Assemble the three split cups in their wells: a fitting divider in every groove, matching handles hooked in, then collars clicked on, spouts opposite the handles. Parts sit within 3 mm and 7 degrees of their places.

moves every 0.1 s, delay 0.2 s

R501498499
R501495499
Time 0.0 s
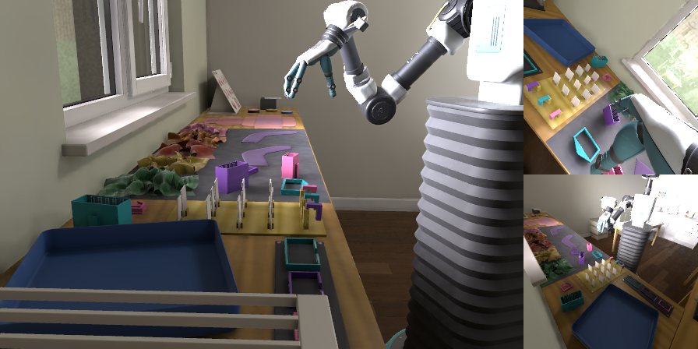C515 R535525552500600500403500474096t515488623i521606624m504606625r487607622l472604602e590537598

R502488499e500490502
R502480499e502481502
R502472499e502474502
R502472499e501474501
R501475499e501476502
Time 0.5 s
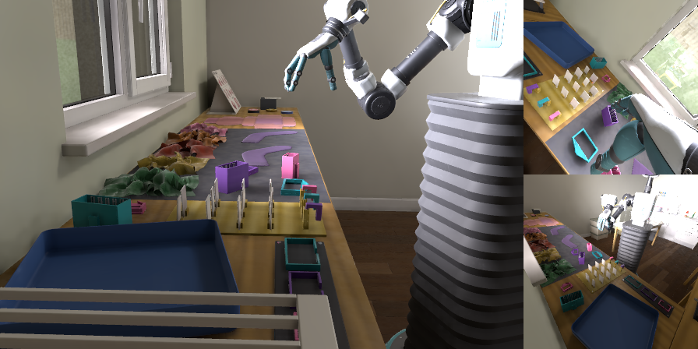C515 R535518552500600500403500474096t515488623i521606624m504606625r487607622l472604602e590531598

R500479499e503478502
R501485499e507482504
hold
hold
hold
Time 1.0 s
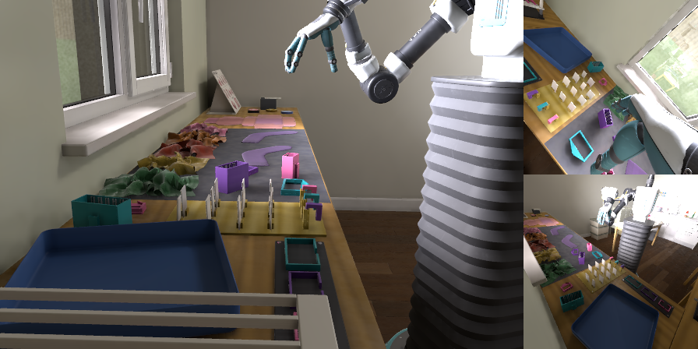C515 R535509552500600500403500474096t515488623i521606624m504606625r487607622l472604602e591520598

hold
hold
hold
hold
R501498498
R501498496499499500500
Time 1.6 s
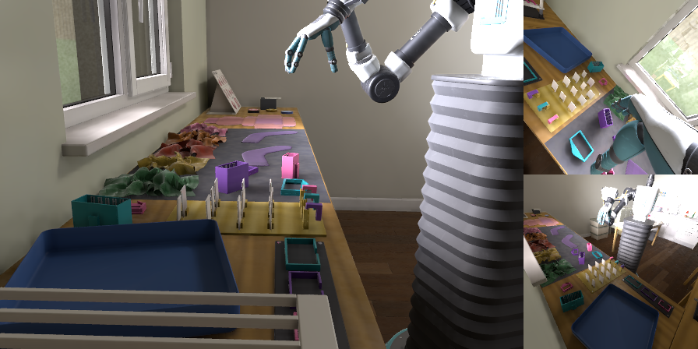C515 R535509552500600500403500474096t515488623i521606624m504606625r487607622l472604602e591521598

R502499493497497501500
R503499490496496501500
R503499489495496501500
R504499486493495500500
R505499484492494500500
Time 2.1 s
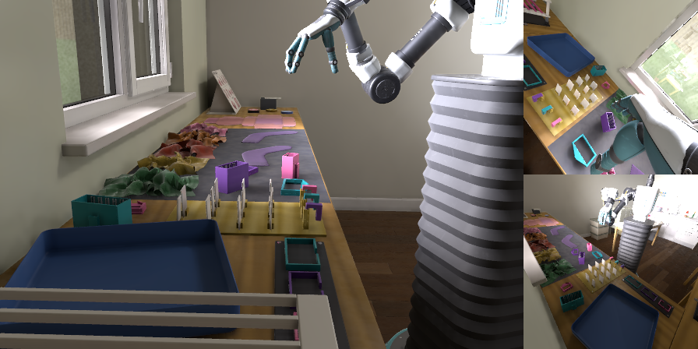C515 R535510549499600494405498469096t515488623i521606624m504606625r487607622l472604602e592522597

R505498482491494500500
R506497480489493501500
R508496478487493500500
R510494477485492499500
R511492476484492499500
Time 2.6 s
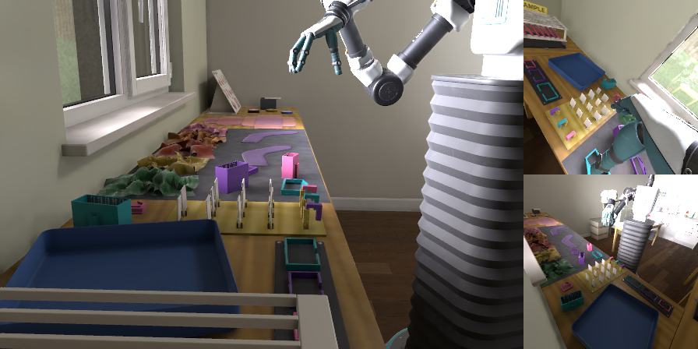C515 R538509539501597477409491459096t515488623i521606624m504606625r487607622l472604602e595524598

R512490475482493499500
R513487475480493497500
R514484476478493496500
R514481478476494495500
R514477481474495494500
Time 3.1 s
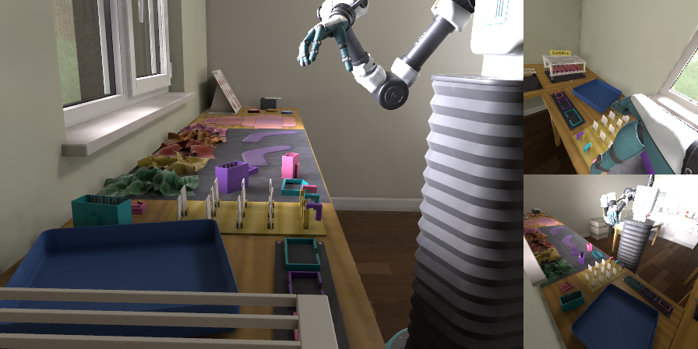C515 R544504526509584447414479453096t515488623i521606624m504606625r487607622l472604602e599527598

R513474485473495492500
R511471489471496491500
R507468494470498489500
R503466500468500486500
R498465507467501484500
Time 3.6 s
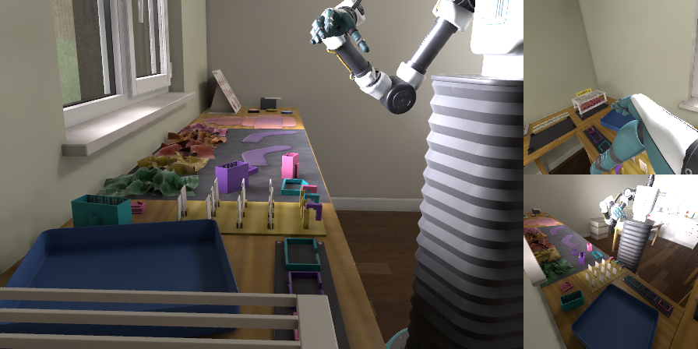C515 R549489518523547415414469460096t515488623i521606624m504606625r487607622l472604602e606530599

R492467515466502482500
R485470523466504481500
R477475530465506478500
R472482536466506476500
R470489541466505474500
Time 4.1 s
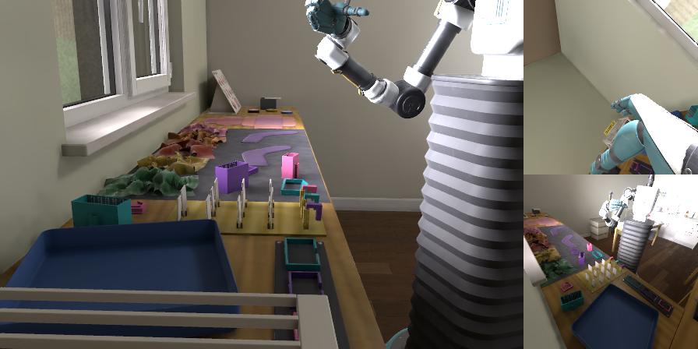C515 R543471527522483404404479481096t515488623i521606624m504606625r487607622l472604602e614534600

R474493542467503473500
R480495540468498474500
R486496538468493476500
R488499537467490477500
R487504537467489476500
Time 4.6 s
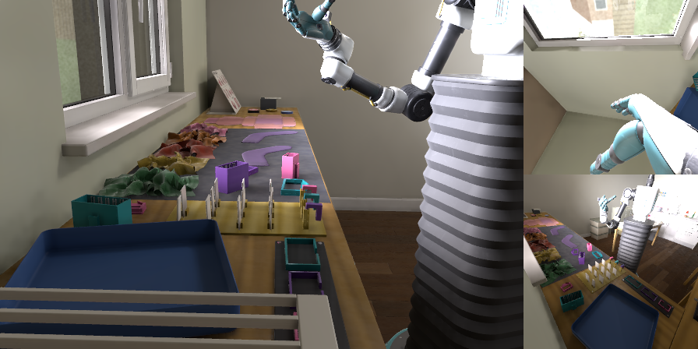C515 R530465550501428431403515483096t515488623i521606624m504606625r487607622l472604602e621536601

R485509536467489476500
R484515534467489476500
R484520531467489476500
R484526528468488476500
R484532526468488476500
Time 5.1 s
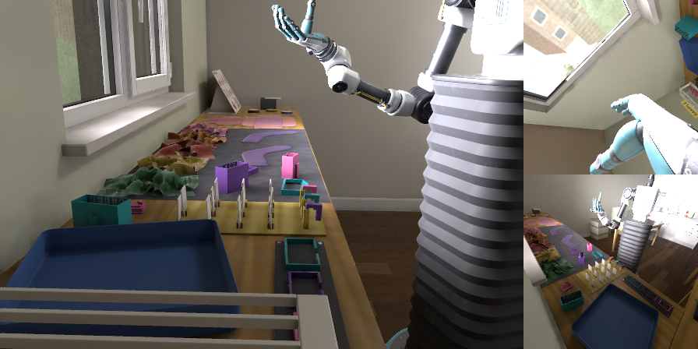C515 R521471571473406479420534451096t515488623i521606624m504606625r487607622l472604602e628537601

R484537522468488476500
R481540518468489474500
R476544515469488470500
R471547511469487466500
R470550507469487463500
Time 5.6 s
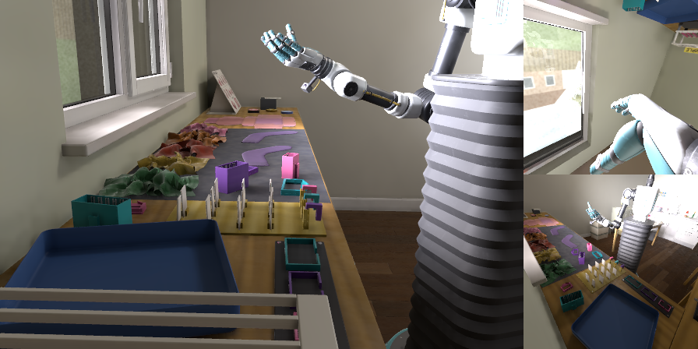C515 R510492584434428519448525418096t515488623i521606624m504606625r487607622l472604602e632538603

R474551502470487462500
R482551497471488462500
R489550495473489462500
R495547495477491462500
R499541498482494464500
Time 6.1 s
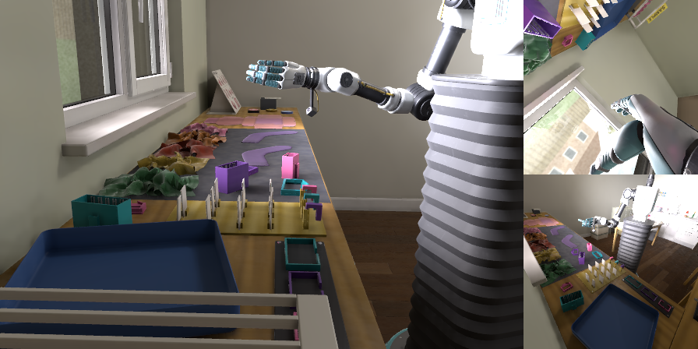C515 R497522586403497522478499403096t515488623i521606624m504606625r487607622l472604602e627535611

R503537502487496466500
R507533505489497468500
R510528507491498469500
R513524508492500470500
R515519508493501472500
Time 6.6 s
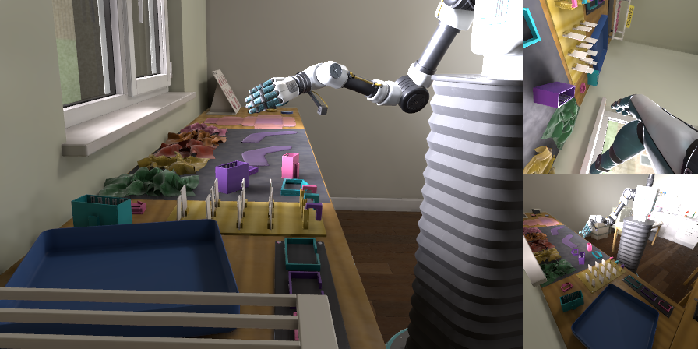C515 R500544587418556509480486403096t515488623i521606624m504606625r487607622l472604602e620529620

R517516508494501474500
R518513509495501475500
R518509509496502477500
R518506509497503478500
R518504509498503479500
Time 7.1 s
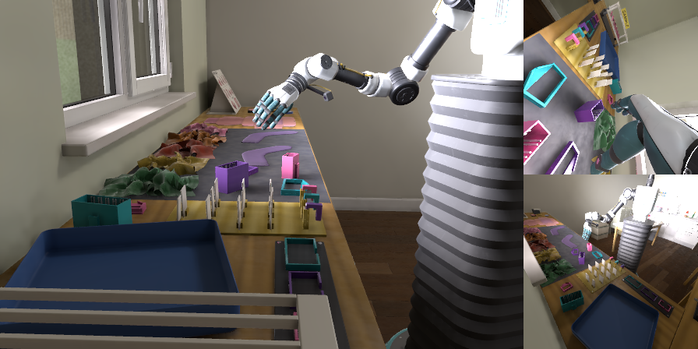C515 R509553591451587502471486405096t515488623i521606624m504606625r487607622l472604602e615524627

R516501509498502482500
R516500508498502484500
R515499508499502485500
R514498507500502486500
R512497506500502488500
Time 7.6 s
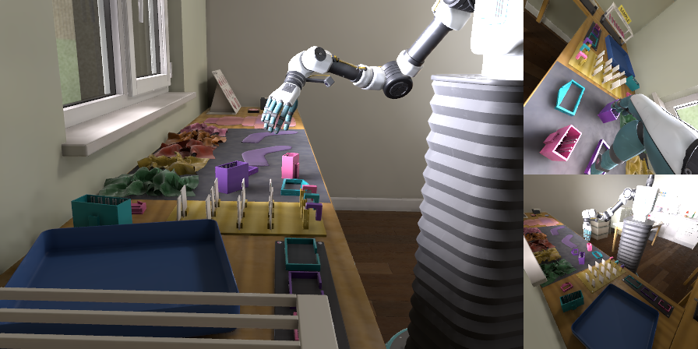C515 R519556596481598500463493407096t515488623i521606624m504606625r487607622l472604602e612519631

R510497505500502490500
R508497504500502493500
R507497503500501494500
R506498502500501496500
R503498501500500498500
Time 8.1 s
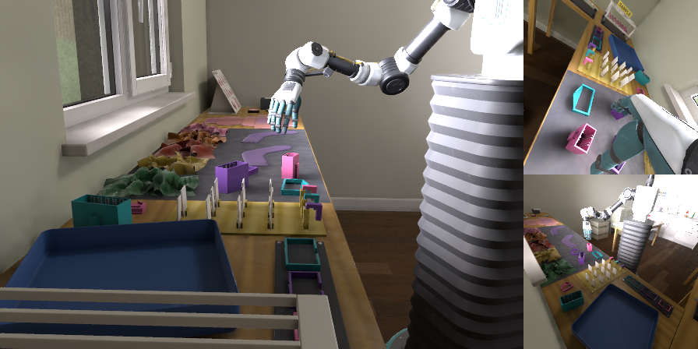C515 R524555599498600500460499408096t515488623i521606624m504606625r487607622l472604602e611517633

R502499500500500499500
hold
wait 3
R501497498
hold
hold
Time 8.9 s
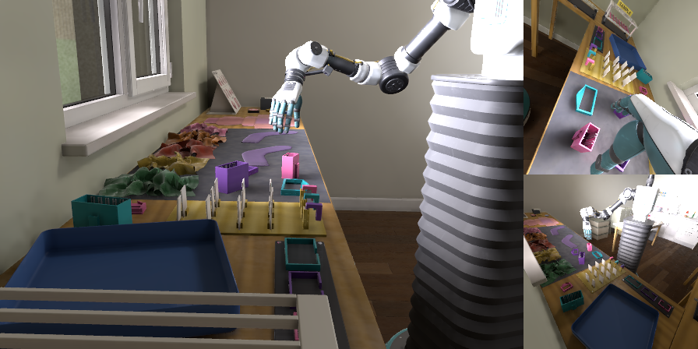C515 R525555599500600500460500409096t515488623i521606624m504606625r487607622l472604602e610516634

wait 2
Ri501500500r500494501l500499500
R501498499i502500500m501500500r500467498l502482507
Rm502500500r502438474l505451500
Ri502500500r502444453l507437475
Rr503468451l505455452
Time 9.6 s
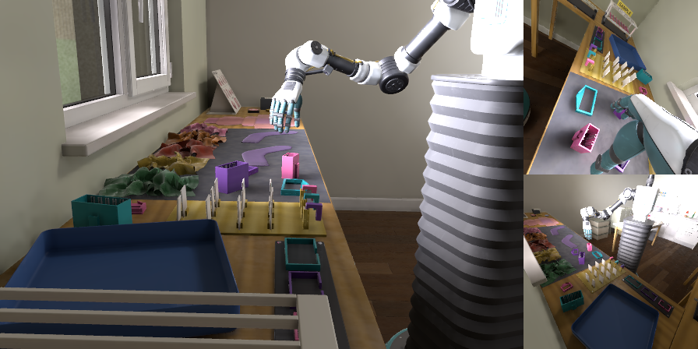C515 R525554599500600500460500408096t515488623i523605624m505606625r486571618l474584609e610516634

Rr502492471l503483461
Rr500499490l500500480
Rl501500497
R501499499t500510501i500486501m500489500r500501496l501501496
R501501498t500512501m500488500
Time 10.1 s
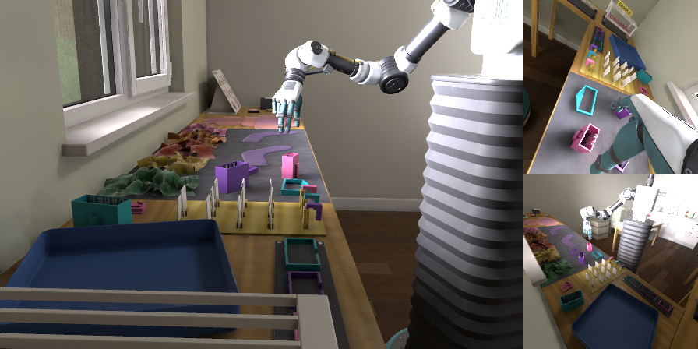C515 R525554599500600500460500408096t515488623i524605624m506606625r490539570l478539562e610516634

R501510498t500508501i500494500m500488500
R501526498t500505500i500498500m500495500
R501538498t500504501i500498500m500499500
R500538499t500515501i499491501m500495500r500500498l500500498
R500527499t500505500i500499500m500497500r500500499l500499500
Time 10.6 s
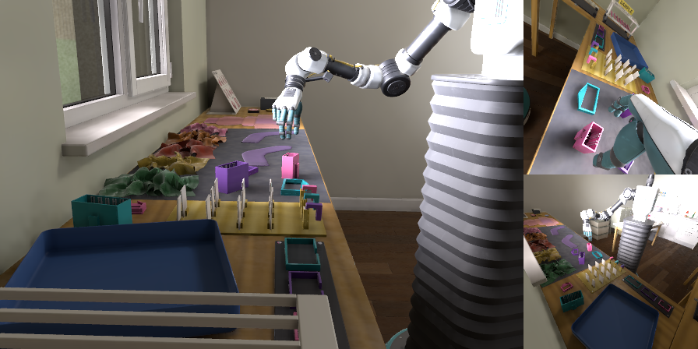C515 R526564599500600500460500408078t515500625i524593626m506593625r490540566l479540559e611520629

R500512499t500514500i500495501m500492500r500500498l500500499
R501502499t500494499i500504499m501502500r500500501l500500501
Rl500500501
hold
hold
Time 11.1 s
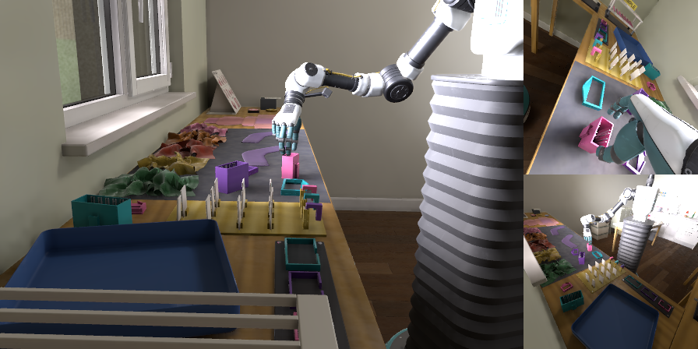C515 R525572599500600500460500408069t515506625i523590625m506590625r490540566l479539559e612523626

R501502499500499500500t500498500
R501507499
R500513499
R500516499
R501511499
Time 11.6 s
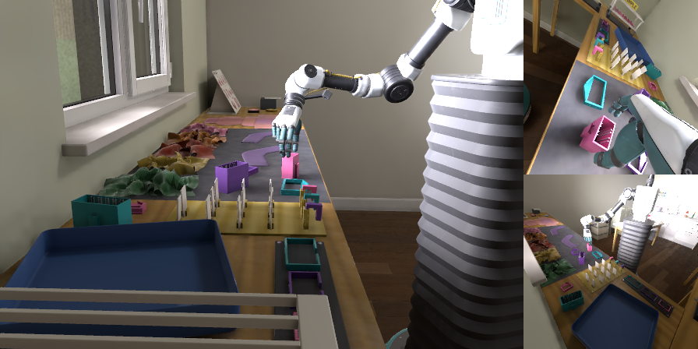C515 R525575599500600500461500408075t515502624i523592625m507592625r490540566l479539560e611523625

R501503499
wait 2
R501499500t500505500i500494500m500495500
R501500500
Rt500505500i500494500m500495500
R500499499t500504500i500494500m500495500
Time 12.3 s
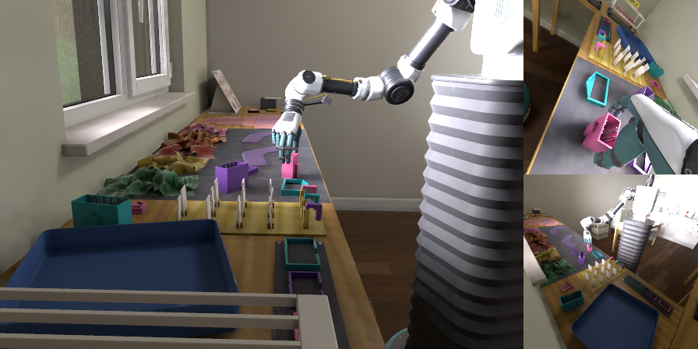C515 R525578599500600500460500408070t515504624i523589625m507590625r490540566l479539560e611524623

Rt500504500i500494500m500495500
Rt500504500i500495500m500495500
Rt500504500i500495500m500495500
R501497499t500504500i500495500m500495500
R501488499t500499500i501500500m500495500
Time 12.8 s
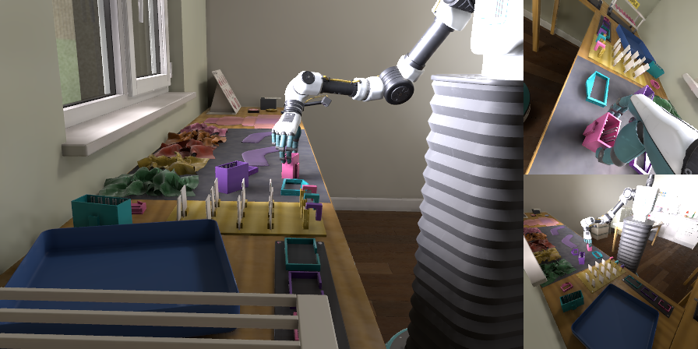C515 R525579599500600500460500408057t515510624i523581625m507582625r490540566l479539560e611524623

R501476499t500501500m500499500
R501462499t500510499i500496500m500497499r500500499l500500499
R501453499t501520498i499491499m499493498r500500497l500500497
R501453500t501525496i499488498m499489497l501500497
R501461499r500500497
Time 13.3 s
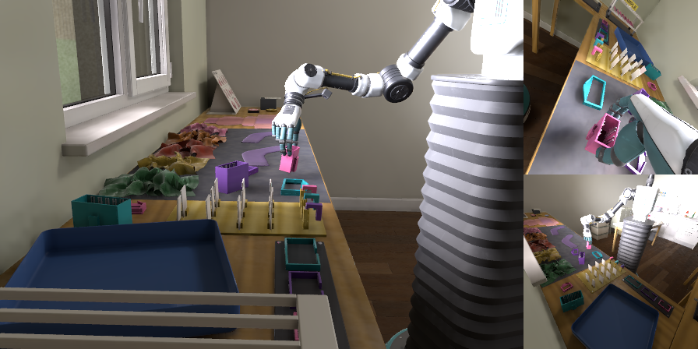C515 R525568599500600500460500408053t515511624i524579625m507579625r490540566l479539559e611521629

R501477499t502525496i499487498m500487497r500500497l501501498
R501490499t502524496l501500498
Rr500500497l500500498
Rr500500497l500500498
hold
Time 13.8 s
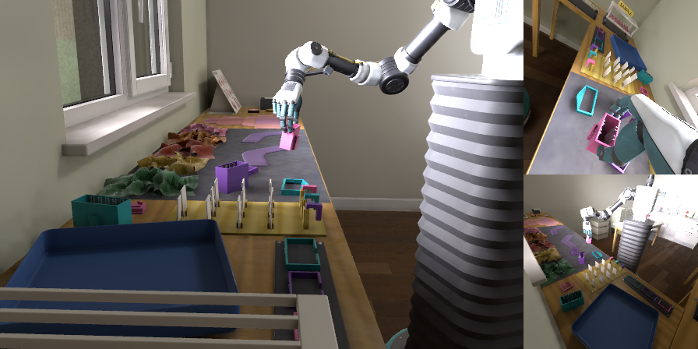C515 R525555599500600500460500408051t515512624i524578625m507578625r490540560l479539555e610517633

Rr500501497l500501498 B501502502
B505508506
R500498498 B511518513
Rt502525496r499501499l500501499 B516527520
B521535527
B525543532
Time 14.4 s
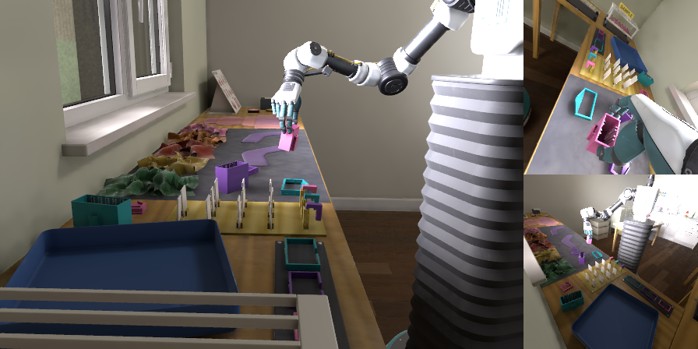C515 R523555590500600499463499407051t515512624i524578625m507578625r491541557l479540552e605517623

Rr500502499l500501499 B528549536
B531553539
B532556542
B532557543
B533558543
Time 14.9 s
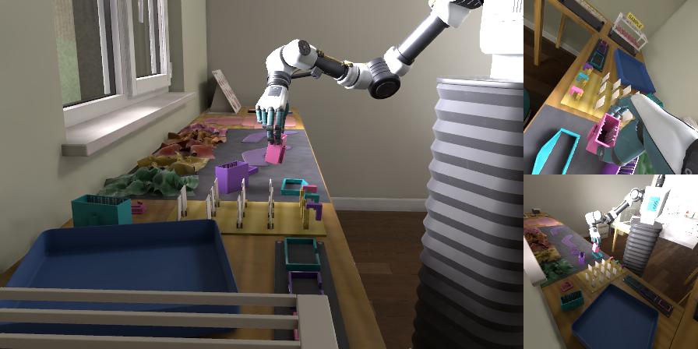C515 R511555541500600500476500403051t515512624i524578625m507578625r490543556l478542551e587517584

B531554540
B529551538
B527546535
B524540531
B519532525
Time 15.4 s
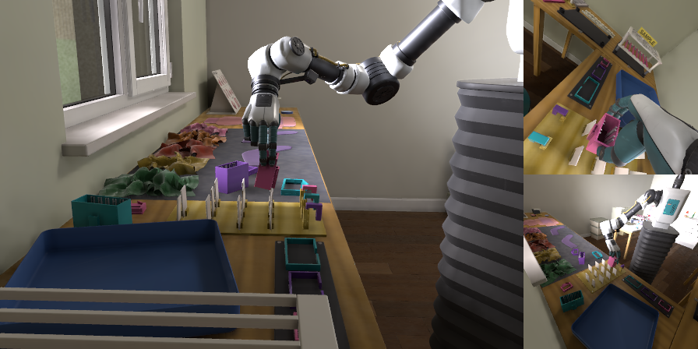C515 R505555484500600500491500400051t515512624i524578625m507578625r490543556l478542551e574517541

B514524518
B509515511
hold
hold
hold
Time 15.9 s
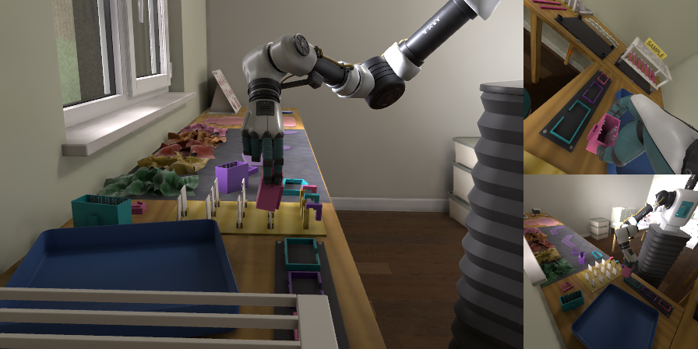C515 R506555457500600500499500400051t515512624i524578625m507578625r490543556l478542551e571516523

hold
hold
hold
hold
hold
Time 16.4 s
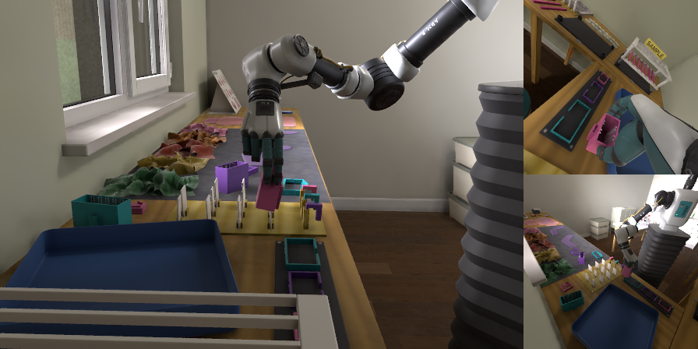C515 R506555459500600500498500400051t515512624i524578625m507578625r490543556l478542551e571517522

hold
R503498488
R505498473499500499500
R507498456498501498500
R509498446499501497500
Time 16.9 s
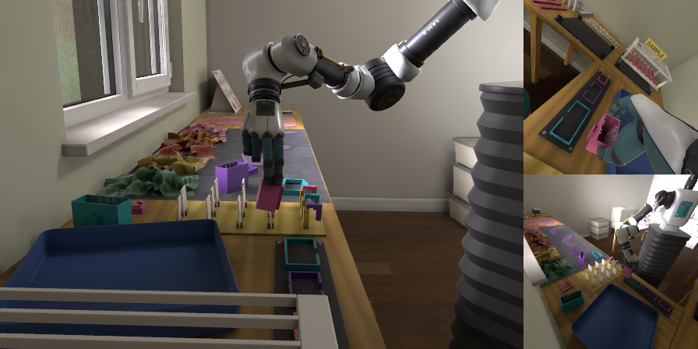C515 R506555455500600500499500400051t515512624i524578625m507578625r490543556l478542551e571520517

R510498439499501497500
R510498438498501497500
R510498438498501497500
R510498438498501498500
R511498437497501498500
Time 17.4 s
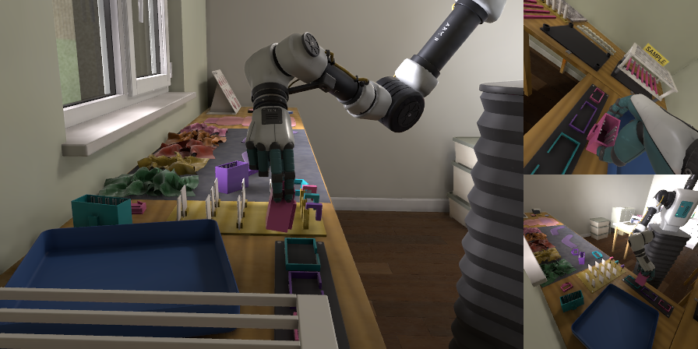C515 R510555427506600496497496400051t515512624i524578625m507578625r490543556l478542551e573526485

R511498438497501498500
R510500444498501498500
R508503453498500498500
R506506468
R504509484
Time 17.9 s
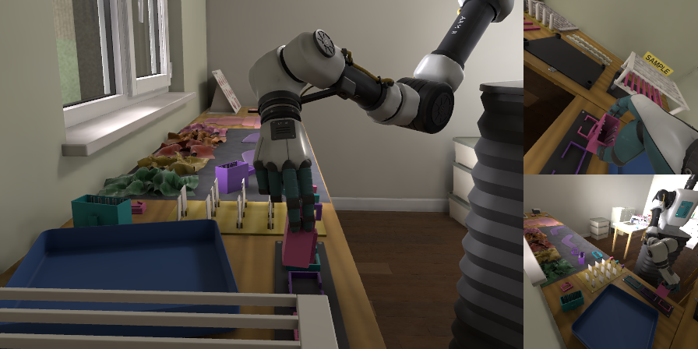C515 R514556396511599493495493400051t515512624i524578625m507578625r490543556l478542551e576520460

R502517494500501500500
R502525498
R502528499
R502527499
R501517500
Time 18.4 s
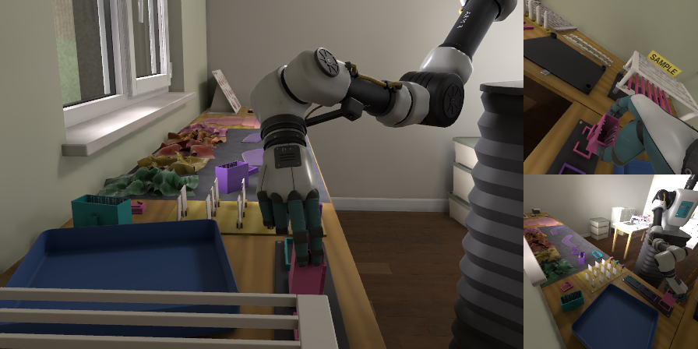C515 R515565389512599492495492400051t515512624i524578625m507578625r490543556l478542551e576519457

R501507500
hold
R501499500
hold
hold
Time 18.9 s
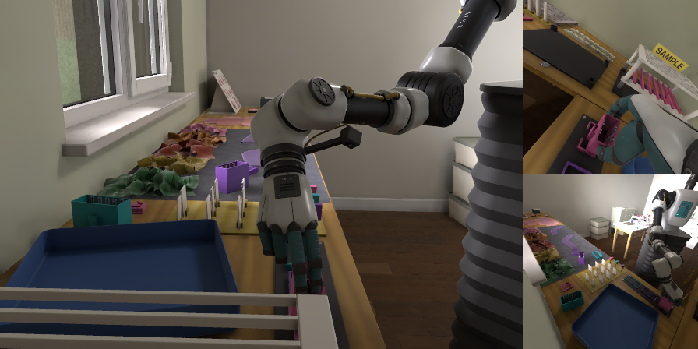C515 R515572389512599492495492400051t515512624i524578625m507578625r490543556l478542551e576519456

hold
R501498500499500497500
R500498500498500492500
R500498500498500488500
R500498499498499486500
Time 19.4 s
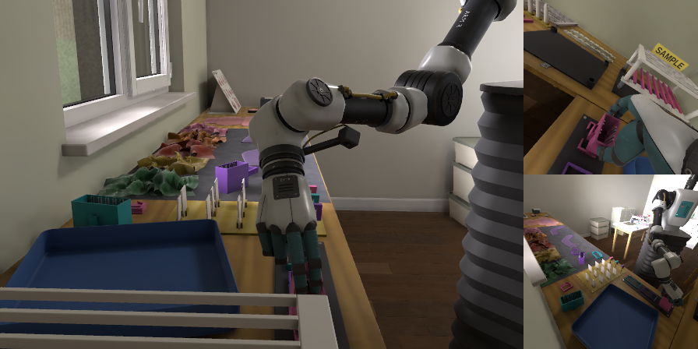C515 R515572389517598490494491401051t515512624i524578625m507578625r490543556l478542551e574517456

R500499500498499488500
hold
R501500500
R502500500
R501501501
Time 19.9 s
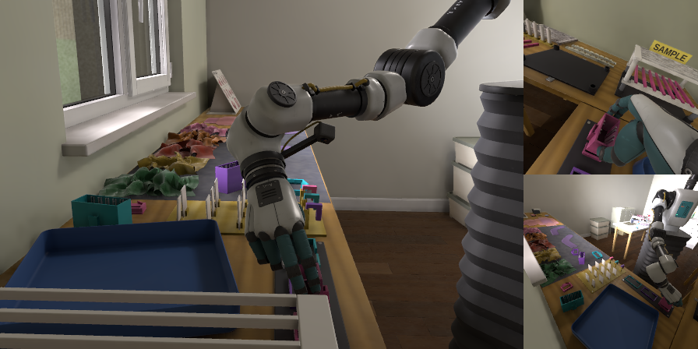C515 R515573388532594488494489401051t515512624i524578625m507578625r490543556l478542551e566509455

R500501502t503525496
R500501501501501502500
R503502499503500504500
R506503498504500505500
R506503498504500506500
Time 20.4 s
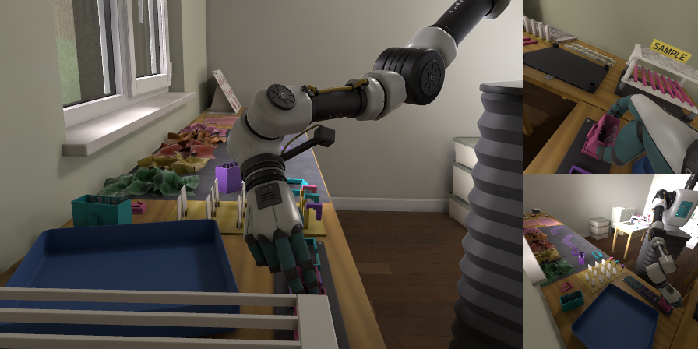C515 R515574388529595489494491401051t516512624i524578625m507578625r490543556l478542551e567510454

R507504498504500506500
R506503497503500505500
R505505498503500504500
R503503499
hold
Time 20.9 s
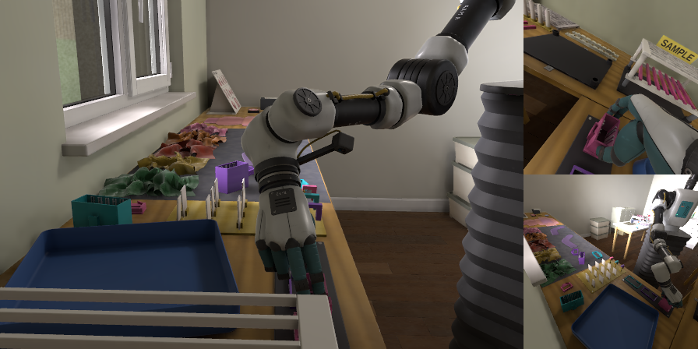C515 R517577387521598495494496400051t516512624i524578625m507578625r490543556l478542551e572514453

R502499500
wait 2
Rt500513499i499494500m500494499
R502498500t500501500i500499500m500499500
R502497500t500498500i500502500m500502500
R501495500t500496500i500504500m500504500
R501482500t500494500i500508500m500508500r500499502l500499501
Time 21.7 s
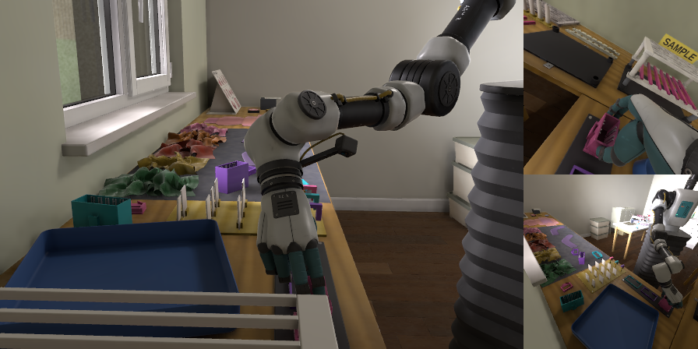C515 R517577387520598496494497400054t515510624i524579625m507579625r490543556l478542551e572514453

R501470501500501501500t500495500r500497503l501497503
R501473504t500499500r500498506l500498504
R500483508500503501500i500501500r500499504l501498506
R497489519501507501500
R494491532501511503500r500501504l501500504
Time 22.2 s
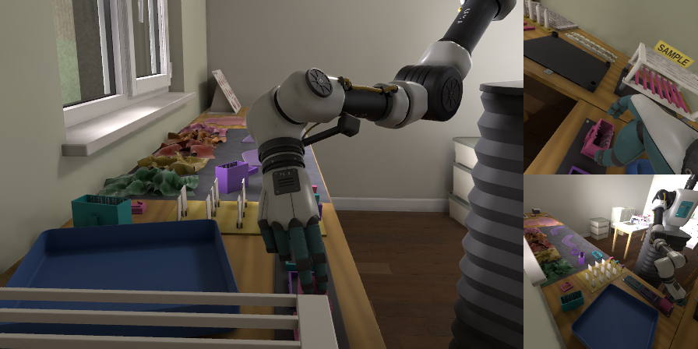C515 R517568388519598495493497400067t515505624i524587625m507587625r490540560l478540554e575517455

R492494548501517504500l500500502
R490497560501521505500r500500502l500500502
R488498565502523505500r500500502
R488498565503523505500r500499501
R488499565503523505500
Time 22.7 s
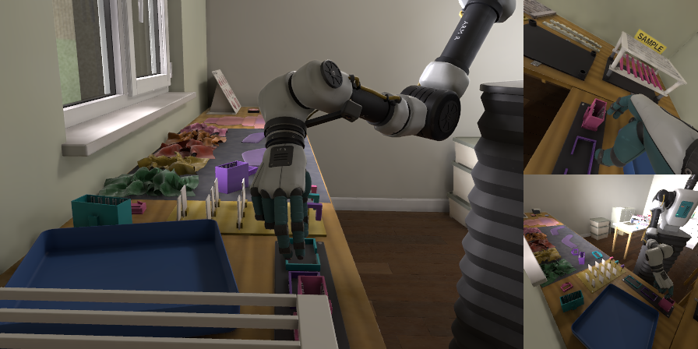C515 R512565410511599493467497406066t515506624i524587625m507587625r490541565l478539559e583530477

R488499564503523505500
R487499563504523505500
R487499564505523504500
R488499564505523504500
R487498564505523503500
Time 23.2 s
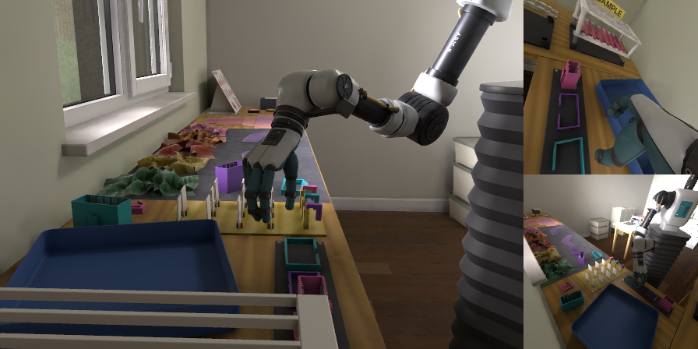C515 R505565444501600496432498427066t515506624i524587625m507587625r490540566l479539560e588533506

R487499563505523503500
R486499564505523503500
R487499564506523502500
R486498563506523502500
R486499563506524502500
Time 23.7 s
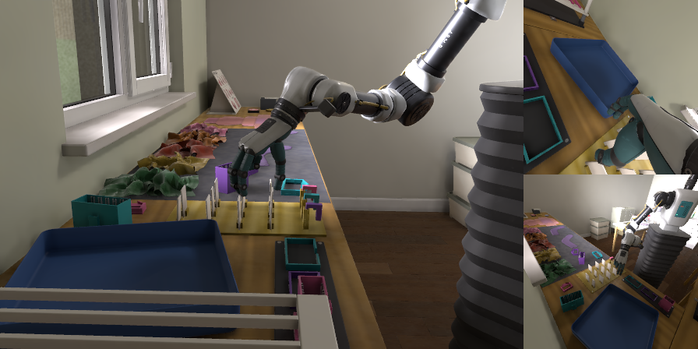C515 R499565478496600506408498460066t515506624i524587625m507587625r490540566l479539560e589522533

R486499563506524501500
R486499563507524500500
R485499563507523500500
R485499563506523499500
R485498563506523499500
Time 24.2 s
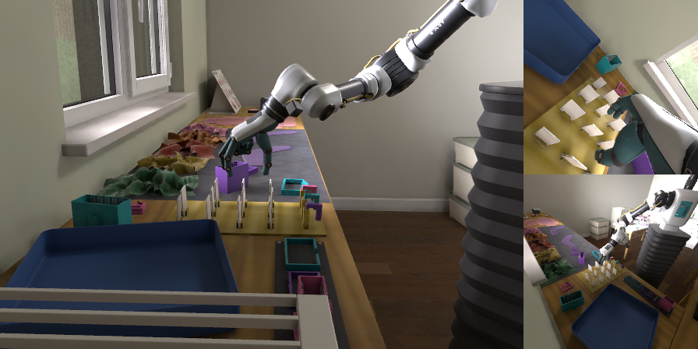C515 R492565512499598518400499501066t515506624i524587625m507587625r490540566l479539560e584507547

R485498564506524499500
R485499563506523498500
R486500563506523497500
R486500561506522497500
R489505547505517498500
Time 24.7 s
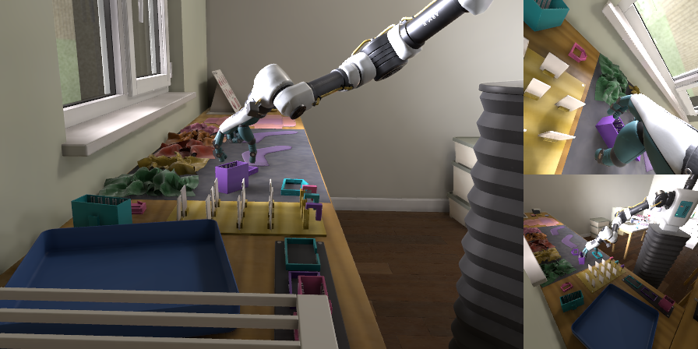C515 R485565546511596525409500541066t515506624i524587625m507587625r490540566l479539560e578502547

R494509531503512498500
R498512516502506499500
R500512506501503500500
R501507501
R501502499
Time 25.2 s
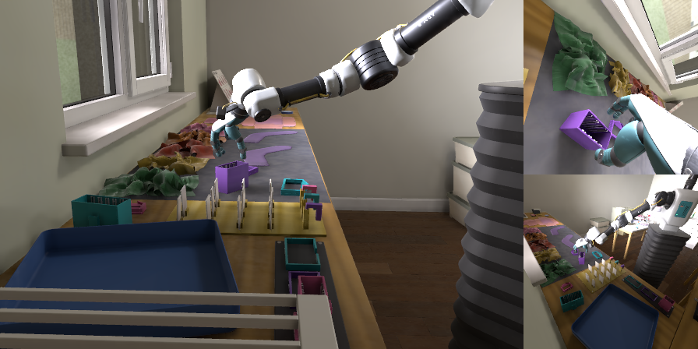C515 R481570565521594526421501561066t515506624i524587625m507587625r490540566l479539560e571508535

hold
hold
hold
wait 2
R502497498
hold
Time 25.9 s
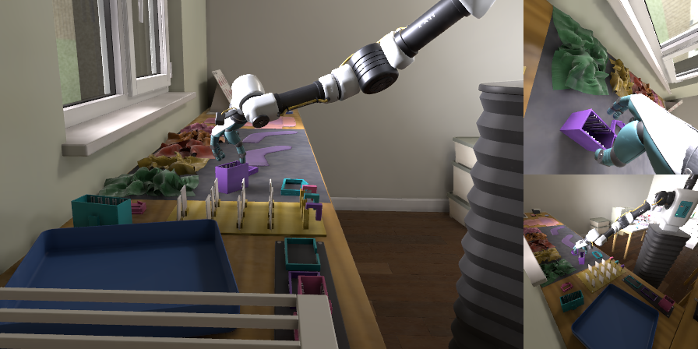C515 R481571565521594526421500562066t515506624i524587625m507587625r490540566l479539560e571508534

hold
hold
R502507499501500500500t500505500i499494500m500495500
R502517499
R503519499i500495500m500495500
R501511499t499504500i500495500m500495500
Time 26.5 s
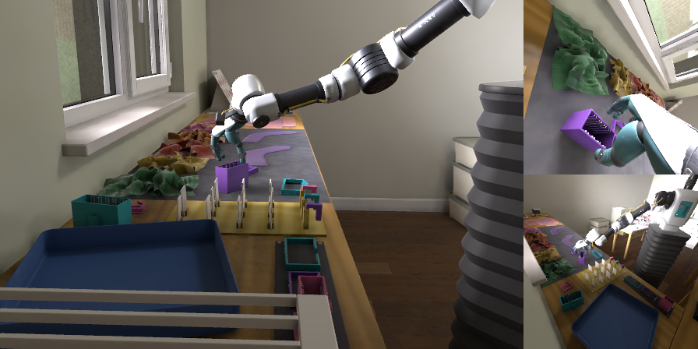C515 R481574565521594527421500562061t516508624i524584625m507585625r490540566l479539560e570510532

R501505499t499504500i500495500m500495500
R502500499t500504500i500495500m500495500
Rt500504500i500495500m500495500
Rt500504500i500495500m500495500
Rt500504500i500495500m500495500
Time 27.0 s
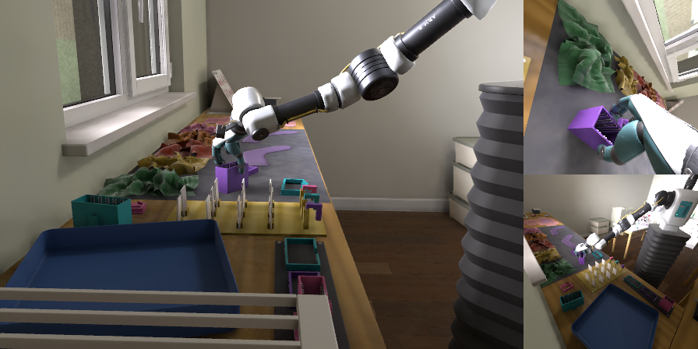C515 R481579565521594527421500562047t515514624i524576625m507577625r490540566l479539560e569512529

Rt500504500i500495500m500495500
Rt500501500i500499500m500499500
R501496499t501509499i500497500m500496499l500500499
R501484499t501519496i499493498m499493497r500500497l501500497
R501469500t502525494i499489497m499489496
R501458500r500500497
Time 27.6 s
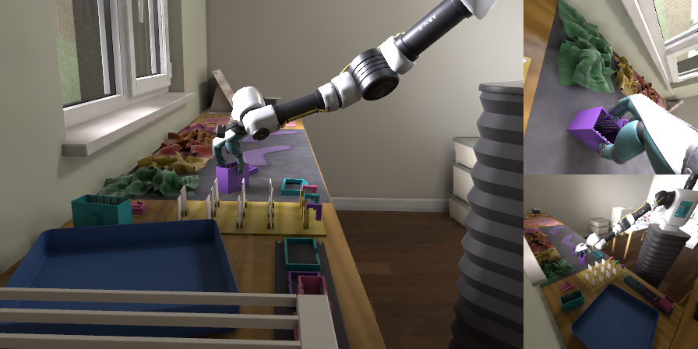C515 R481578565521594527421500562040t515517625i524573626m507573626r490540565l478539559e570511530

R501455497500499500500i499487497m500487496r500500497l501500497
R500462490500495500500
R497473481500491500500r500500497
R493480465500481500500t501524494r500500497l500500498
R490484450501473500500
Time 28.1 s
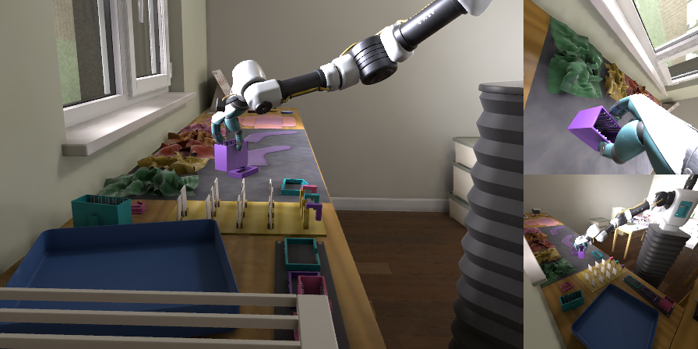C515 R481560563519594528419499558038t515519624i524572625m507572625r490540561l479539555e572501543

R491490442501467500500
R494495441501466501500r500501498l500501498
R499497443500466501500
R502498445500466501500
R506499448500466501500r499501499l500501499
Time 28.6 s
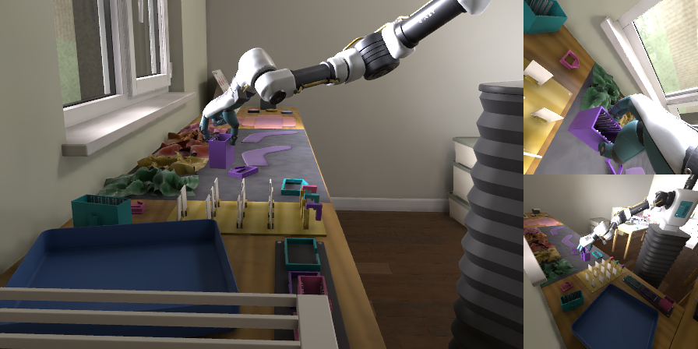C515 R475555537502593536401498510038t515519624i524572625m507572625r491540558l479540552e575502545

R509499449500466501500
R514499451499466501500
R517499452499465501500r500502499l500501500
R522499454499465501500
R525499456499466501500
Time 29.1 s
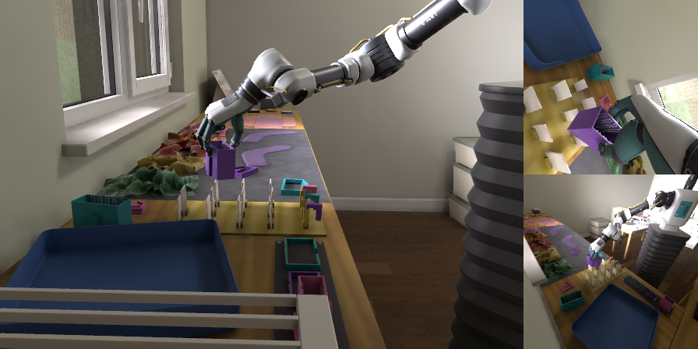C515 R478555510480593530412497452038t515519624i524572625m507572625r490541556l478541551e578501549

R529499457499466501500
R531499459499466501500
R536499460499465500500
R540498462499465500500
R544499464499465500500
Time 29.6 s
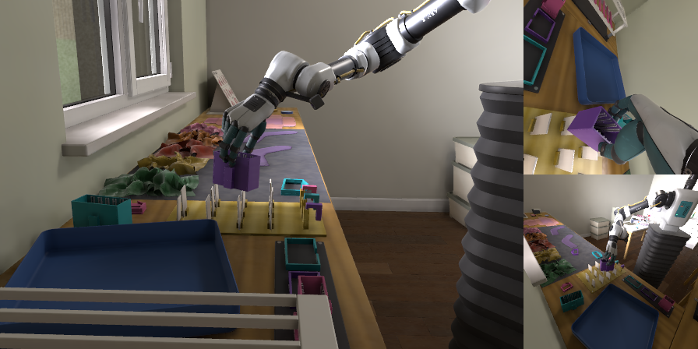C515 R491555488464593512456495410038t515519624i524572625m507572625r490543556l478542551e579495553

R546499466498466500500
R548499469498467499500
R545498473499471499500
R529498483499482500500
R512499492
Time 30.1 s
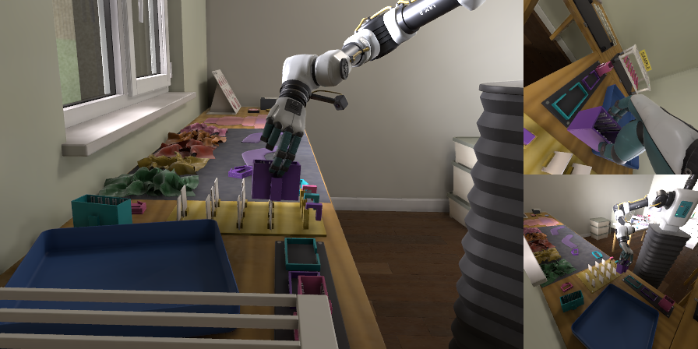C515 R513555469463592488514493401038t515519624i524572625m507572625r490543556l478542551e577488555

R502500498500499499500
hold
R500498499
Rt503524494
hold
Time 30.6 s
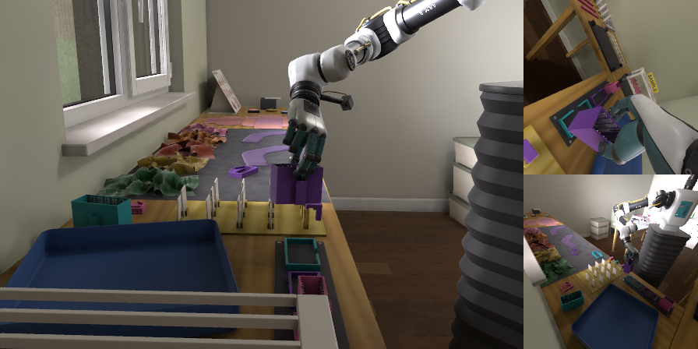C515 R518555466465592484524492403038t515519624i524572625m507572625r490543556l478542551e577489555

B502498504
B507492517
B515484533
B523476548
B528471559
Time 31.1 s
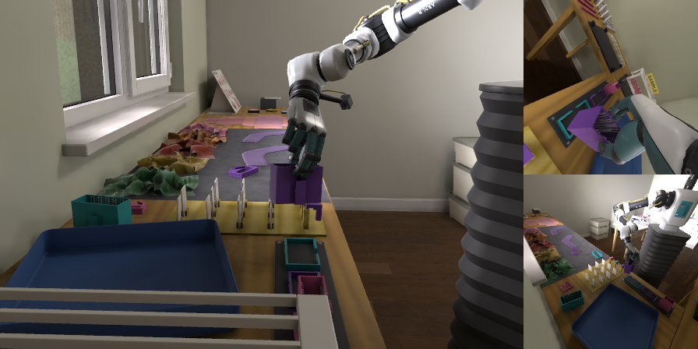C515 R516554462465592483528492404038t516519624i524572625m507572625r490543556l478542551e567489552

B531469565
B530470564
B527472559
B521478546
Rt501524494m499489496 B515485532
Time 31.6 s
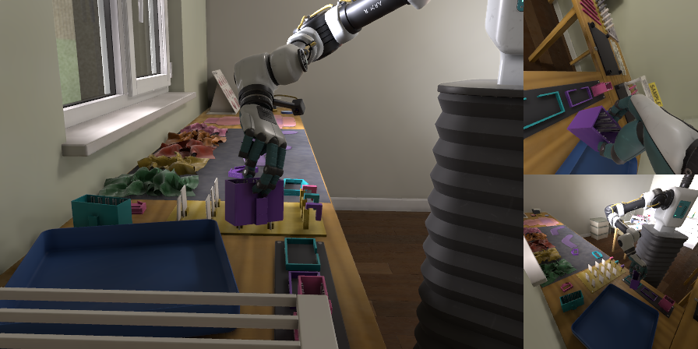C515 R494555433471592475548492413038t516519624i524572625m507572625r490543556l478542551e525489532

B507493515
hold
hold
R513498500500489500500 B500500500
R520500497500478500500
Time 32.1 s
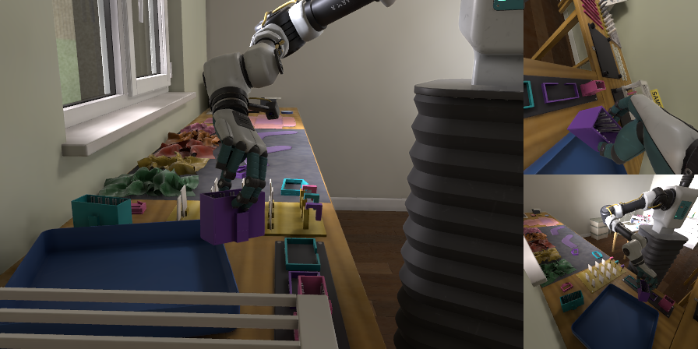C515 R490555422473592473555492417038t516519624i524572625m506572625r490543556l478542551e515488525

R526500493499472500500
R529500493499470499500
R532498493499468499500
R534498494499468499500
R533501494500469500500
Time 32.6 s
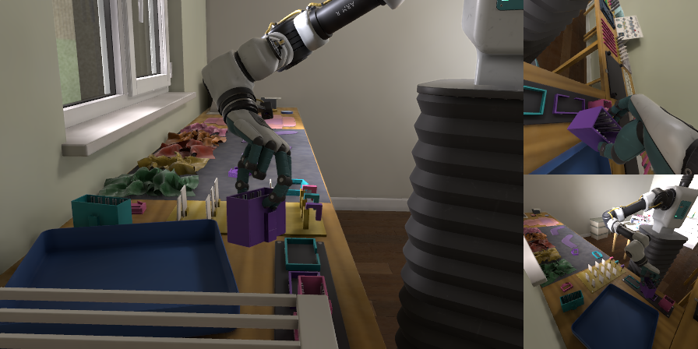C515 R502555419486592463584491446038t516519624i524572625m506572625r490543556l478542551e518501518

R530504495500471500500
R522506495500478499500
R513510497501486499500
R507518499501493500500
R503525500500497500500
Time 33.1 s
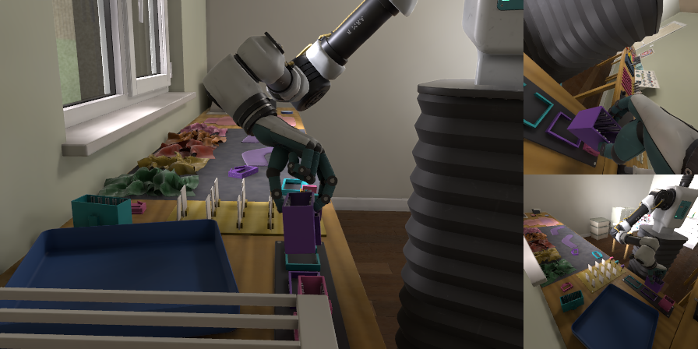C515 R517557416505591460599490491038t516519624i524572625m506572625r490543556l478542551e527519503

R502529500
R501528500
R501518499
R501508499t500524494i498487497m500489497
hold
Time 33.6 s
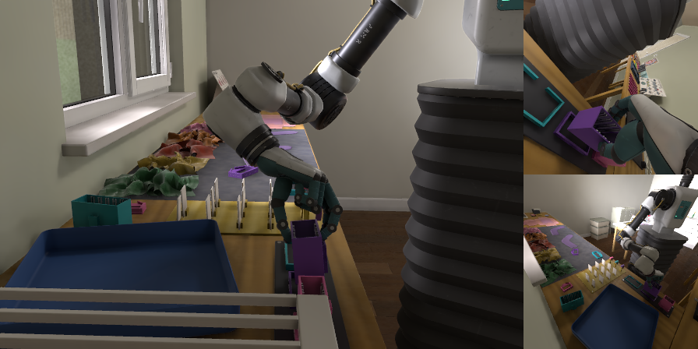C515 R518571416508591460599490496038t516519624i524572625m506572625r490543556l478542551e534526498

hold
hold
hold
R500498500
R499499500
hold
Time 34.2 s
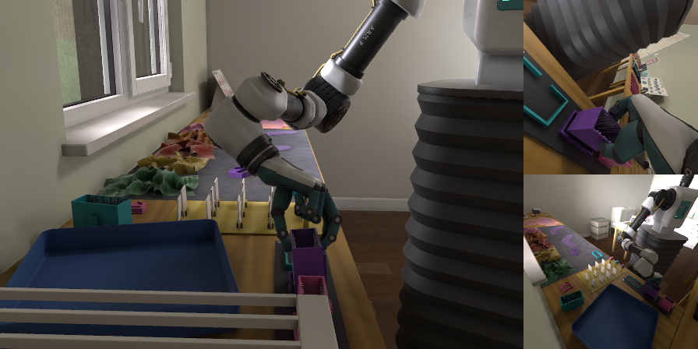C515 R518572416507591460599490495038t514519624i524572625m507572625r490543556l478542551e534526498

hold
Rt503523494m499488496
hold
hold
R501499500501500500500
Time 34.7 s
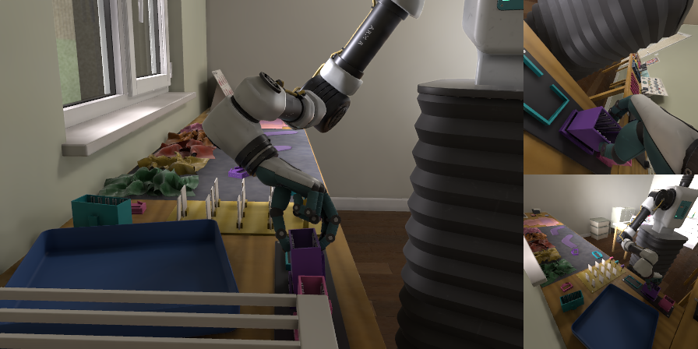C515 R517572416507591460599490495038t515519624i523572625m507572625r490543556l478542551e534526498

R501501500501501498500
R501502500501502498500
R501502500
R501501500
R500501501
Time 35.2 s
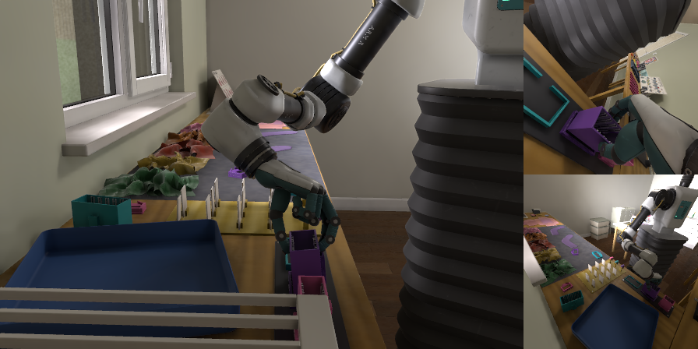C515 R518573417509592461599488494038t515519624i523572625m506572625r490543556l478542551e534526497

R500502501500500501500
R501503500501500503500
R504503498502500504500
R505504498503500505500
R505505497503500505500
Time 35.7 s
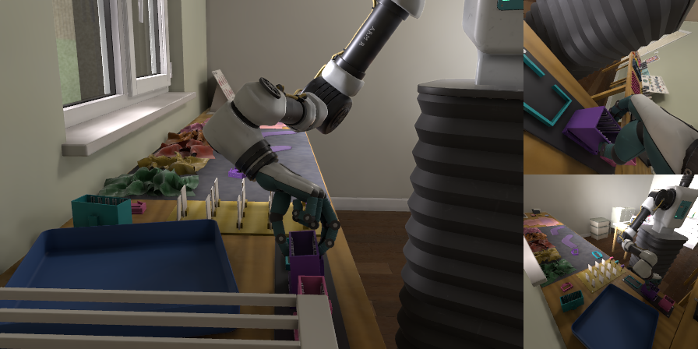C515 R518574417506592462599491493038t515519624i523572625m506572625r490543556l478542551e536527497

R500499499500500500500
hold
R499499500
hold
hold
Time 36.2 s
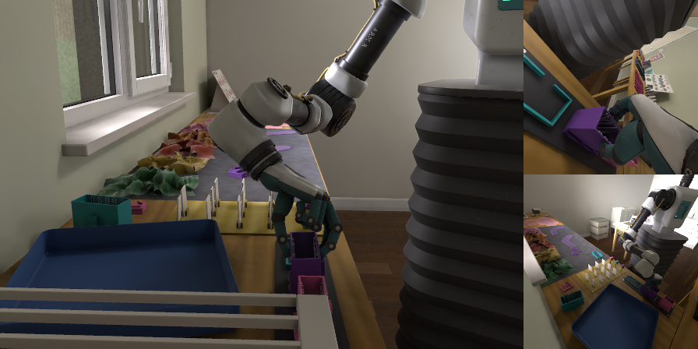C515 R518575416504593463600493493038t515518624i523571625m506572625r490543556l478542551e537528496

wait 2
R501497500
R501494500
R501493499
R501493499
hold
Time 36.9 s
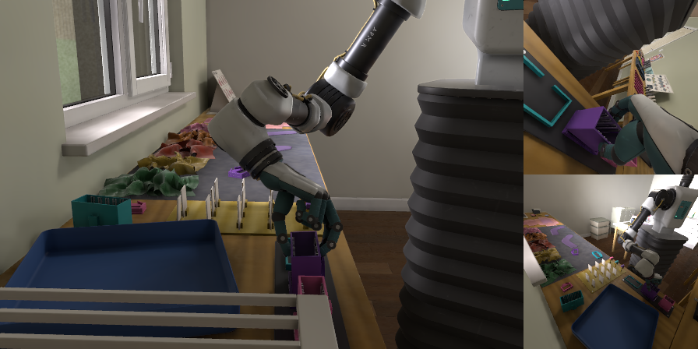C515 R518574416504593463600493493038t515518624i523571625m506571625r490543556l478542551e536528497

R501496500
hold
hold
R501499499
hold
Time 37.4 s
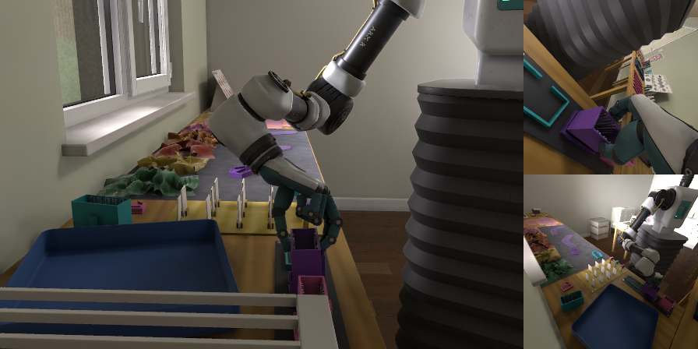C515 R518572416504593463600493493038t515518624i523571625m506571625r490543556l478542551e536527497

hold
R500499499499499499500
R498501499497498496500
R498502499497498495500
R499502499
R500501500
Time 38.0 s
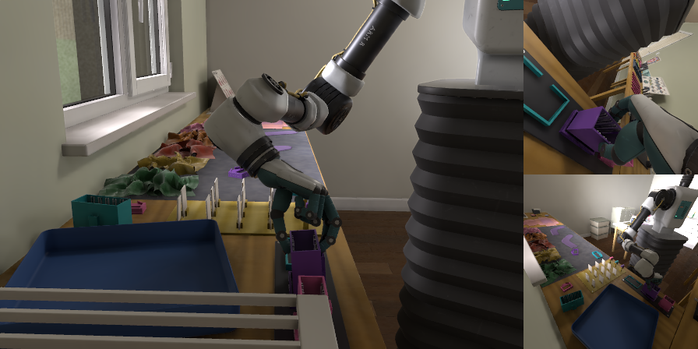C515 R518573416509591461599489496038t515518624i523571625m506571625r490543556l478542551e535527496

R500501501
R500502501500500502500
R502502500501500504500
R504503498502500505500t501525495
R505503497503500505500
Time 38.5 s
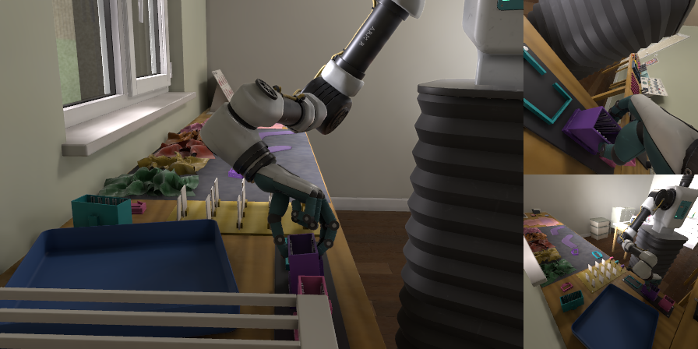C515 R517575416507592461599490496038t515518624i523571625m506571625r490543556l478542551e535527496

R505503497503500505500
R504503497502500504500
R503504499502500503500
hold
R501501500
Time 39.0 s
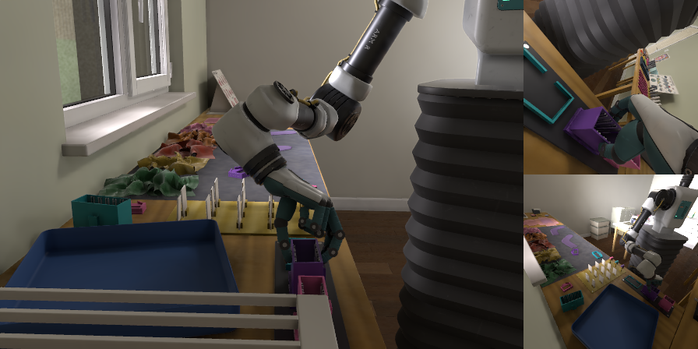C515 R519577415501594465600498496038t514518624i523571625m506571625r490543556l478542551e540531493

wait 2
R500500500t502521496i499490498m500491498
R500499500t501509499i500496499m500496499
Rt500499500i500501500m500501500
R501496499t500497500i500503500m500503500
R501485499t500495500i500504500m500504500
R501474499t500494500i500507500m500508500r500499504l500499503
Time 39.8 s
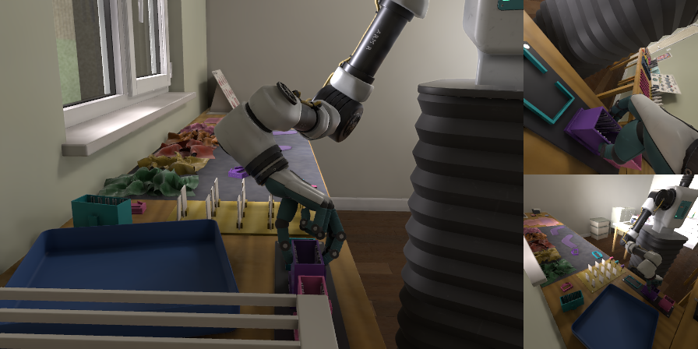C515 R519577415500594465600498495042t514516624i523573625m506574625r490543556l478542551e540531493

R501470500t501497500m500506500
R501475500t501500500r500498507l501498506
R501484499r500500504
R501493499r500501503l500500503
Rr500500502l500500502
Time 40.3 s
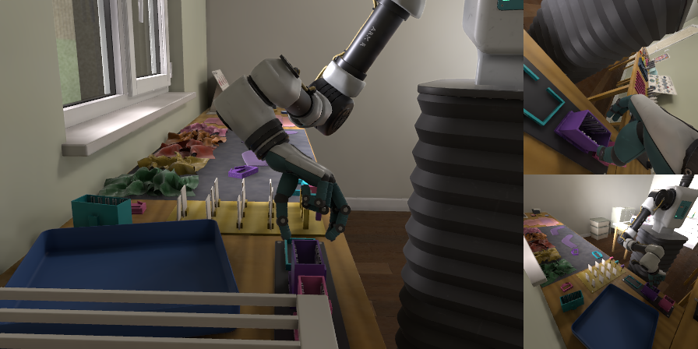C515 R519566416500594465600498495053t515512624i523580625m506581625r490541562l479540557e535527496

Rl500500502
Rl501499502
Rt500499500i500503500
Rt500487500i500516498m500509499r499500506l500499502
Rt500470496i499532492m499526495r498508529l501498513
Rt500459487i498541485m498536490r496542549l497519540
Rt499464483i497530487m498539484r495576539l492561540
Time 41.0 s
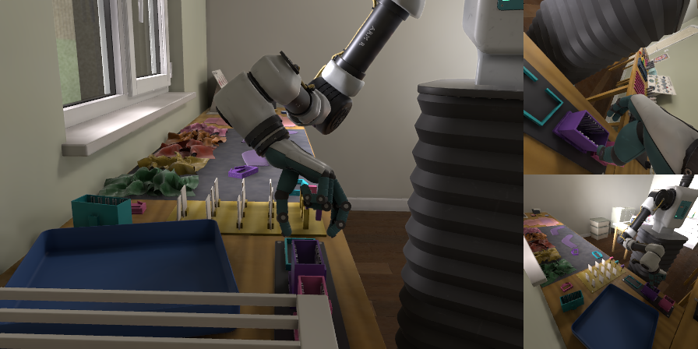C515 R519566415500594465600498496066t515506625i523589624m506585625r490541568l479538561e535527496

Ri498520488r496575515l488584511
Rt501491492m499514492r502548494l493565488
Rt501497496r503522490l499530482
Rr502511493l501509492
R497498501501505500500t500507507i500489510m500489509r501498503l502500501
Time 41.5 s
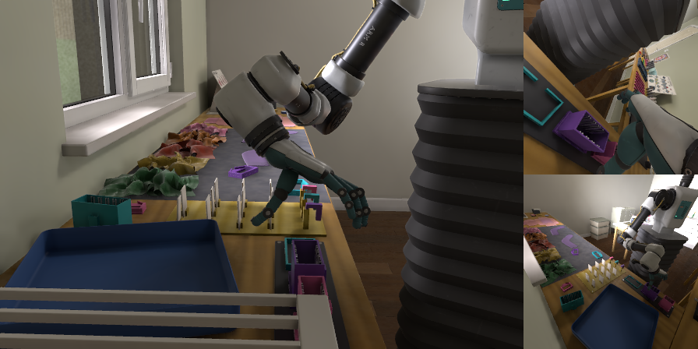C515 R519566415500594465600498496096t515465607i521629607m504629609r486622610l469618591e535527496

R490498504501515500500t500508508i500498502m500499500r500496504l501498502
R482499507502524500500t500506504i500497502m500498500r500495505l501497503
R477499509503530500500t500502501i500494504m500495504r500495504l501496504
R475498510503532499500t500501500i500495504m500496504r500495504l501498502
R474498510503533499500t500501501i500495504m500496504l501498502
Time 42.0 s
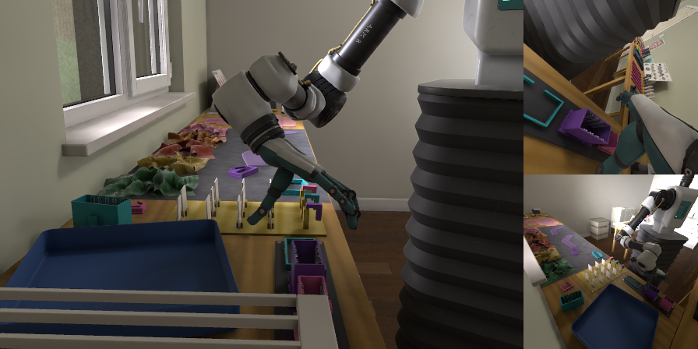C515 R513566418492595468596498472096t515471613i521626611m504627611r488624611l471620590e530520507

R473498510503533499500t500502501i500497502m500497502l501498502
R473499510503534498500t500502501m500497502
R473499511502534498500t500502502l500499501
R472499512502533498500t500500501i500498501m500499500
R471498512501533497500t500507504i500494503m500497501
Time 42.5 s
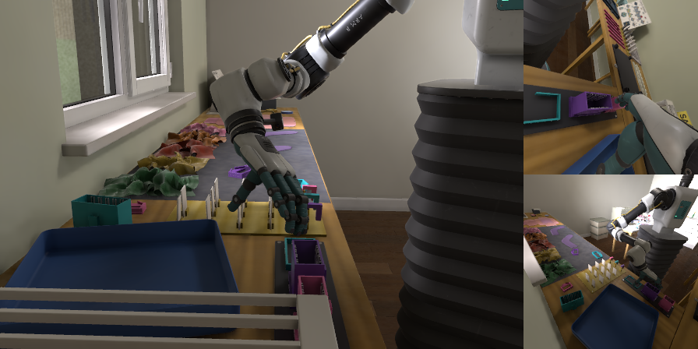C515 R499566424481597483563499423096t515473614i521618616m504620617r488619614l472616593e524506521

R470499513501534497500t500501500i501500500m500501500
R469499514501534497500t500505502i500498501m500498501
R469499514501533497500t500498499i500504498m500501500
R468498515500534497500
R467499516500534497500
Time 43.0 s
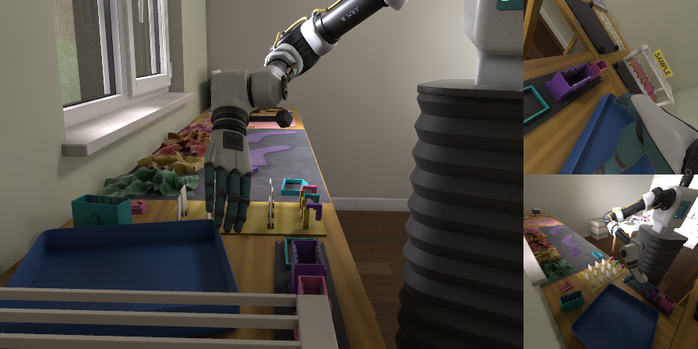C515 R483565432480598497509499400096t515478617i521616618m504618618r488619614l472616593e522497527

R466499517500533497500
R465499519500534497500
R464499521499535497500
R463499522498534497500
R463498523498533498500
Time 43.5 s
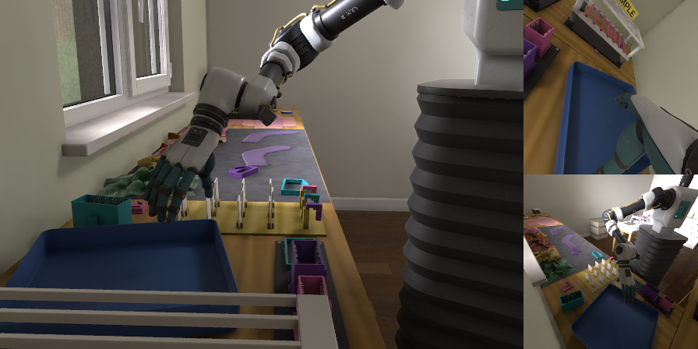C515 R466565442488599506451499413096t515476616i521618616m504619618r488619614l472616593e521496528

R461498525498534498500
R460499528498534498500
R459499529497534498500
R458499532497534499500
R456498535497534500500
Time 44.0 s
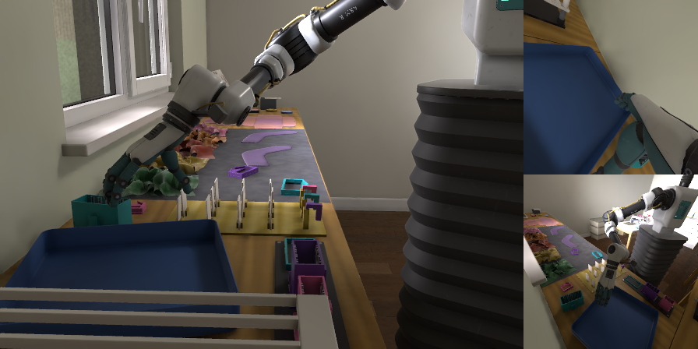C515 R446565456496600507411500455096t515476616i521618616m504619618r488619614l472616593e520499524

R453499539497533500500
R450500542497533500500
R456504538498528500500
R469509529498520500500
R483513517499512500500
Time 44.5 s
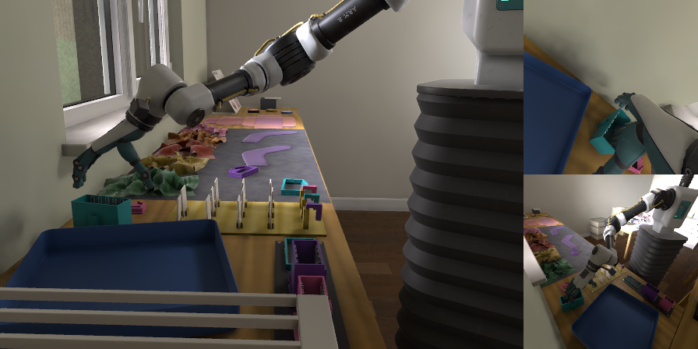C515 R422566476500600501401500513096t515476616i521618616m504619618r488619614l472616593e516505510

R493514509500506501500
R498511502
R501505500
hold
R502499500
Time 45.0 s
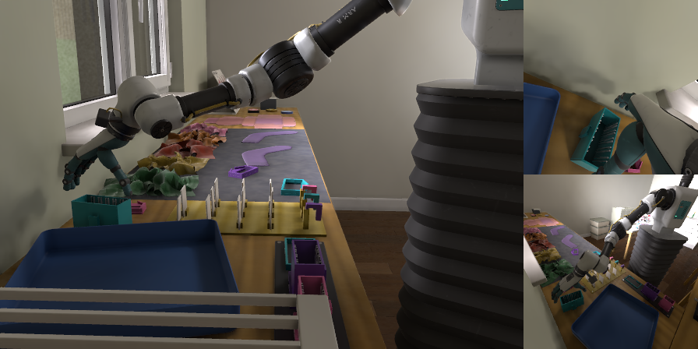C515 R414572482500600500404500528096t515476616i521618616m504619618r488619614l472616593e515509500

hold
R502500500t500502501i500494504m500494504r500494504l500495504
R503507500t500512507i500488508m500488508r500487507l500490508
R504515500i500488507m500488507r500487507l500490508
R503515500t500509505m500489504r500489504l500491507
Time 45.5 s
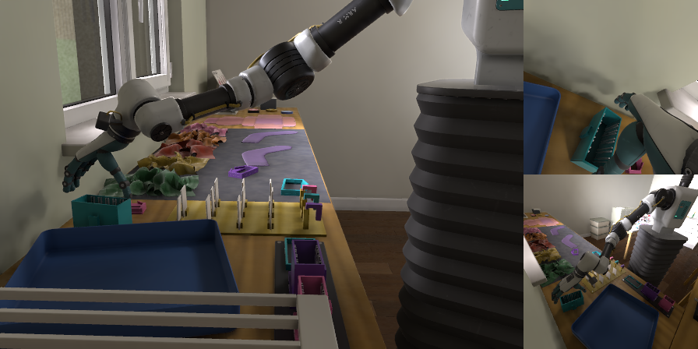C515 R414573482500600500404500528096t515476617i521616618m504616620r488617616l472614595e515509499

R502510499t500505502i500496502r500496501
R503507500t501513504i500495502m500499500r500498501l500496502
Rt501524506i500491503m500498500r500498501
Rt501532507i500486504m500495501r500497501
Rt501530506i500485504
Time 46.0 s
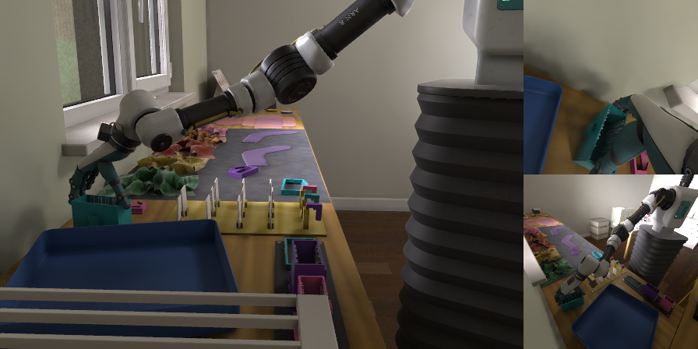C515 R415578482499600500404499528096t515482621i521610623m504607625r488607621l472602604e516511496

Rm500493501r500498501
R502502500t501528506r500496501
R502491500r500498501
R502477500
R501460499
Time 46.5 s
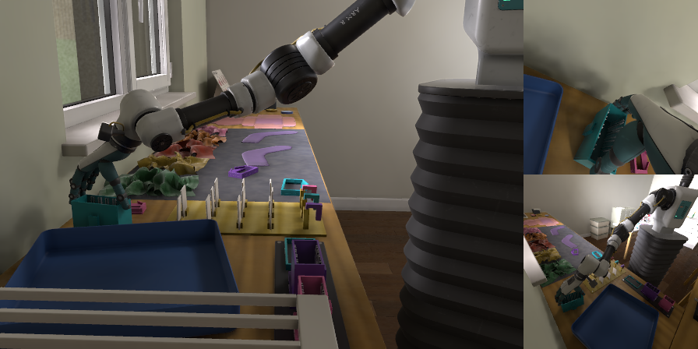C515 R415578482500600500404500528096t515484622i521609623m504607625r487607621l472601604e516511497

R504452498
R509458494500498500500
R514470489500495500500
R525480477500490500500
R537484466500484500500
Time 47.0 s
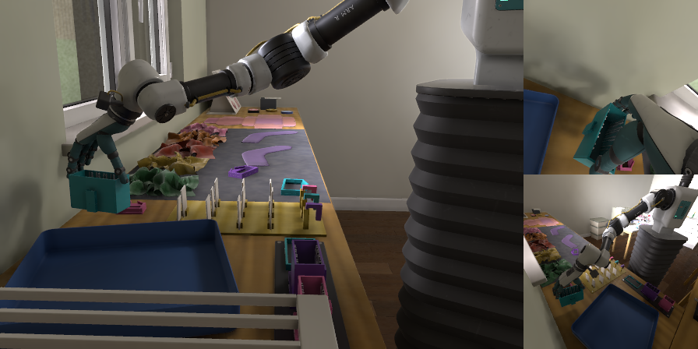C515 R417561481500600500403500526096t516485622i521609623m504608624r487608621l472601604e514501512

R547490457499479500500
R552496454499475500500t499527505i500484504r500496501
R553499453498472500500
R552498453498470499500
R550498454498469499500
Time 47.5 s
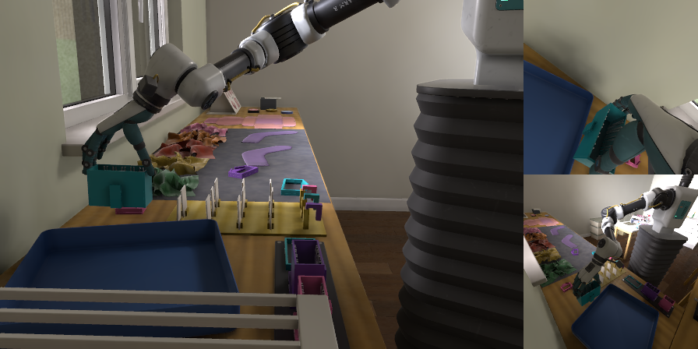C515 R437556462499600499400499493096t516485622i521609622m504608624r487608621l472601604e514487525

R548499454498467499500
R546499456498466500500
R543498458498466500500
R541498461498467500500
R539498462498467499500
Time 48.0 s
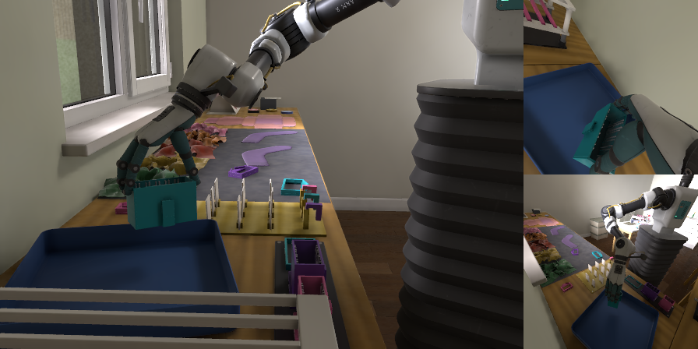C515 R462556439501600497420499440096t515485622i521609622m504608624r487608621l472601604e518494525

R537498464498467499500
R536499465498467499500t499526505m500492502r501497501
R535499466499467499500
R534499467499466498500
R533498468499466498500
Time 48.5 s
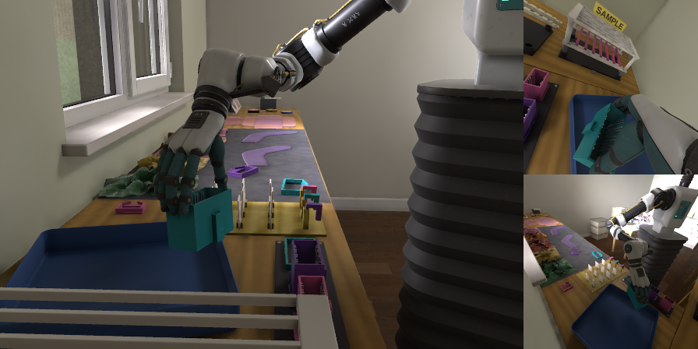C515 R481556420505600495466497406096t515485622i521609622m504608625r488608621l472601604e524511514

R530498471499469499500
R520498482499480500500
hold
R501499500500499500500
hold
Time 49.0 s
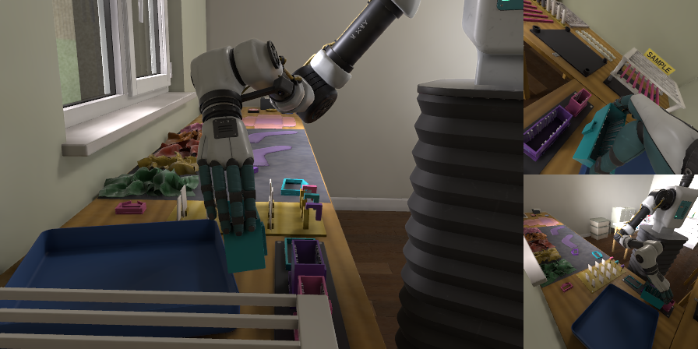C515 R494556407509600497514496401096t515485622i521609622m504608625r488608621l472601604e527521497

hold
R501498500 B496501497
B486506490
R502497501500500500500 B473512480
B461517471
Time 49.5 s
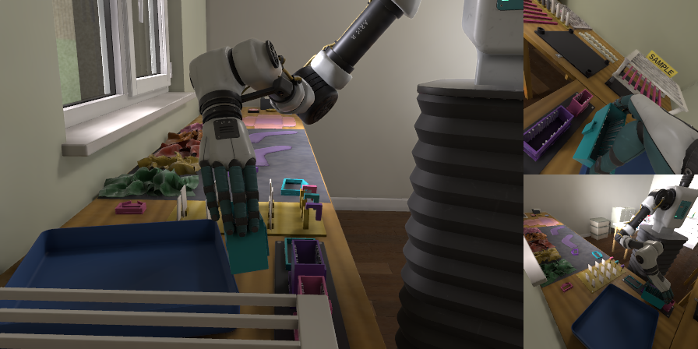C515 R494556408509600497513496401096t515485622i521609622m504608625r488608621l472601604e530521500

B452520464
B449522462
B451522463
B458519468
Ri499484505m500492501r500497501 B468514475
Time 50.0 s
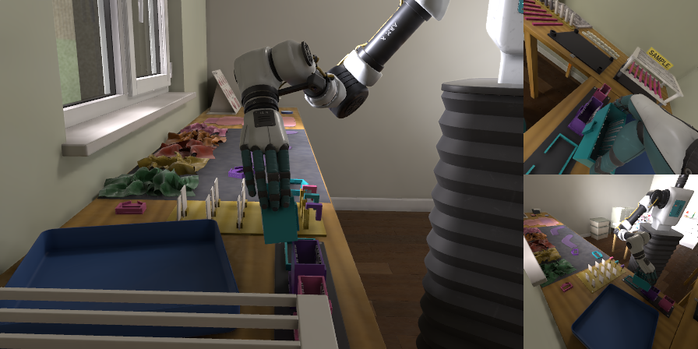C515 R512555439508600496501496400096t515485622i521609623m504608625r488608621l472601604e559521526

B481508485
hold
hold
hold
hold
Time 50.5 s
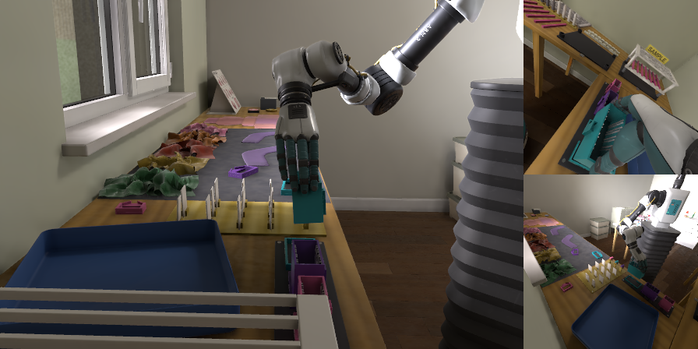C515 R522556452508600495494496400096t515485622i521609623m504608625r488608621l472601604e571522533

Ri500482505
hold
hold
hold
hold
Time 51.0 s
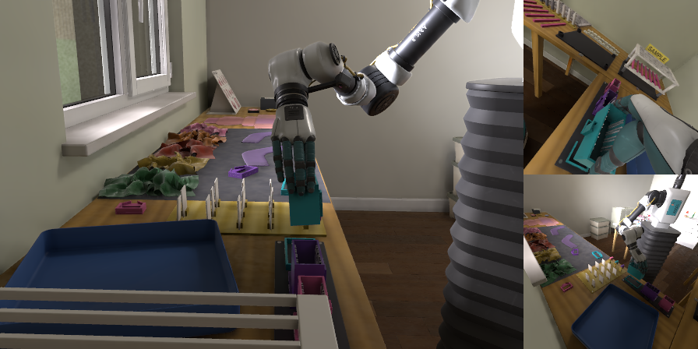C515 R521556451508600495494496400096t515485622i521609623m504608625r488608621l472601604e571521534

R500499499
hold
hold
hold
hold
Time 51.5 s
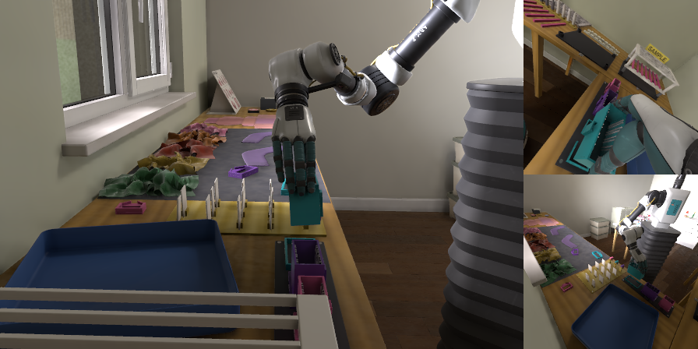C515 R521556451508600496494496400096t515485622i521609623m504608625r488608621l472601604e571521534

hold
R500498499
R500498498
R500500497
R500502496500499500500
R500507495
R499519496
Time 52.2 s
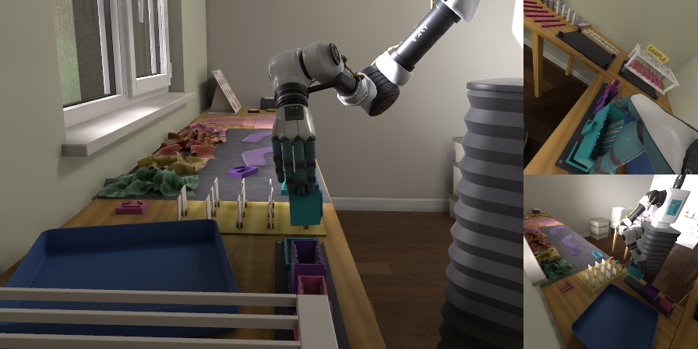C515 R521556451509600496494496400096t515485622i521609623m504608625r488608621l472601604e571522532

R500530498
R501532499
R501526499
R501515500i499481505r500498500
R501505500
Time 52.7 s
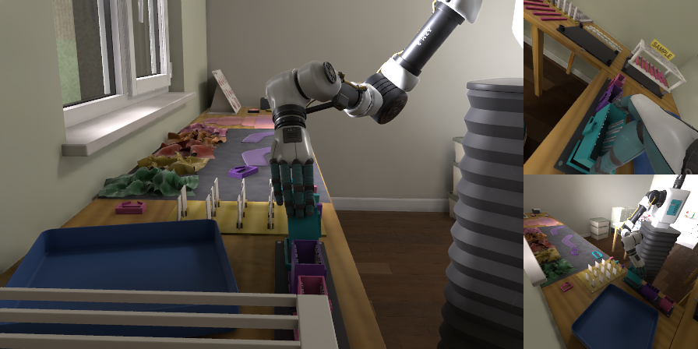C515 R520569450509600496495496400096t515485622i521609623m504608625r488608621l472601604e576527526

hold
Rt500526505m501492501r500499500
hold
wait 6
R501498500500499499500
hold
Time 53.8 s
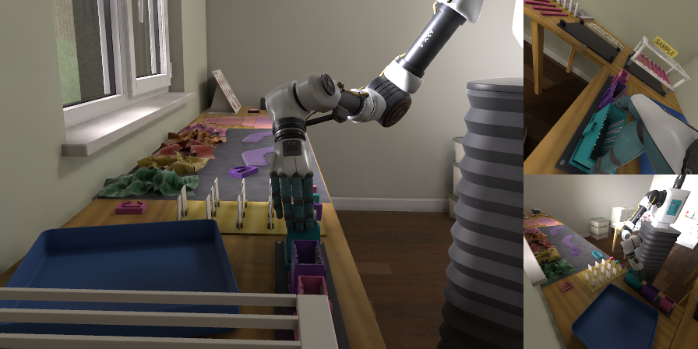C515 R520572450509600496495496400096t515485622i521609623m505607625r488608621l472601604e576527526

R500500500
R500501500
R500501500
R500501501
R501502500501500502500
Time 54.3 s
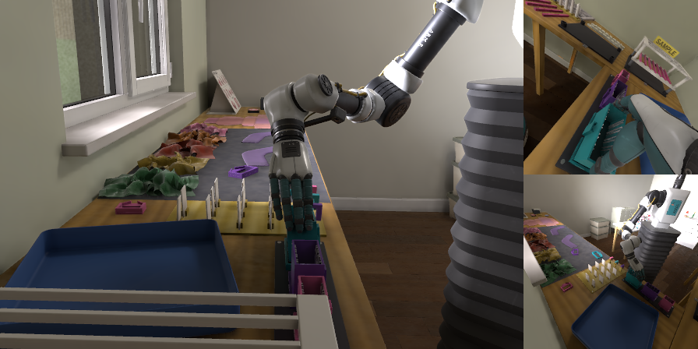C515 R520573450510599496496496400096t515485622i521609623m505607625r488608621l472601604e576527526

R503503499502500504500
R505504498502500505500
R506503498502500505500
R504503498502500504500t501526505m500493501r500499500
R503504498
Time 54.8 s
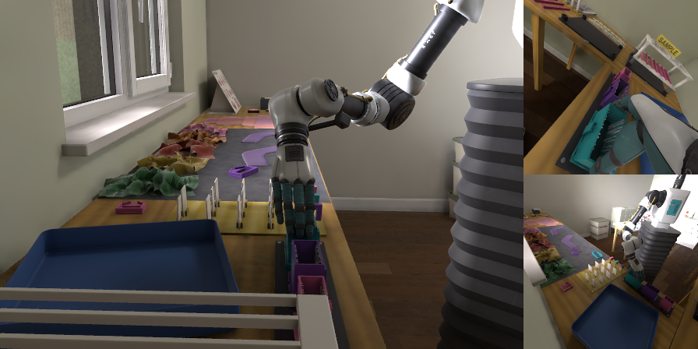C515 R521575450504600498496498400096t515485622i521609623m505607625r488608621l472601604e579529525

R502503498501500501500
Rr500501500
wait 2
R501500500t501518505i499487504m500495501r500498501
R501499500t500505501i500496501m500499500r500499500
Rt500499499i500501499m500501499r500501499l500501499
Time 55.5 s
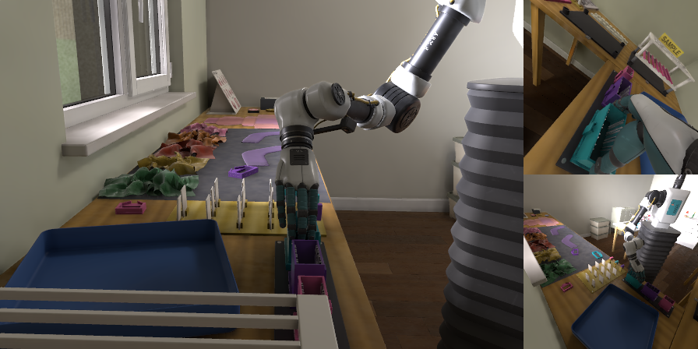C515 R521576449501600500496500400096t515484622i521609623m504607625r488609621l472601604e581531523

R501496500t500497498i500503498m500504498r500504497l500504498
R501486499t500495497i500505497m500506497r500506496l500506496
R502475499t500496497i500505497m500505497r500504498l500506496
R501472499t500499499i500502499l500505497
R501476500r500501500l500504497
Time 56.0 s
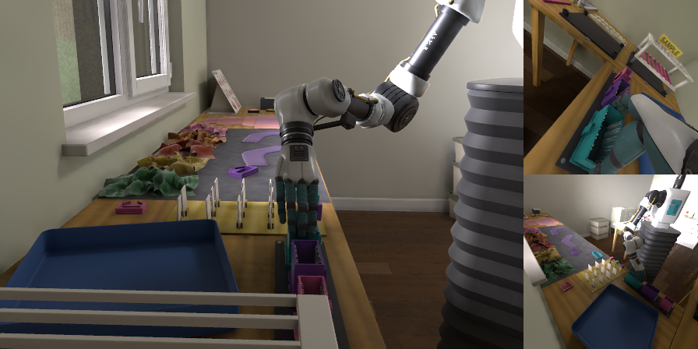C515 R521571449502600500496500400096t515479619i521614620m504613622r488613617l472607600e580530524

R501485500
hold
Rl500503498
hold
hold
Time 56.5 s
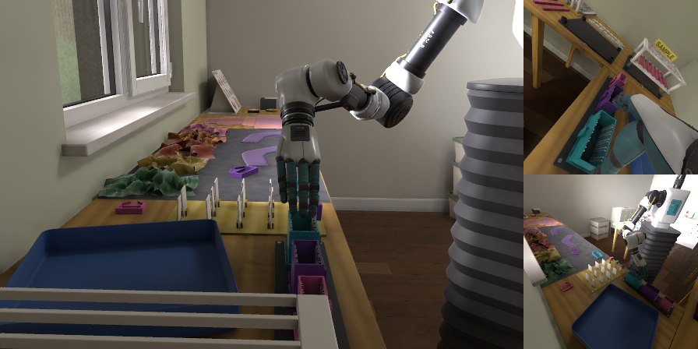C515 R521565449502600500496500400096t515480619i521614620m504614621r488614617l472608599e577528526

Ri500499500
Rt500502502i501498502m500499501r500491502l500499500
Rt500504503i502495503m501496502r500460500l501478510
Rt500507504i502493504m502494504r501432476l505445504
Rt500507503i502494503m502494504r502440454l507432476
Rm501496502r501467451l505452456
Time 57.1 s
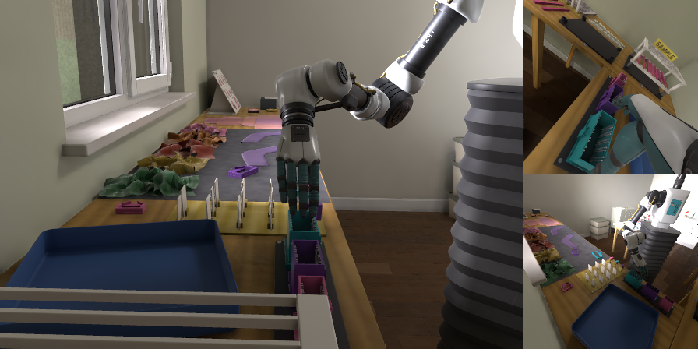C515 R522565449502600500496500400096t515482621i522611622m505612622r488588620l472599604e577528526

Rr500491472l502481461
Rm500499500r501499492l501498481
Rr501500498
R496499505500507500500t500511501i500488501m500488500r501501497l501500497
R487499515500519501500r500500497
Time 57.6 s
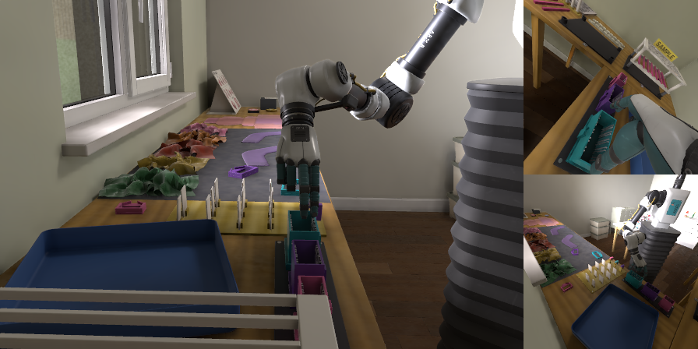C515 R522565449502600500496500400096t515488623i524605625m506607625r490540569l479539562e577528526

R480498524500529501500t500513501i500488500m500488500
R478498527500532501500t500512500i500491499m500488500
R478498527500532500500t500512500i500489500m500488500
R478498526500532500500t500512500i500488500m500488500
R477498526500533501500t500511500i500488500m500488500
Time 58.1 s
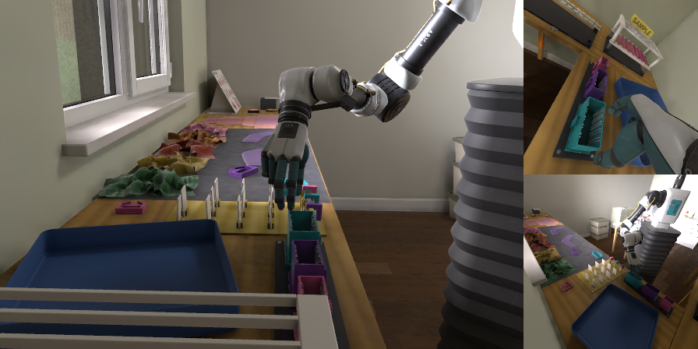C515 R513565459501600499457500410069t515505625i524588625m506589625r490540566l479539560e579524538

R477499526501533501500t500510500i500488500m500488500
R478500526501533500500t500509500i500488500m500488500
R478499526501532500500t500509500i500488500m500488500
R478500527501532501500t500510500i500494500m500489500
R477500527501533501500t500511500i500494500m500495500
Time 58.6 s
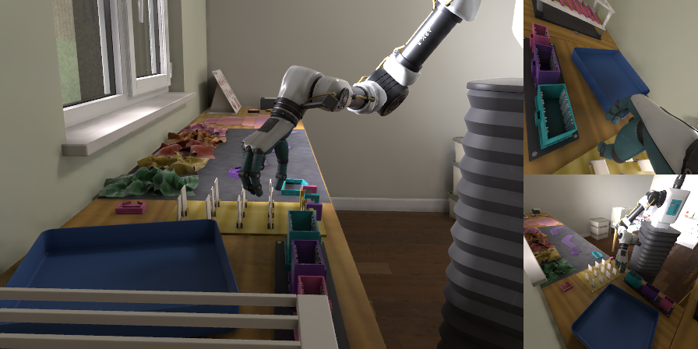C515 R502565473501600499415500448034t515520625i524569626m506571625r490540566l479539560e580523542

R479504524501531500500t500500499i500498500
R481508521501527500500t500505499i499493499m500496499r500500499l500501499
R487512515501519500500t500503500i500498500m500498500r500501500l500501500
R493514509500512500500t501509499i500496499m500496499r500500499l500500499
R498516504500506500500t501516495i499493497m500494497r500500497l500500497
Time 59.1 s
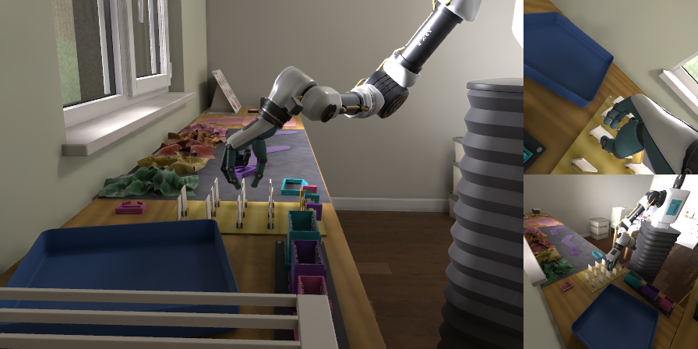C515 R491568486500600500400500497016t515529624i523560625m506562625r490540566l479539559e579525537

R500518501t499500500i500501500m500501500r500500501l500499500
R500515499m500502501r500500501l500500501
R501508499
Rt500496501
hold
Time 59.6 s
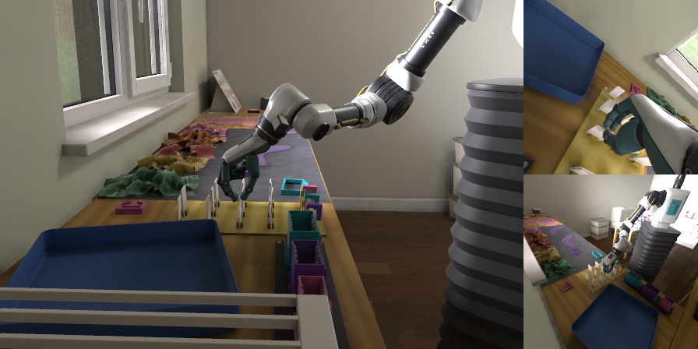C515 R489576488500600500400500505010t515535624i523560625m506560625r490540566l478539559e581527533

hold
Rt500505500i500496500m500495500
R502499500t500504500
Rt500504500i500495500m500495500
R501499499t500504500i500495500m500495500
Ri500495500m500495500
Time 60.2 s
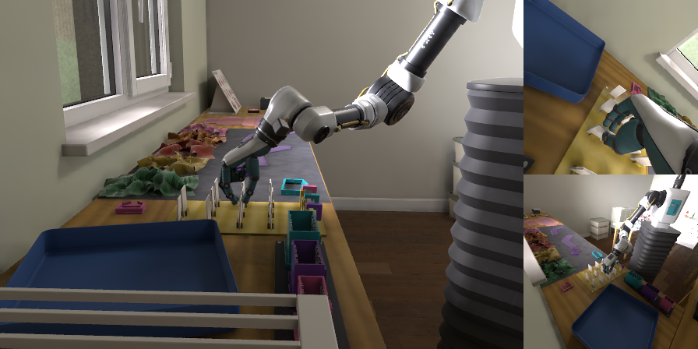C515 R490577488500600500400500505005t515536624i524557625m506556625r490540566l478539559e581527534

R500497499t500504500i500495500m500495500
R501486500t500502499i500499499m500499499
R501473500t501507497i499498498m500498498r500500498l501500499
R501461499500499500500t502512496i499497498m500496497r500500497l501500497
R502457497500498500500
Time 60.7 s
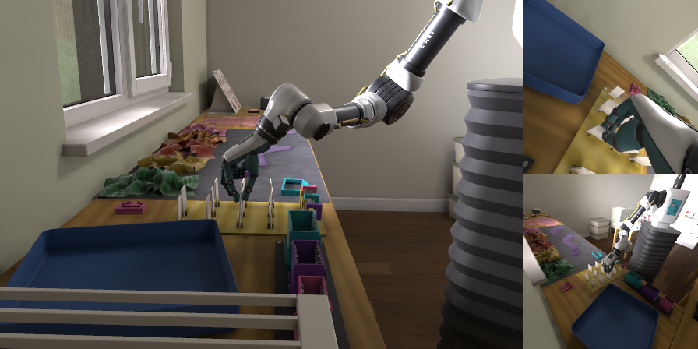C515 R490572488500600500400500505000t515538624i524553625m506553625r490540565l478539559e579526536

R505463493500495500500t501510497i499495499r500500497l501500497
R509474488501490500500i498494498r500500497l501501498
R514481480501482501500l501501498
R519485472501474501500m499495498r500500497l500500498
R523491467501470502500
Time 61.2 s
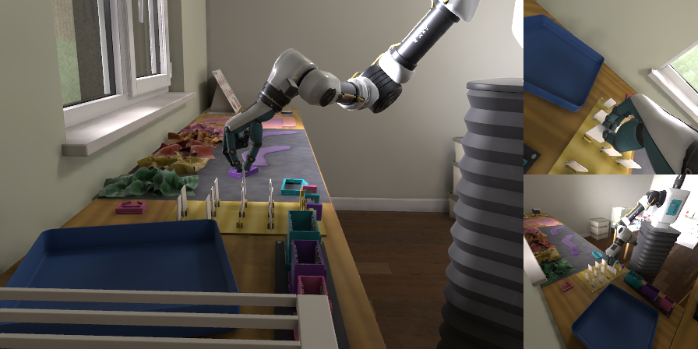C515 R493556483499600501401499490000t515540624i523553625m507553625r490540561l479540555e575520542

R524495466501469502500m499495497r500501497l500500498
R524498465500468502500
R523498465500468502500
R523498465500468502500r500501498l500501499
R523499466500468502500
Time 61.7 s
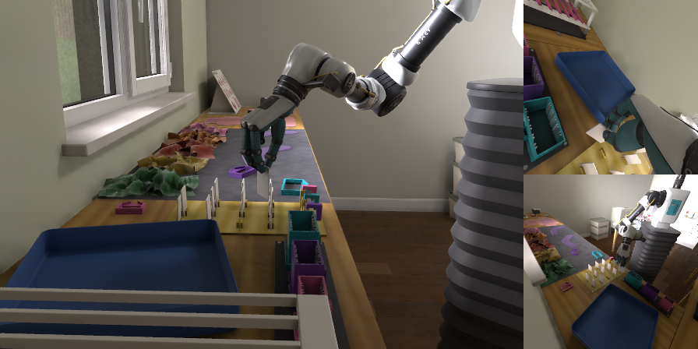C515 R504554466495600501421497439000t515540624i523553625m506553625r490541558l479540553e578524539

R524499466499468502500
R524499467499468502500r499501499l500501499
R524499466499468501500
R522500467499469501500
R517502475499477501500
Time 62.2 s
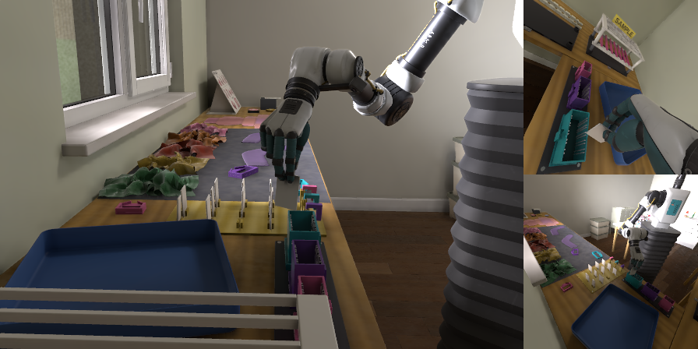C515 R515554449493600496466494406000t515540624i523553625m506553625r490542556l478541551e579528528

R511504484499485501500
R507506492500492501500
R504505496500496500500
R502503499
R501500499
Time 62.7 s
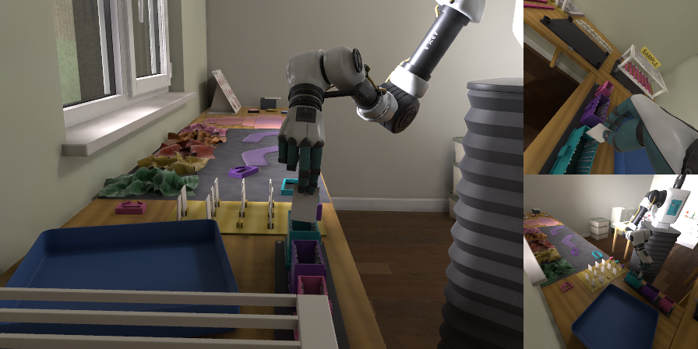C515 R520557441493600494492493401000t515540624i523553625m506553625r490542556l478542551e580531520

hold
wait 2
R500499500500498500500
R499501500500494498500
R499502500501494498500
R500502500501496498500
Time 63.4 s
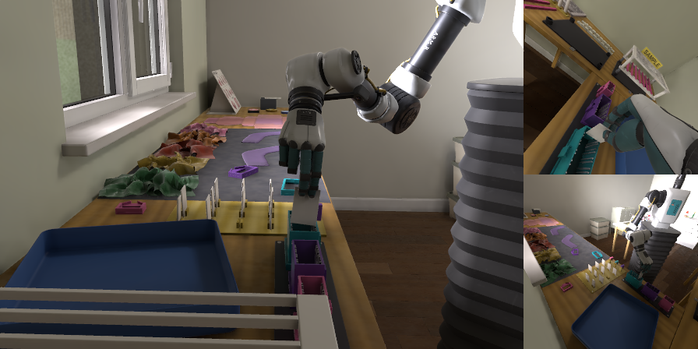C515 R520557440493600493494493400000t515540624i523553625m506553625r490542556l478542551e578530520

R502502499
R503501499
R502501499
R500502500500500498500
R498503500500500496500
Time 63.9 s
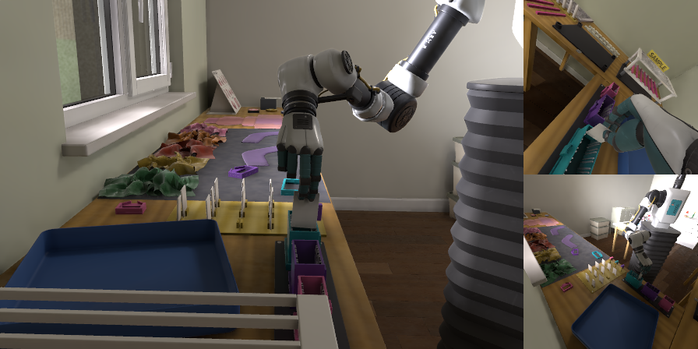C515 R520559440496600494499494400000t515540624i523553625m506553625r490542556l478542551e578530519

R497503500500501495500
R498503500
R499502500500500498500
hold
hold
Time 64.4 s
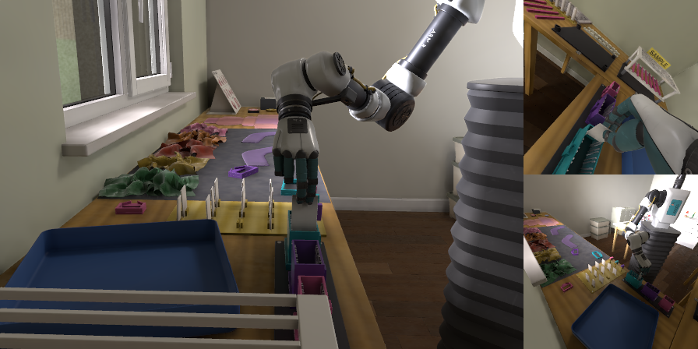C515 R519561441502600494498494400000t515540624i523553625m506553625r490542556l478542551e576529518

R501507499
R502515499501500501500t501515494i499493497m499493497r500501500
R502522500t501518493i499492497m499492497
R502523500i499491496m499492496
R501520500m500491496
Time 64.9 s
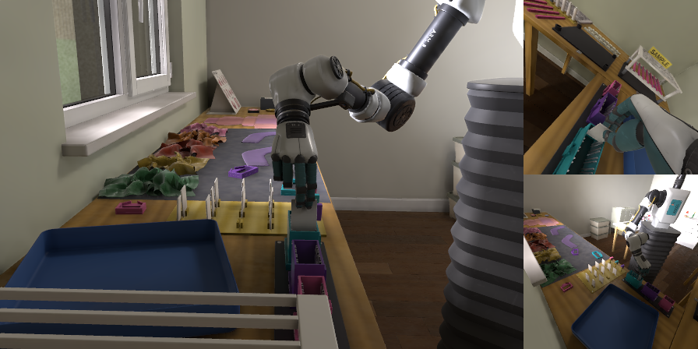C515 R519564440502600494498494400000t515540624i523553625m506553625r490543556l478542551e577530517

R501515500
R502509500
R502504500
hold
hold
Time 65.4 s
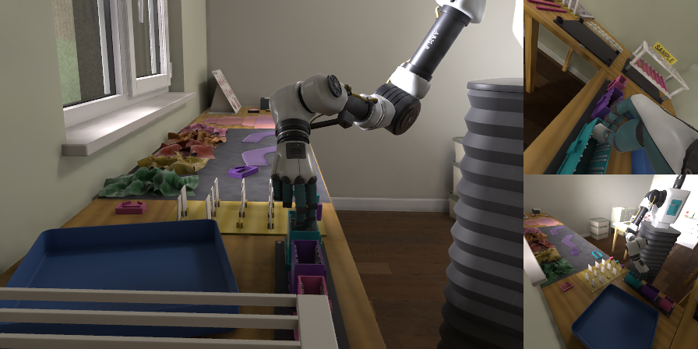C515 R519572440502600494498494400000t515540624i525553625m507553625r490543556l478542551e579531516

Rt501509497i498496499m499496498
R501498500t499500500i500499500m500499500
R501491500502500500500t500498500i500502500m500502500
R502485500504501501500t500496500i501504500m500504500
R502486503506501502500t500494500i500507500m500508500r500499502l500499501
R503492507507502501500r500497503l501497503
R502498507505502501500t500497500i499504500m500504500r500498506l501498505
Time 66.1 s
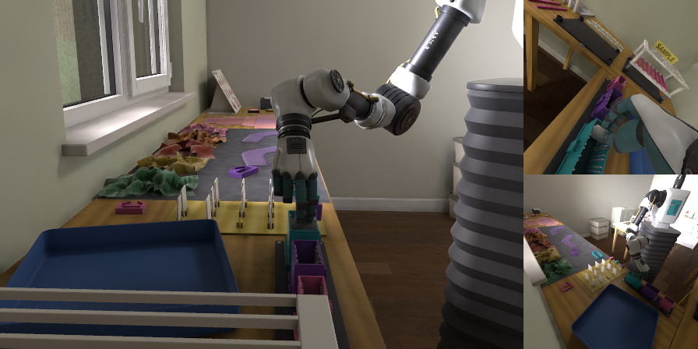C515 R519568441501600499497499400006t515536624i525557625m507557625r490543556l478541551e579531515

R502503505r500499504
R501507502l500500502
R501511501r500500502l500500502
R501513501r500500502
R501513501r500500502
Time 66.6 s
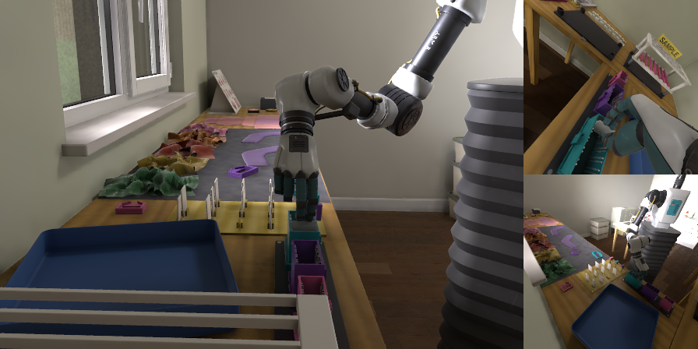C515 R520570443500600503495503400013t515533624i524561625m506560625r490541562l478539556e580531515

R501509500m500502501r500500502l501500502
Rr500500502
Rm500504502r500500502
Rl500500501
hold
R500498502i499501501m500505503
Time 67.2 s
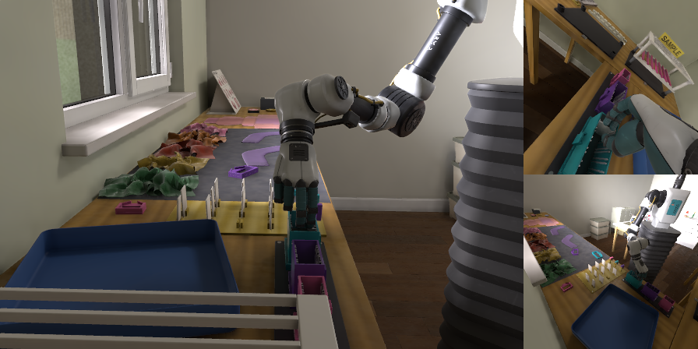C515 R520573443500600503495503400012t515533624i524560625m506559624r490541565l479539559e581532514

R500488502m500506503
R498482502501502500500
R496483503500505500500m500500499
R490488510500511500500i501500499m500497498
R481491519500519500500
R472493526499527500500
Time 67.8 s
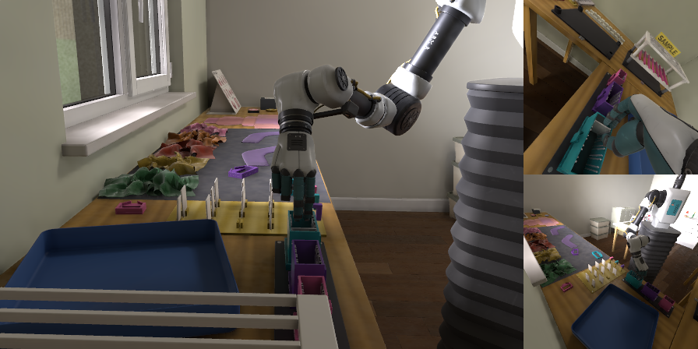C515 R518567445500600503490503401015t515533624i523561626m506564626r490541566l479539559e578530518

R468496530499530500500
R467498531499532501500
R467499531500532501500
R467499531500533501500
R466498531500533501500
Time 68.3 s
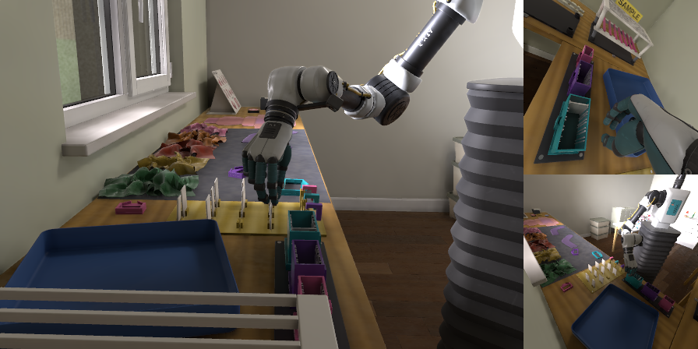C515 R503565459501600502444502417014t515533624i524561625m506561625r490541566l479539559e575525531

R466498531499533501500
R467498531500532501500
R467499531500532501500
R467500530500533501500
R470504527500530501500
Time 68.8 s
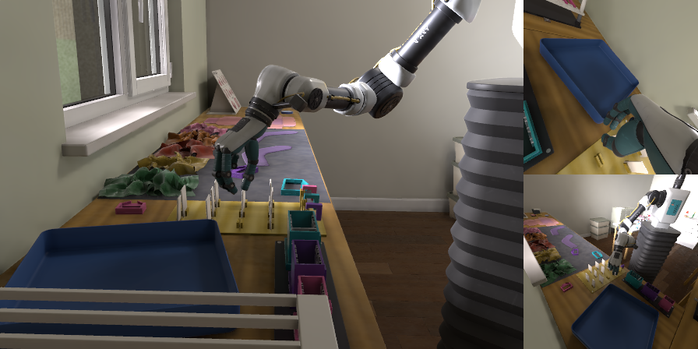C515 R486565476501600500408501461014t515533624i524561625m506561625r490541566l479539559e572522533

R476508522501524501500
R484512515501517501500
R492513508501510501500
R497516503
R500518501500501500500
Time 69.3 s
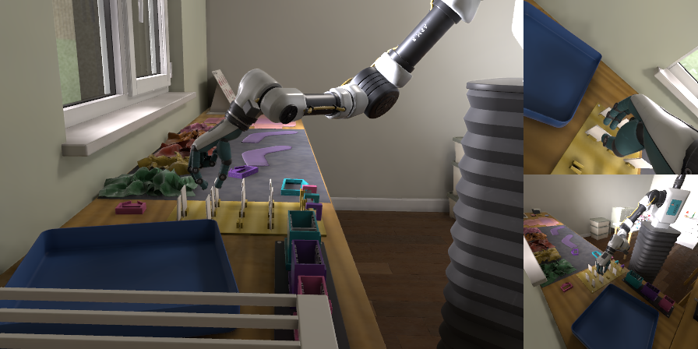C515 R473569488500600500400500502014t515533624i524562625m506561625r490541566l479539559e569523526

R501515500
hold
hold
R502498500
hold
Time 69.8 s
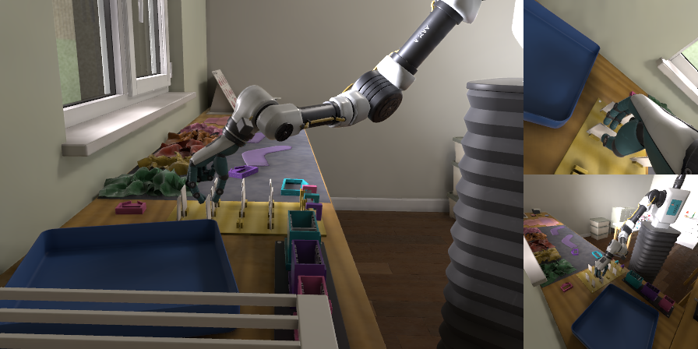C515 R472576488500600500400500504014t515533624i524562625m506561625r490541566l479539559e570524523

Rt500504500i500496500m500496500
R501499500
Rm500496500
R501500499t500504500i500496500m500496500
R501499499i500496500m500496500
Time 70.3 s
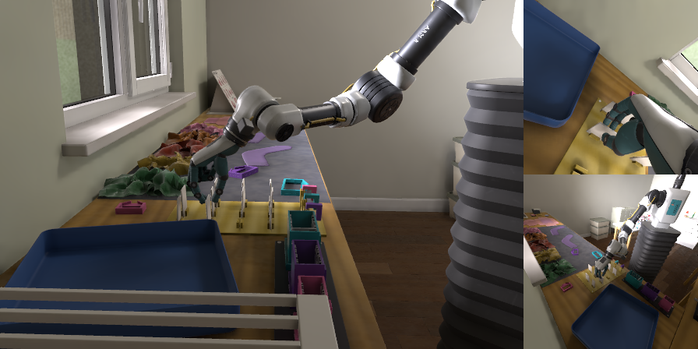C515 R473577489500600500400500504007t515536624i524558625m506558625r490541566l479539559e570524523

Rt500504500i500496500m500496500
R501496500t500504500i500495500m500495500
R501485500t500501500i500498500m500499500
R501472500t501505498i499499499m500498498
R501460499t501510496i498498498m500497497r500500497l501500498
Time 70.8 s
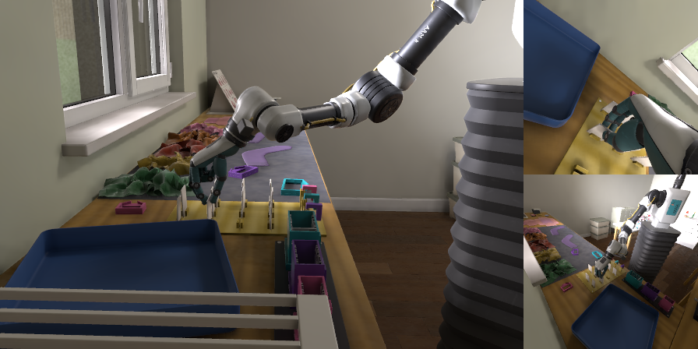C515 R473576489500600500400500504000t515538625i524554626m506553626r490541566l479539559e570524524

R503456498500499500500t502512495i498496498m500495497
R507462495500495500500t501510496r500500497l501501497
R512474491501490500500t501509497i499494498m499495498r500500497l501500497
R521482482501482501500
R530485474501474501500i499495498r500500497l500500498
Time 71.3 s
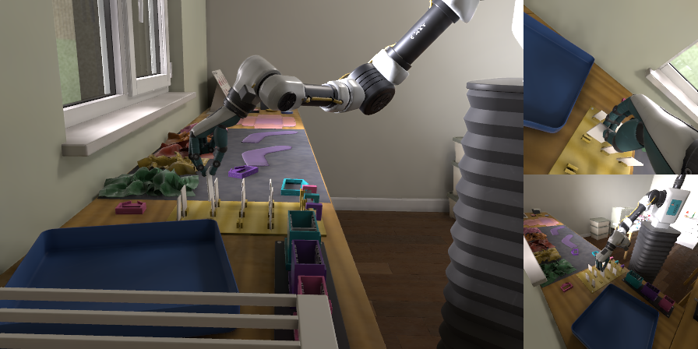C515 R474558487500600500400500500000t515540624i523554625m507554625r490541563l479539557e567519532

R535491471501470501500
R536495470500468501500t501510497r500501497l500500498
R537498468500467502500
R537499468500467502500r500501497l500501498
R536499468499468501500
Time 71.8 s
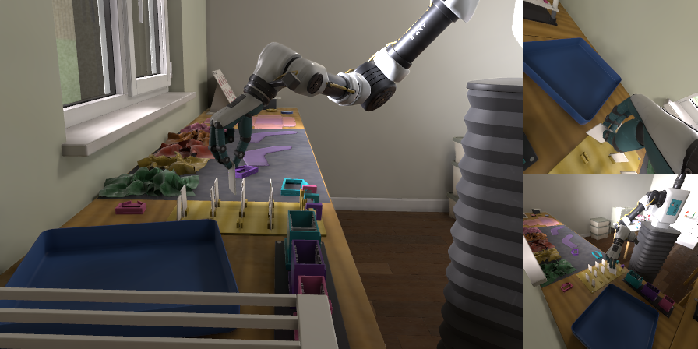C515 R489554474497600501412498453000t515540624i523554625m506553625r490541559l479539554e571519539

R536499469499468501500
R536499469499467501500r499501499l500501499
R537499469499467501500
R536499468499468501500
R535500469498469501500
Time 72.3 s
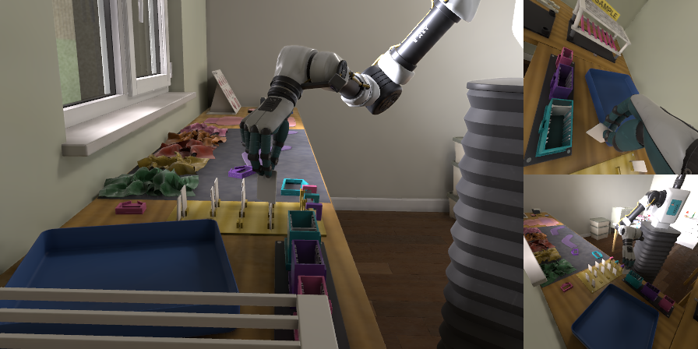C515 R507554458494600498451495413000t515540624i523554625m506553625r490542556l478541552e575523536

R526502476499476501500
R517504485499484501500
R509506493499492500500
R505506497500496500500
R502504499500499500500
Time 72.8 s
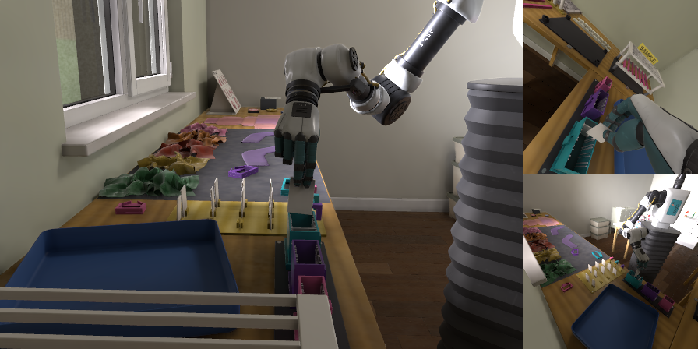C515 R520555446493600494491493401000t515540624i523554625m506553625r490542556l478541551e577527528

hold
hold
hold
R501500499500498500500
R501501498501494500500
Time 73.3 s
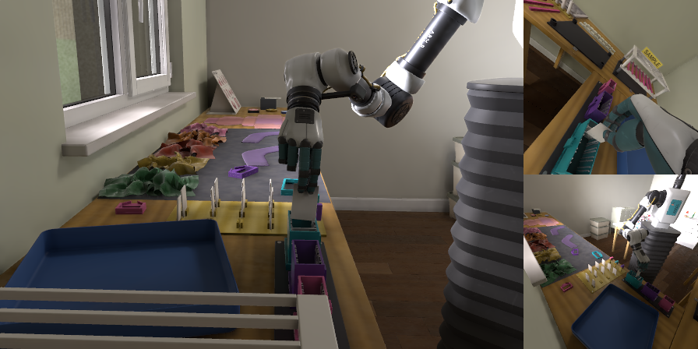C515 R521557446494600493493493401000t515540624i523554625m506553625r490542556l478541551e578528528

R500502498501493500500
R501502498
R502502499t500509497r500501500l500501500
R503501500
R502501500500500499500
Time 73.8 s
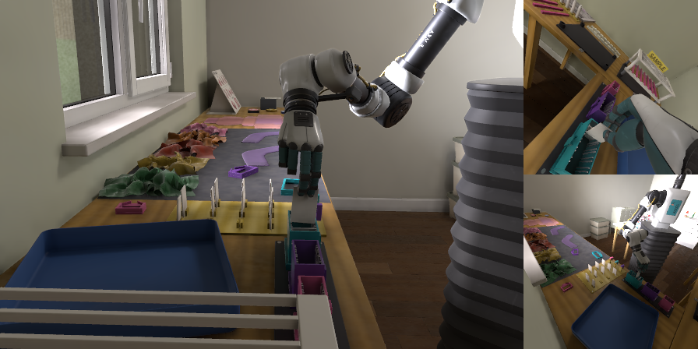C515 R521559445494600494500494400000t515540624i523554625m506553625r490542556l478541551e577528526

R500502500500500497500
R498503499500500496500
R496503499500500496500
R497503500500500496500
R499501500
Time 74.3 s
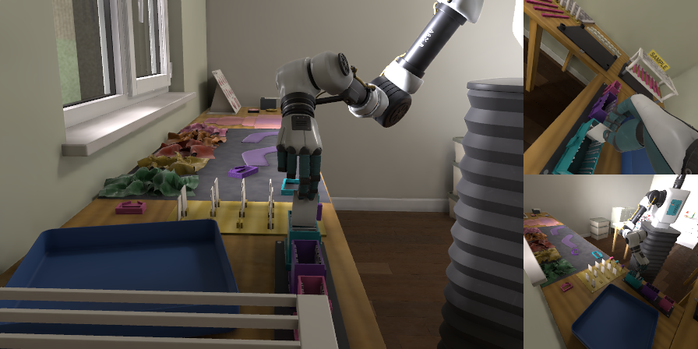C515 R520560445499600493500493400000t514540624i523554625m506553625r490543556l478542551e576527525

hold
hold
R501507499501500501500t500512495m500494497
R501515499501501501500t501517493i499492497m500492496
R502522499
R501524500501501500500t501517493m499491496
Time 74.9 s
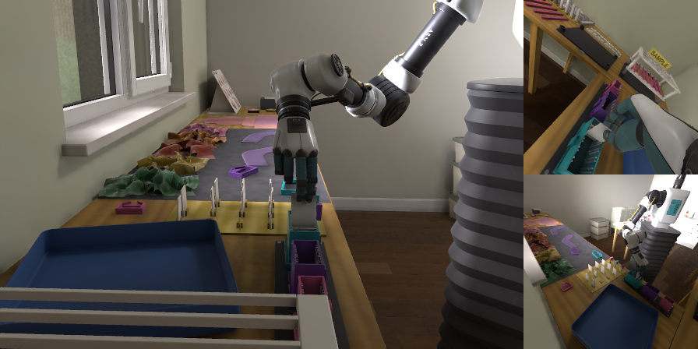C515 R520563445501600494500494400000t514540624i523554625m506553625r490543556l478542551e576528524

R501520500
R501515500
hold
hold
hold
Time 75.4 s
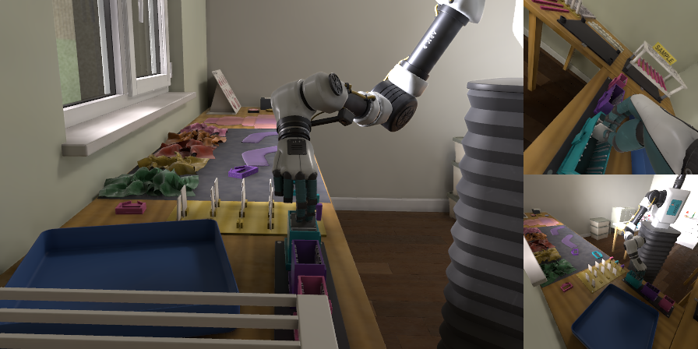C515 R520572445501600495498495400000t514541624i524553625m507553625r490543556l478542551e579530522

Rt501513495i498494498m499493496
R501498500t500504499i499498500m500498499
R501491499502500500500t500499500i500501500m500501500
R501484500504501500500t500497500i501503500m500503500
R501485503505502501500t500495500i501505500m500505500
R501491507507502501500t500494500i500506500m500507500r500498503l501498503
R502499507t500495500m500505500r500499503l500499503
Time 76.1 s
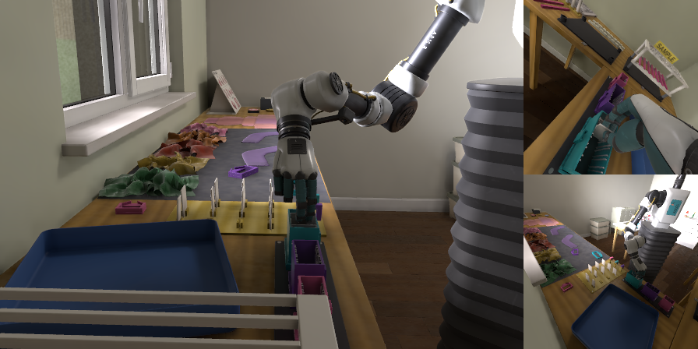C515 R520569445501600498497498400003t514538624i524556625m507556625r490543556l478542551e578530521

R502503504502501500500r500498507l500499504
R501507502t501499500r500500504
R501510501r500500504l501498504
R501513500m500501501r500500502
R501513500i499499500r500500502l501499503
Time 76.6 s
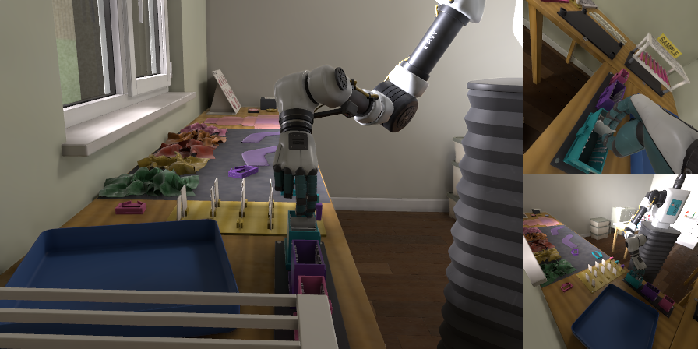C515 R520569448500600503495503400013t515533624i524562625m507560624r490541562l478541556e579530521

R501508500r500500502
hold
Rm500503502r500499501
hold
Rm500504502
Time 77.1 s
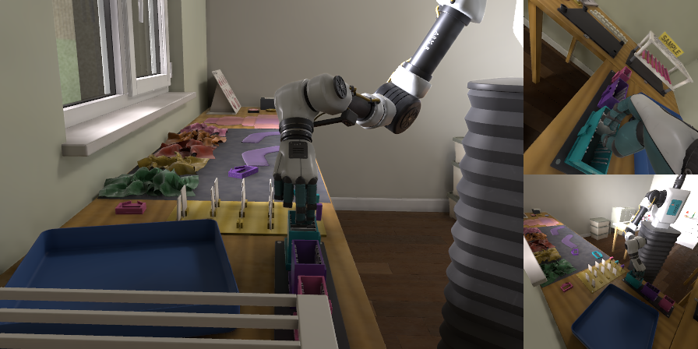C515 R520572448500600503495503400013t515532624i523561625m506559624r490540566l479539559e580531520

R500498501
R500488502m500505503
R498482503501502500500i500499500
R495482504500504500500m500499500
R487488511500510500500m500498498
R474491523500519500500
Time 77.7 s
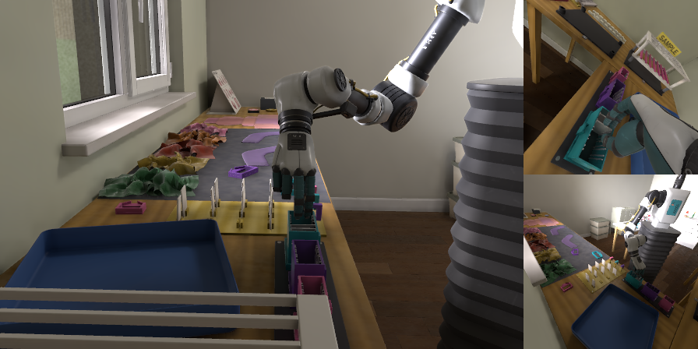C515 R519568449500600503493504400015t515532624i523561625m506564627r490540566l479539559e578529523

R463494534499526500500m500499499
R457497540499530501500
R454498542499533501500
R454498541500533501500
R454498541500533501500
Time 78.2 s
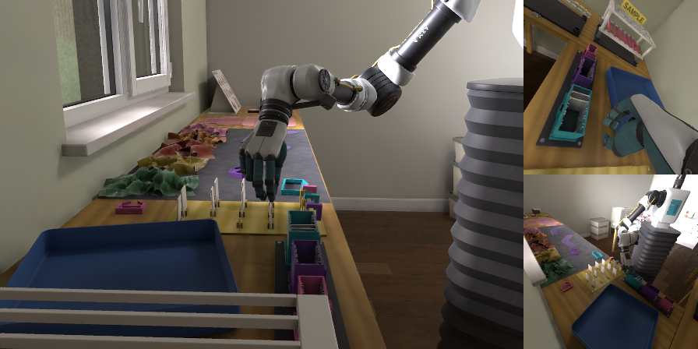C515 R500565467502600502450502414014t515532624i523561625m506561625r490540566l479539559e572520538

R454498541500533501500
R453499542500534501500
R453499542500534501500
R454499542500533502500
R454499541500533502500
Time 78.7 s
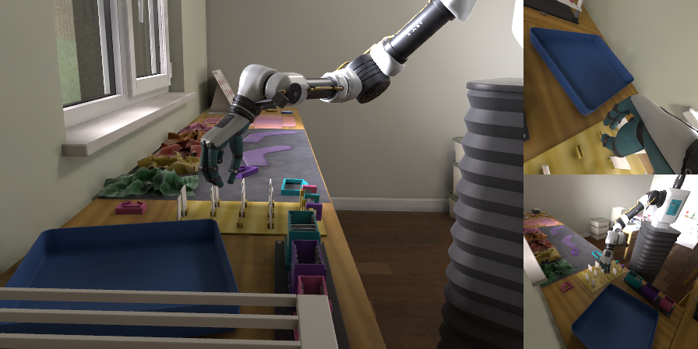C515 R476565488502600500410502456014t515532624i523561625m506561625r490540566l479539559e566514541

R459503537501530501500
R468508528501524501500
R480512518501516501500
R491514509501508501500
R498517503501504500500
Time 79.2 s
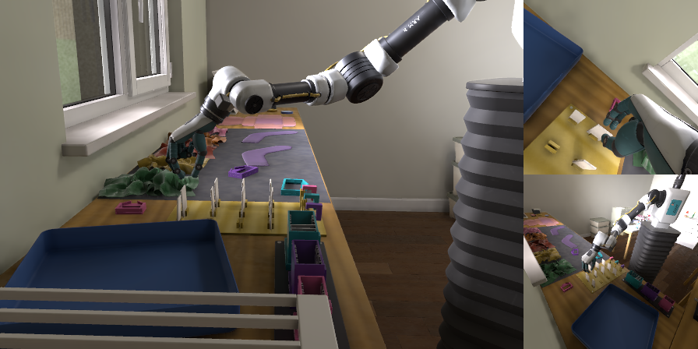C515 R457568506500600500400500501014t515532624i523561625m506561625r490540566l479539559e560514529

R500519500
R501515499
R502507499
hold
R502499500
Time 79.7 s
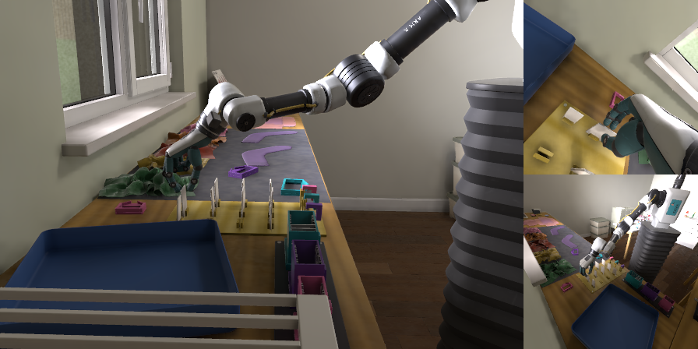C515 R456576507500600500400500505014t515532624i523561625m506561625r490540566l479539559e559515523

hold
R502498500
Rt500504500i500495500m500495500
R501498500
R501499500i500494500m500495500
Rt500503501i500494500m500495500
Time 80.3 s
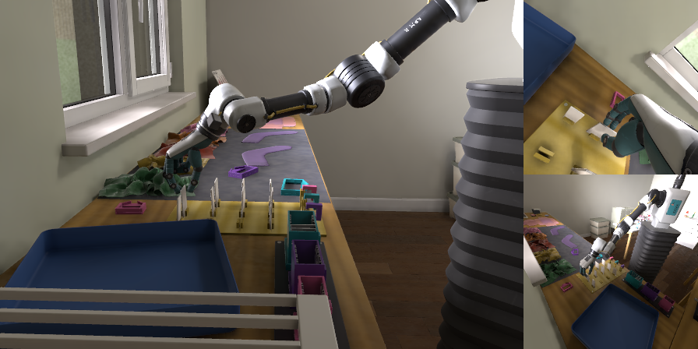C515 R456577507500600500400500505010t515534624i523559626m506559625r490540566l479539559e559515523

Rt500503501i500494500m500495500
Rt500504500m500495500
R502496500t500502499m500499499
R502485500t500507497i499496498m500498498r500500499
R502471500t501511496i499495498m500497498r500500497l501500497
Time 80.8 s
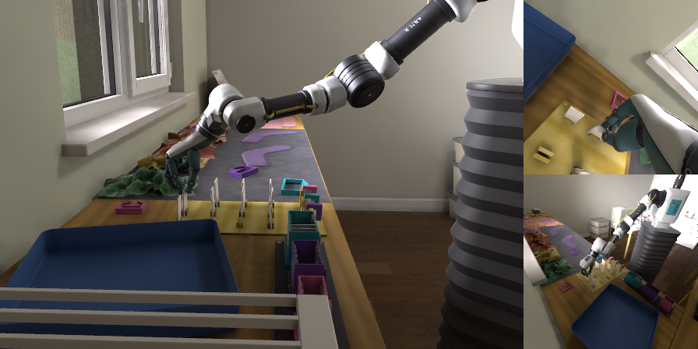C515 R456577507500600500400500505000t515537625i524552626m506553626r490540566l479539559e559515523

R502459499499499500500t501513495i498494497m500496498
R503455498499498500500t501512496r500500497
R508462495500496500500m499495498r500500497l501500498
R514473489501492500500l501500498
R527481478501482501500t502511497r500500497l500500498
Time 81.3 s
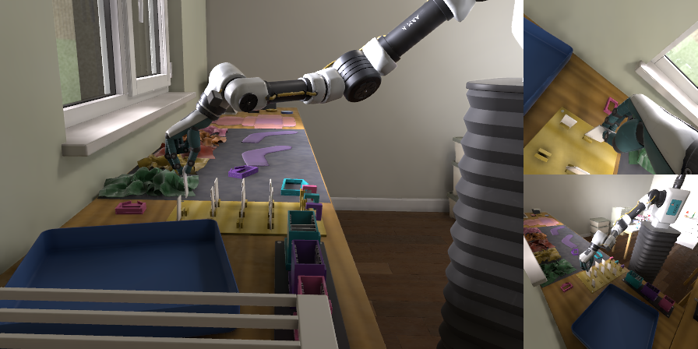C515 R457561506500600500400500503000t515539624i523551625m507553625r490540562l479539556e559511533

R539485467501474501500m500495497l500500498
R548491461501469501500r500501497l500500498
R551496458501467501500
R551499458500466502500r500501498l500501498
R551500457500466502500
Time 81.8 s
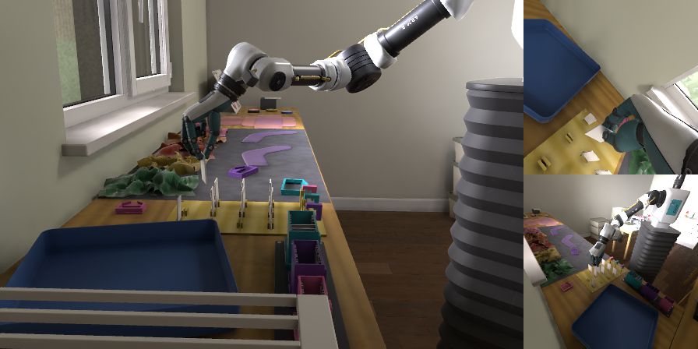C515 R473554492497600502406498465000t515539624i523552626m507553625r490540559l479539553e565508547

R550499458499466502500
R549499458499466501500r500501499l500501499
R550499458499466501500
R550499458499466502500
R549499458499467502500r499501499l500501500
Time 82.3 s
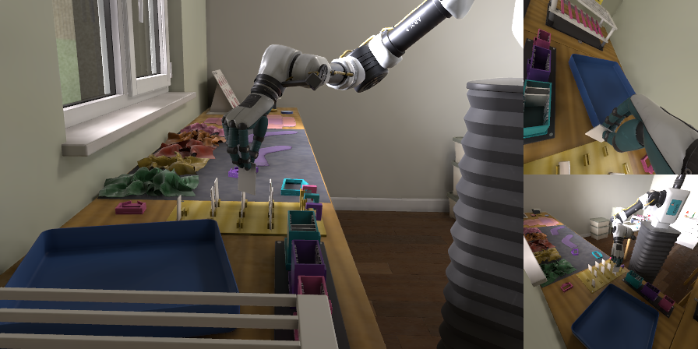C515 R498554471493600499443496418000t515539624i523552626m507553625r490541557l478541551e570511549

R546500460499468501500
R534502469499476501500
R521505481499485500500
R510506491499493500500
R505506496499497500500
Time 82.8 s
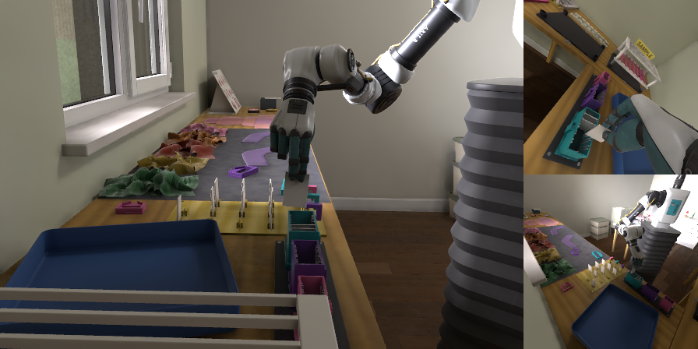C515 R519555452492600495490494401000t515539624i523552626m507553625r489542556l478542551e576523537

hold
R501501499
hold
R501499499
hold
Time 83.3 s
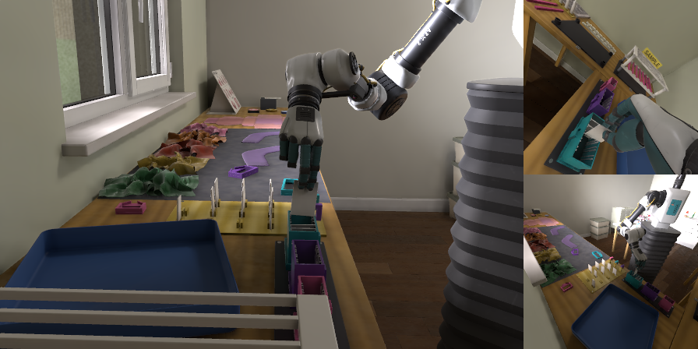C515 R521557450492599493494493400000t515539624i523552626m507553625r489542556l478542551e577524535

hold
R500499498500501499500
R500499496500504499500
R500499495500505499500
R501500496501503501500
R501501498
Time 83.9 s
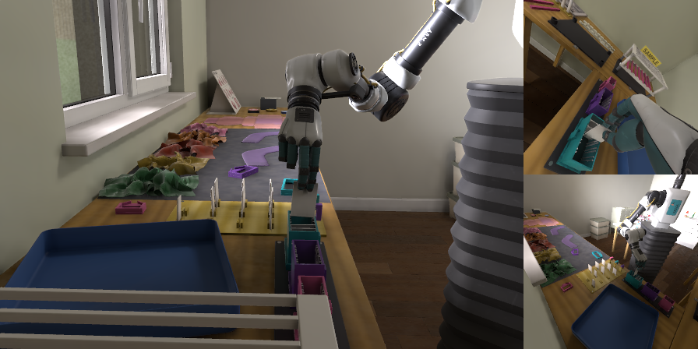C515 R521557449493600493490493401000t515539624i523552626m507553625r489542556l478542551e578526534

R501502499
R501502500
R502502500
R503501500
R502501499
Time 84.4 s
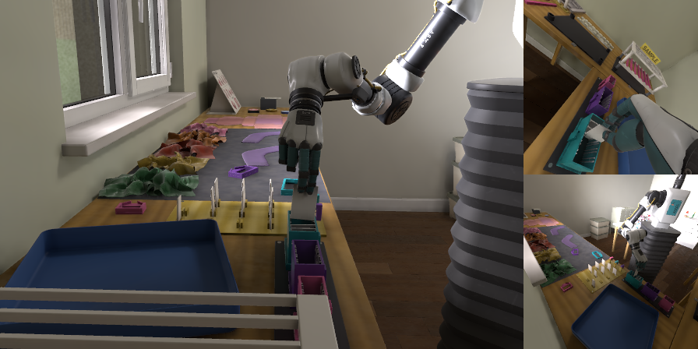C515 R521559449492600494489493401000t515539624i523552626m507553625r489542556l478542551e579527532

hold
hold
R501499500
hold
hold
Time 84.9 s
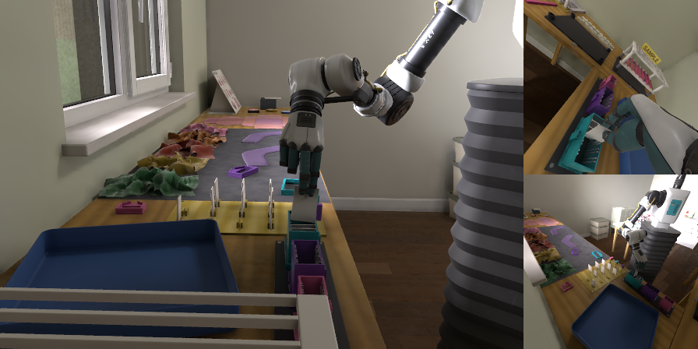C515 R521559449492600494489493401000t515539624i523552626m507553625r489542556l478542551e580527532

hold
R500499499500500499500
R500499499500500498500
R499500499500500496500
R498501499500500495500
R497502499500500495500
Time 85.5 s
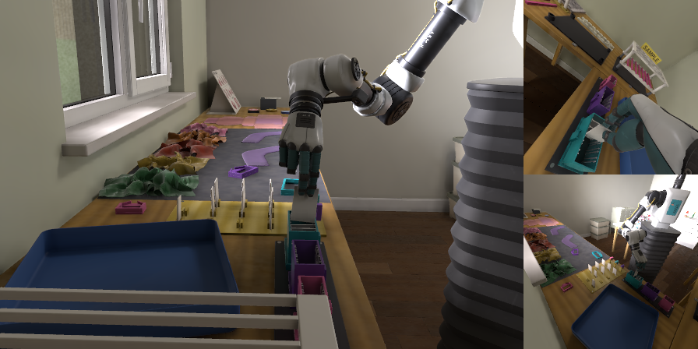C515 R521560449494600494489493401000t515539624i523552626m507553625r489542556l478542551e579527532

R496502500500500495500
R498502500
hold
R501500499
hold
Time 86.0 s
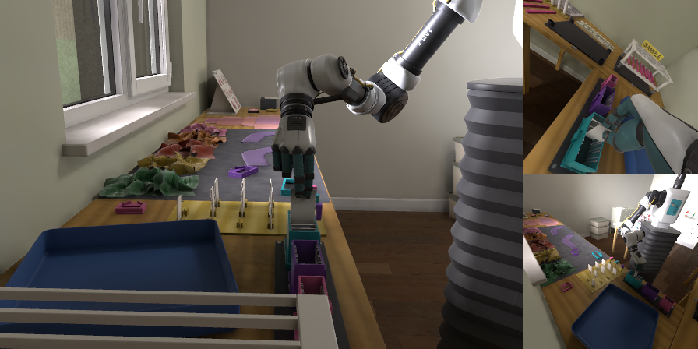C515 R520561449501600494488494401000t515539624i523552626m507553625r489542556l478542551e576526531

Rt503511496i499494498r500501500
R501502499t503515494i499492497m499493497
R501509499501499500500t504519492i498490496m499491495
R501516499502499500500
R501522499
R501523499
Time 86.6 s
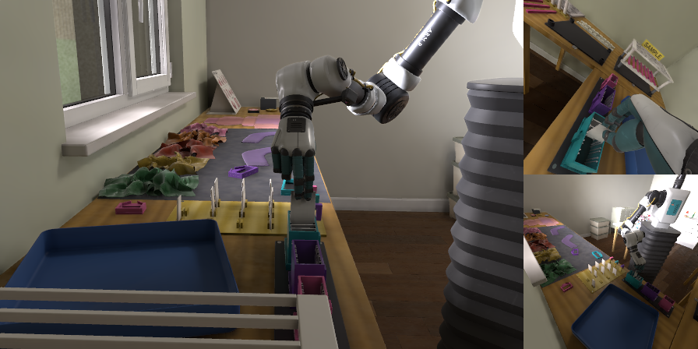C515 R520563449501600494489495401000t516540624i525552626m507553625r490543556l478542551e577527529

R501519500
R502513500
R502507500
hold
hold
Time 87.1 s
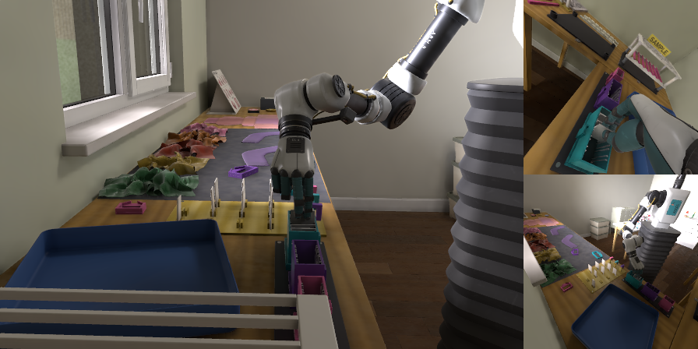C515 R520572449502600495489495401000t516540624i525552626m507553624r490543556l478542551e580529527

hold
Rt502511496i498494498m499494498
R501498500t500502500i500499500m500499500
R501491499502499500500t500498500i500502500m500502500
R501484500503498501500t500497500i500504500m500504500
R501484503505496501500t500494499i501511500m500507499r500499501l500499501
R502491509506496501500t500494500i499509499m499506500r500500503l500500503
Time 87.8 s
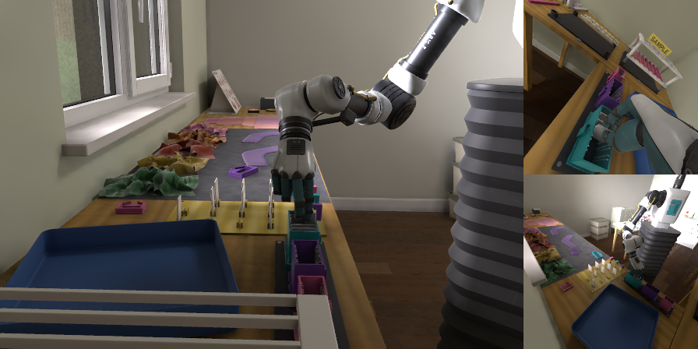C515 R520570449502600497490497401001t516537624i525553626m508554625r490543556l478542551e579529526

R502499508504497501500t499497500i499505499r500499504l500499504
R502504505r500499503l501497504
R501508502r500497504l501498505
R501510500m500501501r500498504
R501513500501500500500l501500503
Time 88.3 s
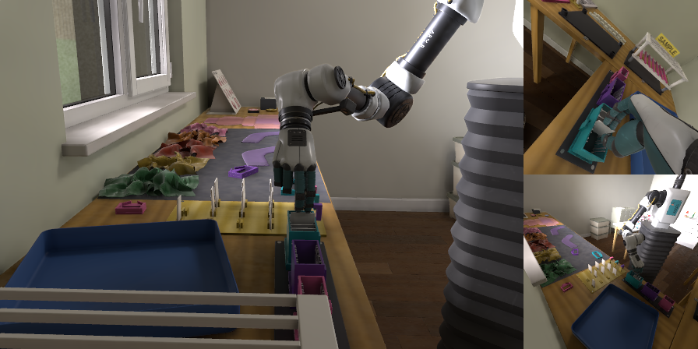C515 R520568452500600503495503400013t515532624i524562625m507560624r490542560l478539555e578528527

R501513500i500499501r500500502
R501509500m500502502r500500502
Rm500503502r500500502l500500501
hold
hold
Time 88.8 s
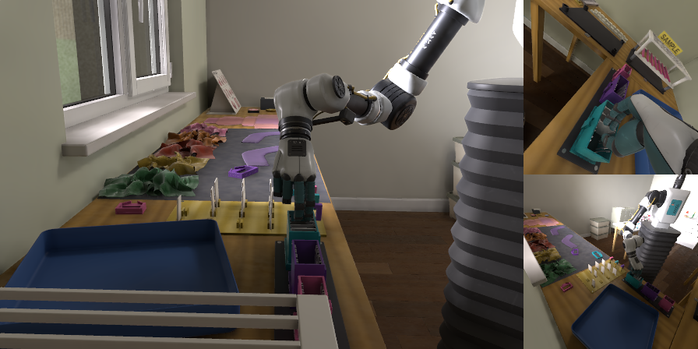C515 R520572452500600503495503400012t515533624i524560625m506559625r490540565l479539559e579529526

R501494501m500505502
R500484502501501500500i500501500
R497481504500503501500m500502500
R495485509500506501500m500499499
R487490523500515503500m500498499
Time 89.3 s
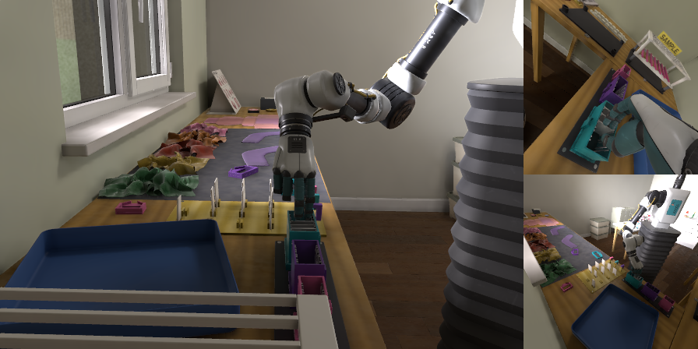C515 R519569453500600503494503400014t515533624i524561626m506563627r490540566l478539560e578527529

R477493536501524505500
R471495545501529507500
R468497548502531507500
R468498549503532507500
R467499548504533507500
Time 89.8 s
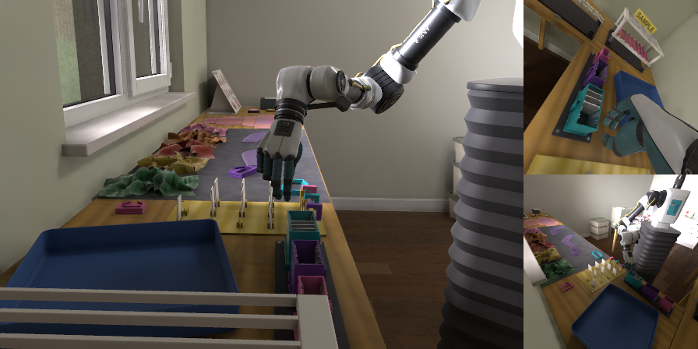C515 R509565470494600506459503409014t515533624i524561626m506562626r490540566l478539560e576517548

R467499548505533507500
R467499548505533506500
R466499549506533505500
R465500549507533505500
R464500550508534504500
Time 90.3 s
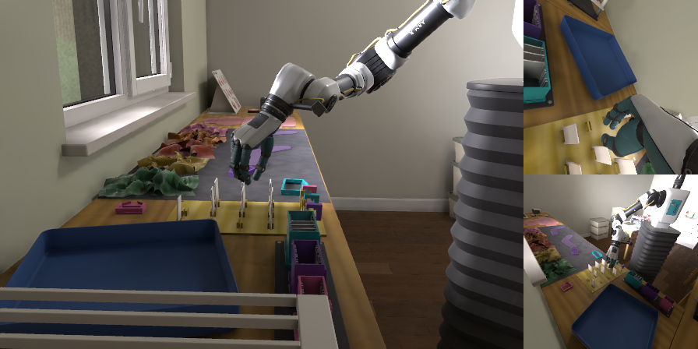C515 R492565495490598518416501446014t515533624i524561626m506562626r490540566l478539560e574509556

R466501548507533503500
R473506539506527502500
R481511529505520501500
R489515517504512500500
R495516508502506500500
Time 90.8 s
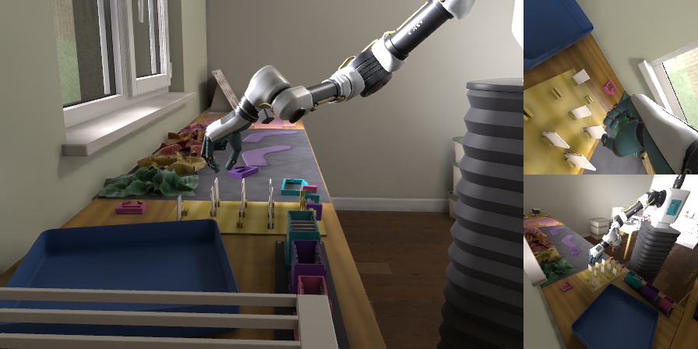C515 R476567520498595532400500496014t515533624i524561626m506562626r490540566l478539560e570514546

R500519502
R501519500501501500500
R502513499
hold
R501499499
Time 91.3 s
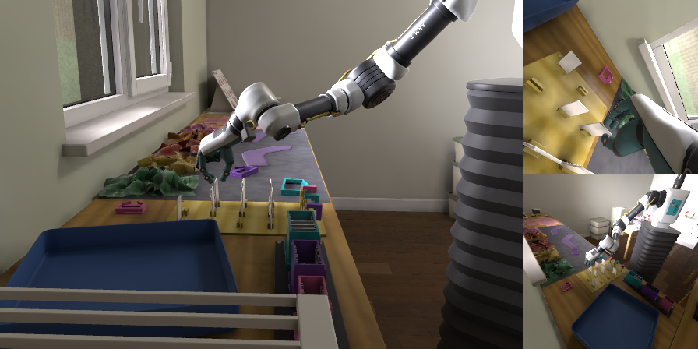C515 R474576523502594534400500505014t515533624i524561626m506562626r490540566l478539560e571519539

hold
hold
Rt500504501i500494500m500494500
R501499499
Rt500504500i500494499m500494499
Rt500506500i500493500m500494500
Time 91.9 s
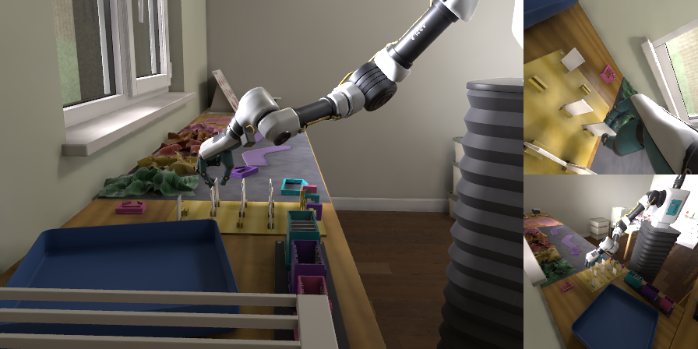C515 R474577523502594534400500504007t515535625i524557626m506557626r490540566l478539560e571519538

Rt500506500m500495500
R500496500m500496500
R501485500t501505498i499497498m500499498
R501472499t501509496i498496497m499497497r500501498l501500498
R501460499t502513494i498495497m499495496r500500497
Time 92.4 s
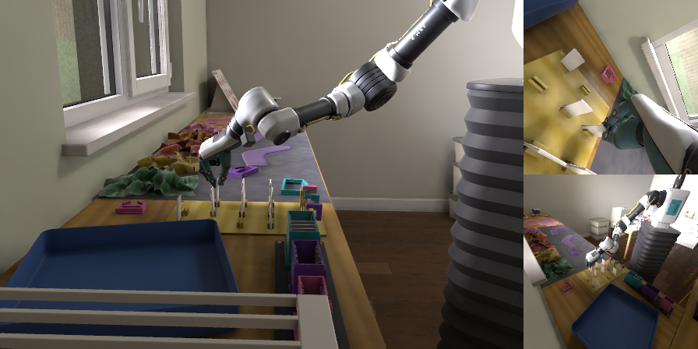C515 R474575523502594534400500504000t515538626i524553626m507553626r490540566l478539560e571518540

R503456498500499500500l501500497
R506463493500496500500t502511496i499493498r500500497
R511473486500491500500r500500497l501500497
R521482472501482500500i498493498
R531486460501474501500r500500497l500500498
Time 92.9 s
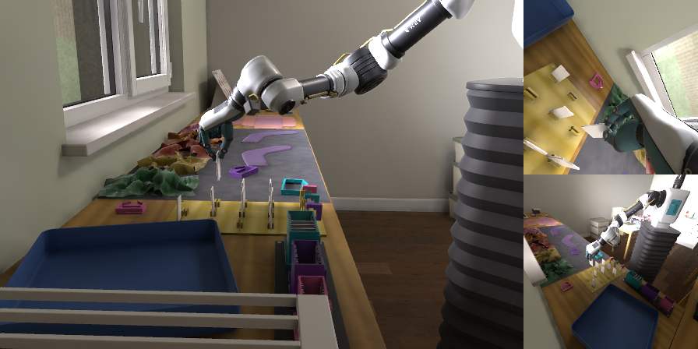C515 R476558520499594534400499498000t515539624i525552626m506553625r490540562l479539556e568508551

R537491452501469502500m500495498l500500498
R538496450501467502500
R539499449500466501500t501511496r500501498l500501498
R538500449500466501500
R538500449500466502500
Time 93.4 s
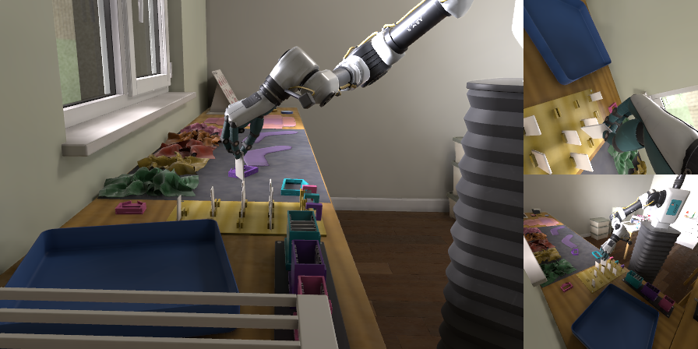C515 R492554497479593530415497448000t515539624i524552626m506553625r490540559l479539553e574507558

R537500450499466502500r500501499l500501499
R537499450499466502500
R537500450499466502500
R536500450498466502500r499501499l500501499
R534500453498468501500
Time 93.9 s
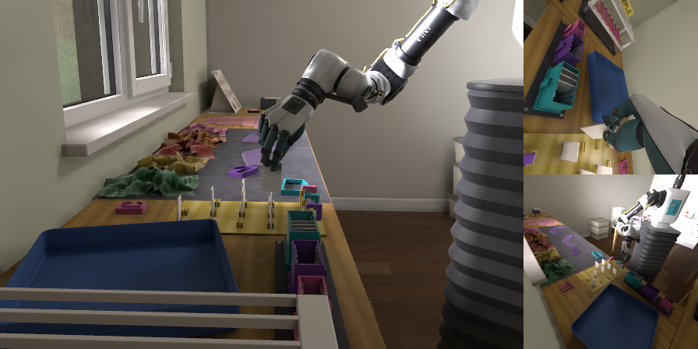C515 R510554471462592512459495409000t515539624i524552626m506553625r490541557l478541552e585520551

R525502463498476501500
R515505477499485500500
R508508488500492500500
R504507494
R502504497499499499500
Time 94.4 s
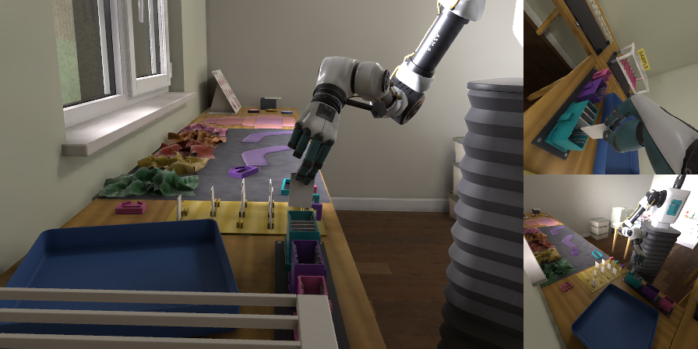C515 R521556455459591496495493400000t515539624i524552626m506553625r490542556l478542551e590529540

hold
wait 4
R500499499
hold
hold
hold
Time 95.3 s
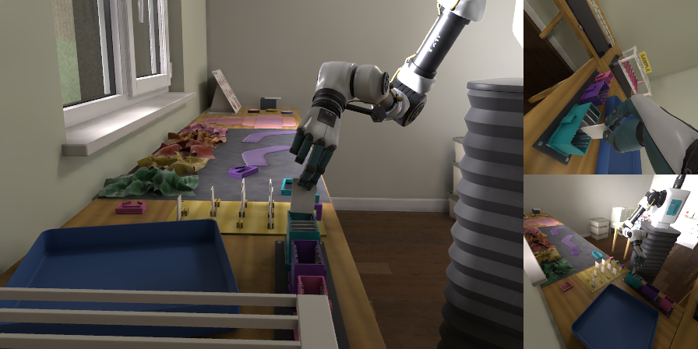C515 R521558454460591495495492400000t515539624i524552626m506553625r490542556l478542551e591529540

R501500498
R501502497499499501500
R501503497
R501503498
R501502499
R502501499
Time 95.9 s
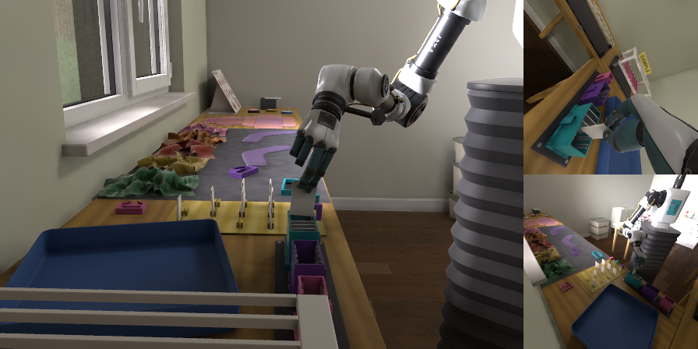C515 R521559454459591493496491400000t515539624i524552626m506553625r490542556l478542551e592530539

R502502499500500499500
R500502499500500497500
R497502499500500496500
R496503500500500495500
R497503500500500496500
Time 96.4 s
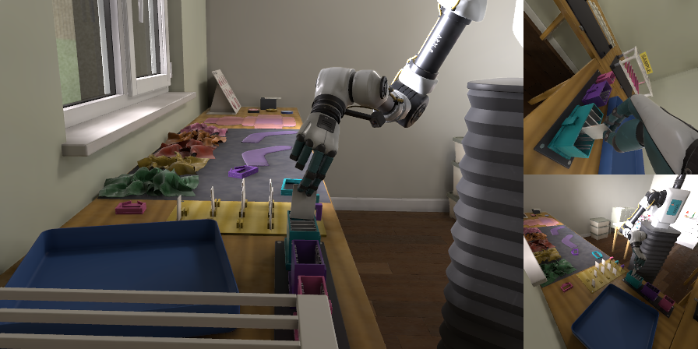C515 R521560454462592493496491400000t514539624i524552626m506553625r490542556l478542551e591529539

hold
hold
hold
R501507499t503516494i498491496m499492496r500501500
R501514499501500500500t503519493i498490496m499491496
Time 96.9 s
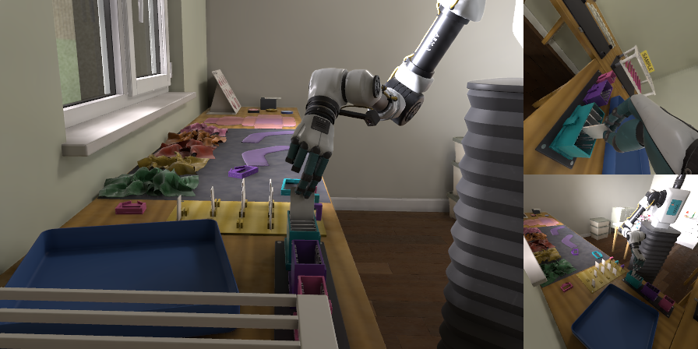C515 R520561454465594493496491400000t514539624i524552626m506553625r490542556l478542551e589529539

R500519499
R500521499
R501519499
R501514499
R501507499
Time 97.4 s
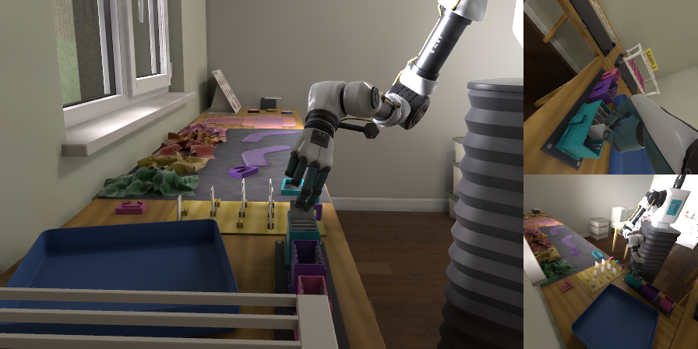C515 R520570454465594494496492400000t514540624i524552626m506553625r490543556l478542551e592531536

hold
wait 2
Rt502510497i498495498m500495498
R500497499500500499500t500499500i500499500m500499500
R499490499502500493500t500498500i500502500m500502500
R498483499504500488500t500496500i500504500m500504500
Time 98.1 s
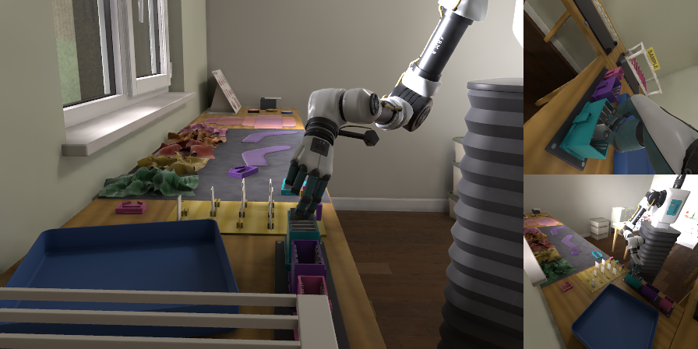C515 R520571454466594494496492400000t515539624i524552626m506553625r490543556l478542551e593532535

R498484501505499485500t500494500i501512501m500508500r500499502l500499501
R498492503505499483500t500495500i500509499r500498504l500500503
R497496505505499483500t500497500i499505499m500504500r500499503l500499504
R497497505505499485500i499500499r500499506l501497504
R499500504503499490500l501498505
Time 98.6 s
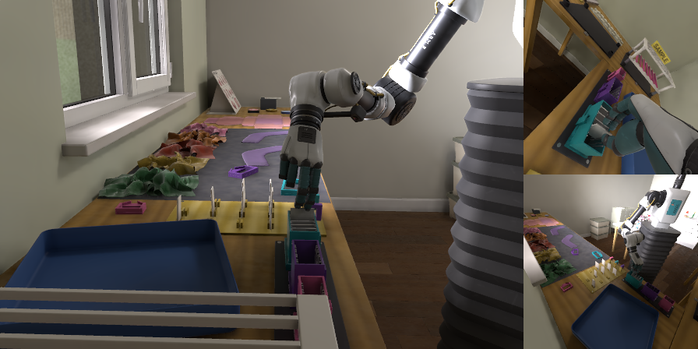C515 R520567455491600501496500400014t514532624i524562625m506561625r490541559l478541554e580527534

R501503502r500499505
R501505501r500500502
R501508501r500500502l501500502
R501510501
R501511501
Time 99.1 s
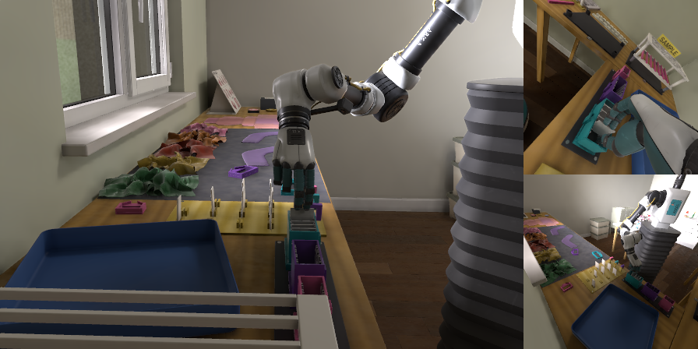C515 R520569457500600503497503400014t515532624i524561625m506561625r490540565l478539559e577525533

R501511501
R501510500i500499500
R501507500
Rm500499500
hold
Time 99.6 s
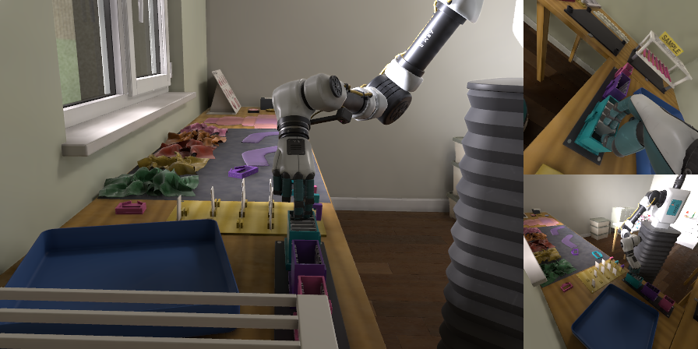C515 R520573456500600503497503400014t515532624i524561625m506561625r490541566l479539560e578527531

hold
R500492502501501500500
R500482503501503500500
R498480505500508500500
R497485508500514500500
R495490514500522500500
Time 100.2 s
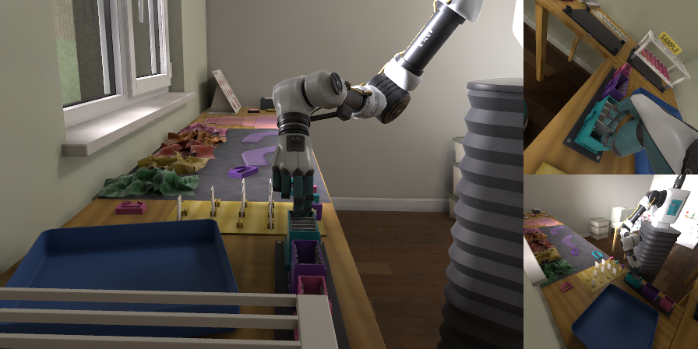C515 R519569458500600503494503400014t515532624i524561625m506561625r490541566l479539560e577525535

R492493518499529501500
R491496521499532501500
R491497521499533501500
R491498520500533500500
R490499520500533500500
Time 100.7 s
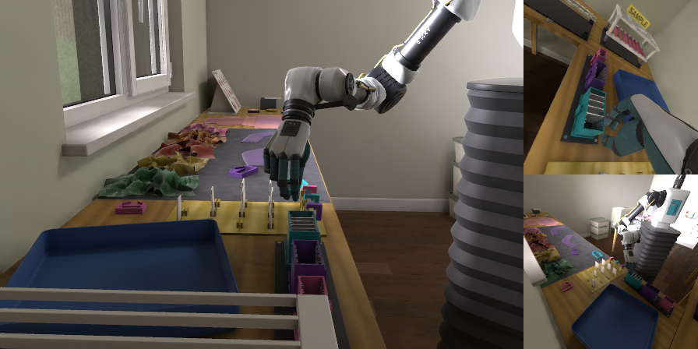C515 R516565466501600502451502413014t514532624i524561625m506561625r490541566l479539560e580521547

R490499520500533501500
R491500521500534501500
R491501521500534501500
R491503521500533501500
R491506520500532501500
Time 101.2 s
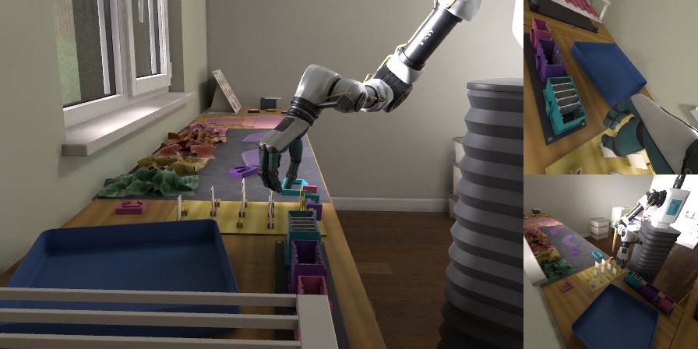C515 R511565477501600500410501456014t514532624i524561625m506561625r490541566l479539560e586522548

R492509517500529500500
R494512512500521500500
R497514507501512500500
R499518503501506500500
R500519500
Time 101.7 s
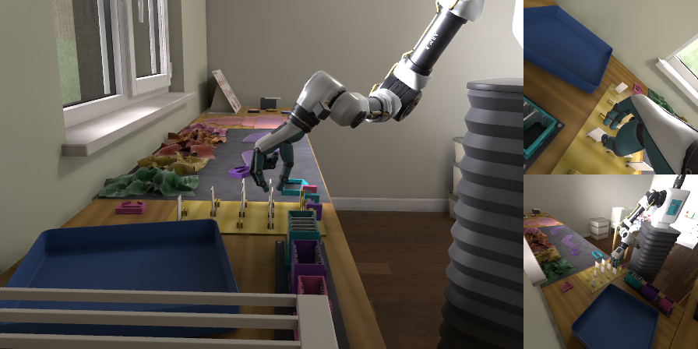C515 R507570486500600499400500501014t514532624i524561625m506561625r490541566l479539560e590528542

R501512499
hold
hold
R500500499t501505500i500495500m500495500
hold
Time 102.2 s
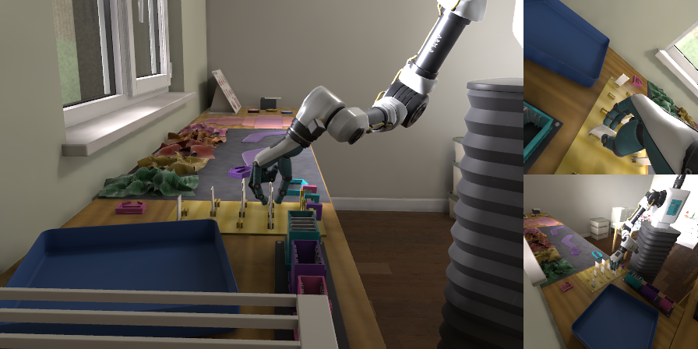C515 R507576487500600500400500505014t514532624i524561625m506561625r490541566l479539560e592530539

Rt500505500i500495500m500495500
Rt500505500i500495500m500495500
Rt500504500i500495500m500495500
R500496499t500505500i500495500m500495500
R500485499t500504499i499499499m500499499
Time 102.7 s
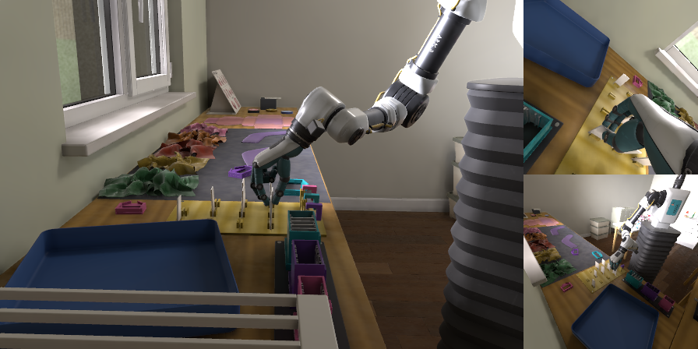C515 R506577487500600500400500505001t515538625i524554626m506554626r490541566l479539560e592530539

R501472499t501509496i498497498m500498497r500500498l500500498
R501461499500499500500t501513494i498496497m499496496r500500497
R501457497500498500500t501511496m499495497l501500497
R502463491500495500500i499494498m499494498r500500497l501501497
R504474483501491500500r500500497
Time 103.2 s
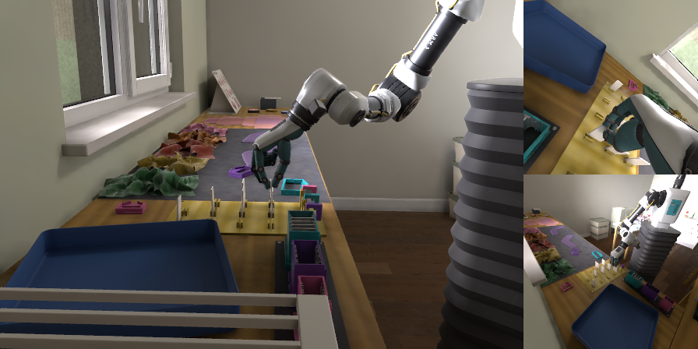C515 R506563487500600500400500503000t515540624i523554625m506554625r490541564l479539558e586525545

R507482467501482501500l500500498
R509486452501474502500r500500497l500500498
R511491444501469502500
R511496441501467502500i499495498r500501497l500501498
R511499441501466502500
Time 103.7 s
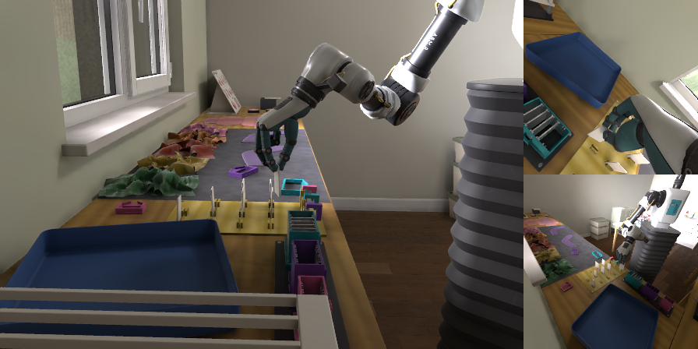C515 R509554469498600501405498470000t515539624i524553625m506553625r490540560l479540554e586531532

R511499442501467502500
R511499443500467503500r500501498l500501498
R512499443500467503500
R512499444500467503500
R512498443499466502500
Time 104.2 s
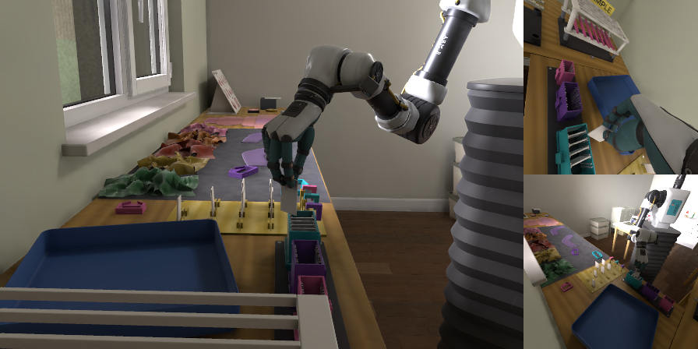C515 R514554439494600500438496422000t515539624i524553625m506553625r490542557l478541551e588535505

R511499444499467502500r500501499
R510499448498469502500
R508502461499477502500
R506504476499485501500
R504506488499492501500
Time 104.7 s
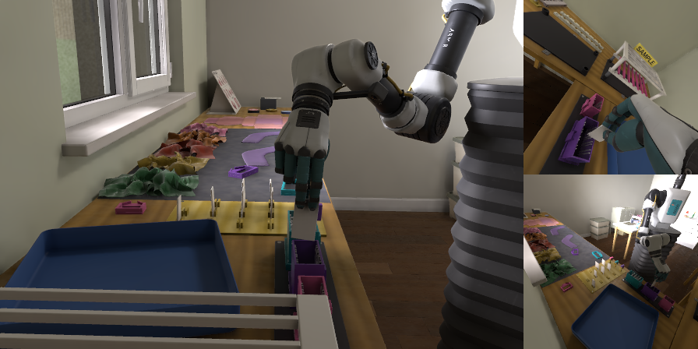C515 R518555412491599495488494401000t515539624i524553625m506553625r490543556l478541551e584530484

R502505496
R502503499
R502500500500500500500
hold
hold
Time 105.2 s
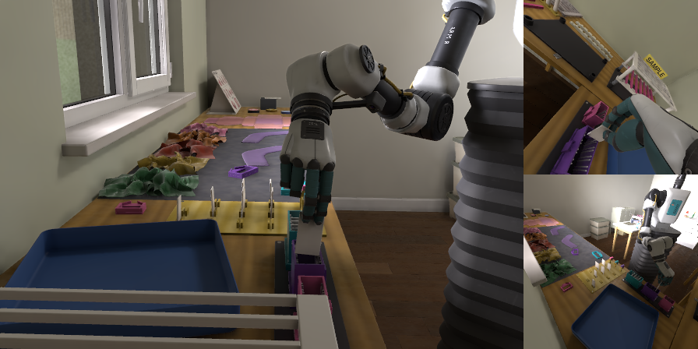C515 R519557409491599493495493400000t515539624i524553625m506553625r490543556l478541551e584529482

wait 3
R501498501
hold
hold
R502498500
hold
hold
R502500499
R502501499500499500500
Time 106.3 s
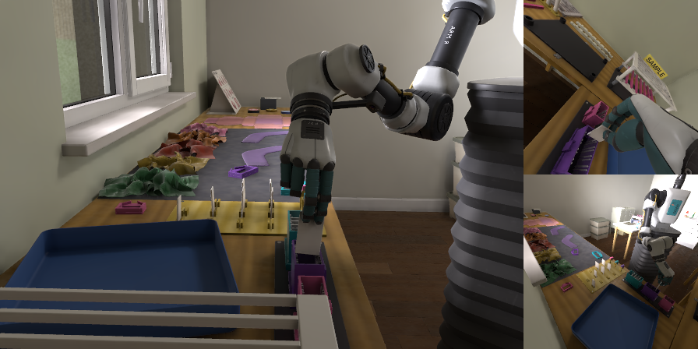C515 R519557409491599493495493400000t515539624i524553625m506553625r490543556l478541551e584529482

R502502499
R501501499
R502501500
R503501500500500499500
R501502500500500497500
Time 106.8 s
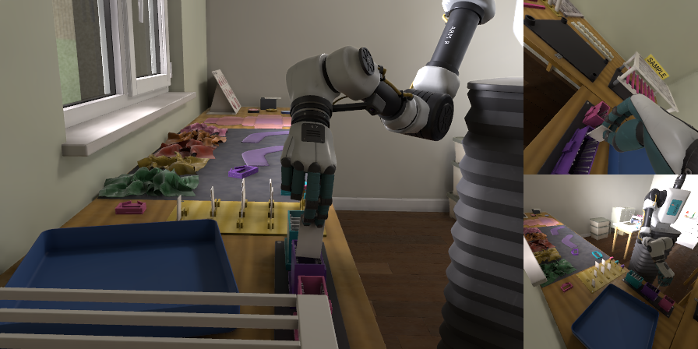C515 R519559408491599493496493400000t515539624i524553625m506553625r490543556l478541551e584529482

R498502500500500496500
R497502501500500495500
R497503501500500495500
hold
R500500500500500499500
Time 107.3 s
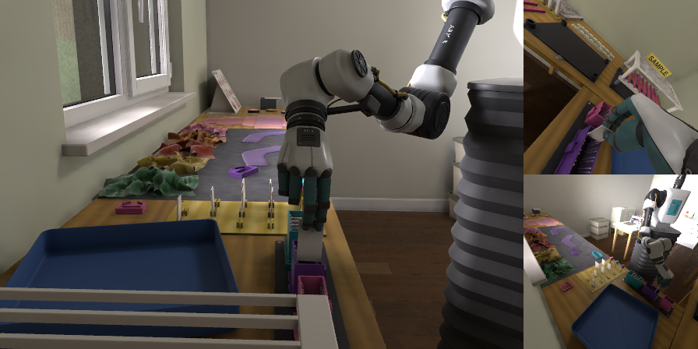C515 R519560408498600493495493400000t515539624i524553625m506553625r490543556l478541551e580528482

hold
hold
R502507500501500500500t502513495i498494498m500494497
R502515500502500501500t502518493i498492497m500492496
R502521500t502519492i498491496m500491495
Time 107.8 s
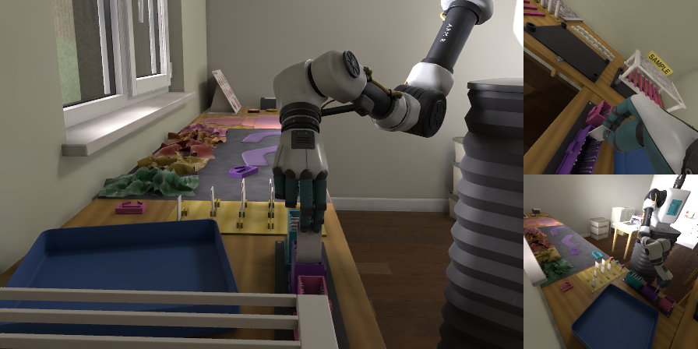C515 R518561408500600493495493400000t515539624i524553625m506553625r490543556l478541551e580528482

R501523500m499491495
R501521500
R502516500
R502508501
hold
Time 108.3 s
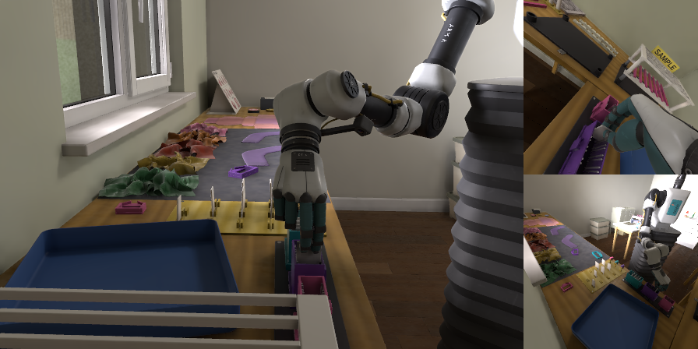C515 R518570408499600495495495400000t515540624i524553625m506553625r490543556l478541551e581528481

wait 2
Rt501509497i499495498m500495498
R501497500t501500500i500499500m500499500
R501490500502500500500t500498500i500502500m500502500
R501484500504500500500t500496500i500504500m500504500
R501485503505499500500t500495500i500507500m500507500r500499502l500499501
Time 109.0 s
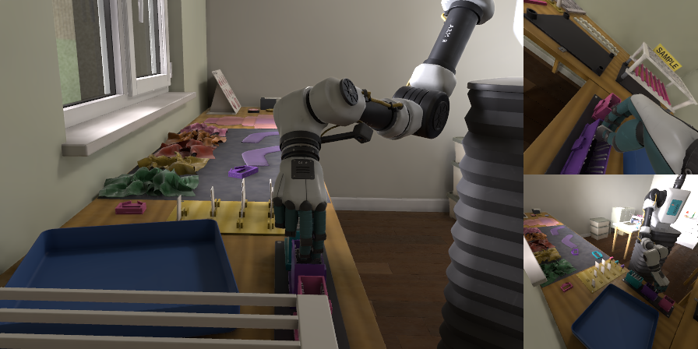C515 R518571409499600496495496400001t515538624i524553625m506554625r490543556l478541551e581528481

R502491508506499500500t500495500i500507500m500506500r500497503l501497503
R502498508505499500500t500497500r500498506l501498505
R501503505i499502500r500499504
R501508502r500500503
R501510501r500500502l500500502
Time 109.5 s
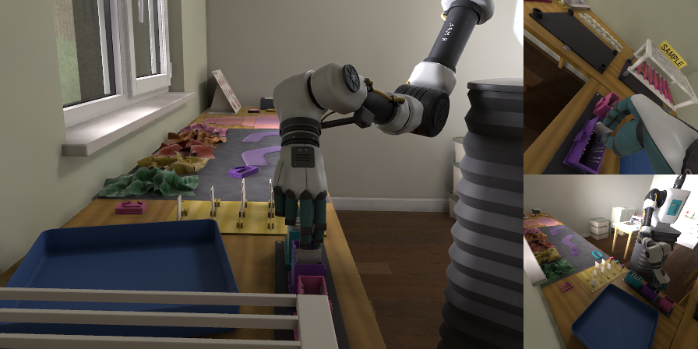C515 R518568411500600503497503400013t515533624i524561625m506560625r490540561l479539555e580527480

R502513501r500500502
R502513501m500502501r500500502l500500502
R502509501r500500502
Rr500500502l501500502
Rr500500502
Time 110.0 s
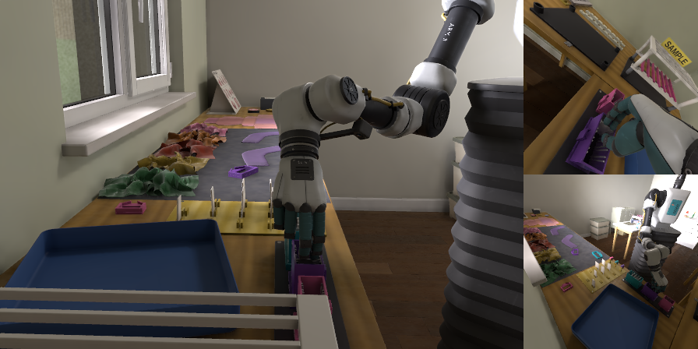C515 R518572411499600503497503400012t515533624i523561625m506560624r490540564l478539558e581527480

R501503501m501503502l500500501
Ri500499501
R501498502m501504502
R501488502
R501482504501502500500i500499500
R500481507500504501500m499500500
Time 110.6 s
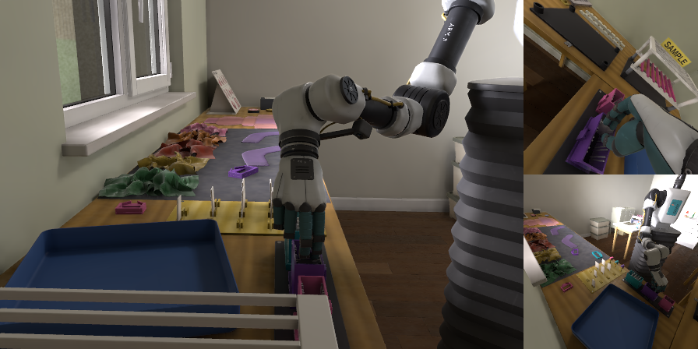C515 R518571412500600504497503400014t515533624i524561626m507563626r490540566l478539559e581527480

R499487521500510502500m499498499
R497491540500519504500i500501499
R495495556501527506500
R494497564501531507500
R493498565502533507500
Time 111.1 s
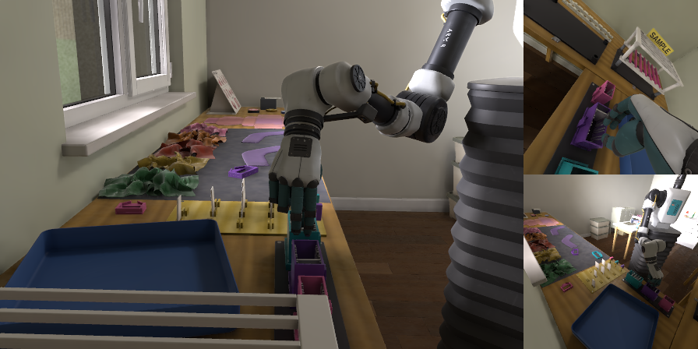C515 R516565427495600505471503404013t515533624i524561625m506561625r490540566l478539559e586533494

R493499565503533507500
R492499565505533506500
R491499565505533506500
R491499565506533505500
R491499566507534505500
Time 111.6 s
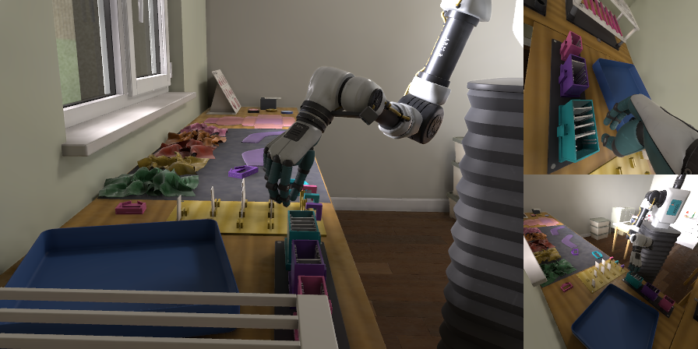C515 R513565461490598515423501436013t515533624i524561625m506561625r490540566l478539559e594536521

R490500565507534504500
R490501566508534503500
R490503559507530502500
R492508546506523501500
R495513531505516501500
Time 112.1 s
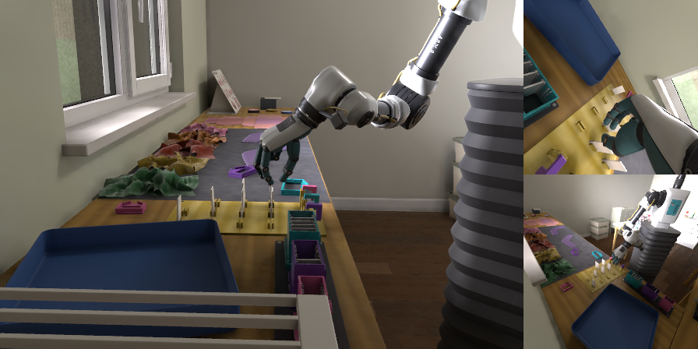C515 R508566495497595530401500489013t515533624i524561625m506561625r490540566l478539559e591529540

R498515517503509500500
R500517506502504500500
R500520501
R500517499
R500508499
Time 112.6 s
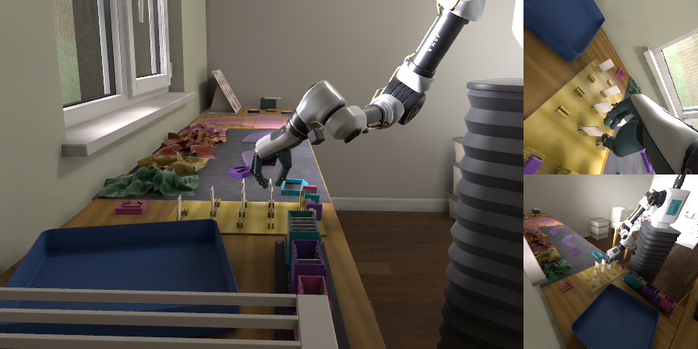C515 R507574504501594534400500505013t515533624i524561625m506561625r490540566l478539559e592529540

hold
hold
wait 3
R500499498
hold
hold
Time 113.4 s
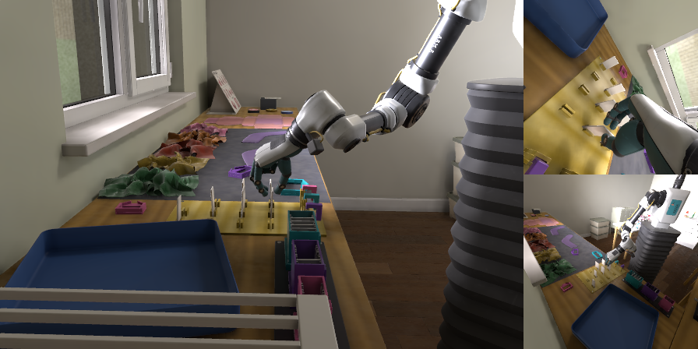C515 R507577504501594534400500504013t515533624i524561625m506561625r490540566l478539559e593530539

hold
Rt500504500i500496500m500495500
R500500499
Ri500496500m500495500
Rt500504500i500496500m500495500
Ri500496500m500495500
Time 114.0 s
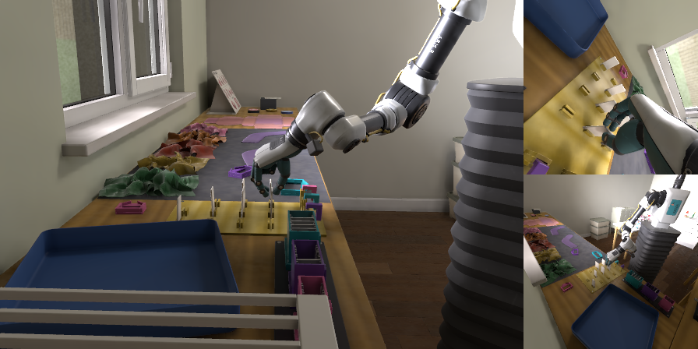C515 R507577504501594534400500504006t515536624i524558625m506557625r490540566l478539559e592530538

R501496500t500504500i500496500m500495500
R501484500t500499500i500495500m500500499
R501471499t500502499i500499500m500498499
R501460498t501507498i499498499m500497498r500500499l501500499
R501456496500499499500t501512496i499498498m500494498r500500497l501500497
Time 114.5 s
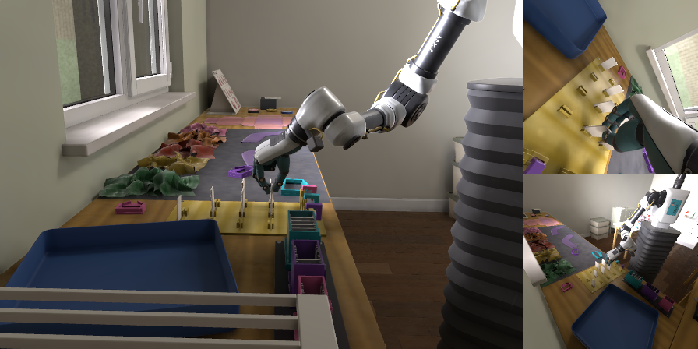C515 R507572504501594534400500504001t515537625i524553626m506554625r490540566l478539559e591529541

R502463490500495500500t501512496i499497498
R504474480501491500500i499495498m499494497r500500497
R508482462501482501500r500500497l501501497
R511487445502474501500
R512492434502468502500r500500497
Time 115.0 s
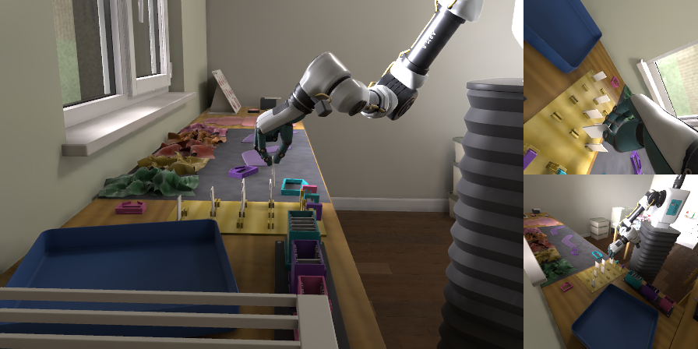C515 R508556496496594535400499491000t515539624i524554625m506552625r491540562l479539556e587528539

R513496431501466502500r499500497l500500498
R513499432501466503500
R513500433501466503500
R513500434500466503500r500501498l500501499
R513500433500465502500
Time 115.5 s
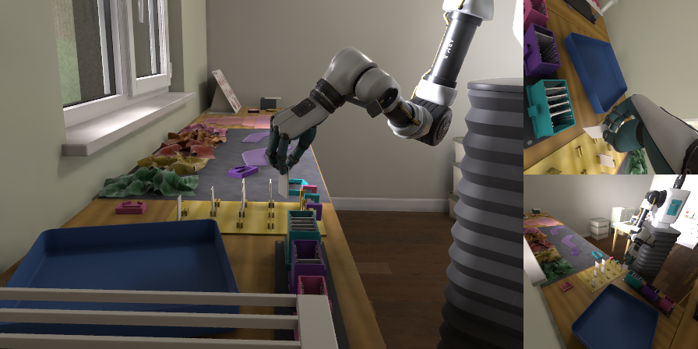C515 R513554462474592529422497437000t515539624i524554625m506552625r490540558l479540553e600539510

R513500433499465502500
R512500432499465503500r500501499l500501499
R512501434498466503500
R511501439498468502500
R509503455499476501500r500502499
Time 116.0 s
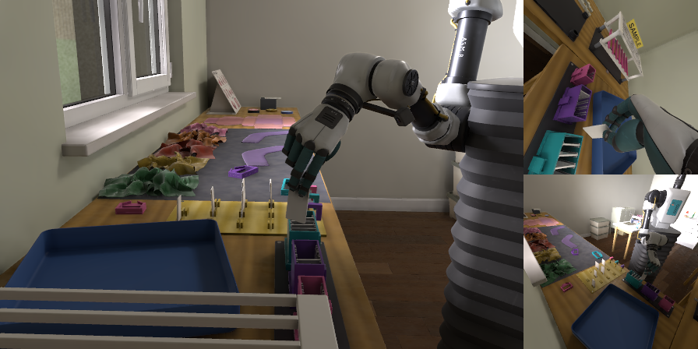C515 R518554426458590507472494404000t515539624i524554625m506552625r490541556l478541551e603537489

R506505472499485500500
R504508488499493500500
R502507495499496500500
R502504499
R501501500
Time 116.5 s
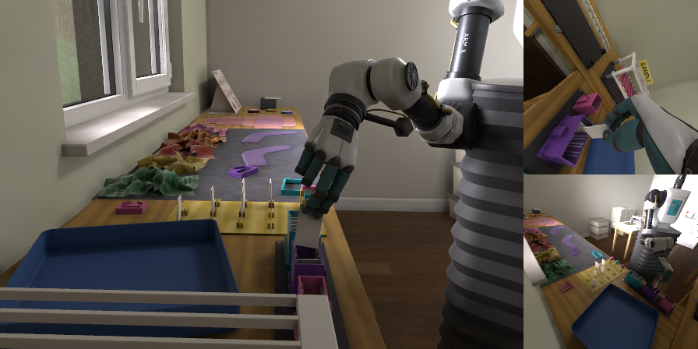C515 R520557412457590495497493400000t515539624i524554625m506552625r490543556l478542551e601535483

hold
hold
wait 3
R502498501
hold
hold
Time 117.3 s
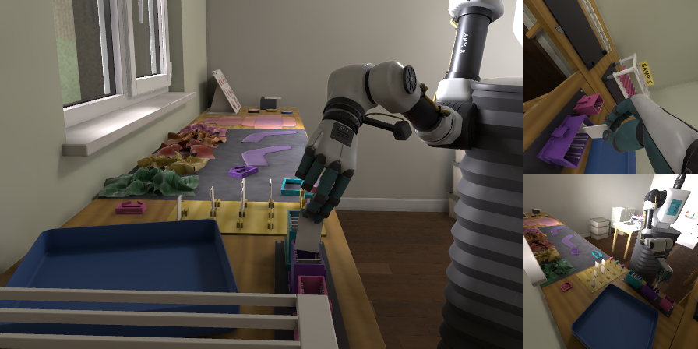C515 R520558412457590494498492400000t515539624i524554625m506552625r490543556l478542551e600535483

R501499500
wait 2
R501499501501497499500
R500501502502492498500
R499502502502491497500t500510497m500495498
R500503501502495498500
R501501500
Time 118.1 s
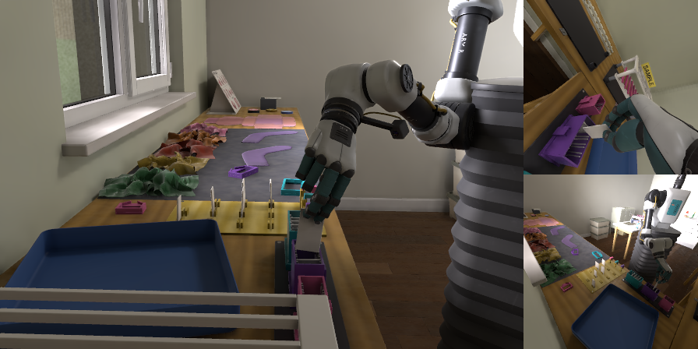C515 R520558413459591493504494400000t515539624i524554625m506552625r490543556l478542551e597535485

R504501500
R503501500500500499500
R500502500500500497500
R497502500500500495500
R496503500500500494500
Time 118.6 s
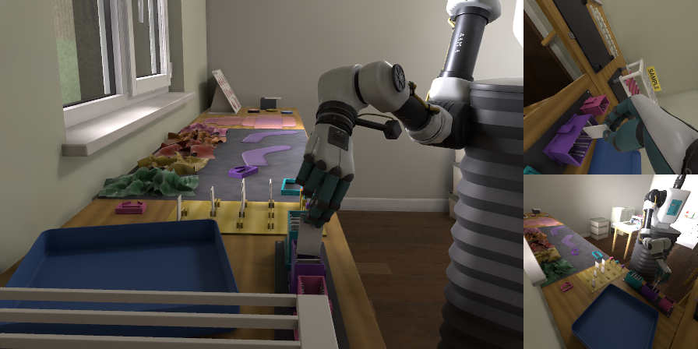C515 R520560413461592493507495400000t515539624i524554625m506553626r490543556l478542551e595535485

R497503501500500495500
hold
hold
hold
R502506499501501501500t500512496i498494498m500494497
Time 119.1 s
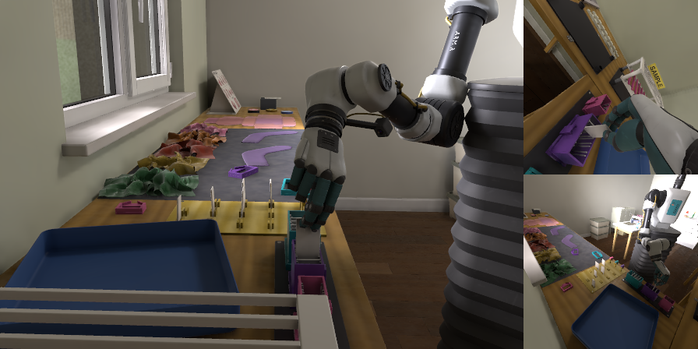C515 R519562413468595493506494400000t515539624i524554625m506552626r490543556l478542551e592534486

R501513499502502501500t501518493i498491496m499491495
R501519499
R501520500t502519492i498491496
R502518500
R501513500
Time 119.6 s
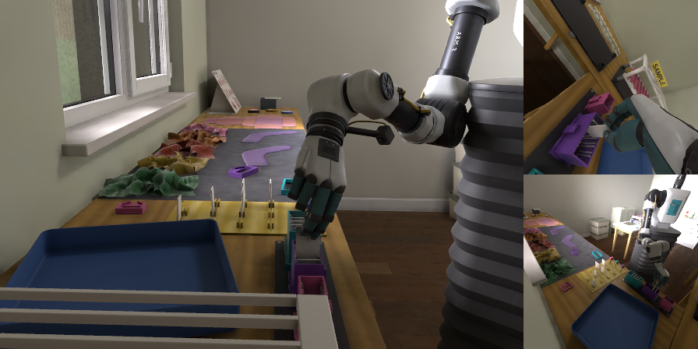C515 R519567413467594495505496400000t514540624i523553625m506552625r490543556l478542551e593534486

R501507500
hold
hold
R501500500
hold
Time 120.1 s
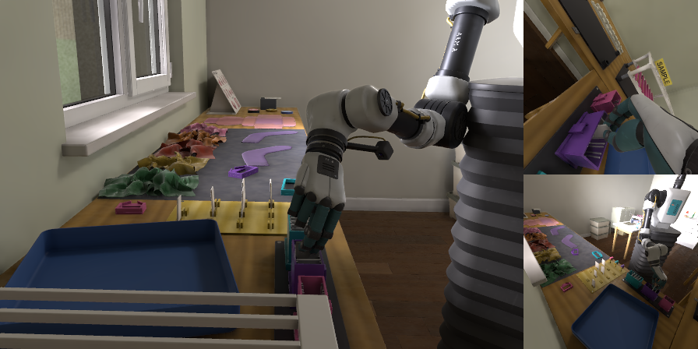C515 R519571413467594495505496400000t514540624i523553625m505552625r490543556l478542551e594534486

Rt501509497i499495498m500495498
R501499500t500499500i500499500m500499500
R501494500501501497500t500498500i500502500m500502500
R500485500502502491500t500496500i500504500m500504500
R497481502504504483500t500495500i500507500m500508500r500499502l500499501
R496486506506506476500m500507500r500496503l501497503
R496495508506505477500t501497500r500499505l501498505
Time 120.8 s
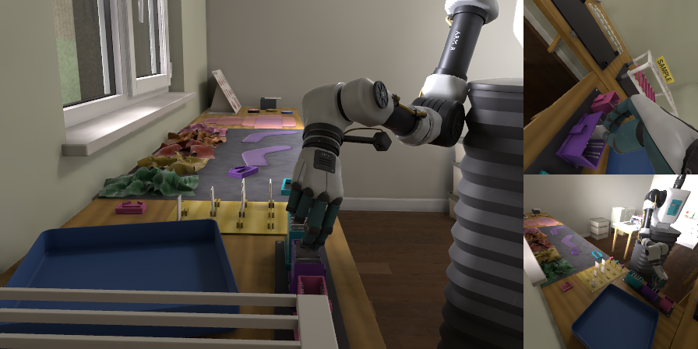C515 R519568413479598498501498400006t514536624i523557625m506557625r490543556l478541551e589532484

R498500506503503487500i501501500r500499504
R501504504m501500500r499501505
R503507502r500499505l500500502
R503510501
R501510500r500500502l500500502
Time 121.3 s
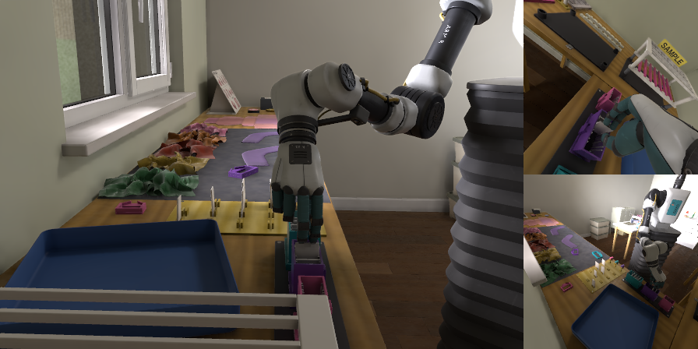C515 R518568416500600503496503400013t515533624i524561625m506560625r490541563l479539556e580529484

R501511500m500502500r500500501
R501511500m500502501l500500502
R502509501
Rm500503501
Ri500500501m500504502
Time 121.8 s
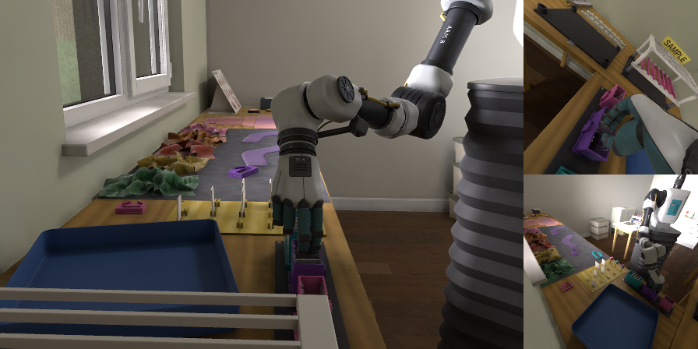C515 R518572416500600503496503400012t515533624i524561625m506559624r490540566l478539559e581529484

hold
hold
R501494501m500504502
R501484503
R499481505500503501500
R498484512500506502500m500498499
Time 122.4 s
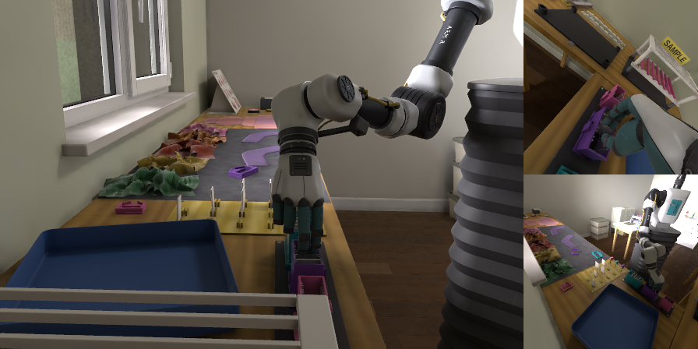C515 R518570417501600503496503400014t515533624i524561626m506563626r490540566l478539559e580529485

R493489529500515504500
R487492546501523506500
R483496558501529507500
R481498562502532507500
R480499563503533507500
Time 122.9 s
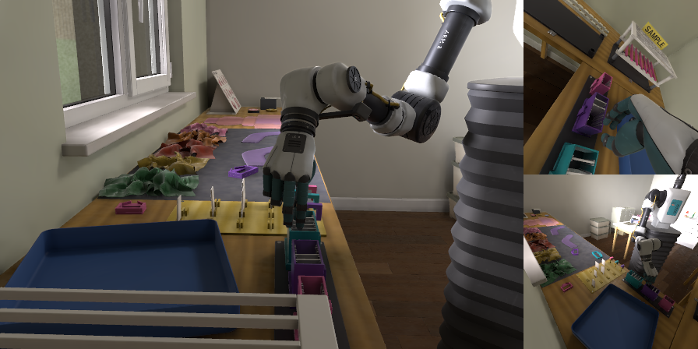C515 R513565434494600505466503406013t515533624i524561626m506561625r490540566l478539559e584533501

R479498563504534507500
R480498561504533506500
R479499562505533506500
R479499563506533505500
R478499563507534504500
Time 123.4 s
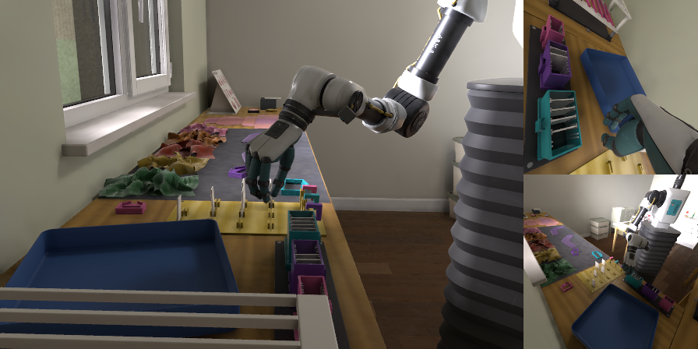C515 R502565467490598516420501441013t515533624i524561626m506561625r490540566l478539559e586532525

R478500563508534503500
R478502561508533503500
R482506551507528502500
R487510538505521501500
R493514522503512500500
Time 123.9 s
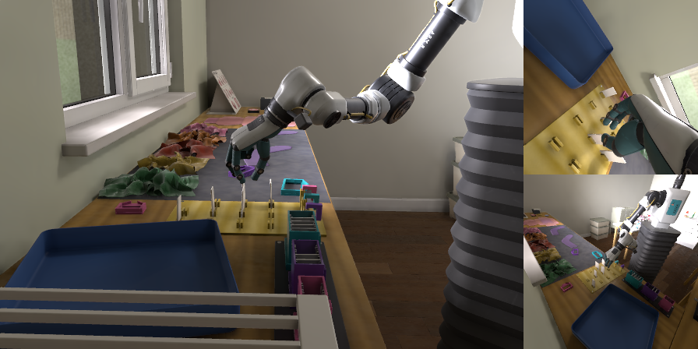C515 R492566498498595531400500493013t515533624i524561626m506561625r490540566l478539559e580526536

R496515510502506500500
R499518503
R501519500
R502513499
R501505499
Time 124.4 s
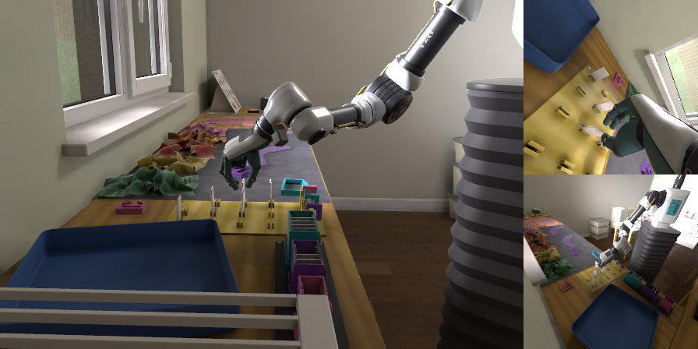C515 R490575505502594534400500505013t515533624i524561626m506561625r490540566l478539559e581527533

hold
hold
R501498500
Rt500504500i500493499m500495500
R501499500
R501500500i500493500m500495500
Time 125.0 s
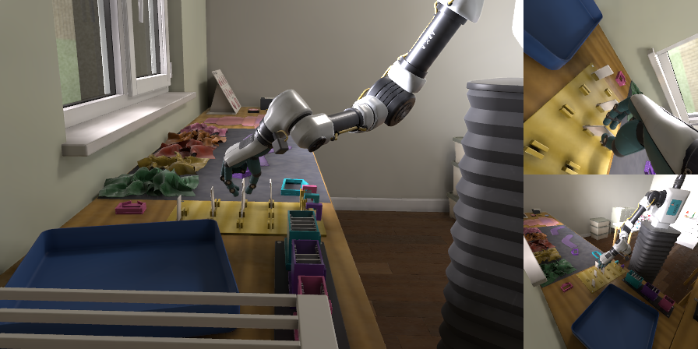C515 R490577505502594534400500505012t515533624i524560626m506561625r490540566l478539559e581528533

Rt500503500i500495500m500495500
Rt500503500i500496500m500495500
Ri500498500m500495500
R501491499t500503499i499497499m500499499
R501478500t501507497i498495498m500498498r500500498l501500498
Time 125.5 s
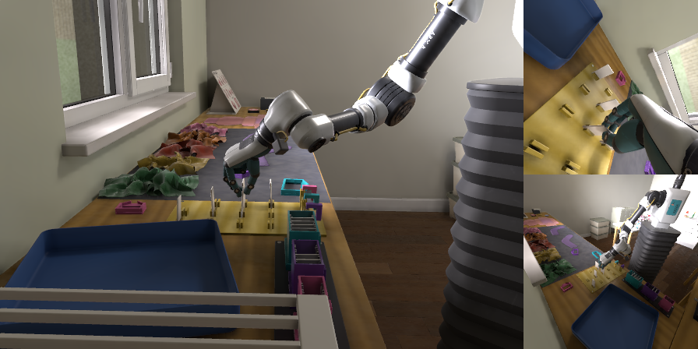C515 R490577505502594534400500505001t515537625i524553626m506553626r490540566l478539559e581528533

R500464499t501511496i498494497m500497497r500500497
R501456498500499500500l501501497
R503458493500497500500t501510497i499494498m499495498r500500497
R506468487501494500500r500500497l501500498
R511478473501487500500l500500498
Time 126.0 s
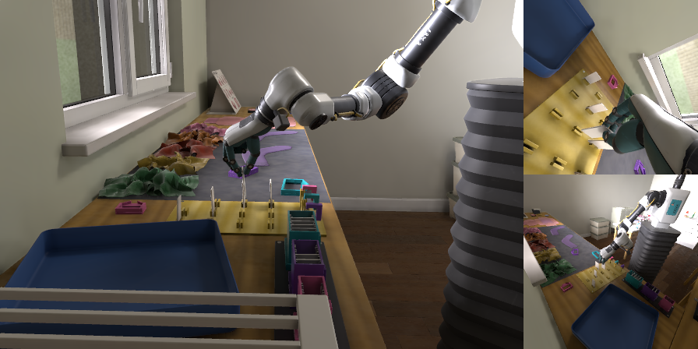C515 R491561504501594534400500503000t515539624i524552625m506553625r490540563l479540556e577523539

R517484455501477501500r500500497l500500498
R523490442501470502500
R526495436501467502500i498495498r500501497l500501498
R526498435501466502500
R525499435501465502500
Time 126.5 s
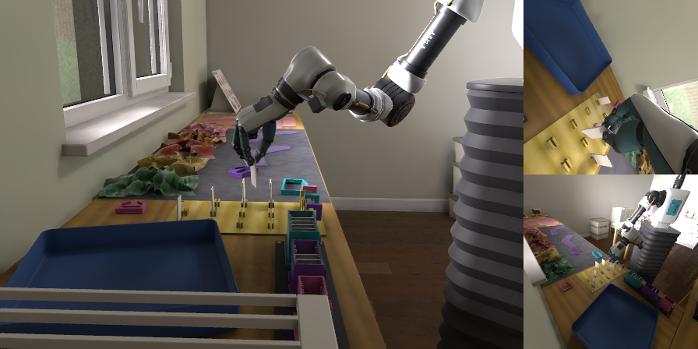C515 R498554481485593533407498463000t515538624i524551626m506553625r491540559l479540554e584531528

R525499436500465503500r499501498l500501498
R525499437500466503500
R525500437500466502500
R525500437499466502500r500502499
R524500438499466502500
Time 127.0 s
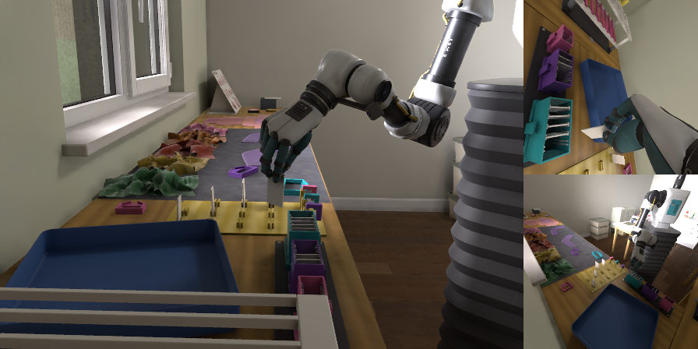C515 R510554448465592518445496416000t515538624i524551626m506553625r490542556l478542551e596538505

R524500439498466502500
R520501448498471501500
R514504465499481501500
R508507482500489500500
R504507492
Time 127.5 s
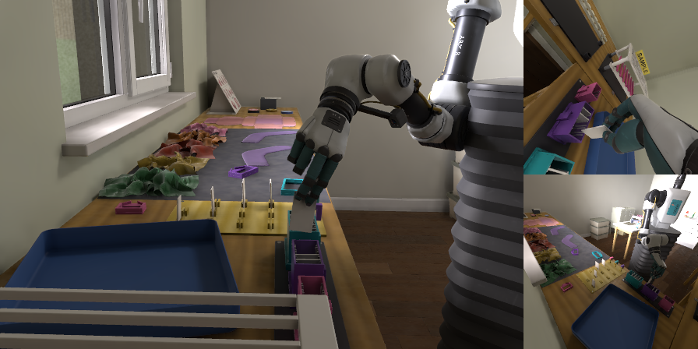C515 R519555419458590497493493400000t515538624i524551626m506553625r490543556l478542551e599537489

R502505498499498500500
R502502499499499500500
R502500500
hold
hold
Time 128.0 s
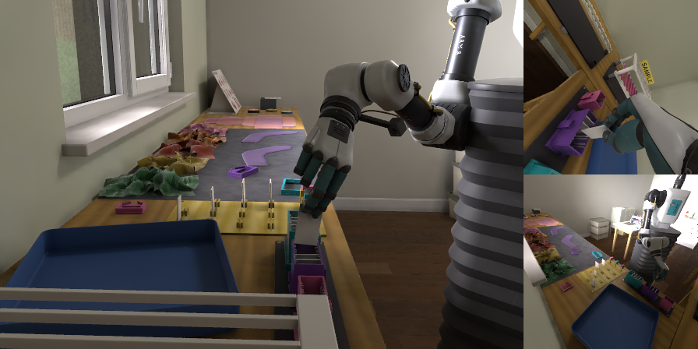C515 R520557417458590494498492400000t515538624i524551626m506553625r490543556l478542551e599536488

R501500500499501499500
R500501501498504497500
R500502501497504497500
R500502501
R501502500
R502501500
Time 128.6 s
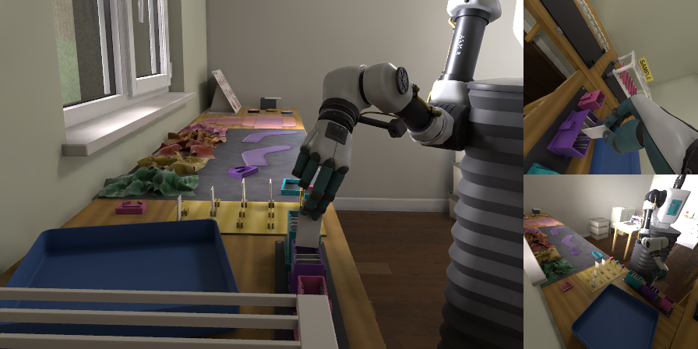C515 R520559417461592493494489401000t515538624i524551626m506553625r490543556l478542551e599537490

R502501500500501499500
R500502500500501497500
R498502500500500495500
R496503500500500495500
R497503500500500495500
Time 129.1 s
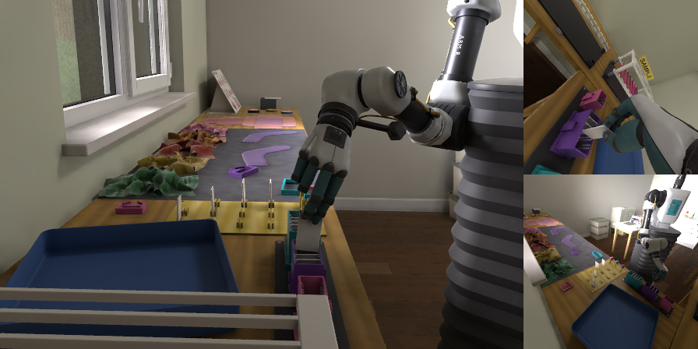C515 R520560417464593493493490401000t515538624i524551626m506553625r490543556l478542551e597537490

hold
hold
hold
R501506499502500500500t502513496i498493498
R501513499t503518493i498491496m500493496
R501519499502500500500i498490496
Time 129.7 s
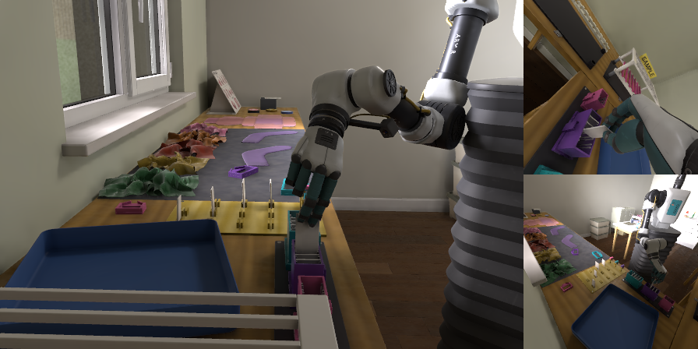C515 R519561417468594493493490401000t515538624i524551626m506553625r490543556l478542551e595536490

R501522500t503519493i497489496m500491496
R501519500
R502514500
R502508500
hold
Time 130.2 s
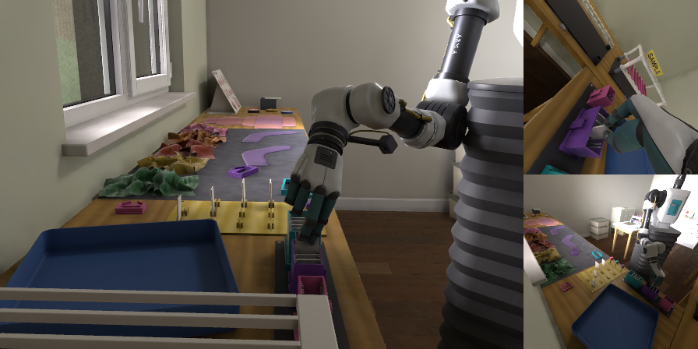C515 R519570417468595495493492401000t515539624i523551626m507552625r490543556l478542551e596536490

R501501501
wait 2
Rt501510497i499495498m499496498
R501498500501500499500t500499500i500501500m500499500
R500490500502500494500t500498500i500502500m500502500
R499483501504498488500t500496500i500505501m500505500
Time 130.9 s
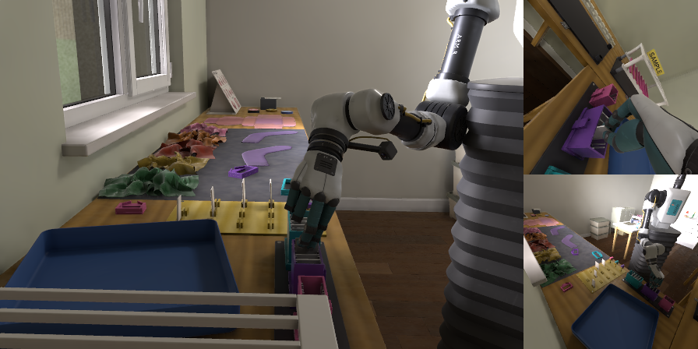C515 R519571417469595495493492401000t515538624i523551626m507552625r490543556l478542551e596536490

R497483504506497480500t500494500i500513501m500510500r500499502l500499501
R497491508508496476500t501494500i500510499m500508500r500496503l501497503
R498497508505497482500t501497500i501513500m500504500r500499505l500498505
R500502506502499492500t500501500i501504499r500499504
R502505503i501501500m499500500r500501505l500500502
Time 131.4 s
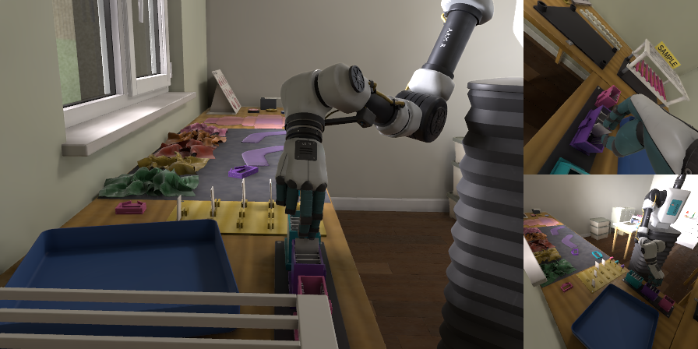C515 R518567420499600503496503400016t515530625i523561625m507561625r490540559l479539554e580530488

R503508501t500502500r500499505l501500502
R502510500i500498500
R501511500i500497500r500500502
R501511500r500500501l500500502
R501511501i500497499m500503502
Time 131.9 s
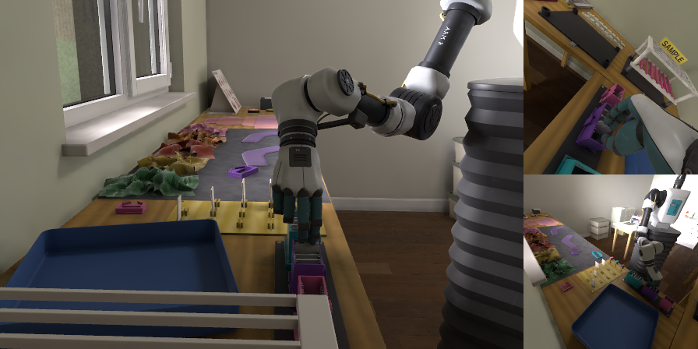C515 R518570421500600503496503400014t515532625i524562626m506560624r490540565l479539557e580530489

R502508501l500500502
hold
Rm501504502
Rm501505503
hold
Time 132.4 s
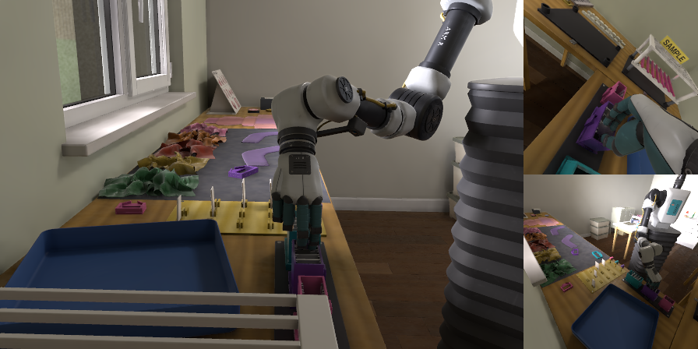C515 R518573420500600502496502400013t515532625i524561625m506559624r490540566l479539559e581530489

R502498502m501506503
R501488502
R499482503501502500500m500505502
R496482505500504501500i499500500m500500499
R488487515500510501500i500501501m499497499
R475491528500518500500m500497499
R463494540499526500500i500501500m500498499
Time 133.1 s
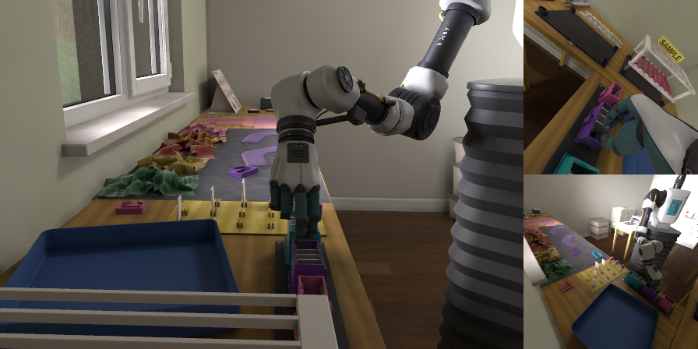C515 R517567423500600503492503400015t515532625i523560625m507564626r490540566l479539559e579530492

R457496546499531500500
R455498549499533501500
R454498549499533501500
R454498549500534501500
R454498550500534501500
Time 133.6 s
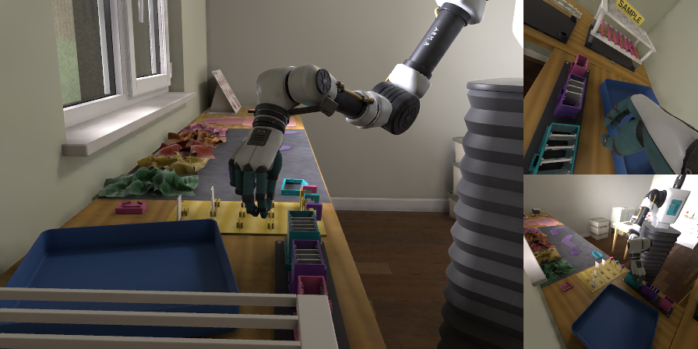C515 R497565445501600502445502416014t515532625i523561625m507561625r490540566l479539559e572528510

R455498549500533501500
R454498550500534501500
R454498548500534501500
R454499549500533502500
R460502543501530502500
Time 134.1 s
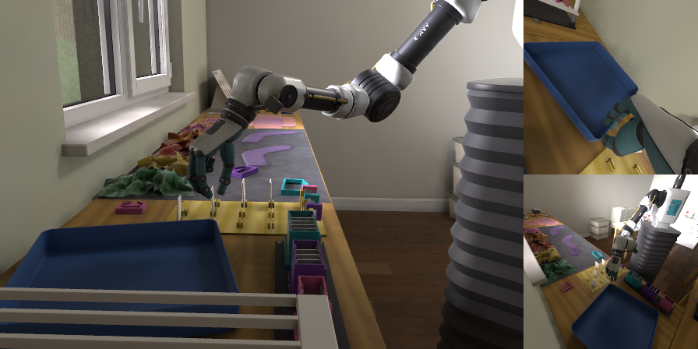C515 R473565471501600500408501462014t515532625i523561625m507561625r490540566l479539559e564521518

R469507534501524501500
R481511521500516501500
R491514511500508501500
R498516504501503500500
R501519501501501500500
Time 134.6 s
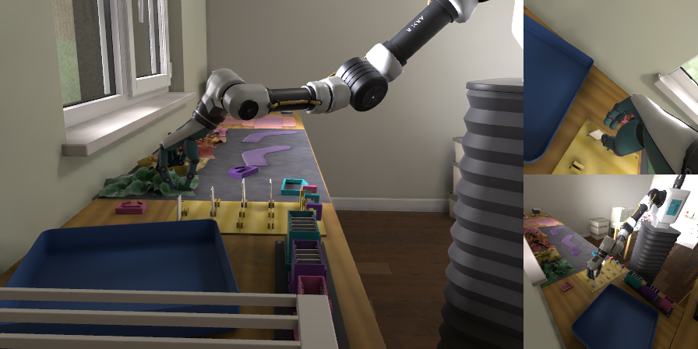C515 R456569489500600499400500503014t515532625i523561625m507561625r490540566l479539559e558516512

R501515499
hold
hold
hold
R502498500
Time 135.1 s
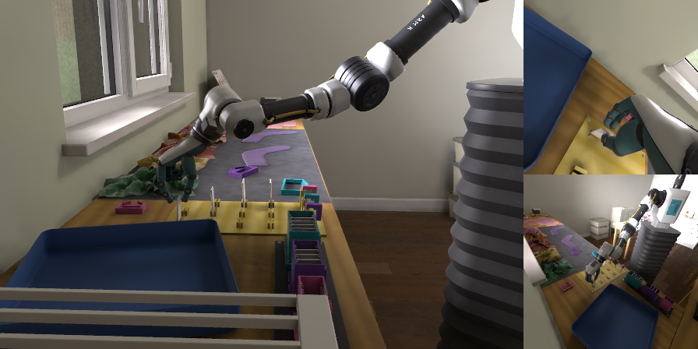C515 R455576489500600500400500504014t515532625i523561625m507561625r490540566l479539559e557516508

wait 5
R501497502
R500497503
hold
R501498501
hold
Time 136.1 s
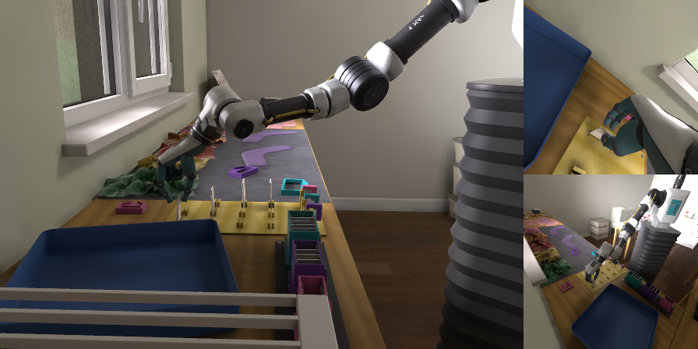C515 R455576490500600500400500504014t515532625i523561625m507561625r490540566l479539559e557515508

hold
Rt500505500i500495500m500495500
R502499500
Rt500505500i500495500m500495500
Rt500505500i500495500m500495500
Rt500505500i500495500m500495500
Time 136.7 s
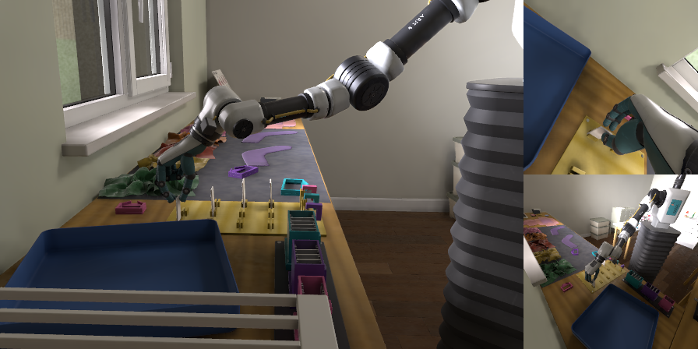C515 R455577490500600500400500504006t515536625i523557625m507557625r490540566l479539559e557515508

R502496500t500505500i500495500m500495500
R502484500t500504498i500499499m499499499
R502470500t501509496i499497498m499498498r500500498l500500498
R502459499t501513495i499496498m499496497r500500497l501500497
R504456498500499500500t501512496i499495498
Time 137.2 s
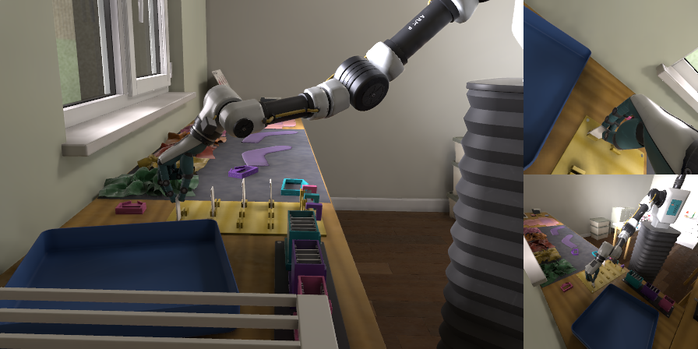C515 R455573490500600500400500504000t515539625i524553626m506554626r490540566l479539559e557516511

R507462492500497500500i499494498m500494497r500500497l501501497
R511473485500493500500r500500497
R521482469501487500500l500500498
R530486454501480501500r500500497l500500498
R536492444501476501500
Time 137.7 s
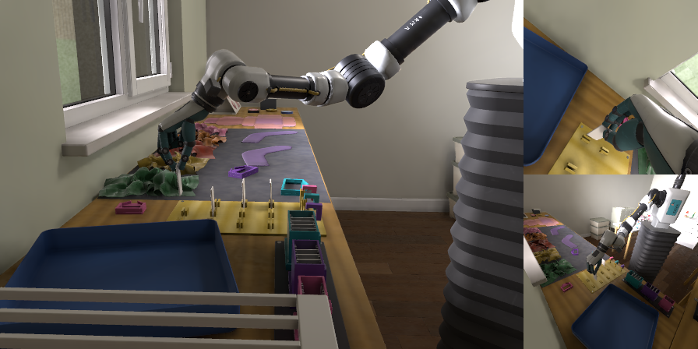C515 R458556486499600501400499498000t515540624i524553625m507554625r490540561l479540555e558516516

R538496442501475502500r500501497l500501498
R539498441501475502500
R539499441501474501500
R538499441501474501500r499501499l500501499
R538499442500475502500
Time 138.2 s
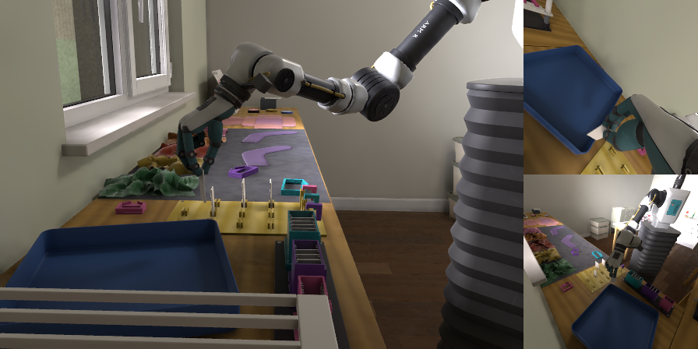C515 R476554457496600502410497456000t515540624i524553625m507554625r491541558l479541552e567524506

R539498441500475502500
R539498442500474502500t502511496r500501499l500500499
R538498442500474502500
R538498442499475502500
R538498442499475502500
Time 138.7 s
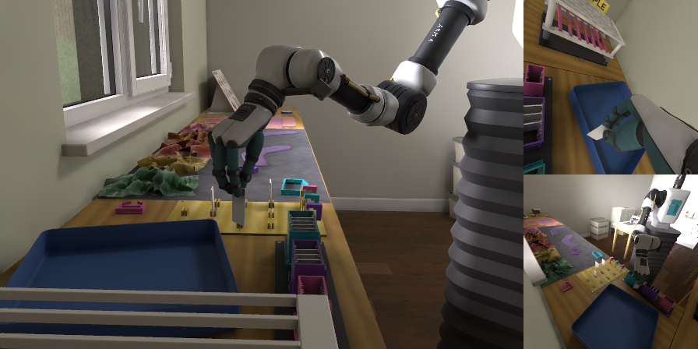C515 R494554426492600501439495421000t515540624i524553625m507554625r490542557l478542551e576527486

R538499443499475502500
R538499443499474502500
R536499446499476501500
R527501460500482501500
R517504476500489501500
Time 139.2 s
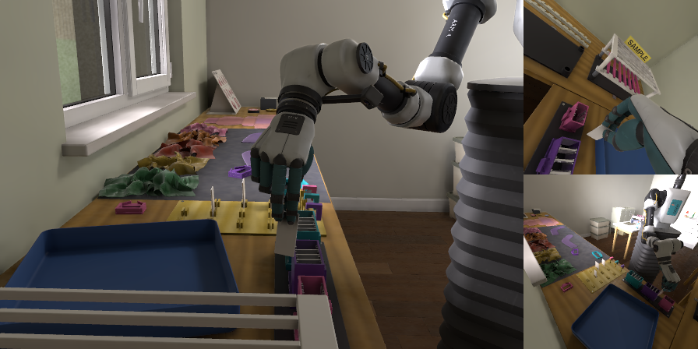C515 R512554395489599495480493402000t515540624i524553625m507554625r490542556l478541551e582522467

R508505490499495500500
R504505496499498500500
R502503499
R502501499
hold
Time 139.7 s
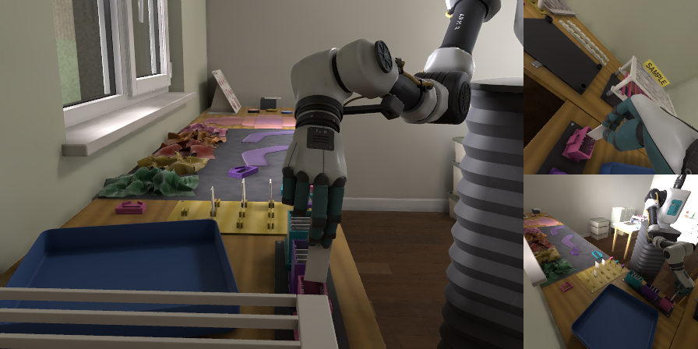C515 R518557386490599493494493400000t515540624i524553625m507554625r490542556l478541551e583519462

hold
hold
hold
R499499501499500499500
R497500501498500499500
R498501501
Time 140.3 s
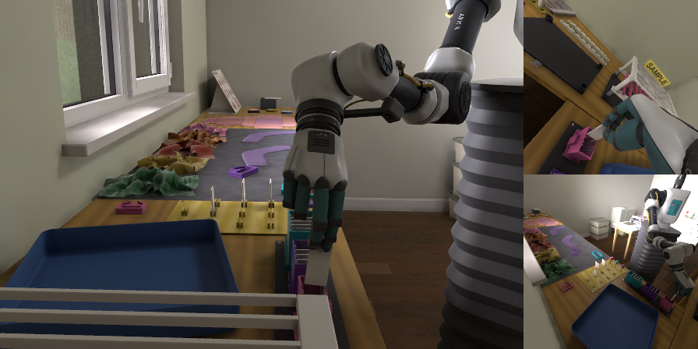C515 R518557386490599493494492400000t515540624i524553625m507554625r490542556l478541551e583519463

R500502500
R503502500
R503501500500500499500
R501501500500500497500
R498502501500500495500
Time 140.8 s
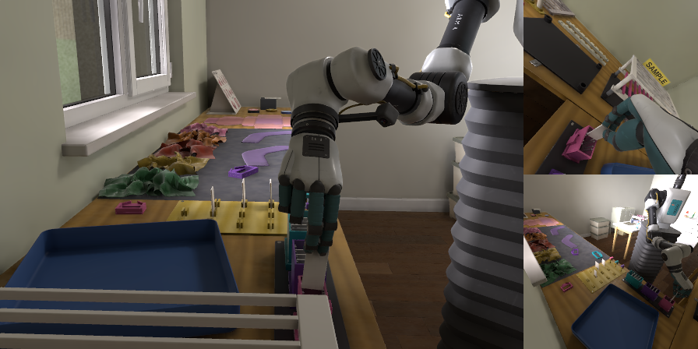C515 R518559386491599491494491401000t515540624i524553625m507554625r490542556l478541551e582519463

R497502501500500495500
R497503500500500495500
R498503500500500496500
Rt501510496i498494497r500501499
hold
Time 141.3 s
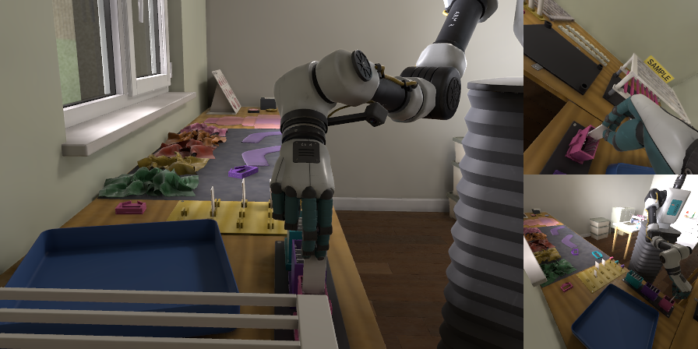C515 R516561386499600491493491401000t515540624i524553625m507554625r490542556l478541551e578516463

hold
hold
R502506500501501501500t502513496i498493498
R502514500t503518493i498491497m499492496
R503521500t503519493i498490496
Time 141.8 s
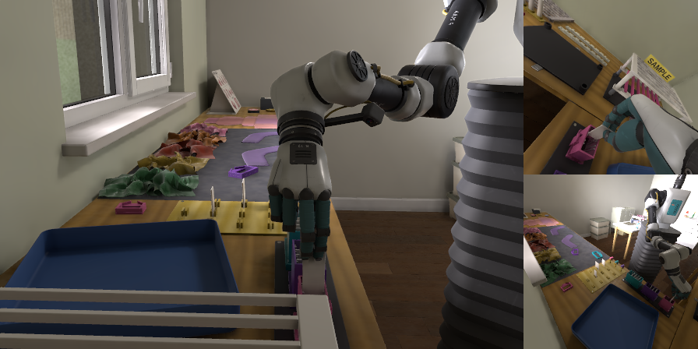C515 R516562386499600492493492401000t515540624i523553625m507554625r490543556l478541551e578516463

R502523500501500500500m499491496
R501520500
R501514500
R502507501
hold
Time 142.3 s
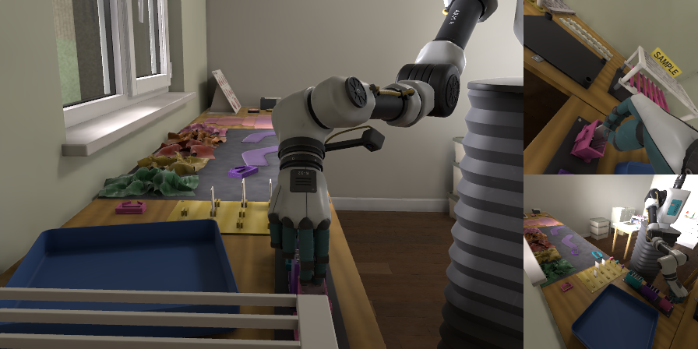C515 R516571386499600493493493401000t515540624i524553625m507553625r490543556l478541551e577516462

R502500500
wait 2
R501499500t501509497i499495498m499496498
R501497500t500501500i500500501m500499500
R501491500502500500500t500498500i500502500m500502500
R501485500504499500500t500496500i500504500m500504500
R503484503507498500500t500494499i500507499m500507499r500499502l500499501
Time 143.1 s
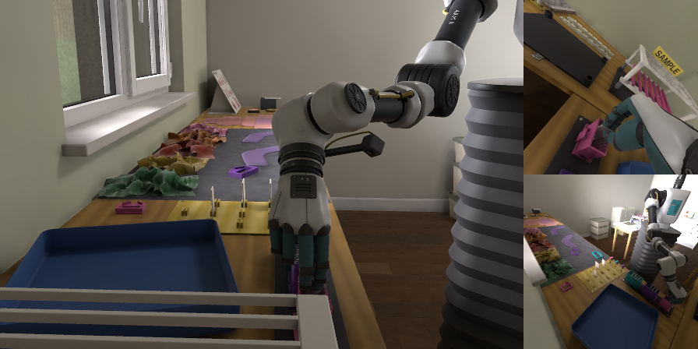C515 R516572386499600493493493401000t515539624i524554626m506554626r490543556l478541551e577516462

R504490507508498500500t500494500m500506500r500498506l501498505
R505499507506498500500t500496500i500504500r500499504l500499504
R503503504r500497504l501498504
R502507502r500499505l500499504
R501510502l501499504
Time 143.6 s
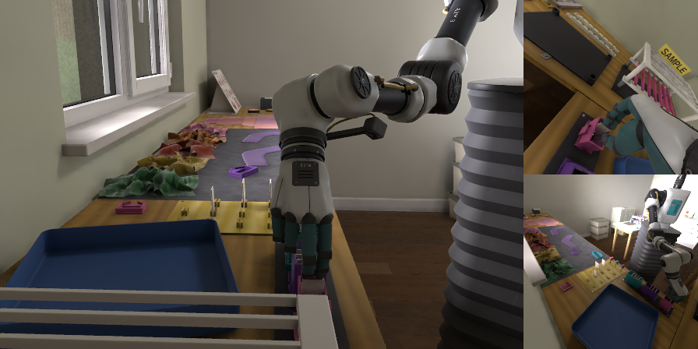C515 R517568388500600503496503400013t515532624i524561625m506561625r490541560l478540555e577514460

R501512502l500501503
R501512501m500501501r500500502l500500501
R502509501l500500501
hold
Rm500503502
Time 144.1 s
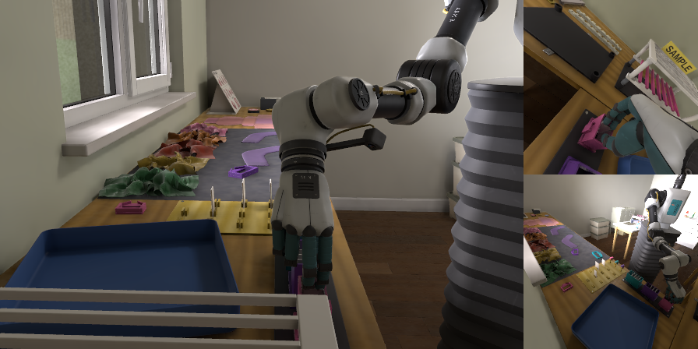C515 R517572388499600503496503400013t515532624i524561625m506560624r490540565l478539559e577514460

hold
hold
R501493503m500504502
R501484504501501499500i500500501m500504503
R499480506500503500500m500502501
R497484512500505500500m500499499
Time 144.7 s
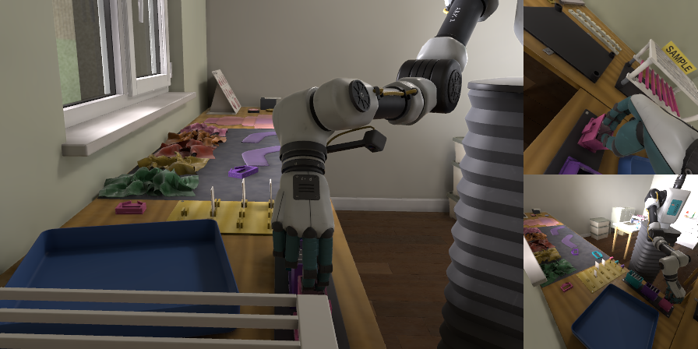C515 R517571389500600504496504400014t515532624i524561625m506562626r490540566l478539560e577515461

R490489529500511500500
R483492546500518500500i500500499
R478496559499522500500
R476498563499524500500
R475499565500525500500
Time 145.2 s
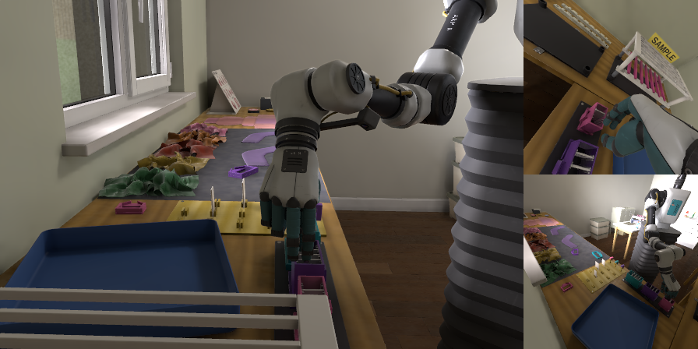C515 R512565403500600503476503403014t515532624i524561625m506562625r490540566l478539560e579524475

R476498564500525500500
R476498565500525501500
R476498564500525501500
R475498565500526500500
R475498565500526500500
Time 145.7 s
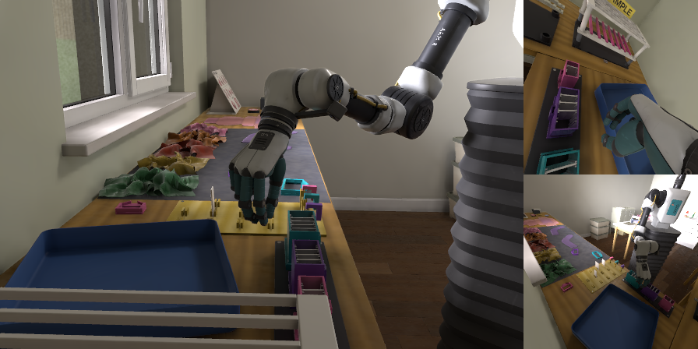C515 R499565437501600502437502423014t515532624i524561625m506562625r490540566l478539560e577530503

R476498565500525501500
R475498565500525501500
R476499564500525501500
R475499565500526501500
R476499565500526501500
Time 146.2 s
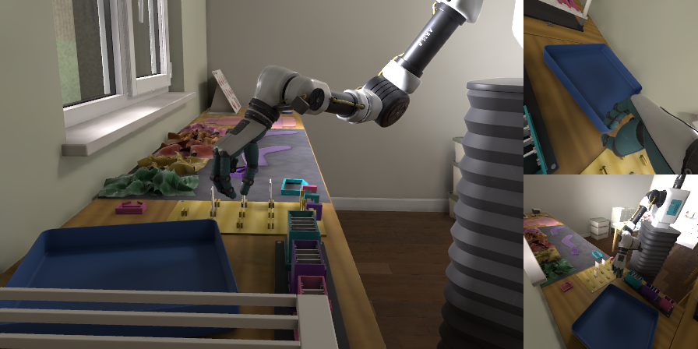C515 R486565471501600500409501458014t515532624i524561625m506562625r490540566l478539560e573524530

R476499563500525500500
R480504553500521500500
R485509538500515501500
R492513523500509501500
R497515510501505500500
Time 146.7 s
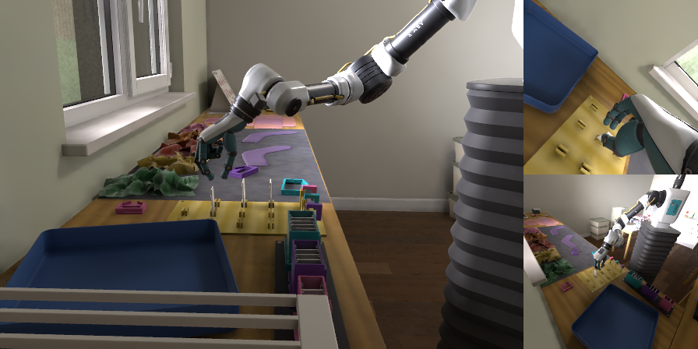C515 R475567502500600500400500498014t515532624i524561625m506562625r490540566l478539560e569514545

R500518503501502500500
R500519500
R501512499
hold
hold
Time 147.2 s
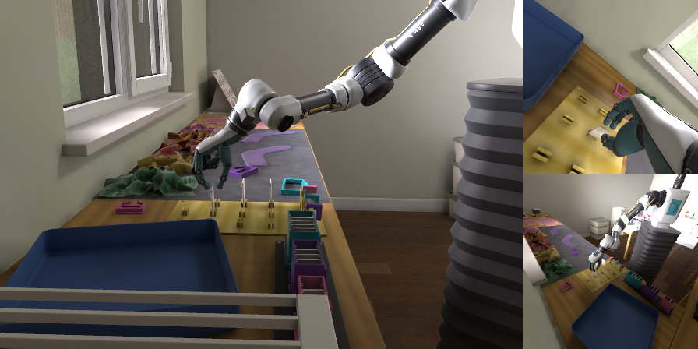C515 R473576507500600500400500505014t515532624i524561625m506562625r490540566l478539560e571518541

hold
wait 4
R501499498t500504500i500496500m500495500
R501500498
R501500498t500504500i500496500m500495500
Rt500504500i500496500m500495500
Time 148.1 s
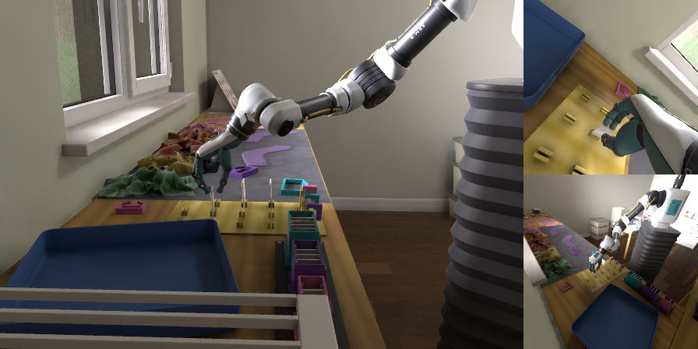C515 R473577506500600500400500505008t515535624i524558625m506558625r490540566l478539560e571518540

Rt500504500i500496500m500495500
R501496500t500504500i500496500m500495500
R501484500t500499500i500495500m500499500
R501470500t500504498i499499499m500498498
R501459498500499500500t501509496i499498498m500496497r500501498l501501498
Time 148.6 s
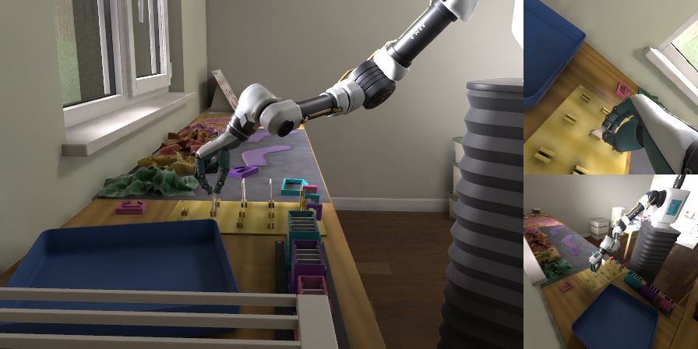C515 R473575506500600500400500505001t515537625i524553626m506553626r490540566l478539560e570517541

R502456496t501513495i499498498m500495497r500500497
R505463490500496500500t501511497l501501497
R509473482500493500500i499495498r500500497
R515482465501487500500t501509497r500500497l500500498
R521486448501480501500r500500497l500500498
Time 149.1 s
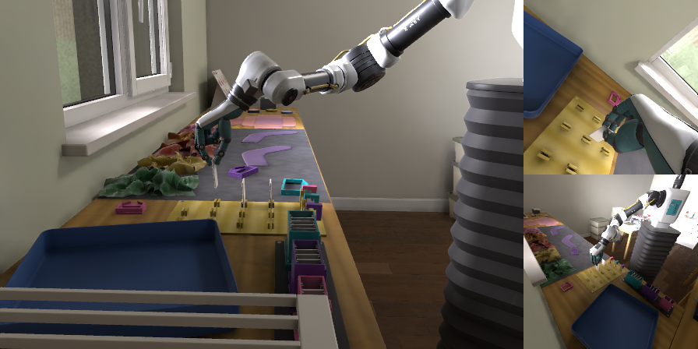C515 R475557502499600500400499499000t515540624i524554625m507553625r490540563l479540557e566508550

R526492437501476501500
R528496435501475502500i499496499r500500497l500501498
R528499434501475502500
R528499434501474502500r500501497l500501498
R527499435500475502500
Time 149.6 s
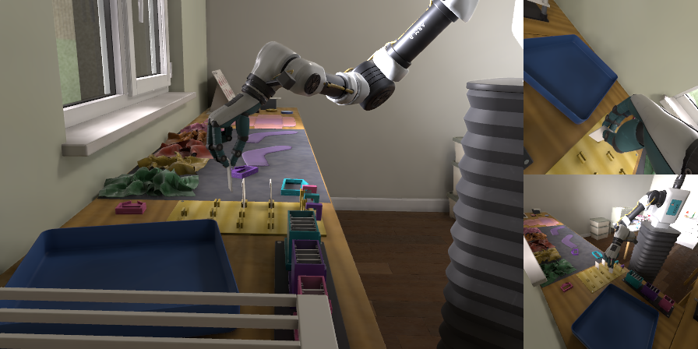C515 R487554472497600502408498460000t515540624i524554625m507553625r490540559l479541554e571522532

R527499434500474502500l500501498
R528499435500474502500r499501499
R528498435500474502500
R528498435500475502500
R528498435500474502500r500502499
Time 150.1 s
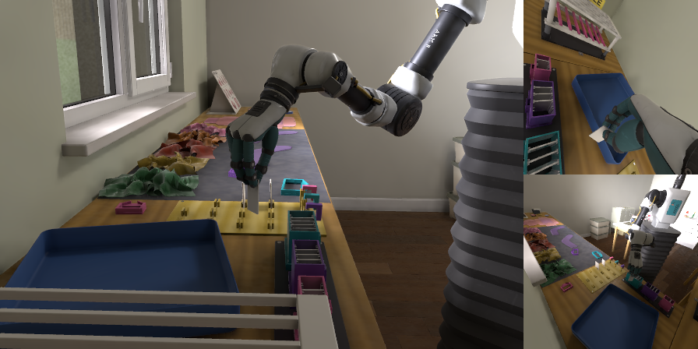C515 R500554438493600500435495424000t515540624i524554625m507553625r490541557l478542551e578531503

R528499436499474501500
R528499437499475501500
R527498437499476502500
R526498440499477502500
R520501456499482502500
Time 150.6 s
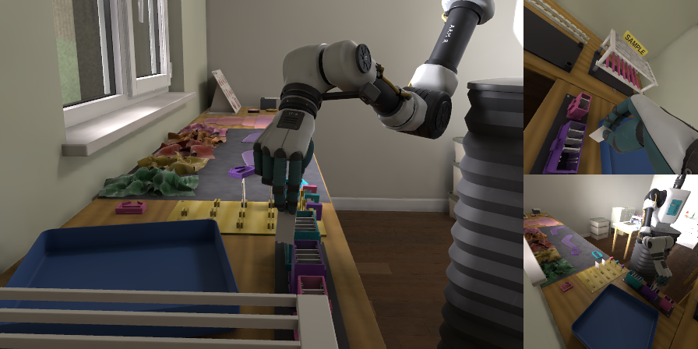C515 R513554404491600496475494403000t515540624i524554625m507553625r490543556l478542551e583526475

R513504474499489501500
R507506488499495500500
R503505495499498500500
R502504499
hold
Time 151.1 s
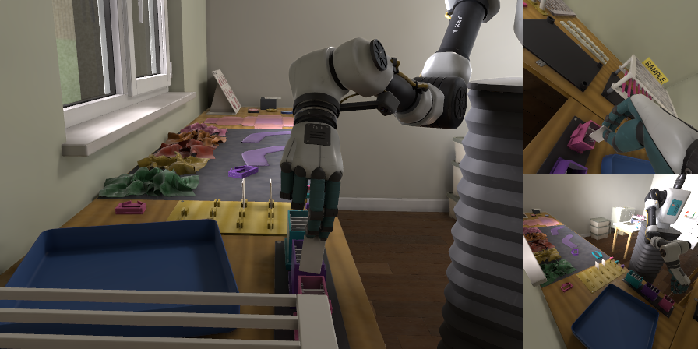C515 R518557390491599493494493400000t515540624i524554625m507553625r490543556l478542551e583522466

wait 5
R501498501
hold
hold
hold
R501499500499497500500
R501499499498493499500
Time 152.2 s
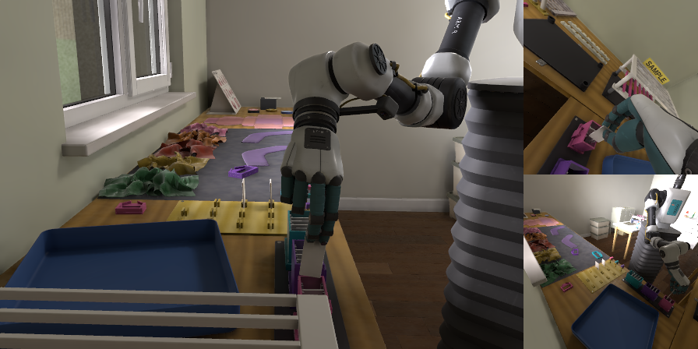C515 R518557391491599493494492400000t515540624i524554625m507553625r490543556l478542551e583522466

R501500499498493498500
hold
R502501500
R502501500500499500500
R502502500
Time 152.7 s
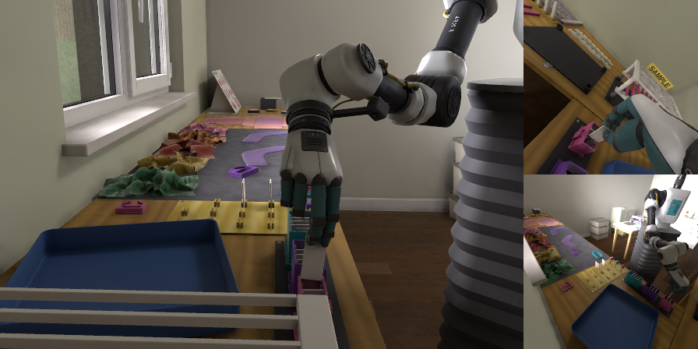C515 R518558390494599490501490401000t515540624i524554625m507553625r490543556l478542551e581521467

R502501500
R502501500500500499500
R500501501500500497500
R497502501500501495500
R496503500500500494500
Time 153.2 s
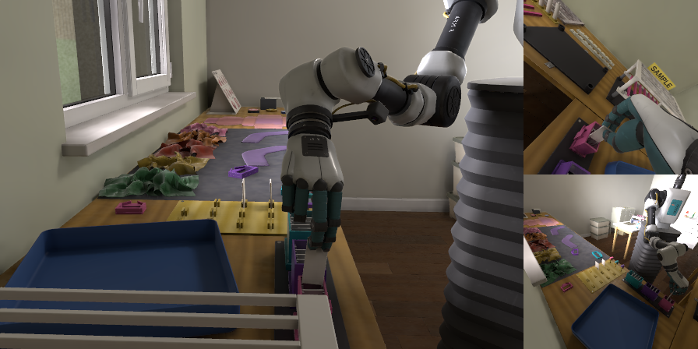C515 R519560390496599490502490401000t515540624i524554625m507553625r490543556l478542551e580521467

R497503500500500495500
hold
hold
hold
R502507500500500501500t501511496i499494497m499494497
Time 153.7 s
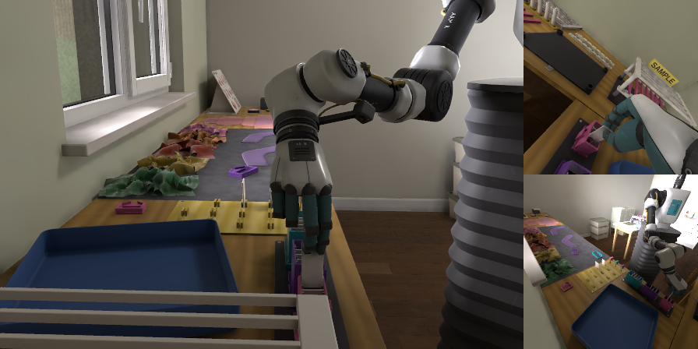C515 R517561390502599490501490401000t515540624i524554625m507553625r490543556l478542551e576518467

R502514500501500502500t501516494i498491496m499492496
R503521501t501517494m499491496
R502523500i498492497
R502521501
R501515501
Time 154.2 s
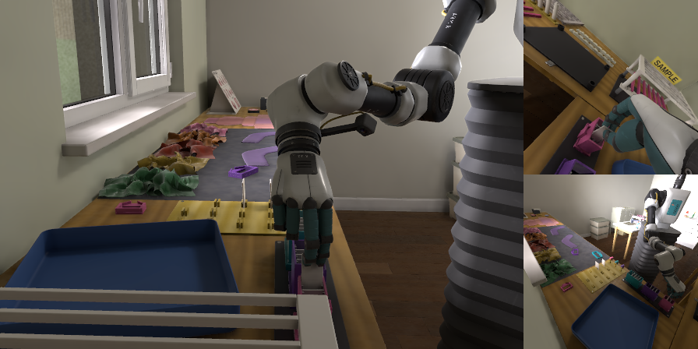C515 R517568390501600491501491400000t515540624i524553625m507553625r490543556l478542551e577518467

R501508501
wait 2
Rt501512495i498494497m498493496
R502497500t500504499i499498499m499497499
R502490500502501501500t500499500i500501500m500501500
R501484500505502501500t500497500i501503500m501503500
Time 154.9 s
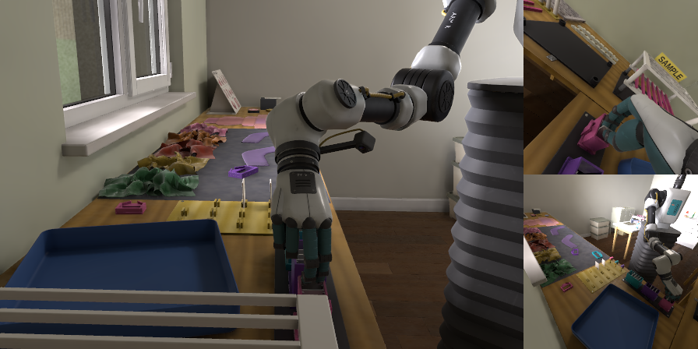C515 R517572390501600491501491400000t515540624i524554625m507553625r490543556l478542551e577518467

R501484503508503501500t500496500i501505500m501505500
R502491507509504500500t500494500i500507500m500508499r500498504l501498502
R502498507507503500500i500504501m499506500l500499503
R501503505t500497500m499503500r500498507l501498506
R501507503r500500504
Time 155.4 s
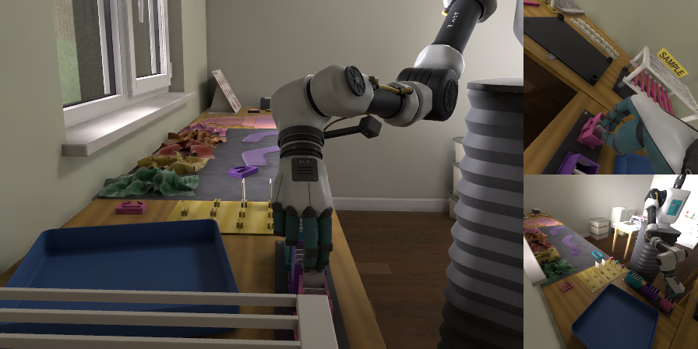C515 R517567392500600502496502400010t515534624i524560625m507560625r490542558l479541552e578518464

R501510502r500500502l500500503
R501513501i499500500r500500502l500500502
R501514501l500500502
R501510501m500501501r500500502
Rr500500502
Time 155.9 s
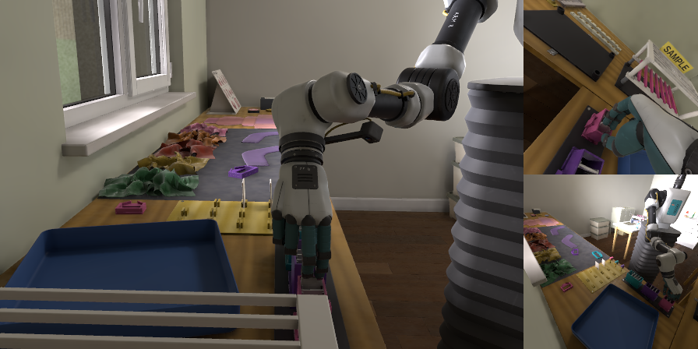C515 R517572393500600503496503400013t515533624i524561626m506560625r490541563l478540558e578517464

Ri500501500
Rm500503502r500499501
hold
R501498502
R501489502i500501500m500504502
R501481501
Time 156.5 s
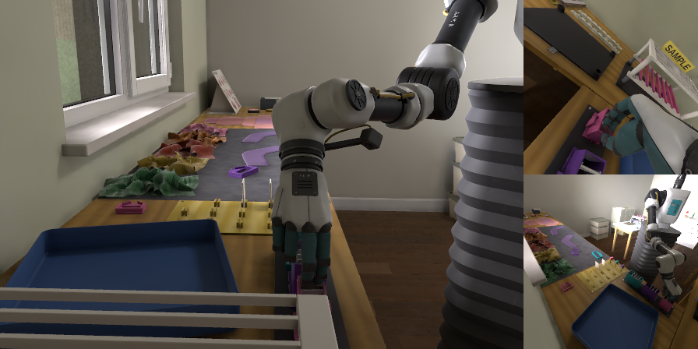C515 R517572393500600502496502400012t515533624i524561625m506559625r490540566l479540559e578517464

R501479500m500500499
R502484500m500499499
R502491500
Rm500499500
hold
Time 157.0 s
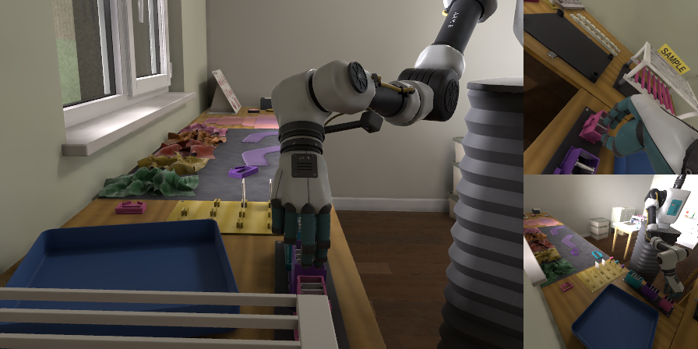C515 R517566393500600503496503400014t515533624i524561625m506562625r490540566l479540559e578518464

hold
B500502497
B501506486
B503513472
B504520458
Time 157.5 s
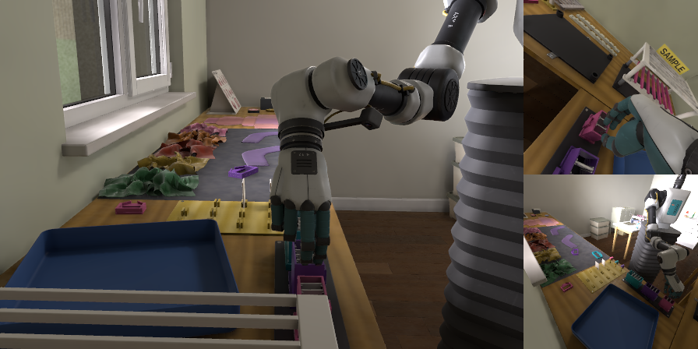C515 R516565395500600503494503400014t515533624i524561625m506561625r490540566l479540559e579518465

B505526447
B507529438
B508532431
B508533430
B508533431
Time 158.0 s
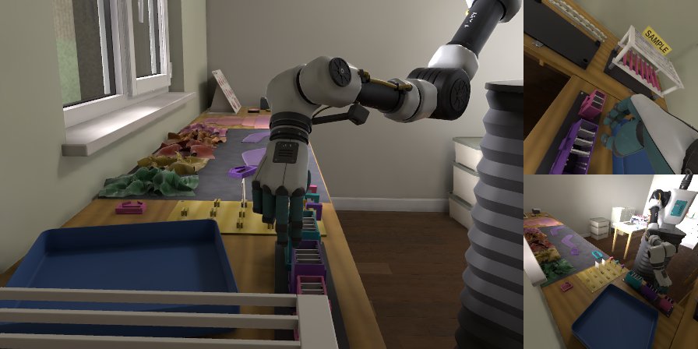C515 R510565412501600503473503404014t515533624i524561625m506561625r490540566l479540559e585517467

B507531434
B506527441
B505523449
B504518462
B502511476
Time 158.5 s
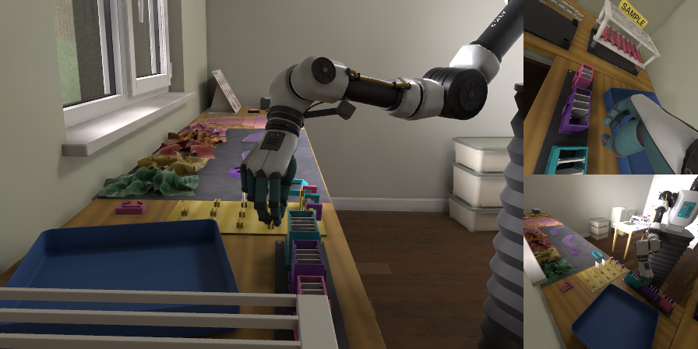C515 R507565433501600503451503413014t515533624i524561625m506561625r490540566l479540559e593518470

hold
hold
hold
hold
hold
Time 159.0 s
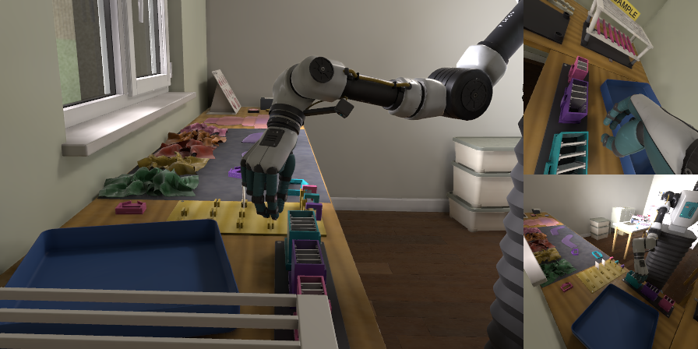C515 R506565438501600503448503415014t515533624i524561625m506561625r490540566l479540559e594518470

hold
hold
hold
hold
hold
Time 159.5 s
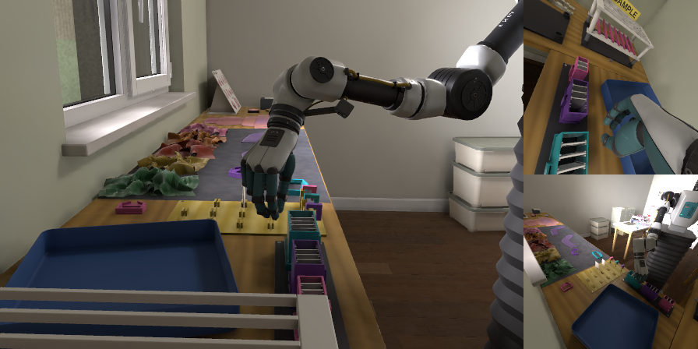C515 R506565437502600503448503415014t515533624i524561625m506561625r490540566l479540559e594518470

hold
hold
R501498502500501500500
R497498520500507500500
R493498541500515500500
R490499557499520501500
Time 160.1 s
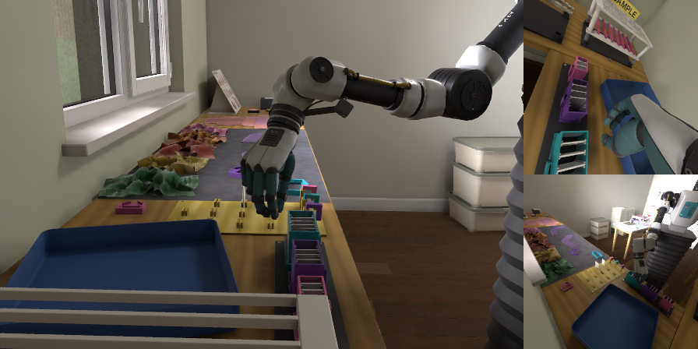C515 R506565440502600503445503417014t515533624i524561625m506561625r490540566l479540559e595518471

R489498562499522501500
R488498565500523501500
R488498565500524501500
R489499564500524500500
R488498564500524500500
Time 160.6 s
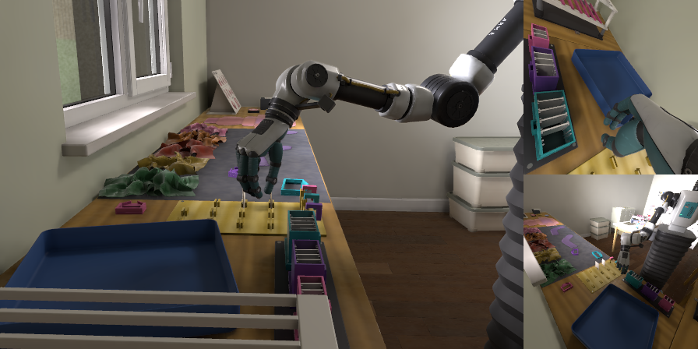C515 R500565472501600501417502444014t515533624i524561625m506561625r490540566l479540559e597523490

R488498565500524501500
R488498565500523501500
R488499566500523501500
R489500563500523501500
R491504550501519501500
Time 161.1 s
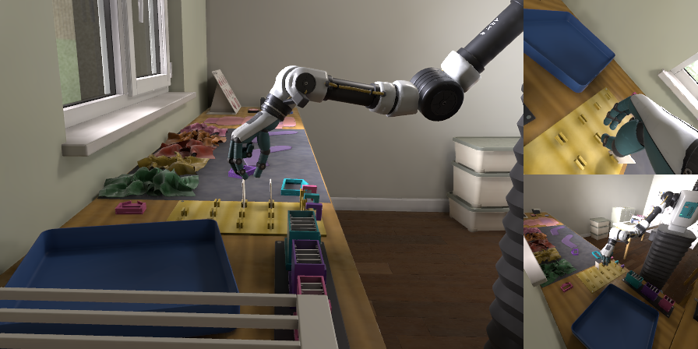C515 R494565506501600499401501483014t515533624i524561625m506561625r490540566l479540559e597520507

R494509534501513501500
R497512518501507501500
R500514508
R501516502501501500500
R502517500
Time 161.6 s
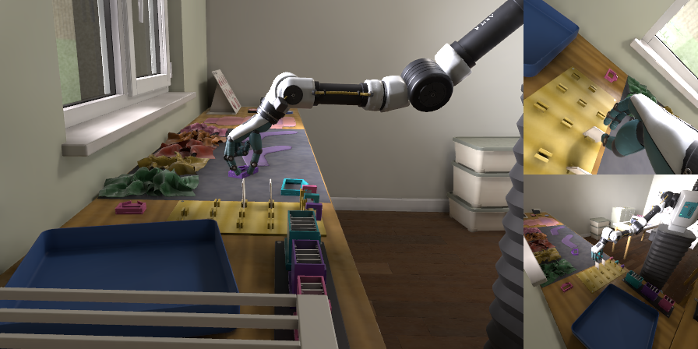C515 R491571523500600500400500504014t515533624i524561625m506561625r490540566l479540559e594516510

R502511499
hold
R501498499
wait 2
R502499498t500504500i500496500m500495500
hold
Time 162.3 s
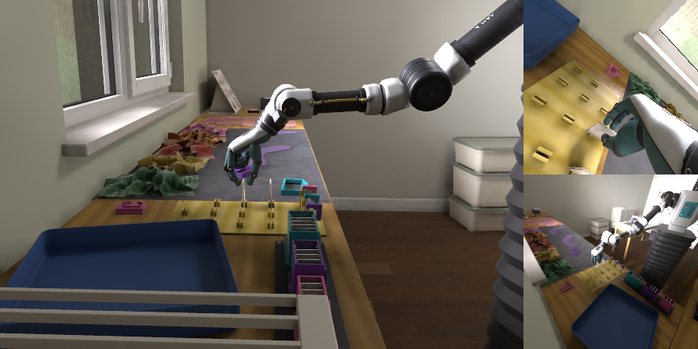C515 R491576523500600500400500505014t515533624i524561625m506561625r490540566l479540559e593516508

Ri500496500m500494499
R501498499t500504500i500496500m500494499
Ri500496500m500495500
R501496499t500504500i500496500m500496500
R502485499t500499500i500495500m500501500
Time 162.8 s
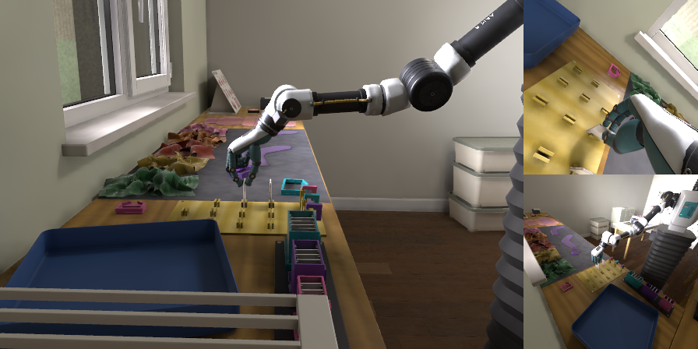C515 R491577523500600500400500505002t515537624i524555625m506553625r490540566l479540559e593516508

R502471499t500502499i500499500m500498499
R502459499500499500500t500507498i499499499m500496498r500500499l500500499
R503455498500498500500t501512496i499498498m500494497r500500497l500500497
R505462492500495500500t501512496i499497498l501500497
R508473486500490501500i499495498r500500497
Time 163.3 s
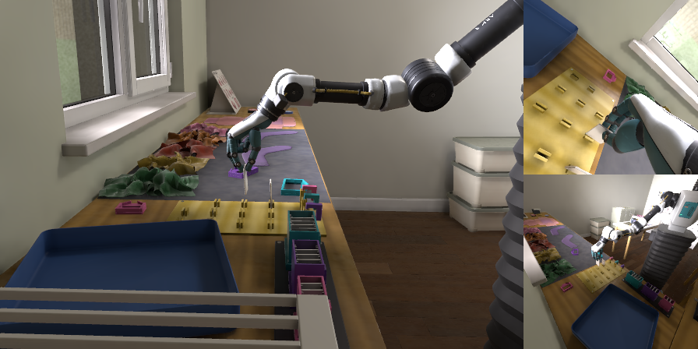C515 R491563522500600500400500503000t515539624i523554625m507552625r490540565l478540558e595516512

R514482473500481501500m499495498r500500497l501501498
R520485463501474501500m499494498l500500498
R524490456501469502500r500500497l500500498
R524495454500468502500m499494497r500500497l500500498
R524498453500467502500
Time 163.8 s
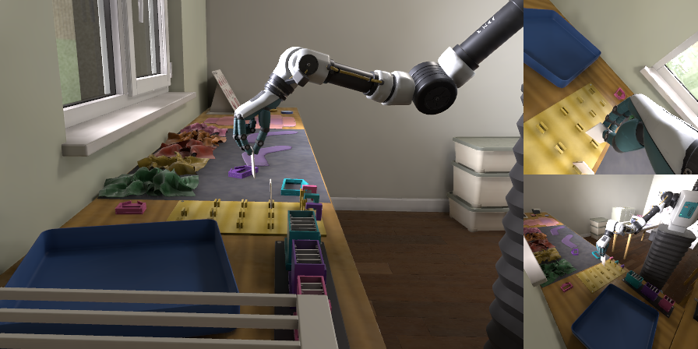C515 R498554508498600502405498469000t515539624i523554625m507552625r490540560l479540555e600519515

R524499453500466502500r500501498l500501498
R524499453500466502500
R524499454499467502500
R524498454499467502500r499501499l500501499
R524498454499467502500
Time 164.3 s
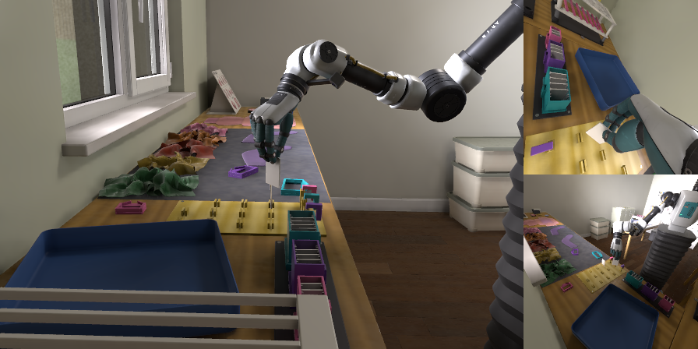C515 R509554484493600499438495421000t515539624i523554625m506552625r491541558l478541552e603523511

R523499453498467502500
R522500456498469501500r500501499
R517502466499476501500
R511503478499484501500
R507506489500492500500
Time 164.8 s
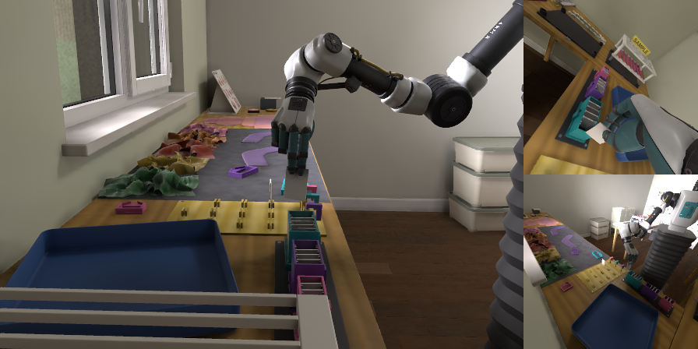C515 R519554462491599493488492401000t515539624i523554625m506552625r490542556l478542551e600524498

R504505495500497500500
R502503498500499499500
hold
hold
hold
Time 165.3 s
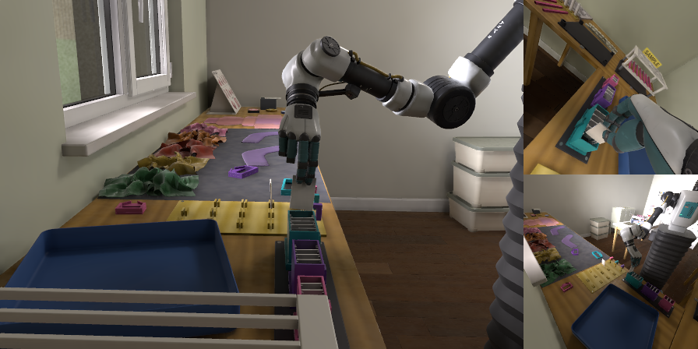C515 R521557459493599492496492400000t515539624i523554625m506552625r490542556l478542551e600524496

R501499499500499501500
R501499497500493500500
R501499496500489499500
R501499496500491500500
R502501498501496501500
R502502499
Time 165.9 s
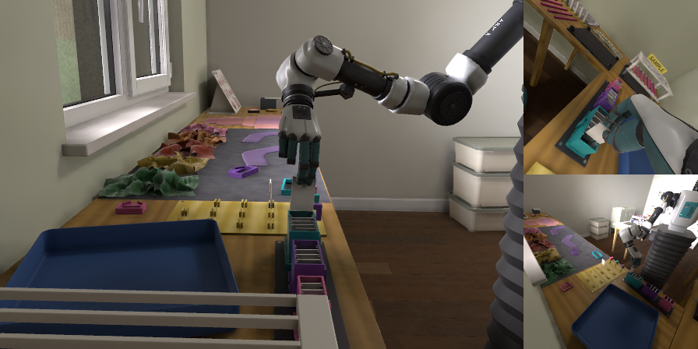C515 R521557458494599492507492401000t515539624i523554625m506552625r490542556l478542551e597522494

R502502500
R503501500
R503501499
R502500499
R501500499t499510497r500501499
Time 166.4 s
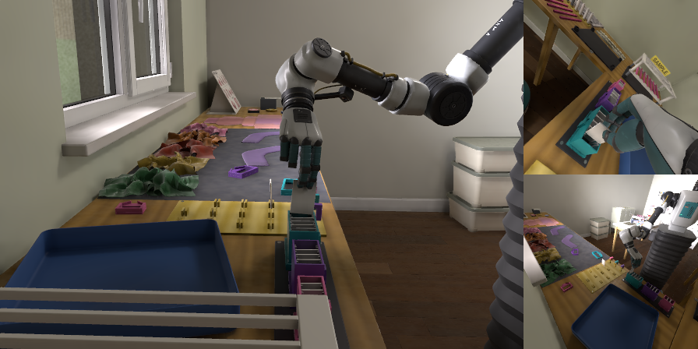C515 R521559458493599492508493401000t515539624i523554625m506552625r490542556l478542551e597523493

hold
R501499499
hold
hold
hold
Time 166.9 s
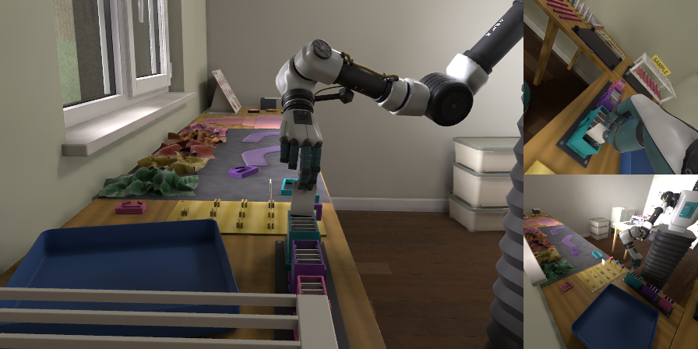C515 R521559458493599492508493401000t515539624i523553625m506552625r490543556l478542551e597523493

R502499499500501500500
hold
R500500499500501498500
R498500499500501496500
R497501500500500495500
R497503500500500495500
R498502500
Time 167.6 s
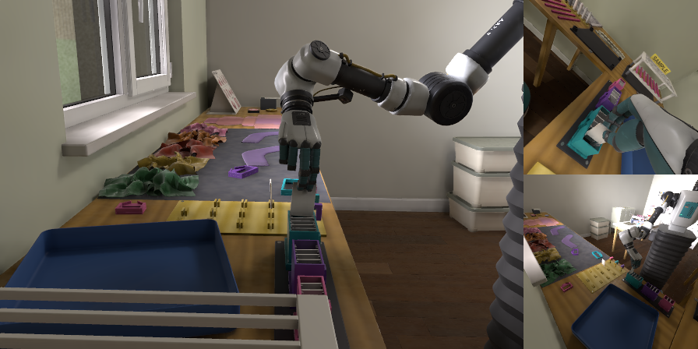C515 R521560458497600492506492400000t515539624i523553625m506552625r490543556l478542551e595521492

hold
hold
hold
R502506500t501516494i499494498m499492496
R502514500500500501500t502519492i498492497m499491495
R502521499
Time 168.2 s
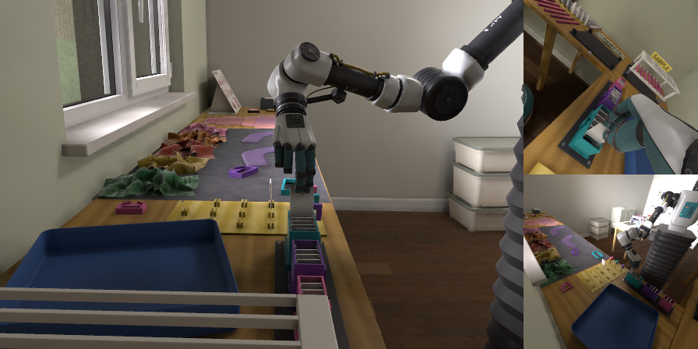C515 R520561458500600492506492400000t515539624i523553625m506552625r490543556l478542551e594520492

R501523499
R501519499
R501514500
R501507499
hold
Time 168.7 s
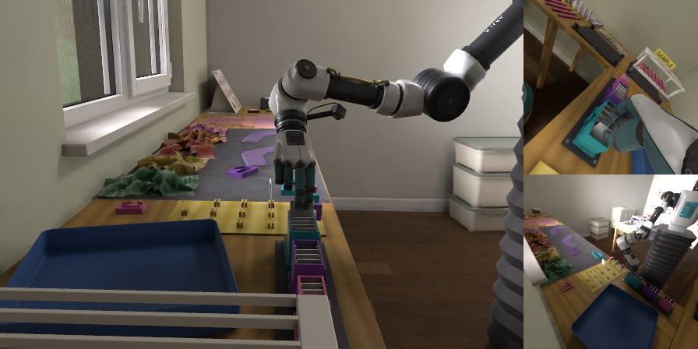C515 R520571458500600492506492400000t515540624i523554625m505552625r490543556l478542551e594520490

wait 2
Rt500509497i499496499m500495498
R501497500t501500500i500499500m500499500
R501490499502502500500t500498500i500502500m500502500
R501484500504504500500t500496500i500504500m500504500
R501485503507506500500t500495500i500506500m500508500r500499502l500499501
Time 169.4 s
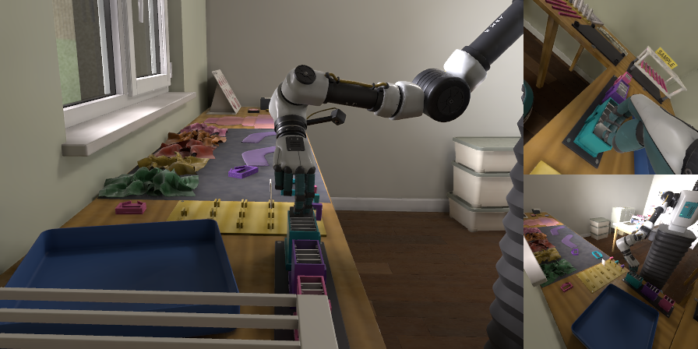C515 R520571458500600493505493400001t515538624i523554625m506553626r490543556l478542551e594520490

R502492507508507500500i500506500m500508500r500498506l500500503
R502499507506505500500i501503500m500505500r500499504l500499504
R502503505r500497504
R501506502m501500500r500499505l501498505
R501510501l501498503
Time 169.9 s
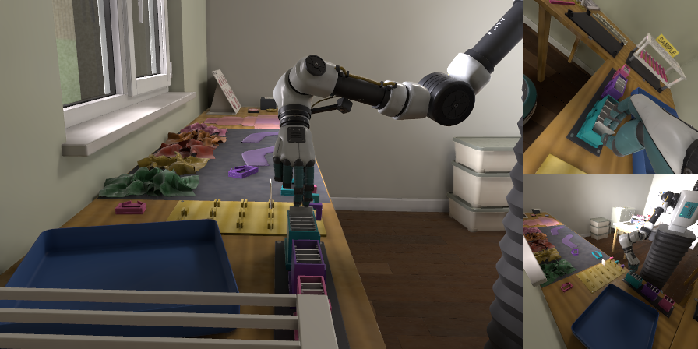C515 R520568461500600502496502400013t515533624i524561625m506561625r490541560l478541555e597522490

R501512501l501499503
R502512501i500501500r500500502l500500502
R502508501r500500501
Rl500500501
hold
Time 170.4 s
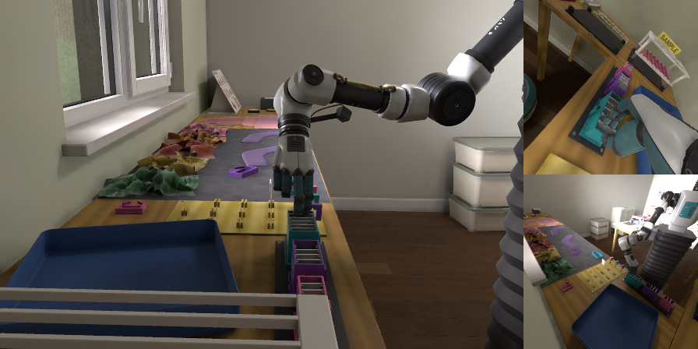C515 R520573461500600502496502400014t515533624i524561625m507562625r490540566l479539559e597522490

hold
R501492502501501500500
R501482503501502500500m500498500
R500480505501504500500
R500484508500507500500m500499500
R497489519499515500500m500501500
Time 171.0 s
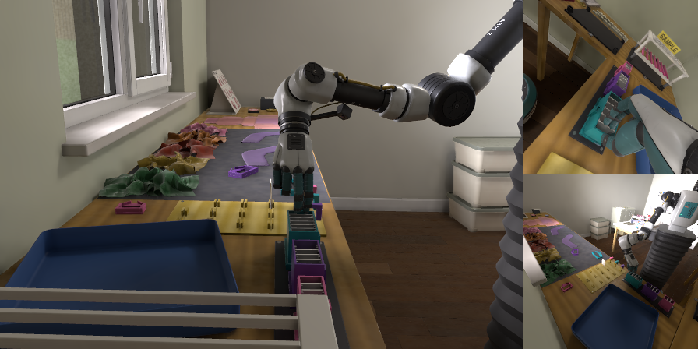C515 R520569462500600503494503400013t515533624i524561625m507561625r490540566l479539560e597523491

R494492531499523500500
R492495539499529500500
R492497542500531500500
R492498542500532501500
R492498541500532501500
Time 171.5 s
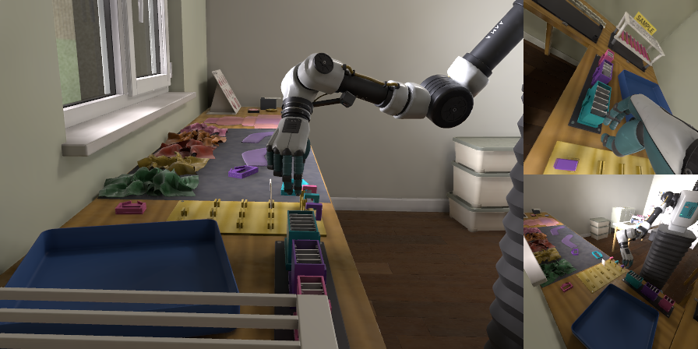C515 R517565476501600502459502409013t515533624i524561625m507561625r490540566l479539560e604525505

R492499542499533501500
R491498541499532501500
R491498542500532501500
R491499542500532501500
R492500542500532501500
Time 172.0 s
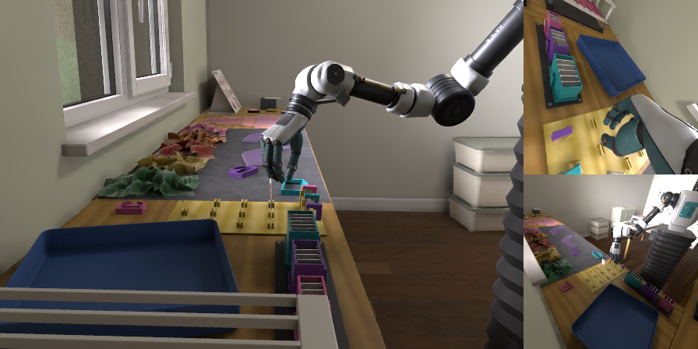C515 R513565498501600500416501445013t515533624i524561625m507561625r490540566l479539560e611525519

R492501541500531500500
R493505535500527500500
R495510527501522501500
R497513515501514501500
R499514507500507500500
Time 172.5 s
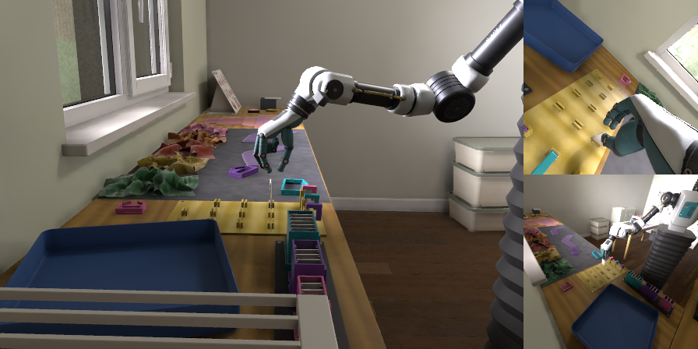C515 R509567519500600499400500495013t515533624i524561625m507561625r490540566l479539560e613524522

R500516502
R501518500
R501512499
R501503499
hold
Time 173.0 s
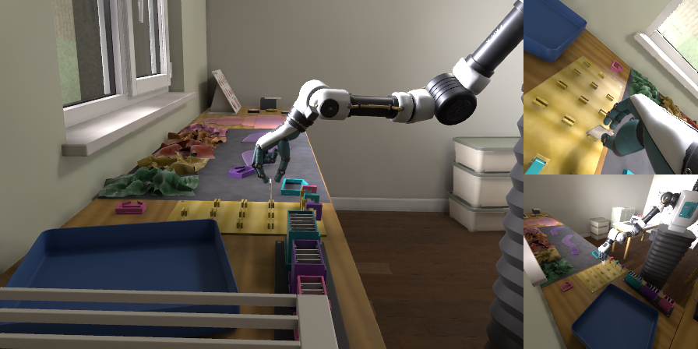C515 R508576522500600499400500504013t515533624i524561625m507561625r490540566l479539560e613525519

hold
hold
R501499499t500504500i500495500m500495500
R501499499501500500500
R501499499t500504500i500495500m500495500
Rt500504500i500495500m500494500
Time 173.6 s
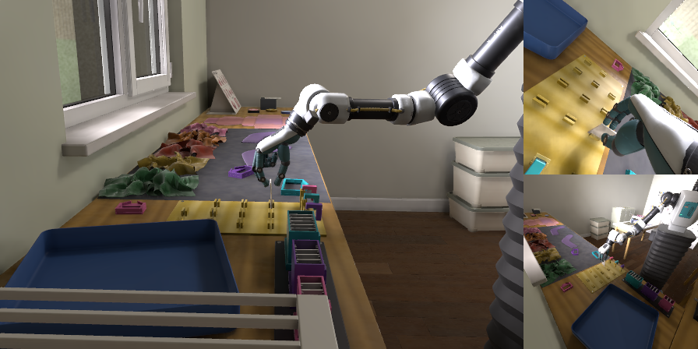C515 R508577522500600500400500504008t515535624i524558625m507558625r490540566l479539560e613526519

Rt500504500i500495500m500495500
R501496499t500504500i500495500m500495500
R501485499t500502499i499499499m499499499
R501472499t500507498i499498499m499497498r500501499l500500499
R501461499t501511496i498497498m499495497r500500497l501500497
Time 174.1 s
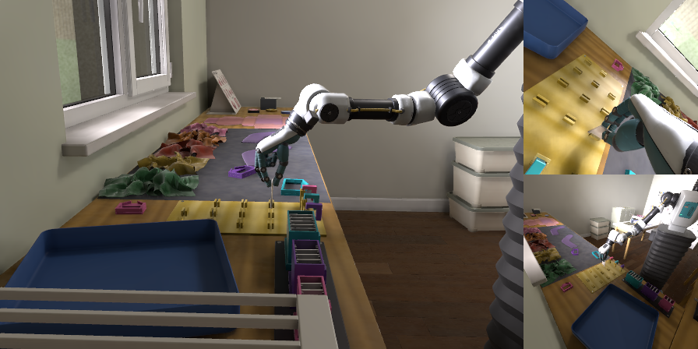C515 R508575522500600500400500504000t515537625i524553626m507553626r490540566l479539560e613525520

R502457497500499500500t501511496i499495498
R502463492500497500500t501511496i499494498m500494497r500500497
R503473484500493500500r500500497l501500497
R505481468501486501500
R507485452501478501500r500500497
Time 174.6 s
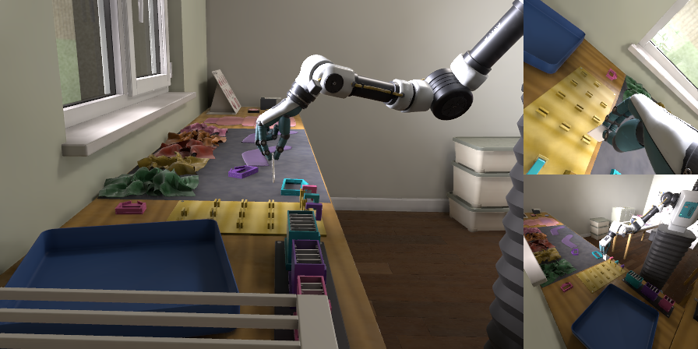C515 R509558519500600500400500500000t515539624i524553625m507553625r490540562l479539556e612522524

R509490440501473501500r500500497l500500498
R510495434501471501500
R510498432501470502500
R510499434500470502500r499501498l500501498
R510498435500470502500
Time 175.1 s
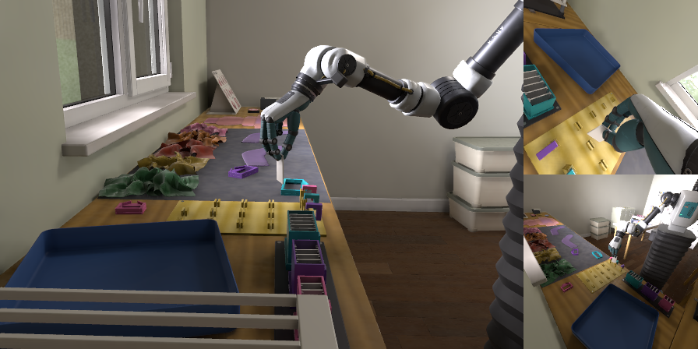C515 R512554489497600502410498455000t515539624i524553625m507553625r491540558l479539553e610528510

R510499435500470502500
R510498434500470502500r500502499l500501499
R510498434499470502500
R510498434499469502500
R510499434499470502500
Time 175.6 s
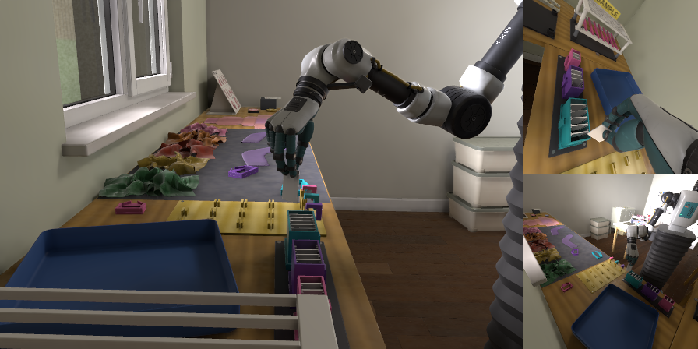C515 R516554455493600499446495416000t515539624i524553625m507553625r490542556l478541551e605528487

R509498437499471502500
R509499442499473502500
R507501458499480501500
R505504475499488501500
R503505489
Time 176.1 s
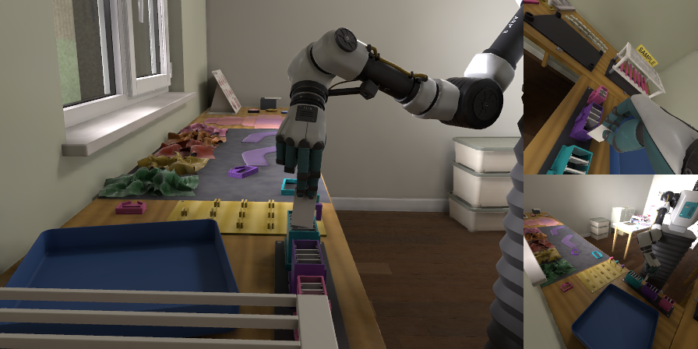C515 R519554425492599494491493401000t515539624i524553625m507553625r490542556l478541551e599520467

R502505495499498500500
R501503498
hold
R501499500
hold
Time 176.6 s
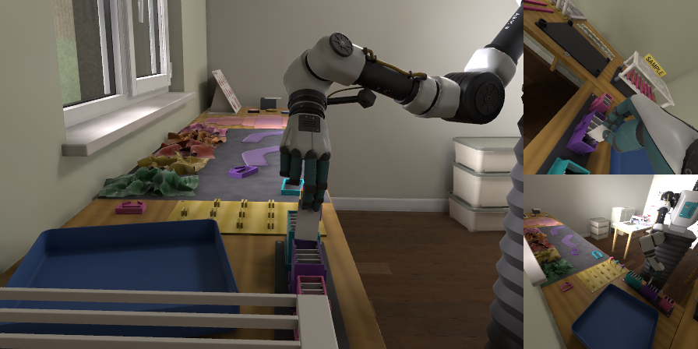C515 R520557422492599492497492400000t515539624i524553625m507553625r490542556l478541551e598519465

hold
R501500499501499500500
R502501498501497500500
R502502497501497501500
R501502498
R502502499
R503501499
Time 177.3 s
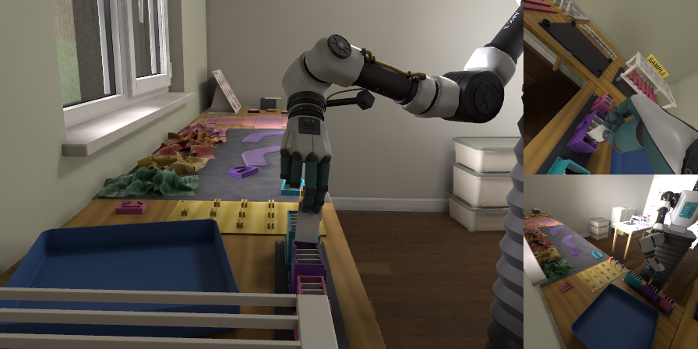C515 R520558422491599493500493400000t515539624i524553625m507553625r490542556l478541551e598519465

R502501499500500498500
R500502500500500496500
R497502500500500495500
R496503500500500495500
R497503500500500496500
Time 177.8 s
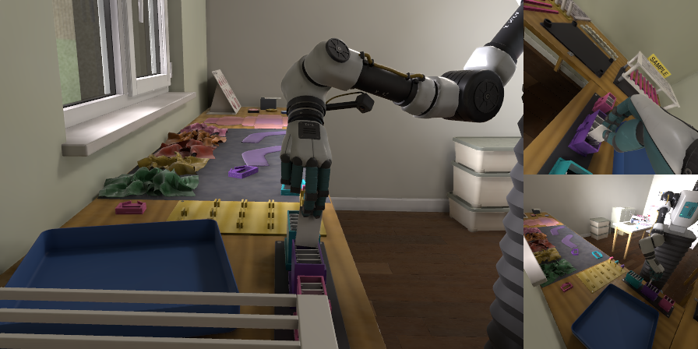C515 R520560422495600493499493400000t515539624i524553625m507553625r490542556l478541551e595517465

hold
hold
hold
R502507499t501513496i498493498m499493497r500501500l500501500
R502514499501500501500t502518493i497491496m499491495
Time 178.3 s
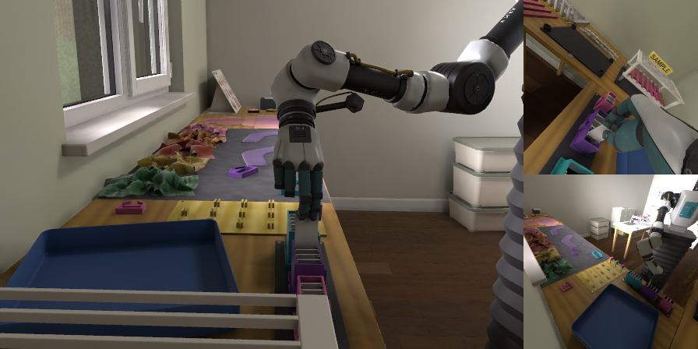C515 R519561422500600493499493400000t515539624i524553625m507553625r490542556l478541551e593515465

R502521499
R501523499t502519492i498490496m499490495
R501520500
R501515500
hold
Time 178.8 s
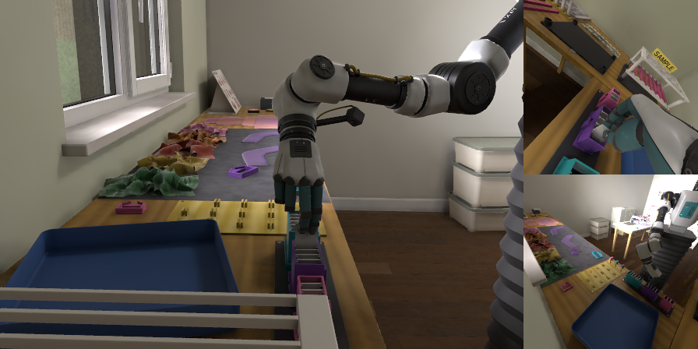C515 R519569422499600494499494400000t515540624i523553625m507552625r490543556l478542551e593514465

hold
R502501500
hold
hold
R501499499t501510497i499495498m499495498
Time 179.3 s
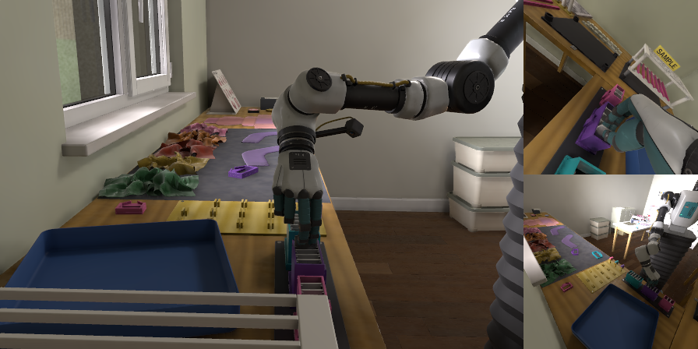C515 R519572422499600494499494400000t515540624i524553625m507552625r490543556l478542551e593514465

R501497499t500499500i500499500m500499500
R501490499502500500500t500498500i500502500m500502500
R502484500504501500500t500496500i500504500m500504500
R501485503506502500500t500494500i500509500m500509500r500499502l500499501
R502492508508502500500i499508500m500508500r500498504l501498505
R501498508t500497500i499505500m499505500r500499503l500499503
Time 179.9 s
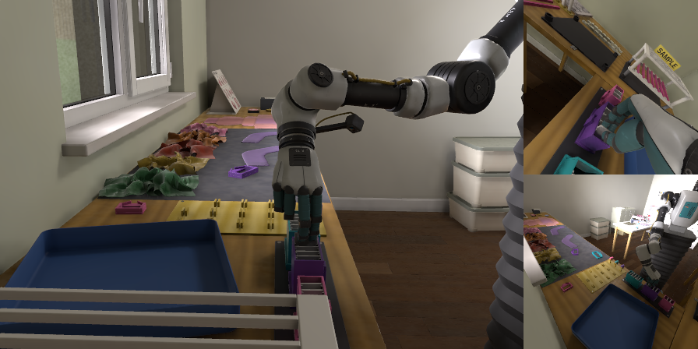C515 R519568422499600497498497400004t515536624i524555626m507555626r490543556l478542551e593515464

R501502504i500501500m499501500r500499506l501499506
R501508502i500499500l500499504
R501510501r500499505
R502513500l500500502
R502513500l501500501
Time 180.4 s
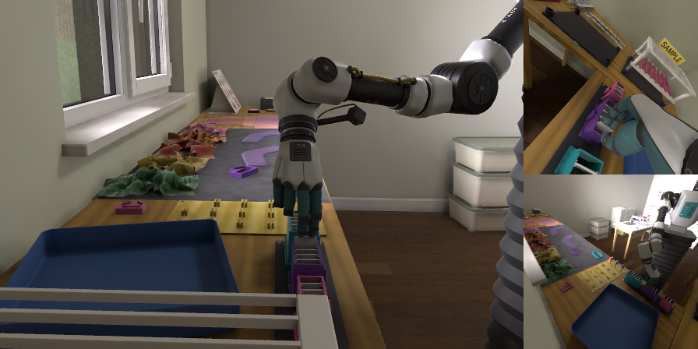C515 R519569425499600503497503400014t516532624i524561626m506561625r490541563l478540558e593515464

R502509501r500500501
hold
hold
R502494502t499496500i500506500m500508502
R502484504i500507500m500509502
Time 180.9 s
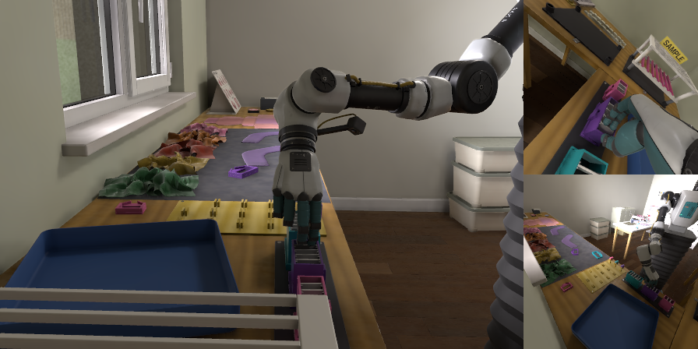C515 R519572424499600502497502400013t516532624i524561626m506560624r490540566l479539559e593514464

R502481506i500505500
R503484511501500501500t500498500i500501500m500501500
R507489528500500504500m500498499
R509493546500500506500
R511496561499500508500
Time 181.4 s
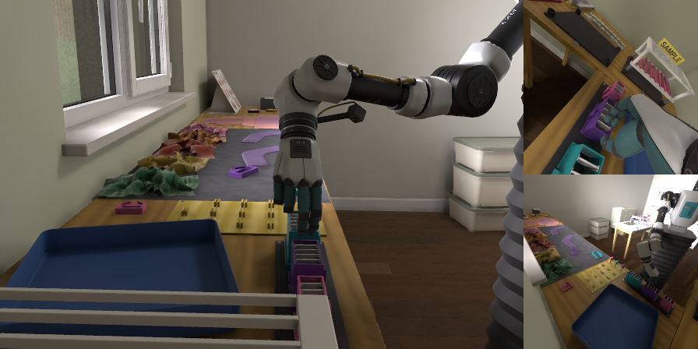C515 R519566429498600503497503400024t515528624i524567626m506568626r490540566l479539559e596519467

R512498567499500508500
R513499568499500508500
R512499568500500508500
R512499568500500509500
R512499568499500509500
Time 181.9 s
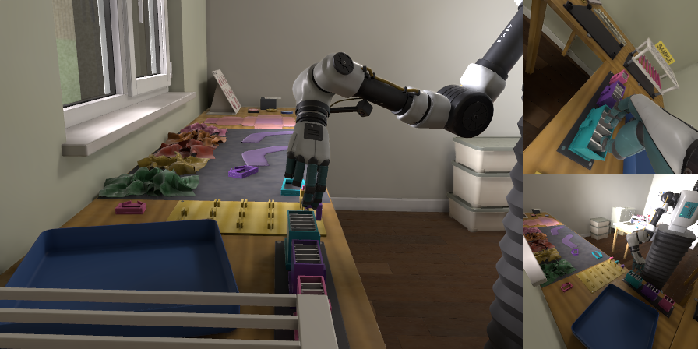C515 R525565461484599502496502400023t515528624i524566626m506566625r490540566l479539559e609530497

R512500567499500508500
R512502565500500508500
R510508553500500507500
R507513538500500505500
R504518521500500503500
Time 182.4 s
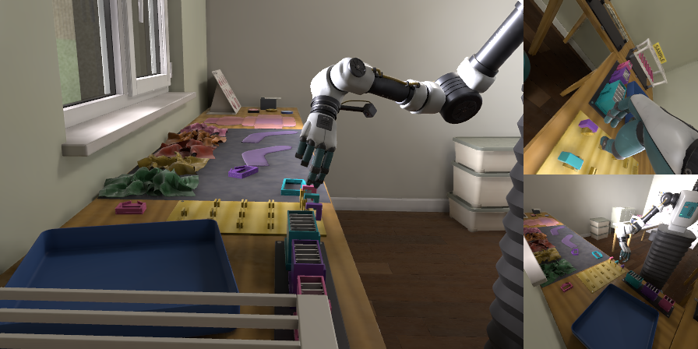C515 R530566495469595502496501400023t515528624i524566626m506566625r490540566l479539559e622520535

R502520509
R500522502
R500520500500500500500
R500513499
hold
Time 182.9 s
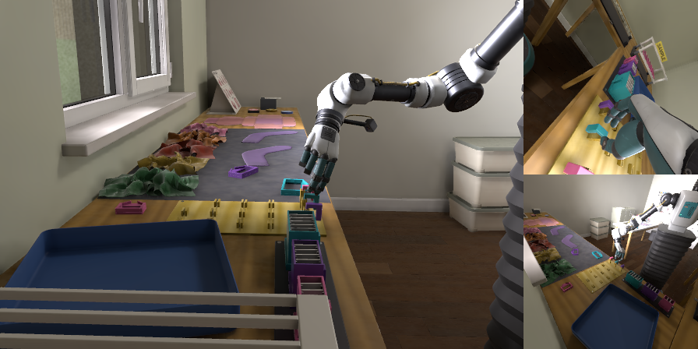C515 R532577503466594502496500400023t515528624i524566626m506566625r490540566l479539559e624521536

R501499499
hold
hold
hold
hold
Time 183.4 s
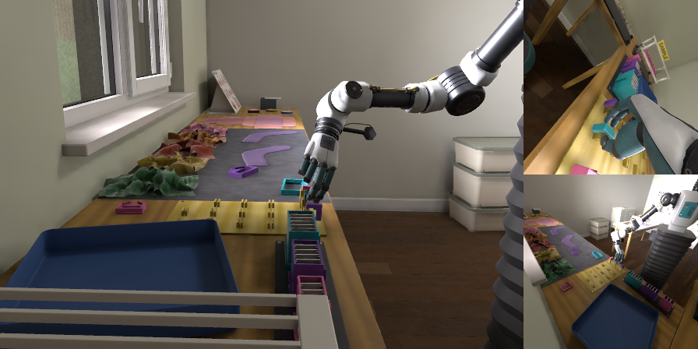C515 R532579503466594501496500400023t515528624i524566626m506566625r490540566l479539559e624521535

R499498499
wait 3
R501500499500499500500t500505500i500495500m500495500
R501500499500498500500
Ri500494500m500495500
Rt500504500i500494500m500495500
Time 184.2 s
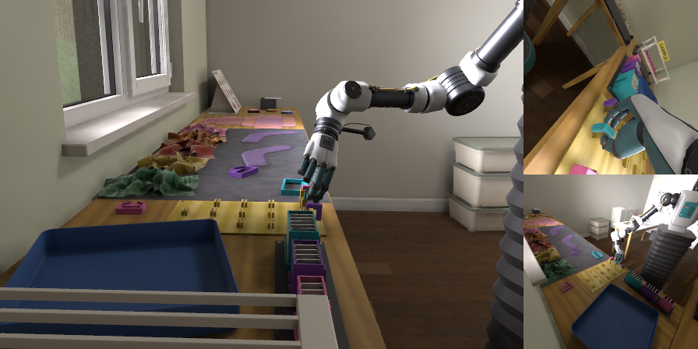C515 R532579503466594501497500400017t515531624i524563626m506563625r490540566l479539559e624521535

Rt500504500i500494500m500495500
Rt500499500i500499500m500495500
Rt501504499i499497499m500499499
R501497499t501510497i499495498m500497498r500500498l500500498
R501486499t502516495i499493498m500495497r500500497
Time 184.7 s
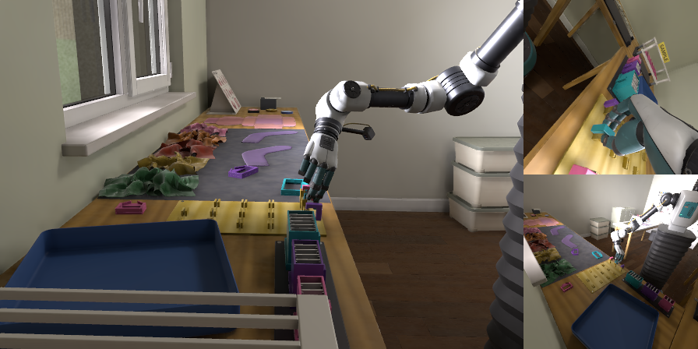C515 R532579503466594501498500400012t515532625i524559626m506559626r490540566l479539559e624521535

R501473499i499493497l500500497
R501468496t502515495i499492497m499493497r500500497
R501470492r500500497l501501498
R501475482498500500500l501501498
R501480469497500501500r500500497l500501498
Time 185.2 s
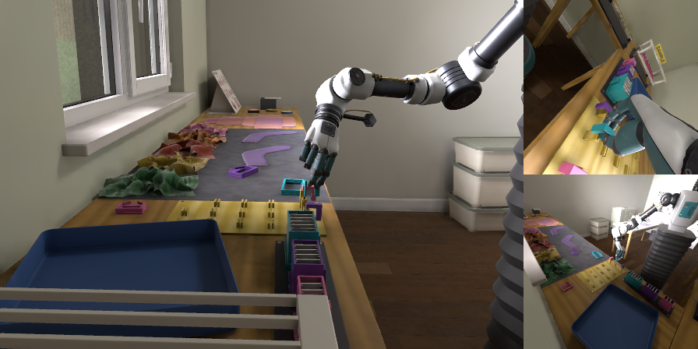C515 R532568502466594501498500400009t515534624i524558625m506559625r490540562l479540556e624517540

R502486452496500501500
R503491439495501500500r500501497l500500498
R503496433494501500500
R503498431494501500500l500501498
R503501434494500501500r499501498
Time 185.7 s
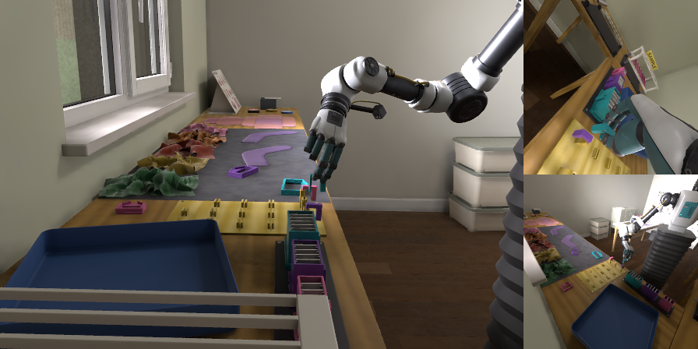C515 R532562477465593494497492400009t515534624i524558625m506559625r491541558l479541553e623528523

R503504439495500501500
R503509455496500500500
R502512473r500502499l500500499
R502516488
R501515495499501501500
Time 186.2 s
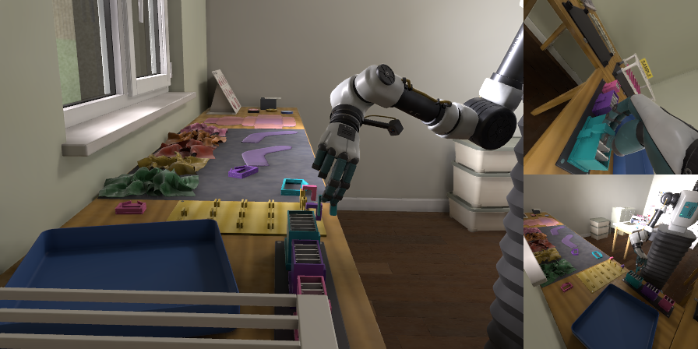C515 R533566451465593487497485401009t515534624i524558625m506559625r490542556l478542551e624536496

R501511498
R501504499
hold
R501499499
hold
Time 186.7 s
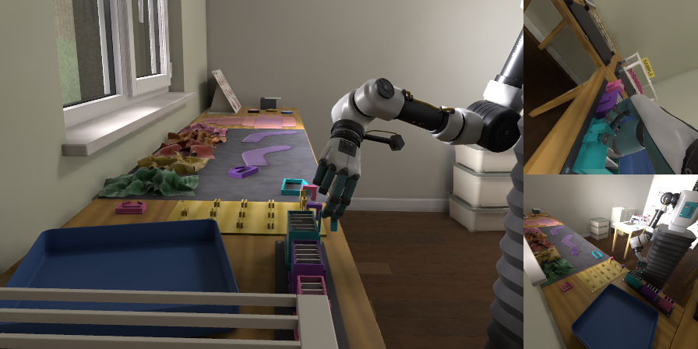C515 R533571450464592486496484401009t515534624i524558625m506559625r490543555l478542551e625537494

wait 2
R500499500499500500500
R498500500497502501500
R497501500497503501500
R499501500
R500501500
hold
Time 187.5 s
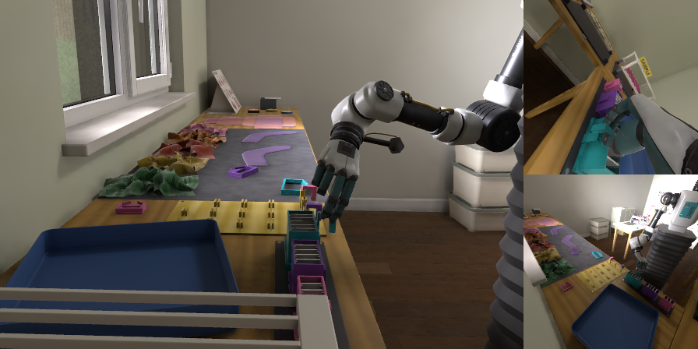C515 R532572450463591484494481402009t515534624i524558625m506559625r490543555l478542551e626537495

R500500500
R500500500501500500500
R500501499503500499500
R500501497505500499500
R500502496506500499500
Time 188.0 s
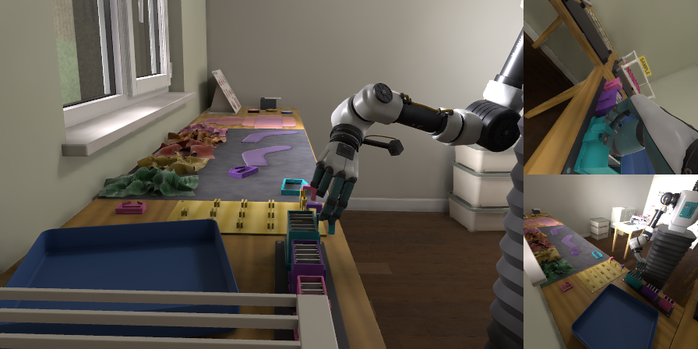C515 R532573450463592485493481402009t515534624i525558625m506559625r490543555l478542551e626537494

R500503495507500498500
R500503496507500498500
R500503496506500499500
R500504497504500499500
R500504498503500499500
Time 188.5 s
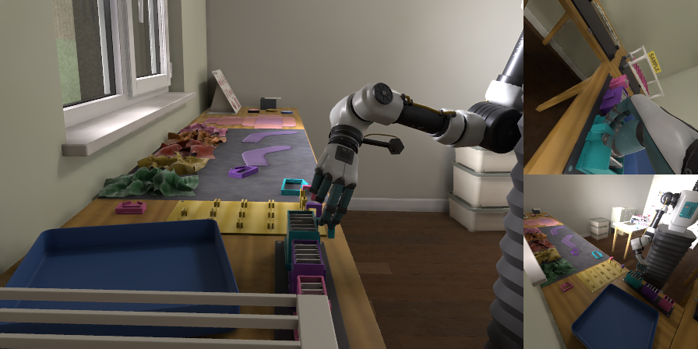C515 R531575449466594495493492401009t515534624i525558625m506559625r490543555l478542551e624537487

R500504499
R501505499
R501505499
R501505499
R500503499
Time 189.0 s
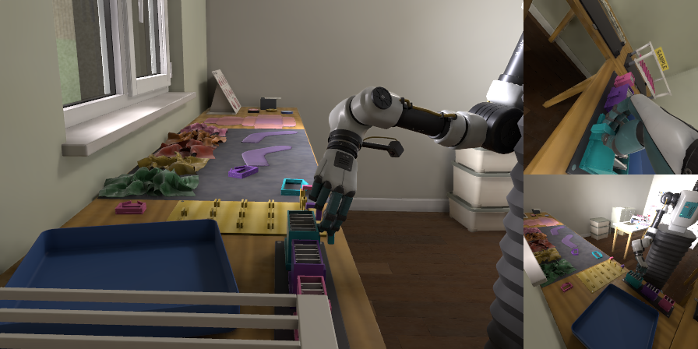C515 R531578449467594498493496400009t515534624i525558625m506559625r490543555l478542551e624537485

hold
hold
Rt501511497i498493498
Rt500504499i499497499m500498499
R500498499t500499500i500501500m500501500
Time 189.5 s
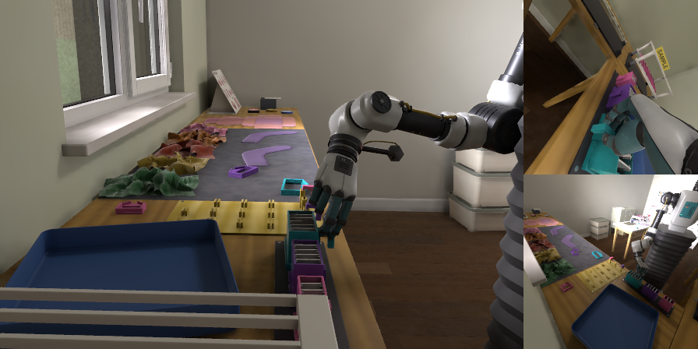C515 R531579449467594498493496400009t515534624i524558625m506559625r490543555l478542551e624537485

R501494500t500497500i500503500m500503500
R501479499t500496500i500505500m500505500
R501465500t500494500i500508500m500506500r500499502l500499501
R500468502t500497500i500506500r500498506l501498506
R501480506i500503500r500498505l500499504
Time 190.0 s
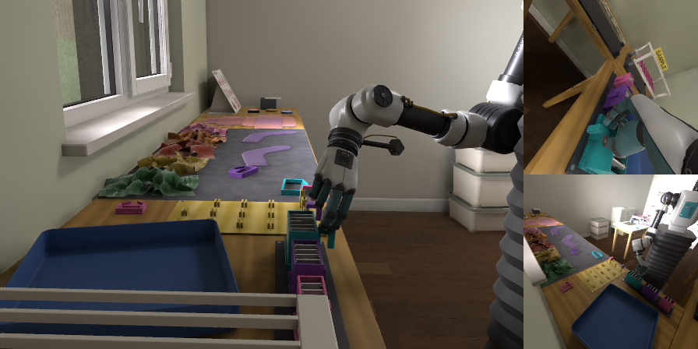C515 R531572449467594498493496400019t515529624i524563626m506564625r490543556l478541551e623536486

R501488516501500500500r500498507l500499503
R501490530r500499505l501499503
R501494547r500499504
R500496560501499501500r500500502l501499503
R501498568
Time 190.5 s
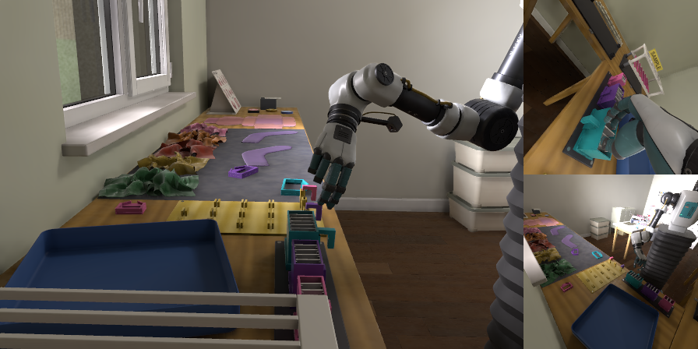C515 R531565461467594499493497400023t515528624i524566626m506566625r490540565l479539557e622535499

R501498568501499500500
R501499567501500500500l500501501
R500499567
R500500567501499500500
R500502564502499501500
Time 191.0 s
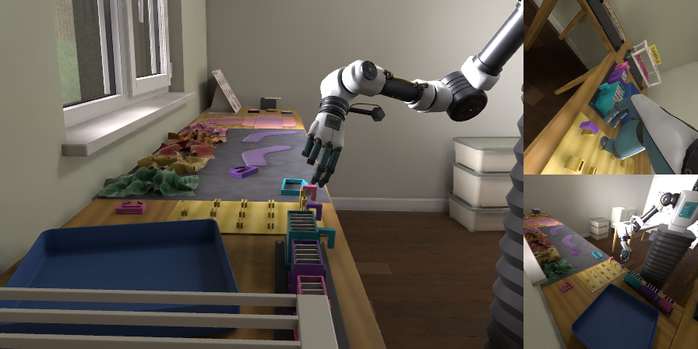C515 R532566496466594500494498400023t515528624i524566626m506566625r490540566l479539559e624520537

R500508552
R500513537
R500517520
R501520508
R501521501
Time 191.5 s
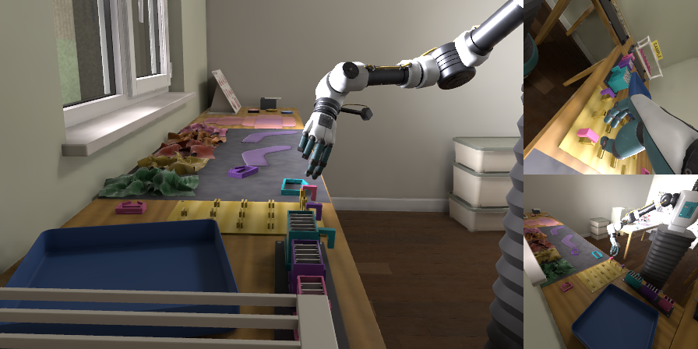C515 R532571520465594501495500400023t515528624i524566626m506566625r490540566l479539559e624507550

R500519499
R500512499
hold
hold
hold
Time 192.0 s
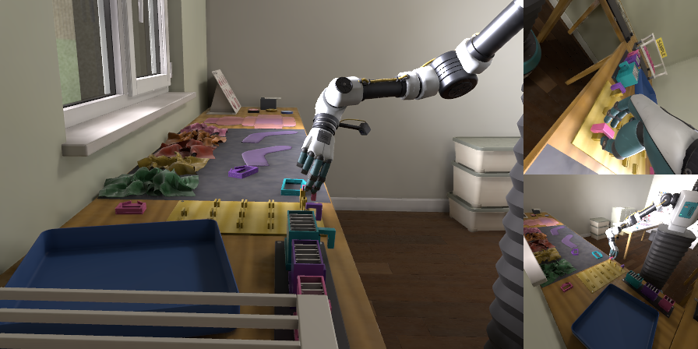C515 R532579521465594501495500400023t515528624i524566626m506566625r490540566l479539559e624512545

R501498499501499500500t500505500i499494500m500495500
R501499499501498500500
R501499499500498500500t500505500i500494500m500495500
Rt500504500i500494500m500495500
R500498499t500504500i500494500m500495500
Rt500499500i500499500m500495500
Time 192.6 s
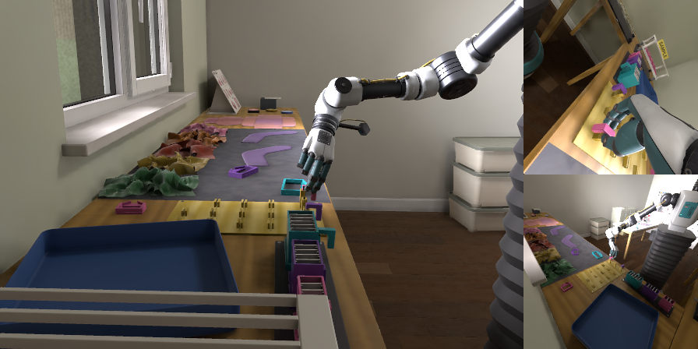C515 R532579521465594501497500400012t515533625i524560626m506560626r490540566l479539559e624512545

Rt501505499i499497499m500498499
R500498499t501511497i499495498m500497498r500500498l500500498
R500491499t502517494i499493497m500495496r500500497
R501482499i499492497m500494497l501500497
R501471499i498491497m499492497r500500497
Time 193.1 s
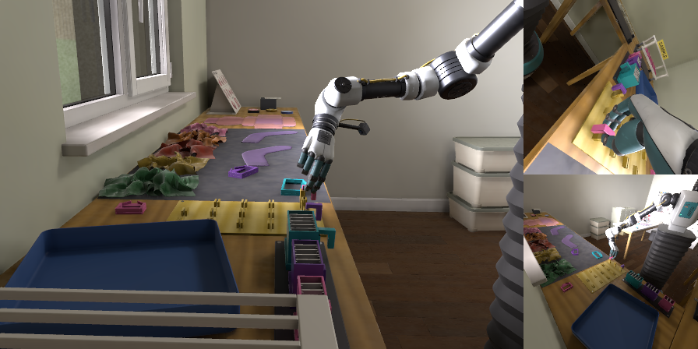C515 R532578521465594501497500400010t515534624i524558626m506559626r490540564l479539558e624512546

R501466499t501514496r500500497l501501498
R501466499l500500498
R501472499r500500497l500500498
R500482499t502516495m500493497l500500498
hold
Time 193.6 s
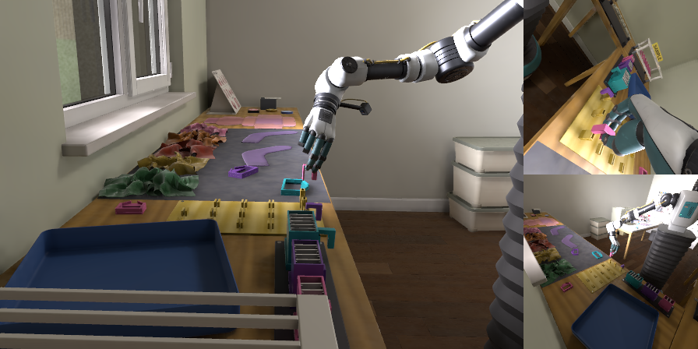C515 R532563521465594501497500400009t514534624i523557626m506558626r490540560l479540555e624500555

Rr500501498l500501498
hold
hold
Rr499501499l500501499 B499500504
B495498514
B490496528
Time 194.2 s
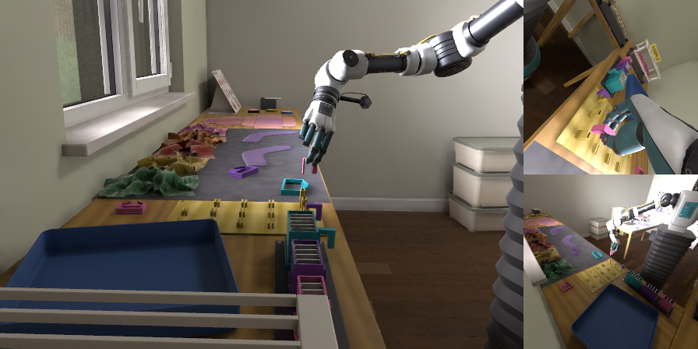C515 R532562520465594501497500400009t515534624i523558626m506558626r490541557l479541552e624499555

Ri499492497r500501499 B485495542
B481493554
B478492563
R502498500 B476491569
B475491572
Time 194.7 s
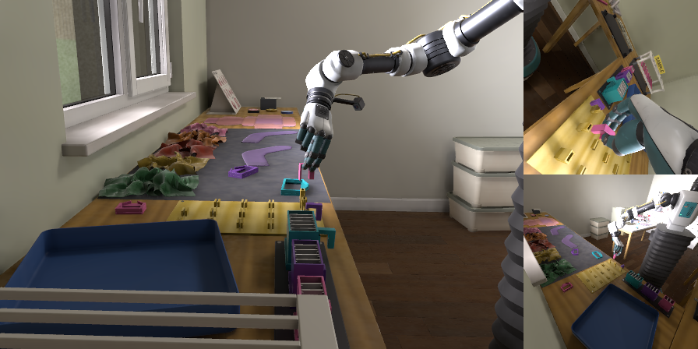C515 R528562502466594495515500401009t515534624i524557626m506558626r490542556l478542551e612499552

B475490571
B477491567
B480492558
B483494549
B487495537
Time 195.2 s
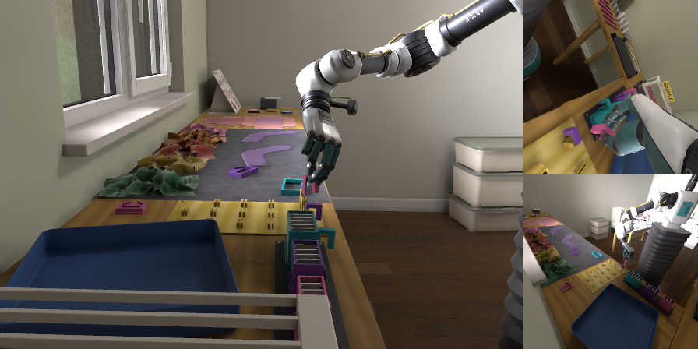C515 R529562475468594486539500408009t515534624i524557626m506558626r490542556l478542551e597499545

B492497523
B497499509
hold
hold
hold
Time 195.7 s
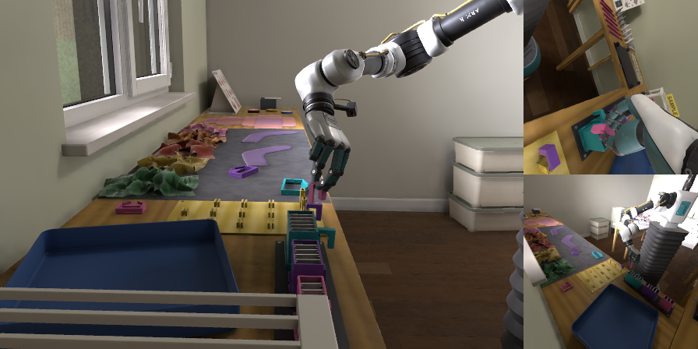C515 R530562467469594484546500411009t515534624i524557626m506558626r490542556l478542551e593499542

hold
hold
R501498497
R501498491500502500500
R501498478499504500500
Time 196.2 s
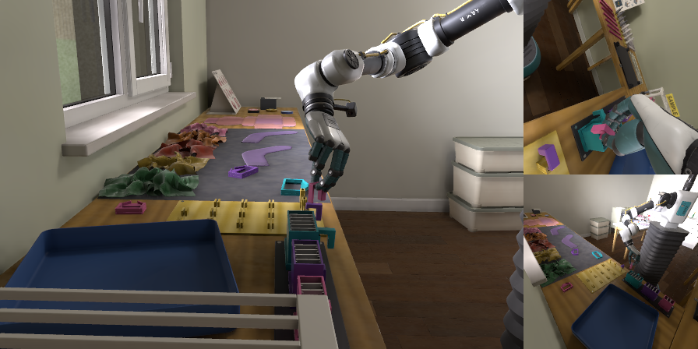C515 R530562467469594484546500411009t515534624i524557626m506558626r490542556l478542551e593499542

R501499464498506499500
R501499449497509499500
R501499439497512499500
R501498434497513499500
R500498434496512499500
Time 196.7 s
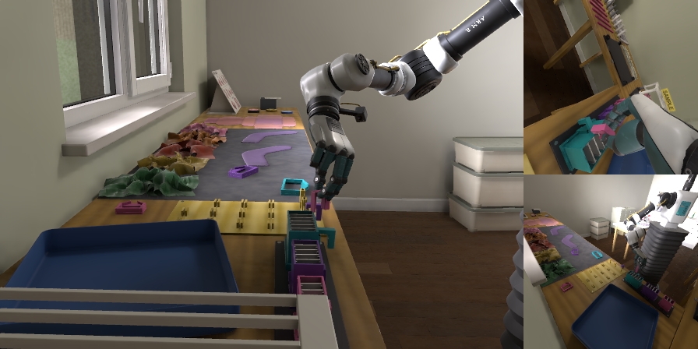C515 R530562447469594484534496406009t515534624i524557626m506558626r490542556l478542551e597517524

R500498434496512500500
R501498436496512500500
R501498435496513500500
R501499436496513501500
R501502439497512501500
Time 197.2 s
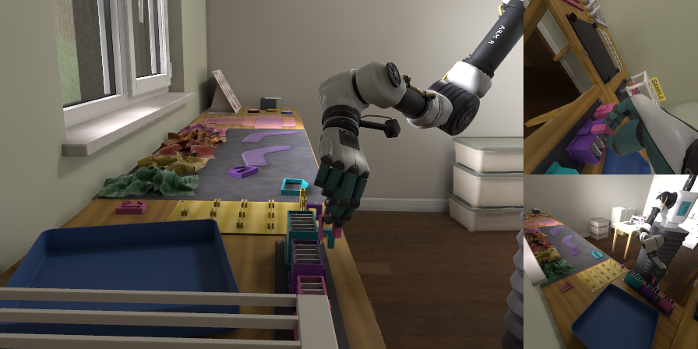C515 R529562413467593485513489401009t515534624i524557626m506558626r490542556l478542551e604528488

R501505445497511501500
R501509462498508501500
R501512478498505501500
R500515492
R500515498
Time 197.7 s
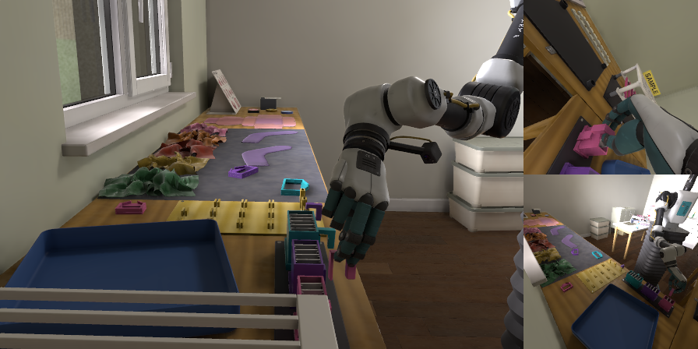C515 R528566389465593487497485401009t515534624i524557626m506558626r490542556l478542551e608524465

R501511500
R501504500
hold
R501499500
hold
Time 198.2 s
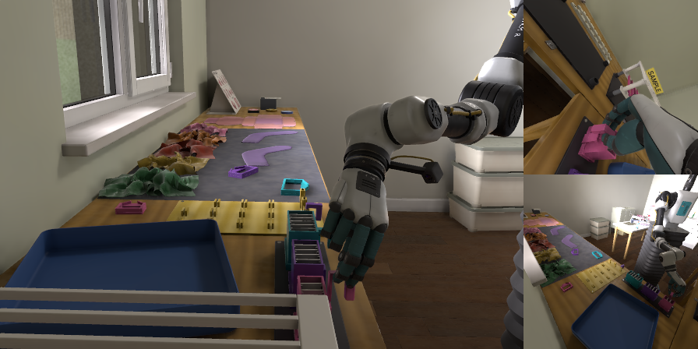C515 R528571388464592486497484401009t515534624i524557626m506558626r490542556l478542551e608524464

hold
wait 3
R502497501
hold
hold
hold
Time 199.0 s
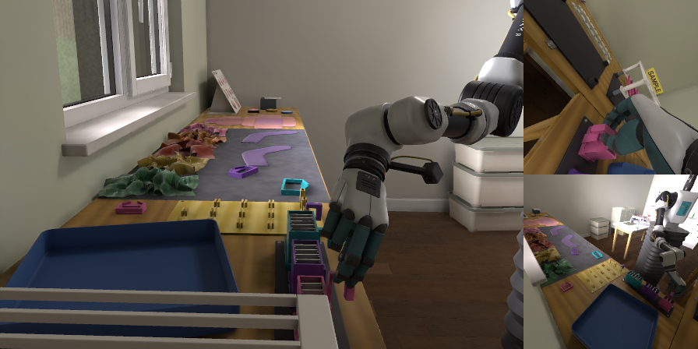C515 R528571388464592486497484401009t515534624i524557626m506558626r490542556l478542551e609524464

R500500500499501501500
R499501500497504502500
R500502500497504502500
R501501500
R501500501
R501500501
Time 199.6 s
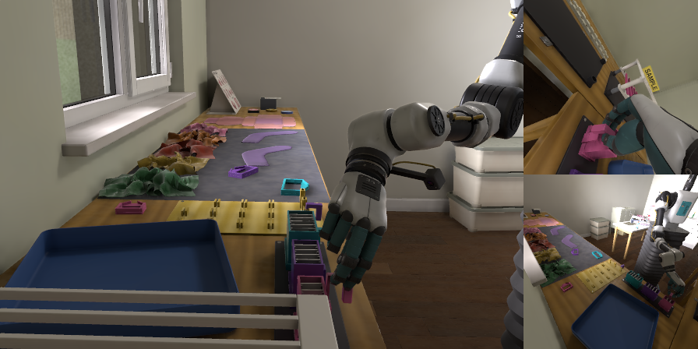C515 R527572388462591485493481402009t515534624i524557626m506558626r490542556l478542551e610525465

R501500501t503516495m500492496r500501499
R501500500501501500500
R501500499503501499500
R501501498505500499500
R500501497506500499500
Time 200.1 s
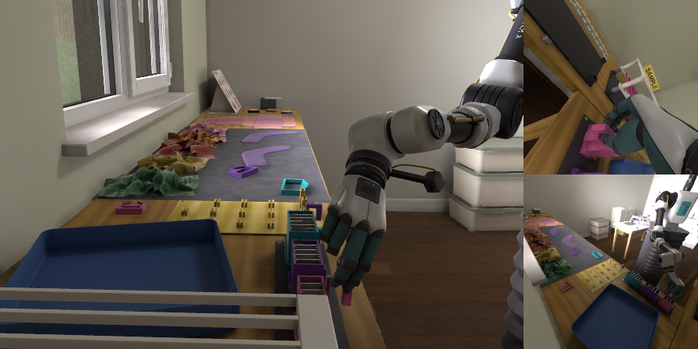C515 R527573389462592487492483402009t515534625i524557626m507558625r490543556l478542551e610525464

R500503497507500498500
R500503497507500498500
R501503497506500499500
R501503498504500500500
R501503499503500500500
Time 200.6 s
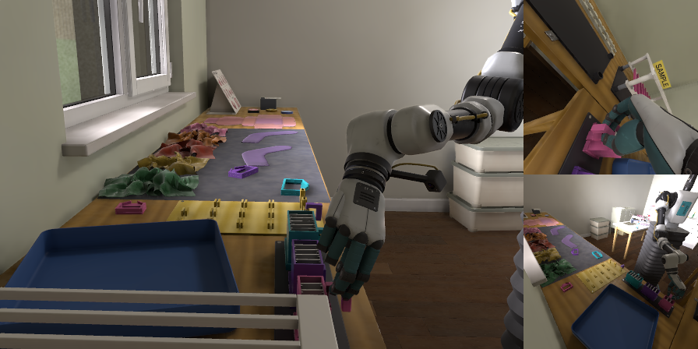C515 R527575387465594497492494401009t515533625i524557626m507558625r490543556l478542551e607520458

R501504500
R501504500
R501504500
R501504500
R501503500
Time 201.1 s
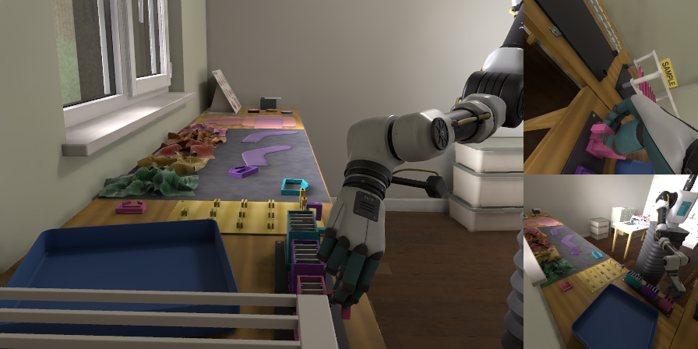C515 R527578387465594499492496400009t515533625i524557626m507558625r490543556l478542551e607519457

hold
R501500501500500500500
hold
hold
R501499501t502513496i499495498m499494497
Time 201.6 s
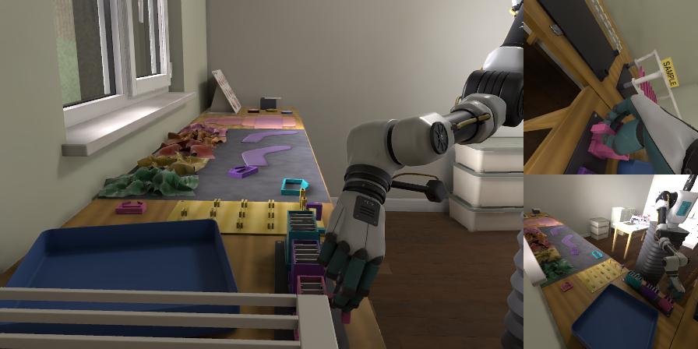C515 R527579387465594499492496400009t515533625i524557626m507558625r490543556l478542551e606519456

R501498501t501505498i500498499m500498499
Rt500499500i500501500m500501500
R501495500t500497500i500503500m500503500
R501483500t500495500i500505500m500504500
R501469500t500493500i500508500m500507500r500499502l500499503
R502464500t500496500i499506500m500505500r500498506
R502469500t500499500i499503500r500499505l501498506
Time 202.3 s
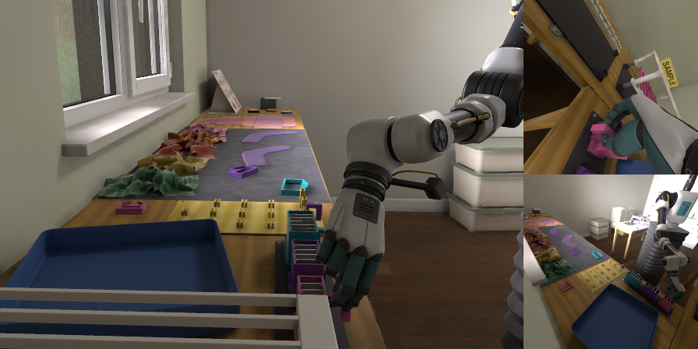C515 R527575387465594499492496400017t515530624i524562626m507562625r490543556l478542551e607520457

R502481500r500499503
Rr500498504l500500503
Rl500500502
Rr500499503l500500502
Rr500500502
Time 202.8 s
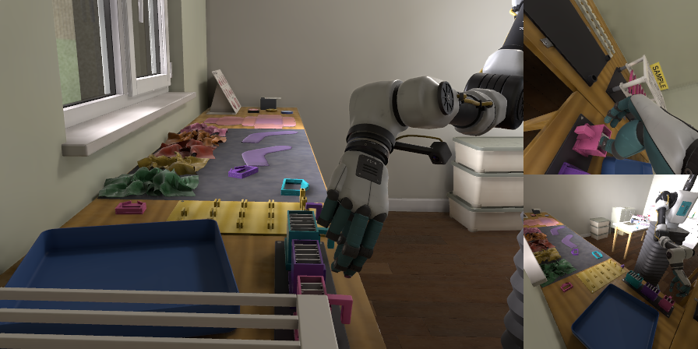C515 R527565387465594499492496400024t515527624i523566626m507566625r490540563l478540558e607520458

B498498500
Rr500501501 B492493500
B483486501
B475480501
B470476501
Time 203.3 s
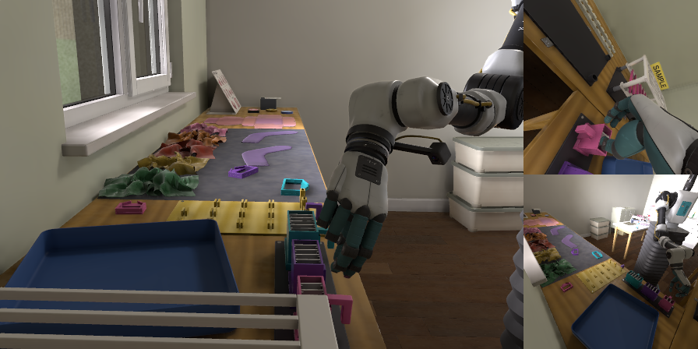C515 R527566389465594500492497400024t515527624i523566626m507566625r490540566l478539559e608520463

B469475501
B469475501
B474478501
B481484501
B489492501
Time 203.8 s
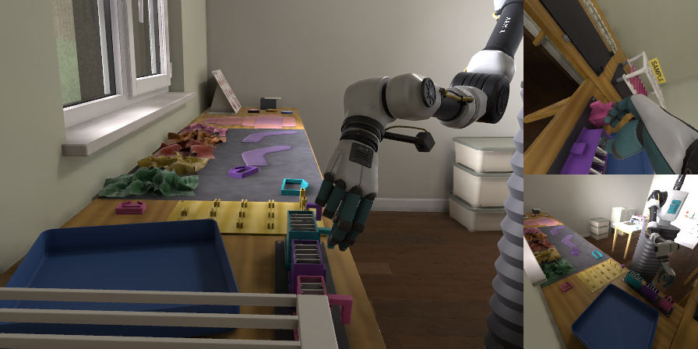C515 R529565411465594499492496400024t515527624i523566626m507566625r490540566l479539559e609520483

hold
hold
hold
hold
hold
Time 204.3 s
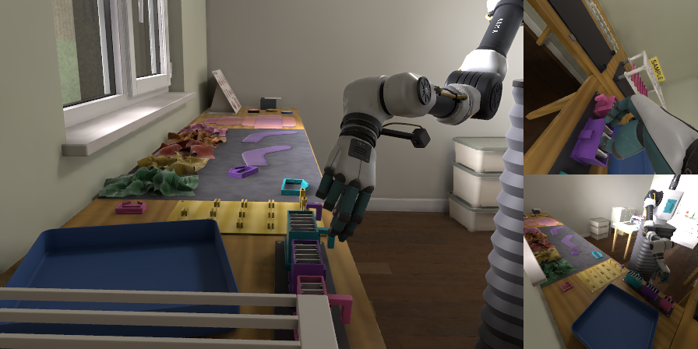C515 R530565415465594499493496400024t515527624i523566626m507566625r490540566l479539559e610520486

hold
hold
hold
hold
R501498500
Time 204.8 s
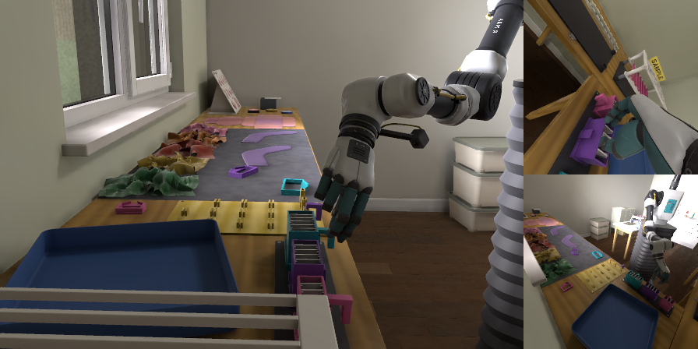C515 R530565416465594499493496400024t515527624i523566626m507566625r490540566l479539559e610520486

hold
R501498502
R502498505
R502498519
R501498536
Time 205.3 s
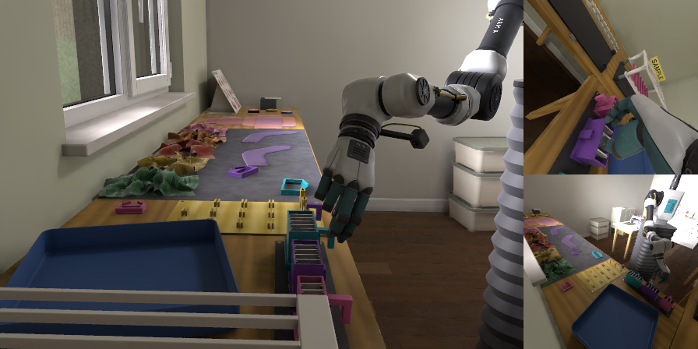C515 R530565416465594499493496400024t515527624i523566626m507566625r490540566l479539559e610520487

R501498553501499500500
R501498562
R501498566501499500500
R501499567501499499500
R501499566502499499500
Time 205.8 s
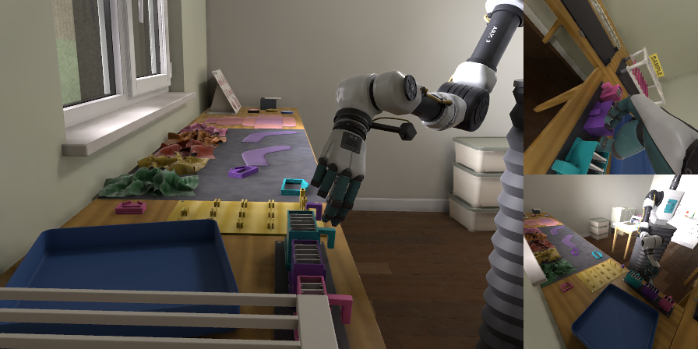C515 R530565439465594499494497400024t515527624i523566626m507566625r490540566l479539559e611530511

R501499566
R502500565501499500500
R502503563501499500500
R501508550
R501513533
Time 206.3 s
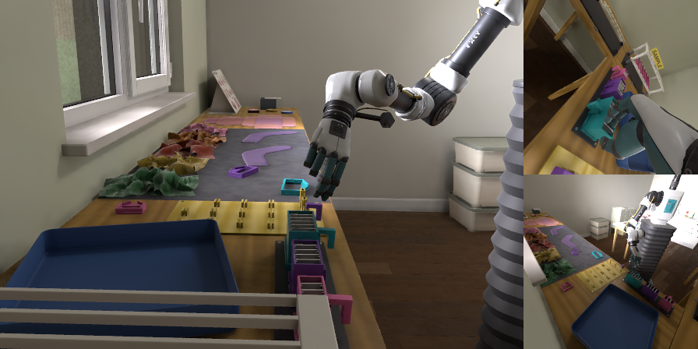C515 R531566473465594501495499400024t515527624i523566626m507566625r490540566l479539559e608524550

R501518516
R500520507
R500521501
R500519500
R501512499
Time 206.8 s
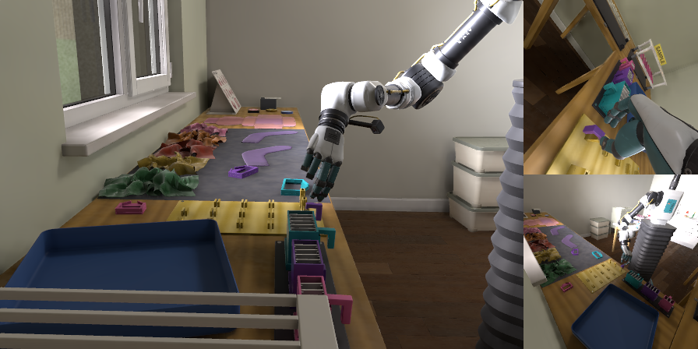C515 R531574486466594501496499400024t515527624i523566626m507566625r490540566l479539559e609521558

hold
hold
hold
R501499500501499500500t500505500i500495500m500495500
R500500500501498500500
Rt500505500i500494500m500495500
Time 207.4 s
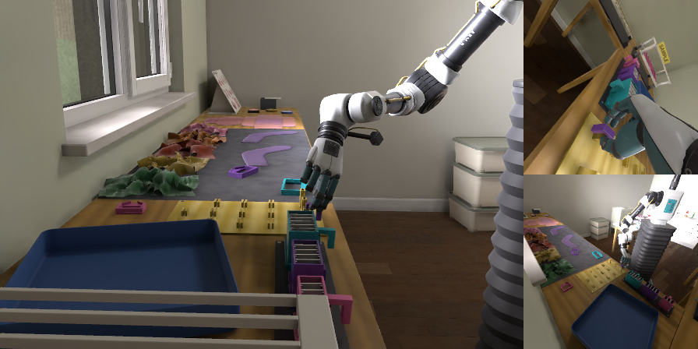C515 R531579486466594501496500400023t515527624i523566626m507566625r490540566l479539559e610523556

Rt500505500i500494500m500495500
Rt500505500i500494500m500495500
Rt499500500i500499500m500495500
Rt500505498i500497498m500498498
R501497500t501511496i499495498m499496497r500500498l500500498
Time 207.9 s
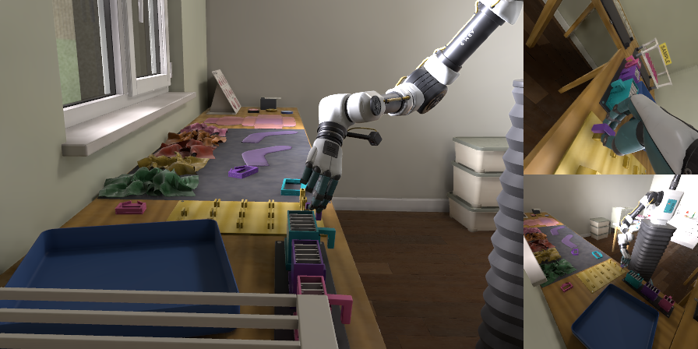C515 R531579486466594501497500400011t515533625i524559626m507559626r490540566l479539559e610523556

R501485500t502517494i499493497m499494496r500500497l501500497
R501472499t502515495
R501467497i498492497r500500497l501501498
R502470492r500500497l500500498
R502474479499500500500l500500498
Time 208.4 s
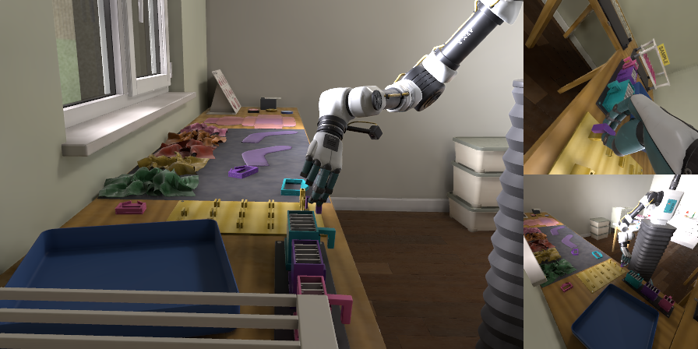C515 R531572486466594501497500400009t515534624i524558625m506559625r490540563l479540557e607519560

R501479466498500500500r500500497l500500498
R501487450496500500500
R501492437496500500500r500501497l500501498
R501496430496500500500
R501498430496500500500
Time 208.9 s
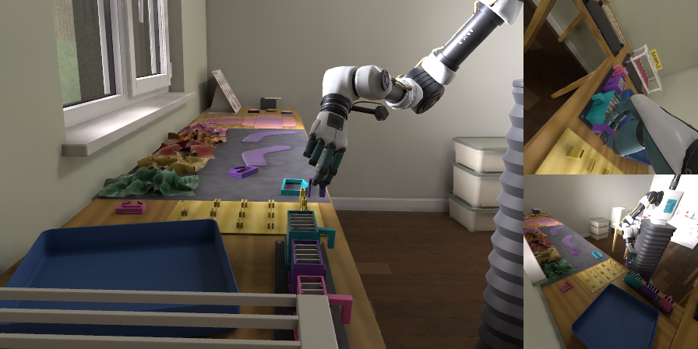C515 R531563470466594498497496400009t515534624i523558625m506559625r491540559l479540554e607527541

R502499431495501500500r499501499l500501498
R502499431495501500500
R502500433495500501500
R502503437495500501500r500501499
R502508454
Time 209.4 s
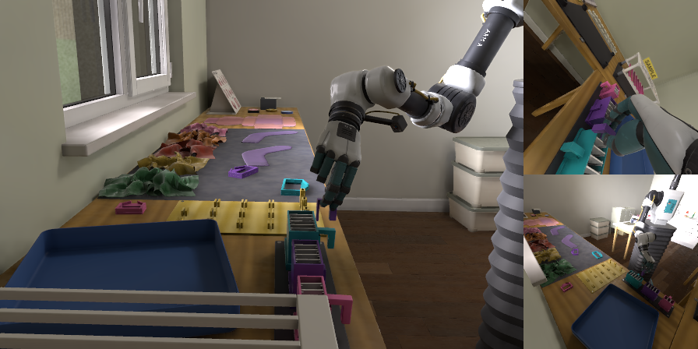C515 R530563434466594491496489401009t515534624i523558625m506559625r490542557l478542551e610528504

R502512472498500501500
R501515489
R501516496
R501510500499501500500
R501504500
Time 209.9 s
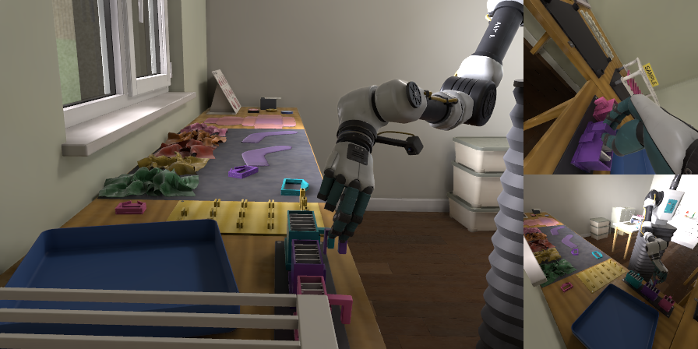C515 R530569416466593487497485401009t515534624i523558625m506559625r490542556l478542551e610523492

hold
R502499500
hold
hold
hold
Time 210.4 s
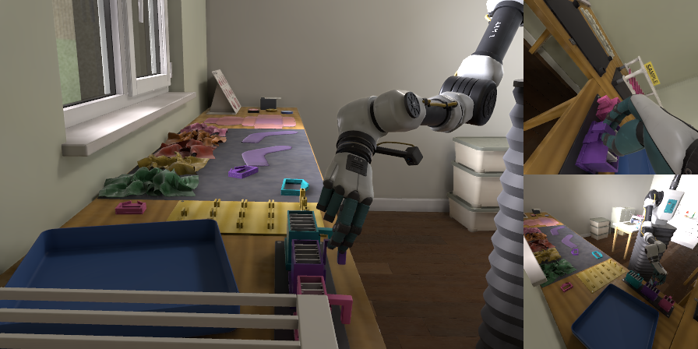C515 R530571416466593486496484401009t515534624i523558625m506559625r490542556l478542551e610523492

R500499501500500501500
R498501501499500502500
R498502501499500502500
R500501501
R501500500
R501500501
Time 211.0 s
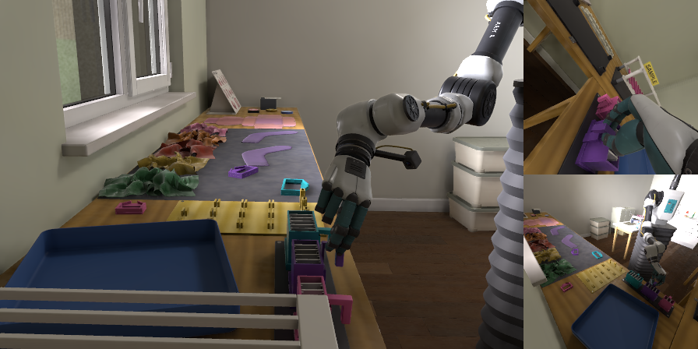C515 R529572416464592486496483401009t515534624i523558625m506559625r490542556l478542551e610523492

hold
R501499501501500500500
R501500499503500500500
R501501497505500499500
R501502497507500499500
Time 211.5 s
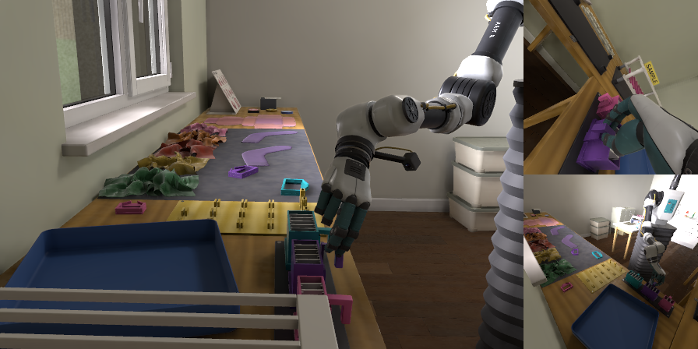C515 R529573416464592487496485401009t515534624i523558625m506559625r490542556l478542551e610523492

R500502497507500498500
R501503497507500498500
R501503497506500499500
R502504498504500500500
R501503499502500500500
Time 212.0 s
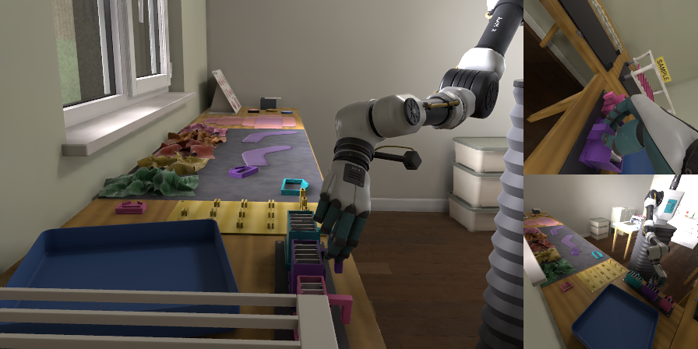C515 R529576415467594498496497400009t515534624i523558625m506559625r490542556l478542551e608518485

R501504500502500500500
R501503500501500500500
R501504500
R501504500
R501503500
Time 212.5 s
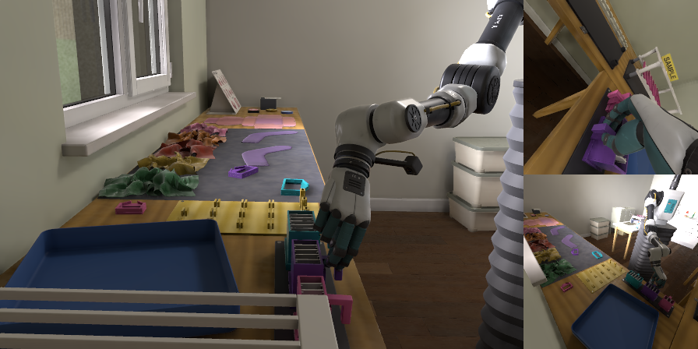C515 R529579415467595500496499400009t515534624i523558625m506559625r490542556l478542551e607516483

hold
hold
Rt500511497i499494498m500495498
R501498501t500504499i500498499m500498499
Rt500499500i500501500m500501500
R501495500t500497500i500503500m500503500
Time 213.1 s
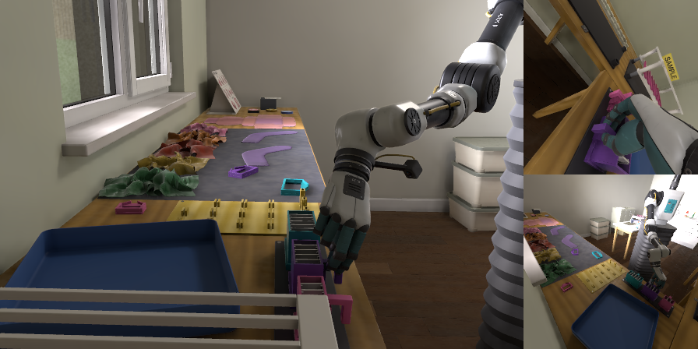C515 R529579415467595500496499400009t515534624i523558625m506559625r490542556l478542551e606516483

R501482500t500495500i500505500m500505500
R501469500
R502464501i500504500m500503500r500499502l500499502
R502468500m500502500r500499504l500499503
R502480500l501497504
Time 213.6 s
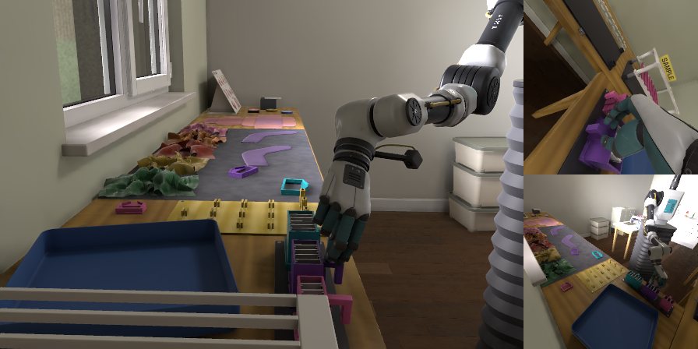C515 R529572415467595500496499400020t515529624i523564625m506564625r490542556l478542551e608518485

R501492500t500499500r500499506l501499505
hold
Rr500499505l500500503
Rr500500502
Rt500498501i501504501m500501501
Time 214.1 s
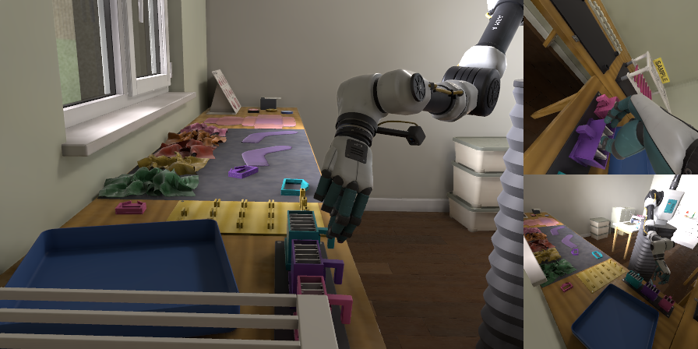C515 R529565415467595500496499400022t515528624i523565625m506565625r490540563l479540557e608518485

Rt500484502i501521500m500512501r500500504l500500502
Rt499462498i500540495m500530499r498509529l501499515
Rt500447488i499554484m499552489r496542549l497519541
Rt500453483i497540485m498548486r494580538l493561541
Rt499471484i497526486m498536484r495580512l489582513
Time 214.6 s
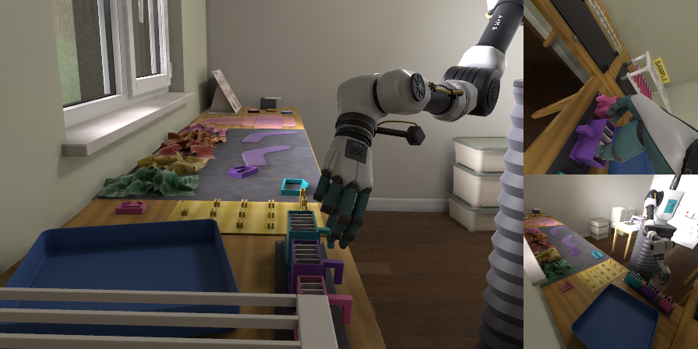C515 R529565415467595500496499400090t514494624i524604621m506595624r489548595l479538576e608518485

Rt501488490m498516490r502546494l493568485
Rt501495495i499505496m499507495r503518492l498532479
Rt501498497r503508495l500510489
Rt500505505i500495505m500490509r501499503l503495505
Rt500510508i500491507m500492507r500497503l502497504
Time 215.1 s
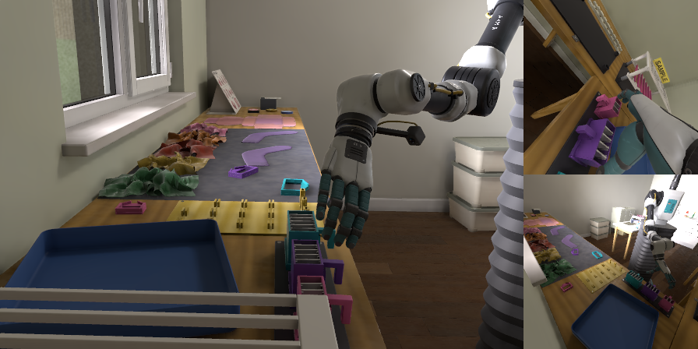C515 R529565415467595500496499400096t515464607i521630607m504630608r487627607l469624585e608518485

Rt500504503i500498501m500500499r500495504l501497503
Rt500500501i500495504m500496502r500495503l500498502
Rt500500501i500496504r500496503
Rt500502502i500496504m500496504r500497503l500499501
Rt500503502i500497502m500498502
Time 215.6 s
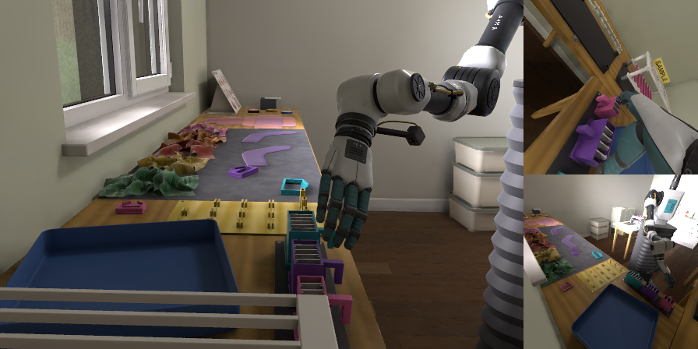C515 R529565415467595500496499400096t515470613i521622614m504622615r488621612l472616593e608518485

Rt500503502m500501500
Rt500503501i500496501m500498500
Rt500501500i500499500m500499500
R501498501500501500500t500501500
R501498502
R501498513500508499500i500501500
R500498531500520498500
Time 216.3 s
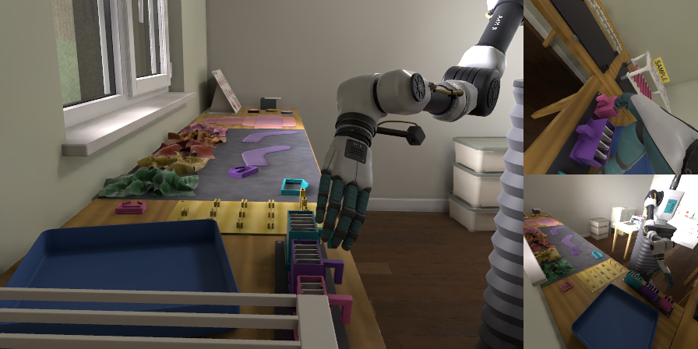C515 R529565415467595501495499400096t515475615i521618616m504619617r488620614l472616594e608518485

R498498546499530497500
R498497552499533497500
R498498553499533497500
R497499553499534497500
R496499553498534497500
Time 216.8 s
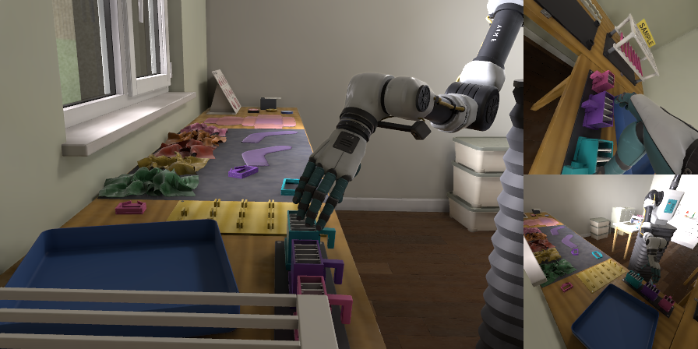C515 R528565437476596513450499413096t515475615i521619616m504619617r488620614l472616594e615528498

R497498553498534498500
R497498553498534498500
R497498553498534498500
R497498554498534498500
R497498555497534499500
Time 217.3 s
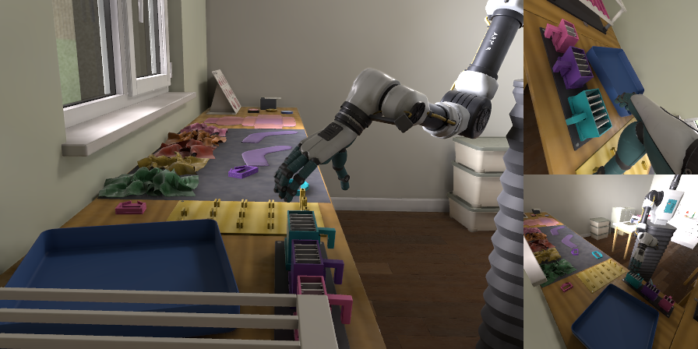C515 R527565465490598519410499457096t515475615i521619616m504619617r488620614l472616594e617533513

R497498555497534499500
R497499554497534499500
R497498555497535500500
R497498555497534501500
R498498554497534501500
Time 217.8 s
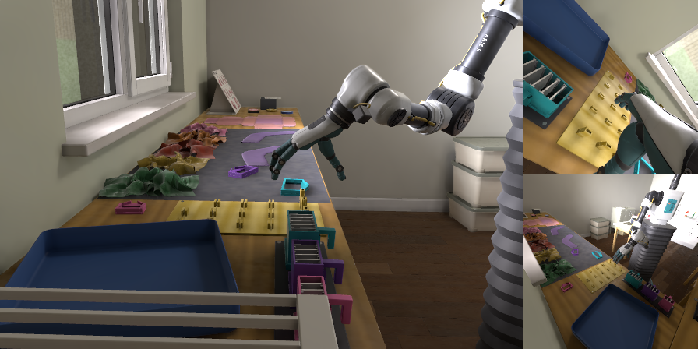C515 R526565493502599515401499517096t515475615i521619616m504619617r488620614l472616594e614532529

R498499554497534501500
R498498554497534501500
R498498555498534501500
R498498555498534502500
R498498555498534503500
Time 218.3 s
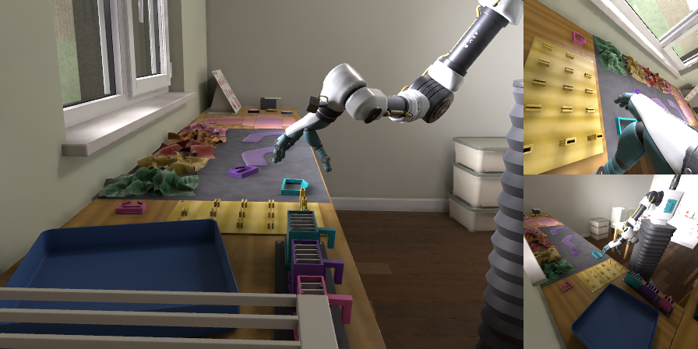C515 R525565521506600506428500570096t515475615i521619616m504619617r488620614l472616594e607525546

R498498554499534503500
R498498554499534503500
R498499553499534503500
R498502553500533503500
R499505545500528503500
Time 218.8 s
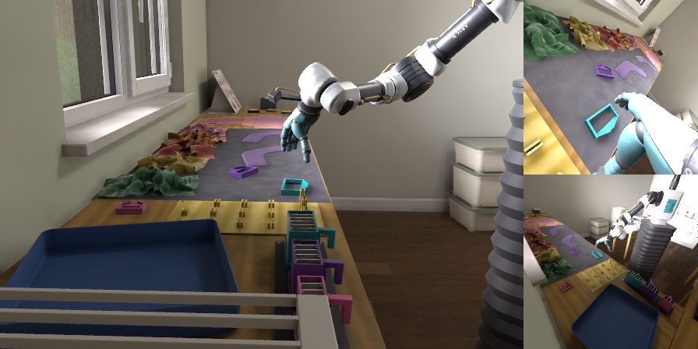C515 R524565549503600500481500598096t515475615i521619616m504619617r488620614l472616594e600513562

R500509531500520502500
R501516516501511501500
R501527506501505501500
R501535501
R500539500
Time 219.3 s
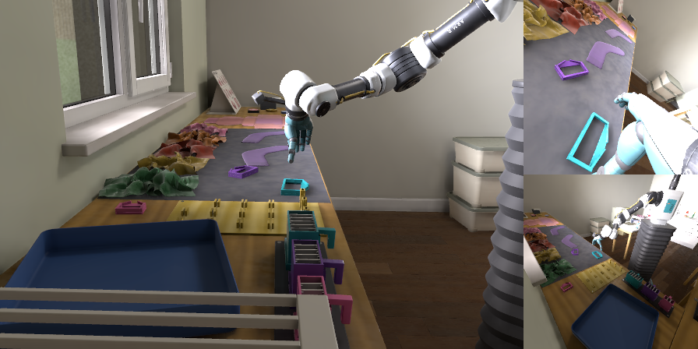C515 R524573564500600500513500599096t515475615i521619616m504619617r488620614l472616594e598511561

R501532499
R501516499
R501503499
hold
R501498500500500500500
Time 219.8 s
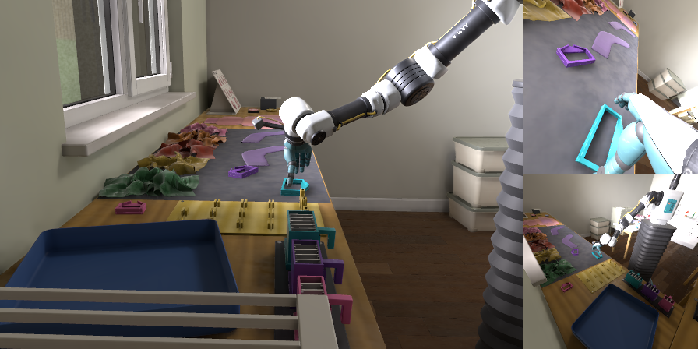C515 R524586564500600500513500599096t515475615i521619616m504619617r488620614l472616594e599517551

R501497500
hold
hold
R501499499
R502503499
R502508499
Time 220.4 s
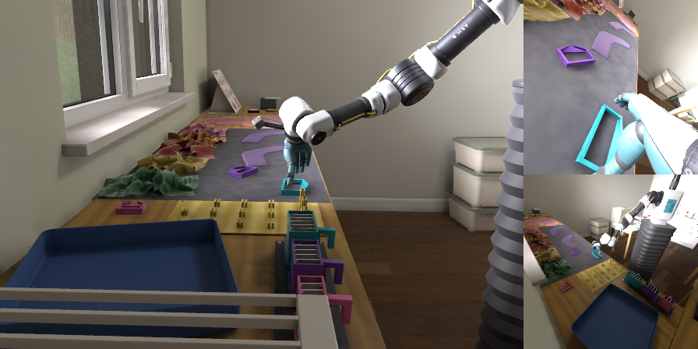C515 R524586564500600500513500599096t515475615i521619616m504619617r488620614l472616594e599517551

R502511500
R501511499
R501506499
hold
R501498500500500500500
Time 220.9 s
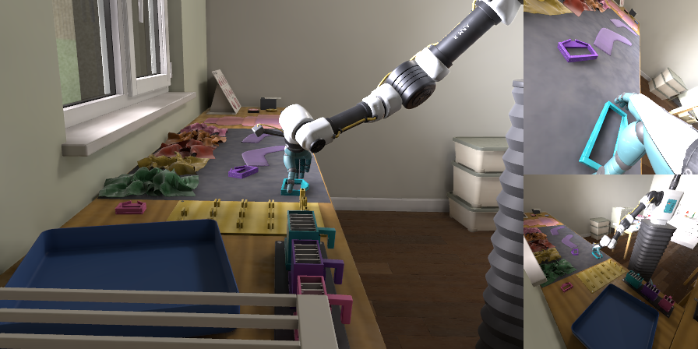C515 R524592564500600500513500599096t515475615i521619616m504619617r488620614l472616594e598519547

hold
hold
R502499499t500508505i500488507m500489507r500487508l500489508
R502500499t500512507
Ri500489506m500489507r500491505l500494505
Rt500502502i501500500m500499501r500499500l500499501
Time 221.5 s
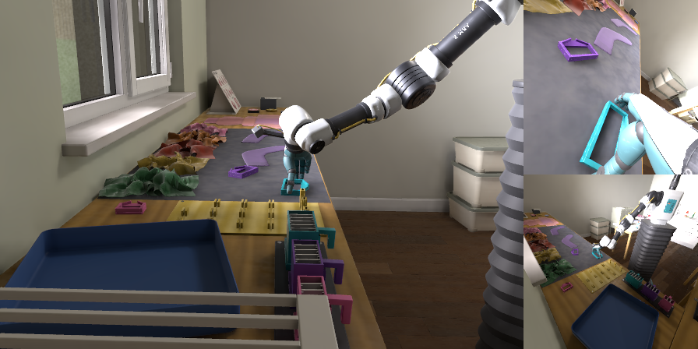C515 R524592564500600500513500599096t515478618i521614620m504615620r488615618l472609599e598519547

Rt500501499i500497501m500501499r500498501
Rt500507501i500494502m500500499r500498501
Rt501511503i500491503m500497500
R501497499t500510503r500496501
R502485499t499511503i500488504m500494502l500498501
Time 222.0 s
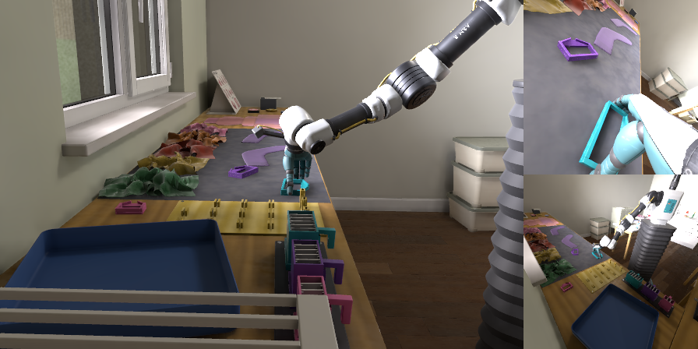C515 R524592564500600500513500599096t515480619i521612621m504611622r487611620l472605602e598519546

R501471500
R501456500
R501450499499499500500t497509502
R502457494500495499500
R502469487500490499500
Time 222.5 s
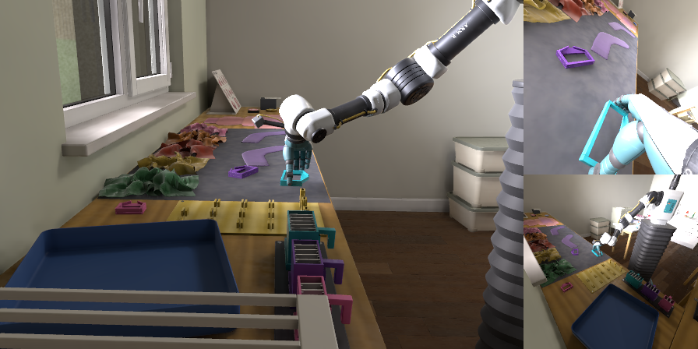C515 R524580564500600500513500599096t517482620i521612621m504611623r487611620l472602603e599513559

R501479476500482499500
R500484467500475500500
R500490461500470499500
R501494460500468499500
R501497459500467500500t496509502i500487505m501494501r501496501
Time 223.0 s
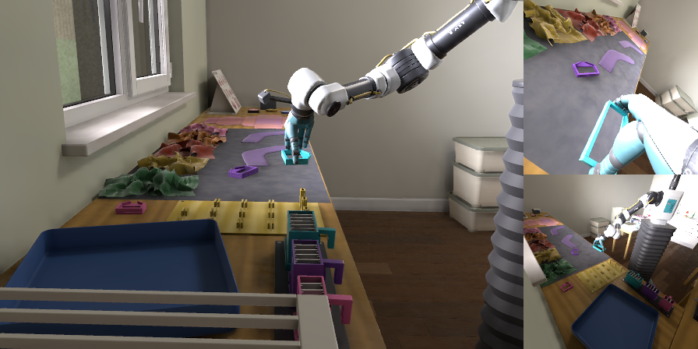C515 R524567553501600500484500599096t516482620i521612621m504611623r487611620l472602603e601512564

R501498459501467500500
R500499459501467500500
R500499459500467500500
R500499459500467500500
R501498458500467500500
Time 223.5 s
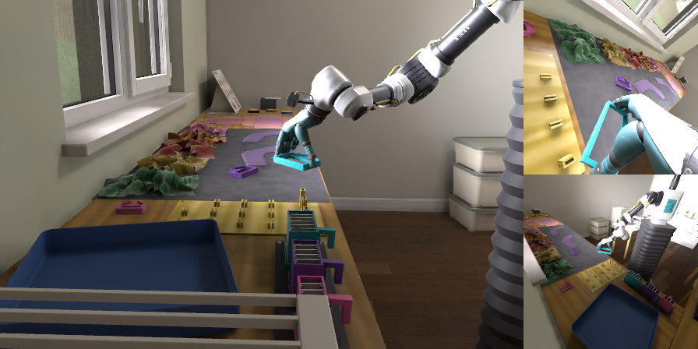C515 R523567533501600502432499573096t515482620i522612621m504611623r488611620l472602603e607519560

R501498459500467500500
R501498459500467501500
R501499459500468501500
R500499459500468501500
R500499459500467500500
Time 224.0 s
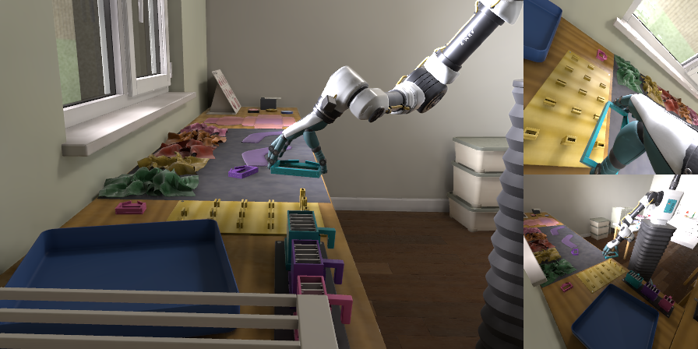C515 R523567512499600503403499523096t515482620i522612621m504611623r488611620l472602603e611524555

R501499459500467500500t499509502i498487504
R501498460500467501500
R501498459500467501500
R501499459501467501500
R501499460500467501500
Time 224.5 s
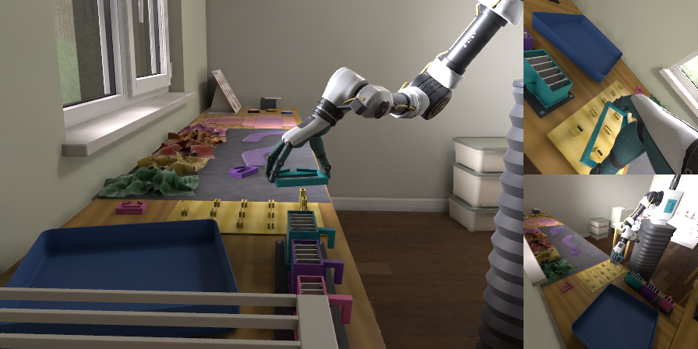C515 R522567491497600503406498465096t515482620i521612621m504611623r488611620l472602603e609526547

R501498460500467500500
R500497460500467501500
R501498459500467501500
R501499461500467501500
R501499460500466501500
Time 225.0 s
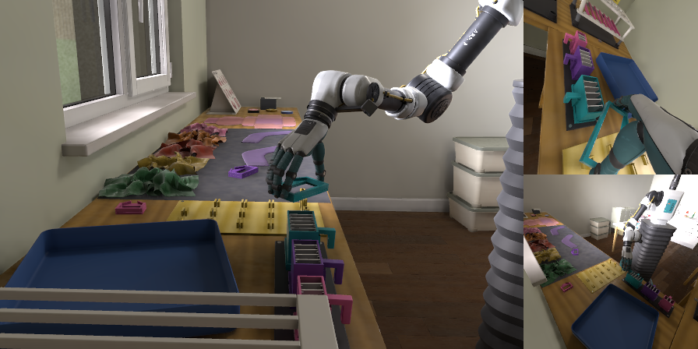C515 R522567470495600501441498419096t515482620i521612621m504611623r488611620l472602603e603526532

R500499462500468501500
R501500469499475501500
R502502480499483500500
R502504491500491500500
R502504496500496500500
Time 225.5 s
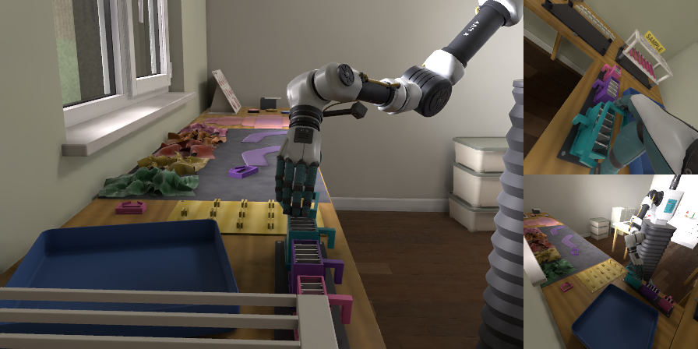C515 R521568452494600498489497401096t515482620i521612621m504611623r488611620l472602603e594518513

R501503499500499501500
hold
hold
R501498500500500500500
Rt498508502i500487505m500495501r500495502
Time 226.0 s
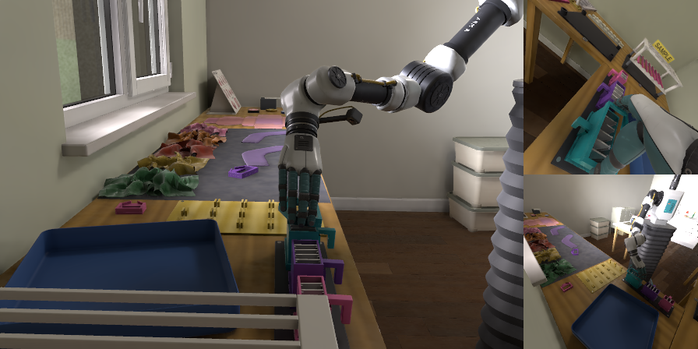C515 R521570450494600497496497400096t515482620i521612621m504611623r488611620l472602603e593517510

R502498500
hold
R502499500500500499500
R501501500500499498500
R501502500499499497500
R501502500i499486504r500494502
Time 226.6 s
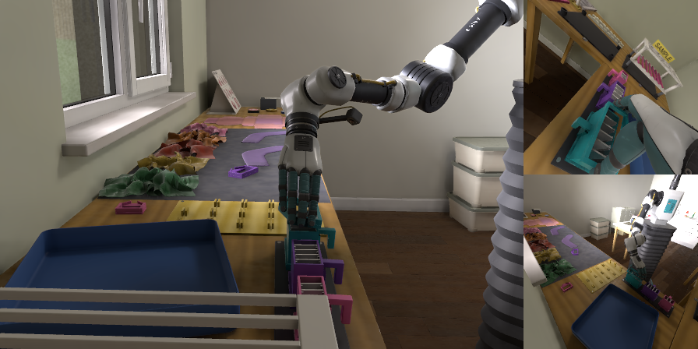C515 R521570450495600497496497400096t515481620i521612622m504611623r488610620l472602603e593516510

R501501500
R500500499
R500501498501500499500
R500501498502500498500
R500502499502500497500
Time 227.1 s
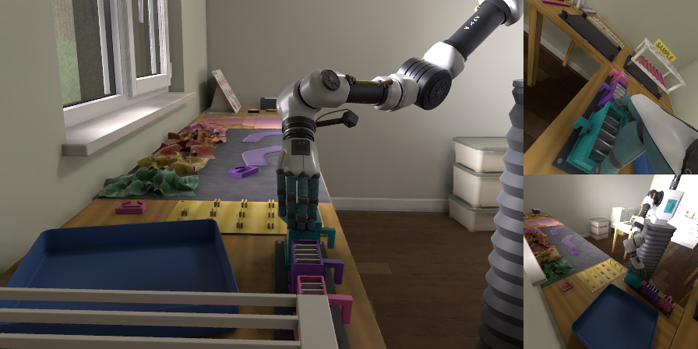C515 R521572449498600496496496400096t515481620i521611622m504610623r487610621l472602603e591515508

R501502500502500496500
R502502501
Rt496509502r501494502
hold
R502500501
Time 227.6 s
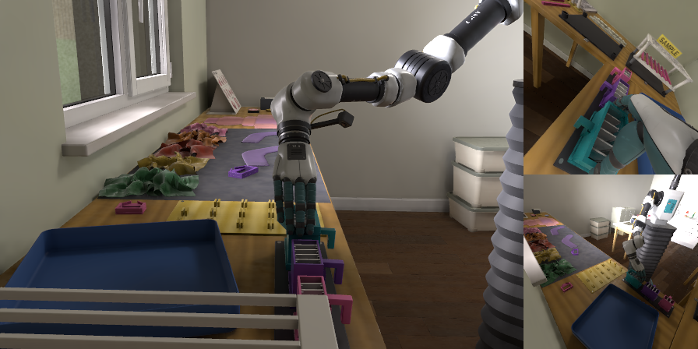C515 R521574449503600499496499400096t516481620i521611621m504610623r487610621l472602603e589511504

hold
Rt497513503i500485505m501494501r501493502
R502504501t497528505i499477506m501490501r501491502
R502507501t498541504i499470506m501486501r501489503
R502511501t498542504i499469506m500486502
R502513501
R502516501500500499500t501544504i499472506m499485502r499491502
R503518501
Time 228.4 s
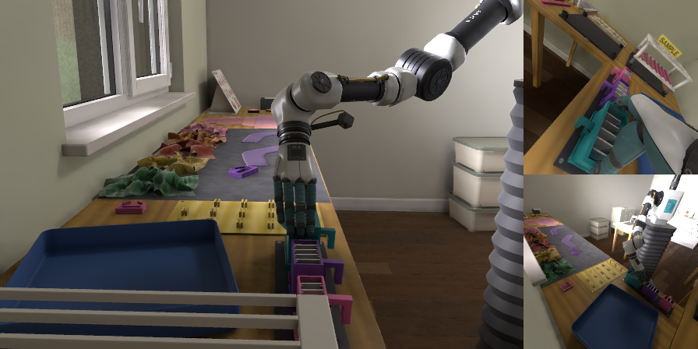C515 R520574449502600499496499400096t516482620i522611622m505610623r488610621l472602603e588510503

R503518501
Rt500543503i499472506m499486502r499492502
Rt499541504i499473506r500493502
Rt499539504i499474506m499487502
R503513500t498537504i498474507r499493502
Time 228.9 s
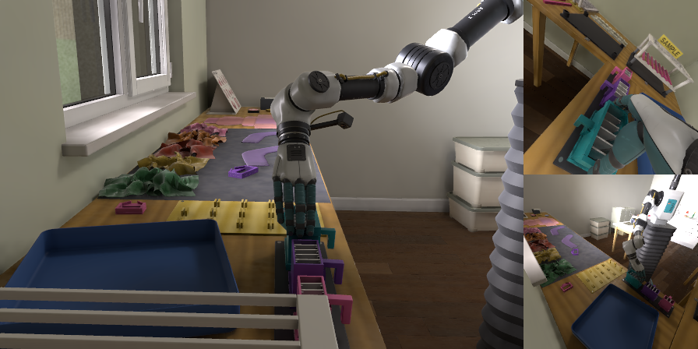C515 R520574449502600500498500400096t518482621i522612621m505611623r488611620l472602603e587508501

R503508500i498475506
R503504500t498536504
R503501500
R503500500t499534504i499476506m500488502r500494502
hold
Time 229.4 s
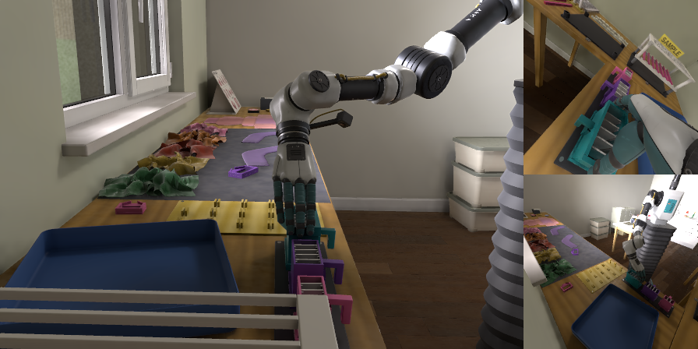C515 R520574449503600500498500400096t517483621i521612621m504611623r488611620l472602603e588510503

Rm500487502
Rr500493502
hold
Rt499517504i500488504m500493501r500496501
R502500500t499500500i500499500m501500500r501500500
R502499500t500498499i500502499m500502499r500502499l500502499
R502498500t500496497i500504497m500504497r500504497l500505497
R502491500t498495496i500505496m500506495r500505496l500508495
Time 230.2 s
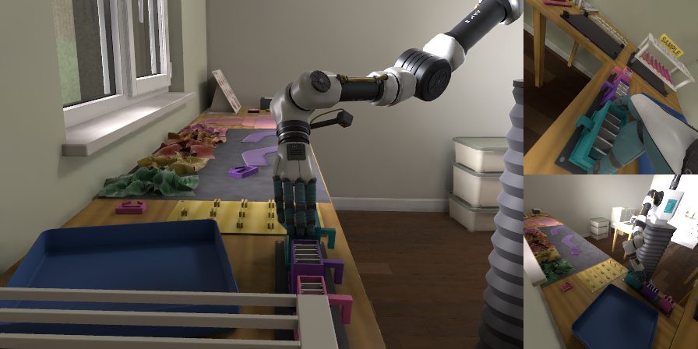C515 R521574449504600500497500400096t517480620i521614620m504612623r488612619l472603603e589511504

R502477500m500505496r500505496
R502473502t499499498i500500499m500502499r500503498l500506496
R502479505t500501500i500499501m500499501
R501487513500501500500i500498501l500503498
R499489524500502500500t500501501i500499501r500499500
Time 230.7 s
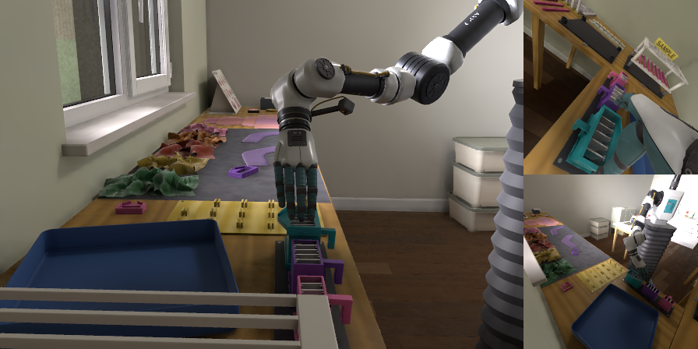C515 R521566450503600499496499400096t516477616i521617617m504617619r488618615l472611597e589513507

R498492539500503501500
R497495553500504501500
R497497562500505501500
R497498563500505501500
R497498564501505501500
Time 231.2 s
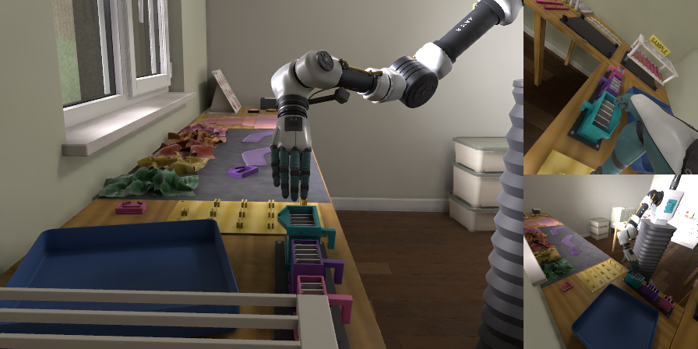C515 R519563471502600499490499400096t516477617i521616618m504616619r488617615l472614595e590515530

R497498562501504500500
R497498559500504501500
R497498555500504501500
R498498541501503501500
R499498520501502500500
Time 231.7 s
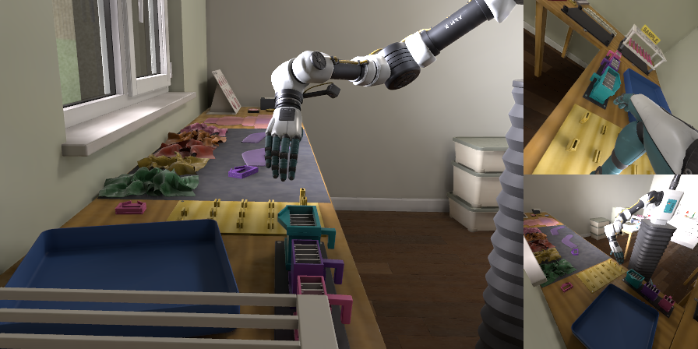C515 R518563503500600500483499402096t516477617i521616618m504616619r488617615l472614595e591504561

hold
hold
R501499498500500500500
hold
B501496497
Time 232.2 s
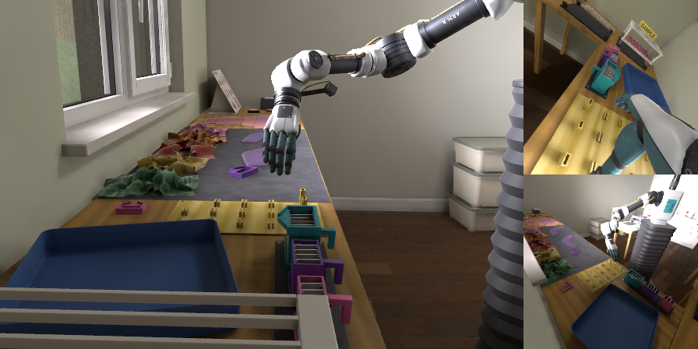C515 R517563508500600500481500402096t516477617i521616618m504616619r488617615l472614595e591500564

B502488491
R500499501 B502480484
B503472478
B504465473
B505460469
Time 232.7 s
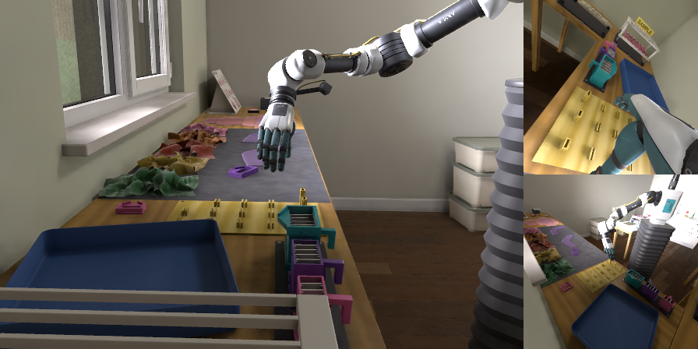C515 R512563520500600500477500403096t516477617i521616618m504616619r488617615l472614595e588501573

B505456465
B505454463
B506452462
B506451461
B505452462
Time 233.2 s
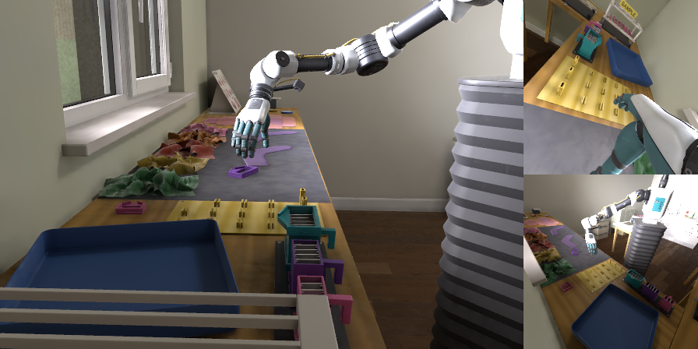C515 R497563558500600500464500407096t516477617i521616618m504616619r488617615l472614595e580500601

B504455465
B504460469
B504466472
B504472477
B503479483
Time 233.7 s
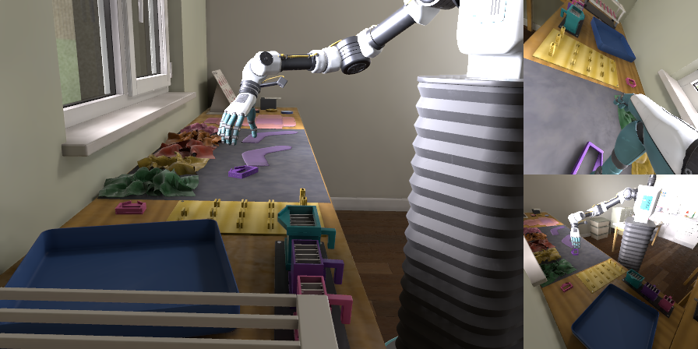C515 R488563597500600500452500412096t516477617i521616618m504616619r488617615l472614595e576500628

B502487489
B501495496
hold
hold
hold
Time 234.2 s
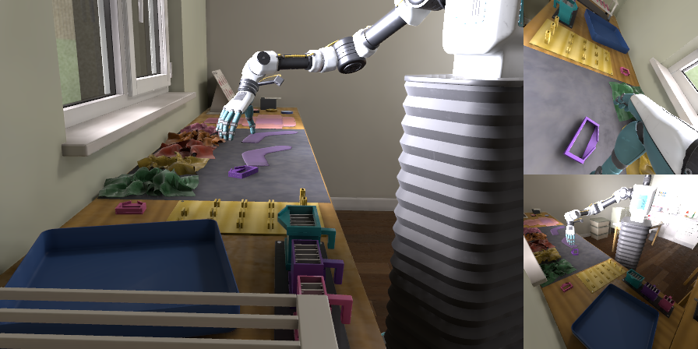C515 R487563607500600500449500414096t516477617i521616618m504616619r488617615l472614595e576500636

hold
hold
hold
Rt500502502i501497502m500499501r500491503l500499501
Rt500506504i502493505m501495503r500458501l501478510
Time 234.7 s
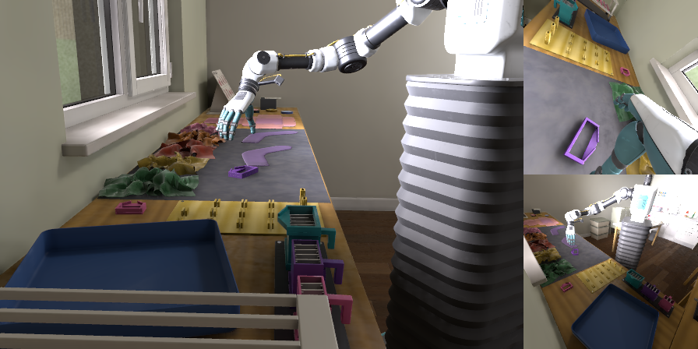C515 R487563607500600500449500414096t516477617i521616618m504616619r488617615l472614595e576500635

Rt500509505i502491506m502492505r501434480l505444505
Rt500509504i502492504m502492505r502437457l507429478
R501498499i501495502m501494503r501465452l505451457
Rr500489470l502480463
Rr501498488l500498480
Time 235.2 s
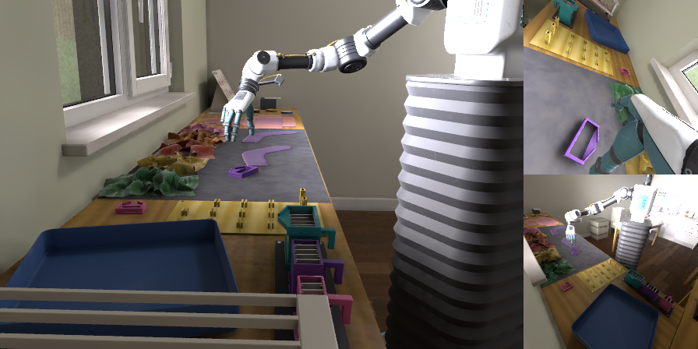C515 R487563607500600500449500414096t515487623i524606624m506608625r489542579l478541581e576500635

Rr501500496l501500496
Rl501500498
Rl501500498
hold
R502501500
R503508500l500500499
R503520500
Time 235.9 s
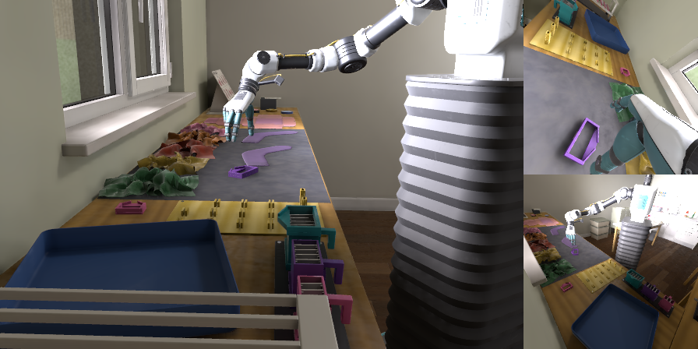C515 R487563607500600500449500414096t515488623i524606624m506606625r490540566l479539560e576500635

R502535499
R501545499
R501542498500500500500
R501530498
R501515499
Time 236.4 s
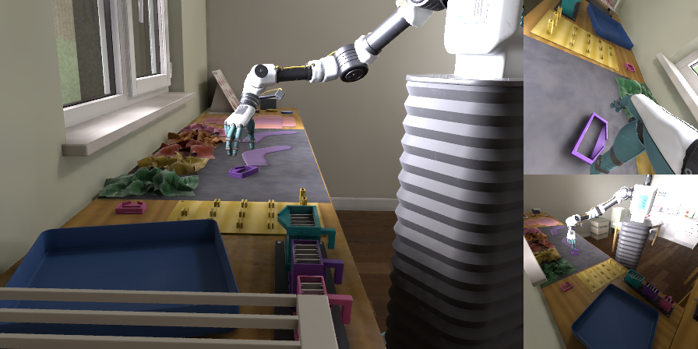C515 R488579607500600500449500414096t515488623i524606624m506606625r490540566l479539560e574510625

hold
hold
hold
hold
hold
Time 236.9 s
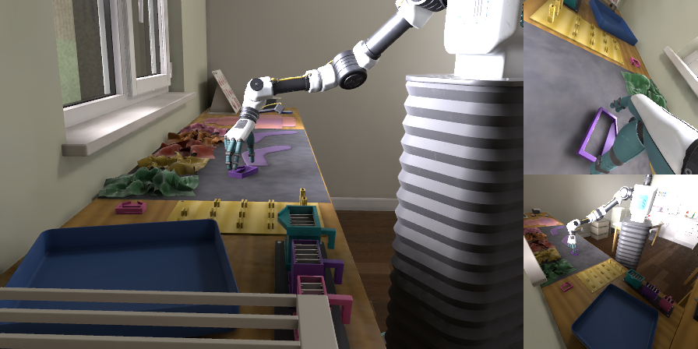C515 R488585607500600500449500414096t515488623i524606624m506606625r490540566l479539560e573512622

hold
hold
R502498499
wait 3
R501499499
R502501499
R503505498
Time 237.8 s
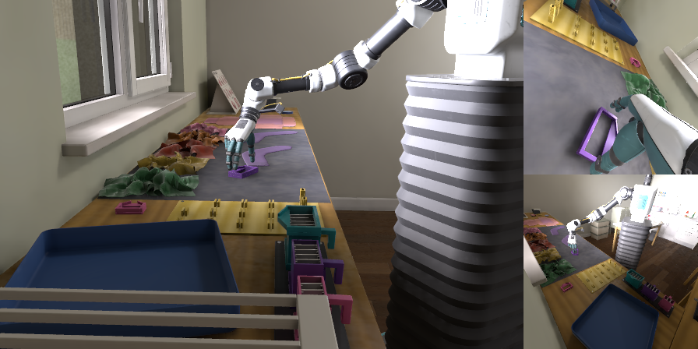C515 R488585607500600500449500414096t515488623i524606624m506606625r490540566l479539560e574512623

R503511498
R502512498
R501507499
hold
hold
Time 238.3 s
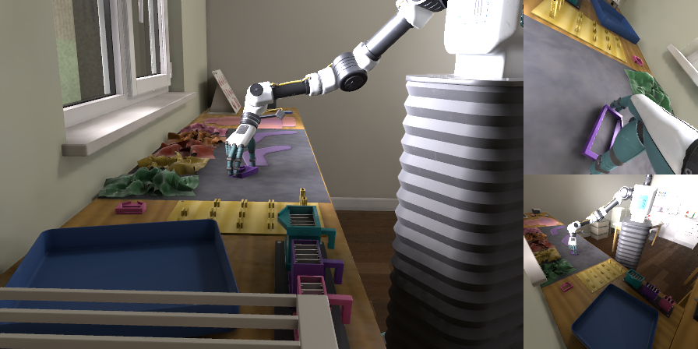C515 R488590606500600500449500414096t515488623i524606624m506606625r490540566l479539560e573514619

R502498499
hold
hold
R501499499500500499500t500509501i500491501m500495500
hold
R501499499t500504501i500497501m500495500
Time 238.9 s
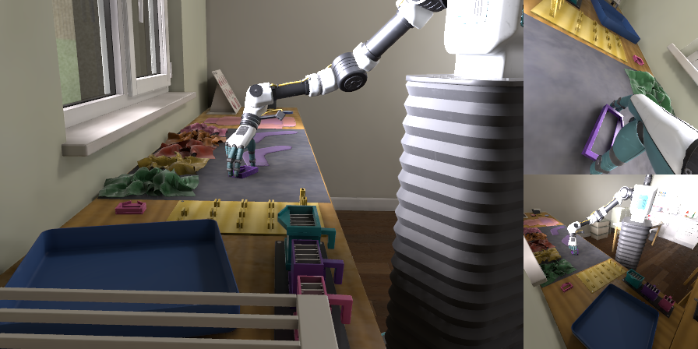C515 R489590606500600500449500414096t515488623i524606624m506606625r490540566l479539560e572514619

Rt500507501i500496501m500499500
Rt500512502i499492502m500496500r500500498l500500499
R501496500t500518503i499489502m500493501r500500497l501500497
R501484500t500519503i499488503m500491501
R501469499r500500497l501501497
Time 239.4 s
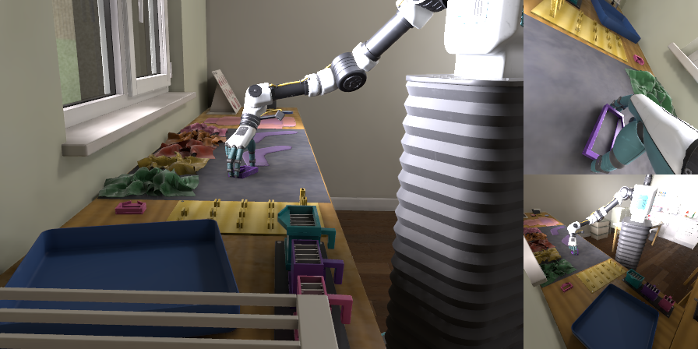C515 R489591606501600500449500414096t515492623i524603624m506603625r490540565l479539559e572514619

R501456499500501500500m500492501r500500497l501500497
R502450498
R503457492r500500497l500500498
R504470484
R505480467500502501500r500501497l500500498
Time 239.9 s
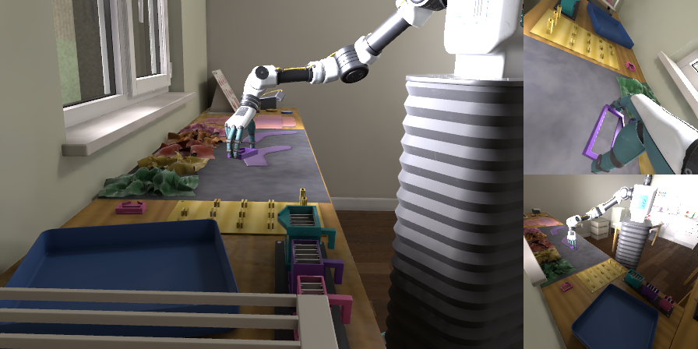C515 R489571606501600500448500414096t515491624i524602625m506602625r490540561l479539555e577506632

R507485450500504502500
R509490436500504502500r500501498l500501498
R510495431500505502500
R510498429500505502500r499501499
R510499430500505502500
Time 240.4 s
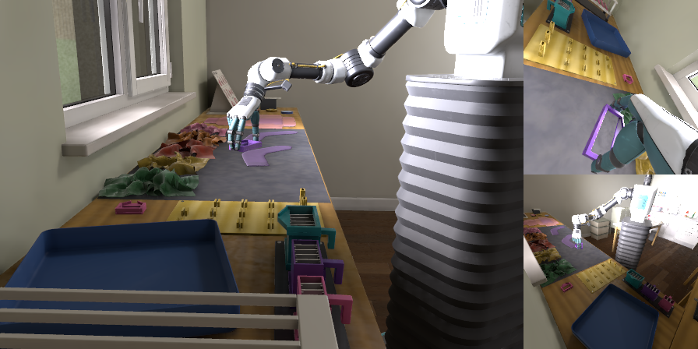C515 R492565580498600500443499418096t515491624i524602625m506602625r491541557l479540552e581515625

R510499430500505502500r499501499l500501499
R510499430501505502500
R510498429501504502500
R511499430501504502500
R510499436501504502500
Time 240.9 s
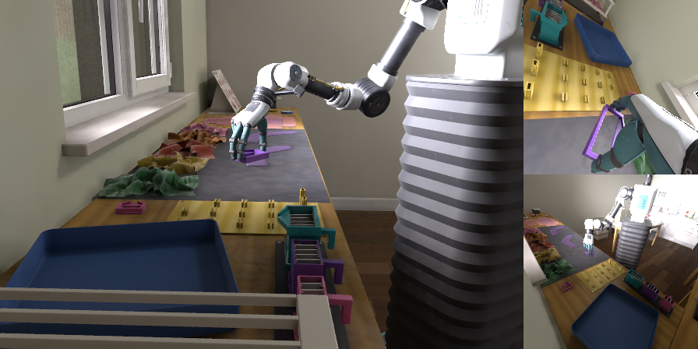C515 R496565544495600501436498423096t515491624i524602625m506602625r490542556l478541551e585533588

R509499444501504502500
R506498465
R503498487500501501500
hold
hold
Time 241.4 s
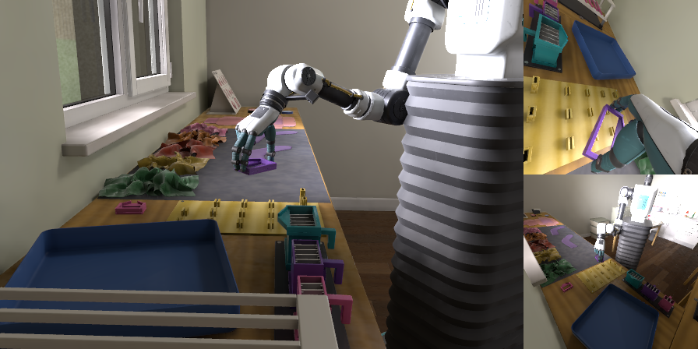C515 R498565521493600502433497426096t515491624i524602625m506602625r490542556l478541551e590535563

hold
hold
hold
R502499499
Rt502520503r500501499
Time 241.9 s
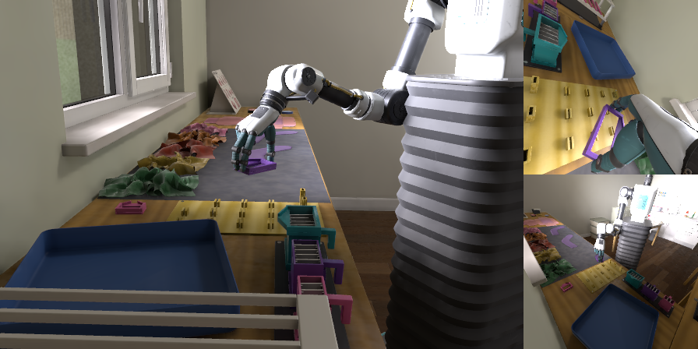C515 R498565522493600502433497426096t515491624i524602625m506602625r490542556l478541551e590535563

R501499499
hold
hold
hold
B501500503
B503500511
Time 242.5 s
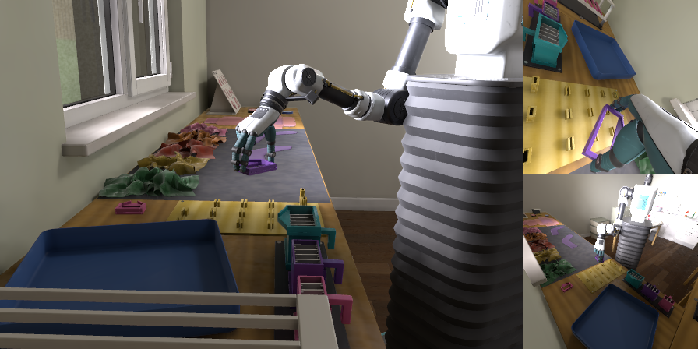C515 R498565522493600502433497426096t516492624i524603625m506602625r490543556l478541551e590535563

Rt500519503 B507500523
B511499535
B514499546
B517499556
B519499563
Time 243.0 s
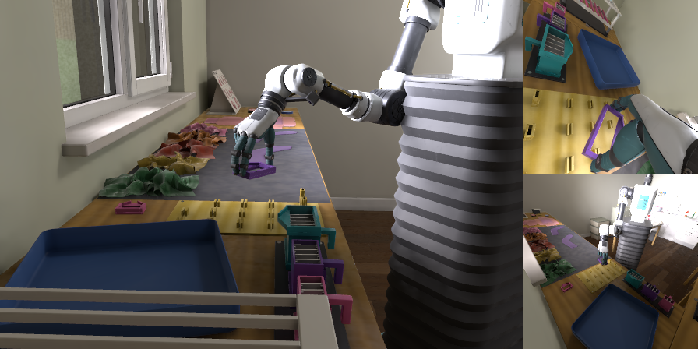C515 R497565505493600501441496420096t516491624i524603625m506602625r490543556l478541551e584535555

R501499499 B521499570
B522499573
B523499575
B523499576
B523499575
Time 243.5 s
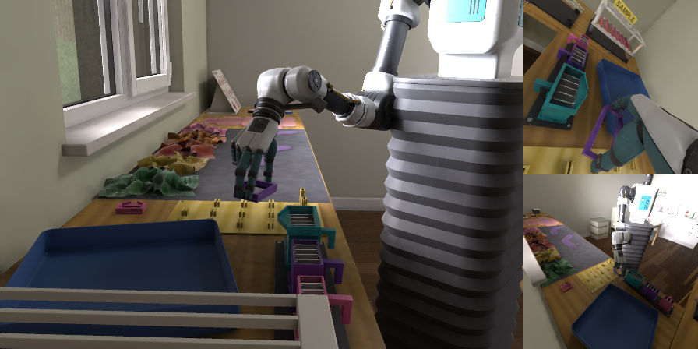C515 R500565463493600499464497407096t516491624i524603625m506602625r490543556l478541551e571535534

B521499570
B519500564
B517500557
B515499548
B511499538
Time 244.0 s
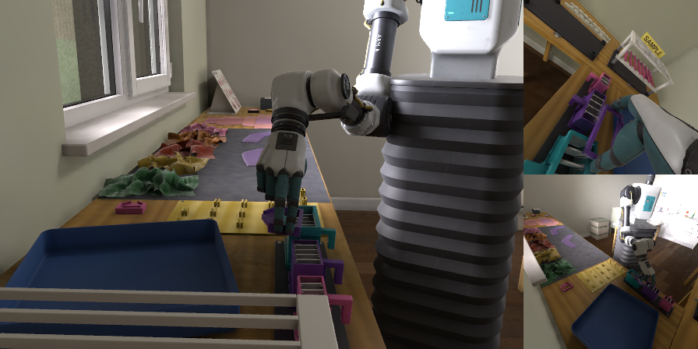C515 R515565424493600498489497401096t516491624i524603625m506602625r490543556l478541551e565535512

Rt499519503i500489502 B507499525
B504499513
hold
hold
hold
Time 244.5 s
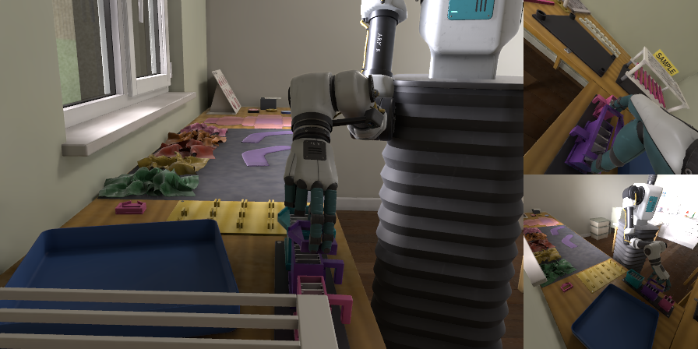C515 R521565413493600497497497400096t514491624i524602625m506602625r490543556l478541551e564535504

hold
Rt502520503
hold
hold
hold
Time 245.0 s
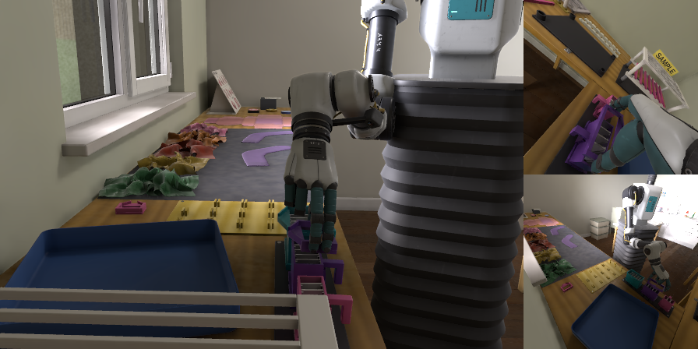C515 R521565413493600497497497400096t515491624i524602625m506602625r490543556l478541551e564535504

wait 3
R501498501
R499498503
R497499505
R496501506500501500500
R497503505
R498506504500501501500
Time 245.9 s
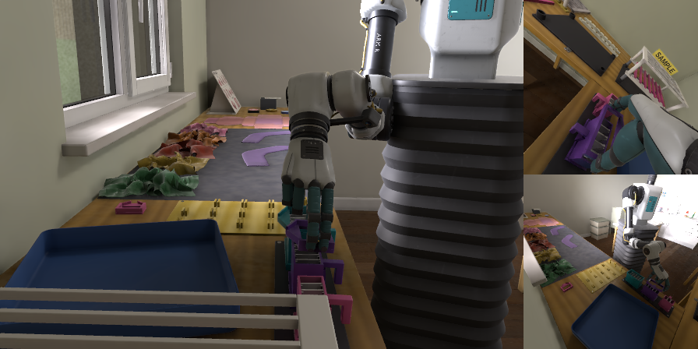C515 R520566415493600497497497400096t515491624i524602625m506602625r490543556l478541551e562535506

R499508502
R500506501
hold
hold
hold
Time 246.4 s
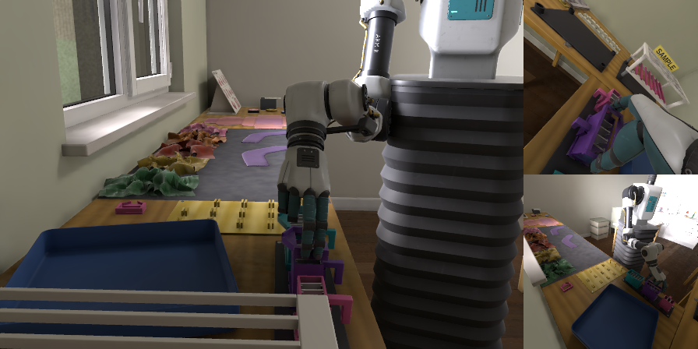C515 R519569416493600497496497400096t515491624i524602625m506602625r490543556l478541551e562535507

hold
hold
R500498501
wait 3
R501499500
R502501500500501500500
R502502500
R502502500
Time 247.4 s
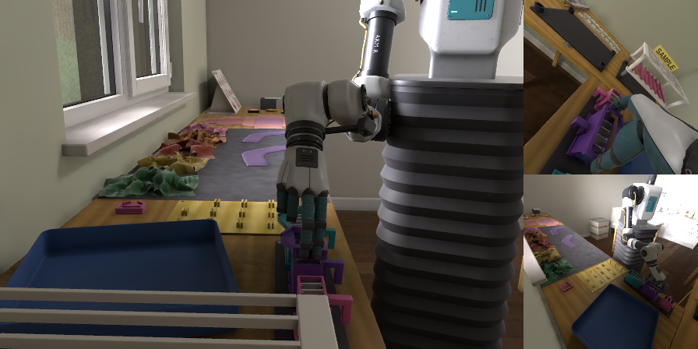C515 R518569416493600497496497400096t515491624i524602625m506602625r490543556l478541551e562536507

R500501500
R499501499
R499501499501500499500
R499502499502500497500
R499502500502500496500t501519502i498489502
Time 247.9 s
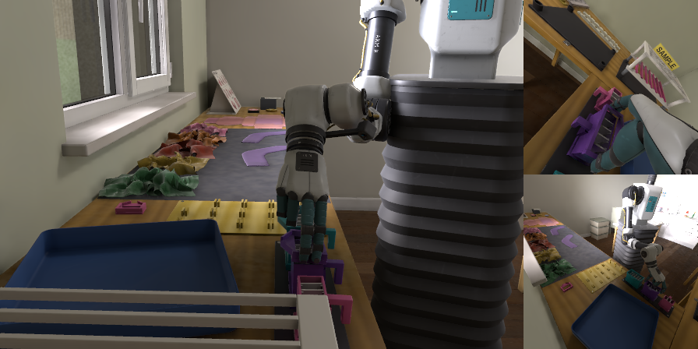C515 R518571415493600497495497400096t516491624i524602625m506602625r490543556l478541551e562535507

R500502500502500495500
R501502500
hold
hold
R501504501t500524503i499486503m500490501r500500501
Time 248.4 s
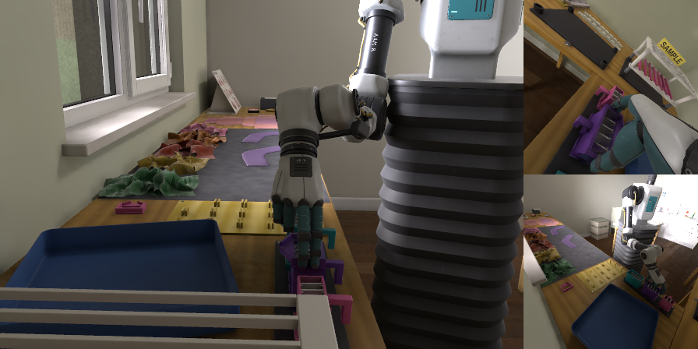C515 R518572415499600500495500400096t516492623i523602625m506602625r490543556l478541551e559534506

R501508501t501539501i499478503m500482500l500500501
R501511501t502553497i499472502m500475499
R501514501
R501516501t502554496
R501518501i498473502r500500499l501500499
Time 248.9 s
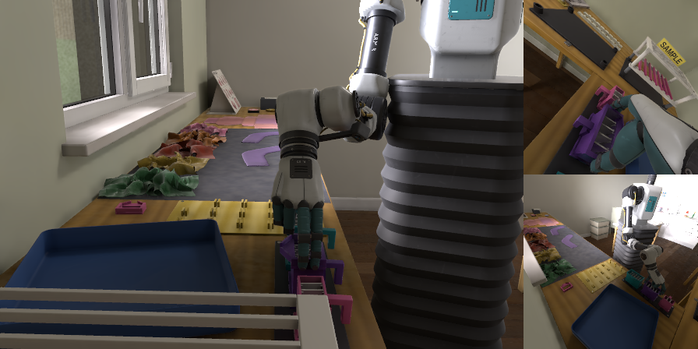C515 R518573415499600500495499400095t516491623i524601625m506601625r490543557l478541552e559534505

hold
hold
hold
R501516502
R501512502
R501507502502500499500
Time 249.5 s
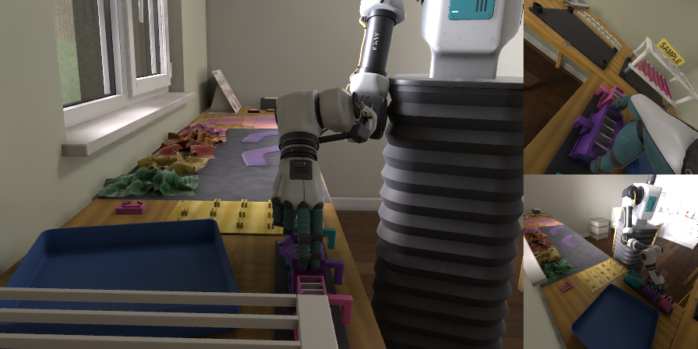C515 R518573415499600499495499400094t516491623i524600625m507600625r490543556l478541551e559534505

R501503502
R501500501
R501499501
hold
hold
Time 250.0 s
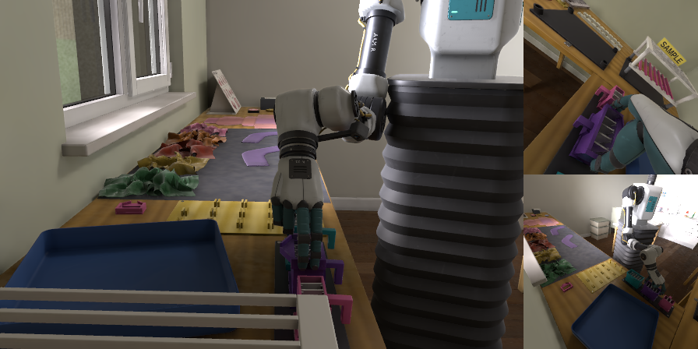C515 R518573415500600500495500400094t516492623i524601625m506601625r490543556l478541551e559535506

R502499501t500527502i499486502m500488500
Rt500499500i500499500m500499500
R501498500t500497500i500501500m500501500
R501496500t500496499i500502500m500503500
R501486501t500495499m500504501r500499502l500499501
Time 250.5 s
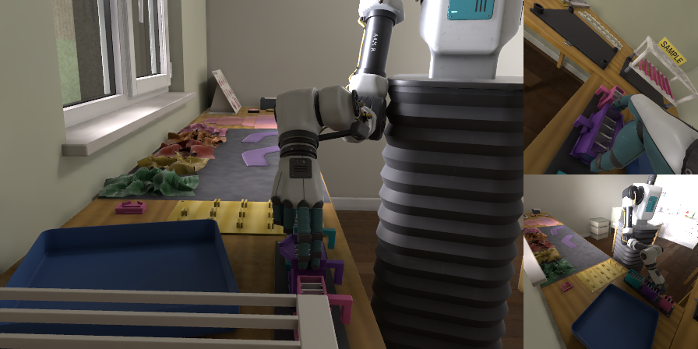C515 R518573415500600500495500400096t516489623i524603624m506603625r490543556l478541551e559534506

R501477501t499497499i500504499m500503500r500497503l500498505
R501475500t499499500i500502500r500498506
R501479500t499502501r500499504
R501487500i500499501
R501494500r500500502l501500502
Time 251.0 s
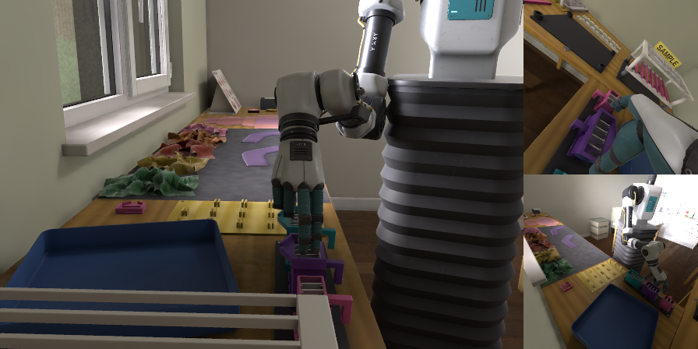C515 R518564415500600500495500400096t516486622i524607624m507606625r490540561l478539555e558534504

hold
Rr500500502
Rr500500502l500500502
R492498507500503500500t500507501i500492501m500489500r500500503l500500502
R475498519500510500500
R460499531500516500500t500507501i500493501m500495500
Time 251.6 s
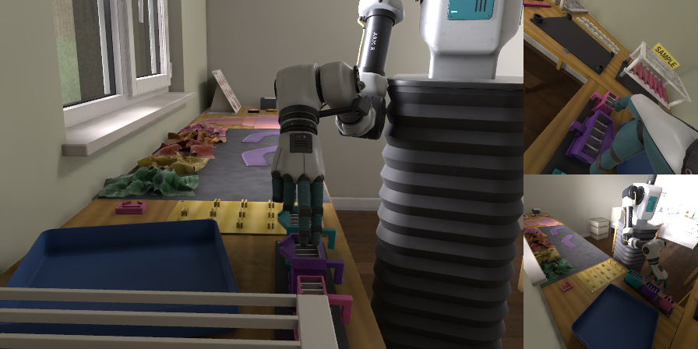C515 R517563416500600501494501400096t515488623i524604625m507604625r490540565l478539559e557534505

R451499539499519500500t500505501i500496500m500497500
R449498542500520500500
R449498543500520500500
R450498543500521500500
R451499544500521501500t500500499
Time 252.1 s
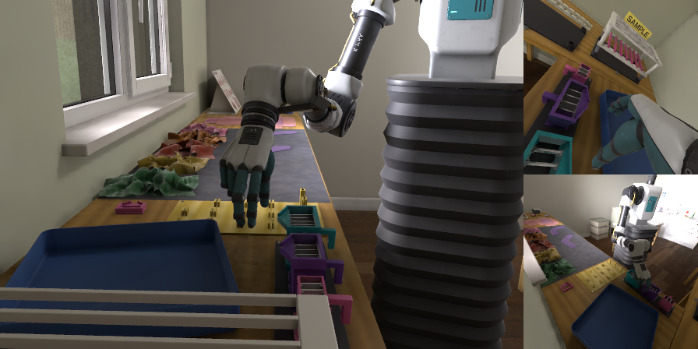C515 R493563435500600500462500407083t515498626i524595625m506596625r490540566l478539559e540533525

R452498544500521501500t500501500i500498500m500498500
R452498546500521500500t500508501i499495501m500495500r500500498l500500498
R452498547500521500500t500501500i500501500m500501500r500500501l501500500
R454499547500521500500i500502500m500502500r500500501
R454499548500521500500r500500501l500500501
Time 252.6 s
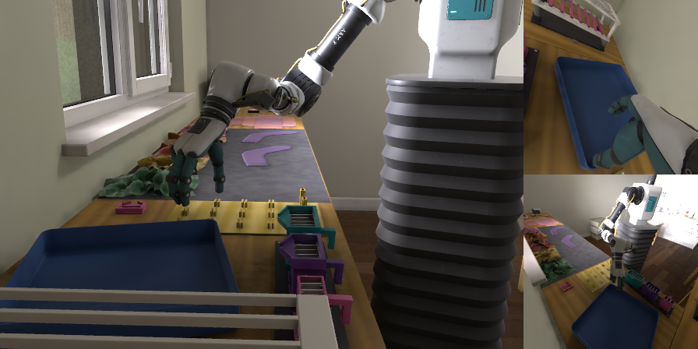C515 R468563459500600500431500427076t515501625i523592626m506592625r490540565l479539558e522520548

R455498549500521500500l500500501
R457498549500521501500
R458498550500521501500
R458499551500521500500
R459498552500521500500
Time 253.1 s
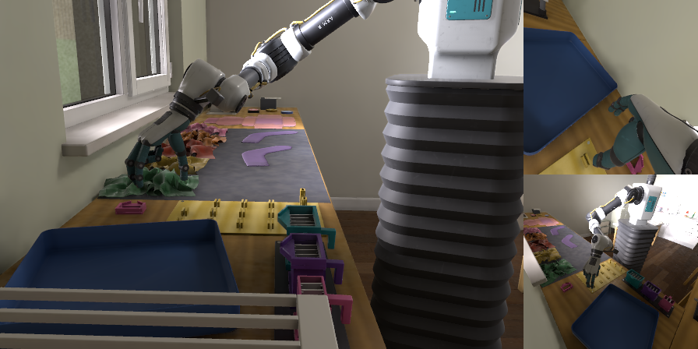C515 R445563485500600500409500458081t515499625i524595626m506595625r490540566l479539560e509499564

R460500553501521500500
R461503552501520500500
R469508544500517500500
R479512532500512501500
R490519518500507501500
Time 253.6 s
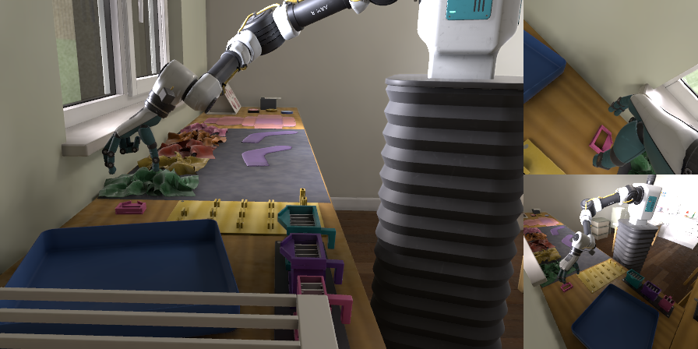C515 R425565511501600500400501491081t515499625i524595626m506595625r490540566l479539560e504487567

R496528508
R500535502
R501538499
R502530499
R502515499
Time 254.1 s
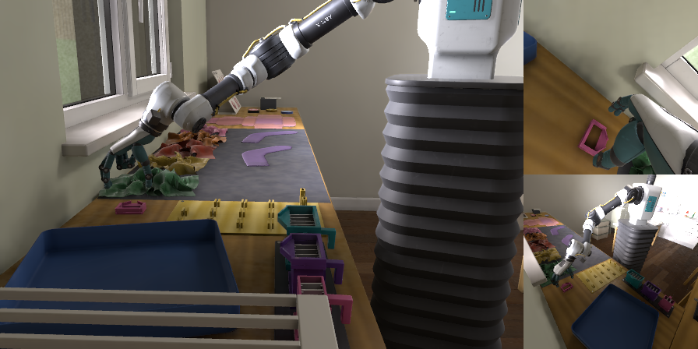C515 R421581516500600499400500497081t515499625i524595626m506595625r490540566l479539560e512506559

hold
R502498500
R502497500500501500500
hold
hold
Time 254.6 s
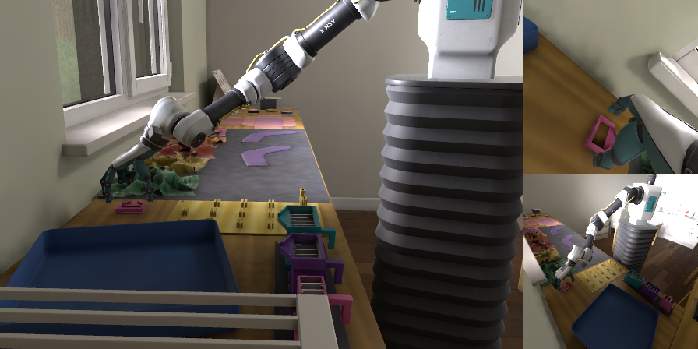C515 R422585516500600500400500498081t515499625i524595626m506595625r490540566l479539560e514509555

R501505500t500504500i500496500m500495500
R501512500501500500500
R502514499i500496500m500495500
R502509499t500503500i500496500m500495500
R502503499t500503500i500496500m500495500
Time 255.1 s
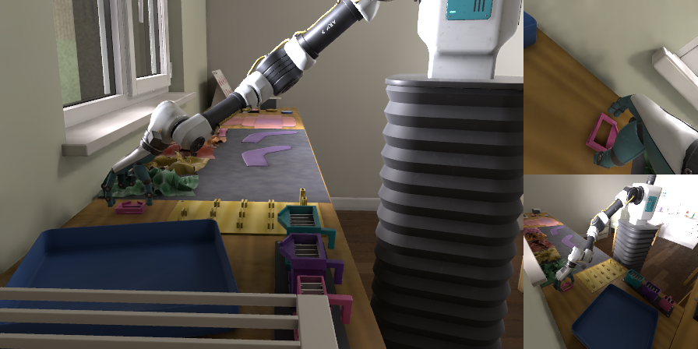C515 R422589516500600500400500498073t515502625i524591626m506591625r490540566l479539560e515512551

R502500500t500503500i500496500m500495500
Rt500503500i500496500m500495500
Rt500503500i500496500m500495500
Rt500503500i500496500m500495500
R501495500t500499500i500495500m499500500
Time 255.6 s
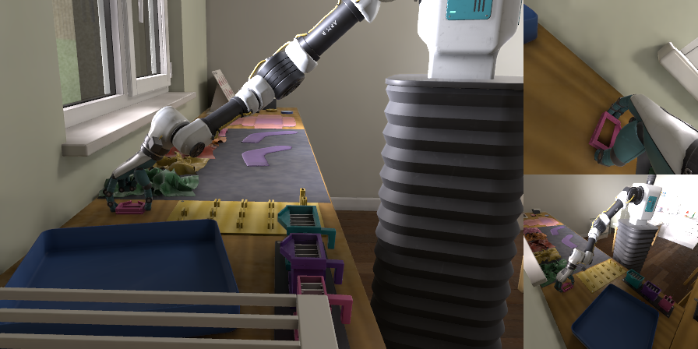C515 R422591516500600500400500498063t515506625i524585626m506584625r490540566l479539560e515513550

R501484500i500495500m500501500
R501470500t499500500i500501500m500499500
R501456500t500508500i500499500m500496500r500500499l500500499
R502449499500499500500t500514500i500497500m500493499r500500497l500500497
R506457494500498500500t501515499i499493499m500492498l501500497
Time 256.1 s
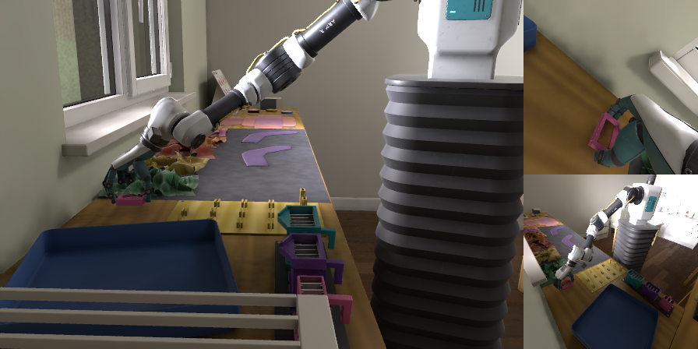C515 R421581516500600500400500498062t515505625i524583626m506582625r490540566l479539560e512506558

R511470488500496500500r500500497
R520479476500492500500t500514499i499492499m500491498r500500497l501501497
R529483463501488500500m500492499
R538489453501484500500r500500497
R542495448501482500500r500500497l500500498
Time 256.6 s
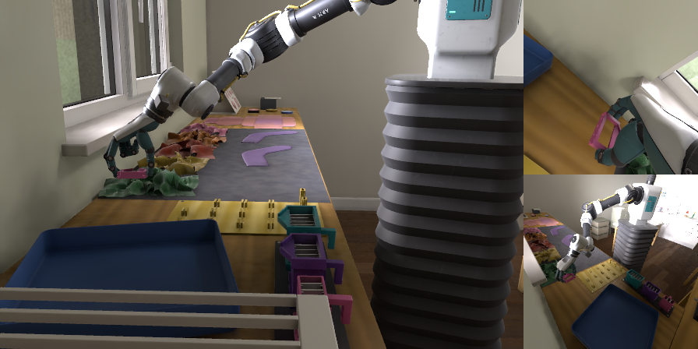C515 R428566507499600501401499487059t515507624i523581625m506581625r490540561l479540555e506490567

R544498446501481501500
R543498445500481501500i500493500r500501497l500500498
R543498445500482501500
R543499445500481501500
R543499445501481501500r499501499l500501499
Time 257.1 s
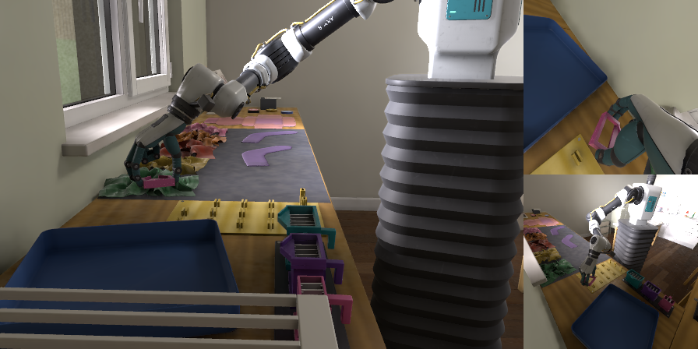C515 R449565480497600502410498456059t515507624i524581625m506581625r490541557l479540552e515509559

R543499446501481501500
R543499446500482501500
R543499446500481501500r500502499l500501499
R542499447500481501500
R542499447500481501500
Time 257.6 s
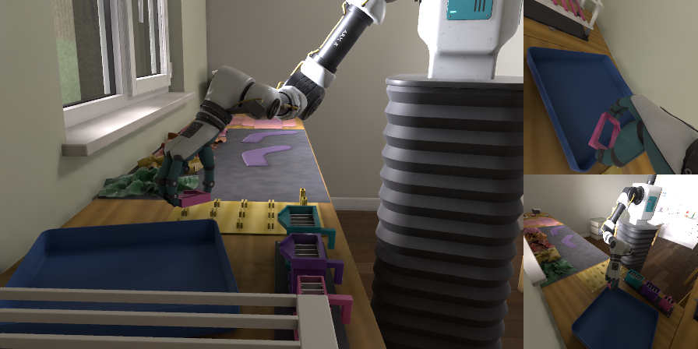C515 R471565451495600501430497429059t515507624i524581625m506581625r490542556l478541551e531528536

R543498446500481501500
R543498446500482501500
R543499447499482502500
R543499447499481502500
R543498447499481501500
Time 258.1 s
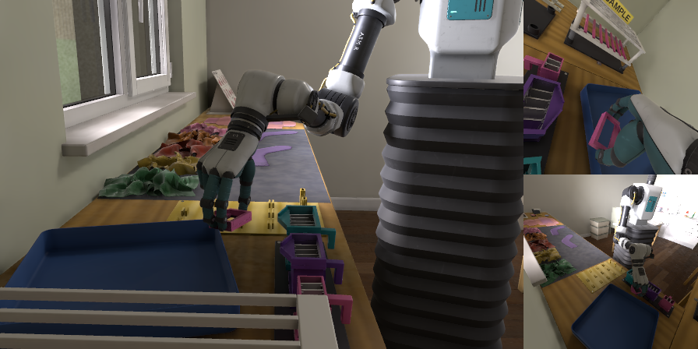C515 R492565423493600499457496410059t515507624i524581625m506581625r490543556l478542551e547533511

R543498447499482501500
R543499448499482501500
R540499452499483501500
R531501463499487501500
R519504478499492501500
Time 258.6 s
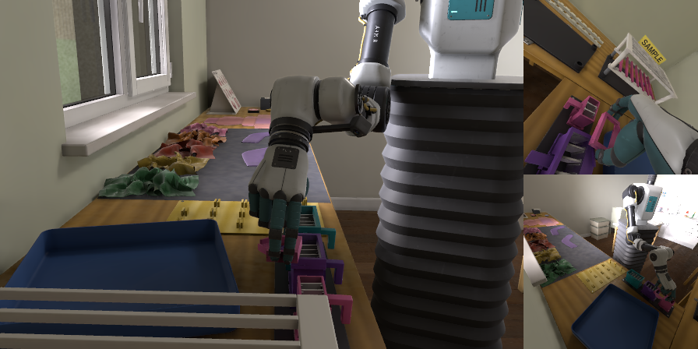C515 R512566395492600496488495401059t515507624i524581625m506581625r490543556l478542551e558526488

R510507490500496500500
R504506496499498500500
R502504499
R502501500
hold
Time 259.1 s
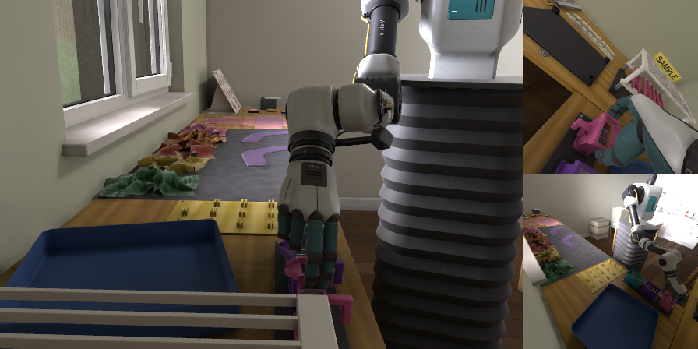C515 R517569388491599495496494400059t515507624i524581625m506581625r490543556l478542551e560523483

R502499501
hold
hold
hold
R501499500501500503500
R503500499502500509500
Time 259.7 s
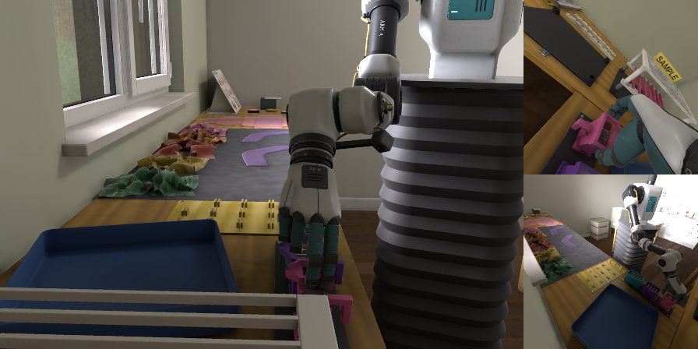C515 R518569388491599494496494400059t515507624i524581625m506581625r490543556l478542551e560523484

R504500499501501511500
R503501500
R501501500500500502500
R498501499
R498501498501500499500
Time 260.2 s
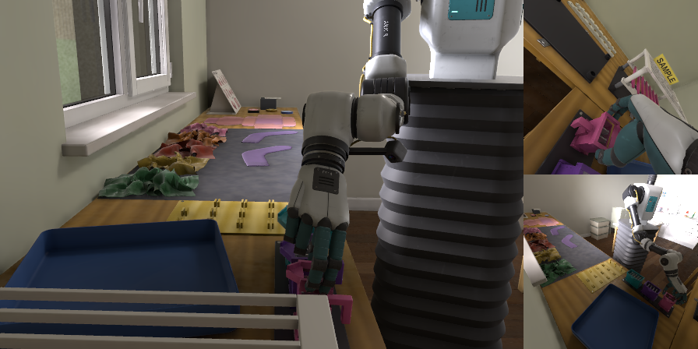C515 R518571388481598496496496400059t515507624i524581625m506581625r490543556l478542551e564523483

R499502499503500497500
R500501500503500495500
R500502500503500494500
R501501501502500496500
R501500501501500498500t501515499
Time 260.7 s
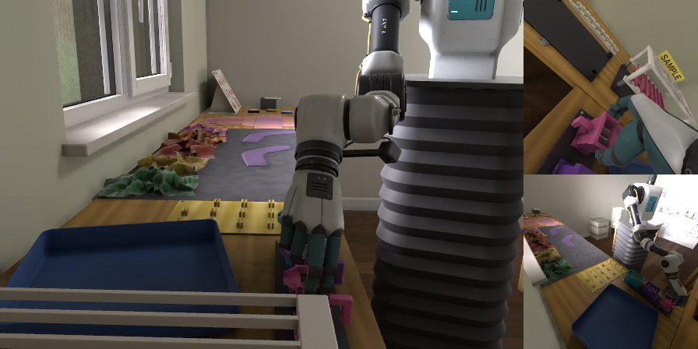C515 R517572387487599500496500400059t515507624i524581625m506581625r490543556l478542551e561521480

hold
hold
R501503501t502520499i499491499m500490498l500500501
R501506501t503534495i498483498m499483496r500500501
R501509501t504546489i498478496m499478494
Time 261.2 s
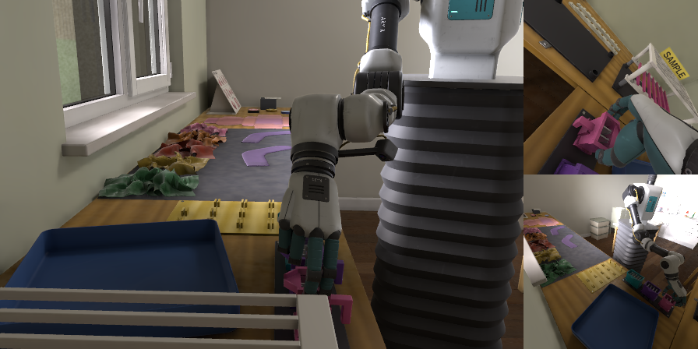C515 R517573387489599501496500400059t515507624i524581625m506581625r490543556l478542551e560520480

R501512501t504547488i498478496
R501514502t504549487i499477495m500477493r500500499
R501516502l501500499
hold
hold
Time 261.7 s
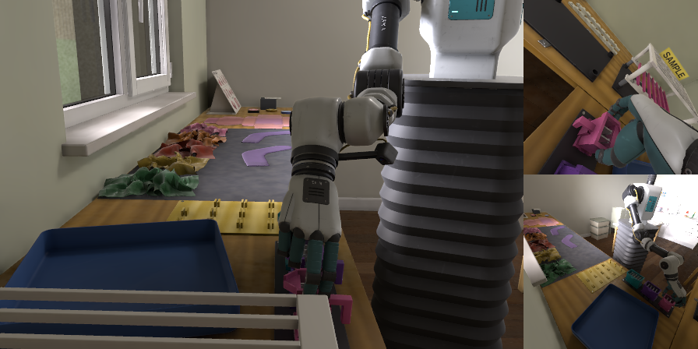C515 R517574387488599500496499400057t515506624i524579625m506579624r490543556l478542551e559519479

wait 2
R502510503
R502505503
R502501502
R502498502
R502497502
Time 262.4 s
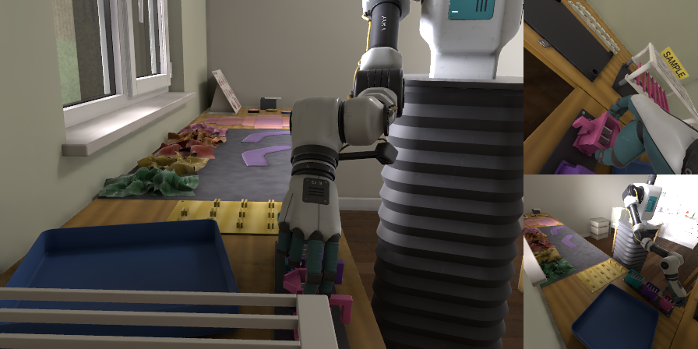C515 R517573387488599501496500400057t515507624i524579625m506579624r490543556l478542551e560520479

hold
hold
Rt501526497i499488498m499488497
R501497501t500499500i500499500m500499500
R501496501t500498500i500502500m500502500
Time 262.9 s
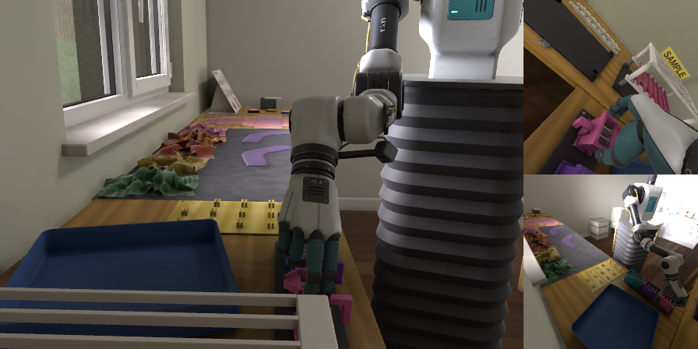C515 R517573387489599501496500400058t515507624i524579625m507579625r490543556l478542551e560520480

R501493501t500496500i500504500m500504500
R501478501t500494499i500509500m500509500r500499502l500499501
R501462500t500497499i500509500m500509500r500497503l501497503
R501455500t499500500i499505500m500505500r500498506l501498505
R502461500t499503500r500499504l500499504
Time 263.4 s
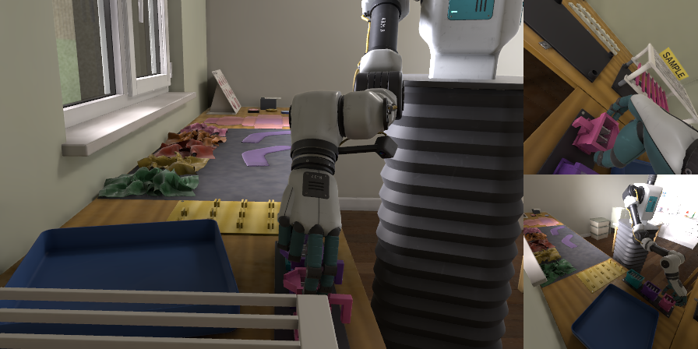C515 R517567387489599501496500400071t516501624i524587625m506586625r490542557l478541551e560520480

R502475500t500503501l500500502
Rr500501504l500500503
Rt500502500
R501498501t500501500l500500503
Rr500500502
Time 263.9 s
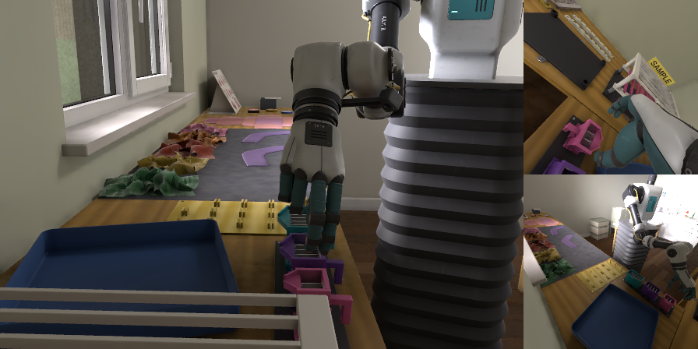C515 R517555387489599501496501400071t515503624i523590625m506589625r490541563l479539557e560519478

Rr500499501
Rl501500501
hold
hold
hold
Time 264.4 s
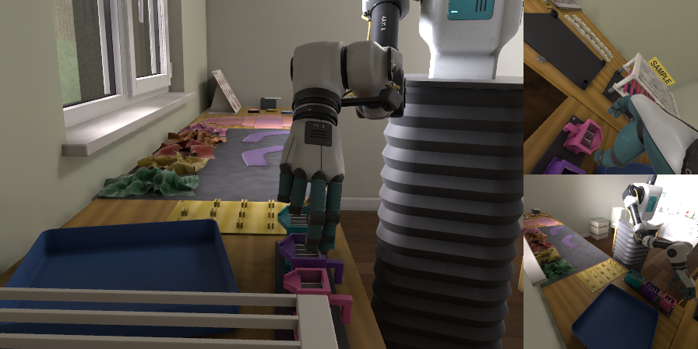C515 R517555387489599501496501400071t515504624i523590625m506589625r490541566l479539559e560519479

hold
hold
hold
hold
hold
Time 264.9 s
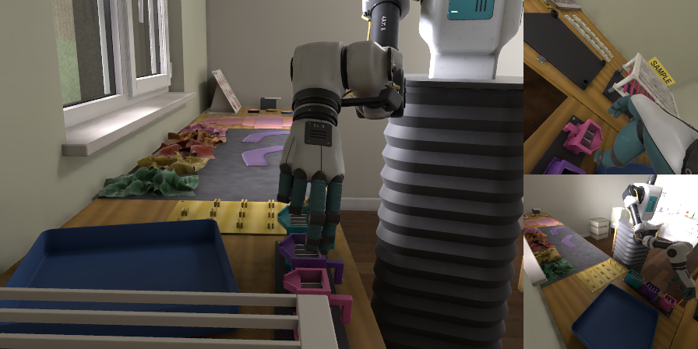C515 R517555387489599501496501400071t515504624i523590625m506589625r490540566l479539560e560519479

done
